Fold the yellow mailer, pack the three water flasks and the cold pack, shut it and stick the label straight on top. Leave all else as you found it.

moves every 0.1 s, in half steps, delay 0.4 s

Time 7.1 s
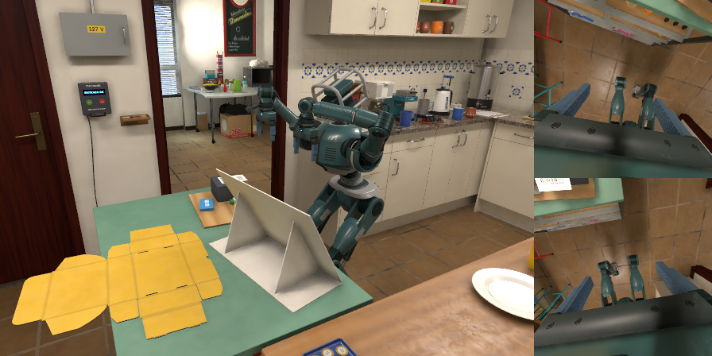C521 R500613667500600500447500585110e501572740 L542619611500600500446500584110e611576583

hold
R500496500 L500496500
R500488500e500488500 L500488500e500488500
R500476500e500474500 L500476500e500474500
R500464500e500464500 L500464500e500464500
R500456500e502460499 L500456500e500460500
R500450500e502458499 L500450500e499458503
R500454500e502460499 L500454500e498458501
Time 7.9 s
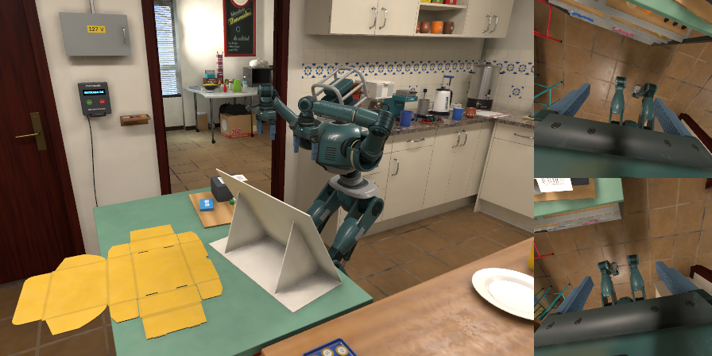C521 R500611667500600500447500585110e501571740 L542617611501600500446500584110e611575583

R500460500e500460500 L500460500e500460500
R500462500e500460500 L500462500e500460500
R500462500e500460500 L500462500e500460500
R500460500e500460500 L500460500e500460500
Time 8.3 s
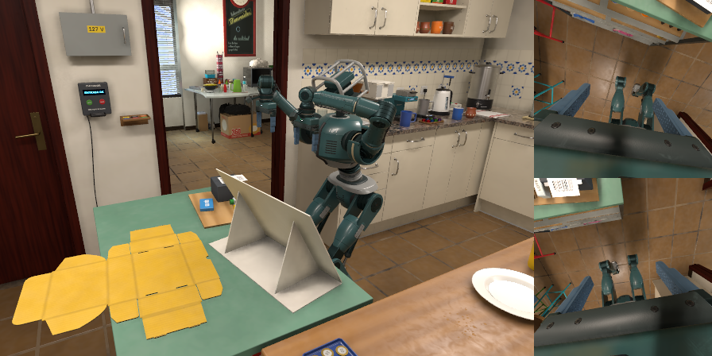C521 R500601667500600500447500585110e501562740 L542607611500600500446500584110e611567584

R500460500e500460500 L500460500e500460500
R500462500e498462501 L500462500e500462500
R500462500e500462500 L500462500e500462500
R500464500e500462500 L500464500e500462500
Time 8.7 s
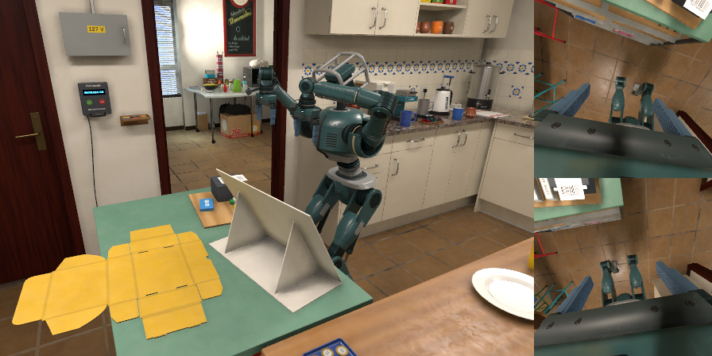C521 R500592667500600500447500585110e502553740 L542598611500600500446500584110e611558584

R500462500e500460500 L500462500e500462500
R500462500e500460500 L500462500e500460500
R500460500e500460500 L500460500e500460500
R500460500e500460500 L500460500e500460500
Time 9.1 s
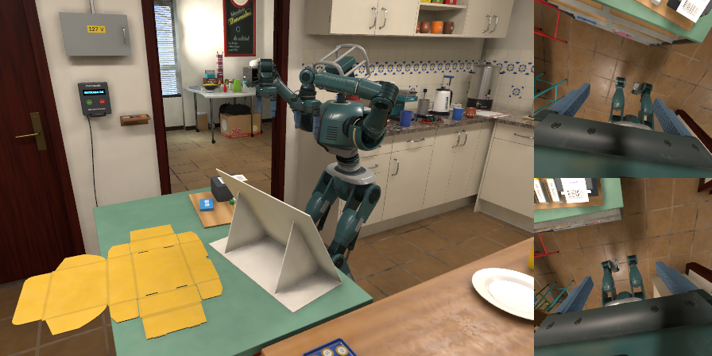C521 R500583667500600500447500585110e502545740 L542590611500600500446500584110e611549584

R500462500e498460501 L500462500e499460498
R500468500e497462502 L500468500e501462497
R500478500e497470502 L500480500e501470497
L500492500
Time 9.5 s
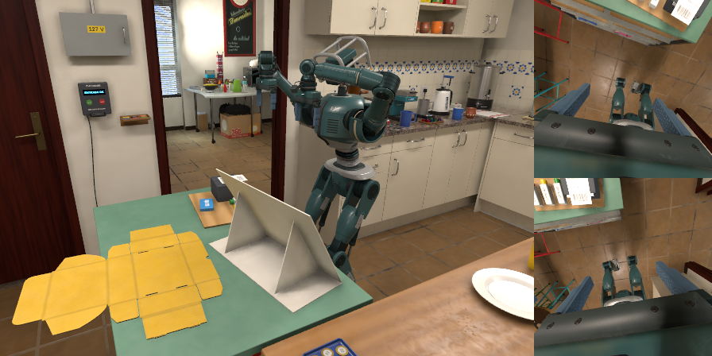C521 R500575667500600500447500585110e502536740 L542581611500600500446500584110e611541584

hold
hold
hold
hold
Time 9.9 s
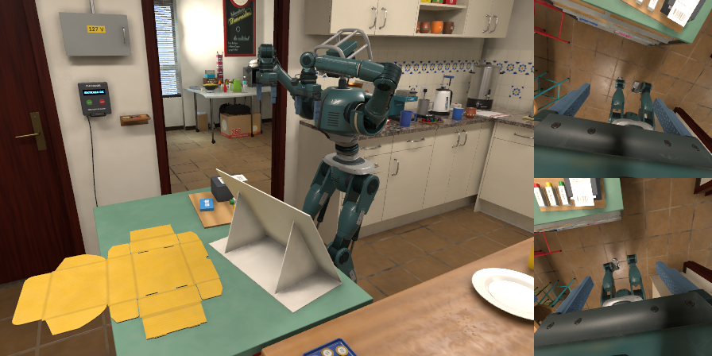C521 R500569667500600500447500585110e501528740 L542575611500600500446500584110e611533583

L500498500
B499499502
B499497506
B498494510
B496491514
B495488519
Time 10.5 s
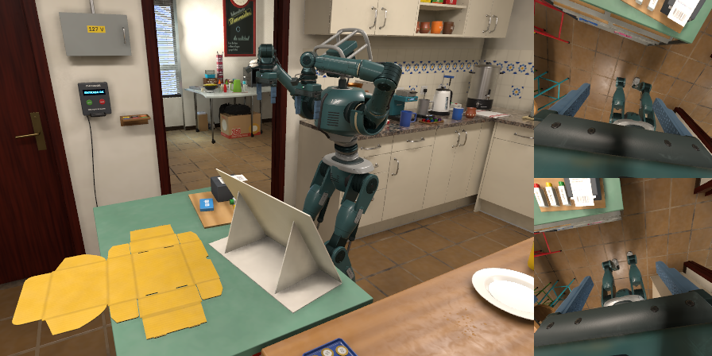C521 R500569667500600500447500585110e501528740 L542575611500600500446500584110e611533583

B494486523
B493483527
B492481531
B491478535
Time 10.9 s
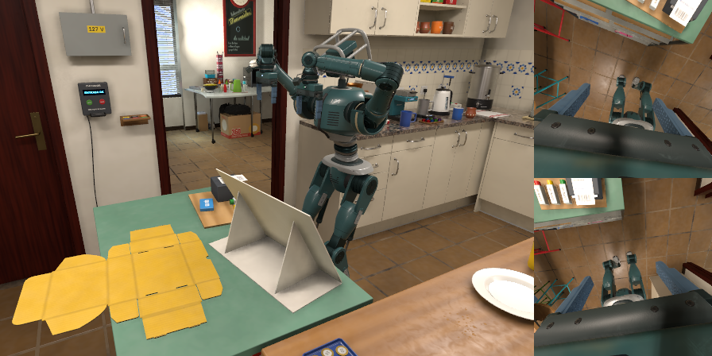C521 R500569666500600500445500584110e500528740 L544575612501600501444500583110e614533586

B490476539
B490474542
B489472546
B488470549
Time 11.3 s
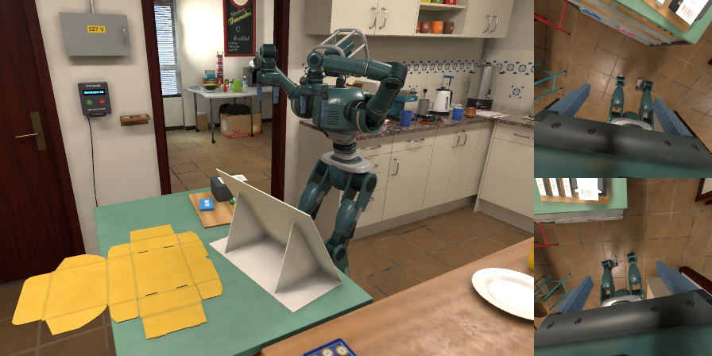C521 R502569666500600500438500579110e495528740 L550575616500600501437500578110e621533595

B487469552
B487467554
B487465556
B486464558
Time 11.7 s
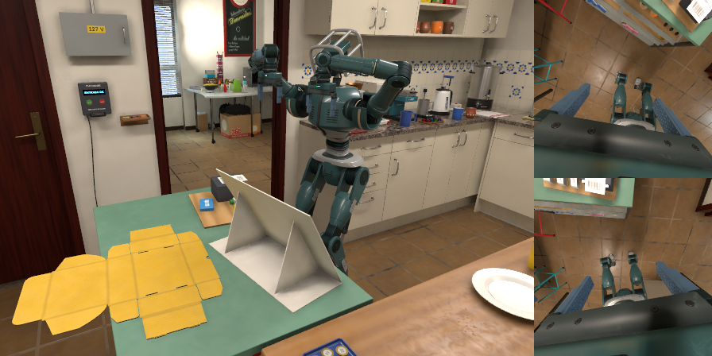C521 R504569666500600500429500570110e488528738 L559575622500600501428500569110e632533611

B486463561
B486462562
B485460563
B485460565
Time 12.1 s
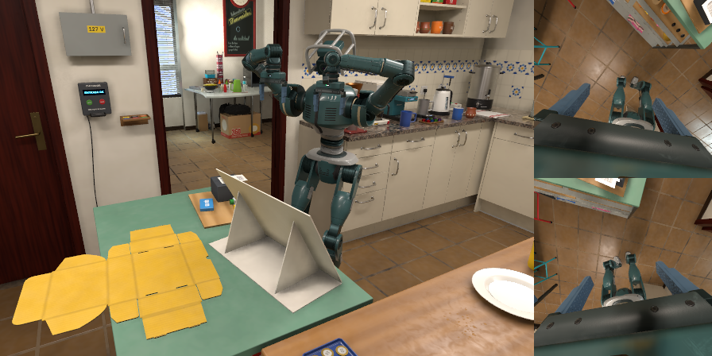C521 R508569666500600500418500558110e480528734 L569575631500600501418500557110e642533632

B485460566
B485459566
B484459566
B484459565
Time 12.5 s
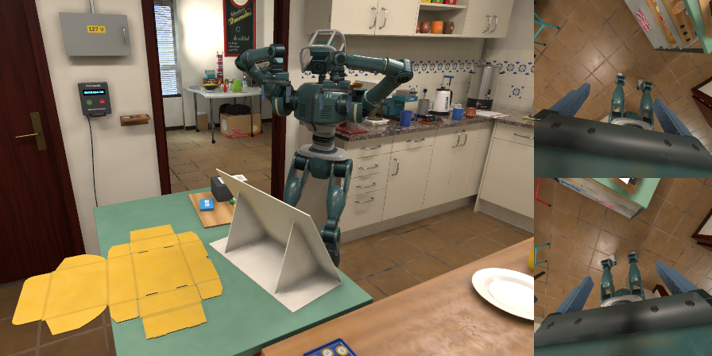C521 R511569667500600500409500541110e471528729 L578575644500600501408500540110e650533659

B485460565
B485460565
B485461564
B486462562
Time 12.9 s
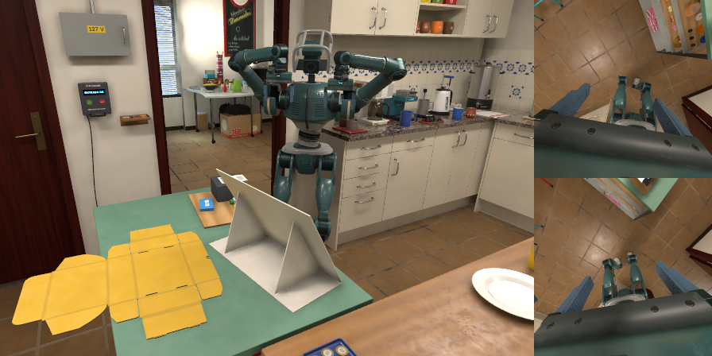C521 R515569668500600500402500522110e463528721 L584575659500600501402500521110e652533689

B486463560
B486463559
B486465557
B487466555
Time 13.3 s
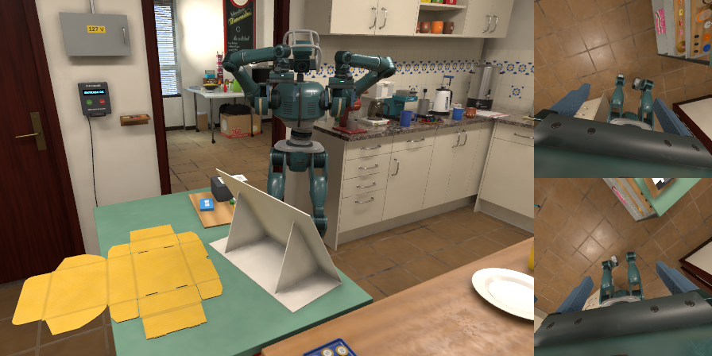C521 R518569670500600500400500503110e457528712 L588575676500600501400500501110e649533717

B488468552
B488470549
B489472546
B489474543
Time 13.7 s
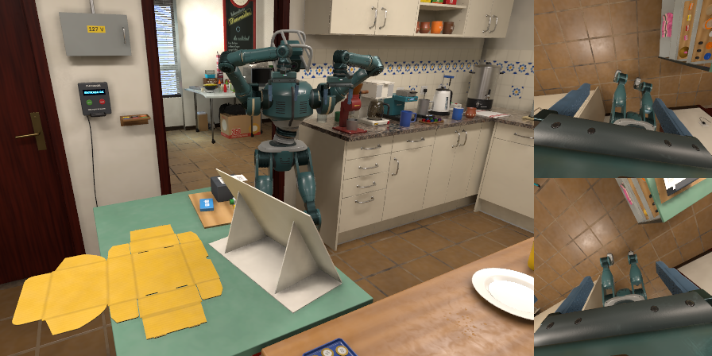C521 R521569673500600500401500484110e453528703 L588575691500600501401500483110e641533743

B490476539
B491478535
B492480532
B493483528
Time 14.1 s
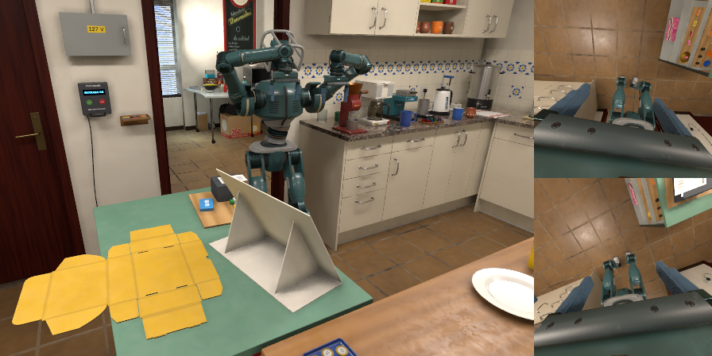C521 R522569675500600500405500470110e451528694 L587575703500600500405500468110e631533762

B494486524
B495488520
B496491515
B497494511
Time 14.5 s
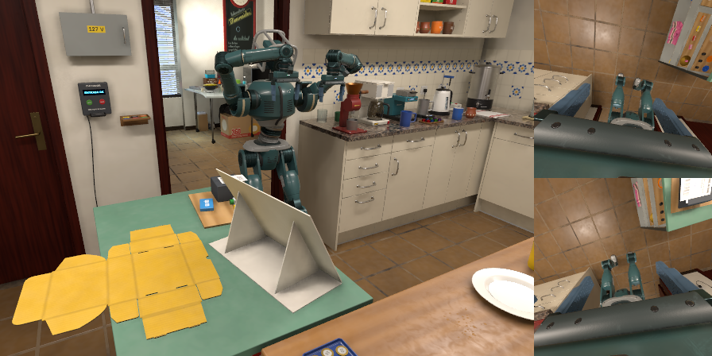C521 R523569677500600500409500459110e450528688 L584575712500600500409500458110e621533776

B498496506
hold
B500499500
B500498500
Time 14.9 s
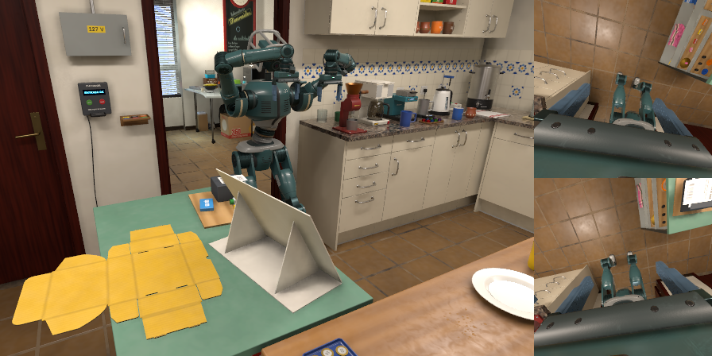C521 R524569678500600500411500454110e451528685 L582575717500600500412500452110e615533783

B500496500
B500495500
B500494500
B500492500
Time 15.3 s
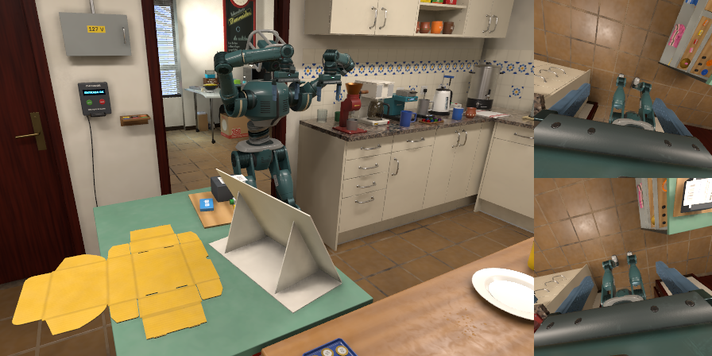C521 R524569679500600500412500453110e450528684 L582575717500600500413500451110e614533784

B500490500
B501489500
B501488500
B500486500
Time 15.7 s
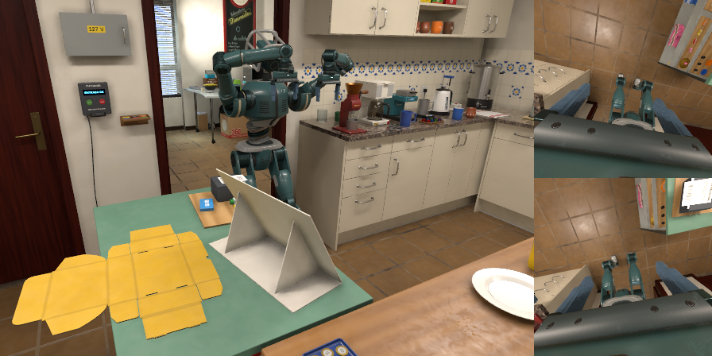C521 R522569678500600500412500453110e449528683 L580575716500600501413500451110e612533783

B500485500
B500484500
B500483500
B500481500
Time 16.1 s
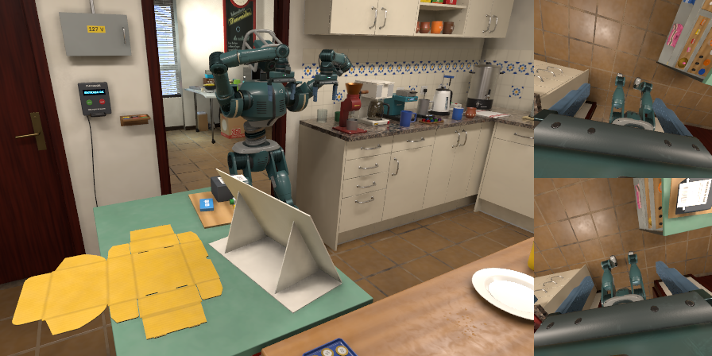C521 R518569675500600500412500453110e445528681 L576575714500600501413500451110e608533780

B501480500
B501479500
B500477500
B500476500
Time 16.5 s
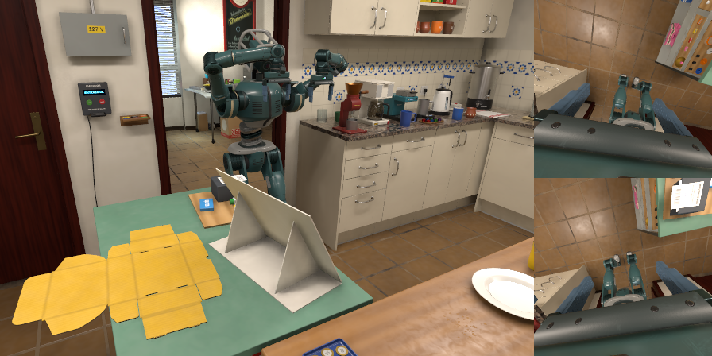C521 R512569672500600500412500453110e438528677 L570575711500600501413500451110e602533777

B500475500
B500474500
B501473500
B501472500
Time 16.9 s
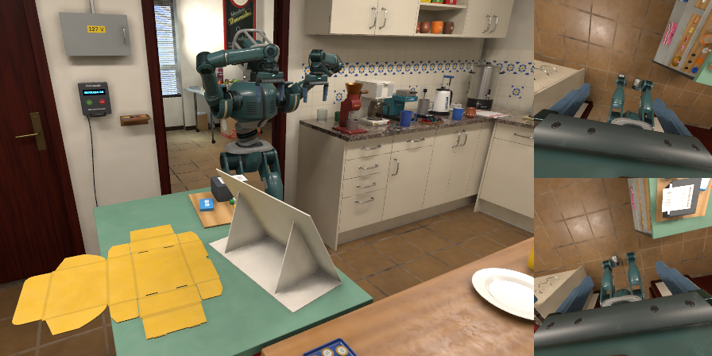C521 R504569667500600500412500453110e430528673 L562575706500600501413500451110e594533773

B501470500
B500469500
B500469500
B500468500
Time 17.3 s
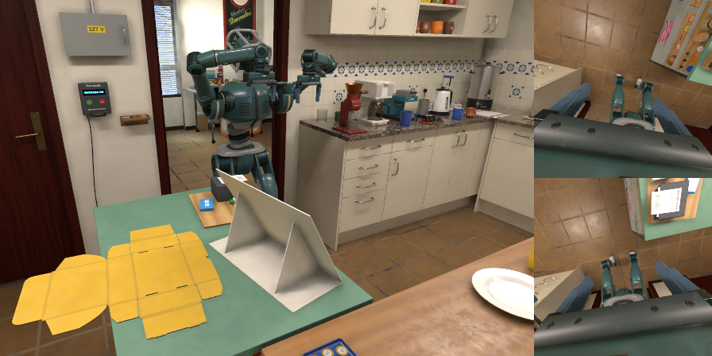C521 R494569662500600500412500453110e420528667 L552575701500600500413500451110e584533767

B501467500
B501466500
B501465500
B500464500
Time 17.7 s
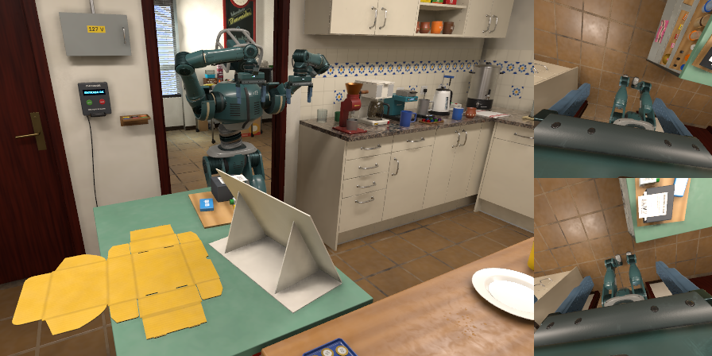C521 R482569655500600500412500453110e409528661 L540575694500600501413500451110e573533760

B500464500
B500464500
B501463500
B501462500
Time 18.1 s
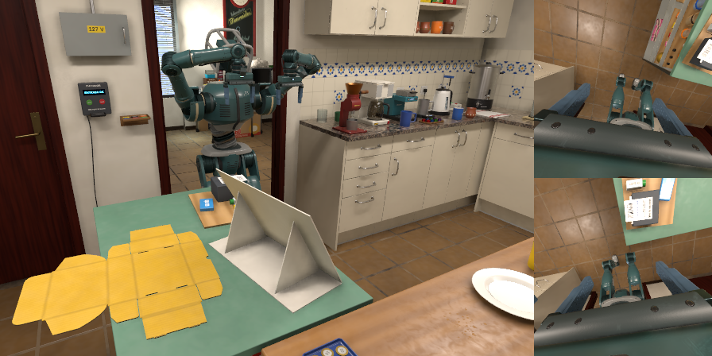C521 R470569647500600500412500453110e396528653 L528575686500600501413500451110e560533753

B501461500
B500461500
B500460500
B501460500
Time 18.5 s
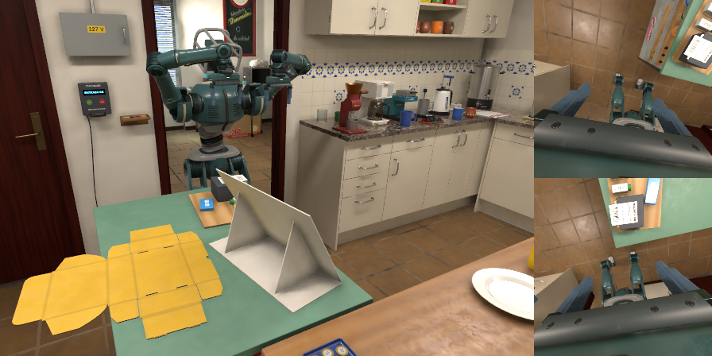C521 R456569640500600500412500453110e382528645 L514575679500600500413500451110e546533745

B501460500
B501460500
B500459500
B500459500
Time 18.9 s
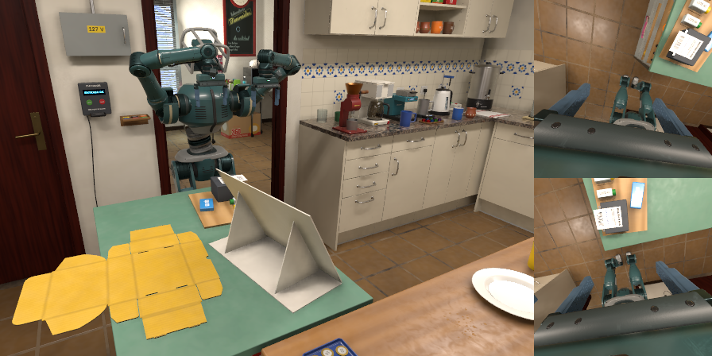C521 R441569631500600500412500453110e367528637 L499575670500600500413500451110e531533737

B501459500
B501459500
B501459500
B500458500
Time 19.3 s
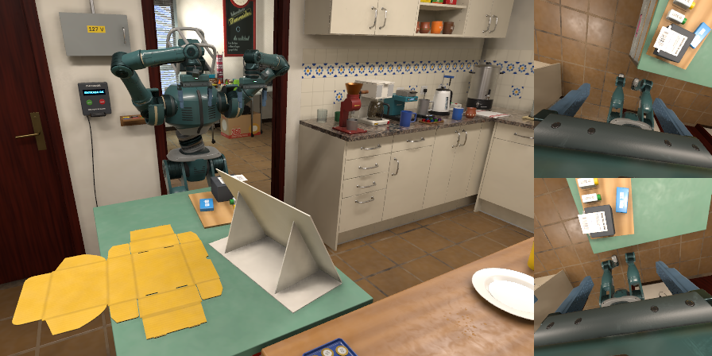C521 R425569623500600500412500453110e352528628 L483575661500600501413500451110e515533728

B500459500
B501459500
B501459499
B501459499
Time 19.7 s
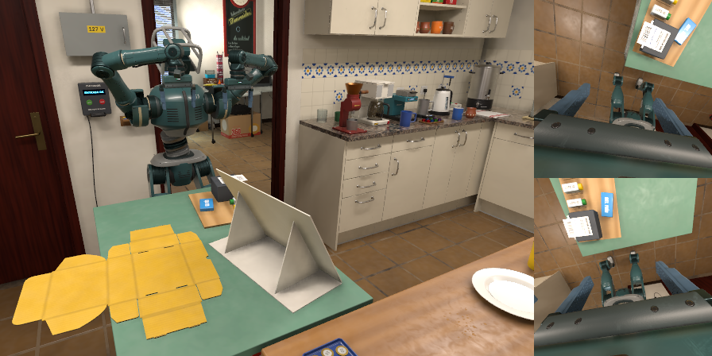C521 R410569613500600500412500453110e336528619 L468575652500600501413500451110e500533719

B500460500
B500460500
B501460500
B501461500
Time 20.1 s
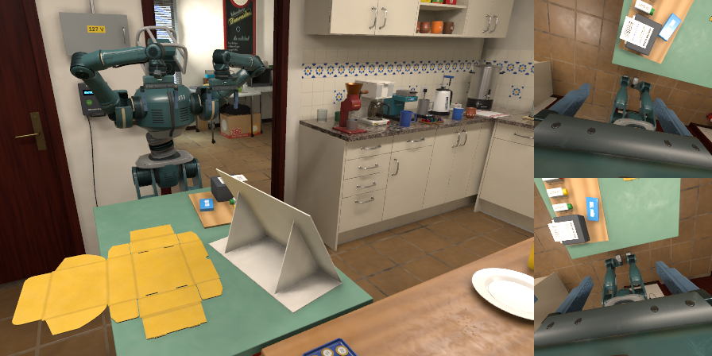C521 R394569605500600500412500453110e320528610 L452575644500600501413500452110e484533710

B501462500
B500462500
B500462500
B501463500
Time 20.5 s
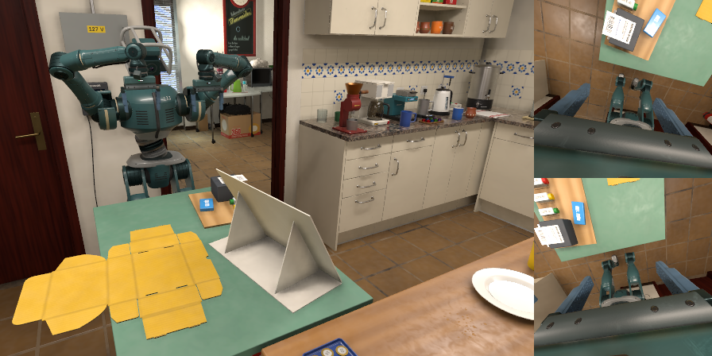C521 R378569596500600500412500453110e305528602 L436575635500600500412500452110e469533701

B501464500
B501464500
B500465500
B500466500
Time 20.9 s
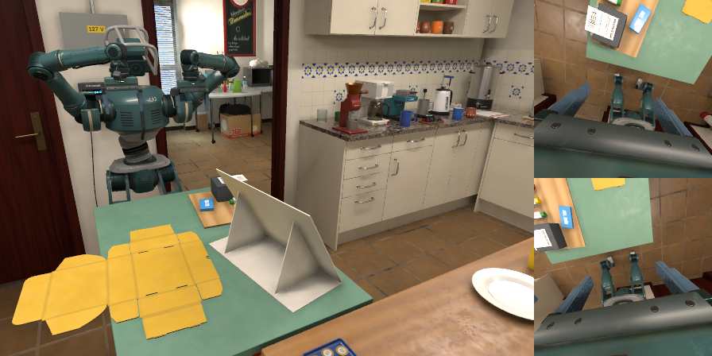C521 R364569588500600500412500453110e290528594 L422575627500600500413500452110e454533693

B500467500
B501467500
B501468500
B501469500
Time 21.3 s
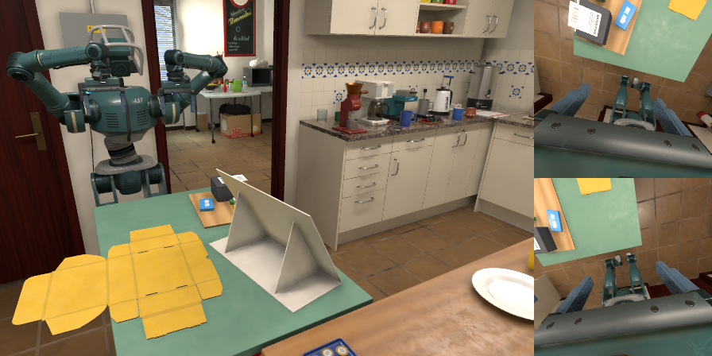C521 R350569580500600500412500453110e277528586 L408575619500600501413500452110e440533685

B500471500
B500472500
B500473500
B501473500
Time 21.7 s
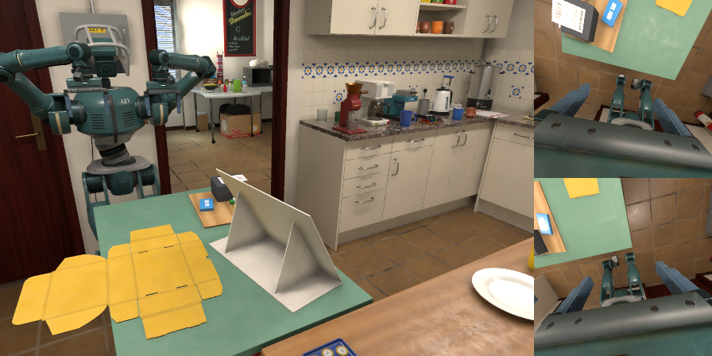C521 R337569573500600500412500453110e264528579 L395575612500600501413500452110e428533678

B501474500
B500476500
B500478500
B500479500
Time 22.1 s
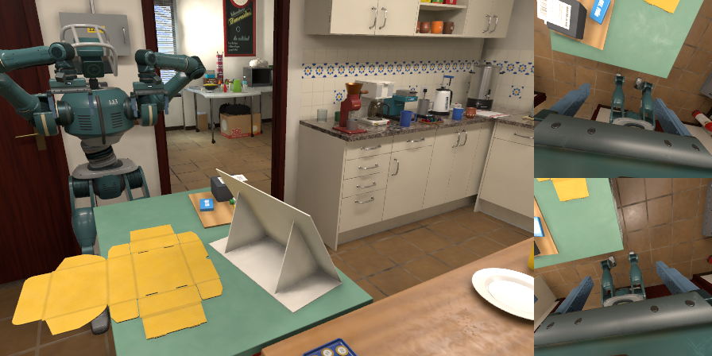C521 R327569567500600500412500453110e253528573 L385575606500600500413500452110e417533672

B500479500
B500480500
B501482500
B501484500
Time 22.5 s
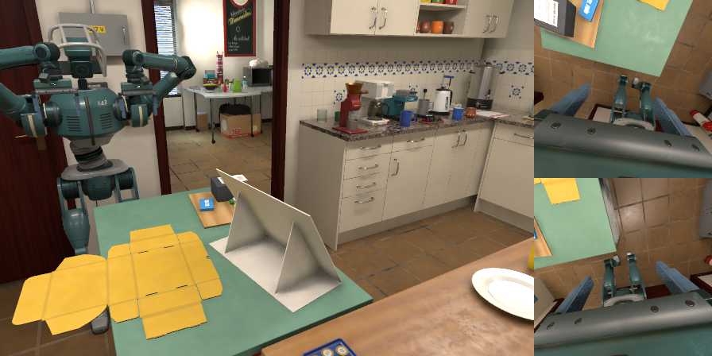C521 R317569562500600500412500453110e244528567 L375575600500600501413500452110e408533667

B500485500
B500486500
B500487500
B500489500
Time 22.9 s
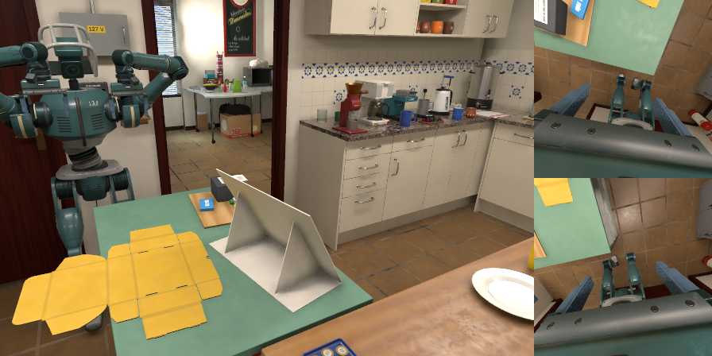C521 R310569557500600500412500453110e236528563 L368575596500600501412500452110e400533663

B500490500
B500492500
B500493500
B500495500
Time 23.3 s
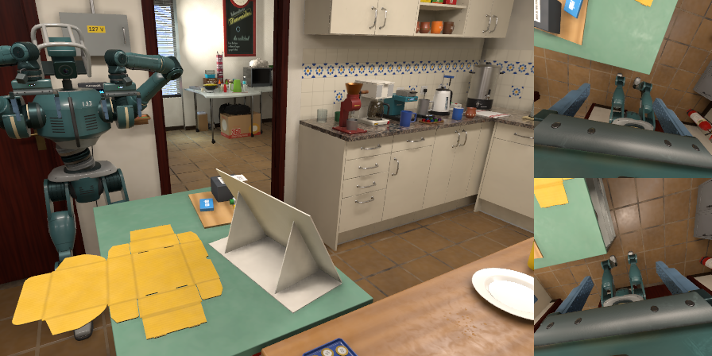C521 R304569554500600500412500453110e231528560 L362575593500600501412500452110e395533659

B500496500
hold
B500499500
B500498501
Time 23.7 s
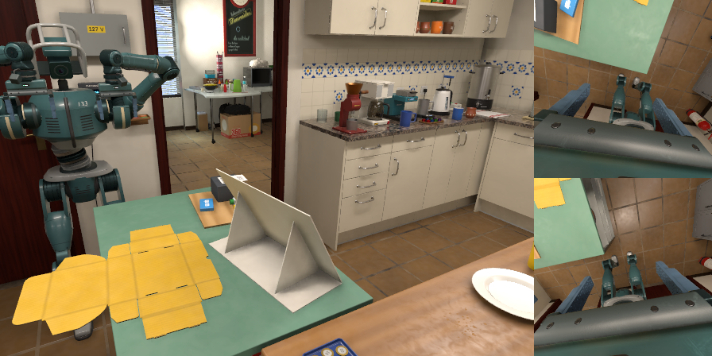C521 R301569552500600500412500453110e228528558 L359575591500600501412500452110e391533658

B501496505
B501493511
B501490516
B502487521
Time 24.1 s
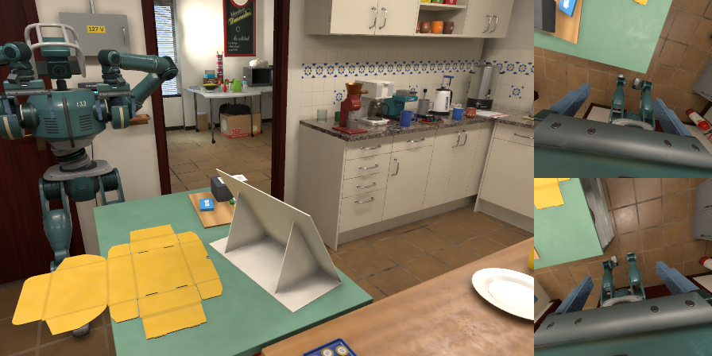C521 R300569552500600500412500453110e227528558 L358575591500600501412500452110e390533657

B502484525
B502481529
B503478534
B504476538
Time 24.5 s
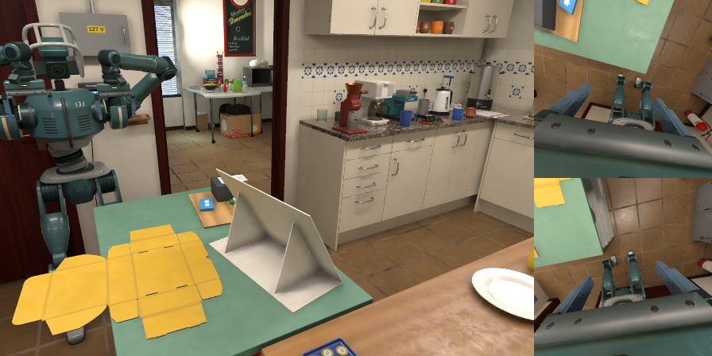C521 R301569551500600500413500450110e227528555 L358575592500600501414500449110e388533659

B504474542
B504472545
B504469548
B505467551
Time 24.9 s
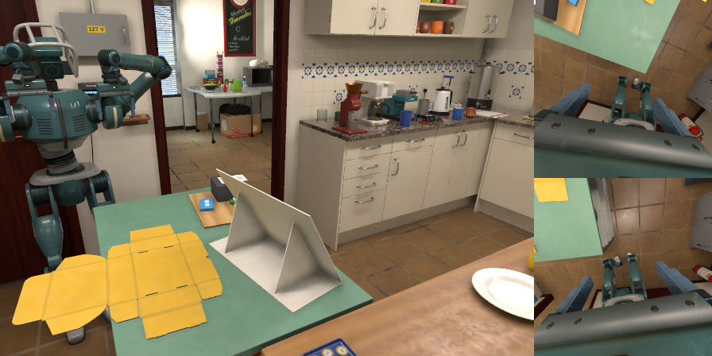C521 R303569549500600500418500443110e229528546 L356575594500600500419500442110e381533664

B505466554
B506465556
B506463558
B506462559
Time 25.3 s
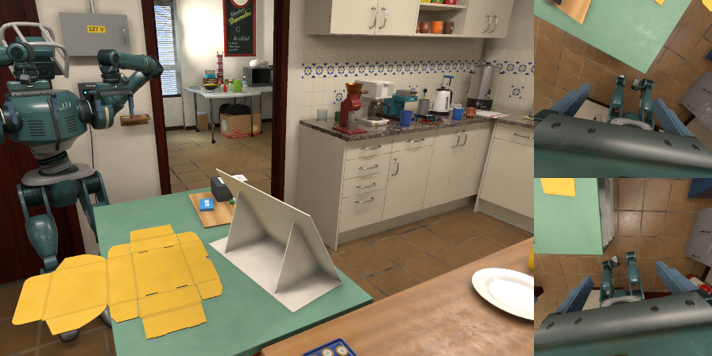C521 R307569546500600500426500432110e235528533 L354575598499600500427500431110e368533671

B506462561
B506462562
B506461562
B506461561
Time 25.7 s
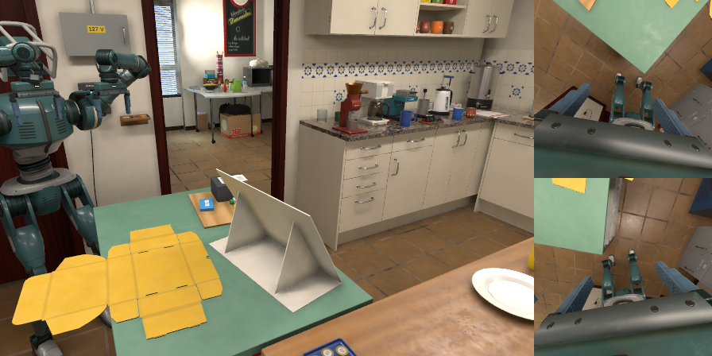C521 R313569543500600500439500421110e244528518 L350575603499600500440500420110e352533676

B506461561
B506462560
B506463559
B506464557
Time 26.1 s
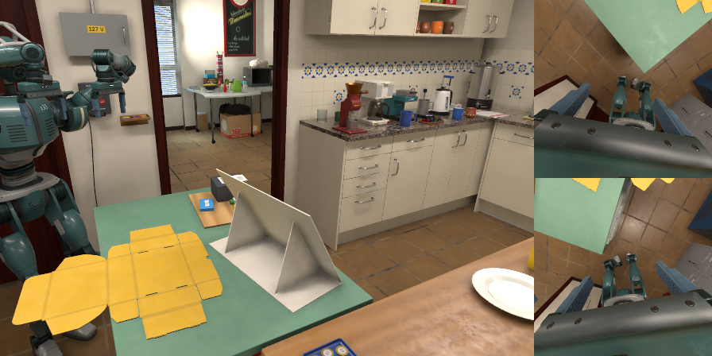C521 R320569542500600500455500411110e256528504 L345575607499600500456500410110e333533680

B506465555
B505466553
B505468550
B505471547
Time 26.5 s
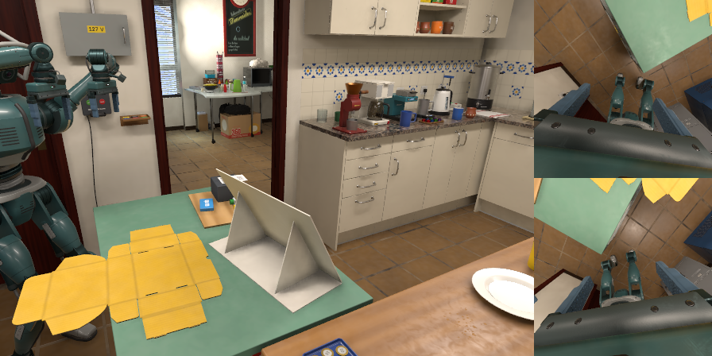C521 R326569541500600500472500404110e271528492 L339575609499600500473500404110e314533679

B504473544
B503474541
B503477537
B503480532
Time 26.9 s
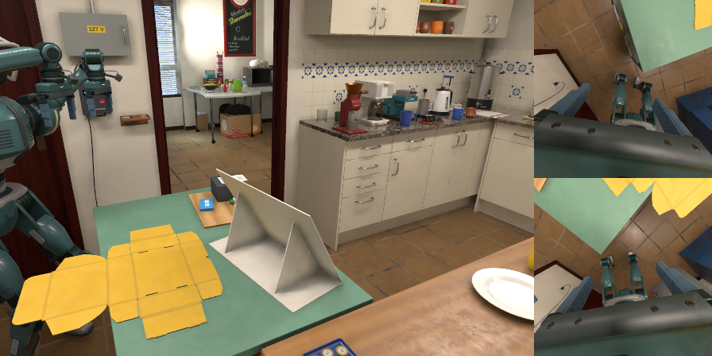C521 R332569541500600500488500401110e285528484 L334575611499600500489500401110e298533676

B502482528
B502485524
B502488519
B501491514
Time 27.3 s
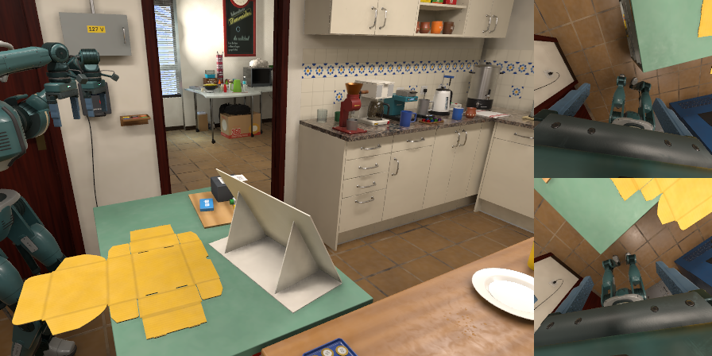C521 R337569542500600500501500400110e297528480 L329575612499600500502500400110e286533672

B500494509
hold
B500499501
B501498501
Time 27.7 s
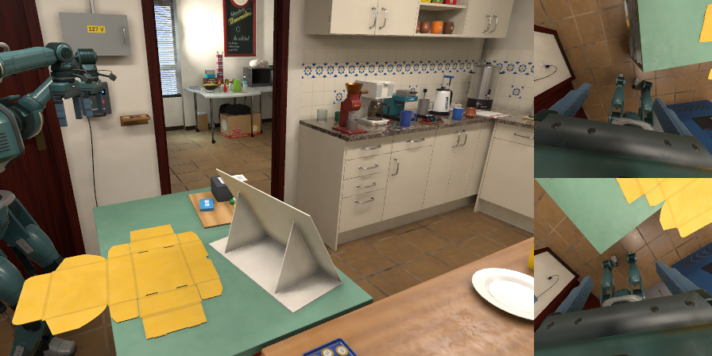C521 R339569543500600500508500400110e305528478 L327575612499600500509500400110e279533668

B501495502
B501492502
B502490502
B503488503
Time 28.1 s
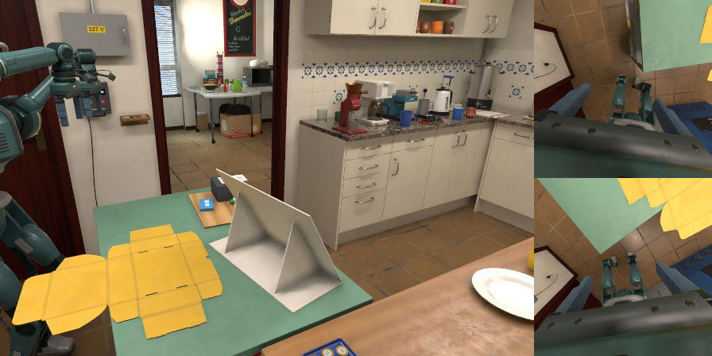C521 R340569543500600500510500400110e306528478 L326575612499600500511500401110e277533667

B503486504
B503484505
B503483505
B504481505
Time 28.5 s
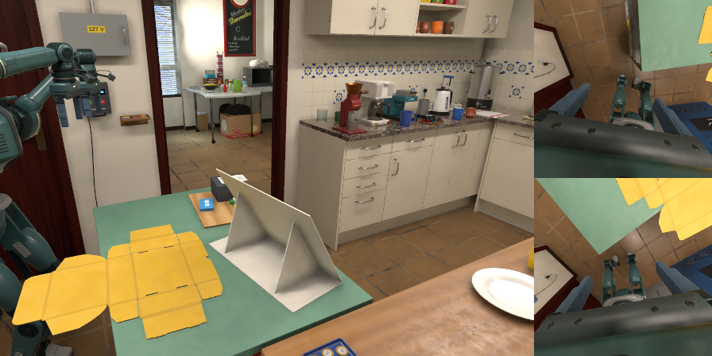C521 R341569541500600500510500401110e308528475 L327575609499600500512500401110e278533665

B504478506
B504476507
B505474507
B506473508
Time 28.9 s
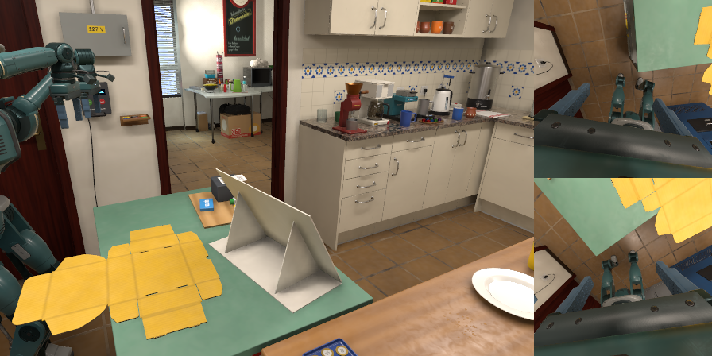C521 R343569536500600500512500401110e311528470 L328575604499600500513500401110e278533659

B506471508
B506470508
B506468509
B506467510
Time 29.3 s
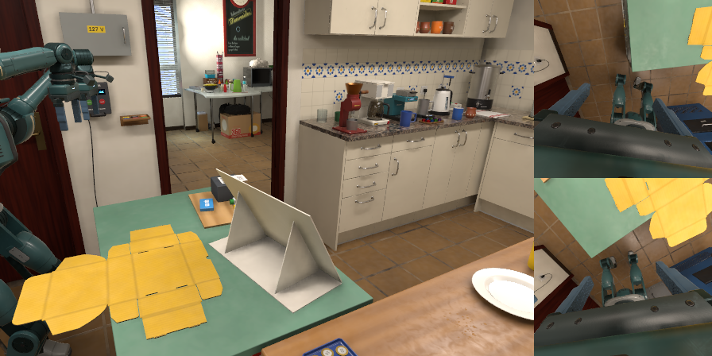C521 R347569528500600500513500401110e316528461 L330575596499600500515500401110e279533649

B507466510
B507464510
B507463510
B507463510
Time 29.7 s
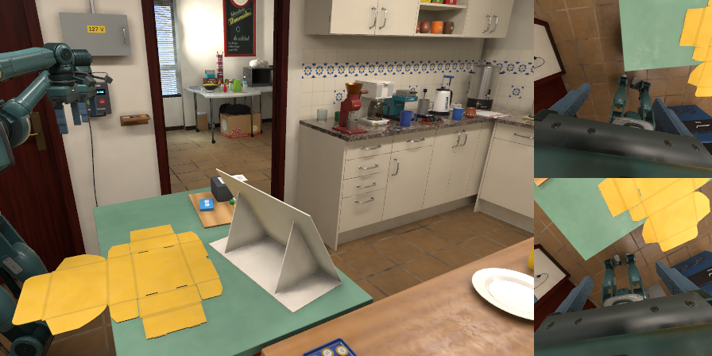C521 R351569518500600500516500401110e322528450 L333575586499600500518500402110e281533638

B508462510
B508461511
B508461511
B508461511
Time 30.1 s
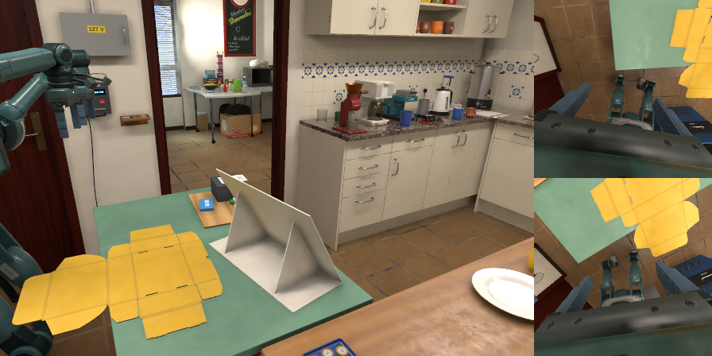C521 R357569507500600500519500402110e330528438 L337575573499600500521500402110e283533624

B508460511
B508460512
B508460512
B508460511
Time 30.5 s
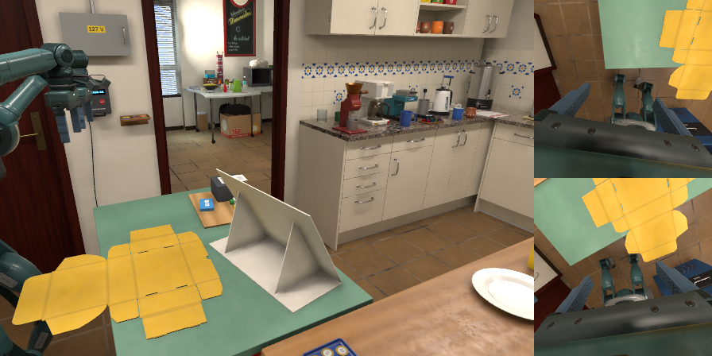C521 R364569494500600500522500403110e339528425 L342575560499600500524500403110e286533609

B508460511
B508460511
B507461511
B507462510
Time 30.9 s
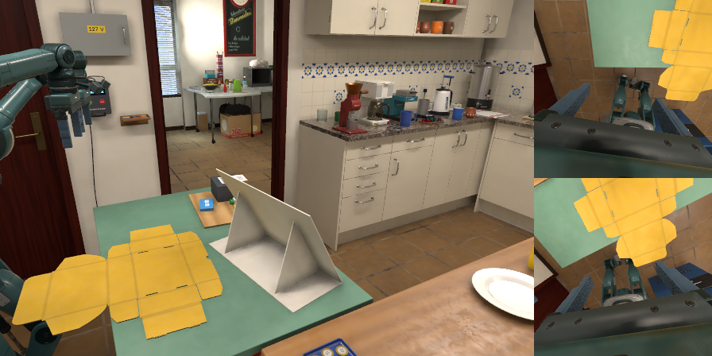C521 R372569482500600500526500403110e349528411 L347575547499600500527500404110e290533594

B507463510
B508463511
B507464510
B507465510
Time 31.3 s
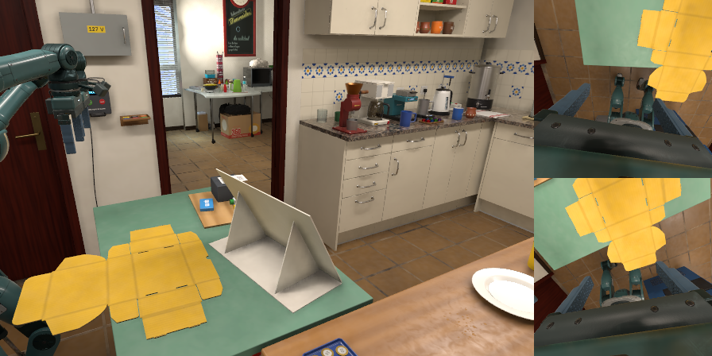C521 R380569469500600500529500404110e360528398 L353575534499600500530500405110e294533579

B507467509
B506468509
B506470508
B506471508
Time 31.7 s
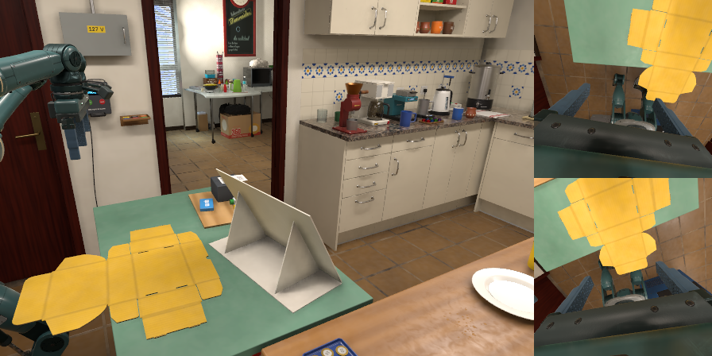C521 R388569458500600500532500405110e370528387 L359575522499600500533500406110e299533565

B505473508
B505474508
B505476507
B504478506
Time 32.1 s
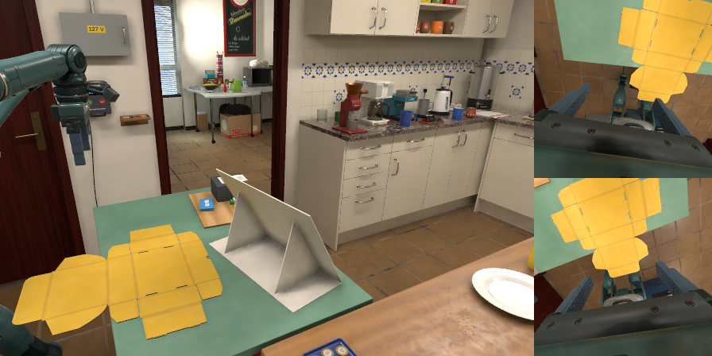C521 R395569448500600500534500406110e379528377 L364575511499600500536500407110e303533553

B504480505
B503482505
B503484505
B503486504
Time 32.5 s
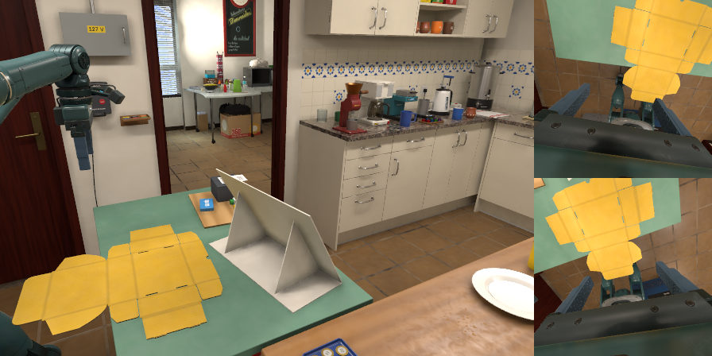C521 R400569441500600500537500407110e386528369 L369575503499600500538500408110e306533543

B503488503
B502490503
B501492502
B501495501
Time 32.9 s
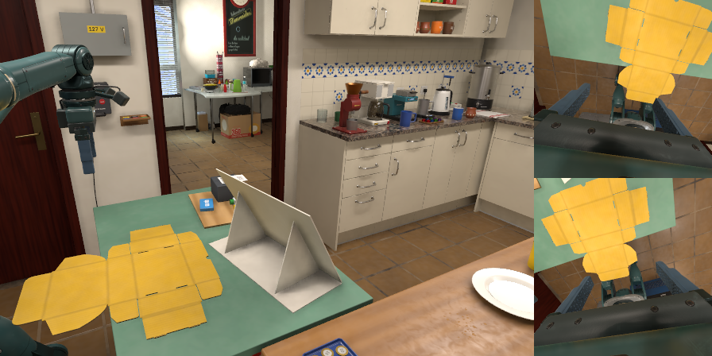C521 R405569436500600500538500408110e392528363 L372575497499600500540500408110e309533536

B500497501
hold
hold
hold
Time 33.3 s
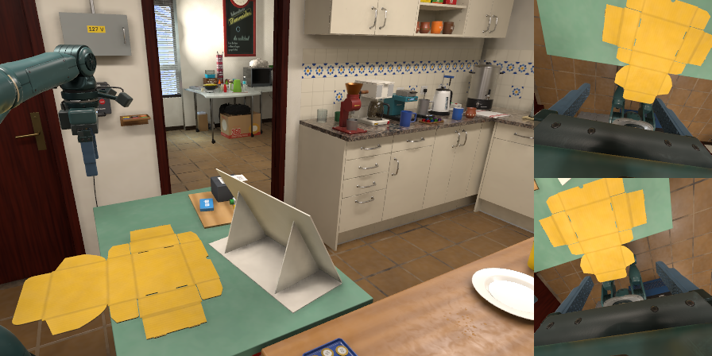C521 R407569433500600500539500408110e395528360 L374575494499600500540500408110e311533532

hold
R485510481517512517496 L484514480476490497496
R466518465533526533492 L466526458453478496492
R458514471538532542500 L465520446444472497500
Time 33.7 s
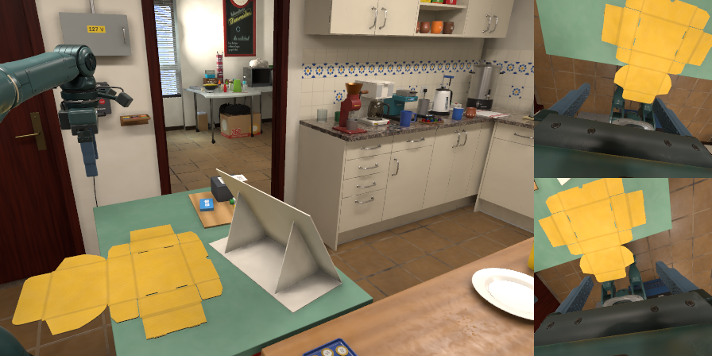C521 R407569432500600500539500408110e395528360 L374575494499600500540500409110e311533532

R456508489535534544495e504548417 L475508442444470500495e455546533
R458500500532536546500e497542429 L484498445445468504500e459540526
R461492503529536546496 L488488447444466507496e464538522
R465484505527536547500 L493476451444466510500
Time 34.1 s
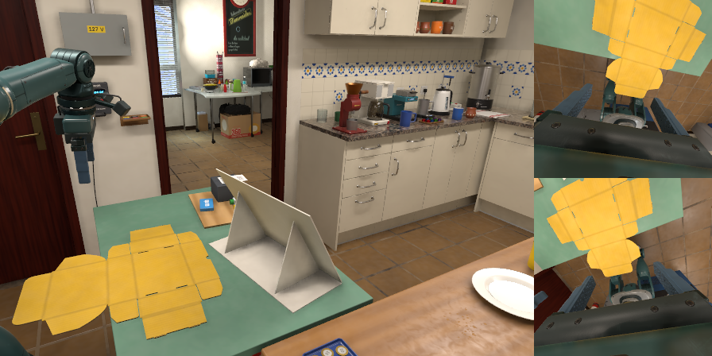C521 R404571429489599513529516406102e397532350 L370578489502599483547484413102e306537537

R468478507527536549496 L496470456446466513496
R476472507524536552500 L501464463447466515500
R483466507522536553496 L506458469446466518496
R490460510520536554500 L511454480446466520500
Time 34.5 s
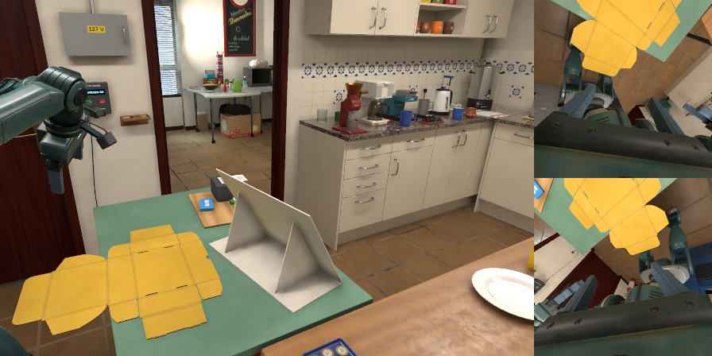C521 R395571428466583543494544410093e397542333 L366578477509583446566454441093e297547543

R498458508519534555496 L515452487445466523496
R507458507515532557500e484530467 L521450495445466526500
R515456504515532560496e482524471 L527448503445468526496
R525456505515532560500 L532450514446468528500
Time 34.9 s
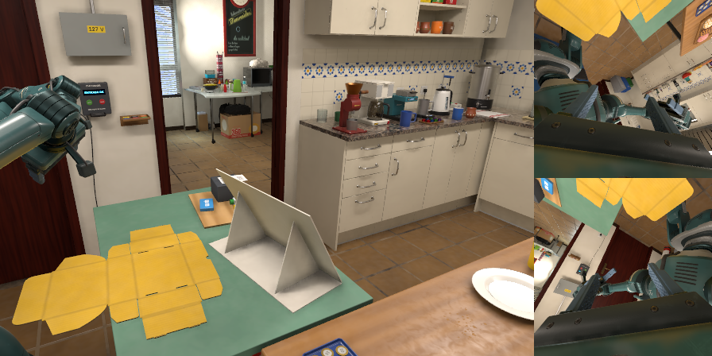C521 R389565429454557568452549427085e394552322 L366570469519557420583447482085e291555546

R534460503512532560495 L535452522446468530496
R544462501512532562500 L539456532446468530500e483512500
R550464499512530562496 L544458540445470533495
R559470498512528562500 L547462547445470533500
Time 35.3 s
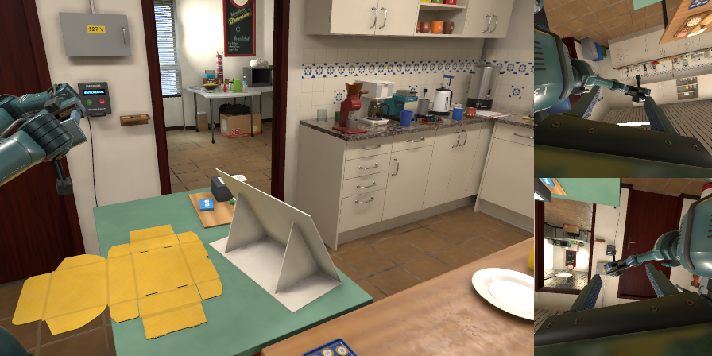C521 R391556431455527585419528449077e391559315 L371559467533526409591465523077e286561548

R567476498511528565496 L550470555445472533496
R574482495509528566500 L553478563443472534500
R578488493511526565496 L557484568445472536496
R586496491511526565500 L558492574445472536500
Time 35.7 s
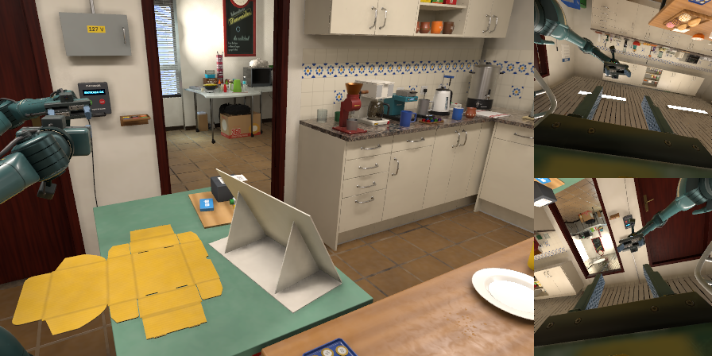C521 R400547431471500596405489472068e388564311 L380549474552500414585503552068e283564548

R591504491509526566500 L559500578442472535500
R592512490509526566500 L560512583442472535500
R594522491509526566500 L559520586443472534500
R595530490511526565500 L557528587443472534500
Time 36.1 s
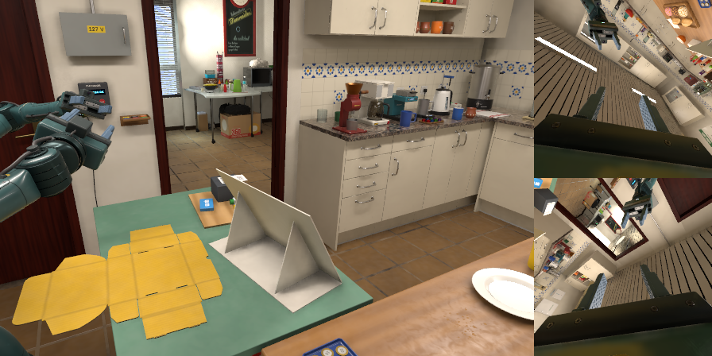C521 R416543430496483599417445487060e387567309 L391544488571484432566548558060e282567549

R594538488511528565500 L556538588443472534500
R594548488509528566500 L555548586443472534500
R591556488512528567500e523518518 L552556583442470535500
R588566490511528565500e525524522 L550564582443470534500e535528505
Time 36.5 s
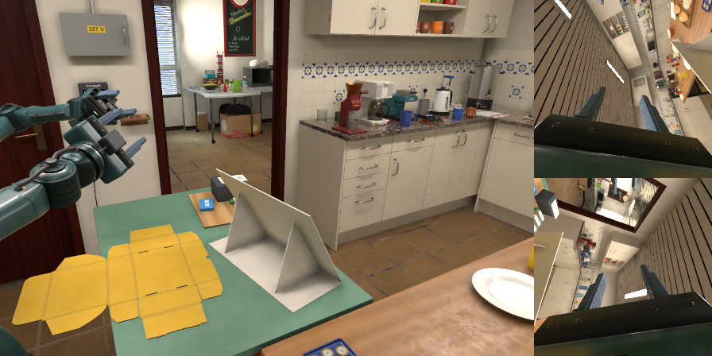C521 R436546427524481595452412495060e388569310 L404547505588481457537584539060e285569550

R584574491511528565500 L546572577445470533500e536524502
R578578493510530564500 L543582573443468534500e539512500
R571584494510530564500 L537584567445466533500
R563590496510532564500 L533592558445466533500
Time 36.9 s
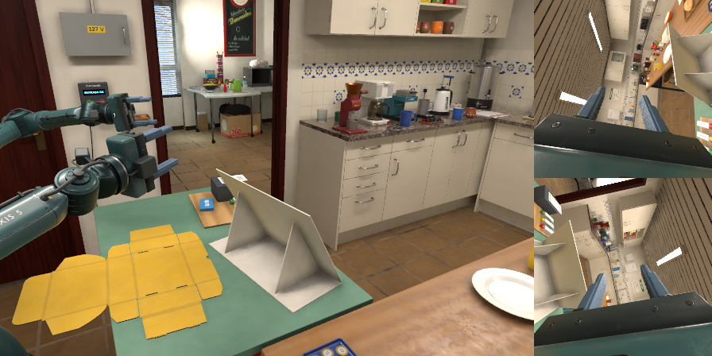C521 R456556425551492586499400491060e392571313 L416557524598494483507600503060e290573550

R555598499509532562500 L530598550445466533500
R546602503506534561500 L526604541448464534500
R537606504506534561500 L519608531449464535500
R526608509505536560500e530502554 L514610520449462535500
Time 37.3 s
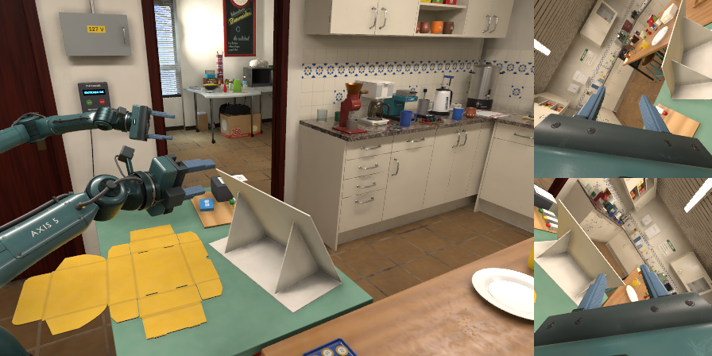C521 R473574423567515573543413478060e398574319 L426575540598517505486591461060e299577550

R515610514504536558500 L510612510452462536500e556508486
R503610518502536559500e531512566 L506612498452462536500e558502482
R490614521499538559500e528522568 L501610487455460536500
R476614529497538558500e527524574 L495614472457460540500
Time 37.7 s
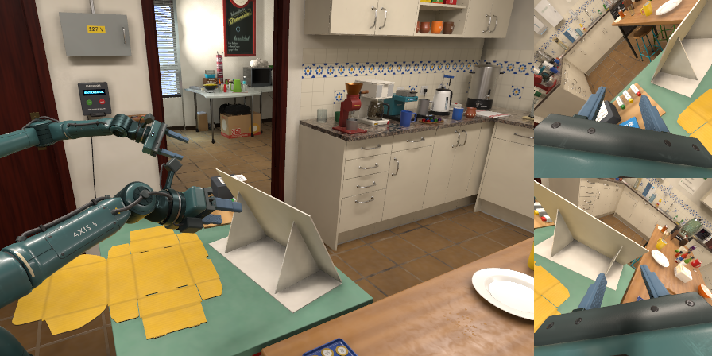C521 R483596423570543557570442458060e405577328 L431597549587546518482563425060e309580549

R465608534495538557500e522524582 L493608461457460540500
R450606540494538555500e518526582 L488606447458460541500
R436604549491538555500e511526590 L487602431461460542500
R421600565489536554500 L487600411463462545500
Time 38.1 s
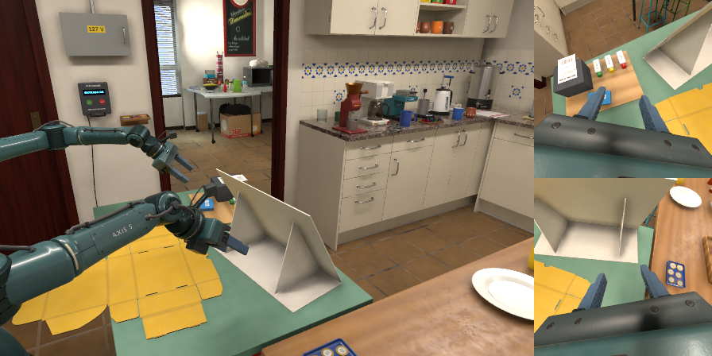C521 R484620427558572540573476436060e412579342 L432622549564574519496528404060e322582545

R412588573489532551500 L490586405466466543500
R439558549491520533500 L492558435479478526500
R480516516 L497518478
L497498499498500501500
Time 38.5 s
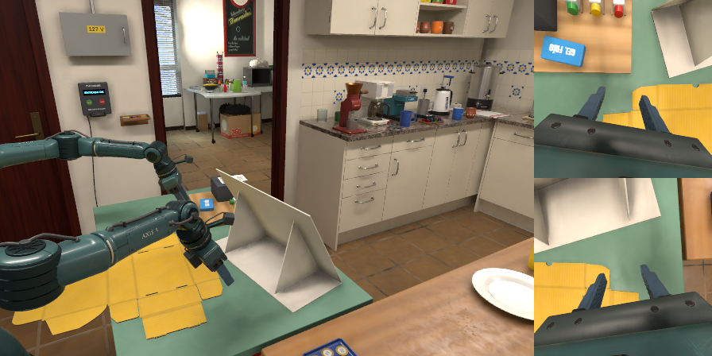C521 R474644435531592523556501417060e416585361 L429645537533594508522500402060e336588537

hold
hold
hold
hold
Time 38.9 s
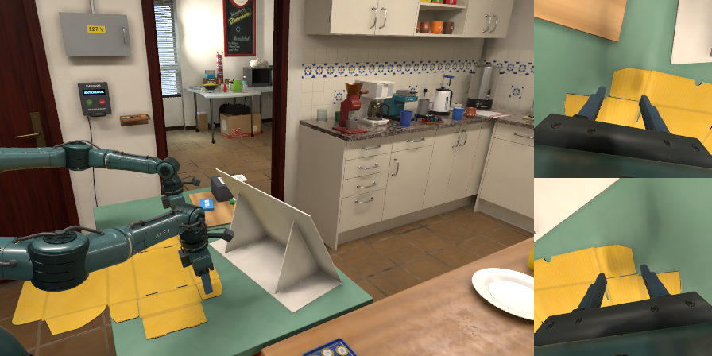C521 R462657446510598514541508409060e415591376 L428657524513599497540492409060e346593528

R501514502 L500512500
R504526502 L500524500
R502532503 L501530497
R501530502 L499530498
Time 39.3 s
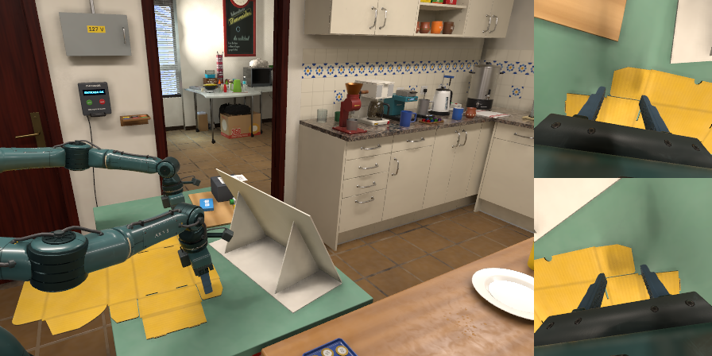C521 R462656446511598514541508409060e415590376 L428657524513599496539491408060e346593528

R501530502 L499530498
R501528504 L501528497
R495518513 L505516487
R490512524 L510512479
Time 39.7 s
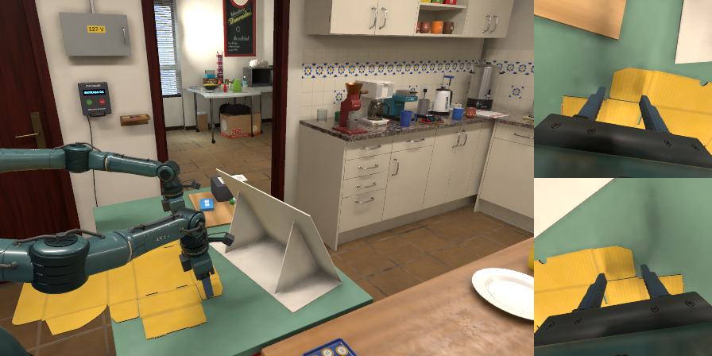C521 R462661446511598514541508409060e415593377 L428661524513599496539491408060e346595527

R488502525502500503500 L510502476
R490488521 L507488478
R495472513 L506470484
R489456520e503474501 L510456479
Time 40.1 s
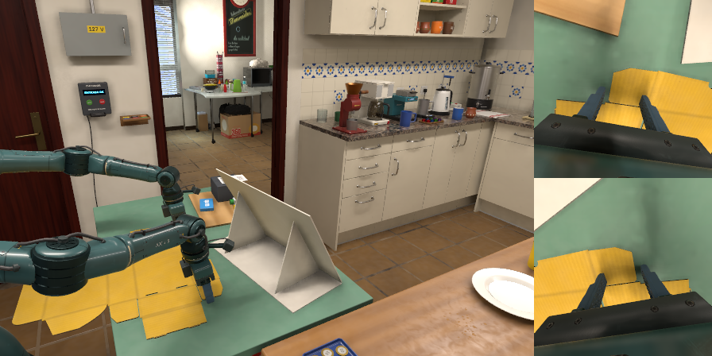C521 R462665447512598513541507409062e414595380 L428665523513599497539492408061e347597526

R485452527507498503500 L511452470492502496500
R482454537511498505500 L515454463488502494500
R477458545520496508500 L519458453482504491500
R473466553528494512493 L523466445473504489494
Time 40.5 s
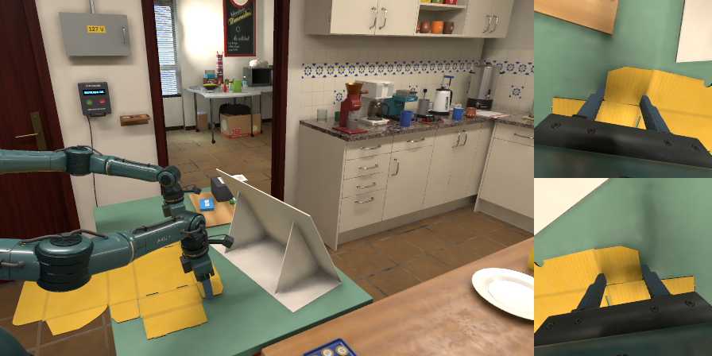C521 R462662449511599513541507409062e414594381 L428663521512599498539493408062e348596526

R472490558530494516500 L525490441468504488500e499508498
R472516558531494517491 L525516441466504487494
R476542553531494517500 L522540448466504487500
R481562542526494516500 L518560456469504490500
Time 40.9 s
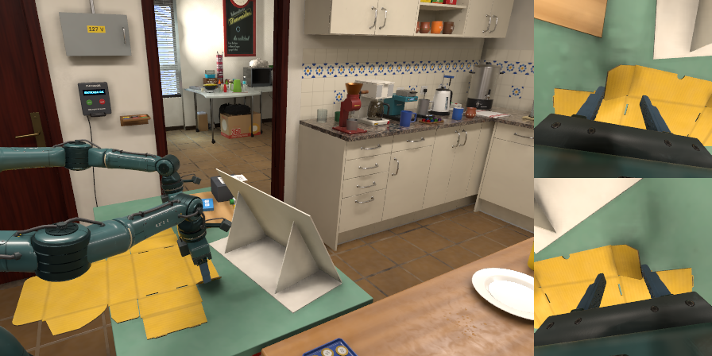C521 R459651454510598518541513410062e415589381 L431652516515599492538487408062e348592527

R484578530517496515500 L512578468476504497500
R488544535516498509500 L517544469484502494500
R485524525 L508524473
R488530521504500499500 L507530478
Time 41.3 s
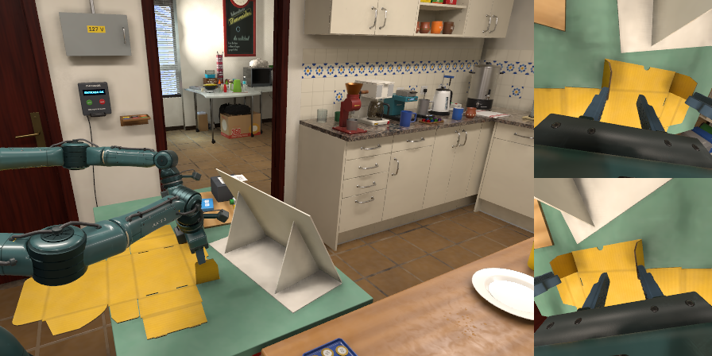C521 R454645465501592540543536417049e414592381 L435645505526592472533464413049e348593526

R496524512 L506526488
R501506502499500498500 L502506499501500502500
R509484482488502496500e507472493 L494484519511500505500
R519466458477504492504 L484464543521498510504
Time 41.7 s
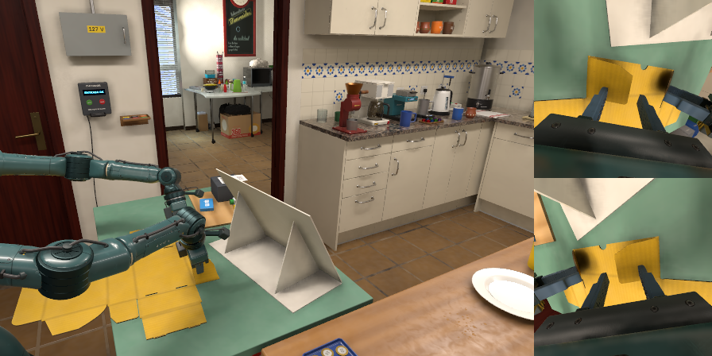C521 R451657471494588548542546422052e412600384 L438658499527588461531454417052e348602523

R528468439471506486500 L474468561531496513500
R523486435468504488505 L467486557530496516505
R486500441472502502500 L446500528518498519500
R444504451477502516500 L425504493506498520500e468488534
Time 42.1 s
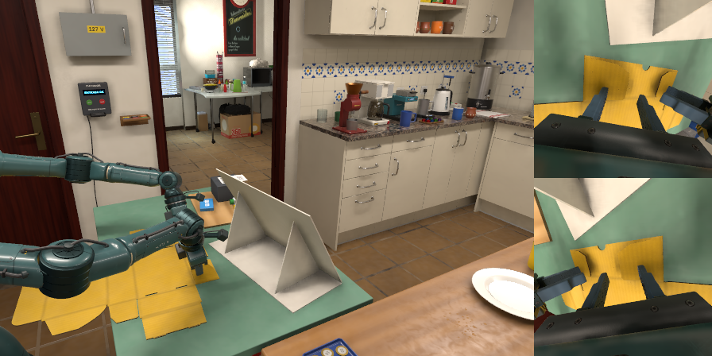C521 R451659471496589545542543420052e412599385 L438659499525590464531457415052e349601522

R425506447483500517500 L411506481501500516500e456492542
R426508442488500511500 L407508484502500511500
R428514435491500504500e504492424 L403514489506500508500
R429516432493500500500 L403516494506500505503
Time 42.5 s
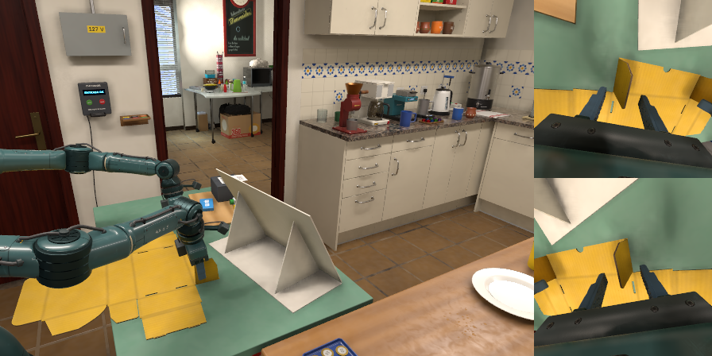C521 R454655458501597525541522412058e414592380 L430655509515597482537478410057e347595527

R428514431493500497500 L402514495505500504500
R428516431493500497500 L402514495505500504500
R431516431492500498500 L402516495505500504500
R436514435493500500500 L410514497505500504500e441490524
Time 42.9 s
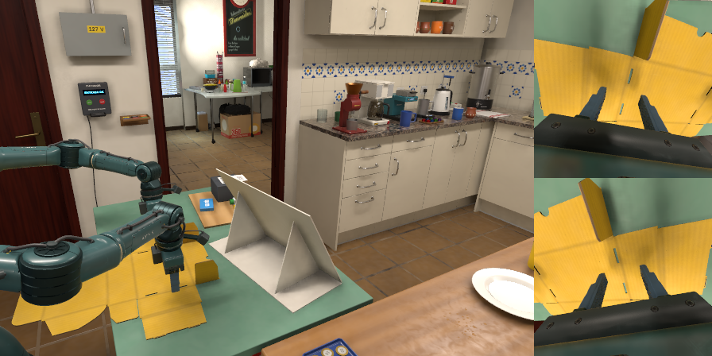C521 R438657445494599515539516409058e415591368 L410657506507599486539484409057e335594537

R460508460 L444508497504500502500e463494513
Le488500504
R500500500 L500502500
hold
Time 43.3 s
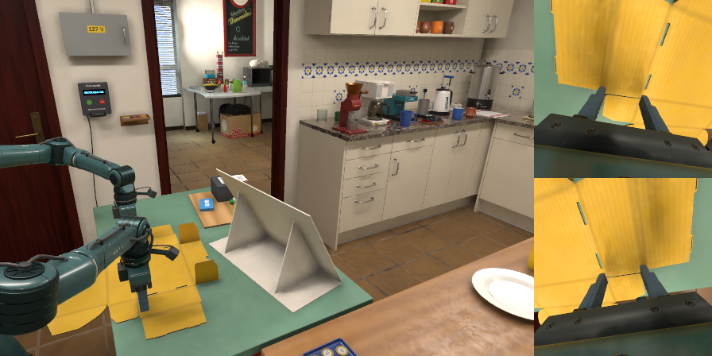C521 R422660430496599510539510409058e414591352 L388660505505599490540489409060e319595545

R498502501 L500502500
R498512501 L502510496
R497522502 L503522493
R495526503 L503526493
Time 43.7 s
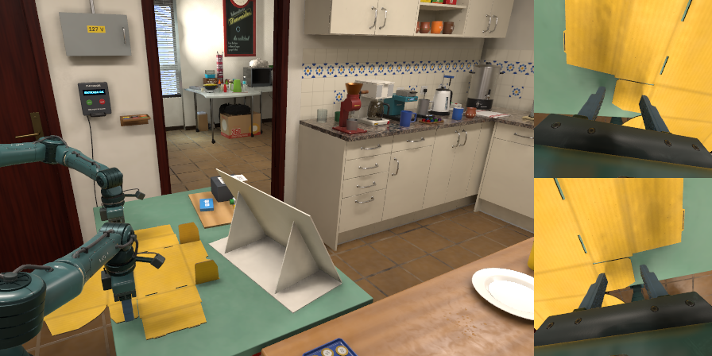C521 R417661425496600508539509409058e413591348 L381661505504600492540491409060e315594546

R493524505 L503524493
R492514513 L506516484
R487512524500500500500 L509512474
R485502525e505496518 L511500473
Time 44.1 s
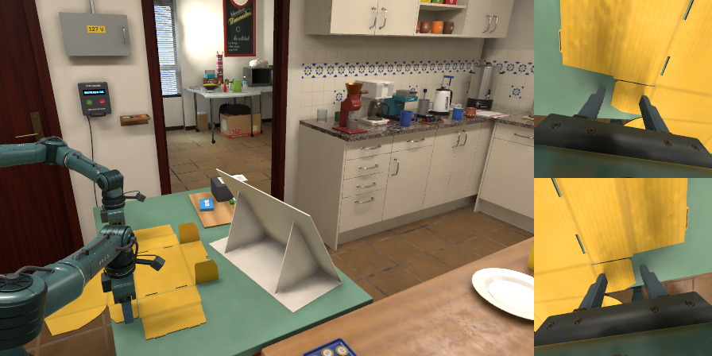C521 R417663425496600508539509409058e413592348 L381663504504600492540491409060e315595546

R489488520 L506488481
R492470513 L505470487
R491456518 L508456480
R487452526509498503500 L512452472492502496500
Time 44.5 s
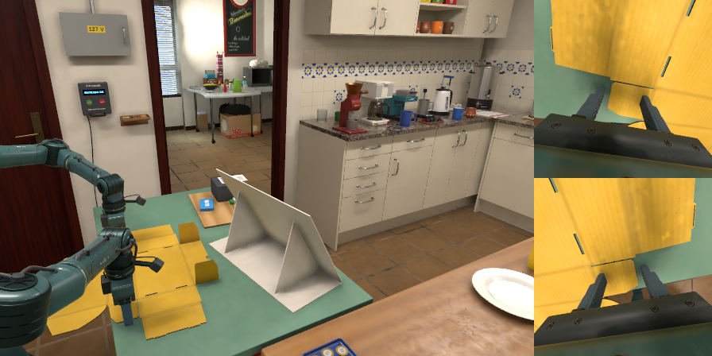C521 R416665427498600506539506408061e413594351 L382665502503600494540494408062e318596545

R483454536513498505500 L514454464487502495500e507484500
R479458544520498508508 L520458455480502492506e506486501
R476466553528500512505 L521466446472502488490
R475488556533500516500 L525488441465502485500
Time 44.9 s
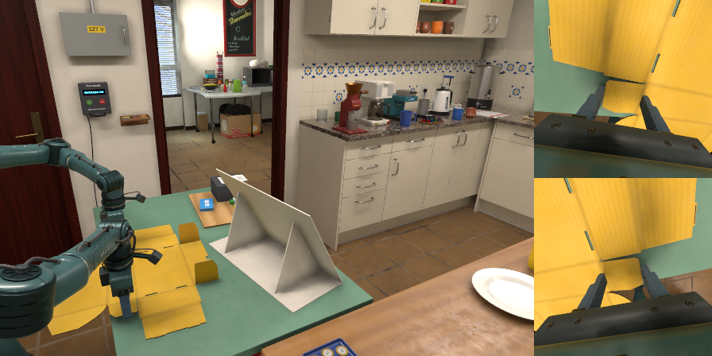C521 R415660429497600506539506408061e414591352 L383660500503600494540493409063e319595545

R474516557536498517504 L523516442464502486497
R478540552534498518500 L521540449465500488500
R481560542529500517500 L518560459469500490500
R486578532519500514500 L513576469477500494500
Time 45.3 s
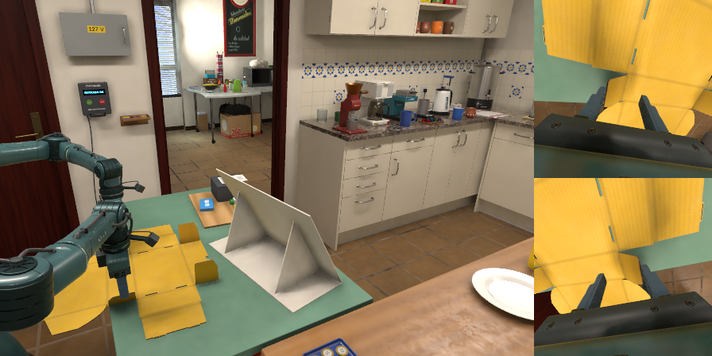C521 R412649436494599516539517409058e414588353 L386649494507598484539483410055e320591545

R489546537519500506500 L520538469484500491500
R485528525511500502500e497516509 L510526472
R489530520 L507532478496500498500
R496522515 L506524488
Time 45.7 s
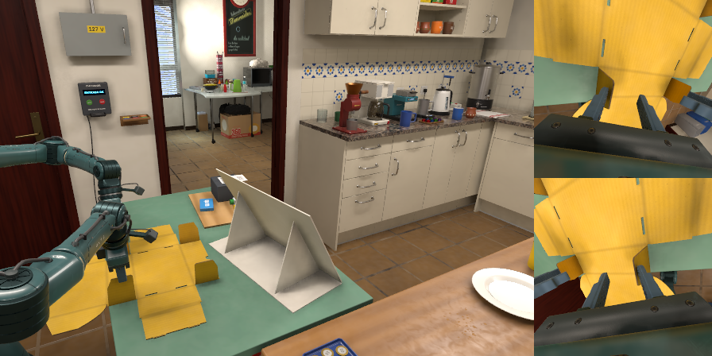C521 R407651445484592535536539415052e413594351 L389652484515592464537461416052e319597544

R501506502499500498500 L500504500500500500500
R509484482489500495500 L492484520511500505500
R519466458477500492504 L481466542524500510504
R527468440471500486500 L475468559531500513500
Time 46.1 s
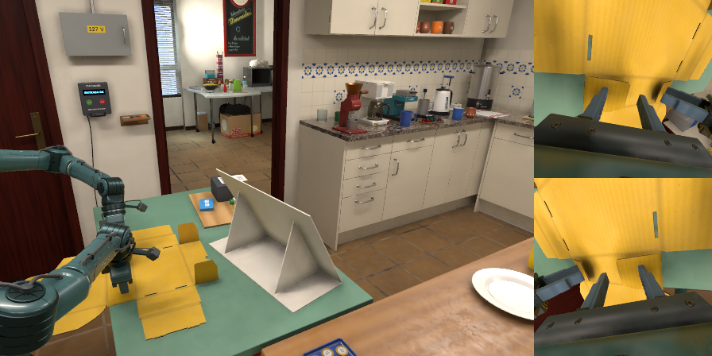C521 R405660451481588543535547419053e412600354 L392660478518588457535453419052e320602542

R526486439470500484500 L473486560531500513500
R517498461480500492500 L484498540520500508500
L496500515508500504500
R502502499
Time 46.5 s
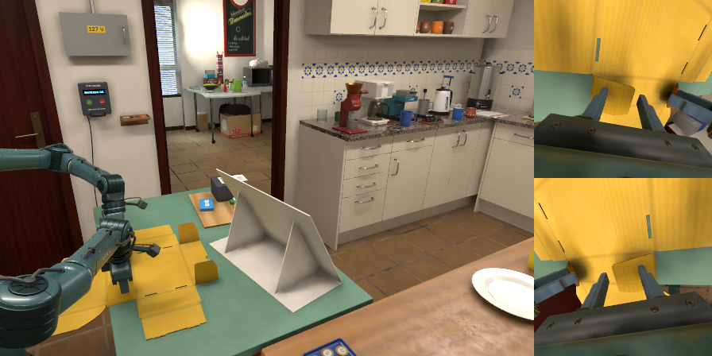C521 R407657447484593535537538415053e413596354 L391657482515593465537462415053e320599543

R500500500499500498500
hold
hold
hold
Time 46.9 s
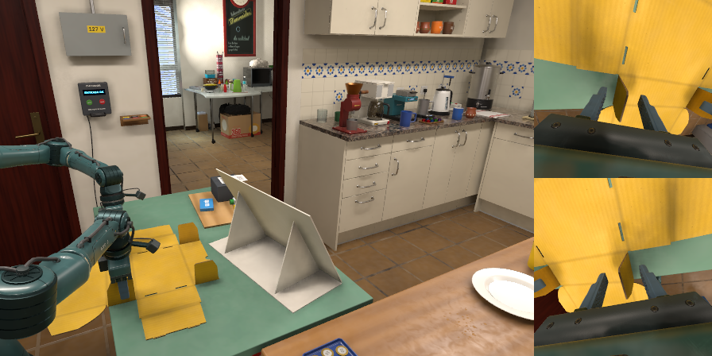C521 R410655439491597521538523411056e414592353 L387655491509597480539478411056e320595544

R502504499505502479492 L500504500512498482493
R503504498509504457485 L498504501525494463485
R501500497512506448500 L497502499531494457500e477498509
R502500499511506446488 L500500500531494457487
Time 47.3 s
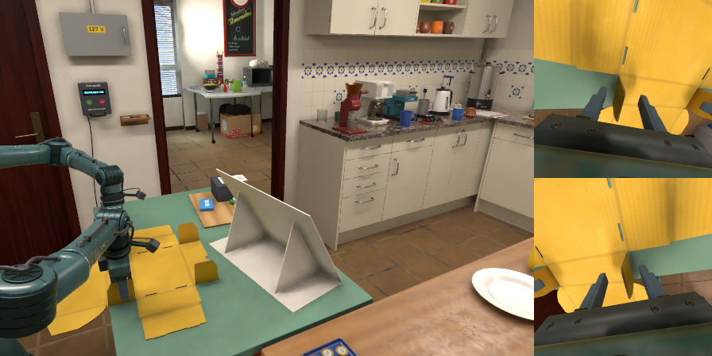C521 R410655439491598520538522410056e414592353 L387655491509598480539478411056e321595544

R504504499511506449500e501510512 L503500501531494457500
R504504499511506449493 L501502502531494457492
R503502498512506448500 L501502502531494457500
R503500498512506448492 L501502502533494456493
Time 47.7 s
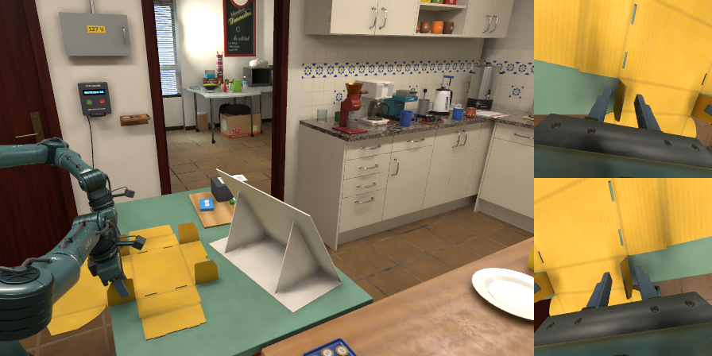C521 R410655438517595525541517410041e414592351 L387656491530595495537483409041e317595545

R504500499511506446500e496540539 L502500503531492454500
R503500501511506449482 L502498503529494458482
R501498502507504468500 L503498501518496473500
hold
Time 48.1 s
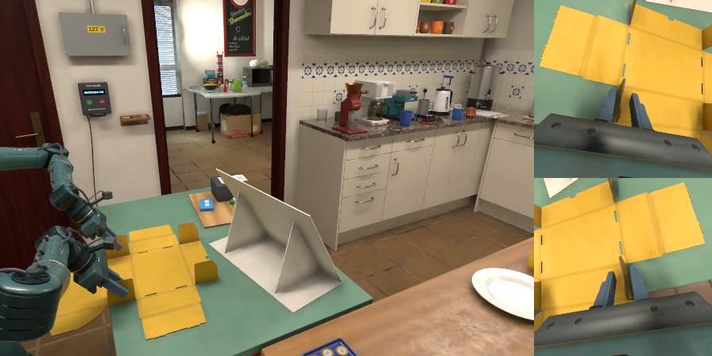C521 R411656438553579531542507410026e413596355 L387656491558579517537493407025e315601544

hold
R503500501499500503500 L500500500499502503500
R507498503495500513500 L504498502496502512500e508482504
R511496505488500525500 L511496505490500524500
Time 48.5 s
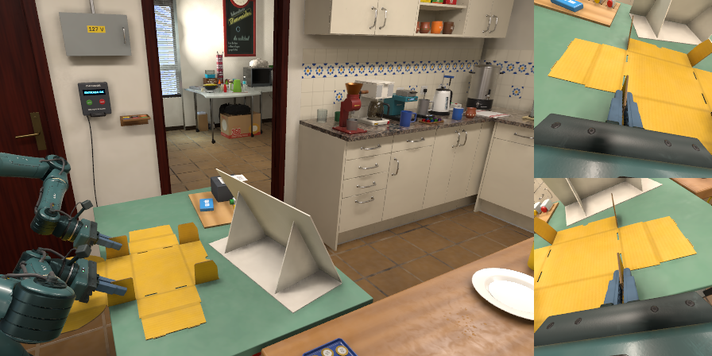C521 R411656438577555533540500408003e412604362 L387656491576555533540500408003e316610541

R516494506483500539500 L517494507483500539500
R520494508478500549500e511450488 L520494508478502549500
R524496510474500557500e511448498 L521496510475502556500
R524500510472500558500e508458509 L521500510473500560500
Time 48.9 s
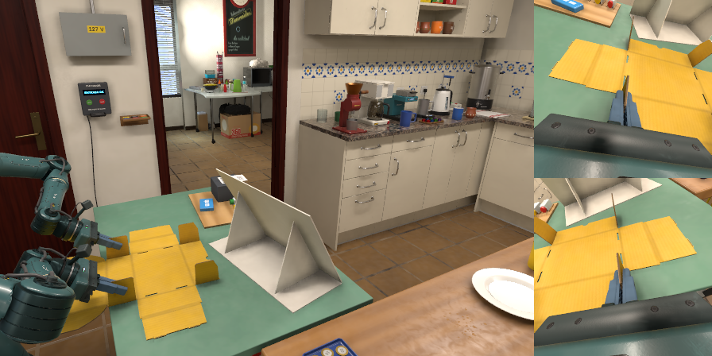C521 R412655438575558532540500408002e412603361 L387656491575558533540500408002e317609541

R524504510473500560500 L523504508473500560500
R523508508473500560500 L523508508473502560500
R521512510473500560500 L521512510473502560500
R521516510472500558500 L520516508473500560500
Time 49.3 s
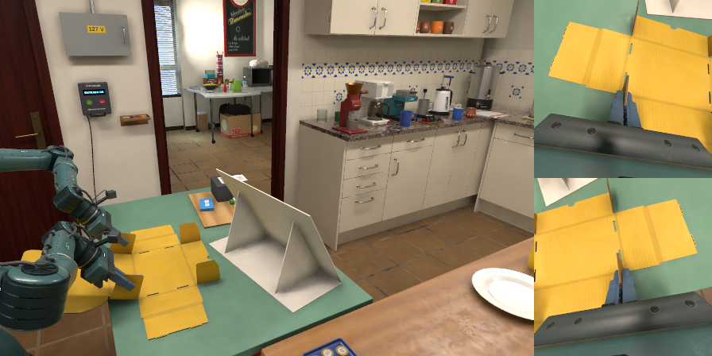C521 R416654440551583522540500408003e415594359 L392655493550583522540500408002e322600542

R518520509474500554500 L517520507475500556500
R517522507476500553500 L516522506476500553500
R515524507479500546500 L513524505479500546500
R512524506483500539500 L511524505483502539500
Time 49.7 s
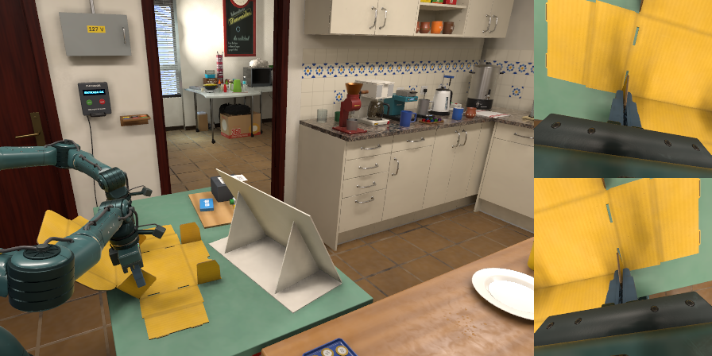C521 R421654442509600504540500408003e416590366 L397655496508600504540500408002e332595538

R508522504486500529500 L507522503486502529500
R502518503493500515500 L503518501493500515500
R498512501502500496500 L499512498502500496500
R493506497510500476500 L493504497510500479500e467490544
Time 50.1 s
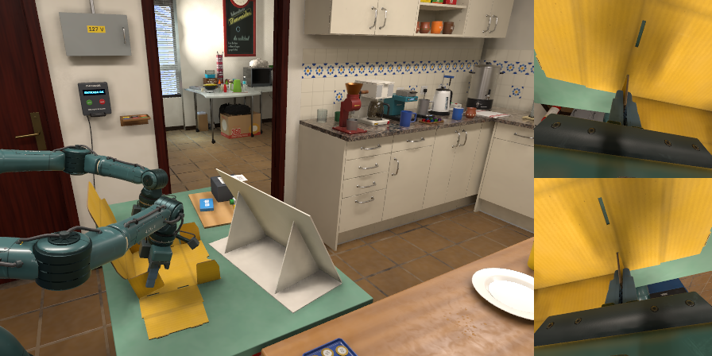C521 R425657444468594486540500408003e413594383 L401657497468594486540500408002e347597526

R491500497515500465500 L489500495515498465500
R487498495519500460500e523476414 L487498495518498459500
R483496493521502454500e518474417 L484496494519500453500
R482494491522502448500 L480494492522500448500
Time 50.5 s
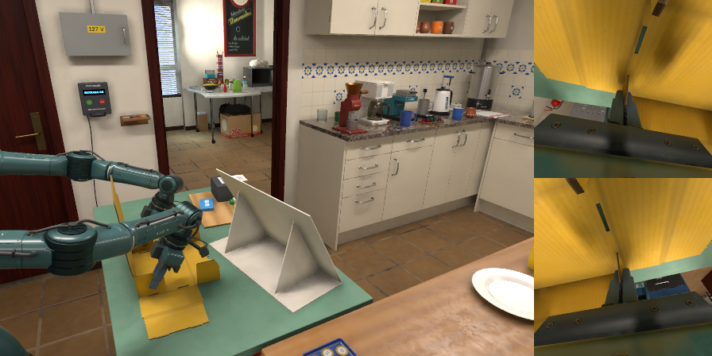C521 R426658444456588481540500408003e410596393 L402658498456588481539500408002e353599519

R478496489525500444500 L476494490525500444500
R475496488525500441500 L473496489525500441500
R475498488524500450500 L476498490521500446500
R479502490517500461500 L479500490516500460516
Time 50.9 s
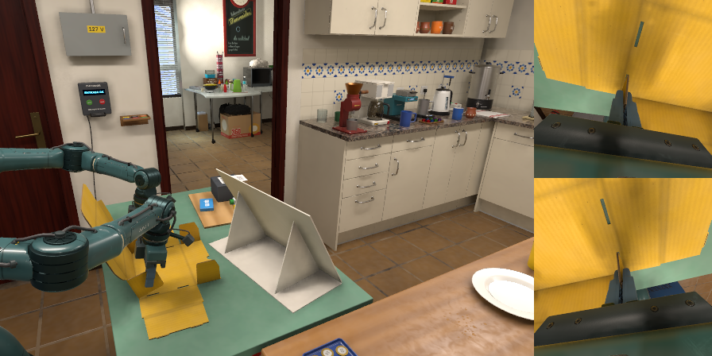C521 R424656443485599493540500408003e415591375 L400656497484599494540501408002e341595532

R487502495510500479500 L487502492509502474500
L494502495504502488500
R499504498500500500500
hold
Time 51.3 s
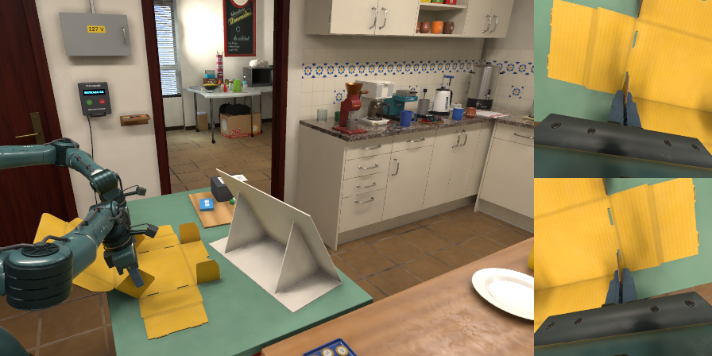C521 R420654441527596511540500408002e416589362 L395654495526596512540501409002e328595541

hold
hold
hold
L492472498501506504512
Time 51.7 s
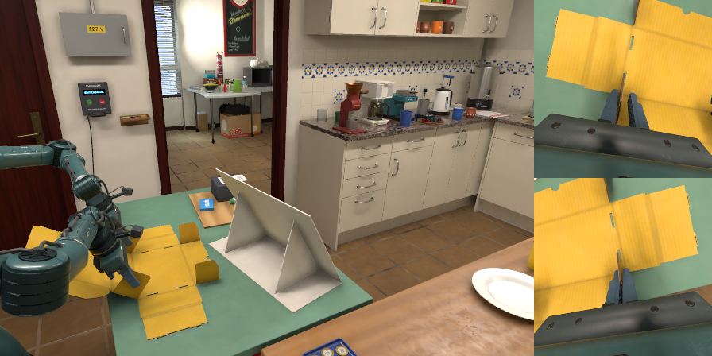C521 R418654441536592515540500408002e415589360 L393654494537591516540500408018e325596542

L488444496502518511515
L506442505504546524500
L528456519507572539500
L543466524510588539500
L549474522513594530500
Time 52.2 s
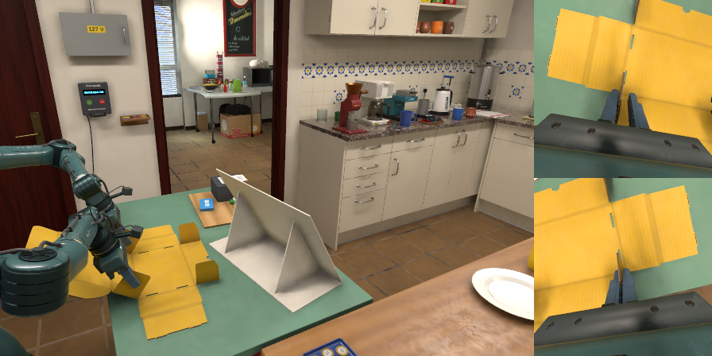C521 R418654441536592515540500408002e415589360 L393652494536592516538501408022e325595542

L550484524516598516500e534478482
L552492522517600507500e530480484
L553494524518602505500e529484482
L552496522516602506500e526494482
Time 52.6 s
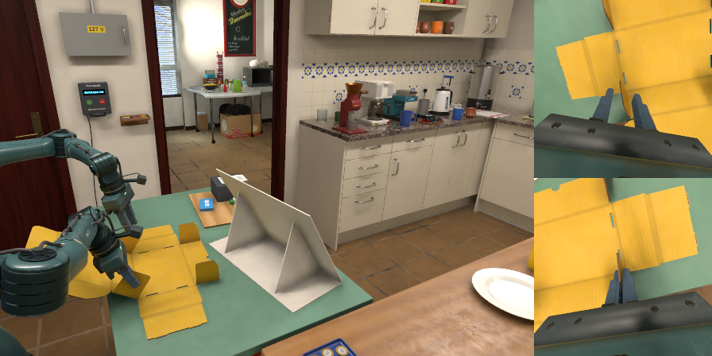C521 R418654441536592515540500408002e415589360 L397642497519598507491509401033e330586541

L552498522516602506500e530492480
L549506522516602506500e527498479
L550508524516602506500e528498478
L549508522517602503500
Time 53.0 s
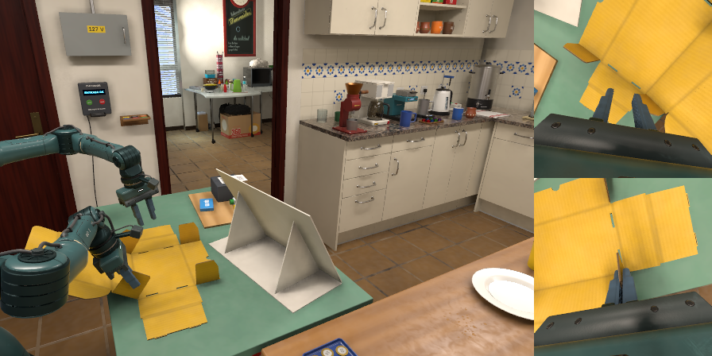C521 R418654440536592515540500408002e415590360 L409639502514599506425515435033e337582537

L548512520517602503500
L548514520516602506500
L546528521516600506500
L542544519515592504491
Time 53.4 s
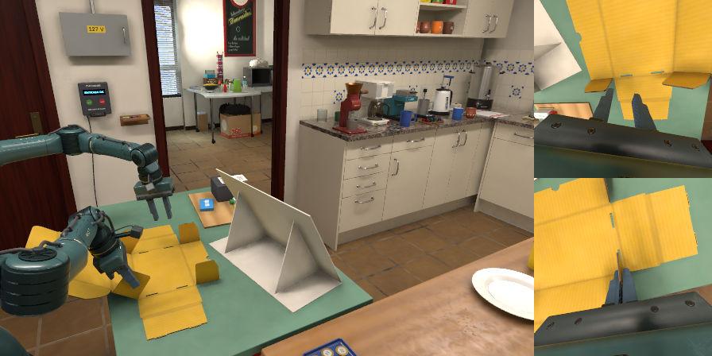C521 R418654440536592515540500408002e415589360 L420639507513599506401513507033e343581532

L531572513511564502500e526530470
R500504500500500500518 L517586507506534501472e513536476
R498502501502500499500 L507560503503514501500
R501494502502500496519 L501522502502504499500
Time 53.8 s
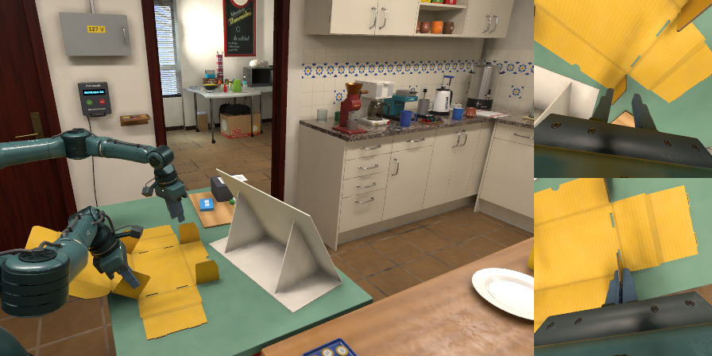C521 R418654440536592515540500408002e415590360 L430643511514599506433505574033e350584526

R508458504
R516422506500500500506
R519412496499498503500e501452487
R517422479498500504504e500454476
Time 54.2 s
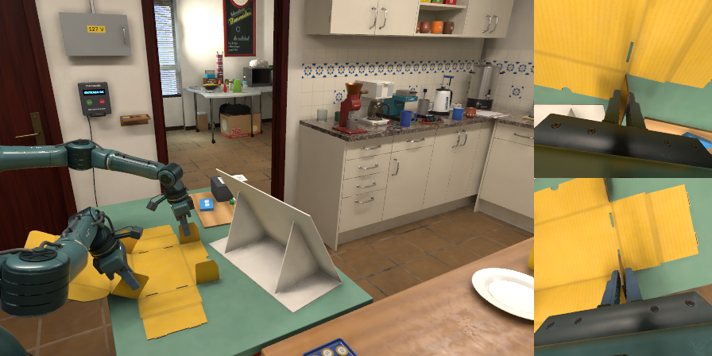C521 R418654441536592516540500408015e415589360 L435658513514599506460500592007e354590520

R509438453496500508500e493464451 Le498500501
R503454427493500515503e486474434
R500464412491500516500
R497468407493500515503
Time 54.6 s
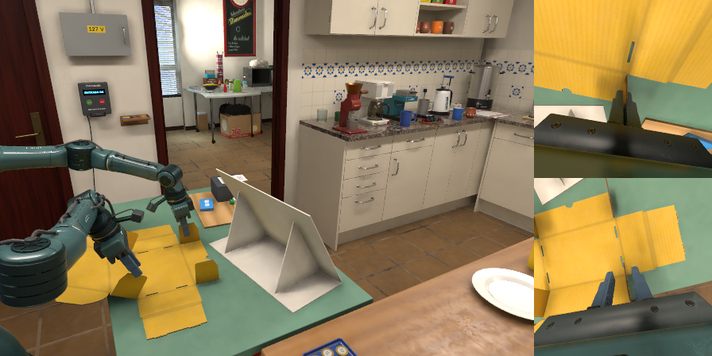C521 R421641441537592516540500408030e416583359 L434658513514599506460500592002e353590521

R496468406494500516500
R496468406493500517503
R497468407491500516500
R496468406491500516503
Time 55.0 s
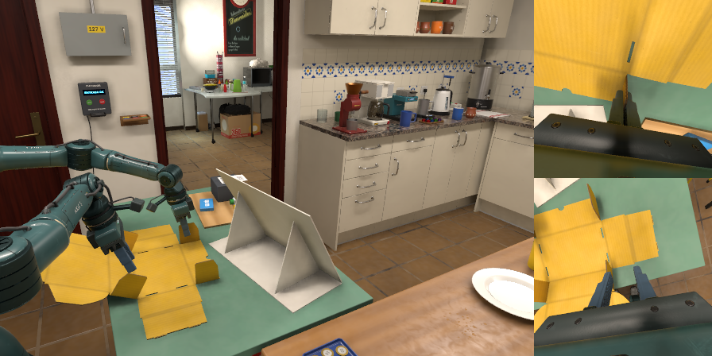C521 R422629427528595512540500408037e413576345 L434658513514599507460500592002e353590521

R497466405491500516500
R498468406490500517504
R498468406490500517500
R497470412491502516500
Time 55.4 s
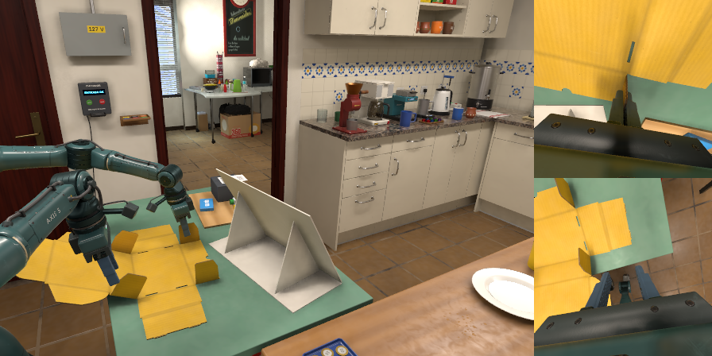C521 R420622406517598508540500408043e405575328 L434658513514599507460500592002e353590521

R497480446
R500494483498500504500
hold
hold
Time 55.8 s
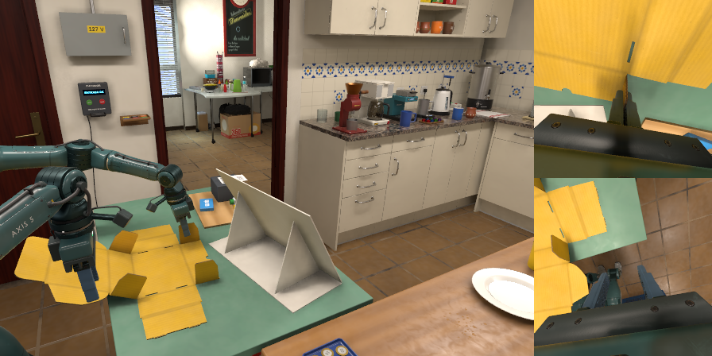C521 R419615386504600502540500408050e395575315 L434658513514599506460500592002e353590521

hold
hold
L462498519500486500500
L422496539500472500500
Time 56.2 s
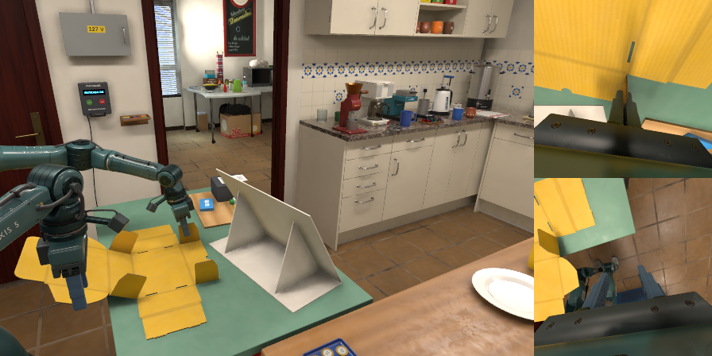C521 R419612379500600500540500408050e391575311 L434658513514599506460500592002e353590521

L400496549498466501500
L391498546498462501500
L383500542498458501500
L378502538499456503500e401488557
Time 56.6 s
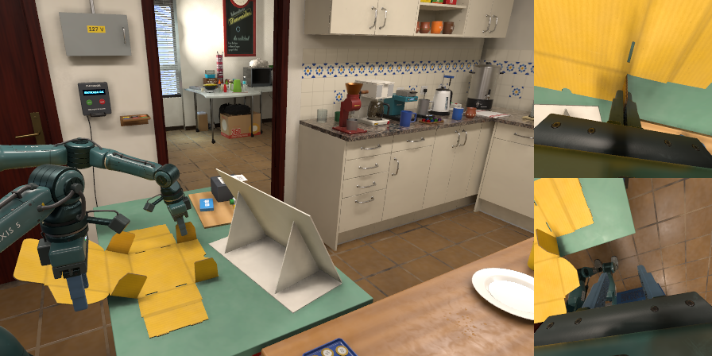C521 R419613378500600500540500408050e391575311 L429658516514599508453500588002e351590524

L371502531499454503500e399484548
Re498496497 L368500523499452503500
L365500516498448501500
L363502510498446501500
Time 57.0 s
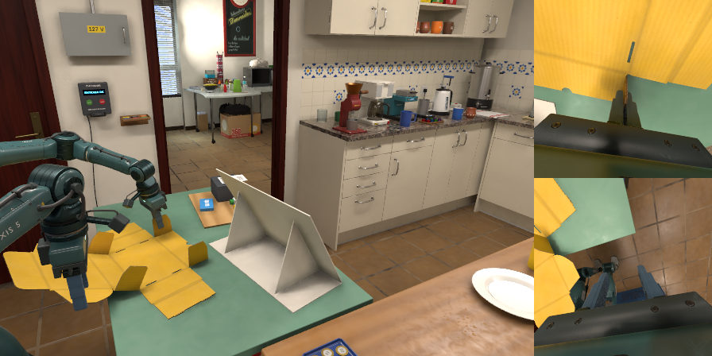C521 R419613379500600500540500408050e391575311 L405657525512599511430501571002e331588540

L366504503499446503500
L370502498499446503500
L380500495498444501500
L393500496498442501500
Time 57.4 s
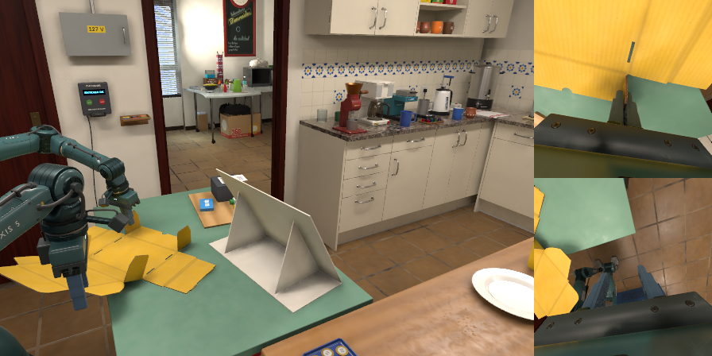C521 R419613379500600500540500408050e391574311 L377657530507599514408501540002e308585549

L407502499498442501500
R500500500 L420502500498442501500
L430500500498442501500
L441500499498440501500
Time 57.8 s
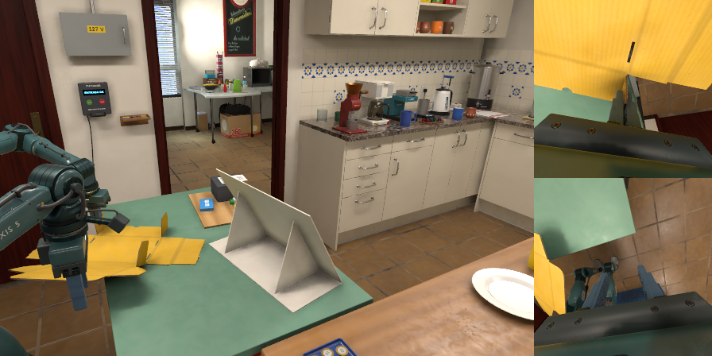C521 R419613379500600500540500408050e391574311 L350657529501599516400501499002e285584550

L462502495498440501500
L485500489498442501500
L508500480498442501500
L528500471498442501500
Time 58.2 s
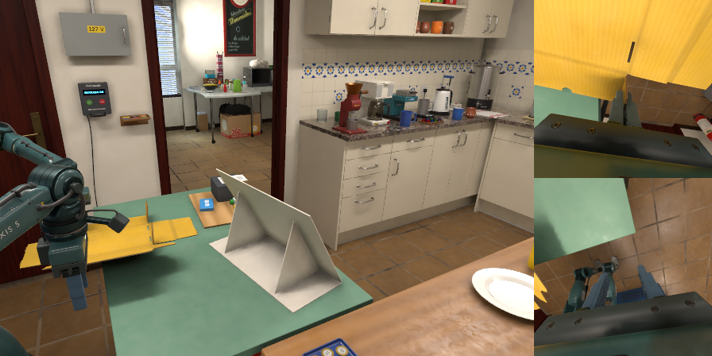C521 R419613379500600500540500408050e391574311 L333657529494599514410501456002e270582547

L545500459497444499500
L558500447497446499500
L564500438497446499500e598512512
L567500432499448498500
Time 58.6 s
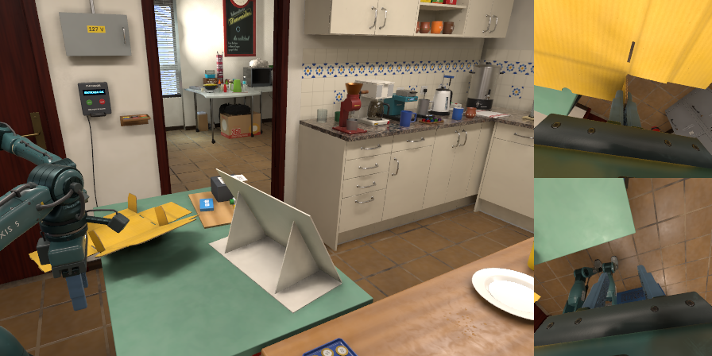C521 R419613379500600500540500408050e391574311 L331657526487599510439500421002e269582547

L566500430499448498500
L564500427497450499500
L565500428497452499500
L564500431499456498500
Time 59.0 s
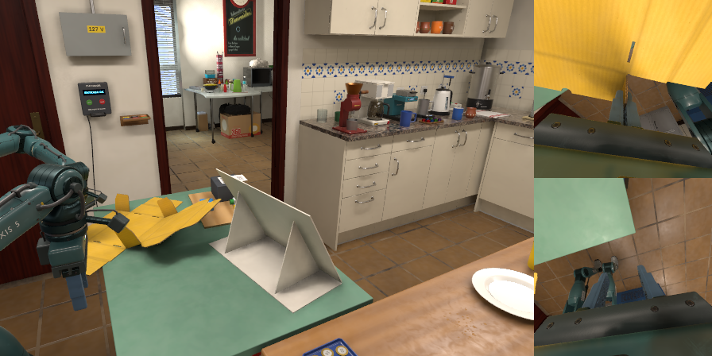C521 R419613379500600500540500408050e391575311 L343657514484599504476500403002e287586550

L565500436499458498500e582508478
L568498441497460499500
L570498447497464499500
L563500454499468498500
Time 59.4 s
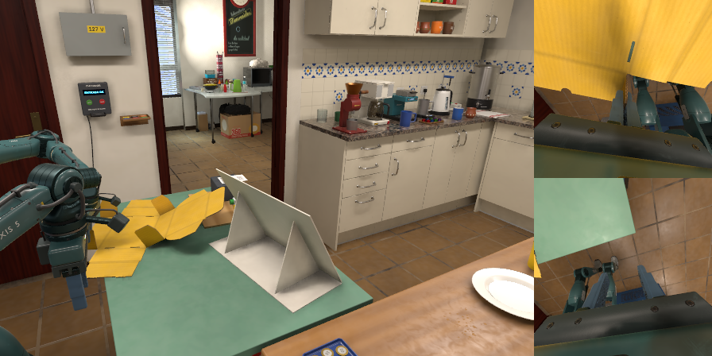C521 R419613379500600500540500408050e391575311 L358657499484599498513500401002e308589549

L537500472500480500500
L513500491
hold
hold
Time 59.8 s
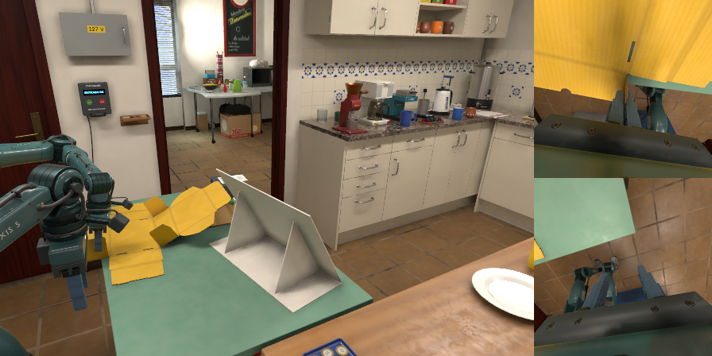C521 R419613379500600500540500408050e391575311 L372657486485599493541500409002e326592543

hold
hold
L498502501
L498504501502500499520
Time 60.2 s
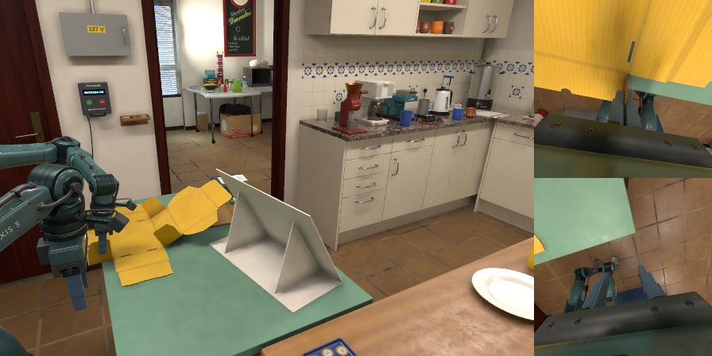C521 R419613379500600500540500408050e391575311 L376657484486599492546500411002e330593540

hold
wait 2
L500494500500500500506
L500472500
L500448500500500500506
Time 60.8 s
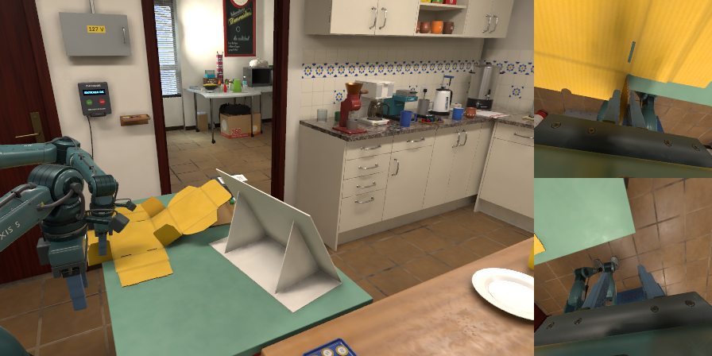C521 R419613379500600500540500408050e391575311 L375658484486599493546500411016e330593540

L500436500
R500502507500500500507 L500438500500504500507
R501512543e528490529 L501462497499522498500
R504524583500500500514e551486557 L504488495498542497508
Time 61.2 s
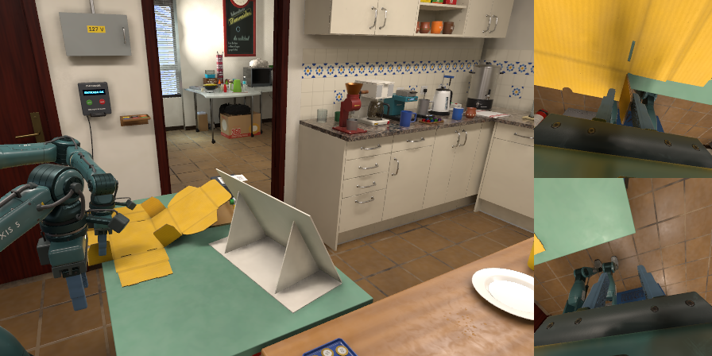C521 R419613379500600500540500408050e391575311 L375655484486599493546500411028e330592540

R504530601 L505498497498552494500
R504530604500500500507 L505498497498556494507
R504528601 L503498493498556494500
R504530604502500499507 L505498494499554496508
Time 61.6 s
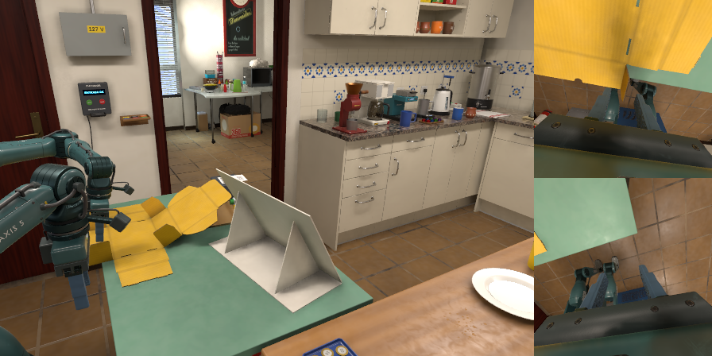C521 R419614382500600500540500408058e394574314 L375643484486599494540500408041e330587541

R504530604e539500592 L504498495499552496500e509492496
R504530601503500501507 L504498495498552494508
R504528601 L504498495498554494500
R503528603500500500507 L504498495498554494507
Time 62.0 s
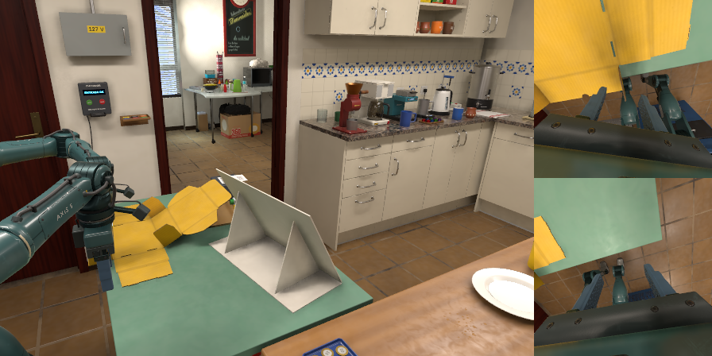C521 R420620405500600499540499408072e407573332 L376643483489599497500497400056e332586540

R504528604 L504498495498554494500
R506528603502500499507 L504498495498554494508
R504530601e497508597 L504498495498554494500
R504528594 L504498495498554494508
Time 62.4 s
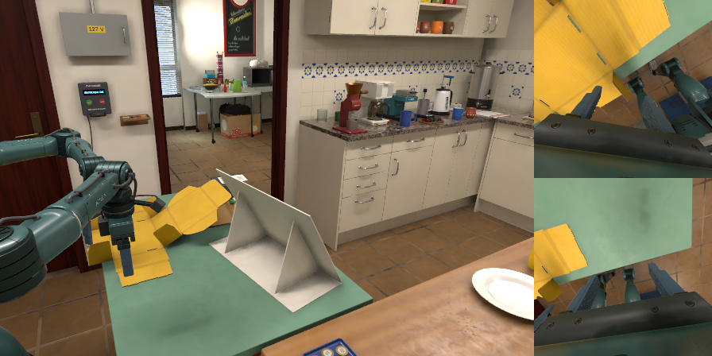C521 R421627427500600500540500408086e414575353 L377642481492600500460496408072e334585539

R504516558 L504498495498554494500
L504498495498550494500e498494501
R502500499 L504498495499530496500
L501500497
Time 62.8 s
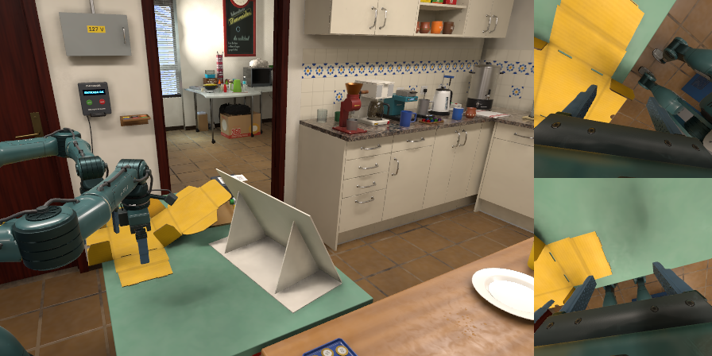C521 R422633450500600500540500408100e416577375 L378642480496600500427497432087e334585539

hold
hold
hold
B500503500
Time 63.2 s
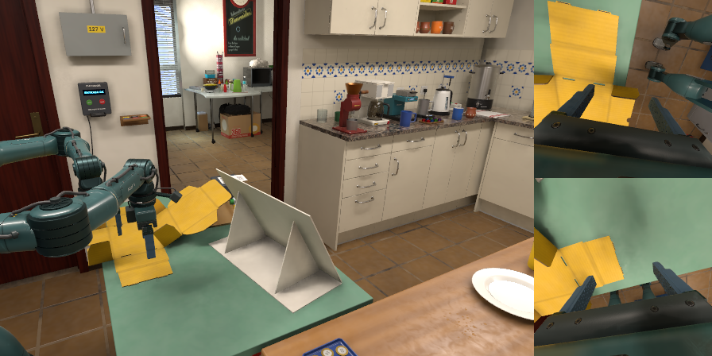C521 R423635457500600500540500408100e415578383 L379642479500600500408500460095e333585539

B500507501
L499500503 B499512502
B499517503
B499521503
B499525503
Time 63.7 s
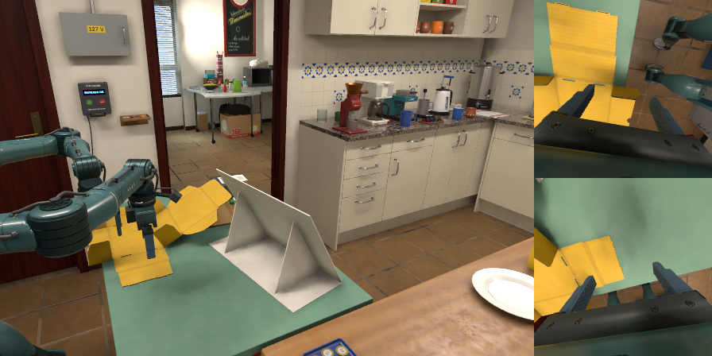C521 R423635457500600500540500408100e415578383 L379642479500600500408500460095e333585540

B498529504
B498532505
B498534505
B498535505
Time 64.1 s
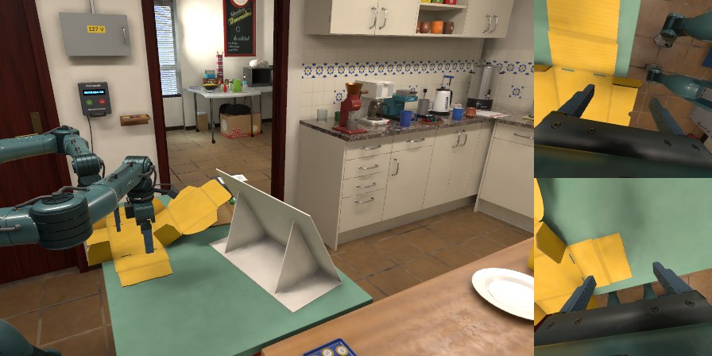C521 R419635465500600500541500409100e412578390 L375642486500600500409500459095e329585546

B498536505
B498537506
B498537506
B498535505
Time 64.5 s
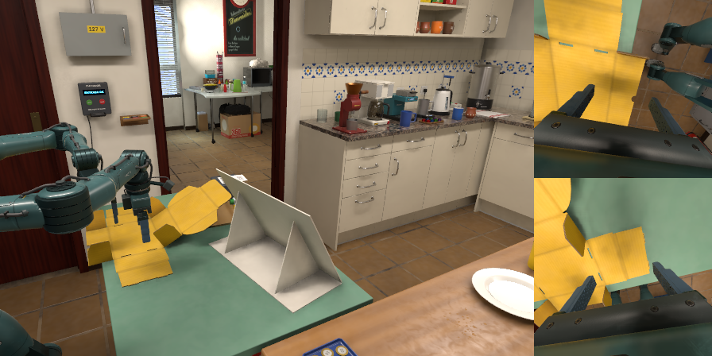C521 R412635478500600500542500409100e406578404 L368642500500600500409500458095e321585558

B498533505
B498531504
B498528504
B498525504
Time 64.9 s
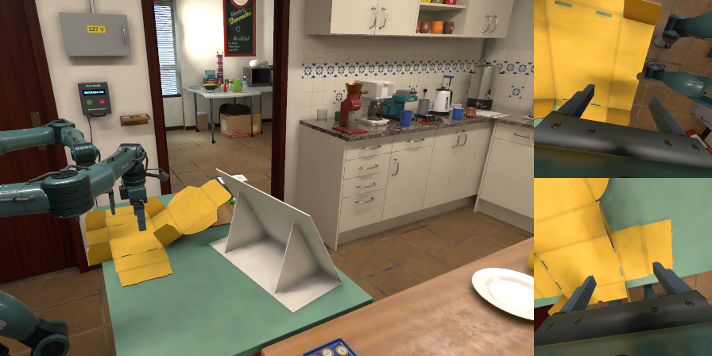C521 R404635495500600500543500410100e399578420 L359642515500600500410500456095e311585573

B499521503
B499516502
B499511502
B500506501
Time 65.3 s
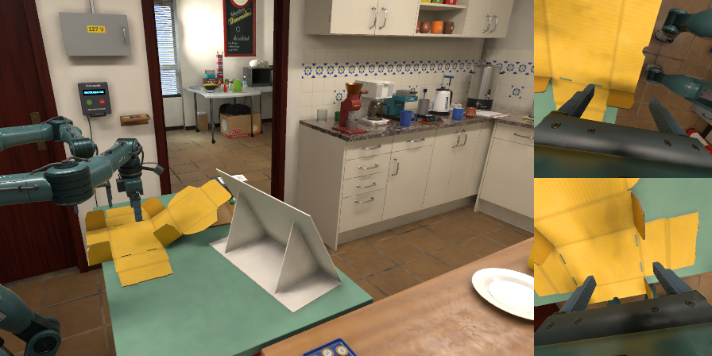C521 R397635508500600500544500410100e393578433 L352642528500600499411500455095e303585585

hold
hold
hold
hold
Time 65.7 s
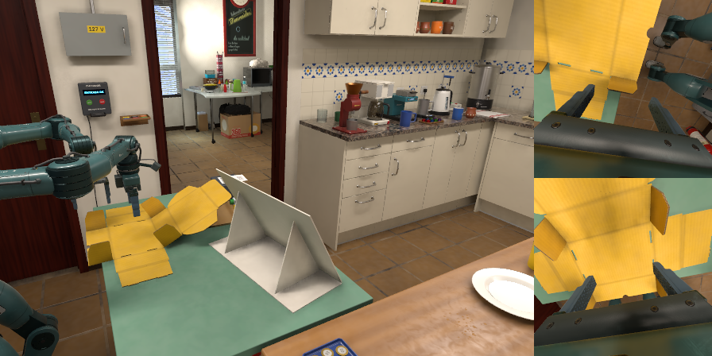C521 R393635516500600500545500411100e389578441 L347642535500600499411500455095e298585592

hold
hold
R499532498
R501564497
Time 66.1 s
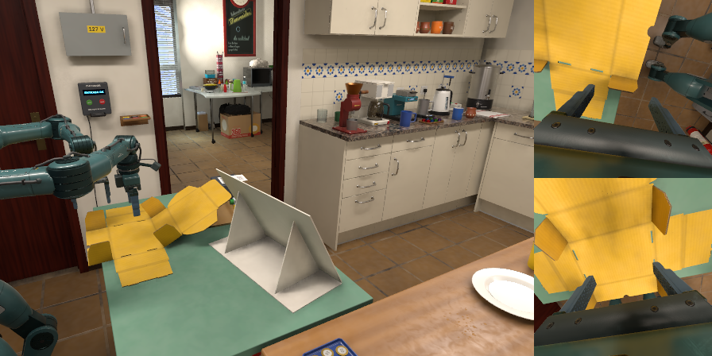C521 R393635516500600500545500411100e389578441 L347642535500600500411500455095e298585592

R501578497
R501576497
R499576496
R501570497500498500500e496528505
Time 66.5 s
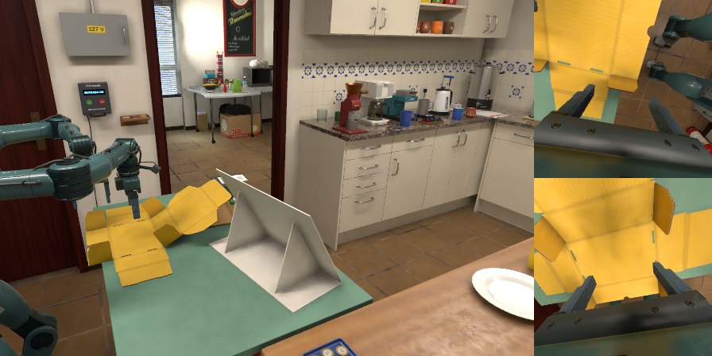C521 R392640516500600500545500411100e389580441 L347642535500600500411500455095e298585592

R499544498e497514507
Re499506498
hold
hold
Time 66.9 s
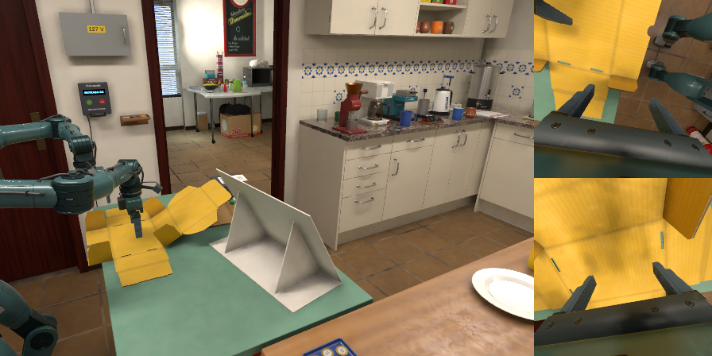C521 R392657515500600500545500411100e388589441 L347642535500600500411500455095e298585592

R500512500 L500522500
R498522501 L503542501
R498522501 L503550501
R500518500 L503546501500498500500
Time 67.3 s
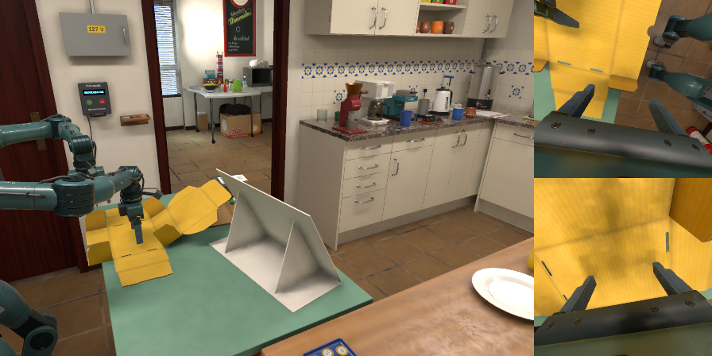C521 R392660515500600500546500411100e388591441 L347642535500600500411500455095e298585592

R500518500 L502540499
R500518500 L502532499
R500526500 L502522499
R500536500 L504514502
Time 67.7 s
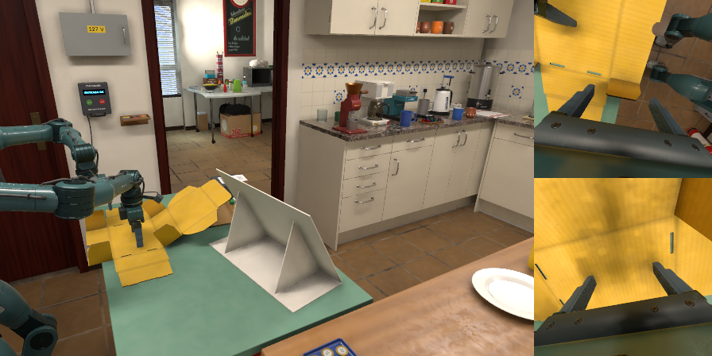C521 R392664515500600500546500411100e388593442 L348650535500600500411500454095e298588592

R500538500 L517508510
L531502517
L538484523
L540468526
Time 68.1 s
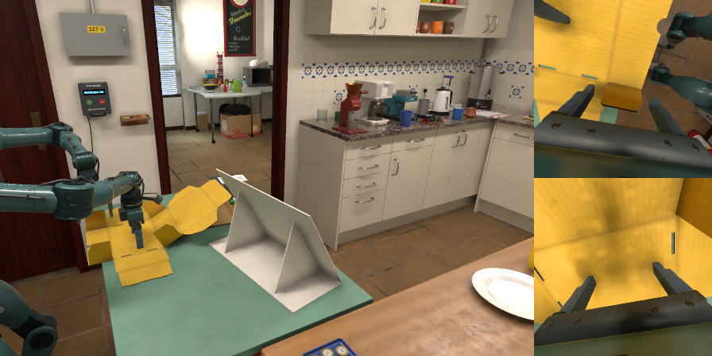C521 R392665515501600500546499411100e387593442 L348656535500600500411500454095e299592591

L545466530
L549472529
L554480528
L555486530
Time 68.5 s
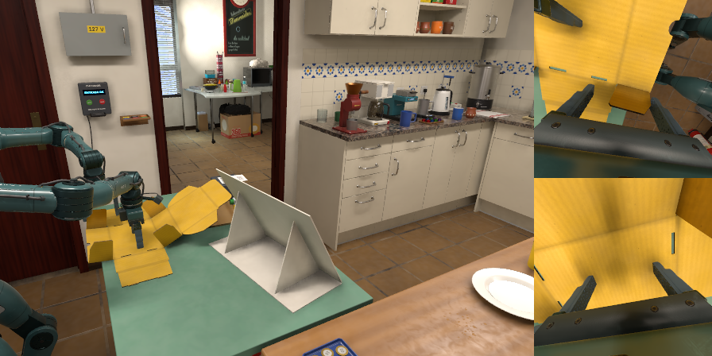C521 R392665515501600500546499411100e387594442 L353654538499600499411499454097e300592591

L556498532e521490488
L556508532
L554520528
L549530525
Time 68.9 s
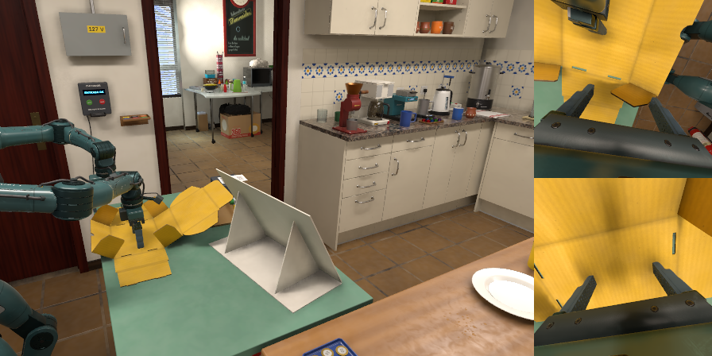C521 R392665515501600500545499411100e387594443 L361648543499600499411498454097e303589589

L534530518503500498500
L514522510503500498505
L491494497
L476466490502500499515
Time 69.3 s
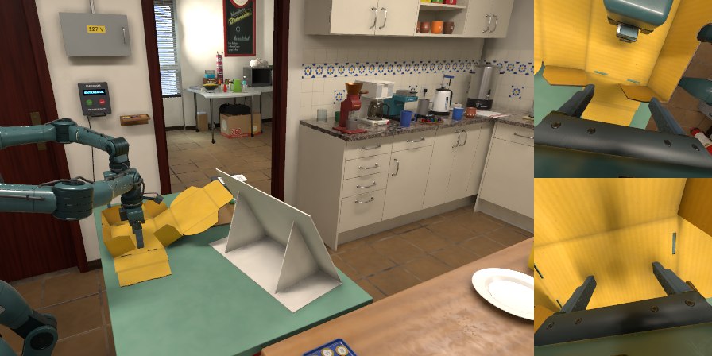C521 R392665515501600500545499411100e387594443 L372647548499600499411498454095e307587586

L495444496
L518442509
L520466508
L509490506
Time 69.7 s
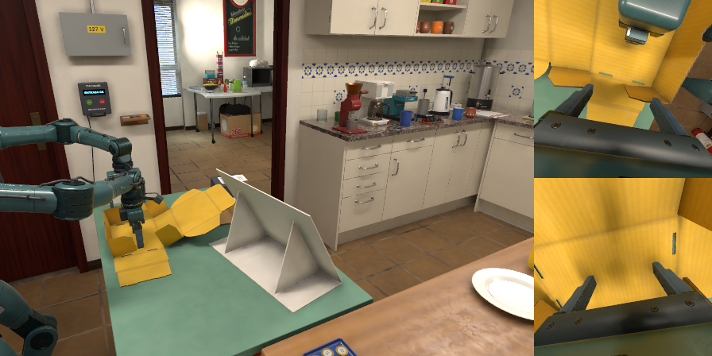C521 R392665515501600500545499411100e387594443 L372646548499600500411499454105e309587585

hold
hold
hold
hold
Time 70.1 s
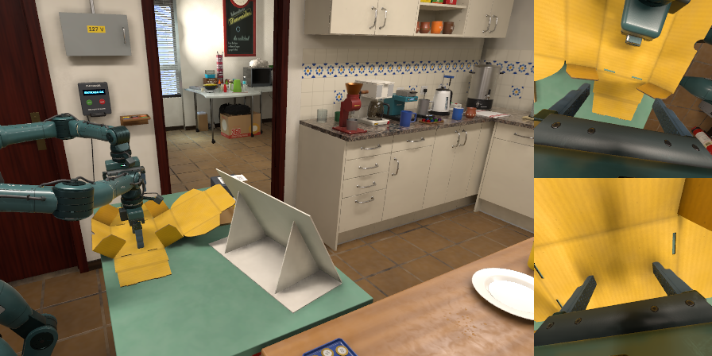C521 R392665515501600500545499411100e387594443 L374637549500600500411500454110e309583586

L504504502
L508506504
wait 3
L535504515498502501500e518490487
Re498512497 L564502529498504501500e537492472
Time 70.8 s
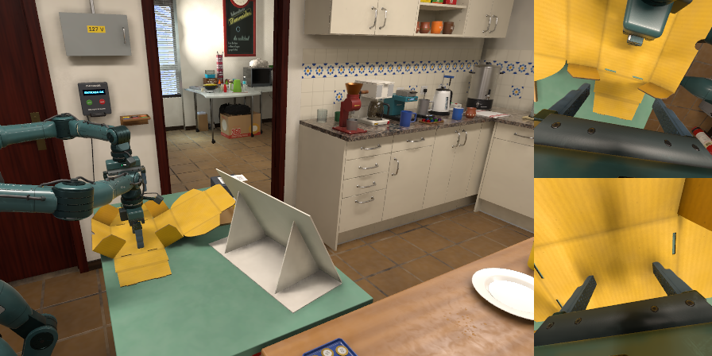C521 R392665515501600500545499411100e387594443 L374637549500600500411500454110e309583586

L577502534500504500500e543500463
L574506534500504500500e546500458
L569524533
L561540528
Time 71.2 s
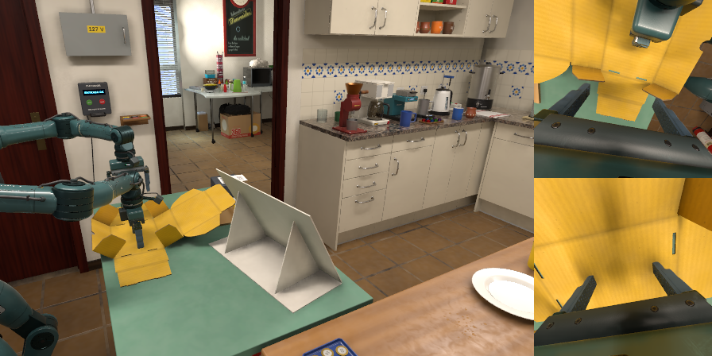C521 R392665515501600500545499411100e387594443 L379637552500600500411500455110e310582585

L536550517
L512552506
L499552503
L494550499
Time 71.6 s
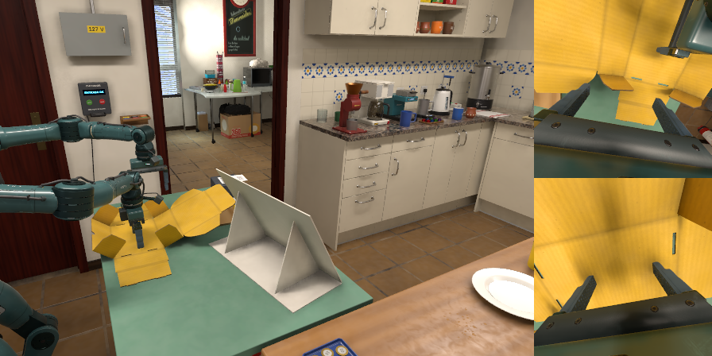C521 R392665515501600500545499411100e387594443 L394639558500600499410500457110e320583576

L479530490
L460508481
L455490480499500506500e470488530
L457482484495500511500e480484521
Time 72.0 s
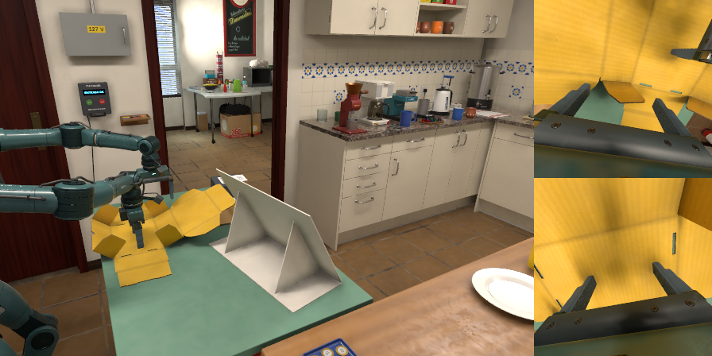C521 R392665515501600500545499411100e387594443 L396649559500600500410500457110e322588572

L456484482491500518500
L456488482488500525500
L459494480488502528500
L459500480488502525500
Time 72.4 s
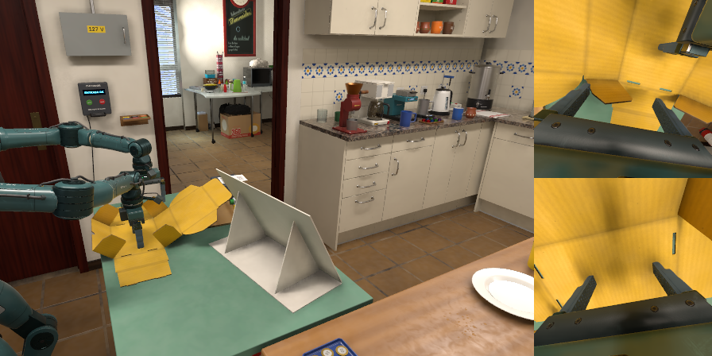C521 R392665515501600500545499411100e387593443 L387649555499600500410499457110e317589578

L453504474491500518500
L447506473494500512500
L454508476496500508500
L465510481497500507500
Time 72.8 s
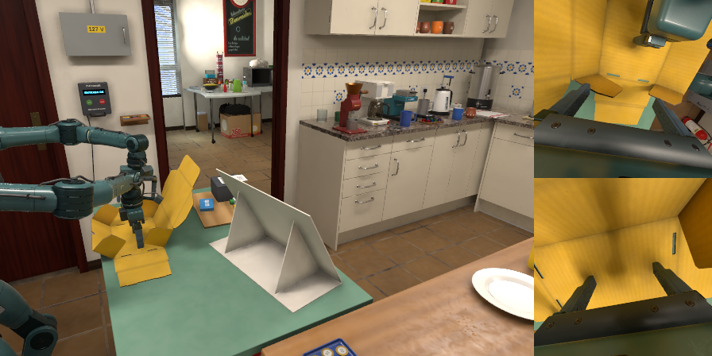C521 R392665515501600500545499411100e387593443 L378645552485599493411484457110e316587579

L480510489
hold
hold
hold
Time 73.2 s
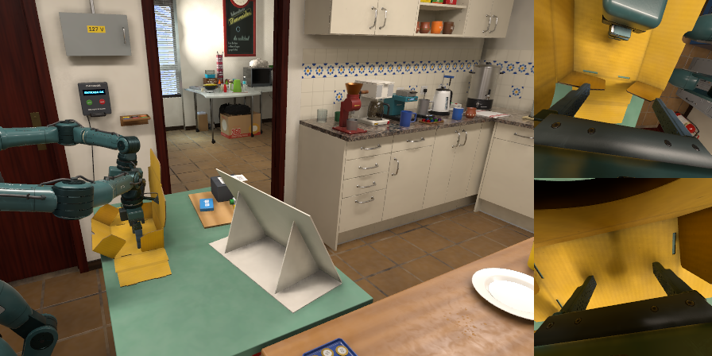C521 R392665515501600500545499411100e387593443 L368645546480597490412477458110e312588583

L503510501503500493500e495492506
L503516501507500485487e485492513
L506514505505500489500e487502509
L513510508501500497476e502502499
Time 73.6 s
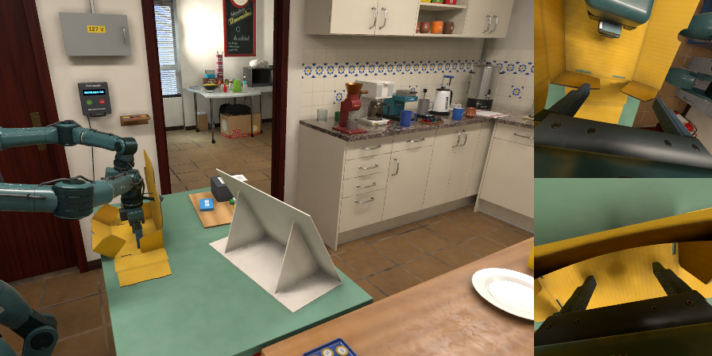C521 R392665515501600500545499411100e387593443 L366645545479597490412476458110e311589583

L518512509499500503500e509506492
L518514509498500504479e510508490
L518516509e512504492
L517518510500500500480
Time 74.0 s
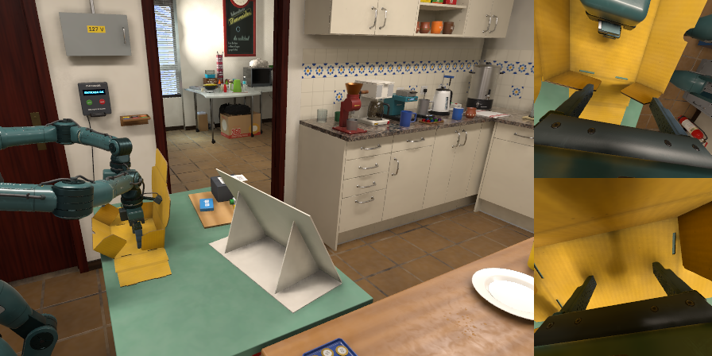C521 R392665515501600500545499411100e387593443 L367646546486599493411484457095e309588585

L518520509503500498500
L517522510502500496482
L517524510502500496500
L515526511501500497488
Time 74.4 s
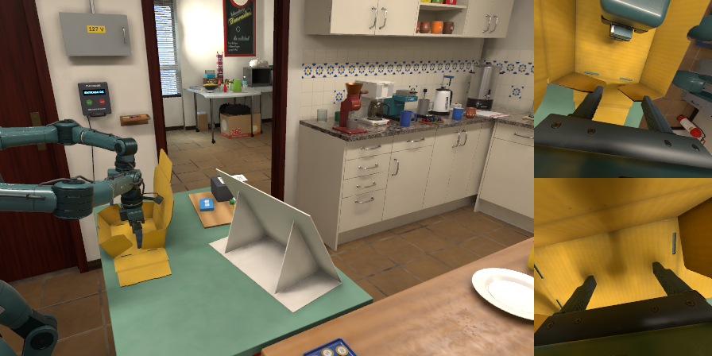C521 R392665515501600500545499411100e387593443 L370647547484598492411483457064e311588584

L514530510502500496500
L513530508502500496493
L513532508
L510528508
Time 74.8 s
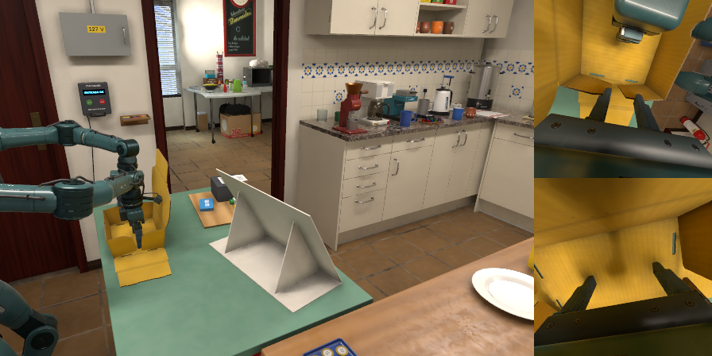C521 R392665515501600500545499411100e387594443 L372649548487599494411485457035e312588583

L510526508
L510526508
hold
hold
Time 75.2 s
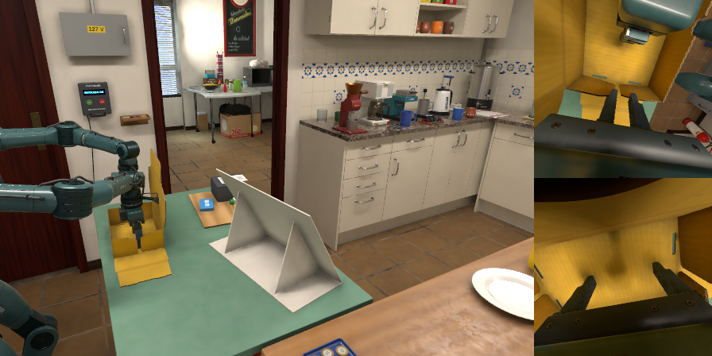C521 R392665515502600500545499411100e387594443 L373650548488599494411487457021e312589583

R498492497
R498448497499500503500
R507410500501504502500e509450489
R510404493501504502493e509444482
R517426476
R526454453502502503486
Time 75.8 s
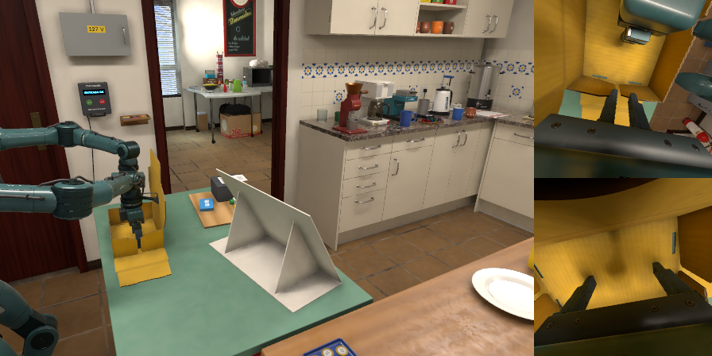C521 R392664515501600499546499411100e387593442 L373650549488599494411487457020e312589582

R534478430505502504500
R540496414505500504487
R546504408505498504500
R546506408504500502488e496496406
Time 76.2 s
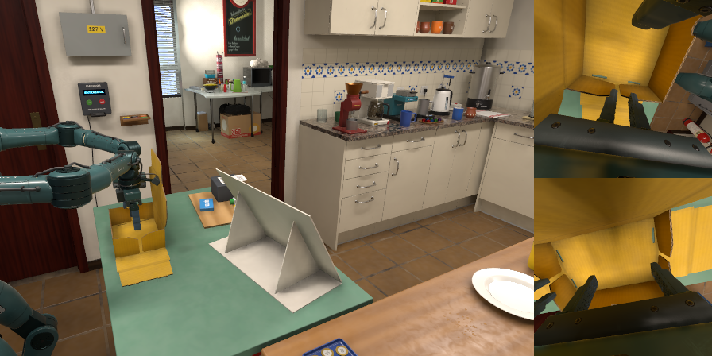C521 R394646512500600500544500410093e390583438 L374650549488599494411487457021e312589582

R544510409504500502500
R543518412504500502492
R541538418502500503500
R539556429501500502495
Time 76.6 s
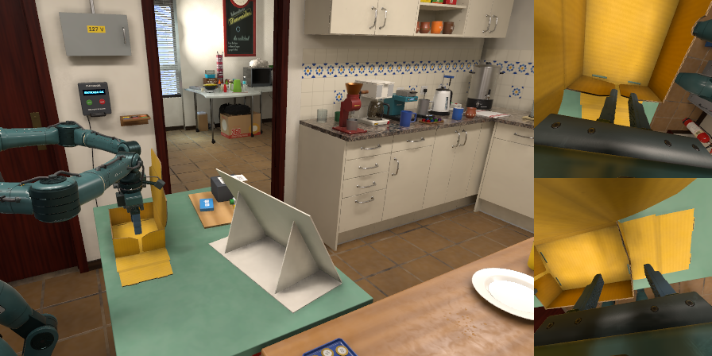C521 R401642494498600505543505410072e391583418 L374650549488599494411487457021e312589582

R534574437
R532576444
R519550465
hold
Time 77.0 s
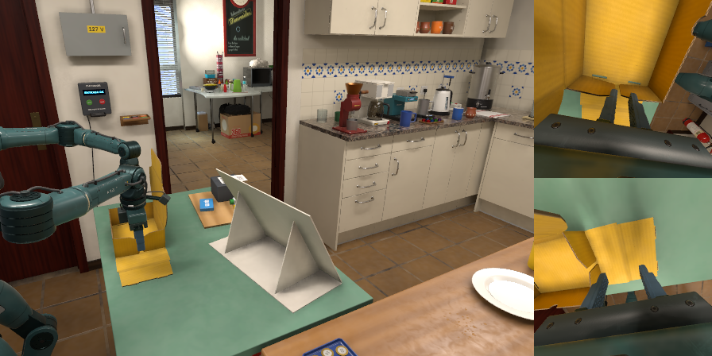C521 R410646474497600508543509410055e388584400 L374650549488599494411487457021e312589582

hold
R502502503
hold
hold
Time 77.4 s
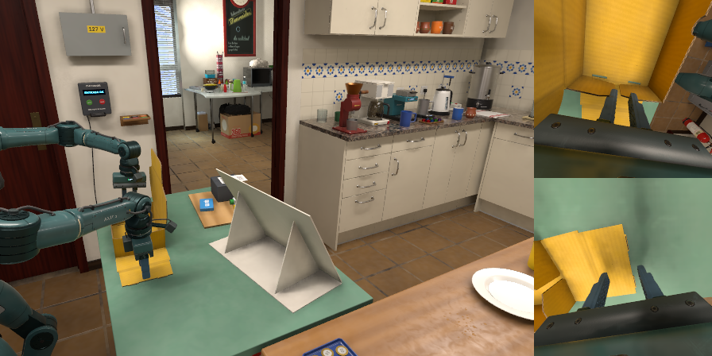C521 R415660462496600508543509410050e385589393 L374650549488599494411487457021e312589582

R505504504
R506506505
hold
hold
R503502501
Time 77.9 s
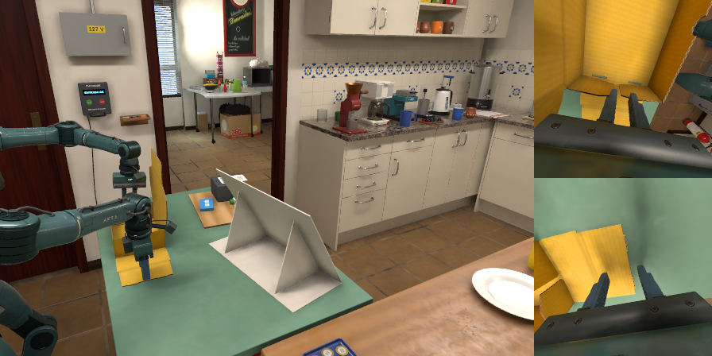C521 R415660462496600508543509410050e385589393 L374650549488599494411487457021e312589582

hold
R504506502
R503518505
R503526508e505506514
R504530509e505504514
R504524512
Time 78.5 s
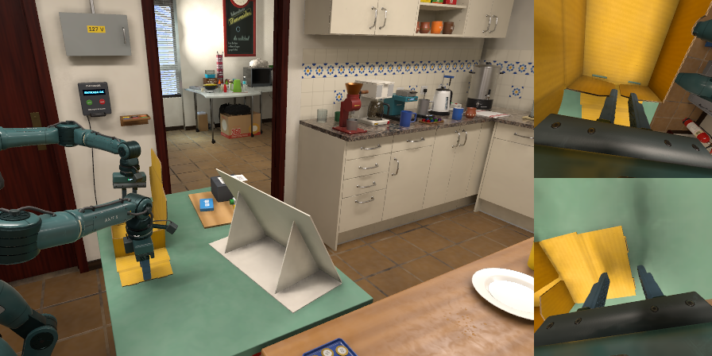C521 R416660463496600508543509410050e385590393 L374650549488599494411487457020e312589582

R496514519
R494506526
R494496523
R497480514
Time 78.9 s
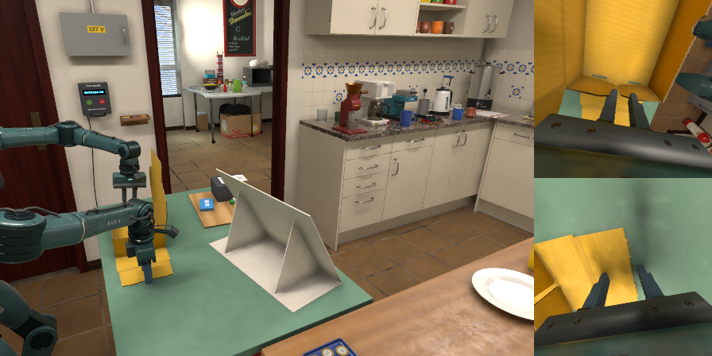C521 R416665464496600508543508410050e386591395 L374650549488599494411487457020e312589582

R496464515
R492458523
R487456531
R483458539
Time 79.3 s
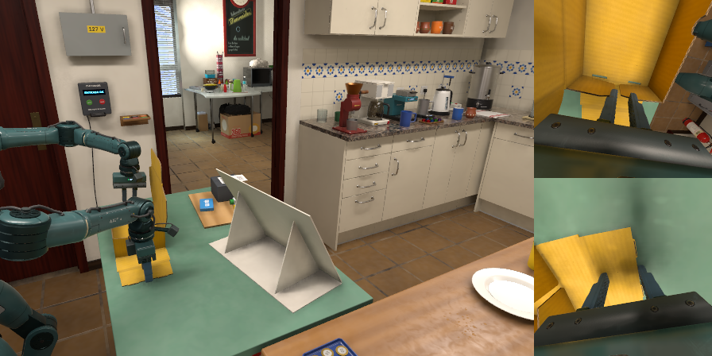C521 R415664466497600506543507410052e387591398 L374650549488599494411487457020e312589582

R480464545505500504500
R480472548509500506500
R479482546516498509500
R487492531518498509485
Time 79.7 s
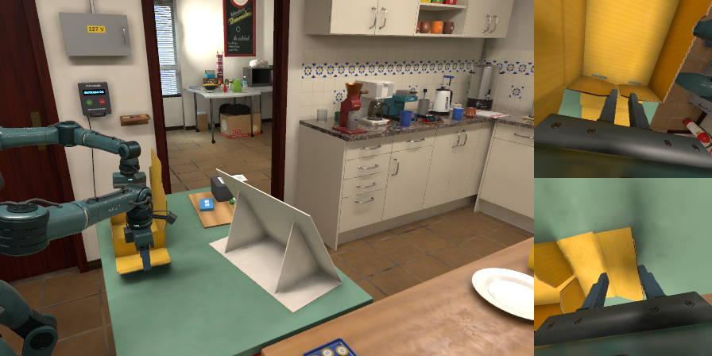C521 R414655469497600506543507410052e387588398 L374650549488599494411487457020e312589582

R504502495516498509500
R518508466513500508472e485500454
R526512453515500507500
R529512451515500507478
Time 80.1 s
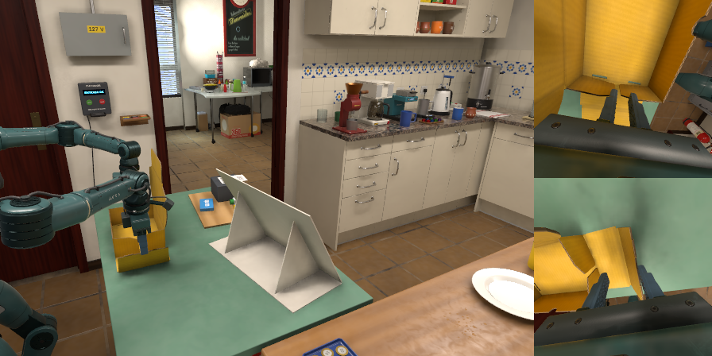C521 R410647477494599513543514411051e388586401 L374650549489599494411487457021e312589582

R529516451516500509500
R527526452516500509485
R527540452520500511500
R524544461518500509500
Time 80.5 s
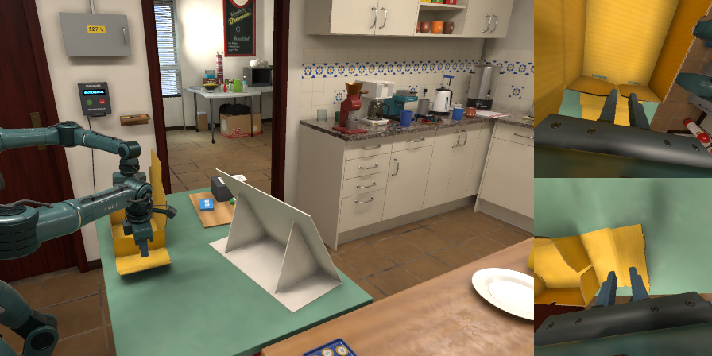C521 R414649469490597523542525413019e385587393 L374650549488599494411487457020e312589582

R514528478511500505500
hold
hold
hold
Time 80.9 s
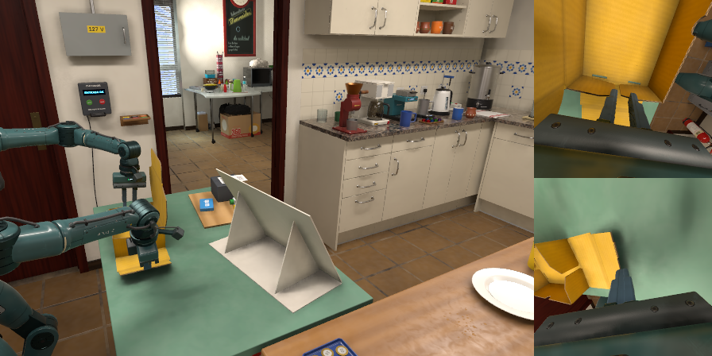C521 R419655459483592535540539417000e381590385 L374650549488599494411487457020e312589582

R500528507
R496548515501500502500
R487536534509500506500
R479512551520500511500e501516512
R475502556525500512500e502512511
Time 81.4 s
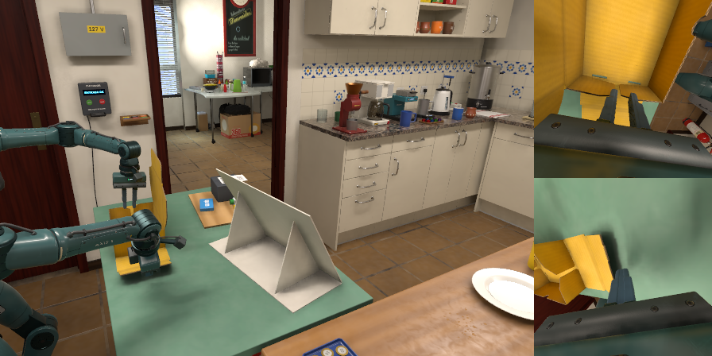C521 R420657457482591538539542418000e380592383 L374650549488599494411487457020e312589582

R477500555522500511510
R476496550516500509507
R477492545508500504514 L502526503500500500500
R484480530502500503500
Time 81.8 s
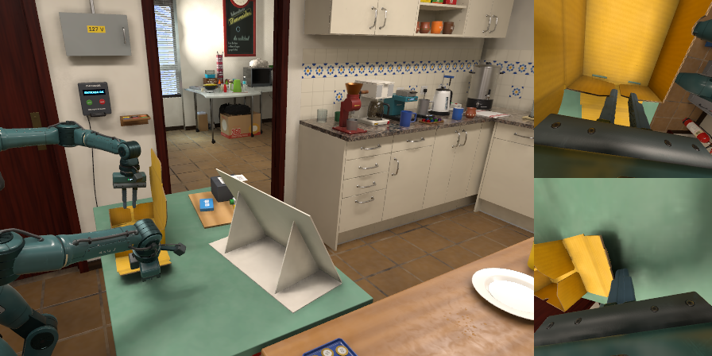C521 R417663463478587545538550422000e380596386 L374650549488599494411487457020e312589582

R489474522501500502526
R491468526
R489464530503498501523
R482468537505498504500 L498522501
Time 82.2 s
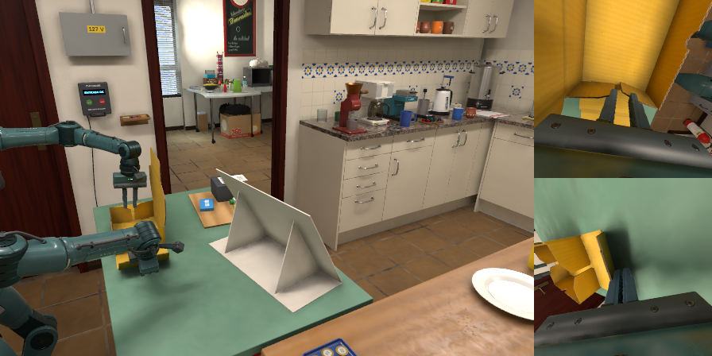C521 R413660472474579556534561429004e381597387 L374650549489599494411487457021e312589582

R482476537505500504519
R482482537504500502500
R480486541504498502506
R477488545
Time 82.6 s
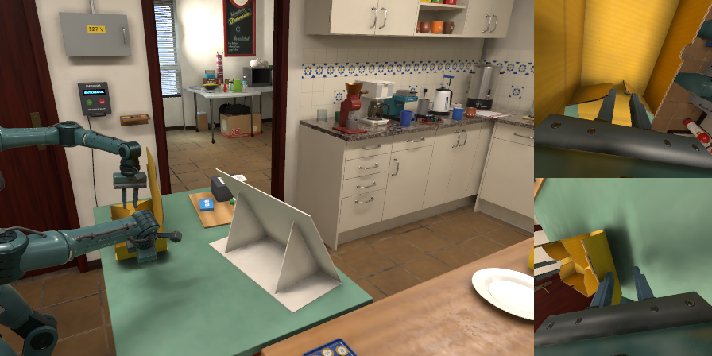C521 R411654476474578556534562429038e381596387 L374651549488599494411487457025e312589582

R477490548497498499500
R477496545492500496500e516488533
R480504541488500494497
R482514534488498494500
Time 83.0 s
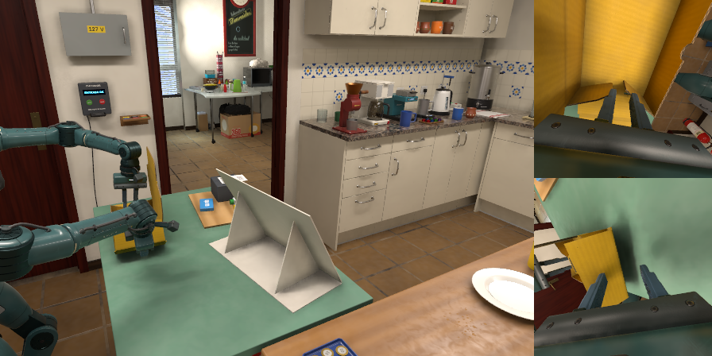C521 R407649484472576559532565431058e383596390 L374651549488599494411487457024e312589582

R487522526491498497500
R493518515493500497500
hold
R501506502
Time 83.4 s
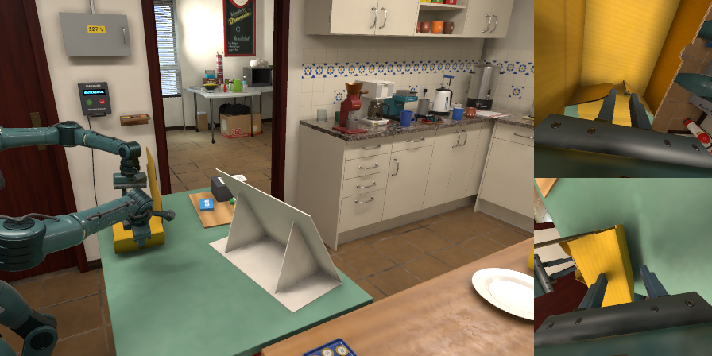C521 R403647494474579556534562429056e386594396 L374651549489599494411487457024e312589582

hold
hold
R495506513498500501500 L495520513
R488506528 L490522524
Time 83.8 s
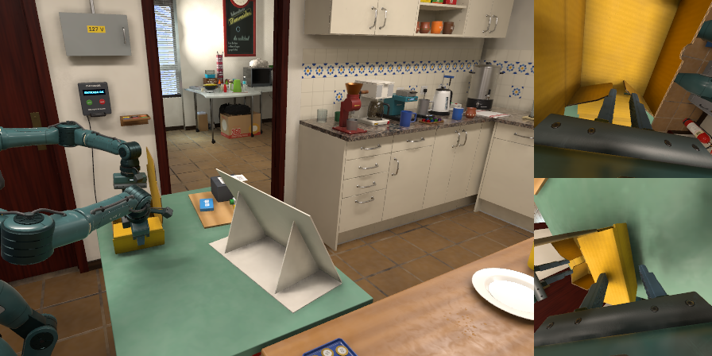C521 R401649497476582552535558426056e387594400 L374651549488599494411487457024e312589582

R486506536497502499500 L486522532
R488504535 L485524535
R493502522500502500500 L488526525
hold
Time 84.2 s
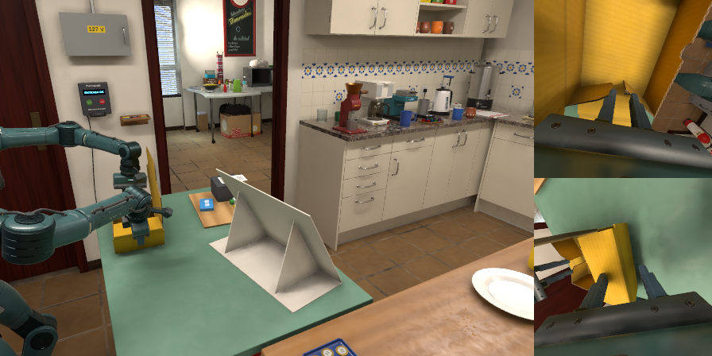C521 R400650499475581553535558426056e387594401 L374651549489599494411487457023e312589583

hold
hold
R500518507483500493500
R497530514464500483496e515470560
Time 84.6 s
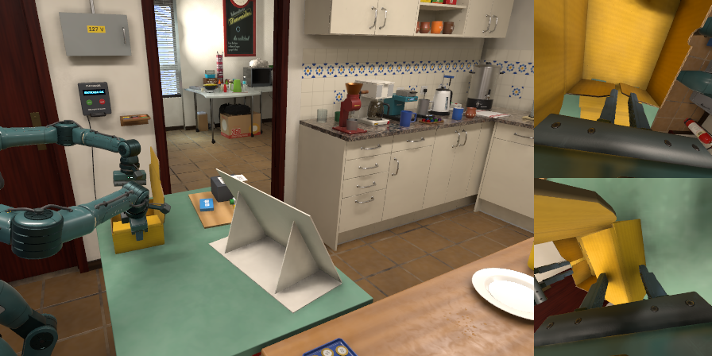C521 R397650505476582552534558426056e388595406 L372650554489599494411488457020e309589585

R494536516455500473500e516460579
R500536510452502463490
R504530502458504456500 L495528506
R507524503469504456490
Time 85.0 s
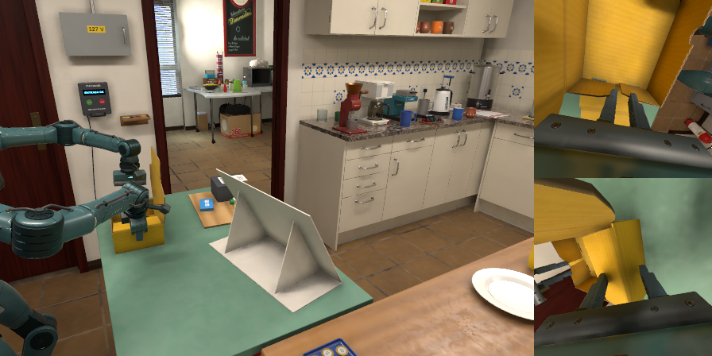C521 R397651505478584549535554423056e389594408 L372650554489599494411488457020e309589585

R510520500484504463500
R509514503498502470490
R512508499508502473490
R512504499513500476490
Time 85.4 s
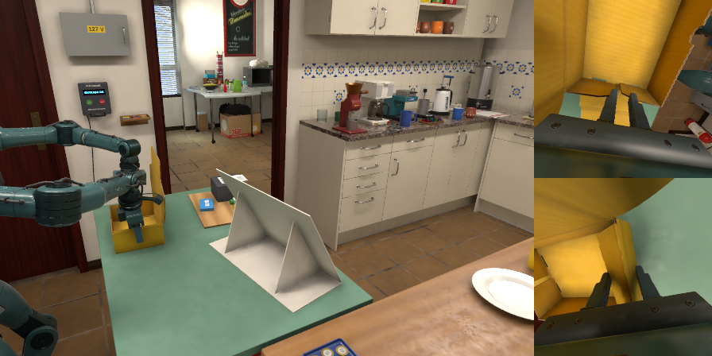C521 R397657506503598518542515411044e391586424 L372650554489599494411488457020e309589585

R512502496512500479490e501496487
R512502496511500480490
R511500498506500488490
R509498499502500496490
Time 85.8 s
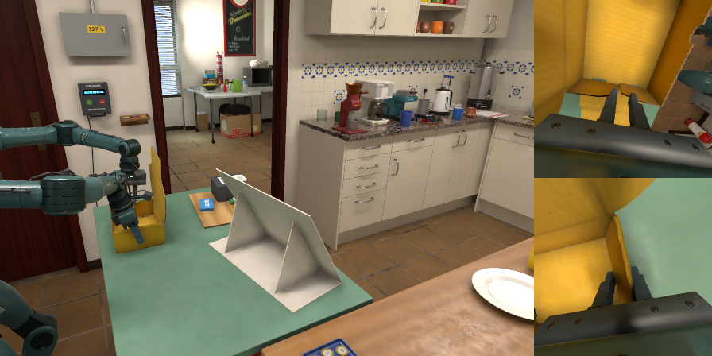C521 R399659505529595512541499409029e391584428 L372650554489599494411488457020e309589585

R507498500499500498491
R507498503500500500492
R507500503500500500493
R505500504500500500494
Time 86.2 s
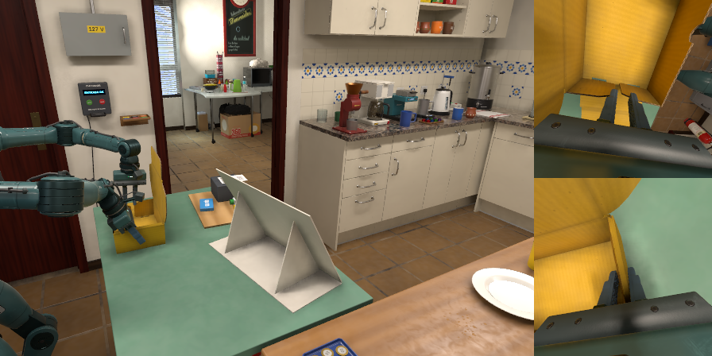C521 R400659505541589519542500409018e391583426 L372650555489599494411488457020e309589585

R504500502500500500494
R504500502500500500494
hold
hold
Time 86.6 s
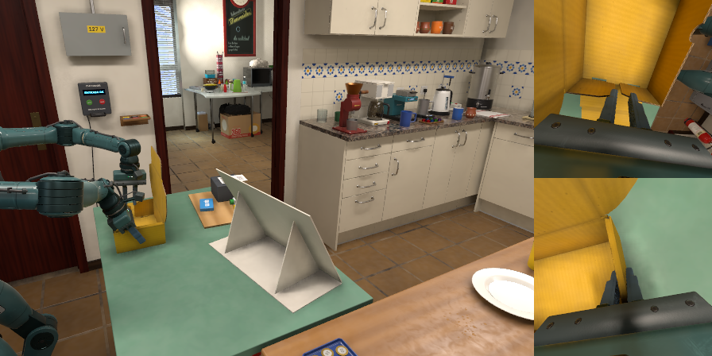C521 R401659504541589519542500409012e391583425 L372650555489599494411488457020e309589585

R503498505
R503496505
hold
hold
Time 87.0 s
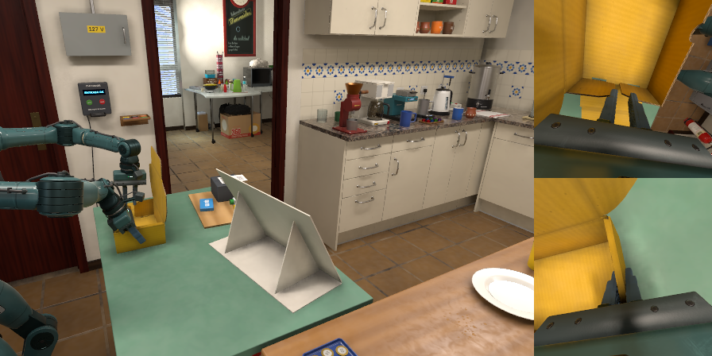C521 R401659504541589519542500409010e391583425 L372650555489599494411488457020e309589585

hold
hold
hold
R506510505503502498500
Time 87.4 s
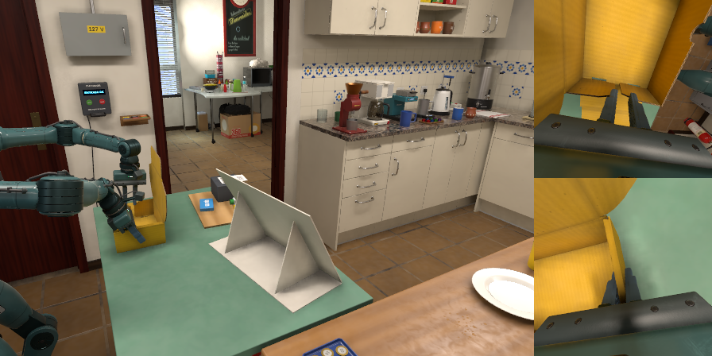C521 R401658504541589518542499409009e391583425 L372650555489599494411488457020e309589585

R507522507505502494505
R508530509506502491500
R507540507504502492508
R507546507503502493500
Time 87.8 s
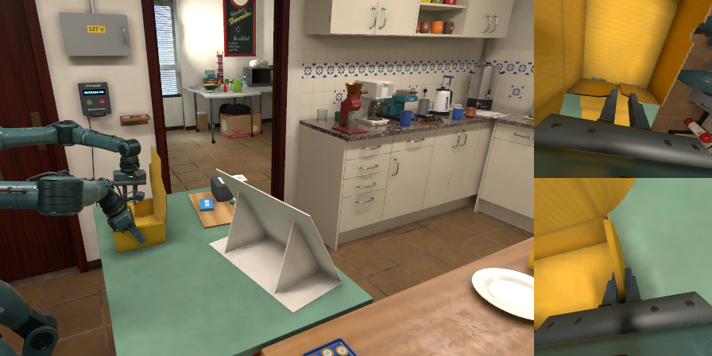C521 R401658504541589518542499409009e391583425 L372650555489599494411488457020e309589585

R506542505503500493500
R506542505
hold
hold
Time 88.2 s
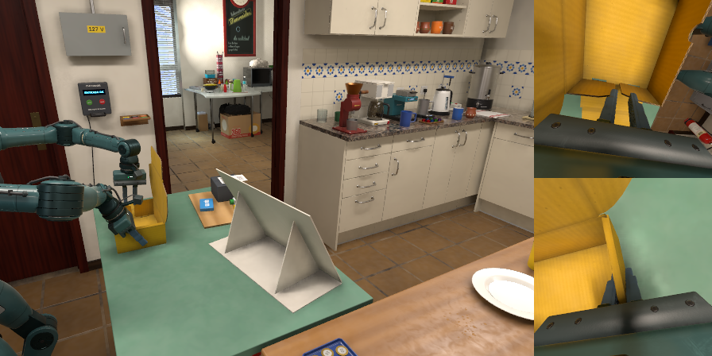C521 R402662505547586521542500409011e391586426 L372650555490599494411488457020e309589585

R506546505
R506550505
hold
hold
hold
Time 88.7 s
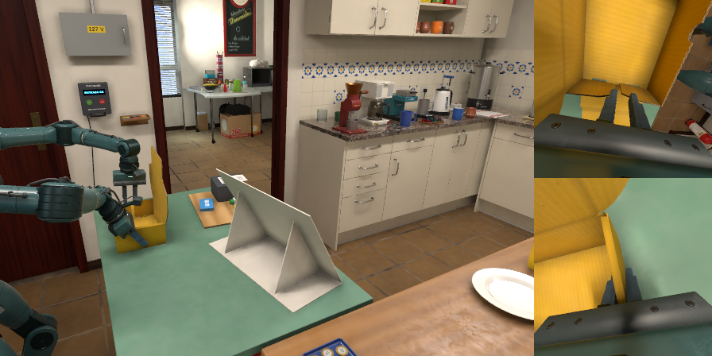C521 R402662505548585522542500409011e391587426 L372650555490599495411489457021e309589585

R506534505
R506520505e499506506
R506504505e499498503
R506492505503500493490e500496500
R506490505e500498500
Re499500503
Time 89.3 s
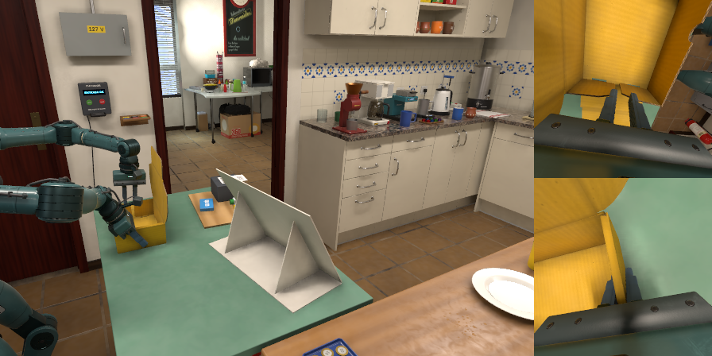C521 R402662505547585522542500409011e391587426 L372650555490599495411489457021e309589585

hold
hold
hold
R503512505503502498505
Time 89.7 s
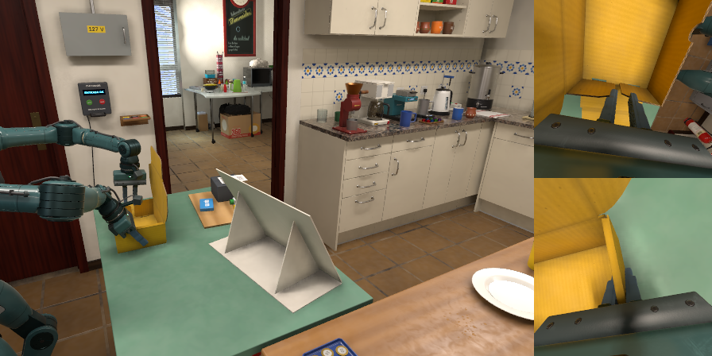C521 R402661505548585522542500409009e391585425 L372650555489599494411488457020e309589585

R503524505503502498510
R503532505
R503542501
R503542501
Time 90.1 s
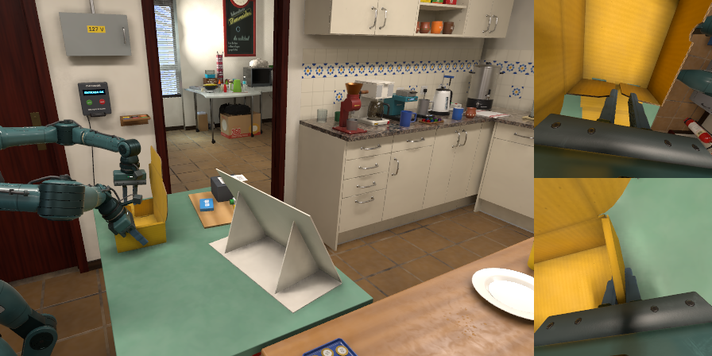C521 R402661505548585522542499409009e391585426 L372650555489599494411488457020e309589585

hold
R504540499499502496491
R506540501
hold
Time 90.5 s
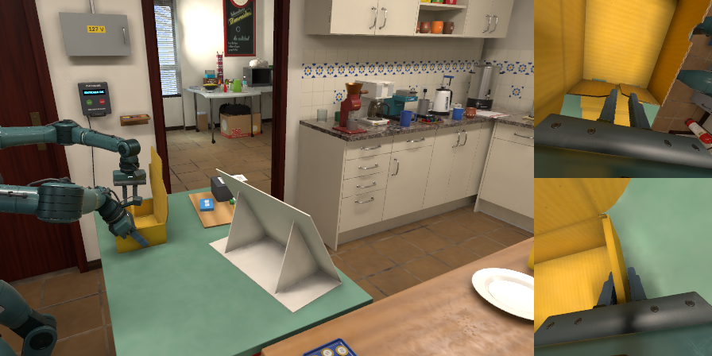C521 R403662505548584524542501409019e391587425 L372650555490599495411488457021e309589585

hold
hold
hold
R504528502501502494496
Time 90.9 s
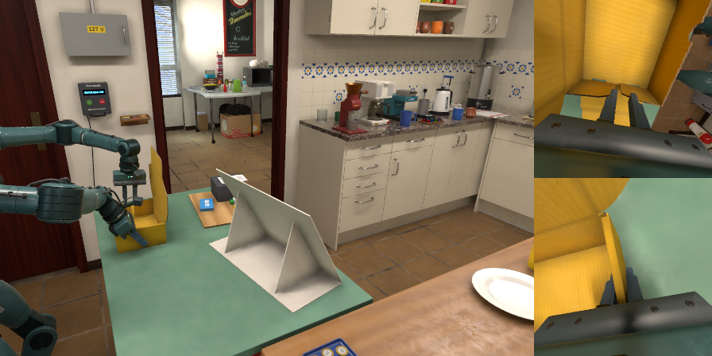C521 R402662505547585523542501409012e391587425 L372650555490599494411489457021e309589585

R504516502e500502507
R505506504
R503496505501500494495 L496522505
R505494504501500494495 L495490506501498502500
R505496504504500495495 L492456513502492499511
R502498496 L488454532500476493500
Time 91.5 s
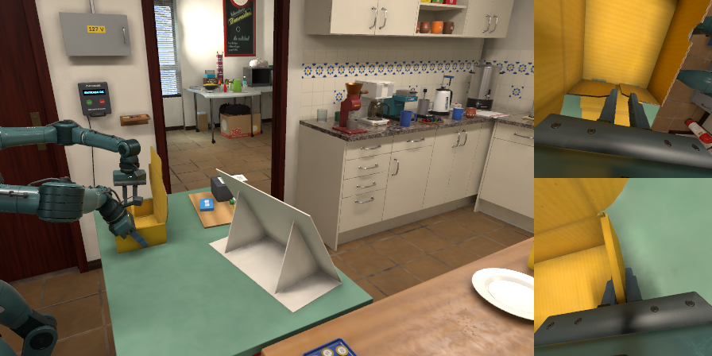C521 R402662505548585522541500409010e391586426 L372650555489599494411488457020e309589585

R499500488 L483474556500456490509
R502502489 L476498568499446488500
R502502489 L476508568498442489504e438498533
R500502490 L479514558498442494500
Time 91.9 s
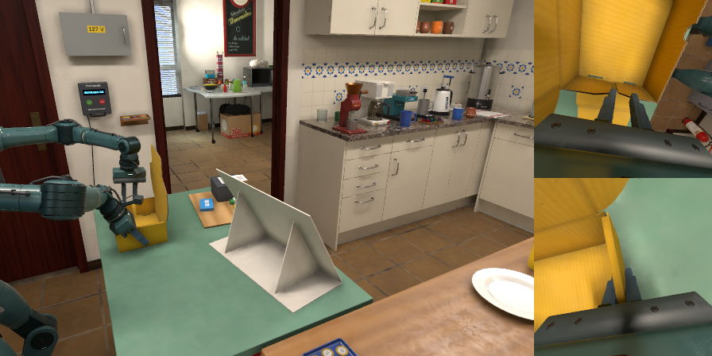C521 R403661506549584522542500409009e391585426 L371646556489599494412487454028e308587586

R500502490 L483520546499440496500
R502502492 L486528532500440500500
R503500493 L489532522498442504504
R501500494 L490536517496440505500
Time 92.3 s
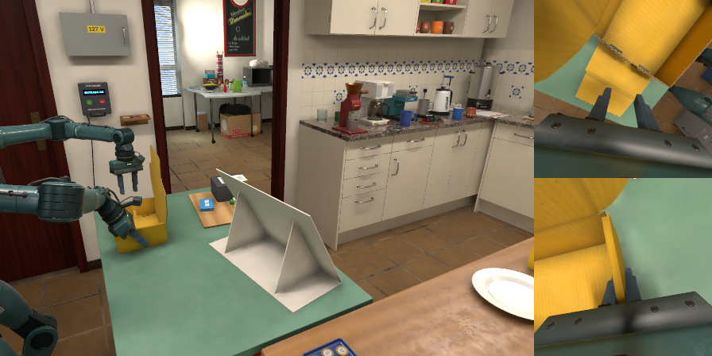C521 R403661503549584523542500409009e391585423 L367644569500600492434494425041e295586594

R501502494 L490536517496440505500
R501502494 L488536518498440504500e488506504
R500500493 L490536517498440504505
R500500493 L489536515496440505500
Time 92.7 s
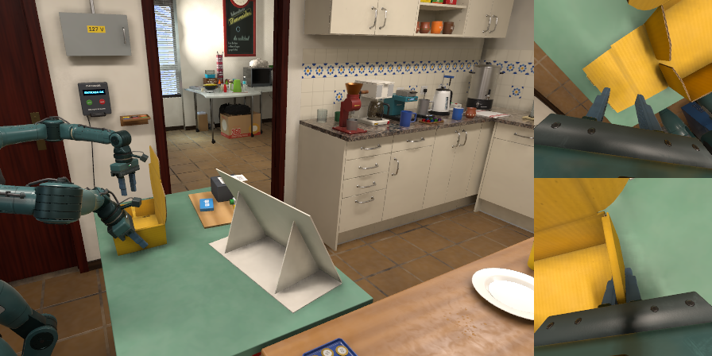C521 R404661501549584523542500409009e391585421 L364649576504600492473493404045e289588596

R501502494 L489534515496444505500
R501508497 L495520511499466503500
R501516497
L502502499500500500500
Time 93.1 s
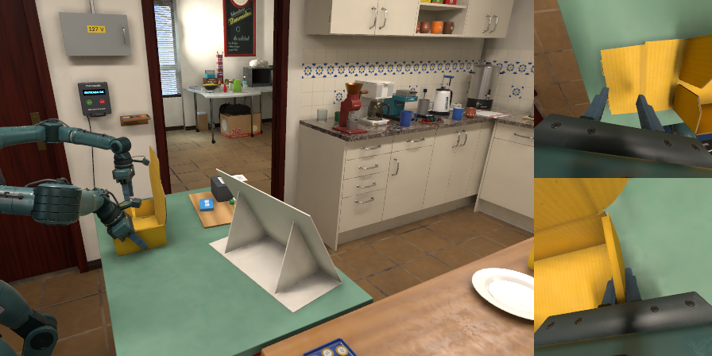C521 R404661500549584523542500409009e391585420 L361657580504600492519492402050e286591597

L500502500
hold
L500500500500500500500
L502502499
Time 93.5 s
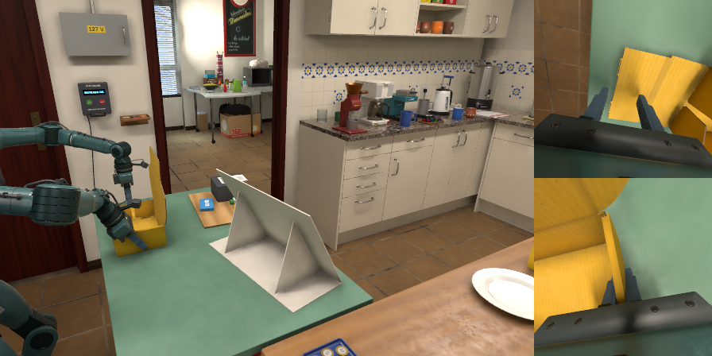C521 R404661499548585522542500409009e391585419 L360661582504600493544492411050e285593597

L504510499
L506518498500502500500
L504524499
L506524498500502500500
L511514488
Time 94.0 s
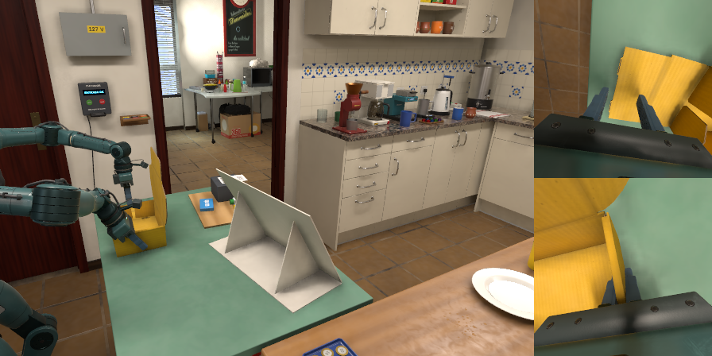C521 R404662499548585522542500409009e391585419 L360661582504600492544491411050e285593597

L514504478
L512496479
L506482488
L506466488
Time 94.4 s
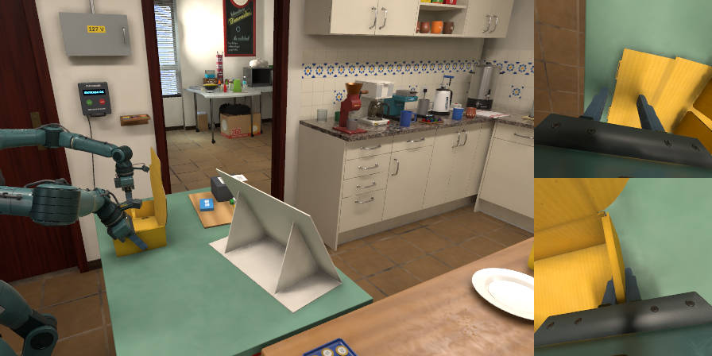C521 R404662499548585522542500409009e391585419 L361665582503600492543492410050e286595596

L507456483
R500514500 L512456475
L516456467
L519460458494502499500e517484496
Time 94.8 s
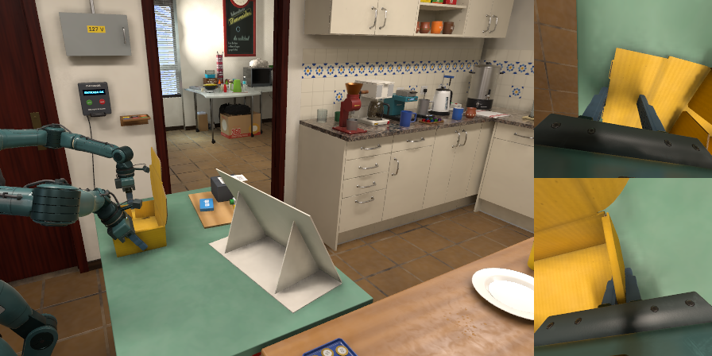C521 R404662499548585522542500409009e391585419 L362664580503600493543492410052e288595596

L521466454493502497500e518486495
L519474458488500494500e512494496
L514480468483500493485
L501490502485500493500
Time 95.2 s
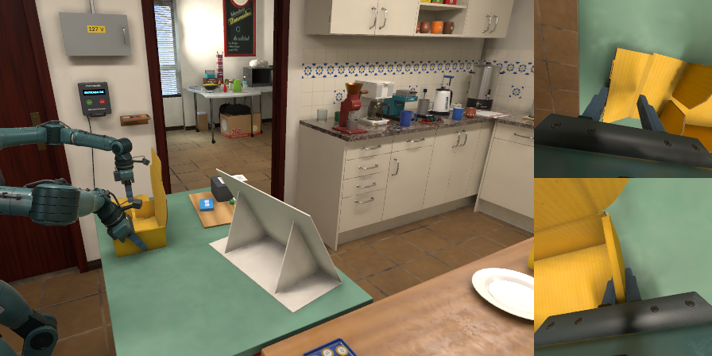C521 R404662499548585522541500409009e391585419 L364655577503600494543493410052e289591596

L487498534488500494474
L478504549488500494500
L476508553487500495480
L478514552485500493500
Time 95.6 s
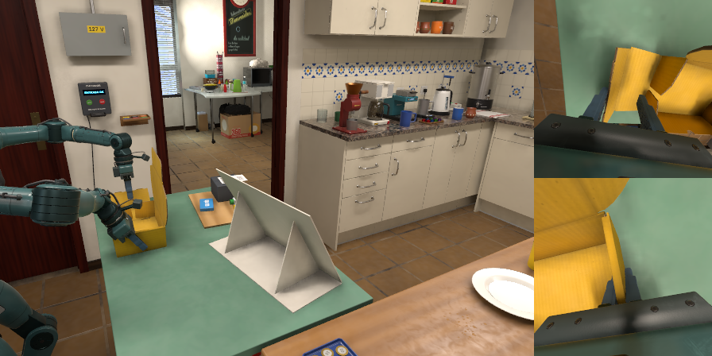C521 R404662499548585522541500409009e391585419 L367648569507599486542485411049e291590595

L478522552484500491486
L478536552482500491500
L477546548480500492500
L488532528487500495500
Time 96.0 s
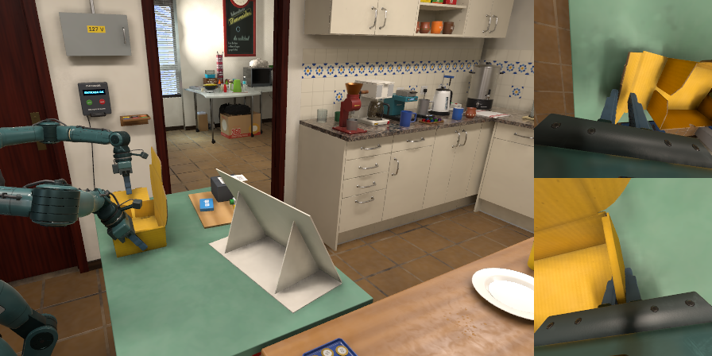C521 R404662499548585522542500409009e391585419 L363649577511597477541474412014e283591598

L497510509
L503500501
hold
L502504499
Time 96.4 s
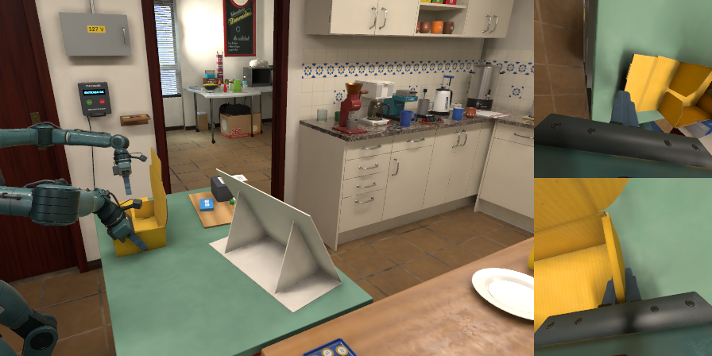C521 R404662499548585522542500409009e391585419 L358656588517592464539460417000e275595599

L500524493
L501544484499498498500e499508498
L512534468489498495500
L522512451479500490500
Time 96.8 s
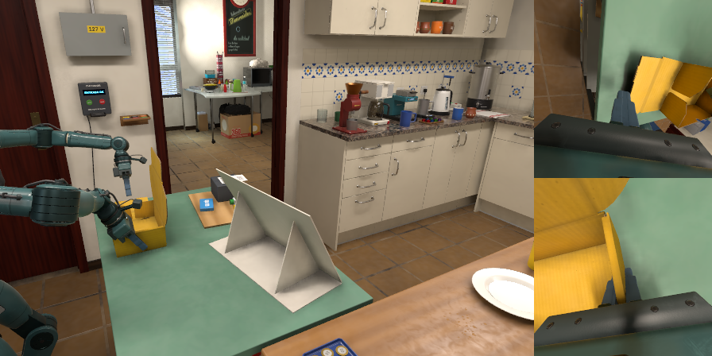C521 R404662499548585522542500409009e391585419 L357657589518591462539458418000e275596599

L527502445475500488500
L530500438475500488510
L524492450483500493507
L520492452491502497516
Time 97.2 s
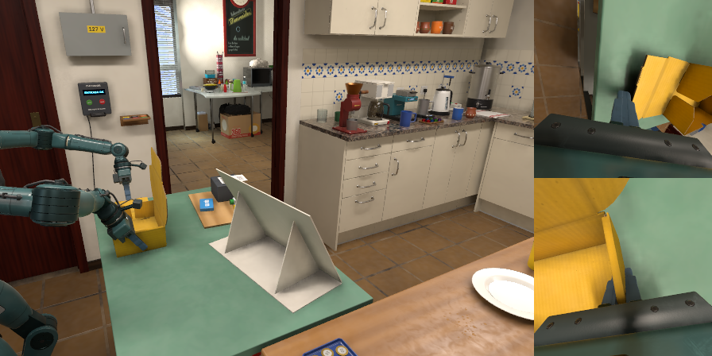C521 R404662499547585522542500409009e391585419 L358663586520589459539455420000e275598599

L514488461
L514482464498502501526
L516470460
L515468473496500498520
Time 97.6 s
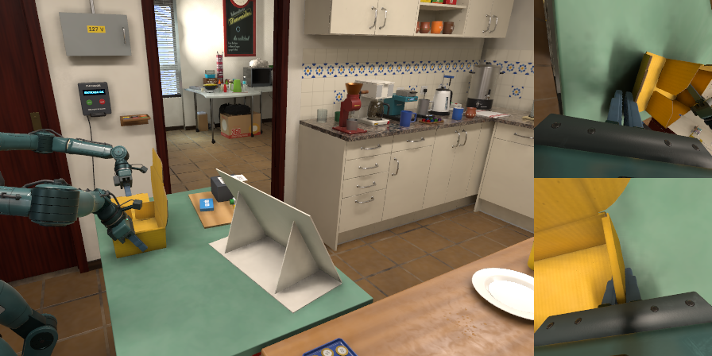C521 R404662498548585521541499409009e391585419 L363660577527579446535439429003e276601598

L515472473495500496500
L517476469495500496519
L518482463494502499500
L522488461
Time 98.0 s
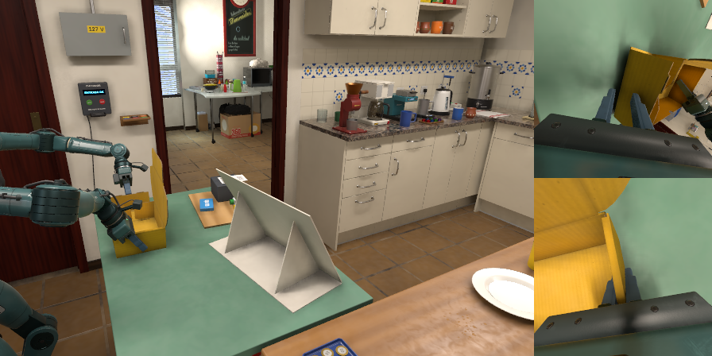C521 R404662498547585521542500409009e391585419 L366655570527579445534439429030e277600598

L522488458e519492496
L523488455503498501500
L522496458507498503500
L522504461511500505500
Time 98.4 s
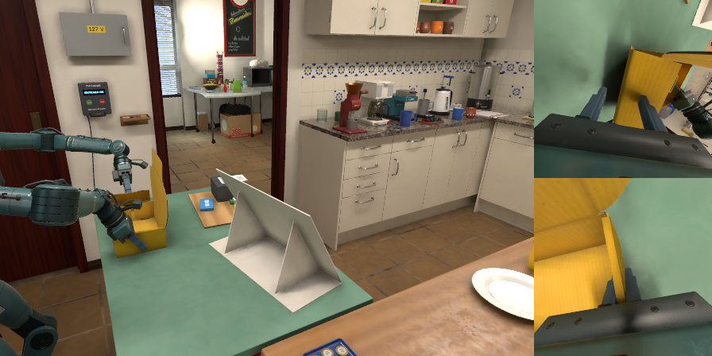C521 R404662498548585521542499409009e391585419 L369650563528576442533435431057e279600597

L519512468511500505497
L515518475508500504500
L506516488505500504500
hold
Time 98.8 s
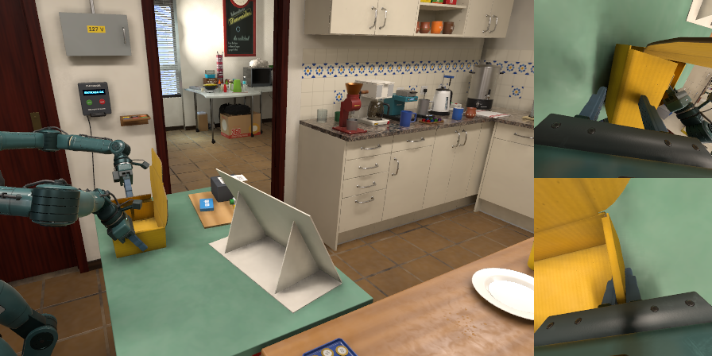C521 R404662498548585522542500409009e391585419 L373647554528577443534437430057e284599596

hold
hold
hold
hold
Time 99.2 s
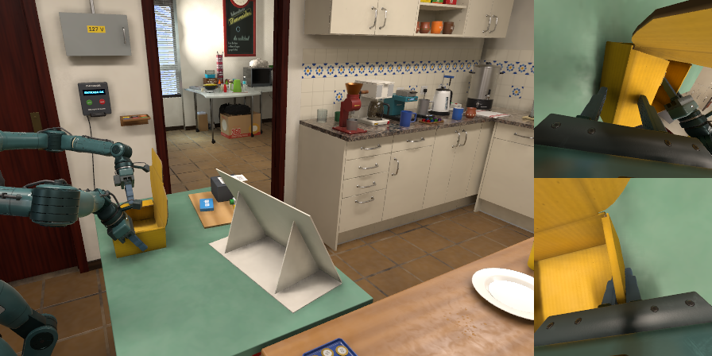C521 R404662498547585522542500409009e391585419 L376650548525582448536442427055e290598594

L504518492516498509500
L506530481533498516497
L506536481550498516500
L503536491561496514491e566466472
L503532501561494507500e560466471
L506528501552494498490
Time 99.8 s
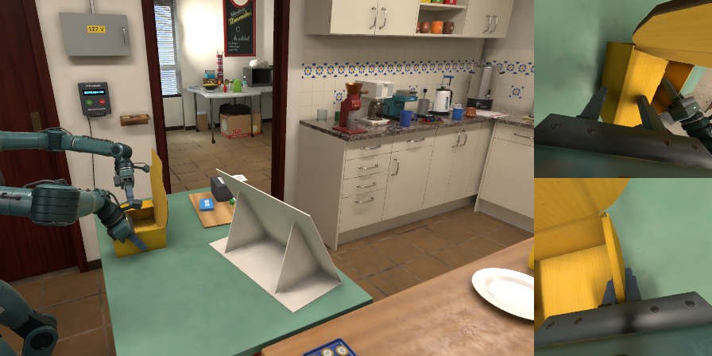C521 R404662498547585522542500409009e391585419 L376651548524584452537446424055e291598594

L505522504536496489490
L507516503522498482490
L506512505514498478490
L506506505509500474490
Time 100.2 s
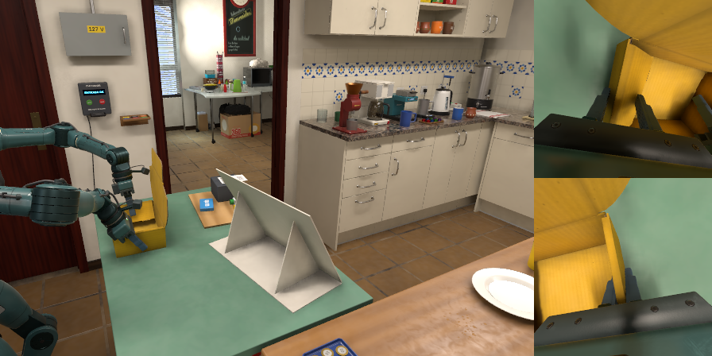C521 R404662498548585522542500409009e391585419 L377657547516598492543486411044e304591588

L503504508510500476490
L502506506508500480490
L503504508504500488490
L503502508502498496490
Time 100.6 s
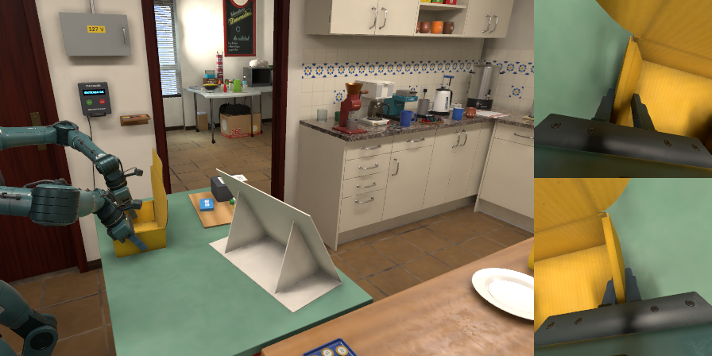C521 R404662498548585521541500409009e391585419 L378659549527595515545501411029e306589587

L502504506503498501490
L502504506503498501490
L502504506503498501490
hold
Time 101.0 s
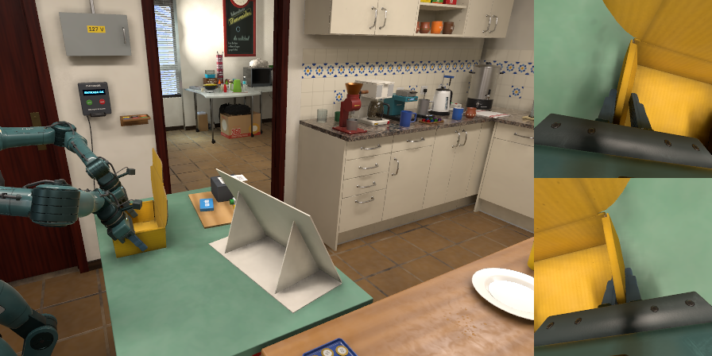C521 R404662498548585521541500409009e391585419 L378658550541589519544499410022e303591589

hold
L502502503
L502500503
hold
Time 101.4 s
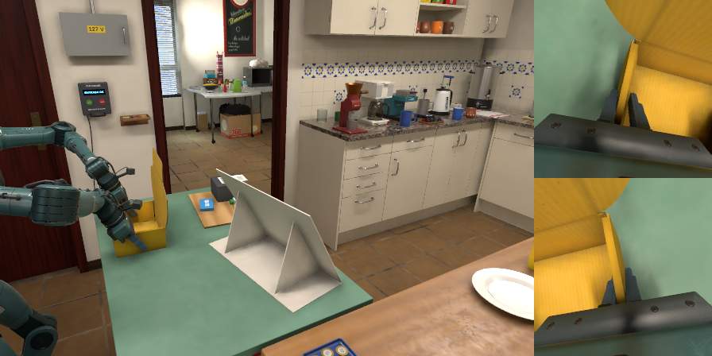C521 R404662498548585521541500409009e391585419 L378658550541589519544499410020e302591589

hold
hold
hold
hold
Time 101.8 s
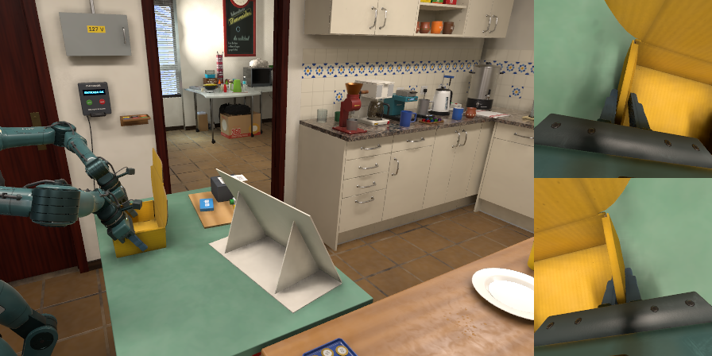C521 R404662498548585521541500409009e391585419 L378658550541589520544499410020e303591589

hold
hold
hold
hold
L502500503
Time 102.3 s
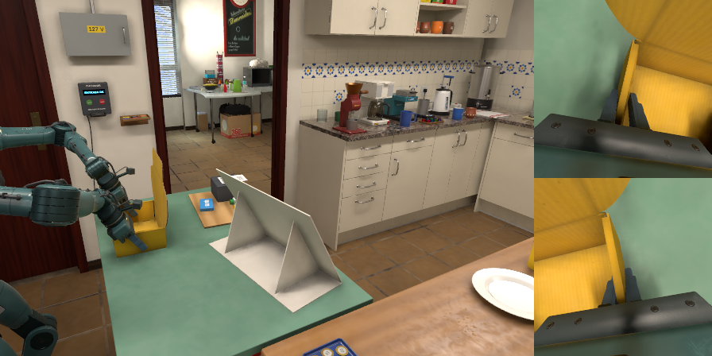C521 R404662498548585521541500409009e391585419 L378658550541589520544499410019e303591589

L502498503
hold
hold
hold
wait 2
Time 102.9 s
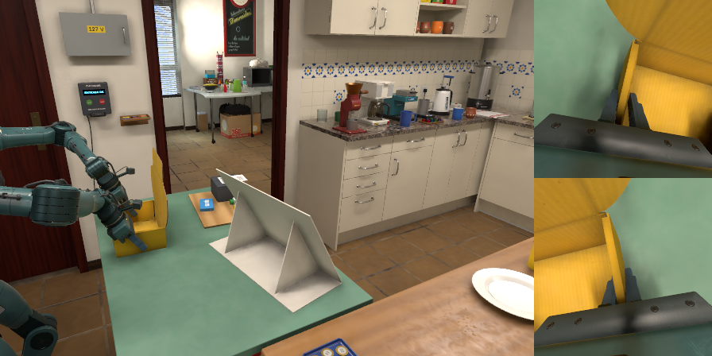C521 R404662498548585521541500409009e391585419 L378658550541589520545500410019e303590589

hold
L502500503500500500504
hold
L501500502501500502490
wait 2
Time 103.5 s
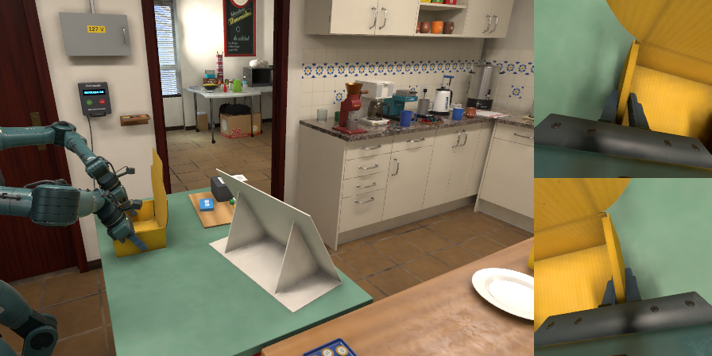C521 R404662498548585521541500409009e391585419 L378658550541589520545500410018e303590589

L503502501500500500492
L504500499500500500493
L503498498500500500493
L503496498500500500493
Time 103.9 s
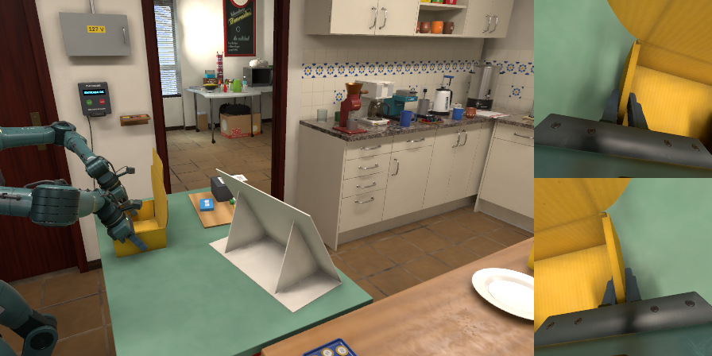C521 R404662498548585521541500409009e391585419 L378658551541589520545500410015e302590589

hold
L503498498500500500494
L504500495498500501495
L504500495498500501495
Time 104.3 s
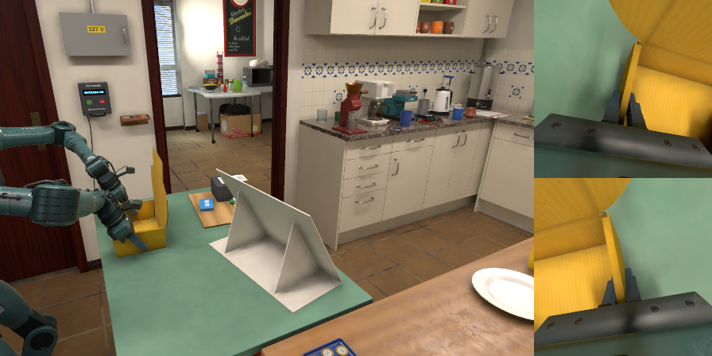C521 R404662498548585521541500409009e391585419 L378657551541589520545500410012e302590590

hold
L504500495497498499500
hold
hold
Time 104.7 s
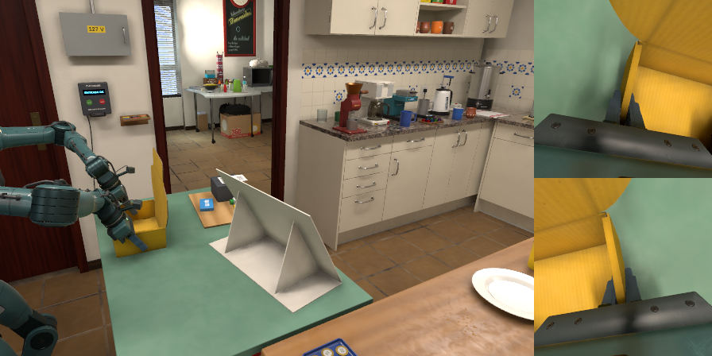C521 R404662498548585522541500409009e391585419 L378657551541589521544501410010e302590590

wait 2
L507510495499498496500e505502497
L509524496500498493505e503508498
L511532498503498491500
L511542498504498492507
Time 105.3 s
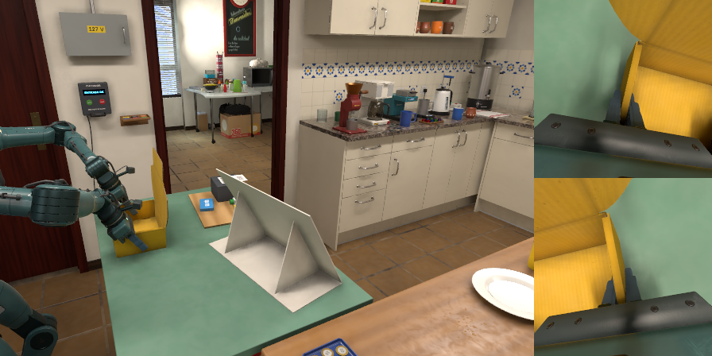C521 R404662498548585521541500409009e391585419 L377657551541589521544501410009e302590589

L509548499503498493500
L508544497503500493500
L507536495502500496500
L505536497
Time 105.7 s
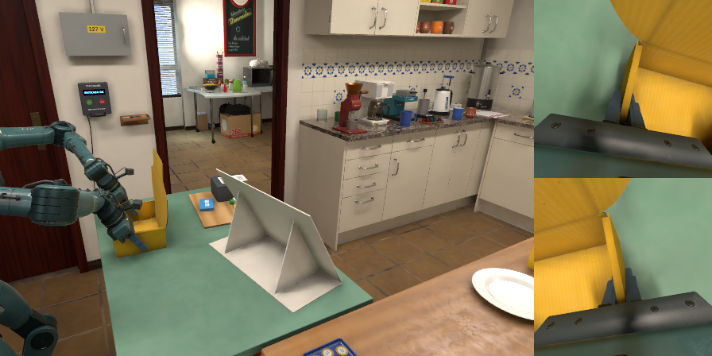C521 R404662498548585521541499409009e391586419 L378659552545586522544500410010e302591589

hold
hold
hold
R496506501 L503518498502500496490
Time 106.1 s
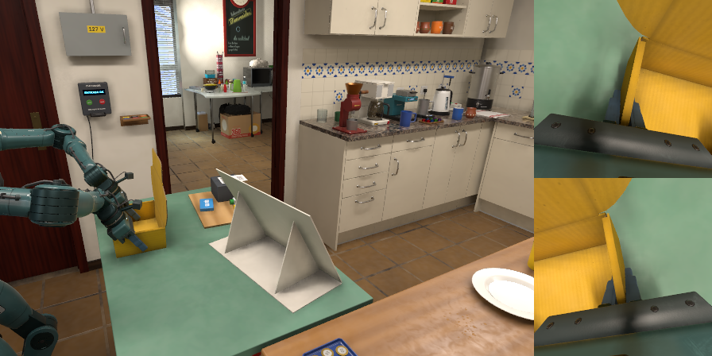C521 R404662498548585521541499409009e391586419 L379663552547585524545500410010e302593589

R495502496 L503502498
R495502496 L502498499
R497500499 L503496501
R503488505 L509484506
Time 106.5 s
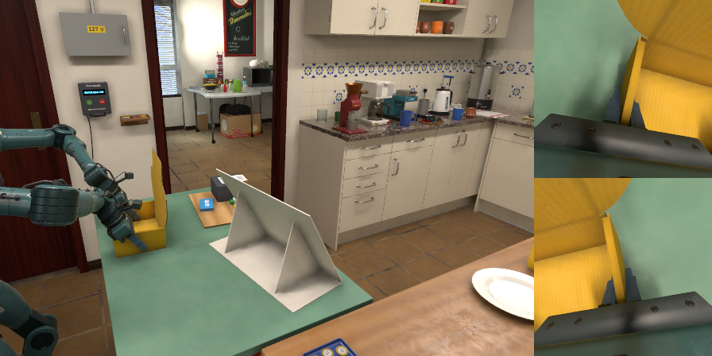C521 R404662498548585521541499409009e391586419 L379663552548585523544500410010e302593589

R511474512502496499500e501478502 L515470511500496500500
R519472521500494500500 L520470518500494500500
R524480525500494500500 L523480523500492500500
R529488528500494500500 L528488527e508486497
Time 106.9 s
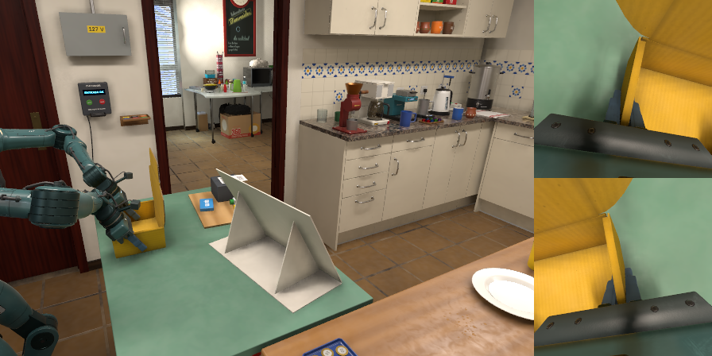C521 R404661497550584522540500408009e391586418 L379662551549584524544500410010e302594589

R532492529500494500500 L529490528499492498500
R532492529500492500500 L528490527
R528494527 L525492526500492500500
R517496517 L517494517
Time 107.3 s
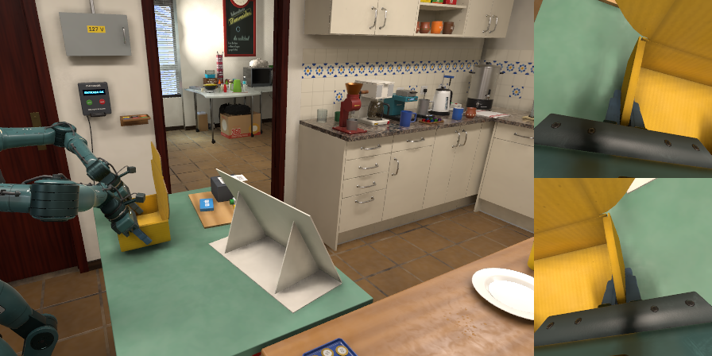C521 R408657501549584523542500409009e391582419 L383657554549584525545501411009e303591589

L506498508
hold
hold
R497502499500498500500
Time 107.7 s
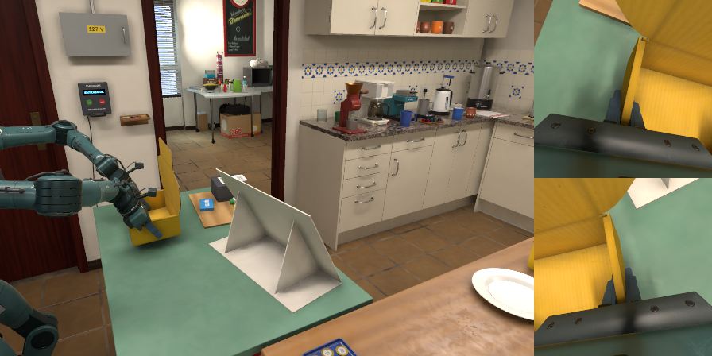C521 R416655507548584524545500411009e391582423 L389655560548584526547500412009e304589589

B500502499
B499505498
B498509496
B496513494
B496516492
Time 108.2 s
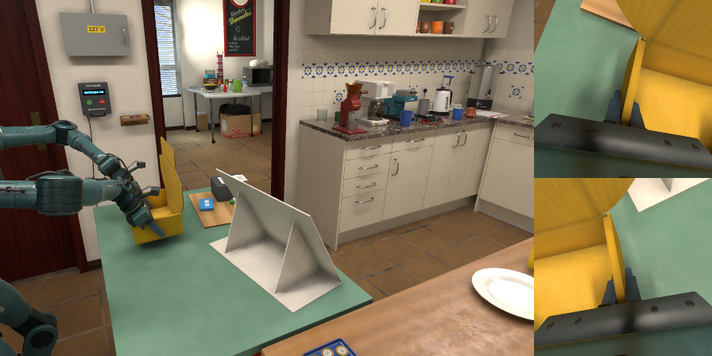C521 R417654507548584525545500411009e391582424 L389655560548584526548500412009e304589588

R496500501 B495519491
B495523490
B494526489
B493528487
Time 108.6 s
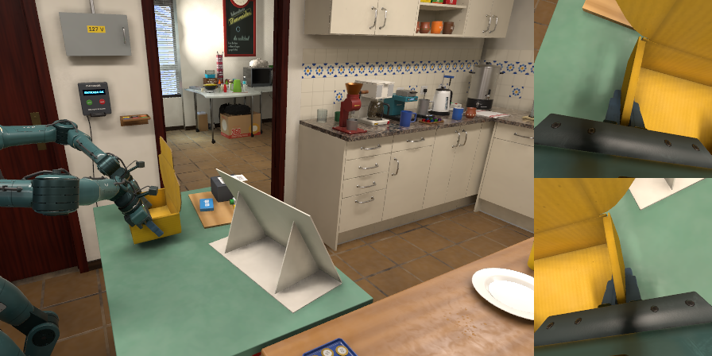C521 R414654509549584524544500410009e388582425 L388655562548584526547500412009e303589591

B493530486
B492533485
B492535484
B491536483
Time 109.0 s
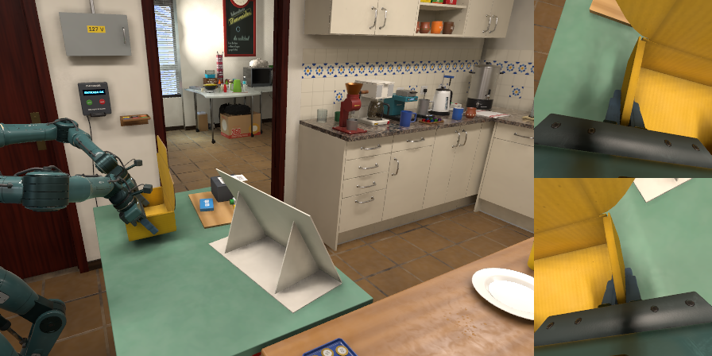C521 R409654513550584522541500409009e381582429 L384655567549584524544500410009e301589598

B491537483
B491538482
B491539482
B491539483
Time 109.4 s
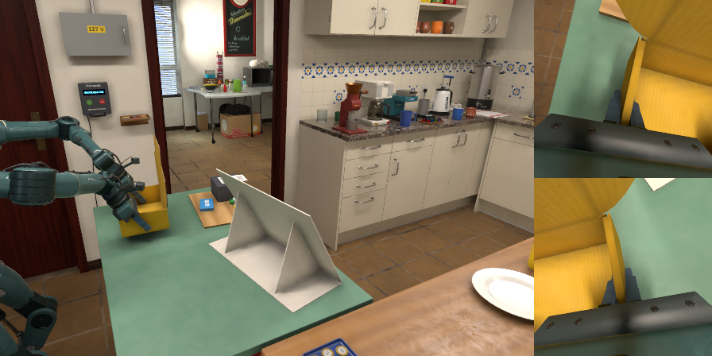C521 R401654518551584520537500407009e369582436 L379655573550584522539500408009e297589607

B491539483
B492537483
B492536483
B492535483
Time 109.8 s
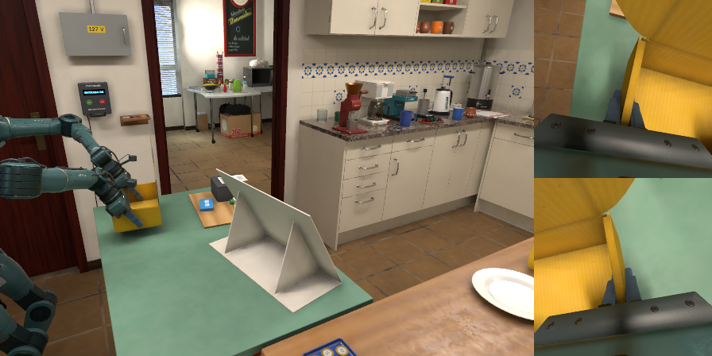C521 R392654524552584517532500405009e357582444 L373655580551584519534500406009e294589619

B492534484
B492532486
B493529487
B494527488
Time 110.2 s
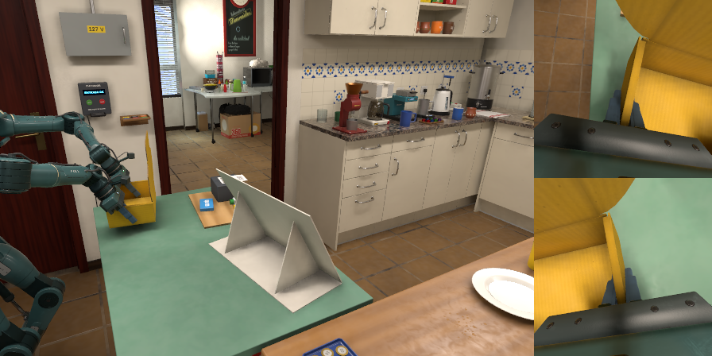C521 R385654531552584515527500404009e345582453 L369655588552584516529500404009e291589631

B494524489
B495521490
B496517492
B497514493
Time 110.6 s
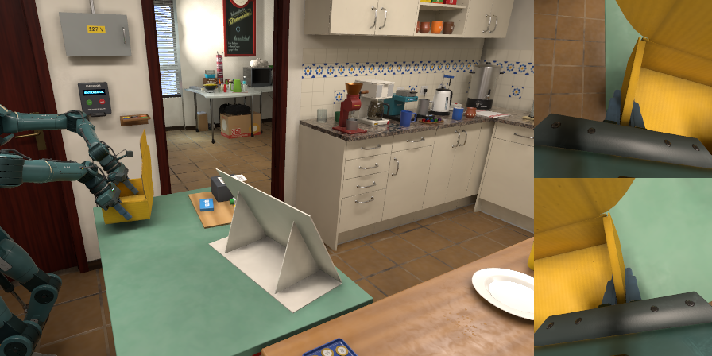C521 R378654537553584512522500403009e335582461 L365655595553584514525500403009e289589642

B497511495
B498507497
B499503499
B500502499
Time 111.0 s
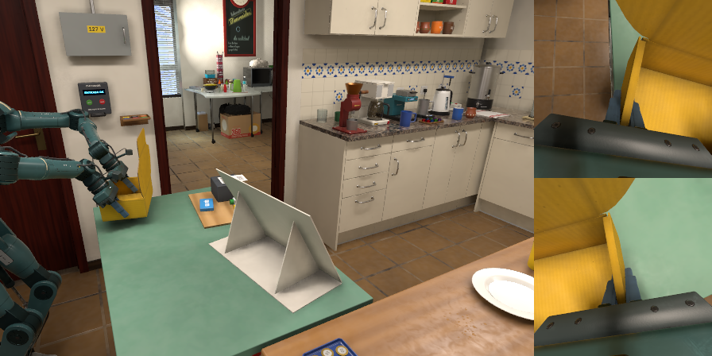C521 R375654541553584511520500402009e328582467 L363655599553584512523500403009e288589649

B500503496
B500505493
B500508491
B500512488
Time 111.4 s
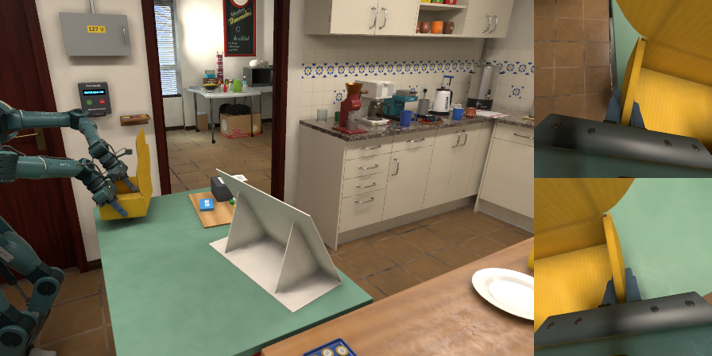C521 R373654542553584510519500402009e326582469 L362655601553584512522500402009e288589651

B500514485
B501516482
B501519479
B501521476
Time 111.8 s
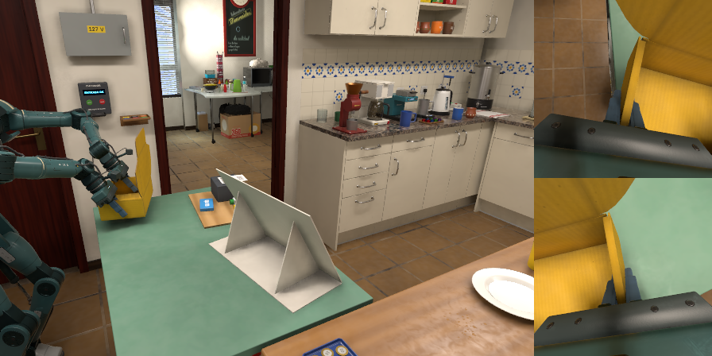C521 R373654542554584509517500401009e324582469 L363655600554584511520500402009e290589652

B500523473
B500525471
B501527469
B502529467
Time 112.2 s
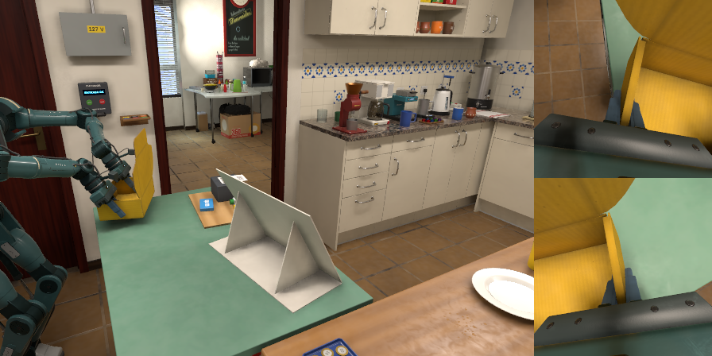C521 R372655541554584506511500401009e319582471 L365655600554584508514500401009e294589656

B502531465
B501533463
B501534462
B501535460
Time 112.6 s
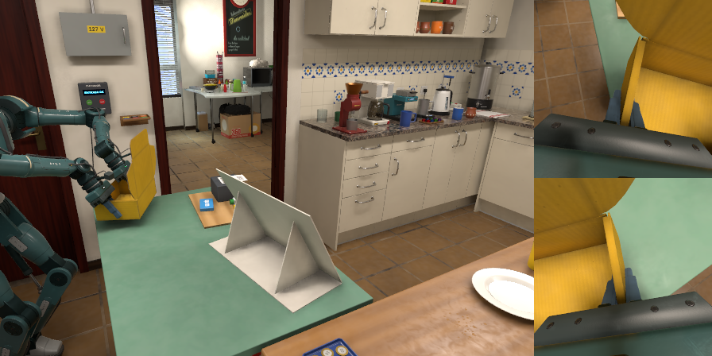C521 R369654539554584501502500400009e311582474 L368655598555584503505500400009e302589660

B502537458
B502538457
B502538457
B502539456
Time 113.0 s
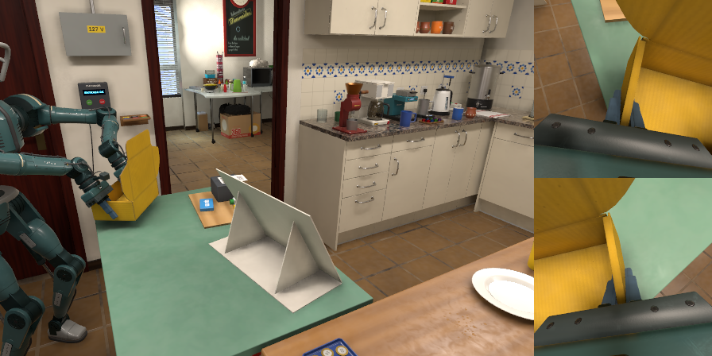C521 R366654537554584495491500400009e301582479 L371655596555584497493500400009e313589665

B502539455
B502540455
B502540455
B502540455
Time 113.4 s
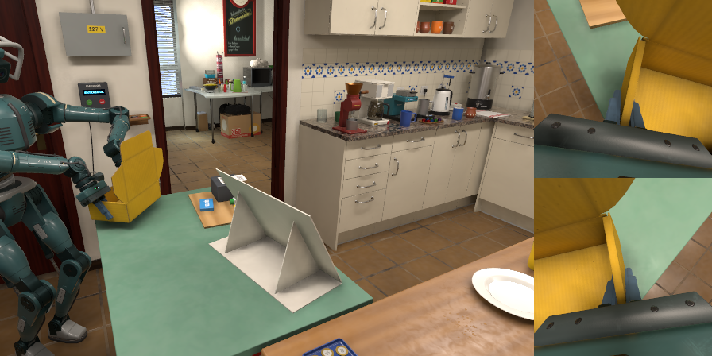C521 R362654536553584488478500403009e290582487 L375655594554584489480500402009e326589669

B502539456
B502538456
B502538457
B502537458
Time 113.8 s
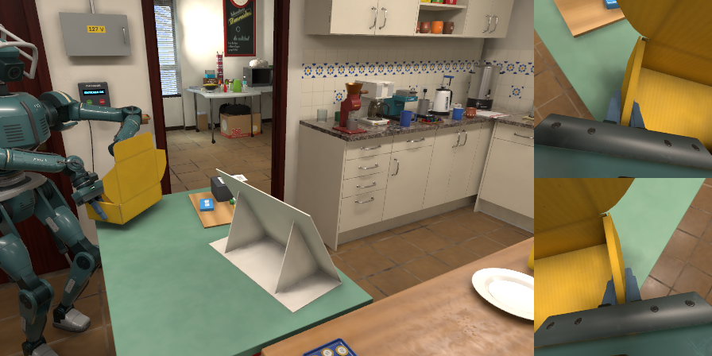C521 R358654535551584481464500407009e280582496 L379655590552584482467500406009e341589672

B501537459
B501535460
B502534461
B502532463
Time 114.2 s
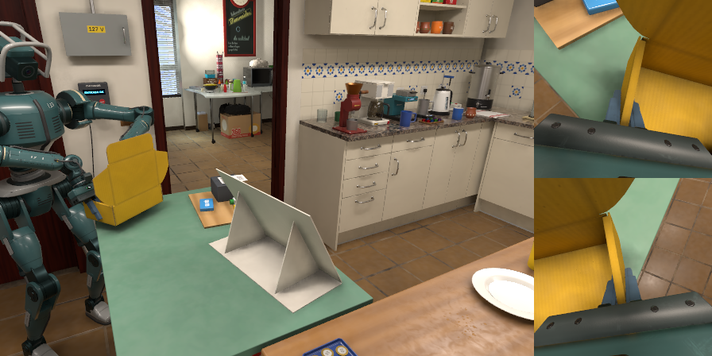C521 R354654534548584474452500412009e272582506 L382655586549584475455500411009e355589672

B501531465
B501529467
B501527470
B501525472
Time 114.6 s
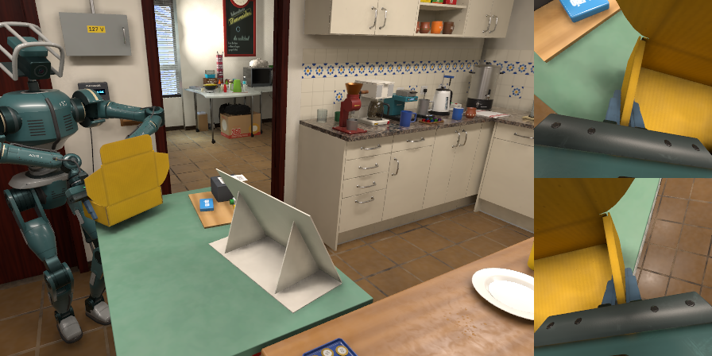C521 R350654534544584469442500419009e265582517 L384655583546584470444500417009e369589671

B501523474
B500520476
B500518479
L503500501 B500516482
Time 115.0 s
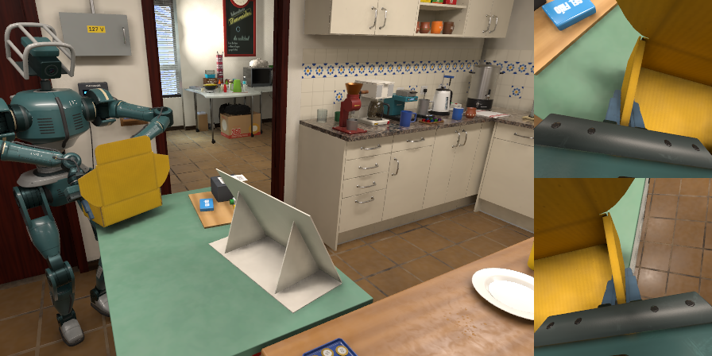C521 R347654534541584464434500425009e260582526 L386655579542584465436500423009e379589669

B501513485
B501510488
B500508491
B500506494
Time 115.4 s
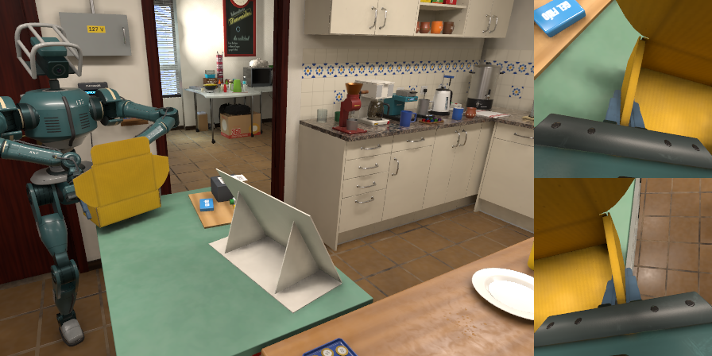C521 R345654535539584462429500429009e258582532 L387655577540584462431500427009e387589667

hold
B500502499
B500504497
B500507494
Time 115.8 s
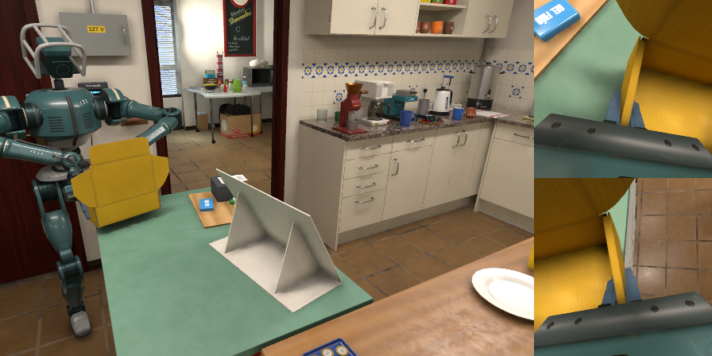C521 R344654535537584460427500432009e257582536 L387655576538584461429500430009e391589665

B500511491
B501516487
B501520484
B501522482
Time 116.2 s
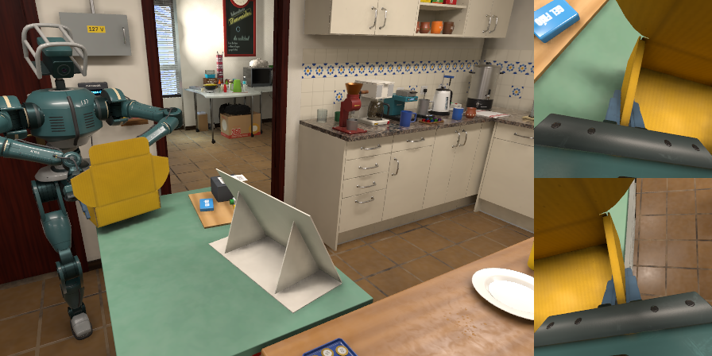C521 R344654535537584460426500433009e257582537 L388655576538584461428500430009e392589665

B501525480
B502528477
B502531475
B502532474
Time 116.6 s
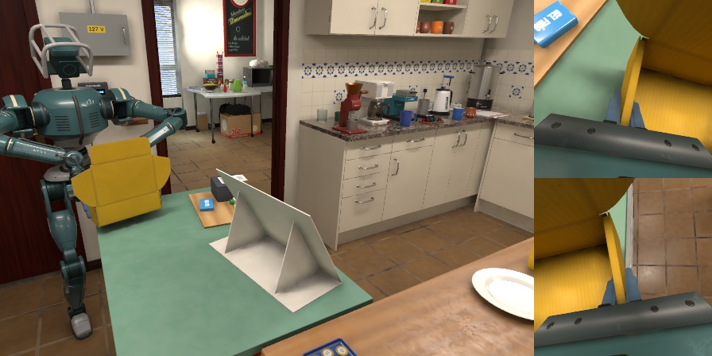C521 R344654537535584458423500436009e257582542 L390655575536584459425500433009e397589665

B502534472
B502536471
B502537470
B503538469
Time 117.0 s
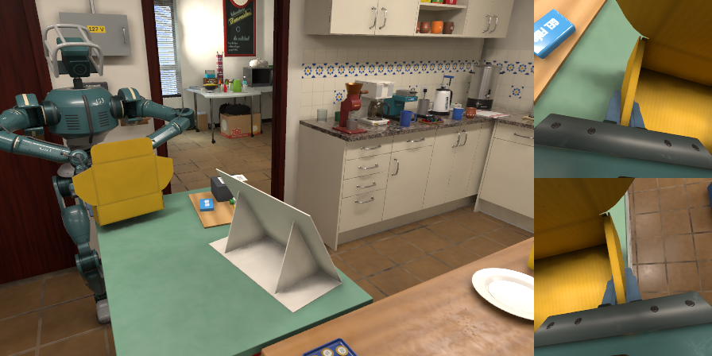C521 R345654540532584456419500441009e258582550 L393655575533584457421500439009e406589663

B503539469
B503538469
B502538469
B502537470
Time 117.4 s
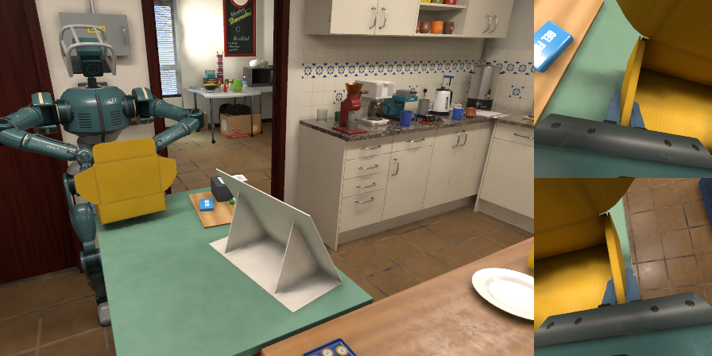C521 R347654543528584453414500449009e261582561 L398655574529584454416500446009e418589661

B502536471
B502534472
B502532474
B502530476
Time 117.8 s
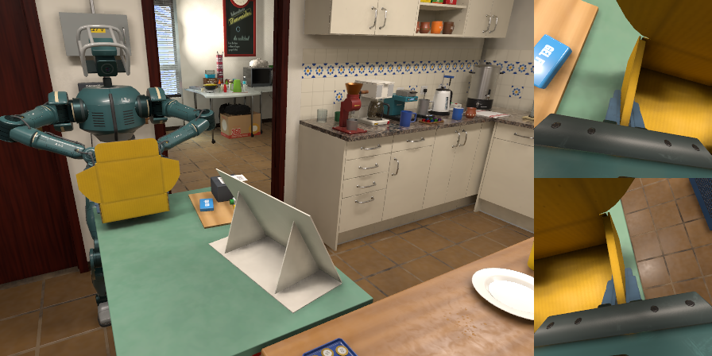C521 R349654546524584451410500457009e265582572 L402655572525584451411500455009e431589657

B502528478
B501525480
B501521482
B501518485
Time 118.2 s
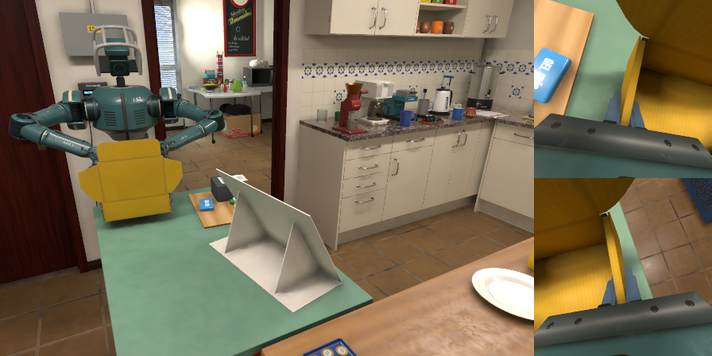C521 R351654549519584449406500465009e270582582 L406655570521584449407500462009e442589652

B501515488
B501511491
B500507494
hold
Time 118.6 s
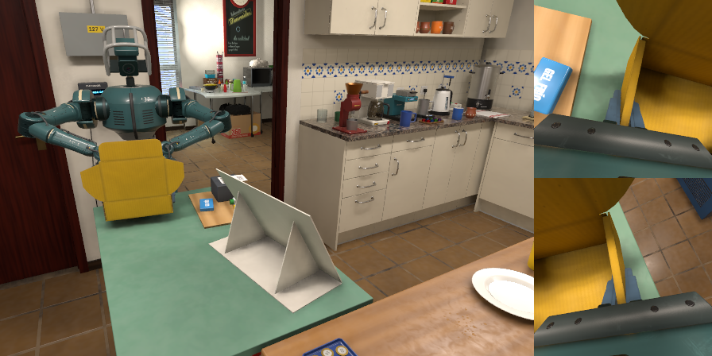C521 R352654551516584448404500470009e274582589 L409655569518584448405500468009e450589648

B500501499
B500501499
B500502498
B500504498
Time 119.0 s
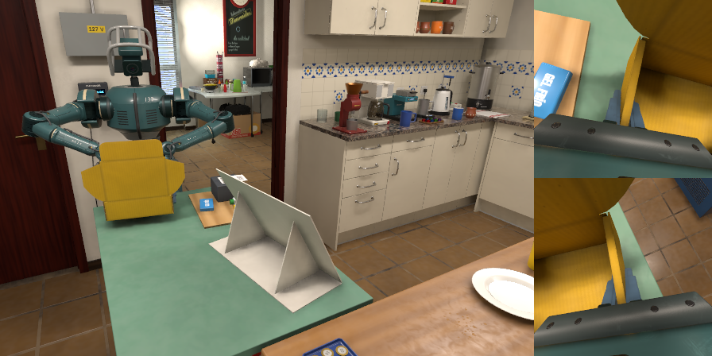C521 R353654551515584448404500473009e275582592 L410655568516584448405500470009e454589646

B500505497
B500505496
B501506495
B501507494
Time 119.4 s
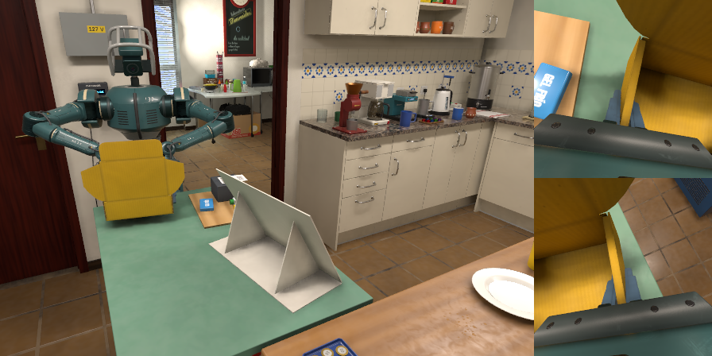C521 R353654552515584448404500473009e276582593 L410655568516584448404500470009e454589646

B500508494
B500508493
B500509493
B501510492
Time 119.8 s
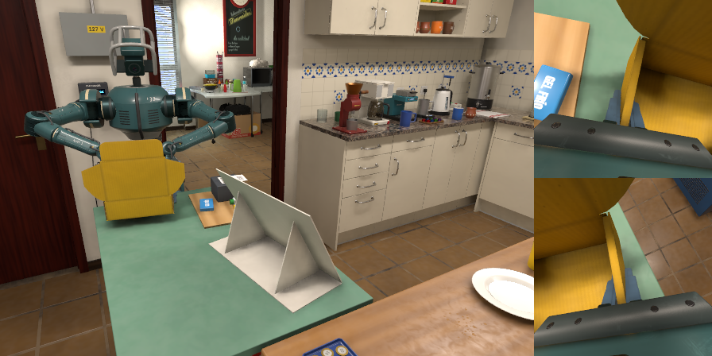C521 R353654552514584447403500474009e277582594 L411655567516584448404500472009e456589645

B501510492
B500510492
B500510492
B500511491
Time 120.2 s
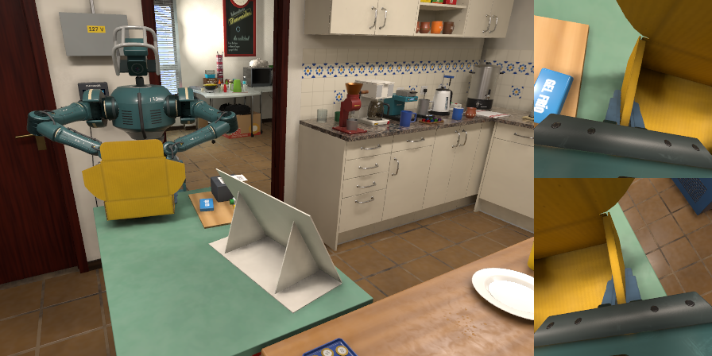C521 R354654553513584447403500476009e278582596 L412655567515584447404500474009e458589643

B501511491
B501511491
B501510492
B500510492
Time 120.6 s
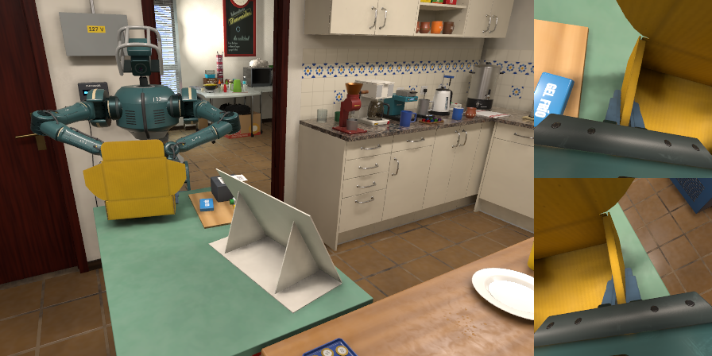C521 R355654553512584447402500479009e280582599 L413655566513584447403500476009e461589642

B500509492
B500509492
B501509493
B501508494
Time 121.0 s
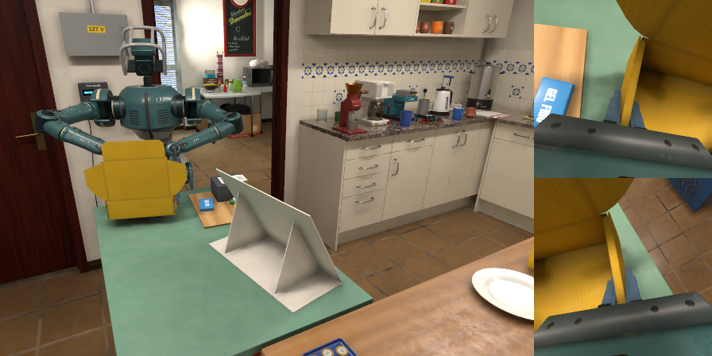C521 R355654554510584447402500481009e282582601 L414655565512584447402500479009e464589639

B500507494
B500507494
B500506495
B500505497
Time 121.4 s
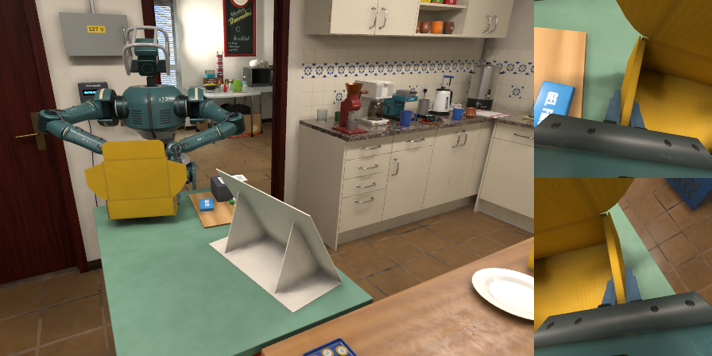C521 R356654555509584446401500484009e284582604 L415655564511584446402500481009e467589637

B500504497
hold
B500501499
hold
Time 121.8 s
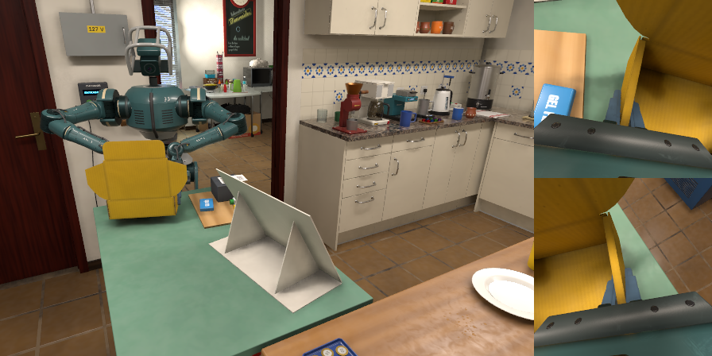C521 R357654555508584446401500485009e285582605 L415655564510584446402500482009e469589636

B500501499
hold
B500502498
B500503497
B500504497
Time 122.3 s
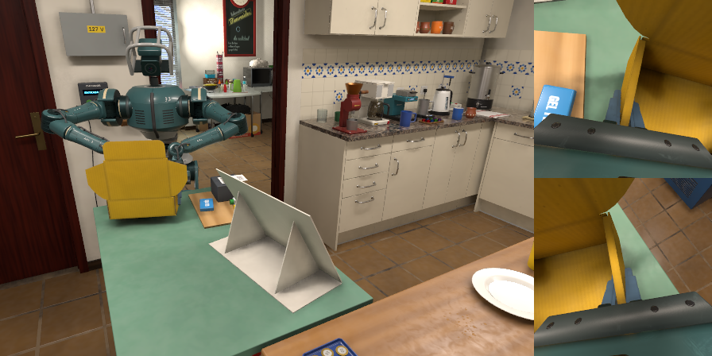C521 R357654555508584446401500486009e286582606 L416655564509584446401500483009e469589636

B500505497
B501505496
B501505496
B500505496
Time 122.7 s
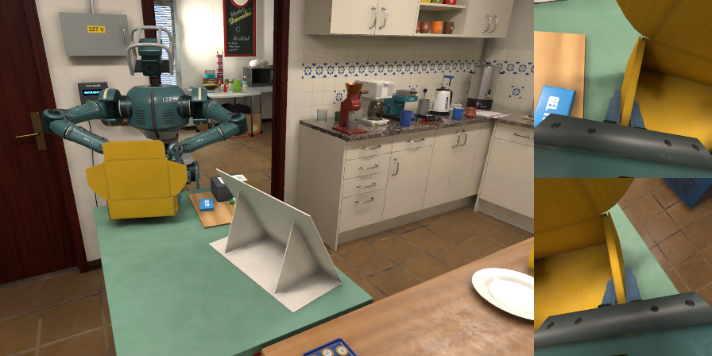C521 R357654555508584446401500486009e286582607 L415655564509584446401500483009e470589635

B500505496
B500504496
B500504497
B500504497
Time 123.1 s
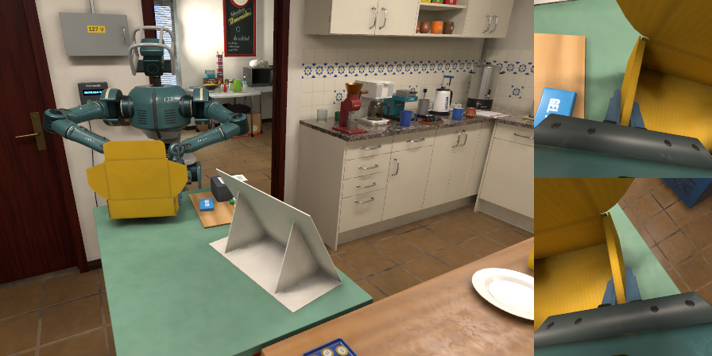C521 R357654555507584446401500487009e287582607 L416655563508584446401500485009e471589634

B500503497
B500502498
hold
hold
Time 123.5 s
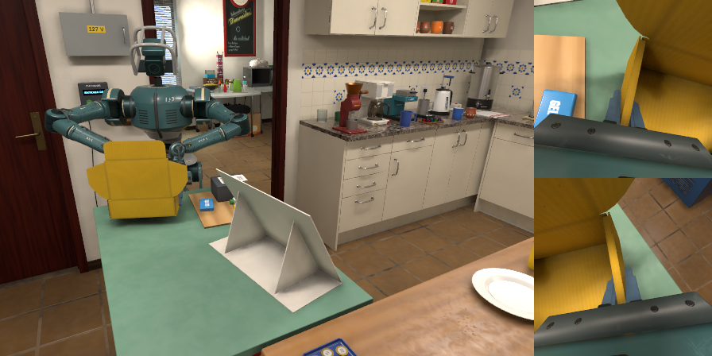C521 R357654556506584446401500488009e288582609 L417655563508584446401500486009e472589633

hold
R508512504500496500500 L508512504500494500500
R512522506 L513522508
R515526507500494500500 L516526509500494500500
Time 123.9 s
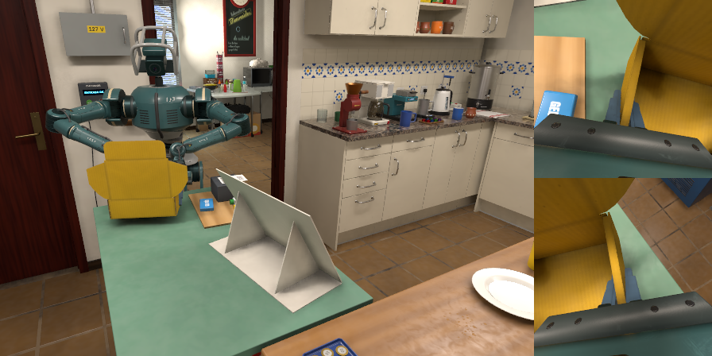C521 R358654556506584446401500489009e288582609 L417655563508584446401500486009e473589632

R513526505 L515524507500494500500
R509526506 L511524505
R503522505 L506522501
R502512503 L503514501
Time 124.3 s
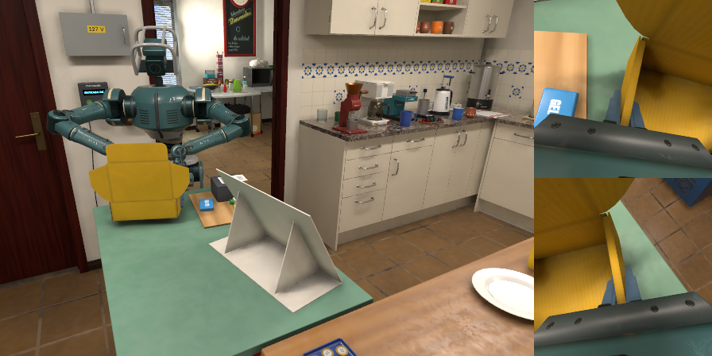C521 R359657557507584446401500488009e289583609 L418658564508584446401500485009e474590633

L502506499500496500500
hold
R501508502
R501508502499498498510 L502504499500496500510
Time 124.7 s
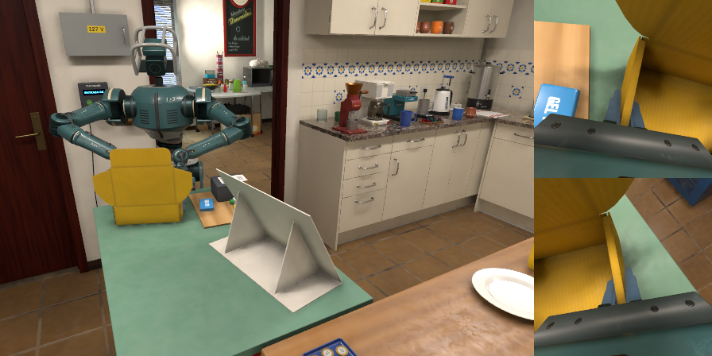C521 R361661557507584446401499487009e291586608 L420662565508584446401500484009e474593634

R501502502499498498507 L502500499500496500506
R499494503500498500514 L502492499500498500510
R499474503508498502500 L500472500508500502500
R501452502516500501512e499462498 L499452503518500502513
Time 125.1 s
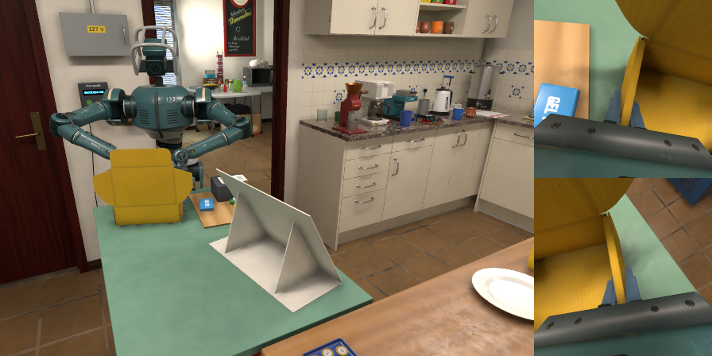C521 R361661557507584447401500487009e291586608 L420662565509584447401500484011e474593634

R499438503522500504500 L499438506524502503500e496452491
R498434504528500505507 L498434508528504505507e498454494
R501430504529500504500 L500430507531504506500e492462491
R497432509529500504500 L504436509529508504500e493468493
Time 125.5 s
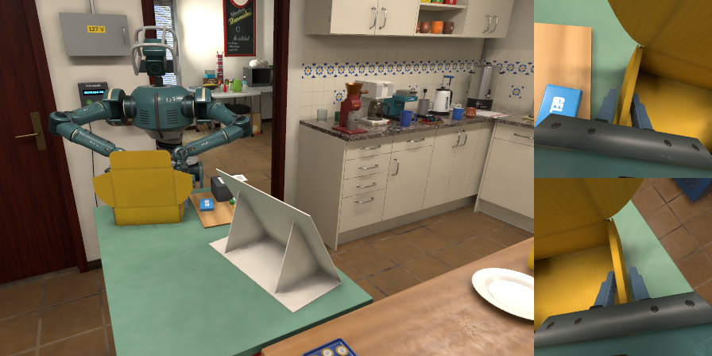C521 R361658557507587451401500486029e291585608 L420658565509587451401500483029e474591634

R473450531522500504500 L534456518517526500500
R445470555514502503503 L567482529509546499500
R433478565508502502500 L583492535503554498500
R433480568510500500500 L584494534502556496500
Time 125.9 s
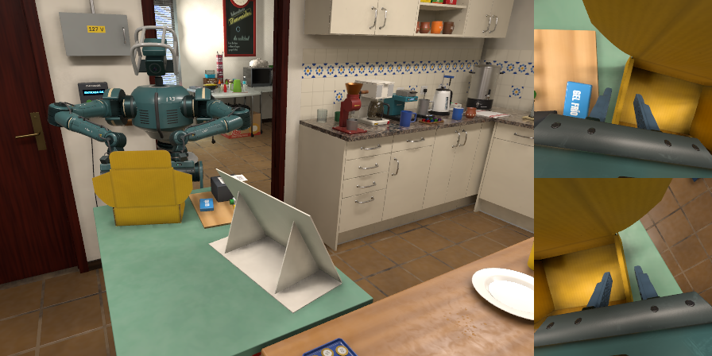C521 R361643558504595469401500486040e292575608 L420643566504595470401500486039e474582632

R432480567511500502500 L584494534504556495500
R432480567509502503503 L584494534505556497500
R432480567509502503500 L584494534503556498500
R432480567511500502500e438488550 L584494534503556498500
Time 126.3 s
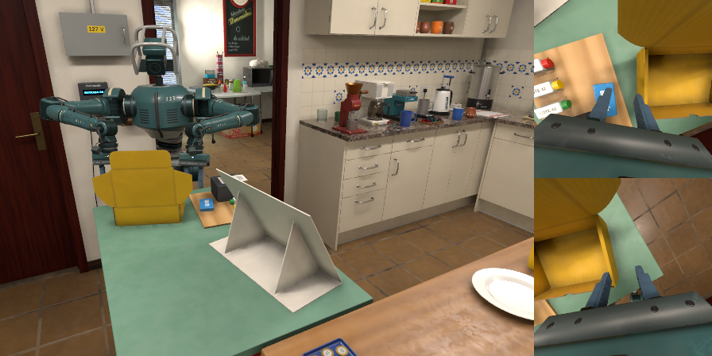C521 R349636570503598480401500487043e283571612 L434639573496597476402501519039e483580640

R432480567511500502500 L583494535502558496500
R430480568511502502500 L583492535502558496500
R432480567510502500500 L584492534505556497500
R432480567511500502504 L578494531505552497500
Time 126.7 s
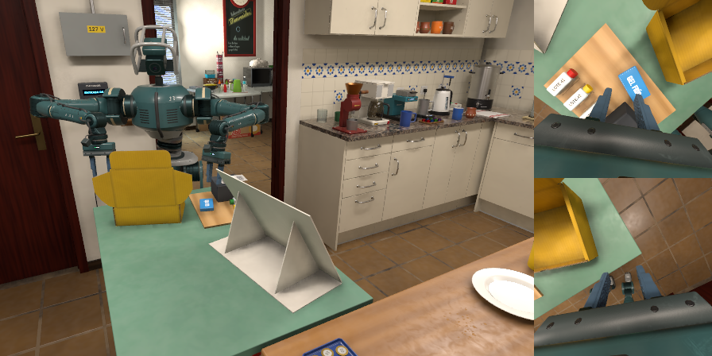C521 R335631585501599487401500487046e268569621 L452637580489598483418501557039e494580654

R432480567509500503500 L548498520502534499500
R437482563509502503500
R460490540 L500500500501502497500
Re493502515 Le499486498
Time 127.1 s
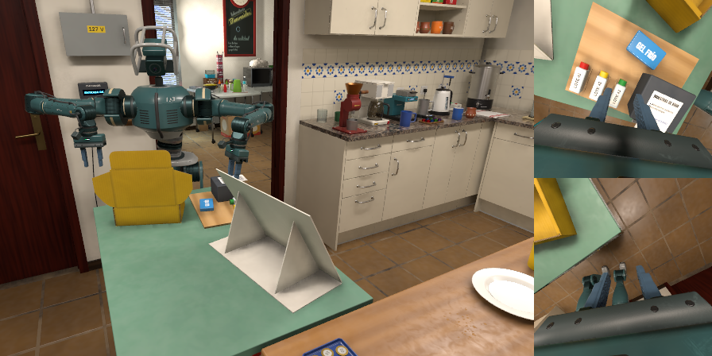C521 R320626600501600495401500487047e254569634 L470635588484598491449500586039e499581664

hold
hold
hold
hold
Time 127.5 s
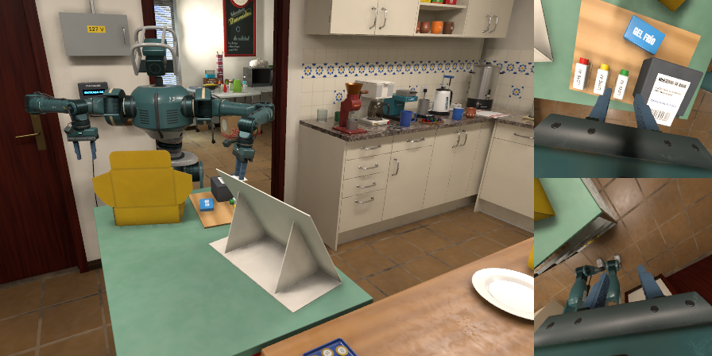C521 R310623610500600500401500488050e245571647 L474635589484599493458500591039e500581666

hold
R498498501 L501500502
L501498504
R499498503
hold
R500500500
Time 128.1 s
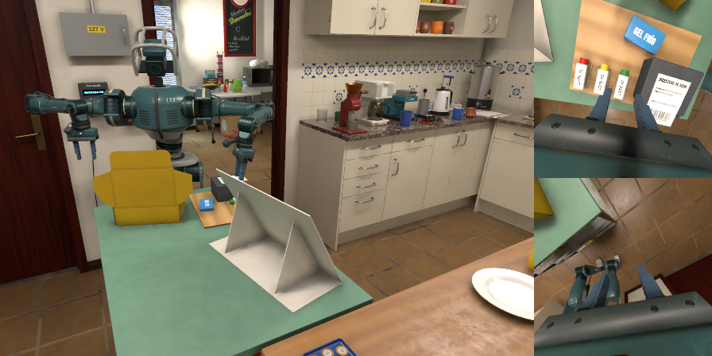C521 R310623610500600500401500488050e245571647 L474635589485599493458500591039e500579666

hold
L500512500
L502546499498504501500
L504576499498506501500
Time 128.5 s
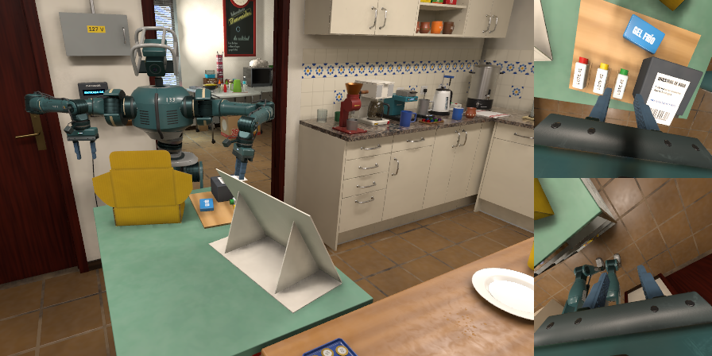C521 R310623611500600500401500488050e245571648 L474635590485599493458500591039e500579667

L504586499500506500500
L503576501500506500500
L502554499
L500538500
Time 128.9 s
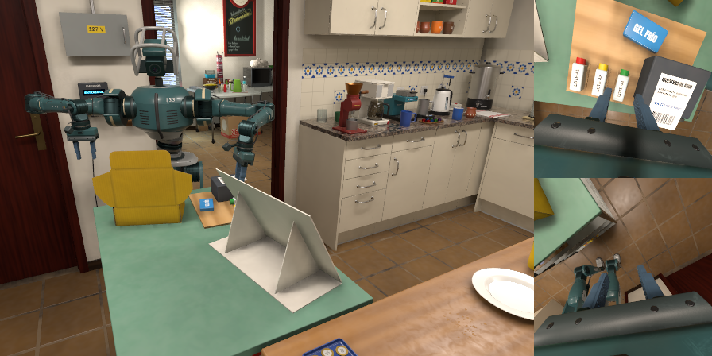C521 R310623611500600500401500488050e245571648 L475642590484598493459500591039e500581667

L500532500
L500526500
L500514500
hold
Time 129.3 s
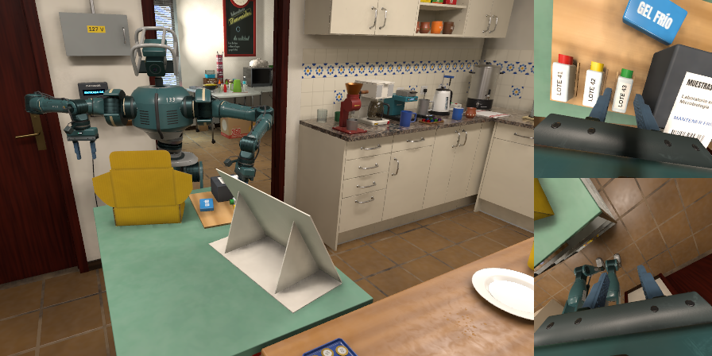C521 R310623610500600500401500488050e245571648 L475656590484598494463500593039e499586665

hold
L500498500500500500484
hold
hold
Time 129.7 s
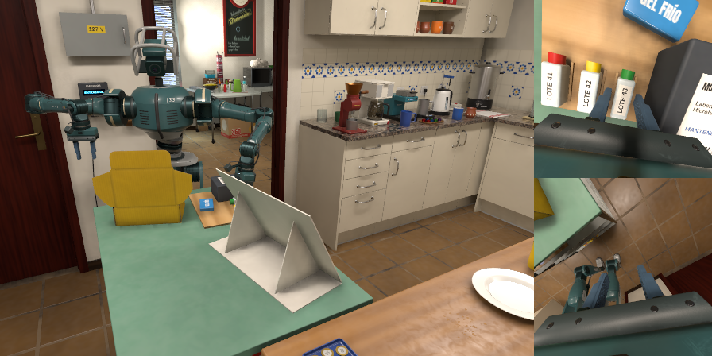C521 R310623610500600500401500488050e245571648 L475661590484598493462500593039e499588665

hold
hold
hold
L500456500e503480505
L500412500e506466508
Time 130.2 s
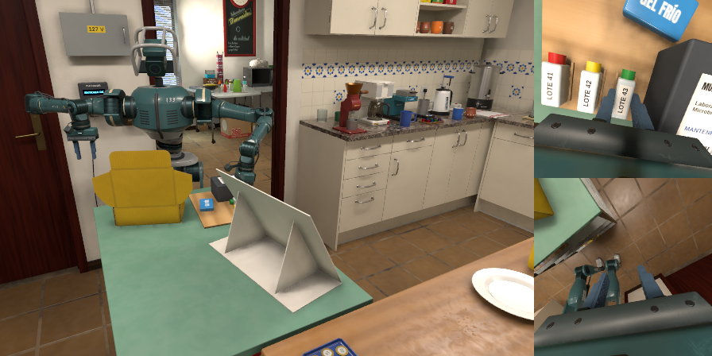C521 R310623610500600500401500488050e245571648 L475660590484598493462500593027e499588665

L496396501
L489406498500496500500
L472428490501488502500
L449450486501480502500
L426474478500472500500
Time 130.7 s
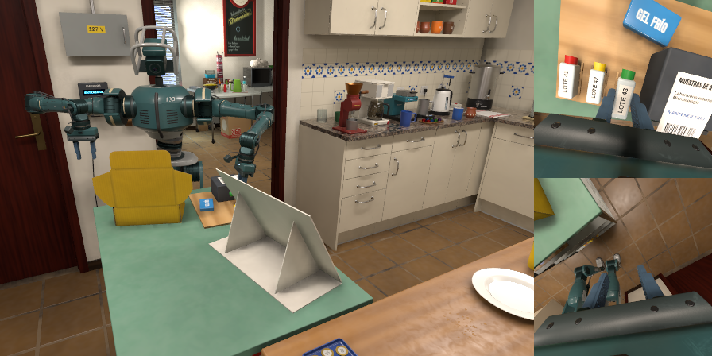C521 R310623611500600500401500488050e245571648 L475648590484598493462500593027e500584666

L410488472500466500500
L401496469501464502500e471492444
L399500470499462503500e466492441
Re498504501 L400500472499462503500e462492441
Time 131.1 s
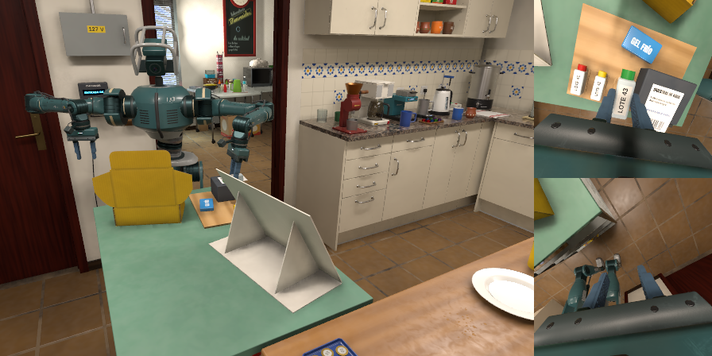C521 R310623611500600500401500488050e245571648 L467634587484598492452500588027e499580664

L403500472501462502500e455492439
L402498471501462502500
L401498469500460500500
L402500471500460500500
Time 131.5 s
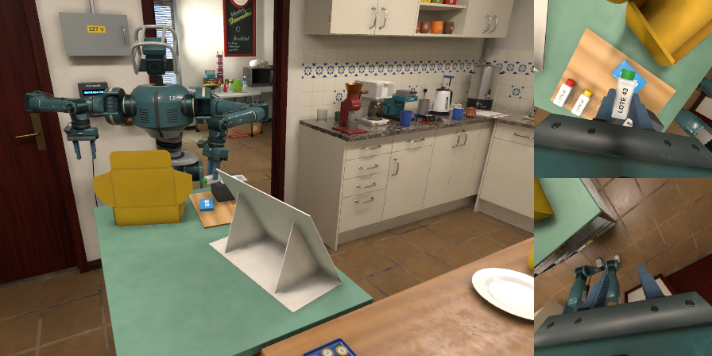C521 R310623610500600500401500488050e245570648 L446634581487598488430500571027e493578653

L401500473501462502500
L402500471499462503500e421490443
L402500471499462503500
L402498471500462500500
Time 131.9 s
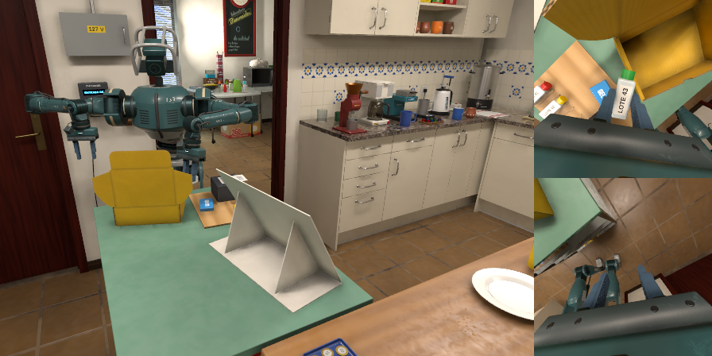C521 R310623611500600500401500488050e245571648 L424633574492599485412500548027e482577639

L403498472500462500500
L400500472501462502500
L406506473501464502500
L428526480500472500500
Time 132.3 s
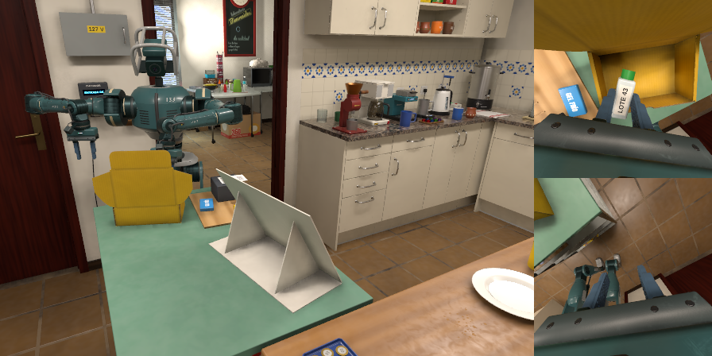C521 R310623610500600500401500488050e245571648 L403633568496598483402500521027e465575627

L454546486498482501500e444518490
L480536492498490501500
hold
L500500500
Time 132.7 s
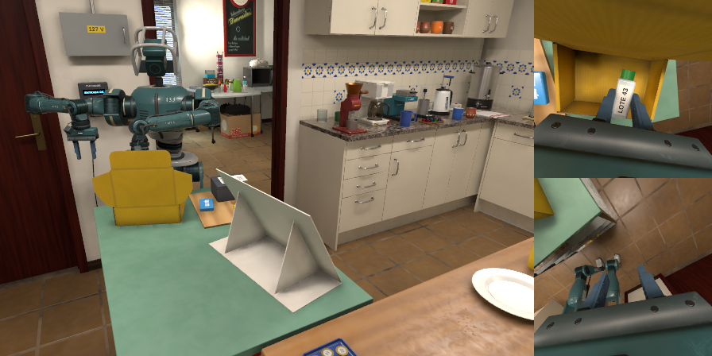C521 R310623610500600500401500488050e245571648 L382634562501599483400500494027e442576619

hold
L500504500
L502528499
L503554498
L503568498500498500500
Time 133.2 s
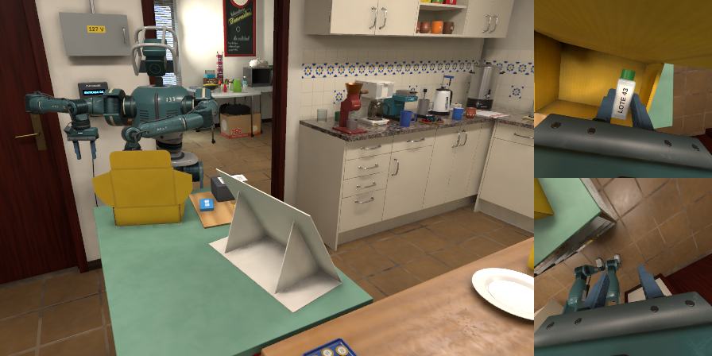C521 R310623611500600500401500488050e245571648 L378640561502598483401500487027e435579618

L503566498
L500552500
L500536500
L500528500
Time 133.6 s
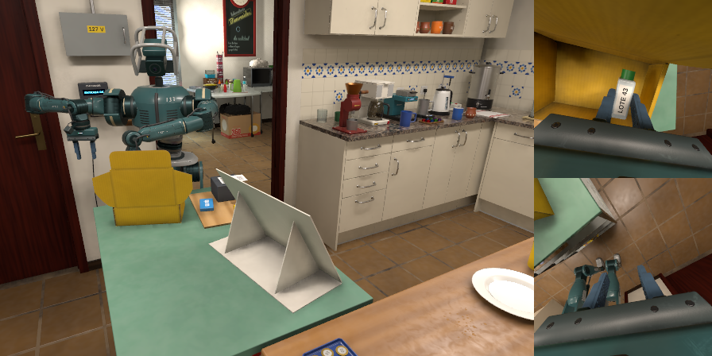C521 R310623611500600500401500488050e245571648 L378646561502599483401500487027e434582618

L500524500
L500514500
L500506500
hold
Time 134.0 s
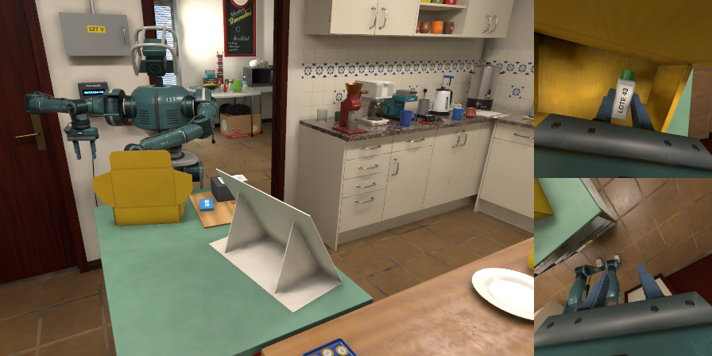C521 R310623610500600500401500488050e245571648 L378658561502598483401500487027e433589618

hold
L500500500500498500513
hold
hold
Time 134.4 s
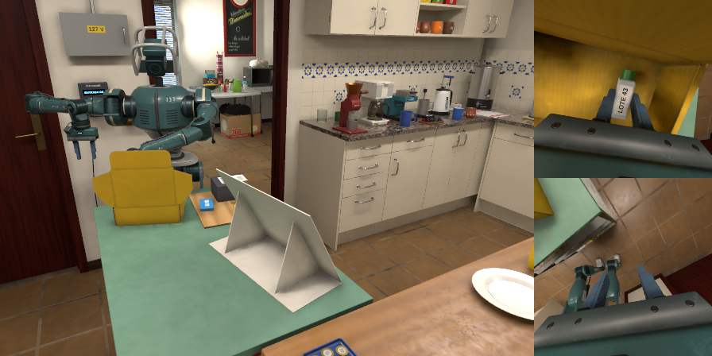C521 R310623610500600500401500488050e245571648 L378661560502598483401500487027e433591618

hold
L500494500
L500470500e503478498
L501442502e511462498
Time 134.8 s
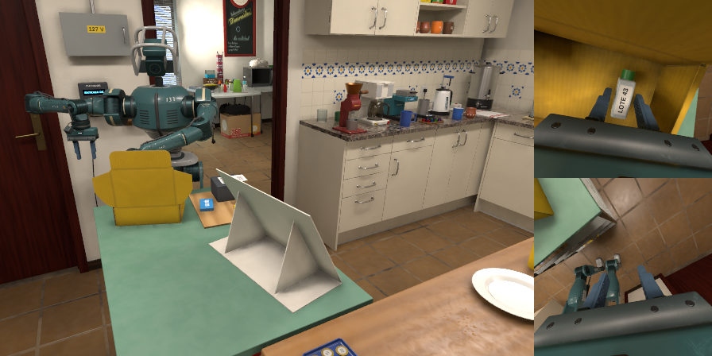C521 R310623610500600500401500488050e245571648 L378661560502598482401500486040e432591618

L503420501500502500500e512456496
L508416502502504499500e517452500
L533434506502514499500
L564462512502524499500
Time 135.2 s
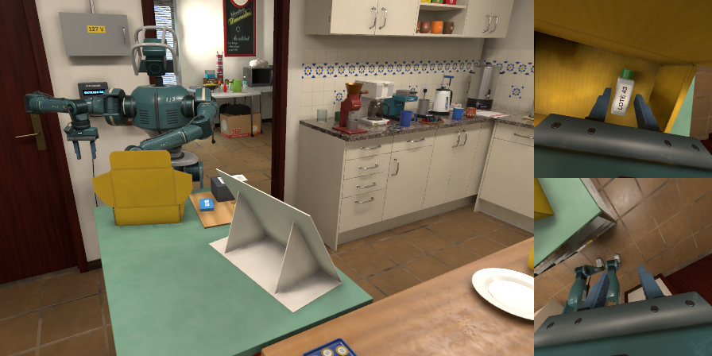C521 R310623610500600500401500488050e245571648 L378657560502598482401500486040e433589618

L588488515503530498500
L597496513505534497500
L598500515505536497500
L599502517505536497503e579498533
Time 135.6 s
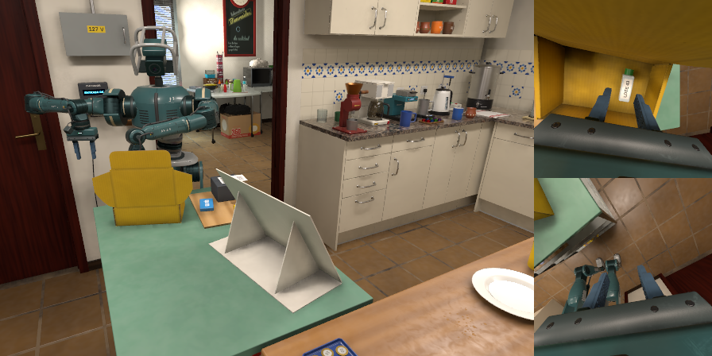C521 R310623610500600500401500488050e245571648 L383642561501599483400500493040e438580618

L599502517505536497500e574496536
Re500498500 L599500517505536497500e567496537
L599502517505536497500e561498538
L601500515504536495500
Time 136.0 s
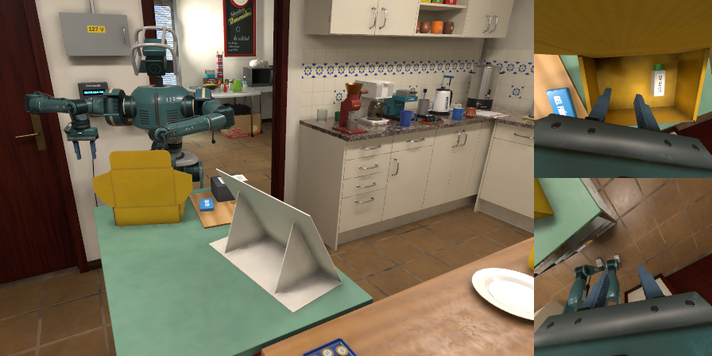C521 R310623610500600500401500488050e245571648 L404641565499599486402502519041e457579623

L599500517504536495500
L599500517505536497500
L599502517505538497500
L601500515505538497500
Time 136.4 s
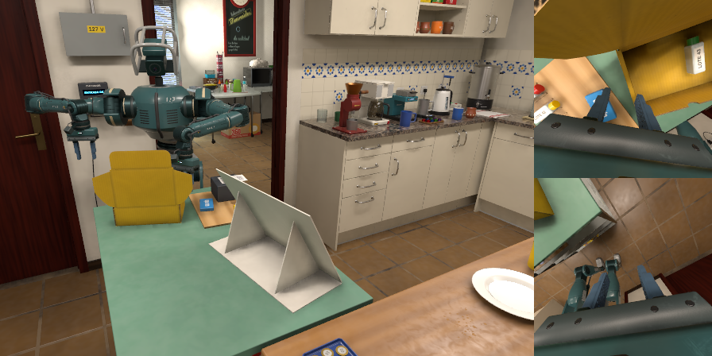C521 R310623611500600500401500488050e245571648 L426641568498600490411502545043e472579631

L599500517505536497500e532496536
L599500517504536495500e529494536
L601500515502536496500e527494535
L596504516503536498500
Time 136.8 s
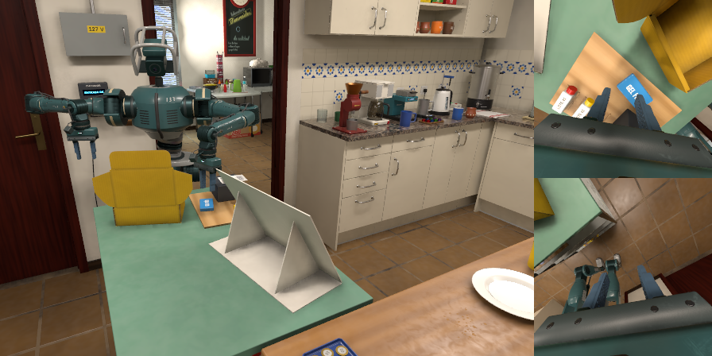C521 R310623610500600500401500488050e245571648 L448641572498600494427502568043e483580640

L582518514505530497500
L560532510503524498500
L532526504501514497500
L511508502
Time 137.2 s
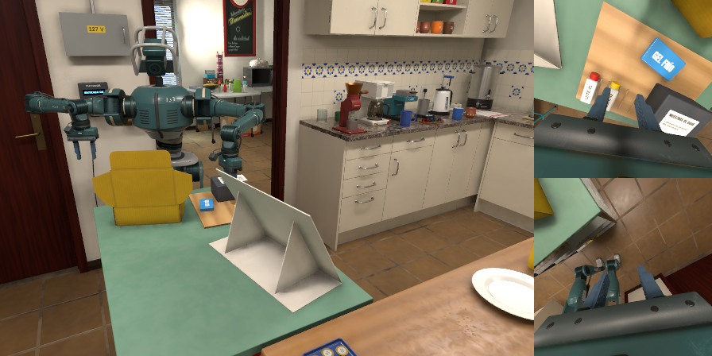C521 R310623611500600500401500488050e245571648 L470641576498600498447501585043e490579648

hold
L500500500
L502506499
L506532498500506500500
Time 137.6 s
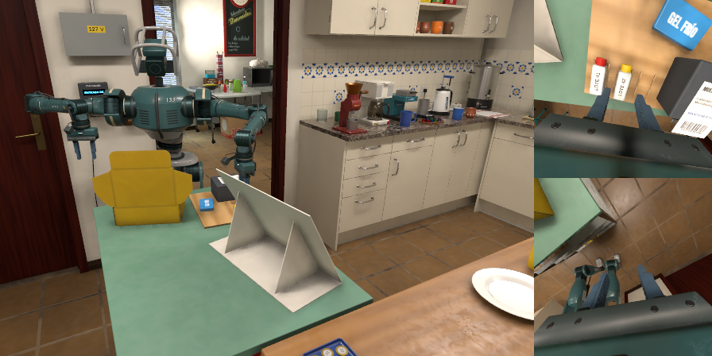C521 R310623610500600500401500488050e245571648 L480646577499600500461500592043e492581651

L510556500500510500500
L508554502500508500500
L503540501
L499532498500500500500
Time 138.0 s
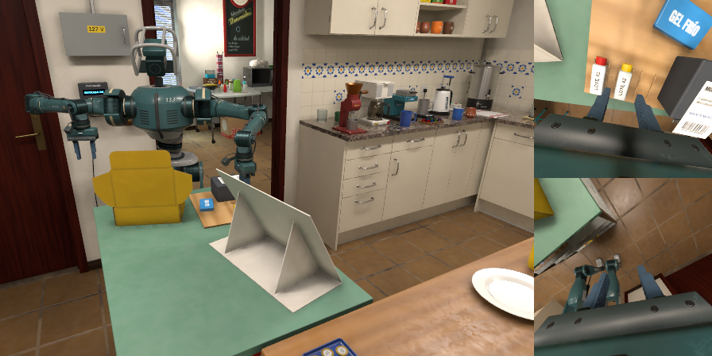C521 R310623610500600500401500488050e245571648 L481647577500600499461500592043e492581651

L499530498
L500518500
hold
L500500500
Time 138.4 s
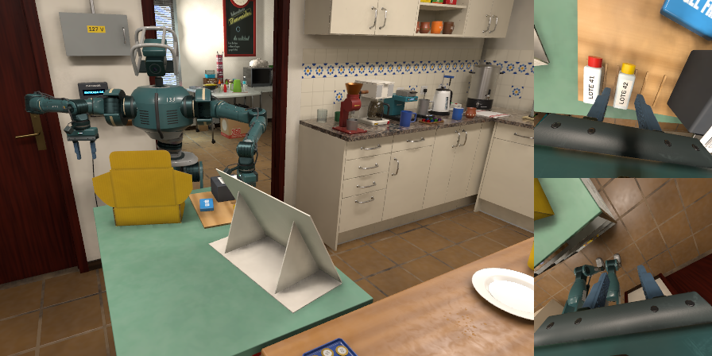C521 R310623611500600500401500488050e245571648 L482658578500600500465500594043e491586651

L500500500500500500480
hold
hold
hold
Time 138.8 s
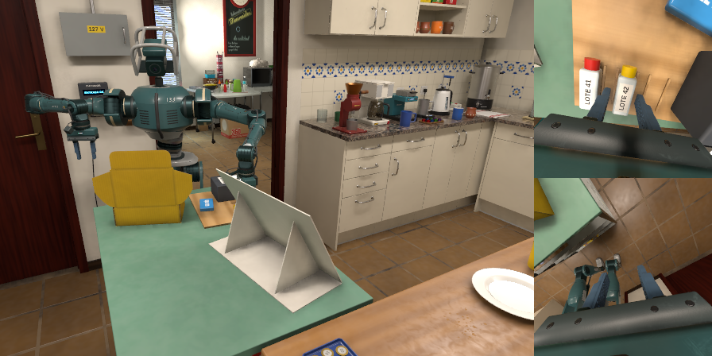C521 R310623611500600500401500488050e245571648 L482661577500600500465500594043e491587650

hold
hold
hold
hold
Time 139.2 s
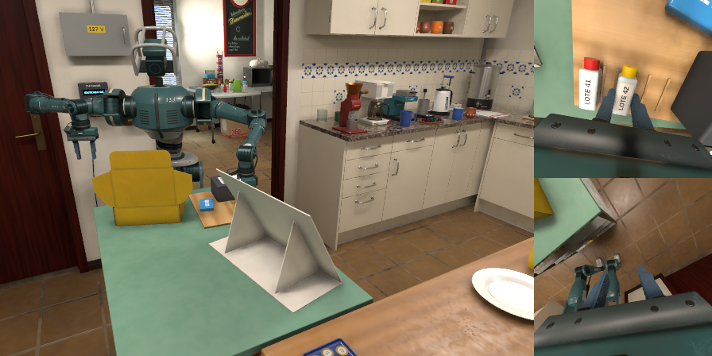C521 R310623610500600500401500488050e245571648 L482661578500600500465500594027e491587650

L500456500
L500410500e510460510
L498392501e510452508
L490402500500496500500e502458503
L471426496501486502500
L447450490501476502500
L420474487502468499500
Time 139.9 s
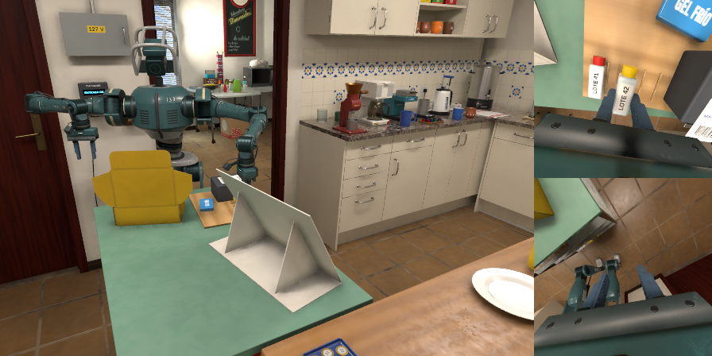C521 R310623610500600500401500488050e245571648 L482648577500600499465501594027e492583651

L404490484500460500500
L395498482501456502500
L395502482501456502500e462494458
L395502482501456502500e457492455
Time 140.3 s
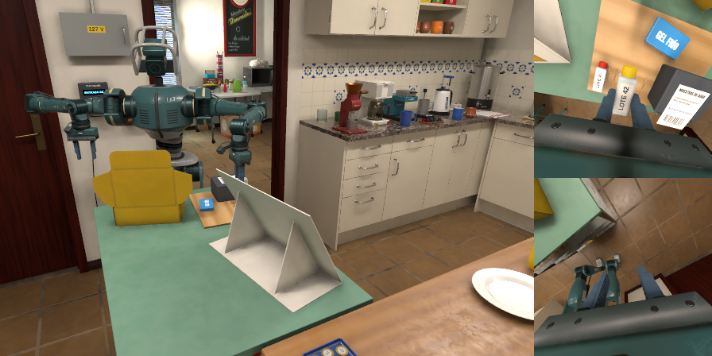C521 R310623611500600500401500488050e245571648 L474634576500600500453500588027e491577650

L395498482501454502500e452494455
L395498482501454502500
L395500482501456502500
L395498482498456501500
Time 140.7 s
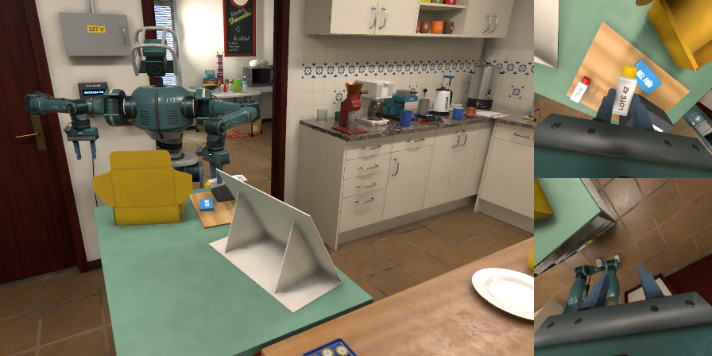C521 R310623610500600500401500488050e245571648 L451634572500600500427500569027e484576642

L397500484498456501500
L395500482501454502500e426496459
L395500482501454502500e421494463
L395500482500456500500e418498469
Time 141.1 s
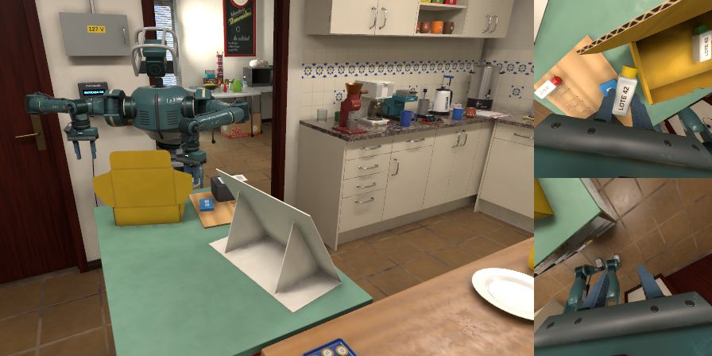C521 R310623610500600500401500488050e245572648 L428633568500600501409500541027e472575632

L401506483500458500500e417504475
L423526487500466500500
L451548493498478501500
L478538496499490503500
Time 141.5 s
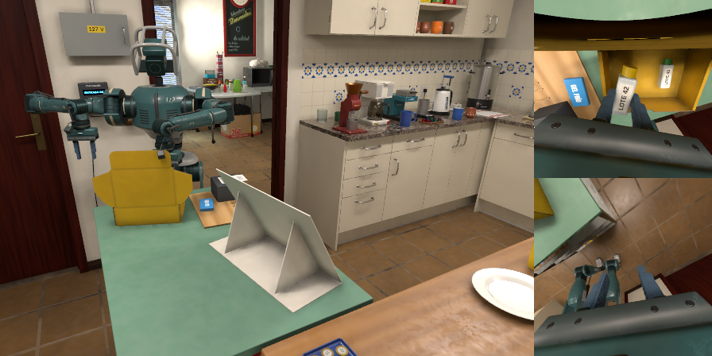C521 R310623610500600500401500488050e245571648 L406633565500600500400500508027e456575623

hold
hold
hold
hold
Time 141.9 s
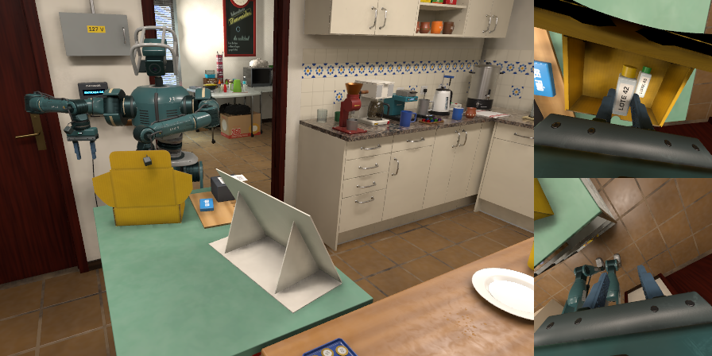C521 R310623610500600500401500488050e245571648 L391640562500600500401500486027e441578619

hold
L500528500
L500558500500502500500
L502572499
L502566499
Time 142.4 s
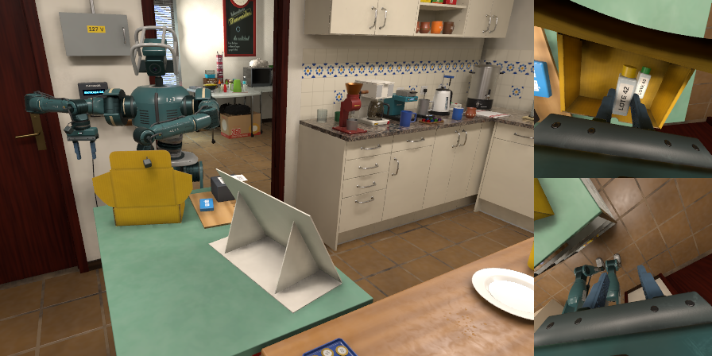C521 R310623610500600500401500488050e245571648 L391641562499600500401499486027e441579618

L501550502
L499536503
L500528500e496508501
L500526500
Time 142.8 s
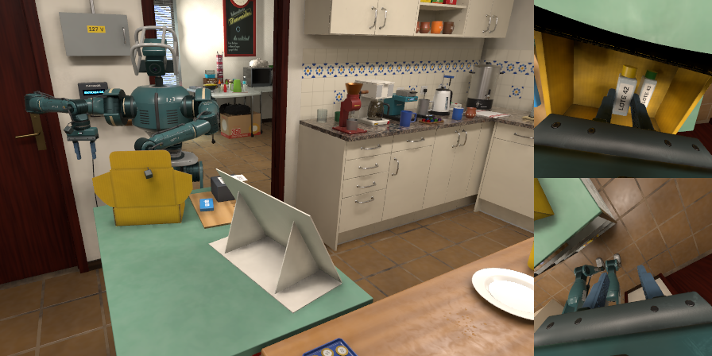C521 R310623610500600500401500488050e245571648 L391652562499600500401499487027e440585618

L499514498
hold
L500500500
hold
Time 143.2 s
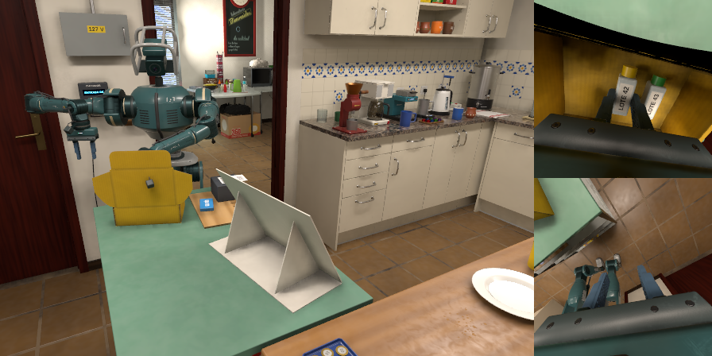C521 R310623610500600500401500488050e245571648 L391661562499600500401499487027e439589619

L501500502500502500513
L503502501499502498500
L503498501
L502474499
L500442500
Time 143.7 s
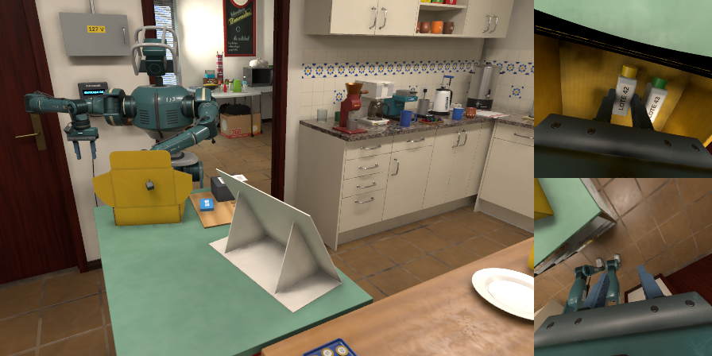C521 R310623610500600500401500488050e245571648 L391662562499600500401499487027e438590619

L501416502500502500500
L509410506502504499500
Re502500499 L537432515502514499500e545458508
L567464527500526500500e573468518
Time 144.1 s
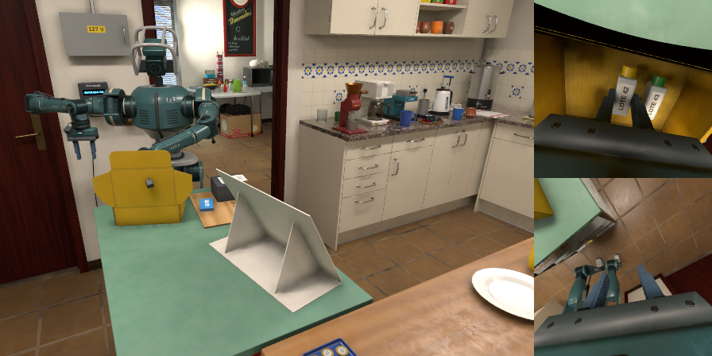C521 R310623610500600500401500488050e245571648 L391658562500600500401500488027e439589619

L590486532500536500500
L599496534500540500500
L600498533500540500500
L603500529500540500503
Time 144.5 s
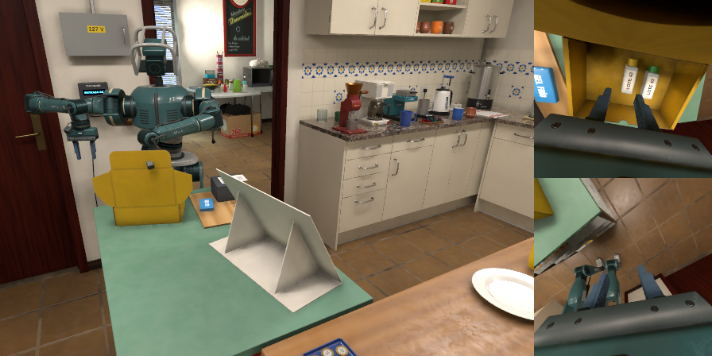C521 R310623610500600500401500488050e245571648 L397642565501600500400501496040e445580619

L605502522501542497500e571498546
L606502517501542497500e560492544
L606500509502542499500
L606500502500544500500
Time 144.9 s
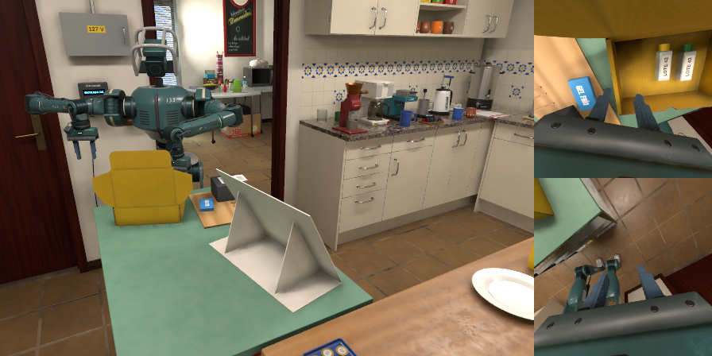C521 R310623610500600500401500488050e245572648 L418641572500600499403500525040e465578627

L606500492499544498500
L607500487499542498500
L606500480501542497500e515500519
L605500476501542497500e505500504
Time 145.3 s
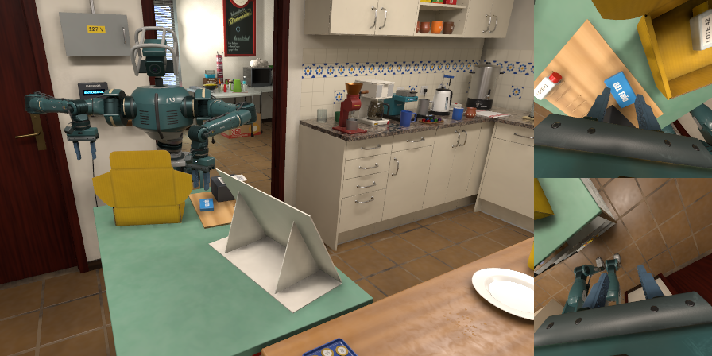C521 R310623611500600500401500488050e245571648 L441641575500600500416500554043e479577637

L603500470499542498500e497502495
L598504469500540500500e487506485
L583520472499534498500e482512478
L565530477499526498500
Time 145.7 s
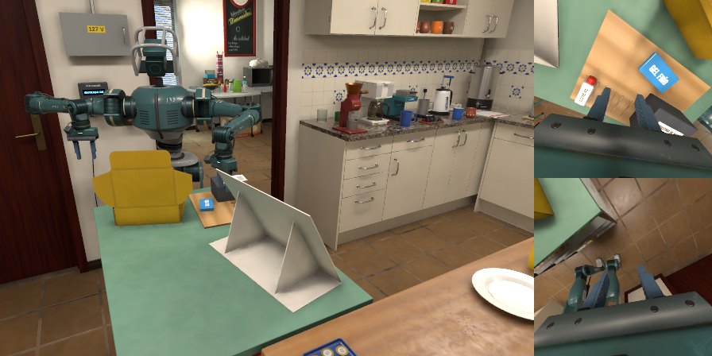C521 R310623610500600500401500488050e245571648 L465641572500600500437500578043e486579643

L537524487499516498500
hold
hold
hold
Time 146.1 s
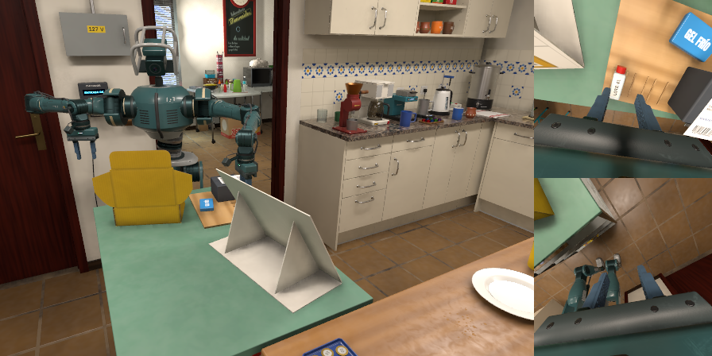C521 R310623610500600500401500488050e245571648 L484644565500600500460500592043e483580641

L506500501
L509500503
L507500503
hold
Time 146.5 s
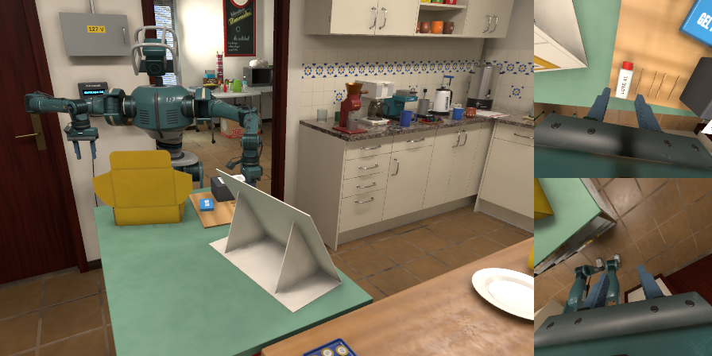C521 R310623611500600500401500488050e245571648 L487645564500600500465500594043e481582639

hold
L494534499501494502500
L490562500503492501500
L493560500502494499500
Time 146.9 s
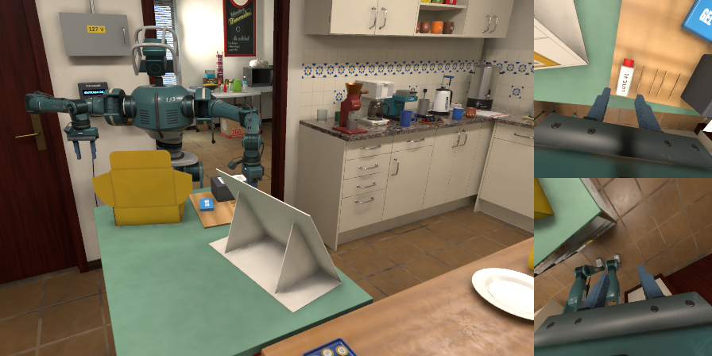C521 R310623611500600500401500488050e245571648 L489645565500600500465501594043e482582639

L497540499
L500532500
L500530500
L500518500
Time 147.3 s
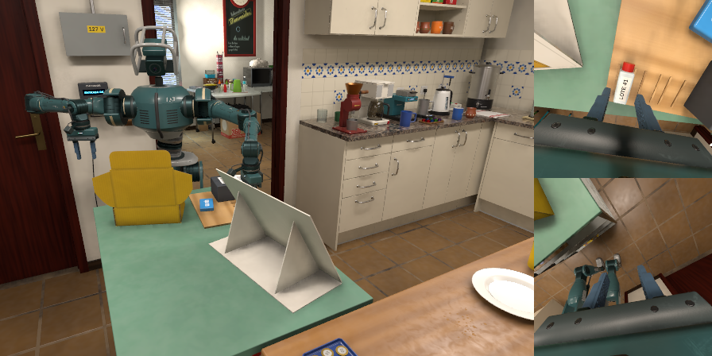C521 R310623610500600500401500488050e245571648 L487654565500600501461499592043e480585638

hold
L500500500
L500500500500500500480
hold
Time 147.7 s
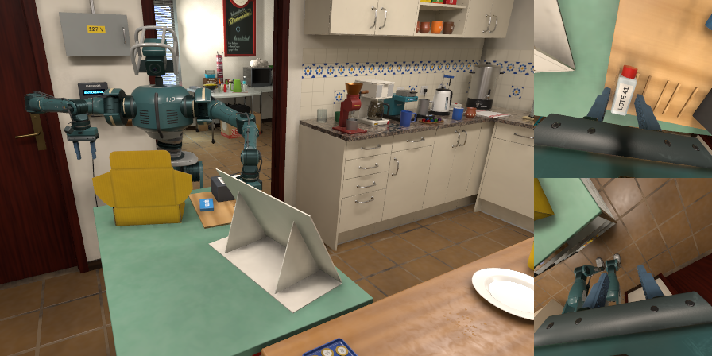C521 R310623610500600500401500488050e245571648 L487661565500600501461500592043e479589637

hold
hold
hold
hold
L500456500
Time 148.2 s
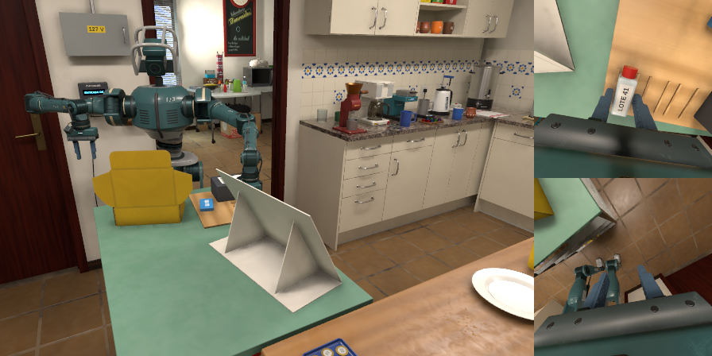C521 R310623610500600500401500488050e245571648 L487661565500600500461500592030e479590637

L500414500
L498396501e514448510
L493404505501498502500e509452506
L475422510501490502500e513460515
L454446517500480500500
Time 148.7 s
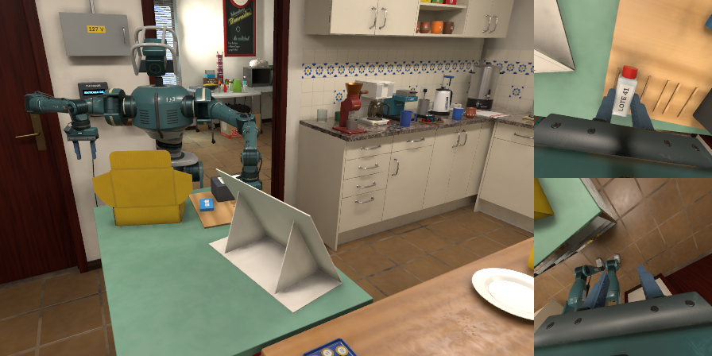C521 R310623610500600500401500488050e245571648 L487658565500600500461500592027e480588638

L433472527500470500500
L416490534501462502500
L406498533501458502500
L403500528501458502500
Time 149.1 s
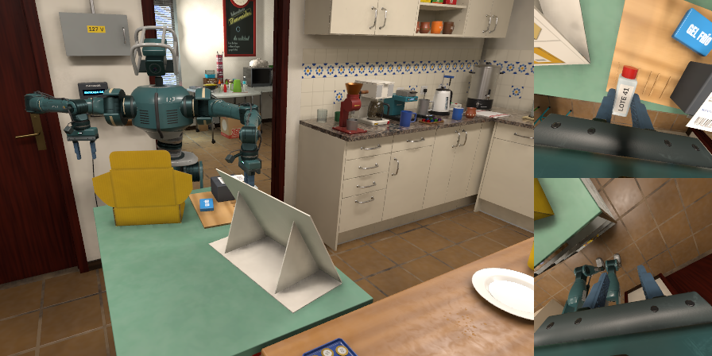C521 R310623610500600500401500488050e245571648 L485637566500600500458500591027e483578640

L400500521501456502500e489494488
L398500514501456502500e481492479
L398500507501454502500e471494469
L400500499501454502500e463494465
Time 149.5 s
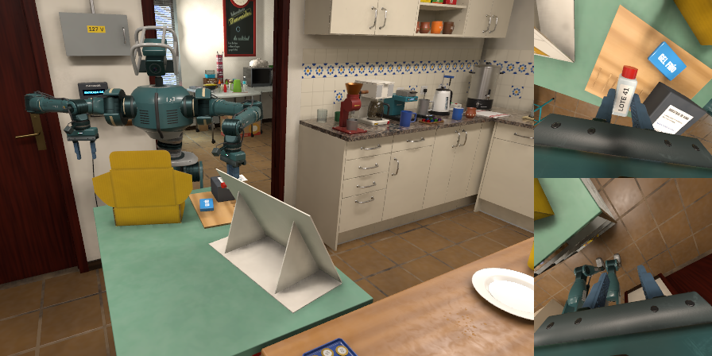C521 R310623610500600500401500488050e245571648 L468634572500600500435500576027e487576645

L400500489501456502500e454496459
L400500482501456502500e444496454
L402500475500456500500
L404500469500456500500
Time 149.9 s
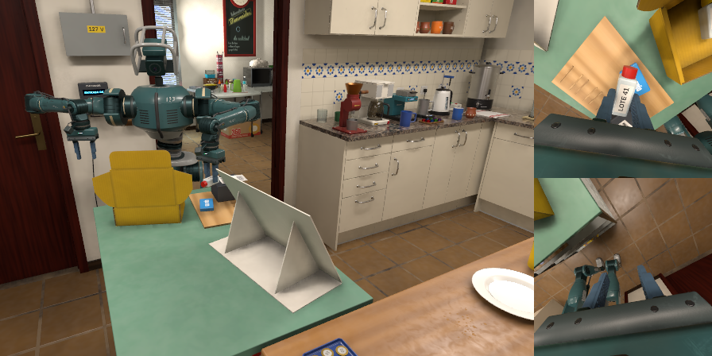C521 R310623610500600500401500488050e245571648 L446634576500600500414500551027e483575641

L405500464498458501500
L412506464498460501500
L433528471498468501500
L458548481501480502500e453520481
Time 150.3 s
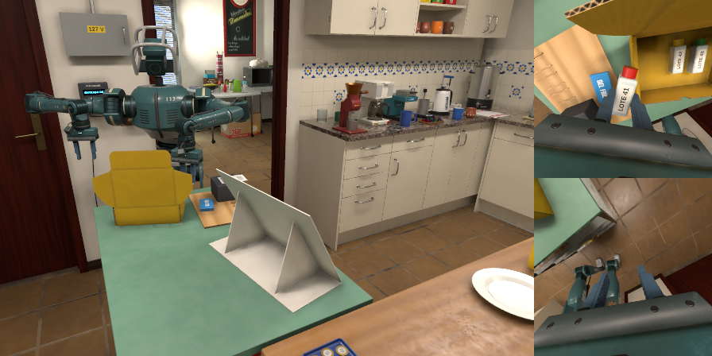C521 R310623611500600500401500488050e245571648 L424634572501600501402500520027e470574630

L482538491
L496512498498498501500
hold
hold
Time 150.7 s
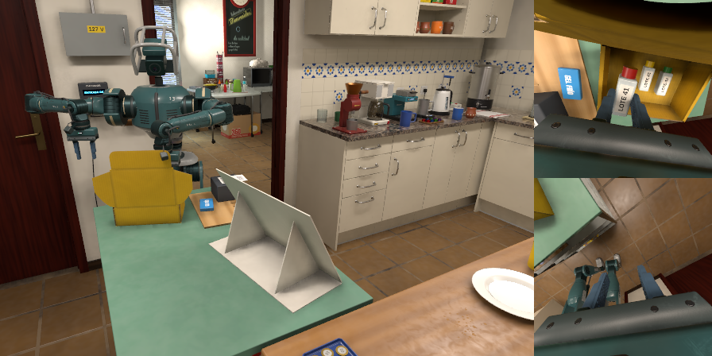C521 R310623610500600500401500488050e245571648 L406636565501600500400501491027e454576622

L499530498
L499558498
L498572501500498500500
L500566500
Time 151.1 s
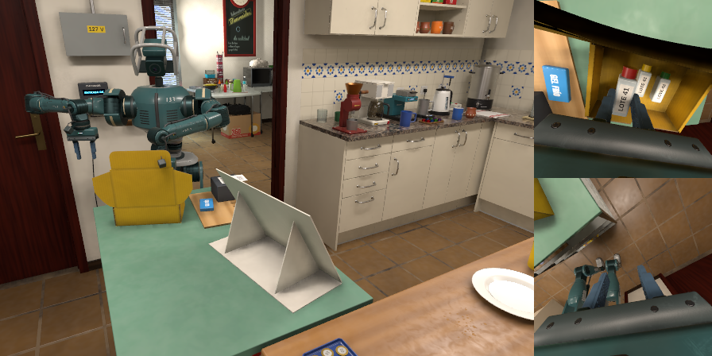C521 R310623611500600500401500488050e245571648 L404641564500600500401500487027e451578621

L500552500
L499536498
L500528500
L500526500
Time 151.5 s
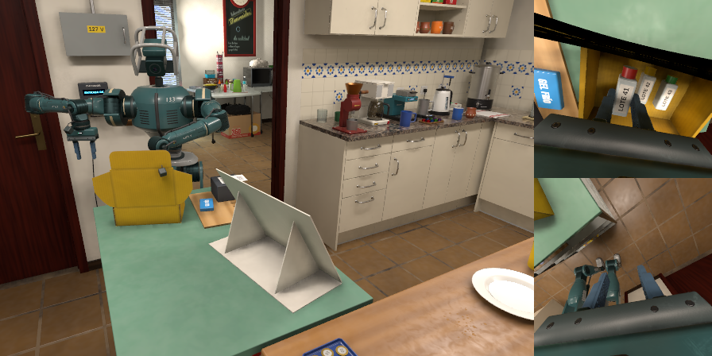C521 R310623610500600500401500488050e245571648 L403651564500600500401500487027e450583621

L500516500
L500504500
hold
hold
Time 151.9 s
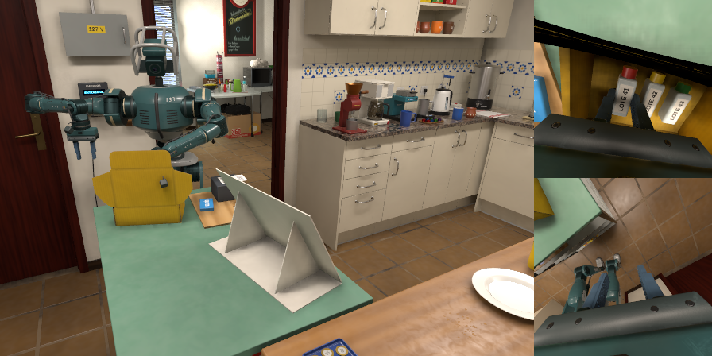C521 R310623610500600500401500488050e245571648 L403661564500600500401500486027e449589621

L500502500500500500513
hold
hold
hold
L500484500e502484499
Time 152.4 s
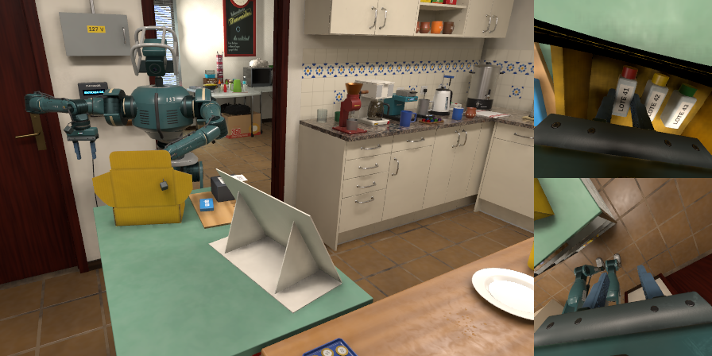C521 R310623611500600500401500488050e245571648 L403662564500600500401500487027e449590621

L500456500
L500430500
L501414502
L515420507500500500506
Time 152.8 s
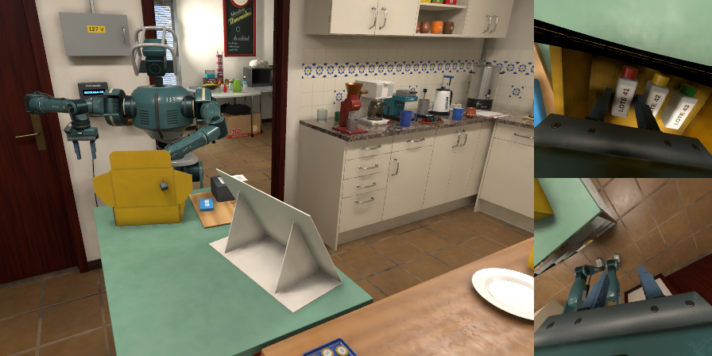C521 R310623611500600500401500488050e245571648 L403663564500600500401500487040e449590621

L536444517
L558472528502500499513e559474525
L577490537
L586498540500498500509
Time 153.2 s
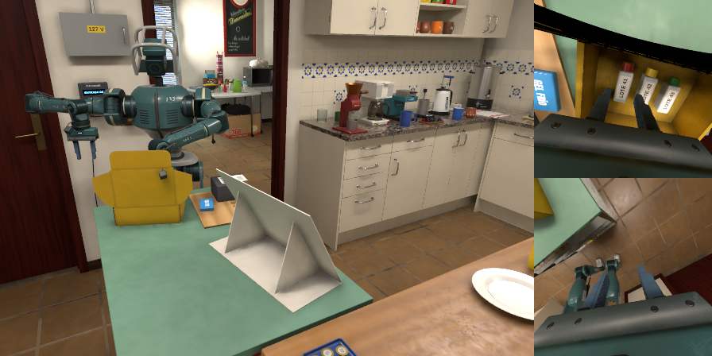C521 R310623610500600500401500488050e245571648 L403649564500600500401500486040e451582621

L587500542
L586500540500500500509
L586500540e566496554
L575514535502500499504e551498545
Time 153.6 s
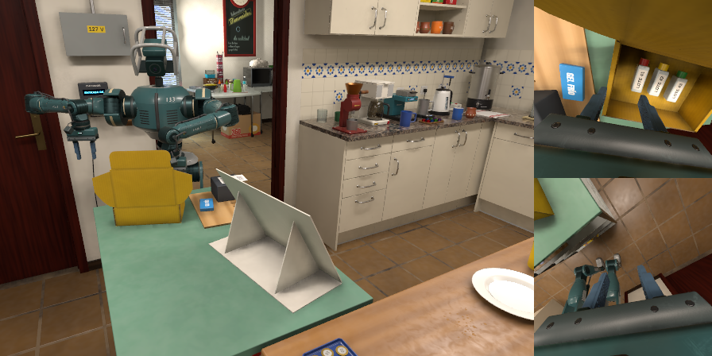C521 R310623610500600500401500488050e245571648 L415641569500600500401500486056e463577626

L551540525
L526544513
L511522505
hold
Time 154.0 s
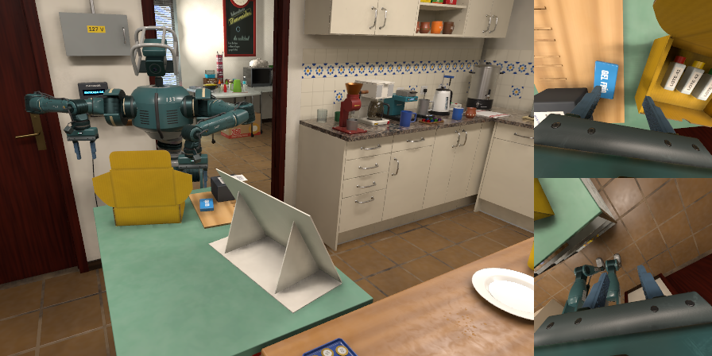C521 R310623610500600500401500488050e245571648 L434641578500600500401500486073e480577637

L500500500
hold
L500516500500496500500
L502546503500488500500
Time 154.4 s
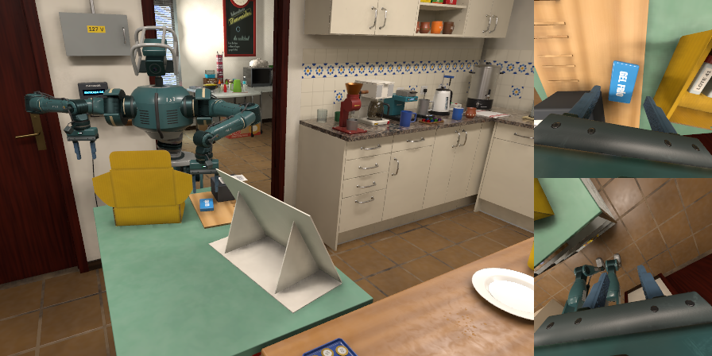C521 R310623610500600500401500488050e245571648 L441648582500600501401500486076e484579642

L504558502500486500500
L503548501
L500536500
L500532500
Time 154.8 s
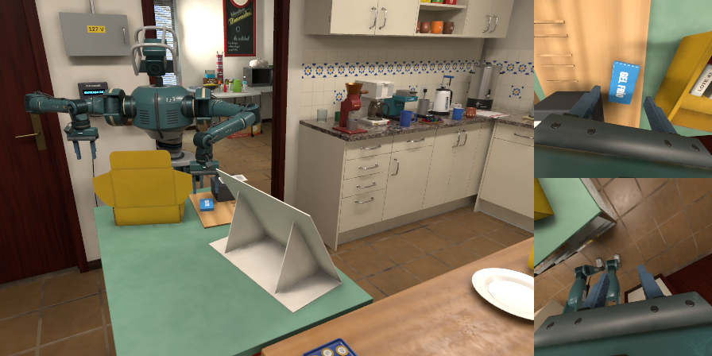C521 R310623611500600500401500488050e245571648 L441650582500600500401500483076e484580642

L500524500
L500512500
hold
hold
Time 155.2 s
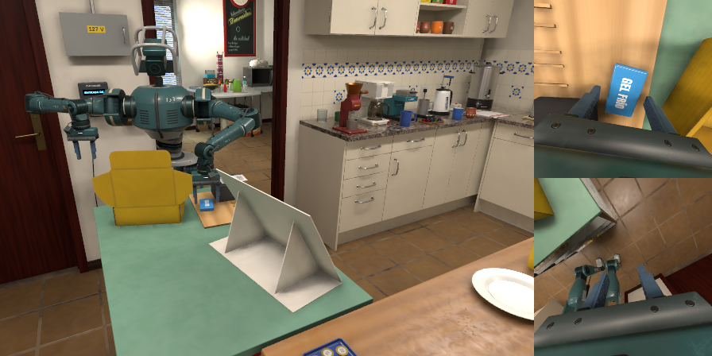C521 R310623610500600500401500488050e245571648 L442661582500600500402500479076e484585641

L500500500500500500475
hold
hold
hold
hold
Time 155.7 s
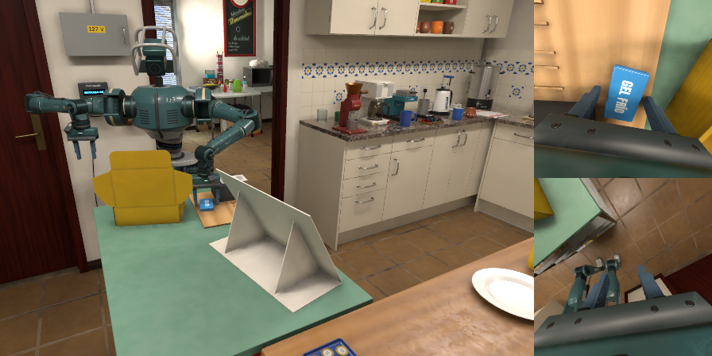C521 R310623611500600500401500488050e245571648 L442663582500600500402500479076e483586641

hold
L500500500500500500496
hold
hold
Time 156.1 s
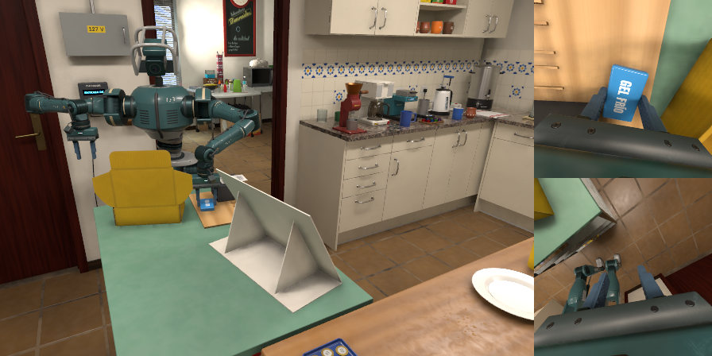C521 R310623610500600500401500488050e245571648 L442663582500600500402500479055e483586641

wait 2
L500454500e504476502
L500412500e510456508
L495398503500496500500e510454510
L485414513500492500500e505462507
L459444528500478500500
L435478543501462502500
L424496528501452502500
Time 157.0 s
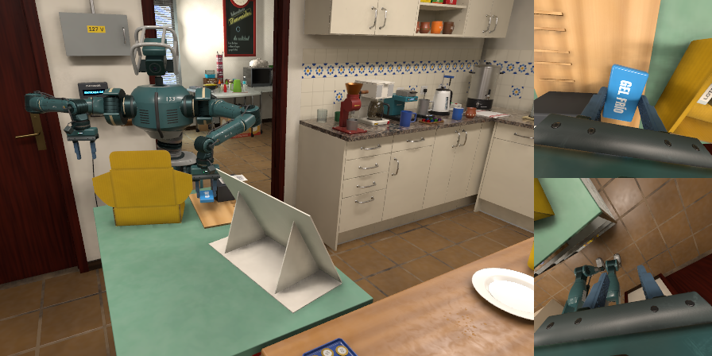C521 R310623611500600500401500488050e245571648 L442651582500600500402500478055e484581642

L425500503501446502500
L429502481501444502500
L432500469501442502500
L436498464501442502500
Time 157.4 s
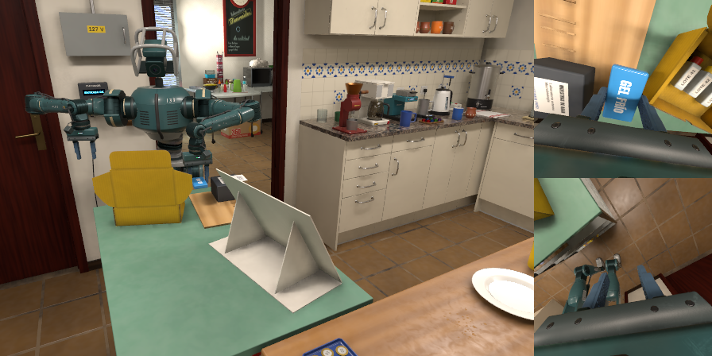C521 R310623610500600500401500488050e245572648 L431641589500600500409500458055e484576642

L438498463500442500500e440496459
L438494460500444500500e438490463
L439490454500444500500
L440488452500442500500
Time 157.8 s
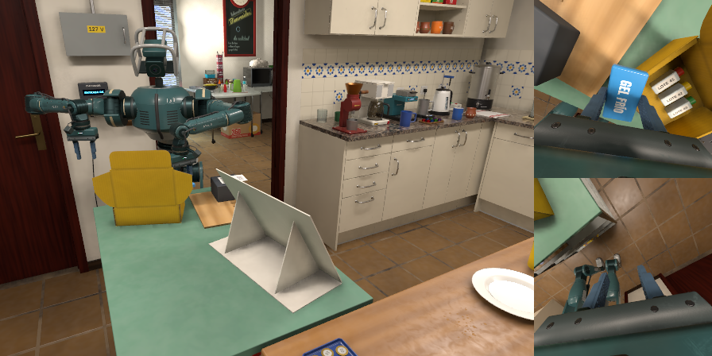C521 R310623610500600500401500488050e245572648 L416641584500600501435500424055e475576633

L441486451498442501500
L441484451498444501500
L447484454500448500500
L466490472500468500500
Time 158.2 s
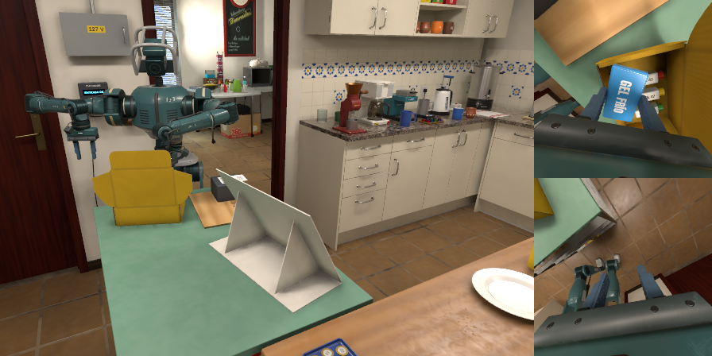C521 R310623611500600500401500488050e245571648 L403640575500600501472501404055e460575625

L488496489
hold
hold
L501530502500500500500
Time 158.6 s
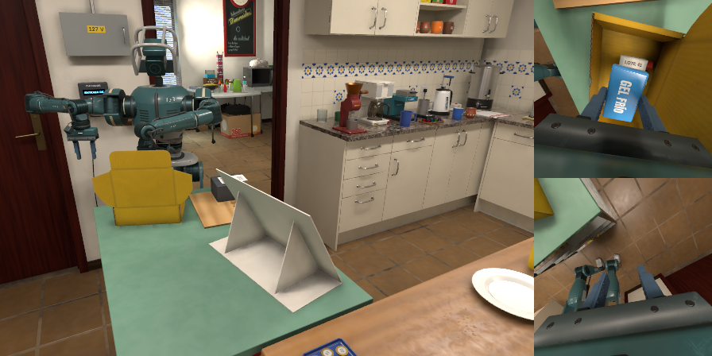C521 R310623610500600500401500488050e245571648 L391636565500600501512501401055e444575619

L501558502
L503570501e500530500
L503564501498500501500e499528498
L501550502e500524500
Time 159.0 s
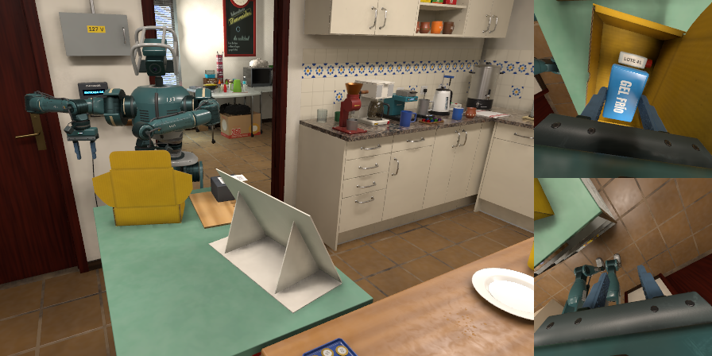C521 R310623610500600500401500488050e245571648 L390637564500600500513500401055e441575619

L501538502e497516499
L500528500e498514501
L500526500e498516501
L499514498
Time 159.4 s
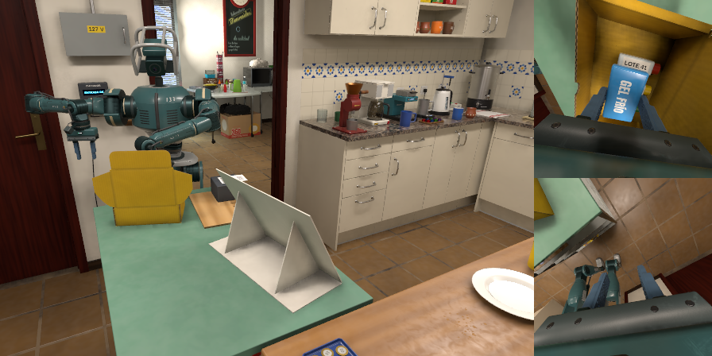C521 R310623611500600500401500488050e245571648 L391651565500600500514500401055e441582619

L500504500
hold
hold
L500500500
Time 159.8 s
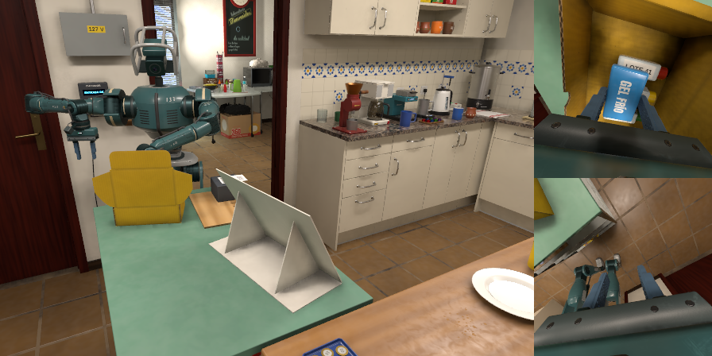C521 R310623611500600500401500488050e245571648 L391657565500600500514500401055e441585619

hold
hold
hold
L500500500500500500513
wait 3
L500490500
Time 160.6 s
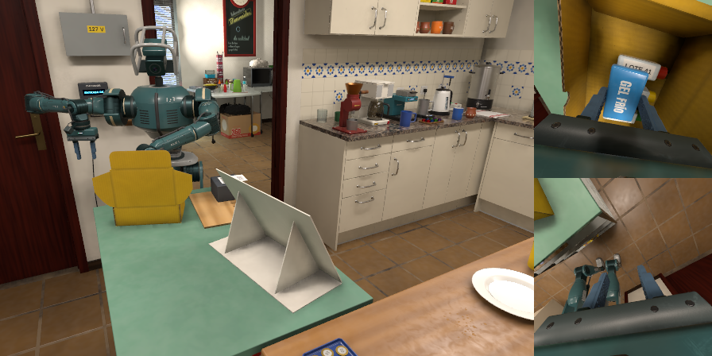C521 R310623611500600500401500488050e245571648 L391657565500600500514500401055e441586619

L500464500
R508498487499492498500 L501438502500502500500
R527492455497472495500 L505420504500508500500
R545486428495454493496 L515422507497520499497
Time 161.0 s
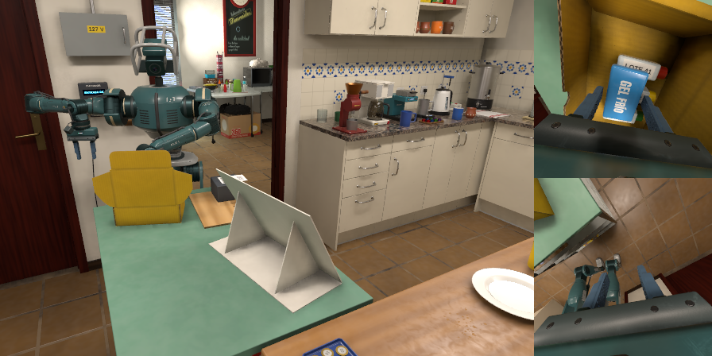C521 R310623610500600500401500488050e245571648 L391657565500600500514500401068e441586619

R552484418494448492500 L528440510493538500500e545464513
R552484418494448492496 L537458515491550501500e556468517
R551484419494448492500 L539462517491556501500
R551484419494448492500 L540462516490558500497
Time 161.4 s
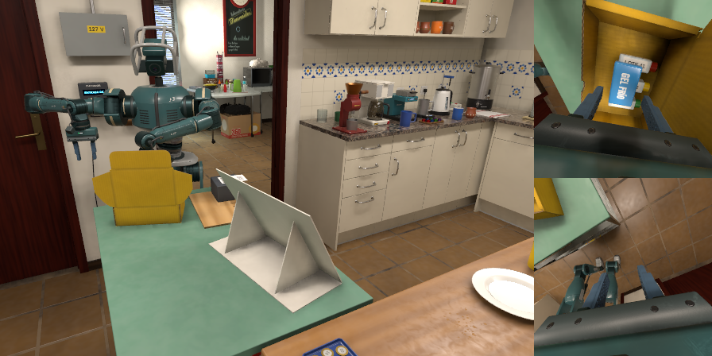C521 R313622604502600499403502474050e247570645 L391643565500600499509499400067e443580619

R551484416494448492500e552488452 L539464514490556500500
R551484416493448490496 L541464513490556500500
R551484416492448491500 L540464512490558500500
R551486419493448493500 L540464509489558498495
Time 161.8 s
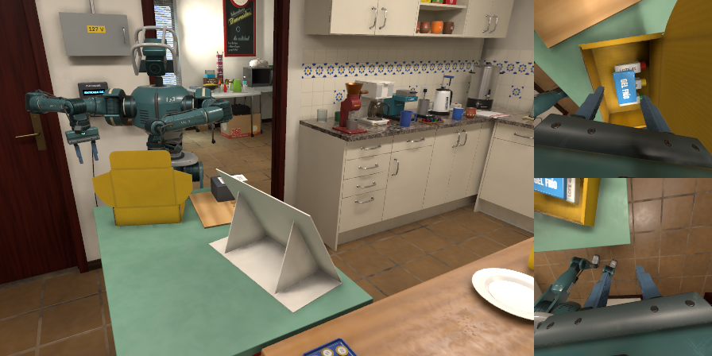C521 R325618586509600498421506439045e257567631 L399633568497600493471493404062e454573622

R551486419494448492500 L541464506489556498500e541486528
R550484417494448492497 L541464503492556498500
R551484416492448491500 L539466500492558498500
R547488424493454493500 L535470498492552498495
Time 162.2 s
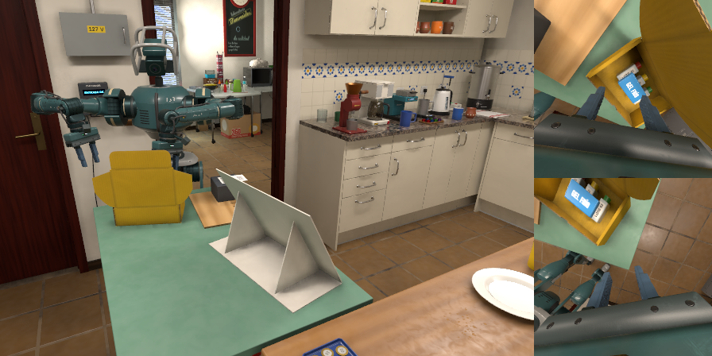C521 R336615567517599498451507413041e270566620 L408625571493599487434486426058e466570628

R533492443495466496500 L525476495493538497500
R523492460495476496500 L518484495496528498500
R518494466498478497500 L514486495496524498500
R519494465498478497497 L514488495497524499500
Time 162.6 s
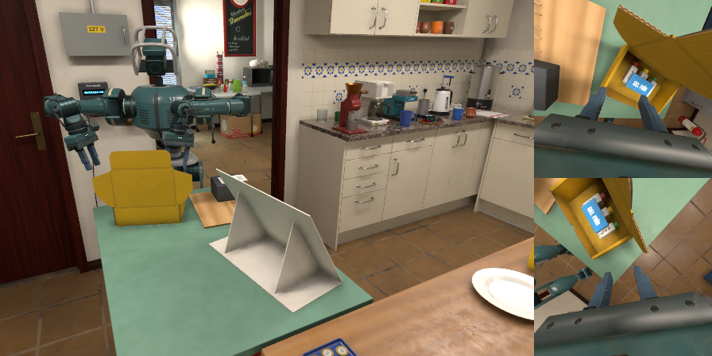C521 R347612549523597502489505401038e289568610 L416618572487598484410482461053e474569634

R518496473496484498500 L519486492494530499500
R508498487497492499500 L526480485493542497497
L527476479493552497500e499492503
L525480476492556498500
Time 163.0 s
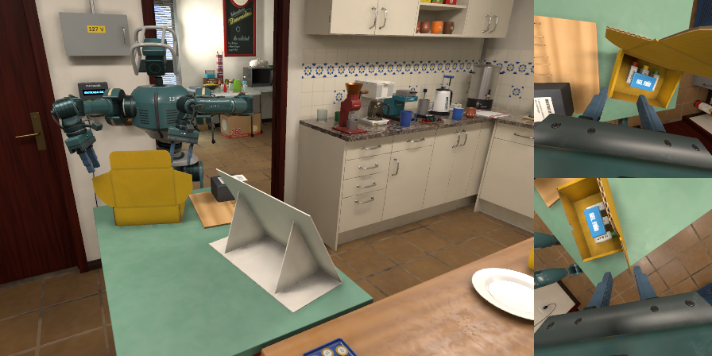C521 R352610540525597505509503400038e307568606 L420614571485598484403482483052e477569636

L525484473491558497496
L522490472491558497500
L518494473491558497500
L515498473491558497500
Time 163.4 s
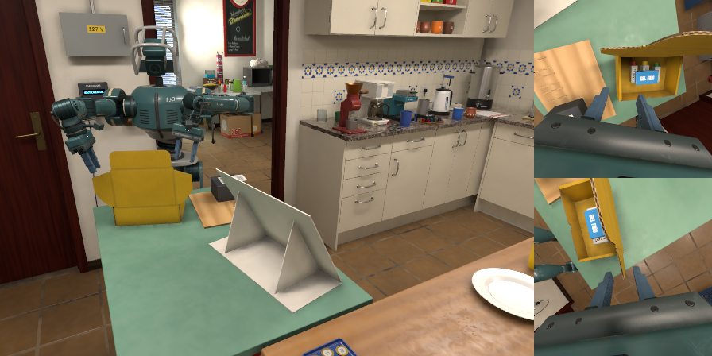C521 R354610538526596506514502401035e319568606 L426610567480597486403483516049e477568637

L512502472491558497495
L510504472491558497500
L507506471491558497500
L505508472491558497500e461496476
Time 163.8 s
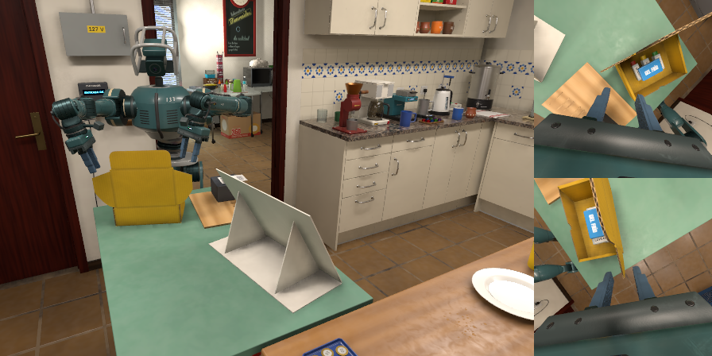C521 R354609538526597505514502401035e319568606 L430607561476596489419486557045e475569634

L506510474491558497496
L506510474489558495500
L502510479492546496500
L500504490496524498500
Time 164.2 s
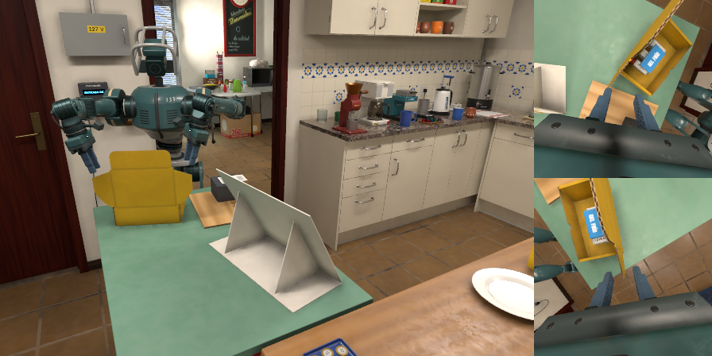C521 R354609538526597505514502401035e319568606 L432608555473596494451492587040e468571629

L501500497
hold
hold
R501516502500502500497 L494518492500500500497
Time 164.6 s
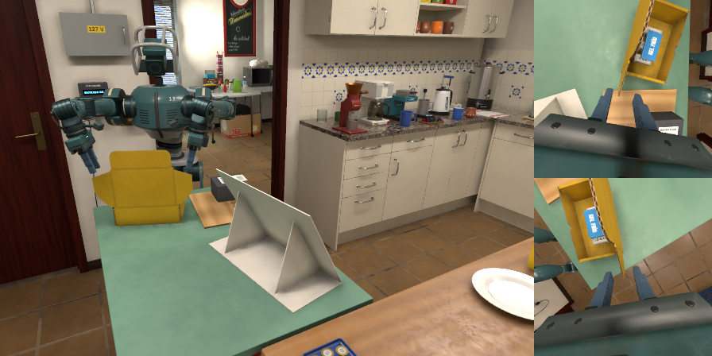C521 R353610538526597505514502401035e318568606 L433610550474596499486498599036e458570624

R503532505502502499493 L489534488500500500492
R505540504502502499500 L486544487
R509540503500502500494 L488544494500500500494
R512542504 L489542498
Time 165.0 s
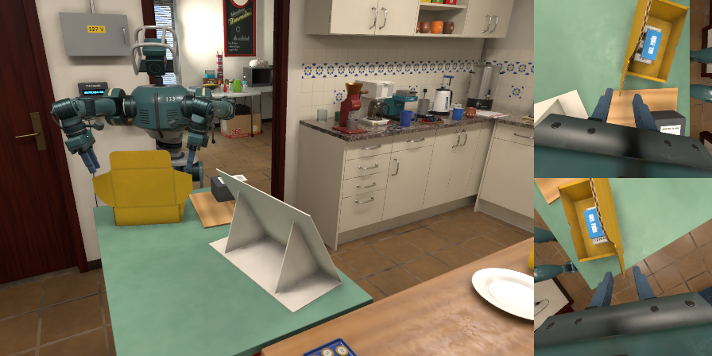C521 R354610538526597505514502401035e318568606 L433610550474597498487498599036e457570624

R509540503500500500478 L490540500500500500478
R506526501 L493524497
L497508499
L500500500
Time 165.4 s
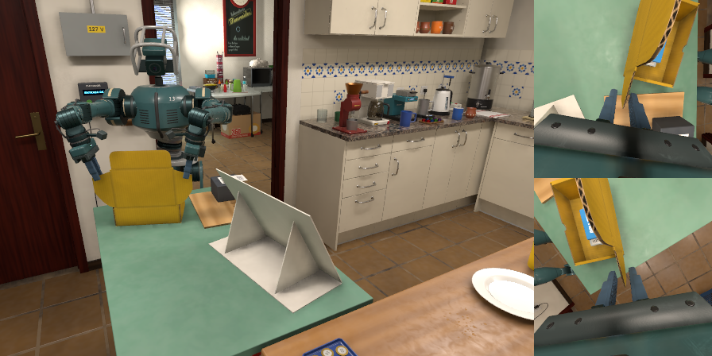C521 R355618539526596505513502401022e314572605 L430620548474597499487498599022e455574622

hold
hold
R501500502500502500500 L500500500500496500500
R500500507501520502500e469490504 L497500507500480500500
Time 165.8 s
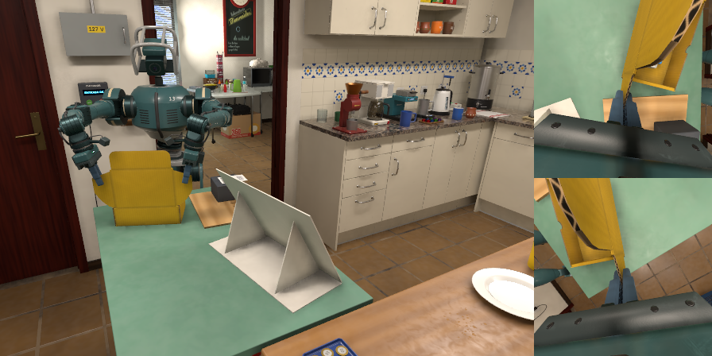C521 R356623539526596505513502401003e313575605 L429624548474597499487498599002e455577622

R500498514501540502500 L496498512500460500500e548496520
R503498518501548502500 L494498516500452500500
R503498518500550500500 L493498515500450500500
R505500518500550500500 L490500514500450500500
R505498518500550500500 L489498515500450500500
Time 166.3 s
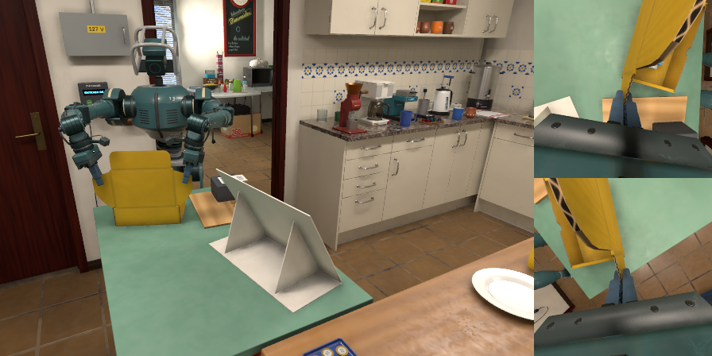C521 R356623539526597504506502400002e310574605 L429624548474597497481498598002e457578623

R507498517500550500500 L489498515498450501500
R510500518500550500500 L486498515498450501500e519488514
R511500516497550499500 L485500513498450501500e512484511
R511500516497550499500e492482506 L484498511496450501500e510488508
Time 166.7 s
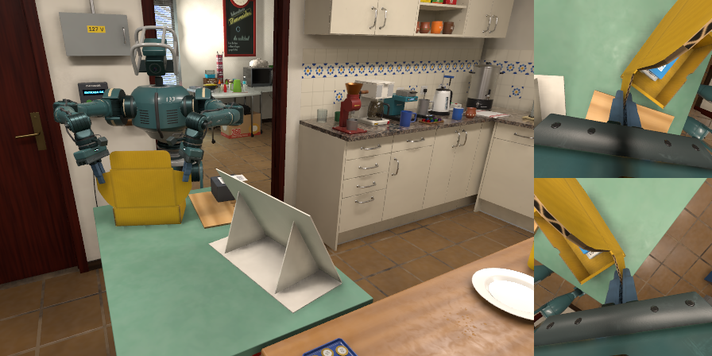C521 R356623543525597494470501405002e298572607 L428624551478597488447499584002e467577628

R514500517496550498500 L482500513496452501500
R514502517496550498500 L482500513494452502500
R516504516495548496500 L481502511492452503500
R516502516492548496500 L480502509491450504500
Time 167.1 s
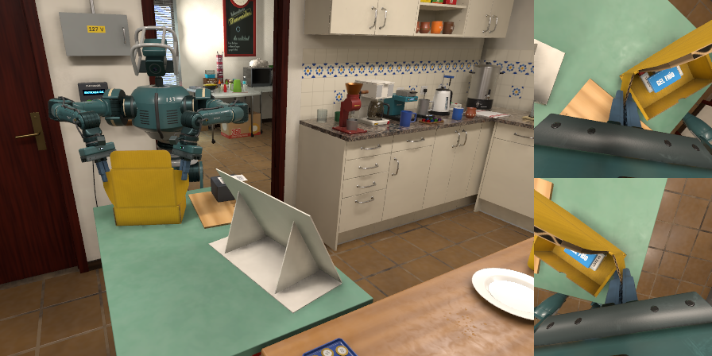C521 R358623547520596483437500423002e293570608 L425624555485597479419500559002e471575631

R516504516491548494500 L480502509488450504500
R517506515490548492500e514482500 L478504510486452505500
R517506515489548491500e516484499 L478504510485452506500
R516508516486546490500 L480506509483456507500
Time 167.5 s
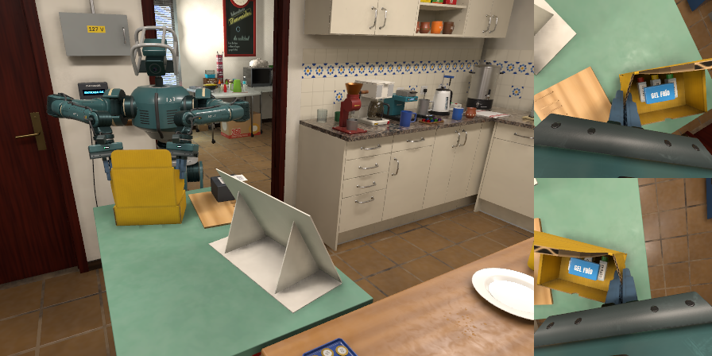C521 R361623550513595473413498451002e293566609 L422625557494595470403502525002e473574632

R510512518479528490500 L485510513478474503500
R502516520473508492500 L491514518472492498500e519502514
R500520522471500493500 L493518522471500496500
R499522520471498496500 L495520521469502494500
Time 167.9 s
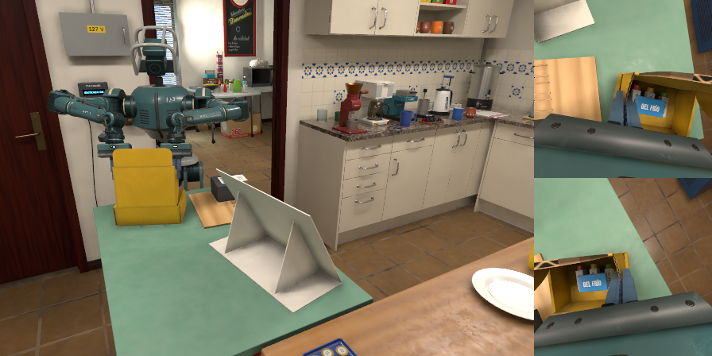C521 R364624554505592461401500487002e295563609 L418626560506592461401500487002e472573631

R499524520471496496500e488510501 L496522519469504494500
R498524518471494496500e494514499 L497522517471506493500
R497526517472494498500 L497524517472506490500
R499528516470492499500 L499526516472508490500
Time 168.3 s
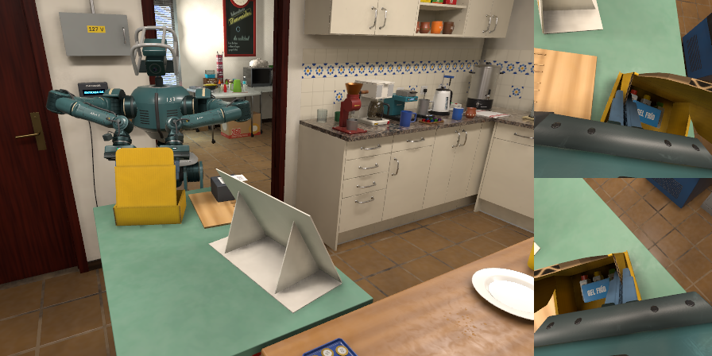C521 R364627558503582443400504499002e293563610 L417629564511582444403496475002e474574633

R497528514470490502500 L501526512470510489500
R498528511472490502500 L501524509474510487500
R500518507484492501500 L499514506484506491500
R501508502 L498506501
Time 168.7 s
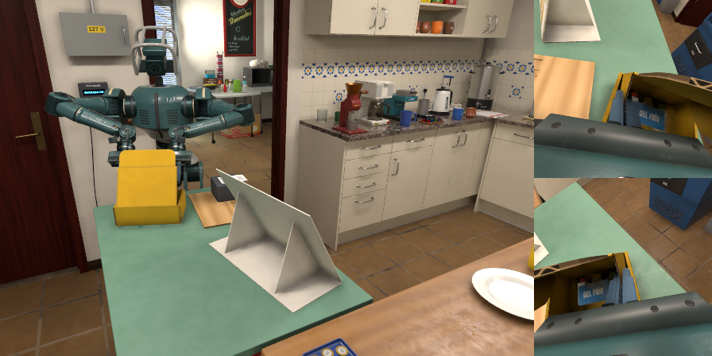C521 R363632562506566425400504496003e291566610 L416633568512566426402495479002e477579635

hold
L498500497501502497500
R500500500500500500500
hold
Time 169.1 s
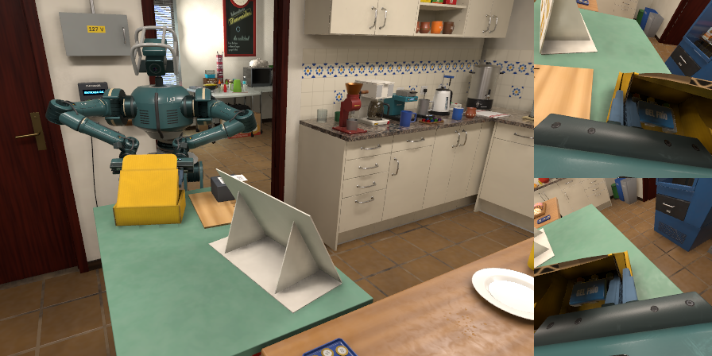C521 R362636565509549414401501490003e292573608 L416638571511550414401497485002e479586637

hold
hold
R500500500500500500500
hold
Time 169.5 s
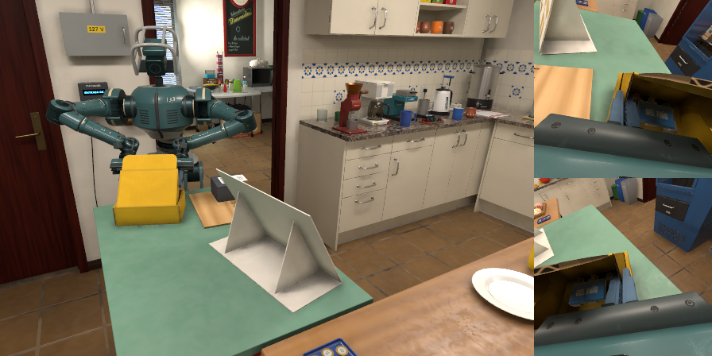C521 R362636565509549414400501490003e292573608 L416638571511550414401498486002e479586637

L501500497
hold
R502500499500498500516
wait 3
R498500497500500500504
R498494508500498500500
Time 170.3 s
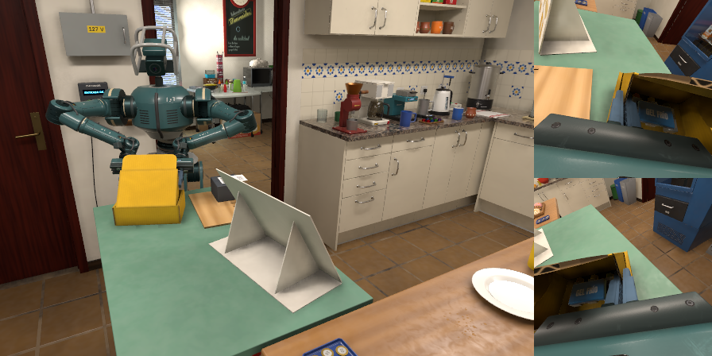C521 R362636565509550414400501490008e292573608 L416638571511550414401498486002e479586637

R499486527502496499504
R499480537
R496478539e495486503
R472478527493488505500e463478516
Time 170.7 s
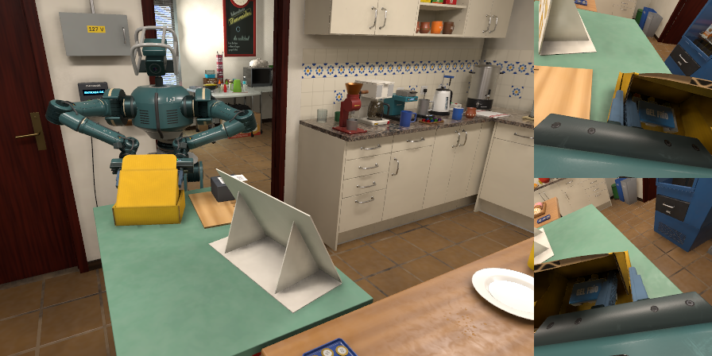C521 R362636565509550414401501490023e292573609 L416638571511550414401498487002e479586637

R439482506486470512504e401492544
R435490491481458515500e371518563
R458496485479452515500e384532568
R483502483480452516500e411538561
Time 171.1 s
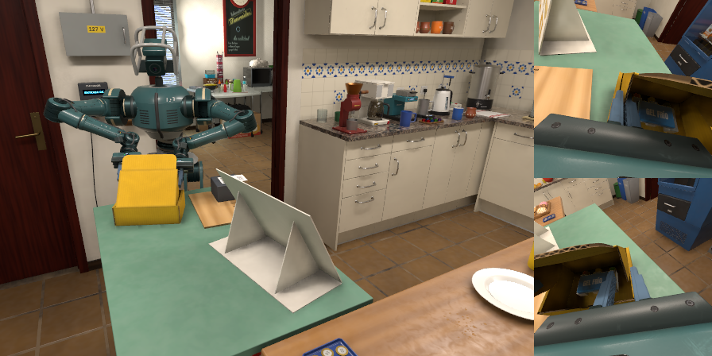C521 R361632573512550414401501487027e290571609 L416638571511550414401498487002e479586637

R494504480480452516505e439534552
R498504477477452516500
R500506478479452515500
R498506480480452516500
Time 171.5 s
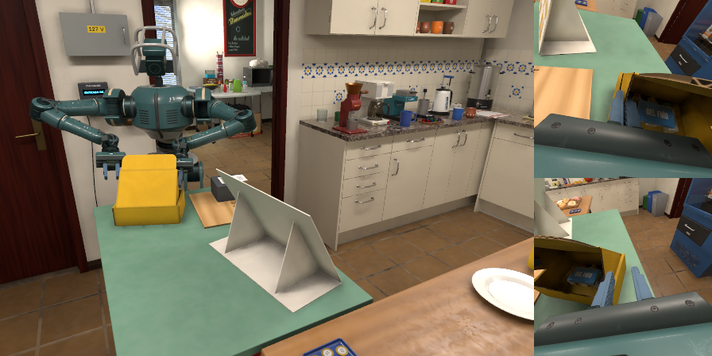C521 R350630571534540415411487457031e267573621 L416638571511550414401499486002e479586637

R498504480480452516505
R500506483481456515500
R504506488485464513500
R508504490488468511500
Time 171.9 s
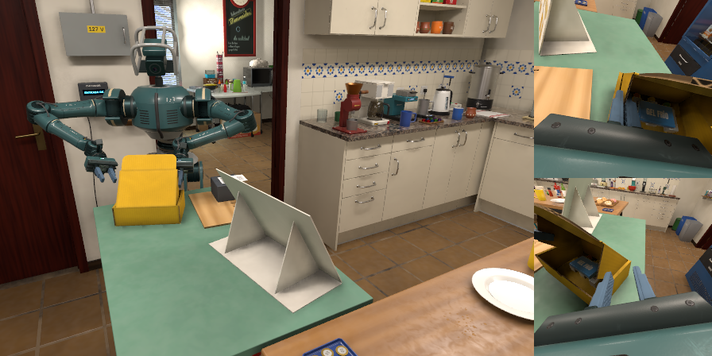C521 R350631567559534426433468433036e256578631 L416638571511550414401499486002e479586637

R509504489486468512500
R508504487485464513500
R514502488483458514504
R519500489480454514500
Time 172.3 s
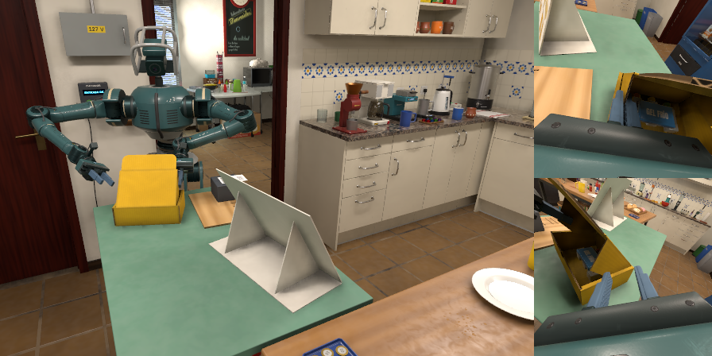C521 R350632563575532443461452421041e253584635 L416638571511550414401499486002e479586637

R524500489479454515503
R525502487479452515500
R526502489480456514500
R532500497490474510500
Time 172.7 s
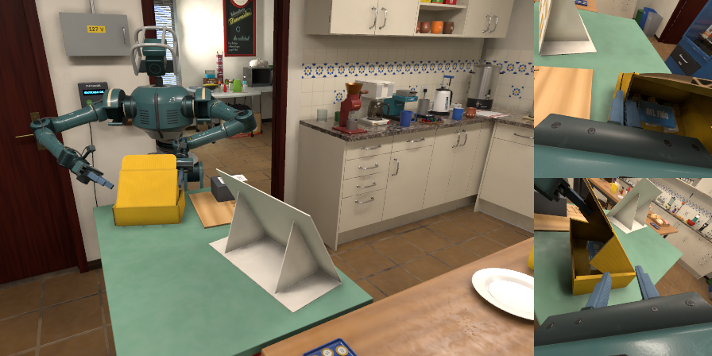C521 R352633560585536462490440420045e255597635 L416638571511550414401499486002e479586637

R537500504
R535500505499498503500
R529502504499496503500
R531500506498492508500
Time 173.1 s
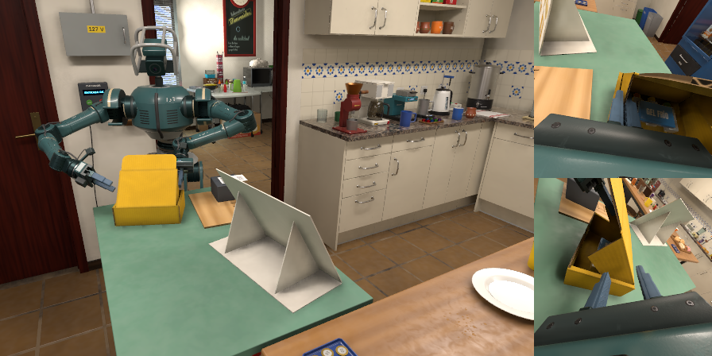C521 R358634558590541486521430432046e264602627 L416638571511550414401499486002e479586637

R531500506500486510492
R525502505501484502500
R517504503506486491484
R513502501505498487500
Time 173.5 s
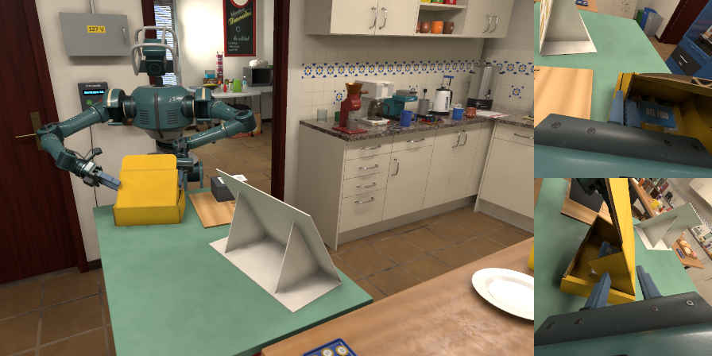C521 R365634559589544489526430433046e269602623 L417638571512550414401499486002e479586637

R516500499503508486490
R518498497503514486490
R515498497504516485490
R511494495503514486489
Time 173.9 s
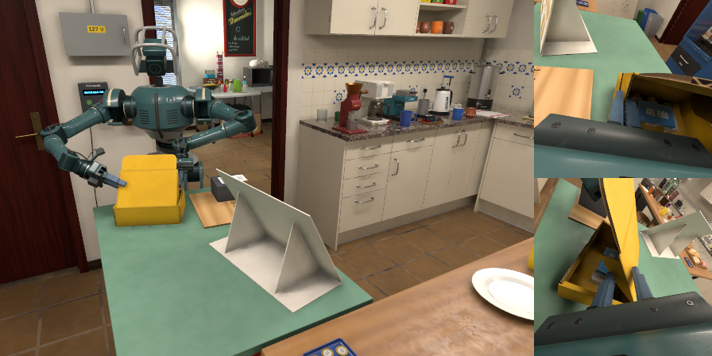C521 R369634559590543499532431435030e274602619 L417638571512550414401499486002e479586636

R508496497502512489493
R504498499502508492495
R503500501503506493500
hold
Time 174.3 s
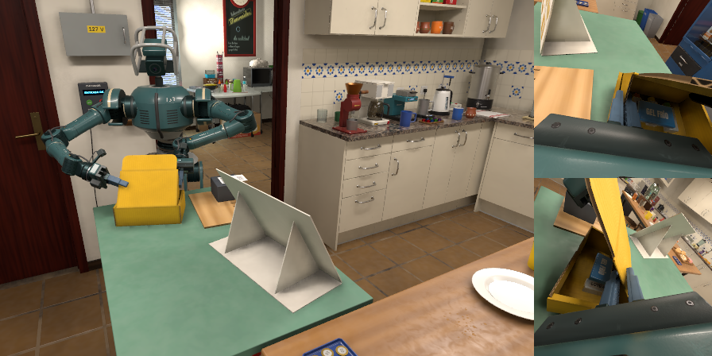C521 R372633558594533489517429431011e274606621 L417638571512550414401499486002e479586637

hold
hold
L497500499500500500516
hold
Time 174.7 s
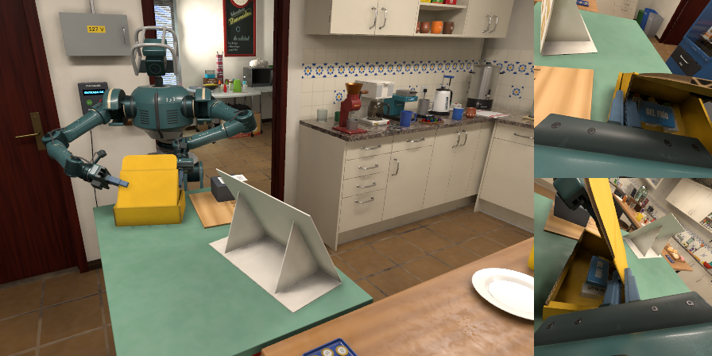C521 R372632557595528485509429430007e272609623 L417638571512550414401499485002e479586637

hold
L500500500
L501498504500500500504
L496488519
L495480535500500500504
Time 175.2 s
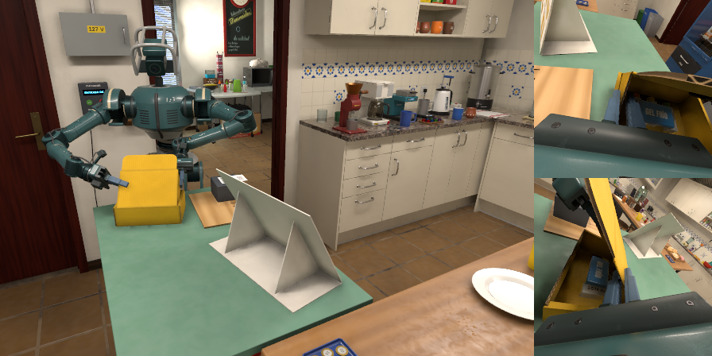C521 R372632557595528485509429430007e272609623 L416638571512550414401499485016e478586636

L495476542
L505476538501504497500e516480513
L539478529510518486500
L567476517520532476504
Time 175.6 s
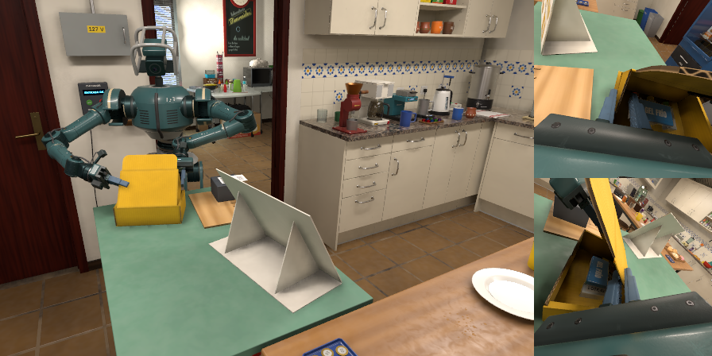C521 R372632557595528485509429430007e272609623 L416637573512550414401499485022e479586637

L560462502525540473500
L535446491524542471500
L517438483524544471500
L512438479526544470505e503434525
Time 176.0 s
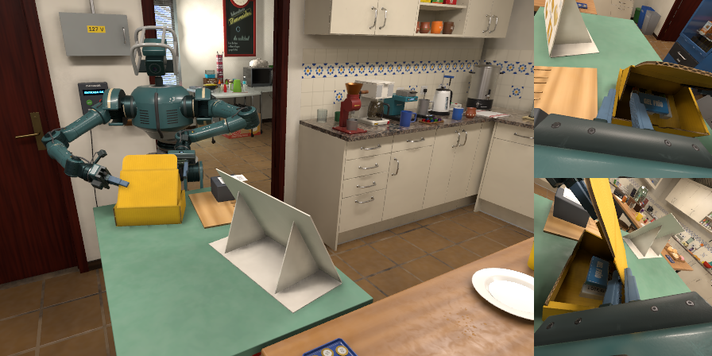C521 R372632557595528485509429430007e273608623 L419632580509552415400503491026e484581642

L507440478526542470500e487436506
L494444477526542470504e478444489
L474456479526544470500e463450467
L454466479526544470506
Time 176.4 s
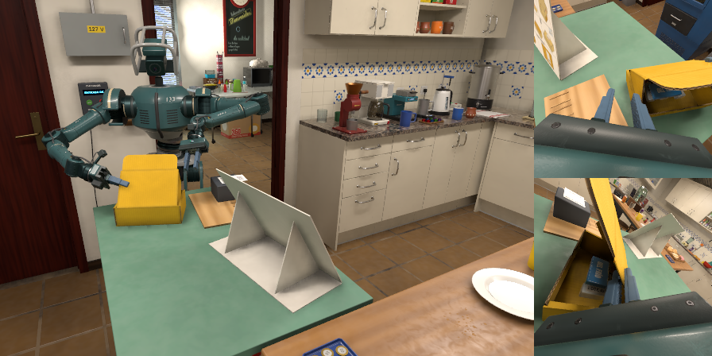C521 R372632558595528485509429430007e273609623 L428621579496566425406522525030e494568656

L434478475526542470500
L420486475524542471506
L412494478523540474500
L408502479522538475504e400484433
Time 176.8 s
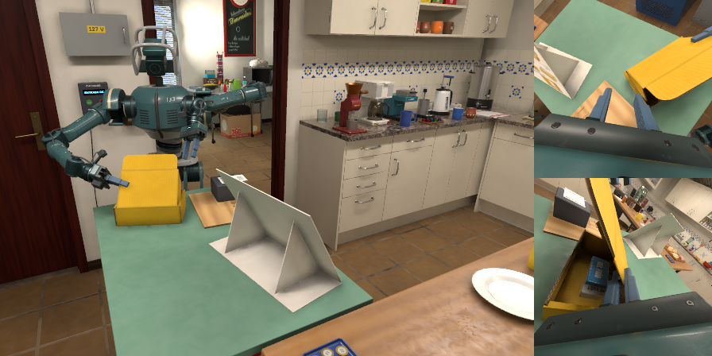C521 R372632558595528485509429430007e273609623 L427609574491581442425533558039e489556654

L406510480518534477500e395492439
L404516481516530481505e391504444
L403520479515526483500
L412518485513524484500
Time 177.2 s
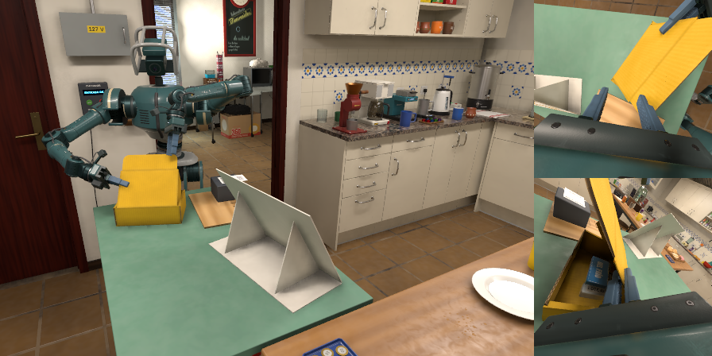C521 R372632558595528485509429430007e273608623 L410605569493592461455532583051e472549639

L446516503508514490500
L480514521
L498518528
L499524527
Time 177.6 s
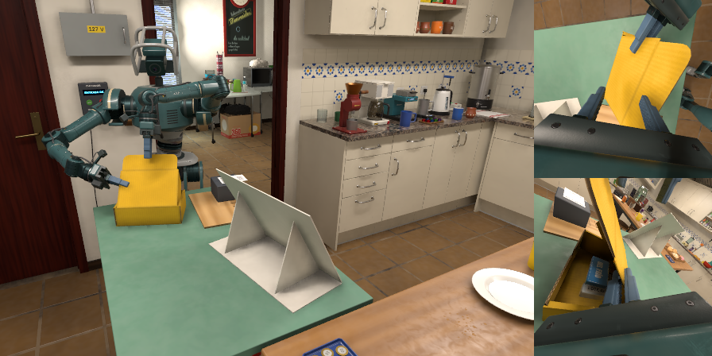C521 R372632558595528484509429430007e273609623 L390608565500597474480525595060e447550626

L497532524e511500502
L498536521
L499540516
L500544507
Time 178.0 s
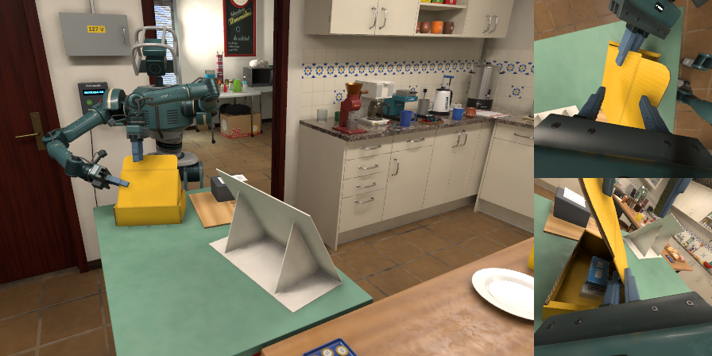C521 R372632558595528485509429430007e272609623 L382612568503597477487523596060e441551624

L502544499
L503544493
L503540486
L505536482500500500490
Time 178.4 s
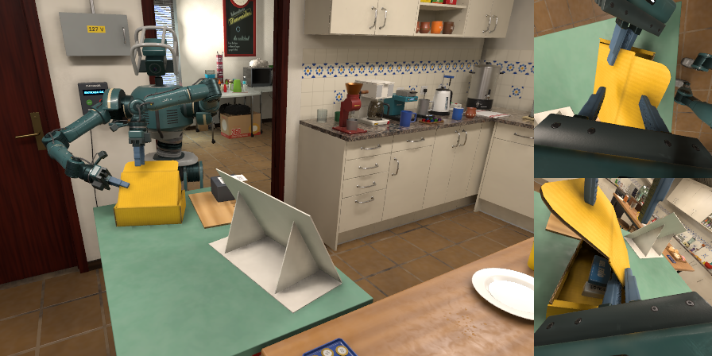C521 R372634558595528485510429430008e273609623 L382618572503597477487523596059e442552624

L505530482
L505524482497500499487
L503518483489500498500e494500499
L504516485483500497490e497492502
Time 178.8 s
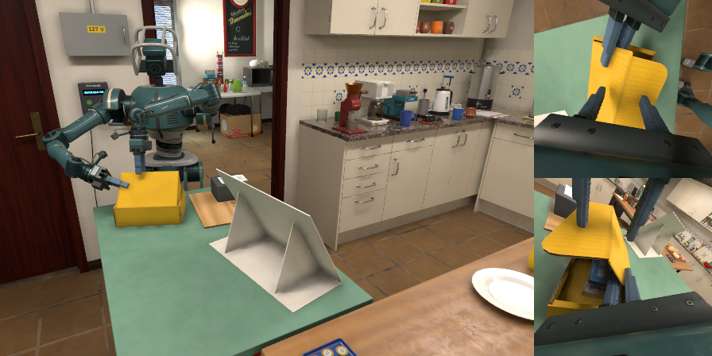C521 R372633558595529485510429430008e273609623 L382625570503597478487523597060e442556622

L504514485479500498500
L504512488476498497490
L503510491474498498500
L503510493479500498500
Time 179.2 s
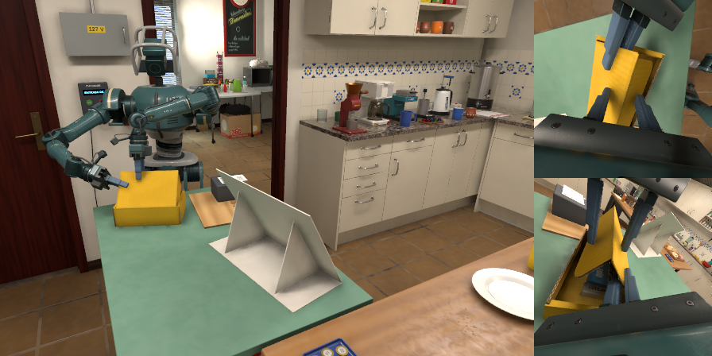C521 R372633557595528484509429430007e273609623 L382629567503597475488526596043e441558622

L503508493489500498500
hold
hold
L502506499
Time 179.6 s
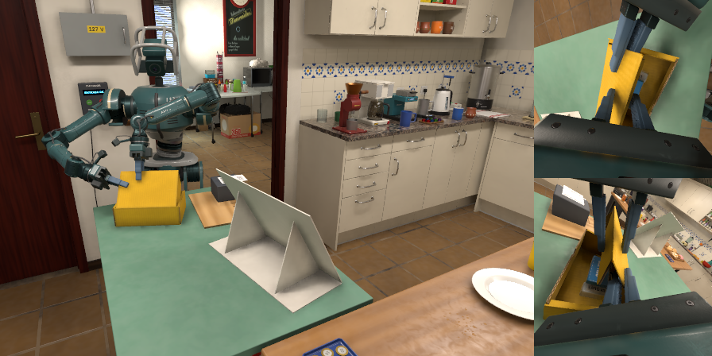C521 R372633557595528484509429430007e272609623 L382630565505590458488543590029e441555623

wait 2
R500502507499492506511
R497506509499484513522
R492510510499482516500
R488514508499482516521
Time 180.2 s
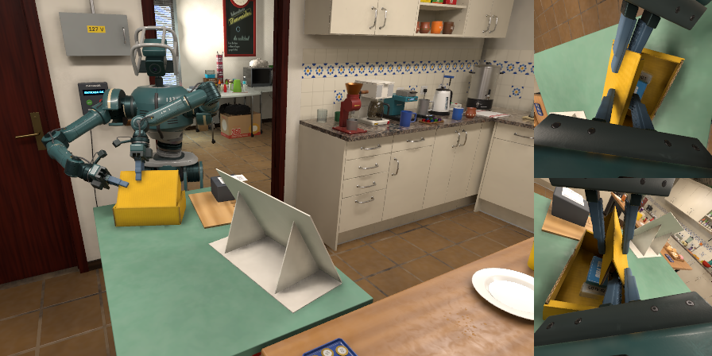C521 R372632557595528484509429430007e272609623 L383630564506588453489547587028e441555623

R485516510498482518500
R482512505498484518511
R475508503494490523500 L505500494498498501496
R471504500493494529500 L507500493498496501504
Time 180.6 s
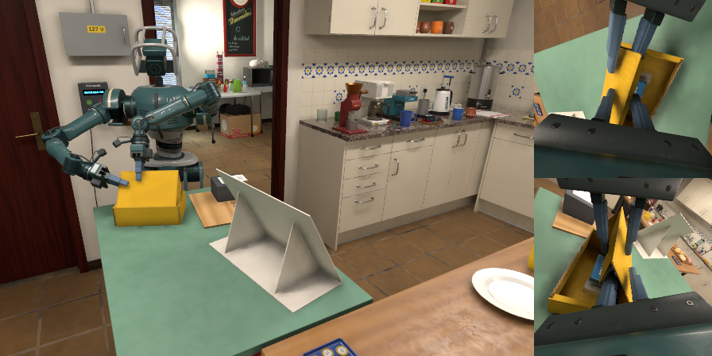C521 R372632558593534491520429432026e274606621 L382630565506588453489547588030e441555623

R464500498494494523500
R459498497497490517500 L503502498500498500508
R451488495
R446472496 L502504499499500498509
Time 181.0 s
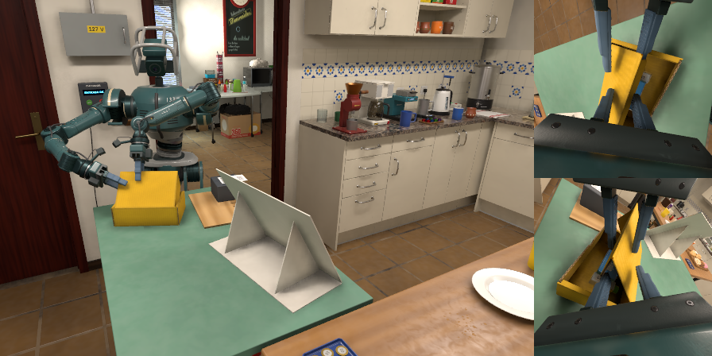C521 R369634559588547500536431437046e275601618 L382630565505588454490547588031e441555623

R438470494498500501500 L501510502492500498500
R432478493 L501518504483498497510
R434490492 L500526507479498498500
R444496493 L500528510479500498500e486498497
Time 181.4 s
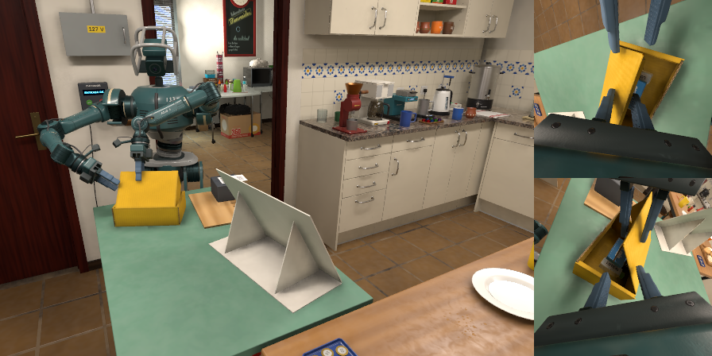C521 R360633559581558503548435441046e272595619 L382630564505588453489547588029e441555623

R468500496 L499528513479500498490
L499528513482500498496
L499528513490500500500
L498526511
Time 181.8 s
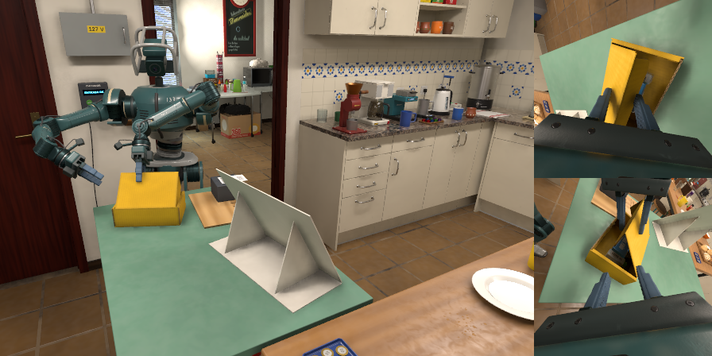C521 R346627558581558502548435441046e266593623 L382633565507583444489556582040e440555623

L498522511503498501510
L498518511508500502509
L500512510513500501500
L500508510516500501500
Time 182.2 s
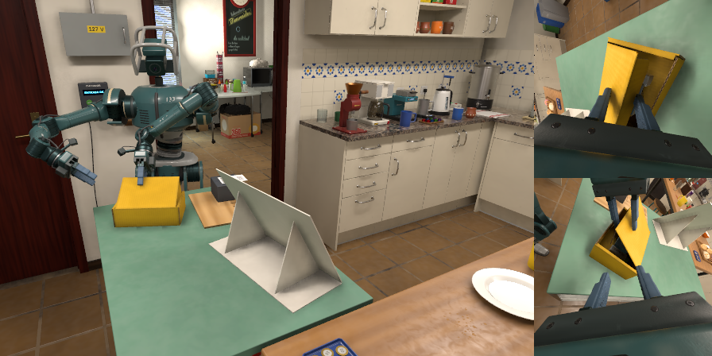C521 R342627557581558502548435441046e265593624 L382638568508574434491567574041e438556622

L499504506511500502500
L499502503
hold
hold
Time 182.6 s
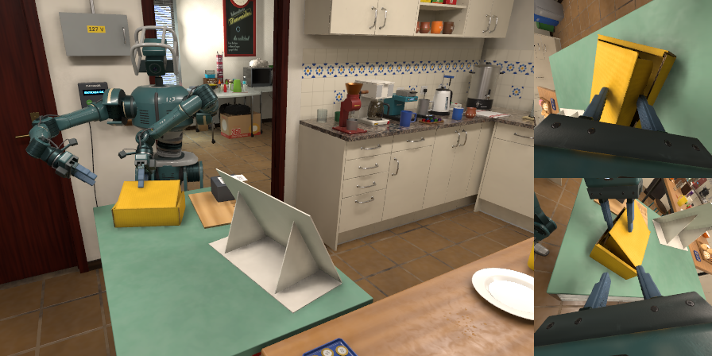C521 R342627557581558502548435441046e265593624 L382642570508578437490563577051e438558621

hold
hold
L501502502516500501507
L504500502529502504514
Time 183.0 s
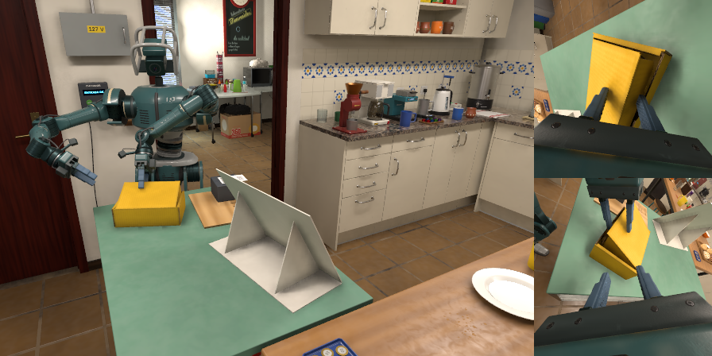C521 R342627557581558502548435441046e265593623 L382642571508580441490559580050e438558622

L506500501532504504500e514502503
L503500501531504506506
L501506504529502504500
L500514507526502502500
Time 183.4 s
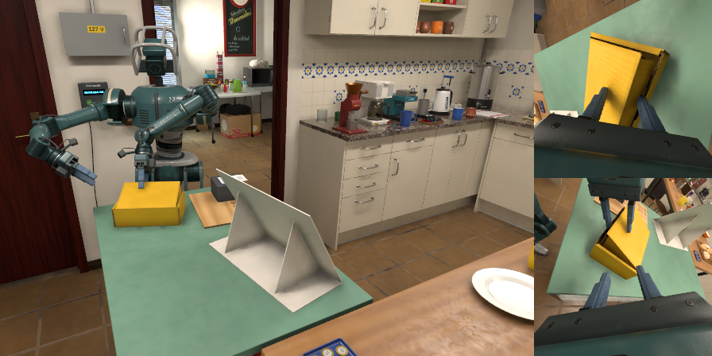C521 R342627557581558502548435441046e265593623 L382642571507585447490553584057e439558622

L500520507521502502500
L498524508518500502500
L499526506513500501500
L501528504510500500503
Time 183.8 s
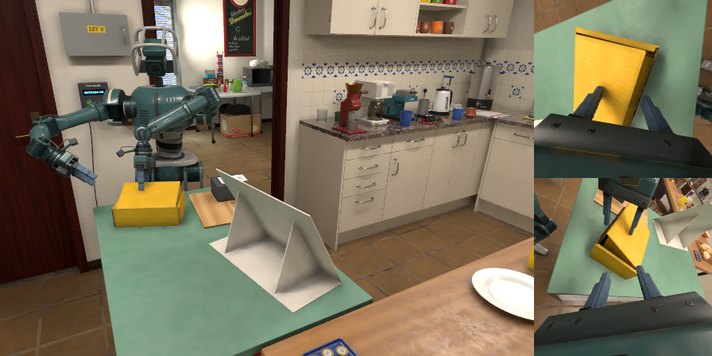C521 R342627557581558502548435441046e265593623 L382643572503595468490532594068e442560622

L501526504
L499524503506500501500
L499516503
hold
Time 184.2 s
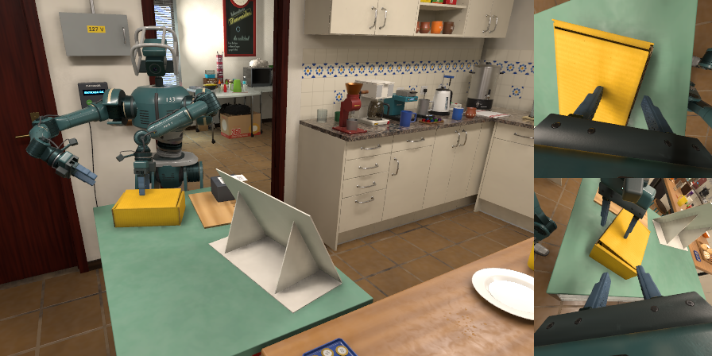C521 R342627557581558502548435441046e265593623 L382648574502598479491521597068e441565620

hold
L499484503e498488501
L506454501503500501497e507470507
L529432490493500505500e539460517
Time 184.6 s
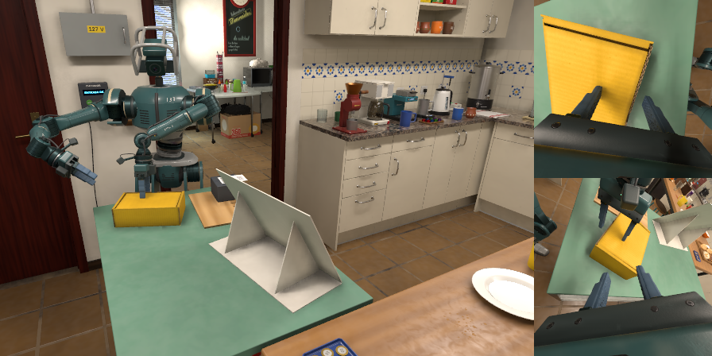C521 R342627557581558502548435441046e265593623 L382650574501598481490519598071e441567620

L557430485485500506496e568458528
L577436478477500509500e585462539
L582442478475500510500e588466546
L587448481474500508500
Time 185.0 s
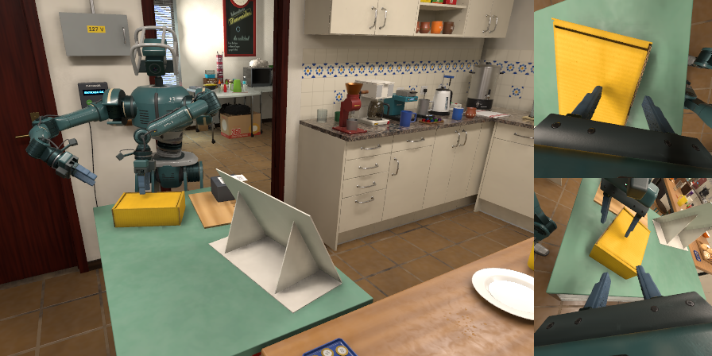C521 R341628557581558502548435441046e265593623 L383644574501598481490519598071e442564620

L592454485472500509495
L595466490470500509500
L599474492468500507500
L600484497467500508500e586520579
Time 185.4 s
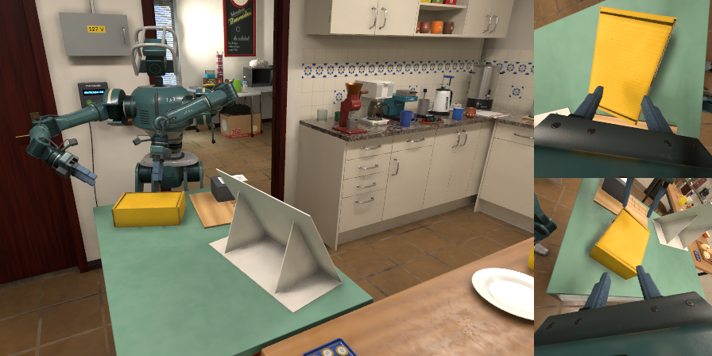C521 R342627557581558502548435441046e265593623 L400630569495593465489535593067e459556628

L602494503465500509495
L601502508464500508500
L600506511460500506497
L599504517456502506500
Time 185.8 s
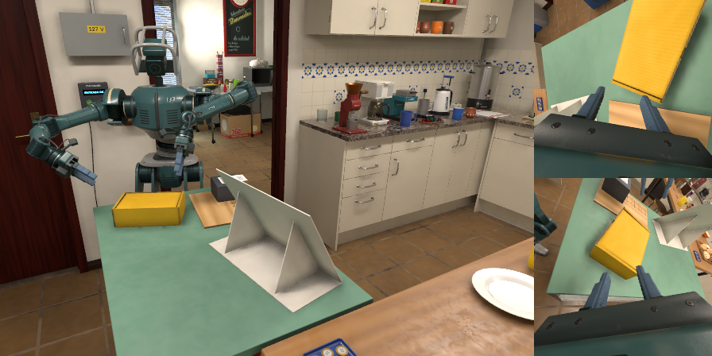C521 R342627557581558502548435441046e265593623 L421623567489582444486554583062e479556642

L595496524453506506497
R500500500 L586484540453510503500
L572476552456514499497
L557474558466514497500
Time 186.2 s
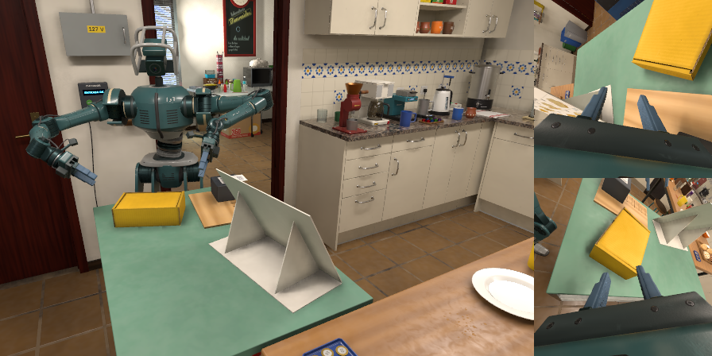C521 R342627557581558502548435441046e265593624 L442624569483562423482575564054e497566663

L541478556477516494500
L536480555479516495500
L538488566482520495500
L541490581483526493495e470562604
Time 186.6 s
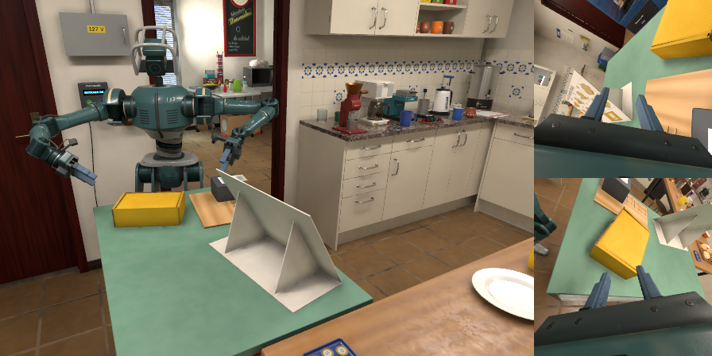C521 R342627557581558502548435441046e265593623 L460620579475534409484591538048e505580690

L545504590484532491500e462564597
L544514591486538490500e464554571
L545528583488544489500e478536535
L546542573492548488495e496518498
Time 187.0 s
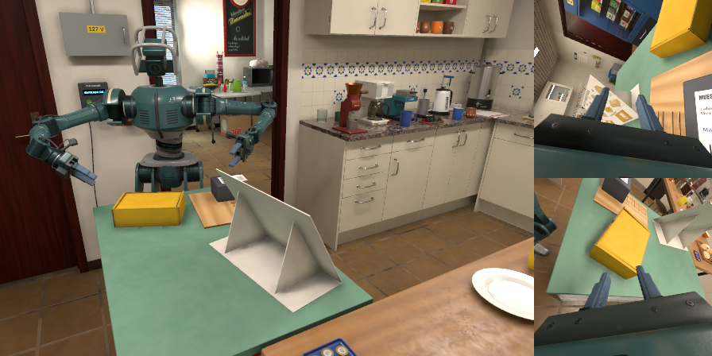C521 R342627557581558502548435441046e265593623 L468616592463521409492596526044e504586711

L543556558495552489500e521488456
L540566543496556491500e541454416
L533564526497552492500e550422378
L528556512498544494500
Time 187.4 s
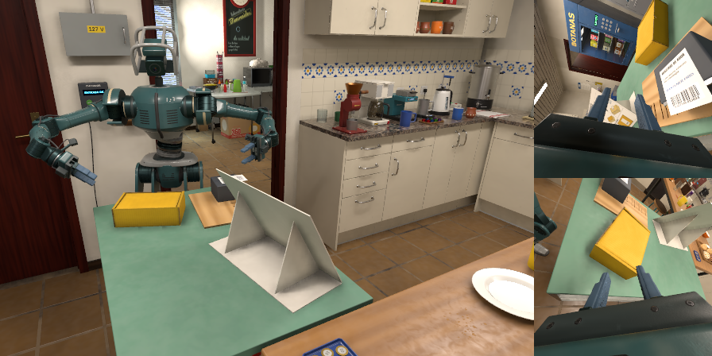C521 R342627557581558502548435441046e265593623 L478621611440516422505598517039e497598727

L522552504499538496500
L511534498499524496497
L501514494499510498500
hold
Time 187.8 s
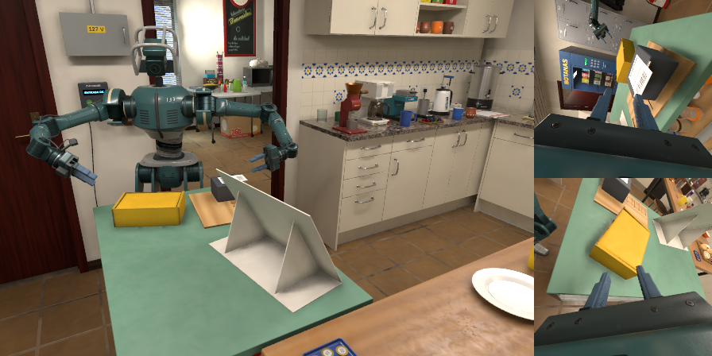C521 R342627557581558502548435441046e265593623 L486634621416519450516598511038e503590711

hold
hold
hold
hold
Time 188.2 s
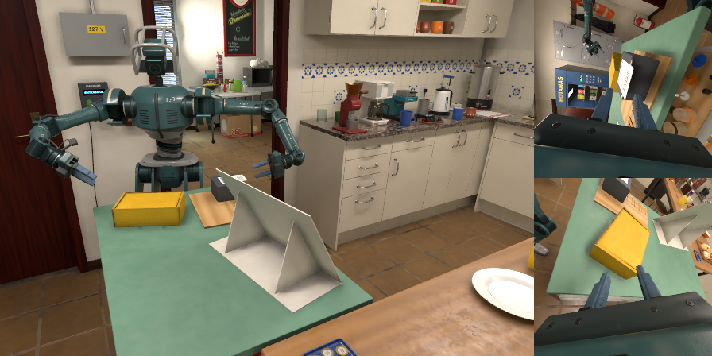C521 R342627557581558502548435441046e265593623 L488640621409520463519598508035e505582690

L486504497
L473510492e500506507
L467512491e500510507
Re501502502 L467510491e500508507
L468508488e498506504
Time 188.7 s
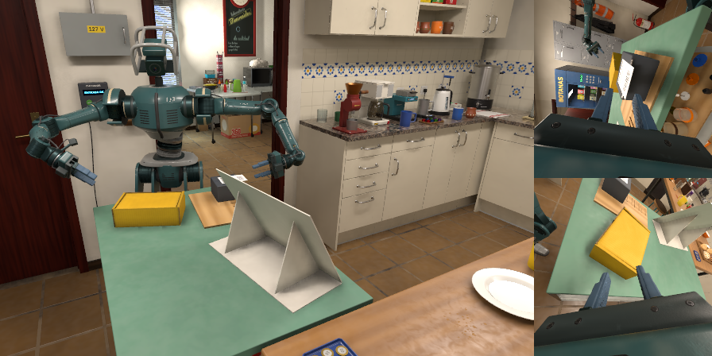C521 R342627557581558502548435441046e265593623 L488640621410521463519598508035e505581690

L468510488e499504498
L469510487e497506499
L470506489
L483504493
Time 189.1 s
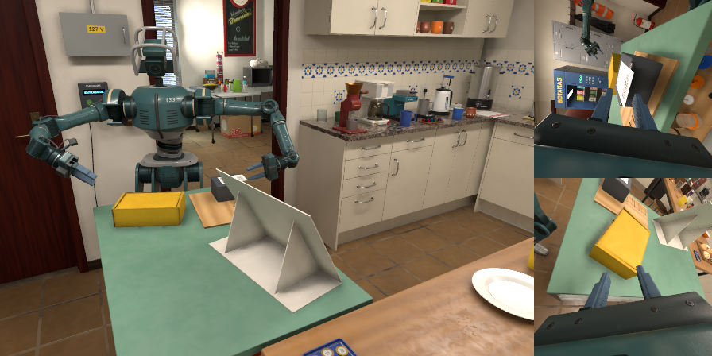C521 R342627557581558502548435441046e265593624 L481642619409520463519598507035e505583691

hold
L500500500
L500500500500500500465
L500500500
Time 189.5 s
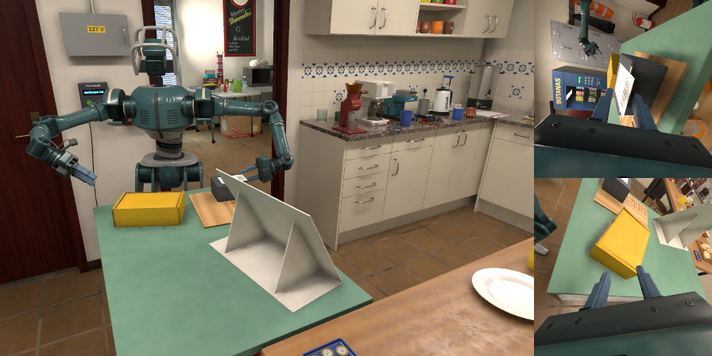C521 R342627557581558502548435441046e265593624 L474644616409521463519598507035e505584691

hold
hold
hold
hold
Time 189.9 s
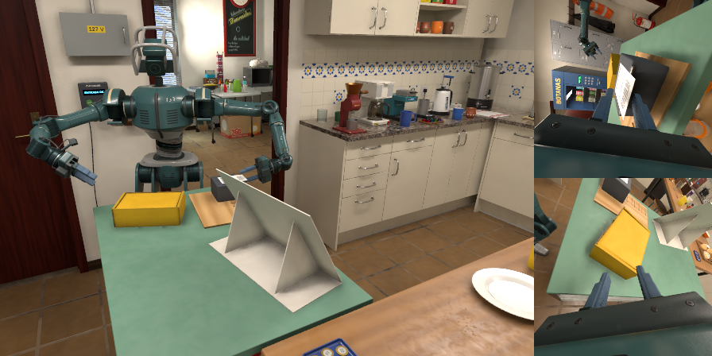C521 R342627557581558502548435441046e265593624 L474644616410521463519598507029e505584691

hold
hold
L501482502498500501500
L504462502498500504500
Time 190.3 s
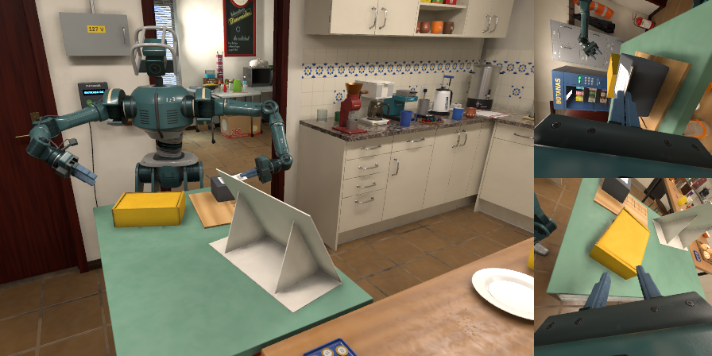C521 R342627557581558502548435441046e265593624 L474644616410521463519598508000e505584690

L507454503496500505500
L507454503496500505500
L505456504497500507500
L502458503
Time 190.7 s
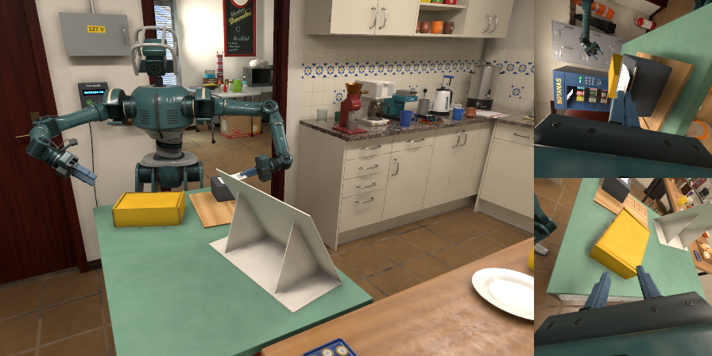C521 R342627557581558502548435441046e265593624 L474642616409520463518598507000e505584691

L501474502499500503500
hold
hold
hold
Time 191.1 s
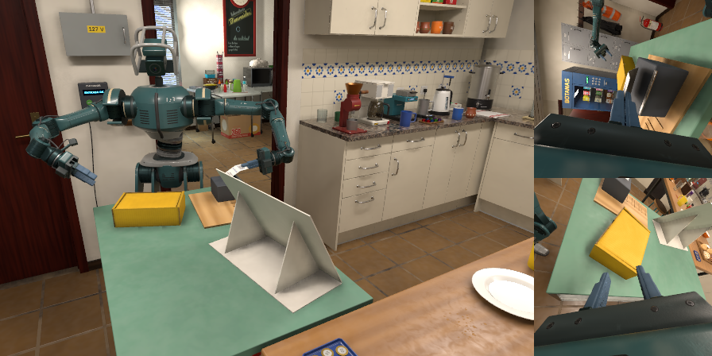C521 R342627557581558502548435441046e265593624 L475632617409515462514599505000e505583697

L471484472503488498500
L440468444508474494500
L427462434508468494500
L427464434507468493500
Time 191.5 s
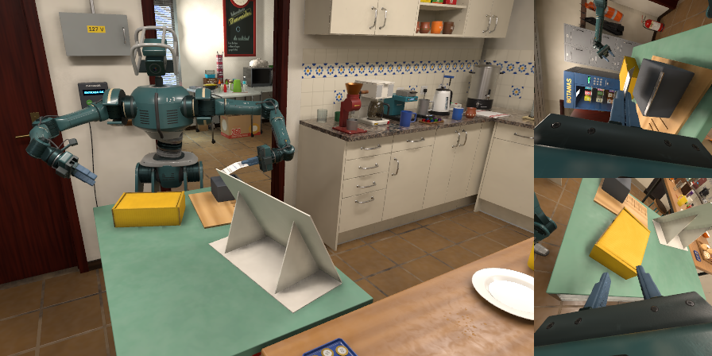C521 R342627557581558502548435441046e265593624 L475630617409514462513599505000e505583699

L426468432507470493500
R504500499501502502497 L423472431504470492500
R525494497508510512500 L422478433502472492500
R547488494515522521497 L420482434500472493500
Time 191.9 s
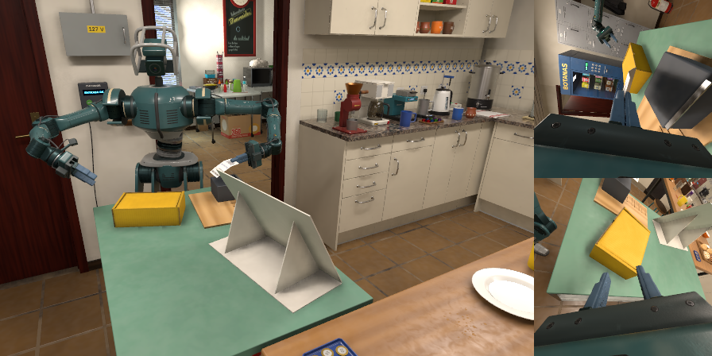C521 R342627557581558502548435441046e265593624 L463624606417520447515598513000e505583703

R559486493518526526500 L421488438497472495500
R559488493517528527497e537450472 L414492443495472496500
R557488495517528527500 L412500447494472495500
R557488495518528526500 L410504450492472496500e477532397
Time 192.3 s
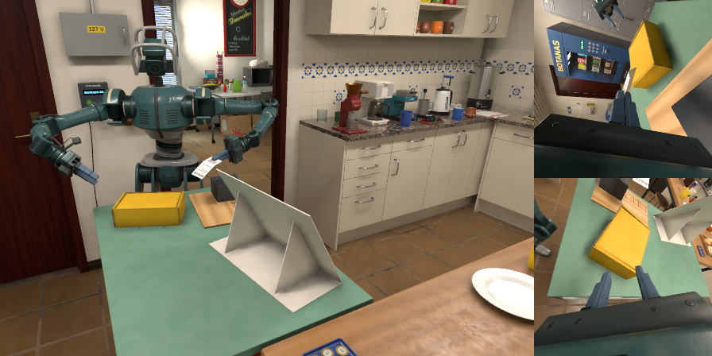C521 R345626556578563500548440436041e266592623 L446618591432526432518597519000e505582698

R559490493518528526500 L409510453490470500500e468534386
R559490493517528527495 L409516456491468504500e449546377
R557494495518528529500 L411524462493466505500
R557494495519528528500 L413528465493464505500
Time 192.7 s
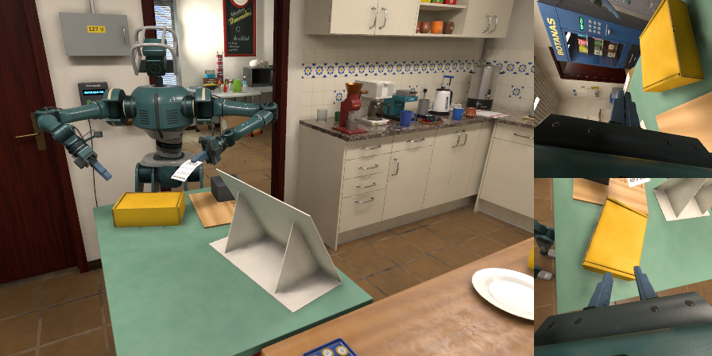C521 R358624555563578495544459420038e274582616 L428617579448525418518597519000e504584681

R557496495518528526500 L416534473496460505500
R559498493517528527495 L418540479498454508500
R559498493517528527500 L419544488498450508500e354576416
R555498496517526525500 L423542497501452509500e352566437
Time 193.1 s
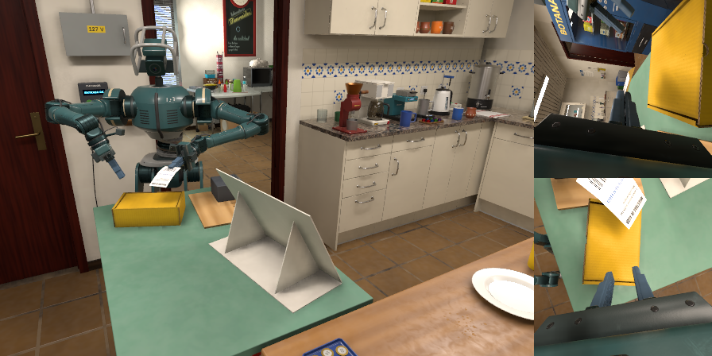C521 R371622554544589495532479407033e290573609 L408621570469519407512598516000e494593656

R533496499510516515500 L452526501502470506500
R512498499
L501500502
R500502500
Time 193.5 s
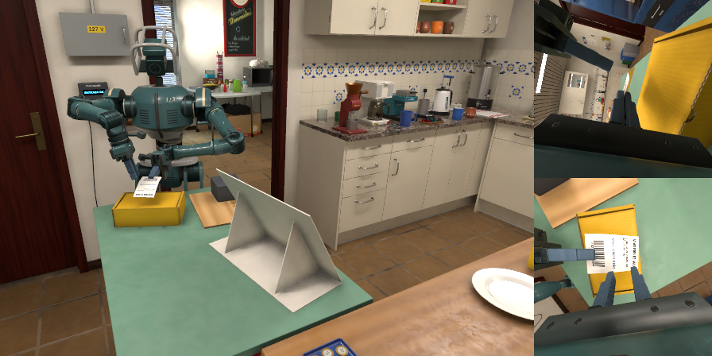C521 R383621552525597501514497401028e314568606 L390630566501517401501599517000e467610635

L500500500
R499504498 L500502500502500499500
R500516490 L499512503507498500500
R502532479 L498524504516498501500
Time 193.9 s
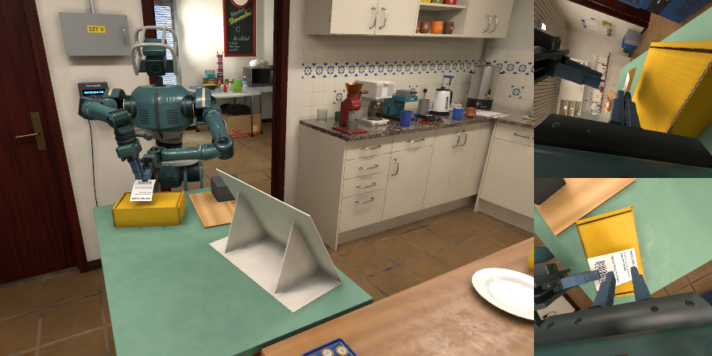C521 R386621552521598502509501400028e325568607 L386632566509517402498599517000e455615631

R503542476 L499530506521500502500
R502544479 L501526504521500502500
R501544484 L501524504523498501500
R502546489 L498522504524500503500
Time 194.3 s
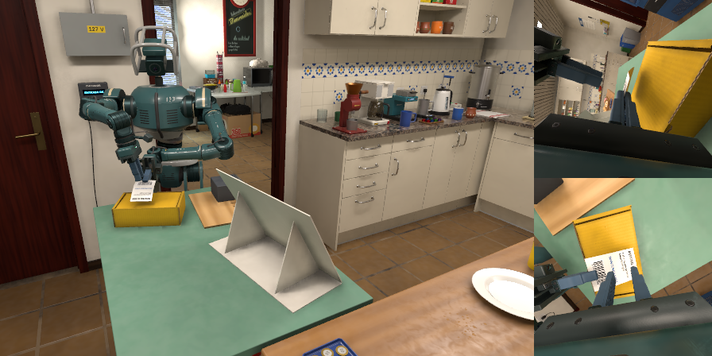C521 R386623550521598502509500400028e326569607 L386634567510521403498598521000e454615631

R502548492 L498522504527500503500
R501546494 L499520503524500503500
R501542497497498499500 L499510503516500501500
R501536497493498500500 L500502500
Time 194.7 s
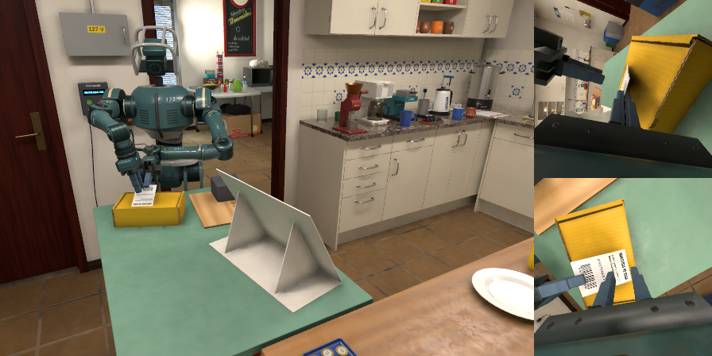C521 R387633546521598502509501400028e333576607 L386639568510537408496593537000e454616631

R499534498492500498500 L500500500500500500500
R500530500493500497500
R500520500
R500516500498500501500
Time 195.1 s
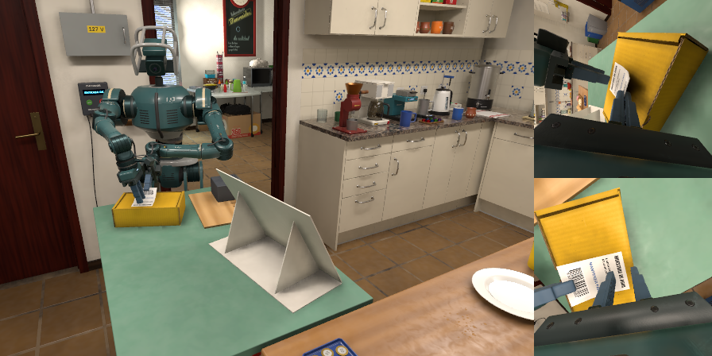C521 R387643545521598501510499401028e336582608 L385642568509550414495586550000e454616631

hold
hold
L500500500500500500512
hold
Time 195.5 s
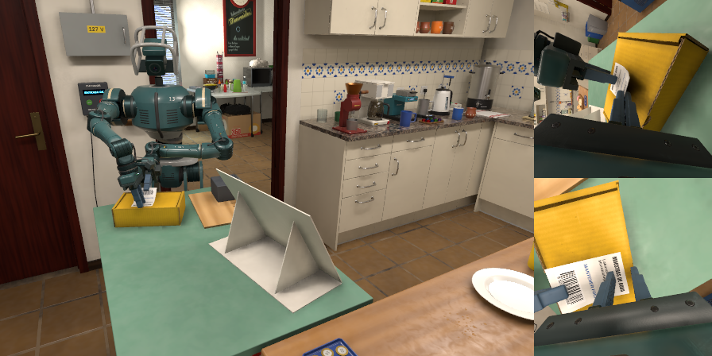C521 R387646545522597497510495401028e331583607 L385642568510550414495587549000e454616631

hold
hold
L501498502
L497486524
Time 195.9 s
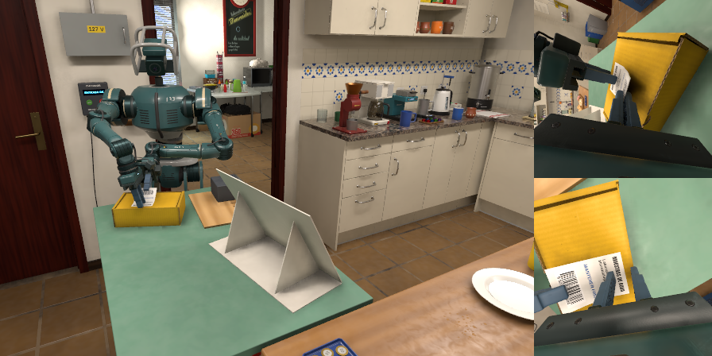C521 R387646545522598497510495401028e331583607 L385642568510550414496587549007e454616631

L494472548500500500504e502492496
L494460555
L496450547500500500505
L496442539
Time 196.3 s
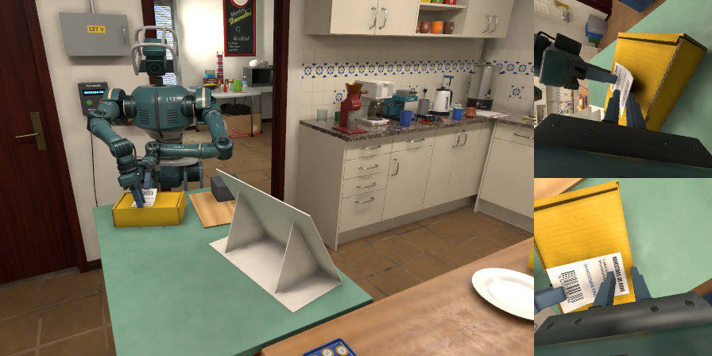C521 R387646545522598497510495401028e331583607 L385642570510550414495587549012e454616631

R500510500 L497444534
R499486503506500501500 L499466520
R500462510508500502500 L499488506
R498456528506500501500
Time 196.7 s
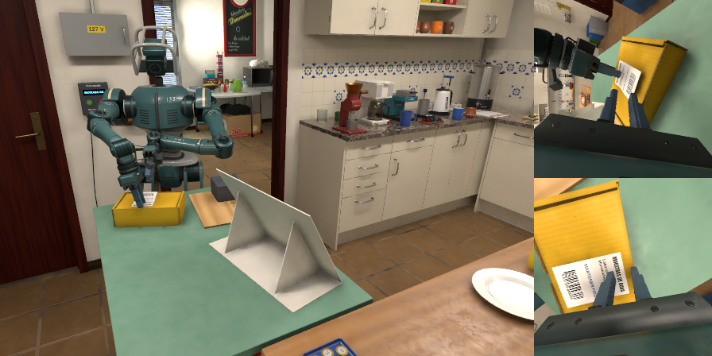C521 R387646545522598497510495401028e331583607 L384632581509549414495587549020e454614630

R494470551503500501500
R492486562503500501500
R492496566
R494514555
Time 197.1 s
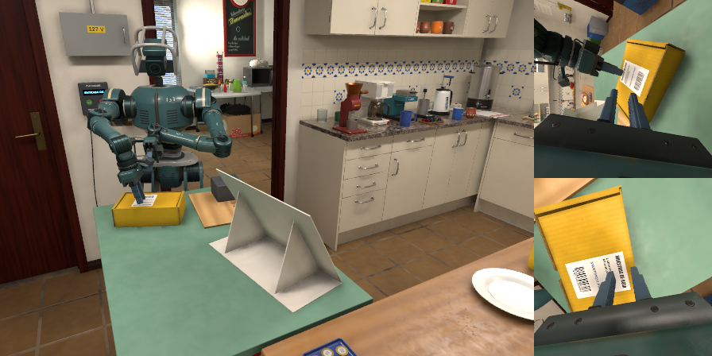C521 R387641547521598501510499401028e332581607 L384626585509550414495587549020e452612628

R495528538
R498534518
R499532506
R501528502
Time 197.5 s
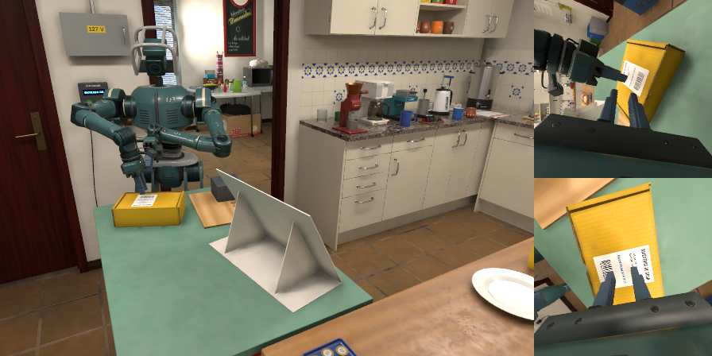C521 R385639560521598502510500400028e317574605 L384625585509550414495587549020e452612628

R502526499502500499500
R500516500
R500514500500500500500
R500514500493500500500
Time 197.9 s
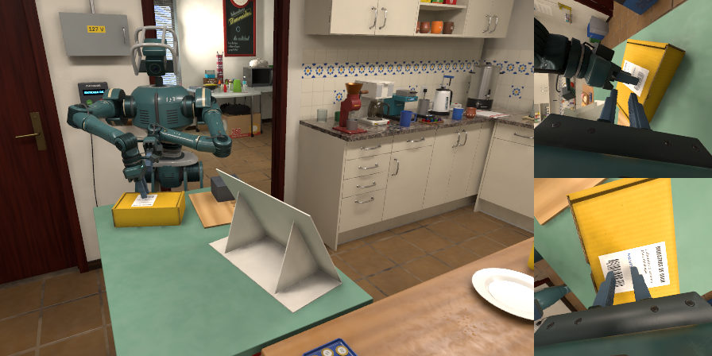C521 R385646564521598502510500401028e313576605 L384626585510550414495587549020e452612628

R500514500487500499500 L501502497
R500514500490500500500
hold
hold
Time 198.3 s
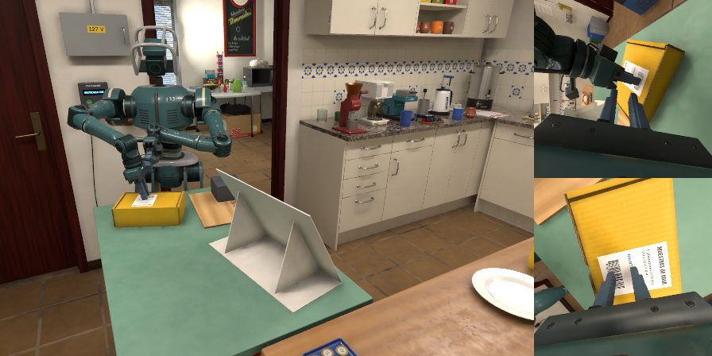C521 R385647564521598501510499400027e313577605 L384625585510549414495587549020e452612628

hold
hold
R498474501506500501510 L515492504507504500507
R494438502511500502516 L530482508513506501513
R473422507510500500500 L537478511516508501500
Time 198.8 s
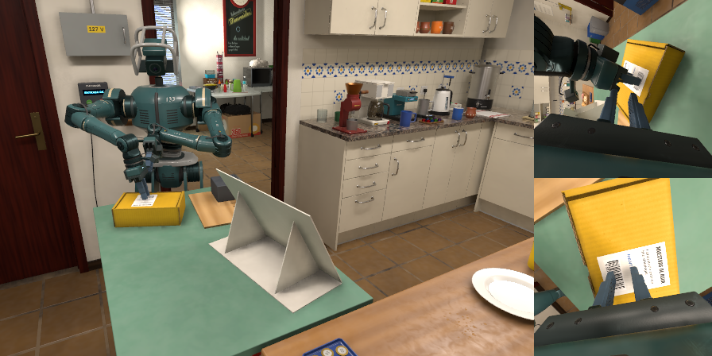C521 R385647564522597495510493401028e311576605 L384626585510549414495587549020e452612628

R448438516506500501510 L534480513517508500507
R426452520 L531480510514508500500
R418460522502498499505 L531482510514508500507
R416462526 L532482512514506500500
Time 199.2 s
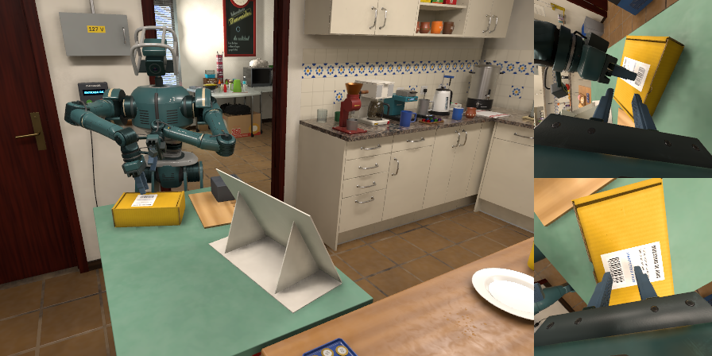C521 R384638564521598500510498400043e311573605 L388623586507555417497584555033e456611629

R416464526501500502506 L532482512514506500506
R415464525e423474536 L533482509514508500500
R415462525500500500505 L533482509516508501507e536478517
R415462525 L532482512516508501500
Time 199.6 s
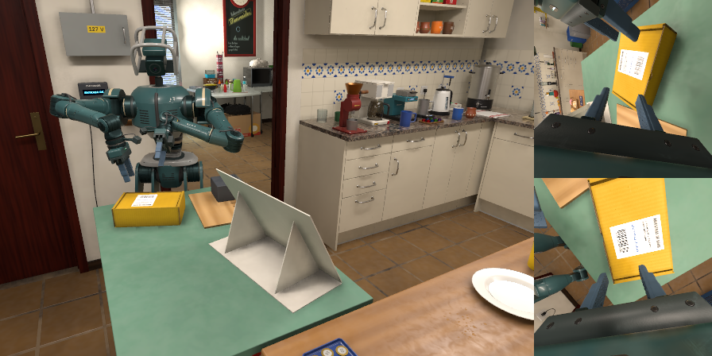C521 R368628569521598502510500401054e296567608 L395619588502565424500576565047e465607632

R419466524 L530482511514506500500
R451480514 L519490506509504499500
R483494504
hold
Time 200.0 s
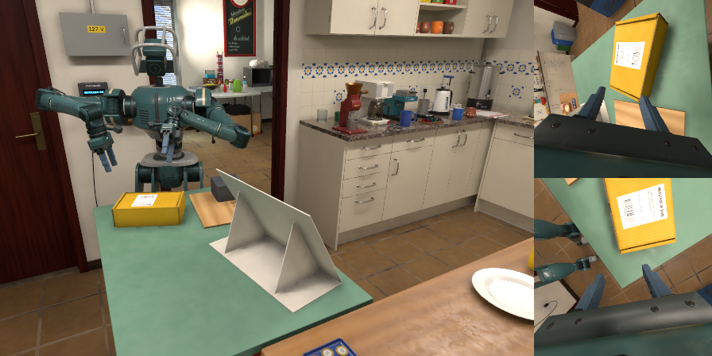C521 R349619575521598501510499400065e279562616 L402615591497573431504569573060e472604635

hold
hold
hold
hold
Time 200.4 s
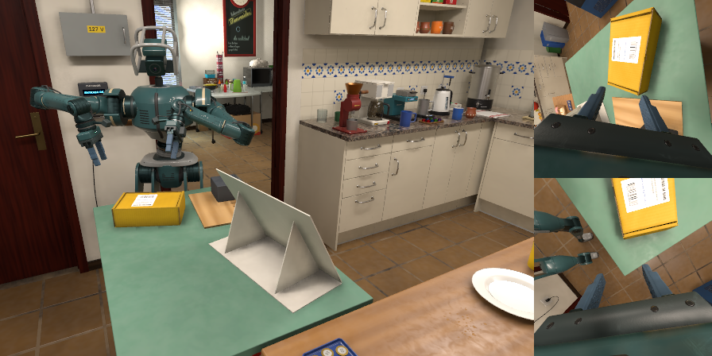C521 R341616577521598502510500401065e269561622 L406613592496576436506564576060e476601638

hold
hold
hold
hold
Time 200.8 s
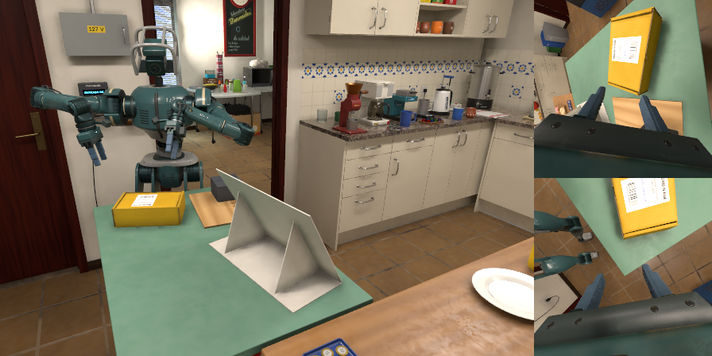C521 R341616577521598502510500401065e270561622 L406613592496576436506565576060e476601638

hold
hold
hold
hold
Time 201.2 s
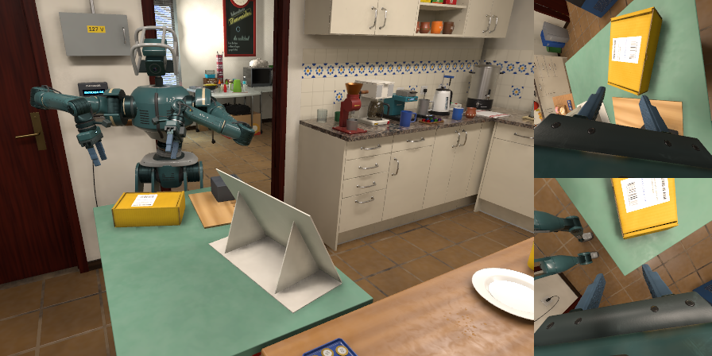C521 R341616577521598502510500400065e270561622 L406613592496576436506565576060e476601638

done
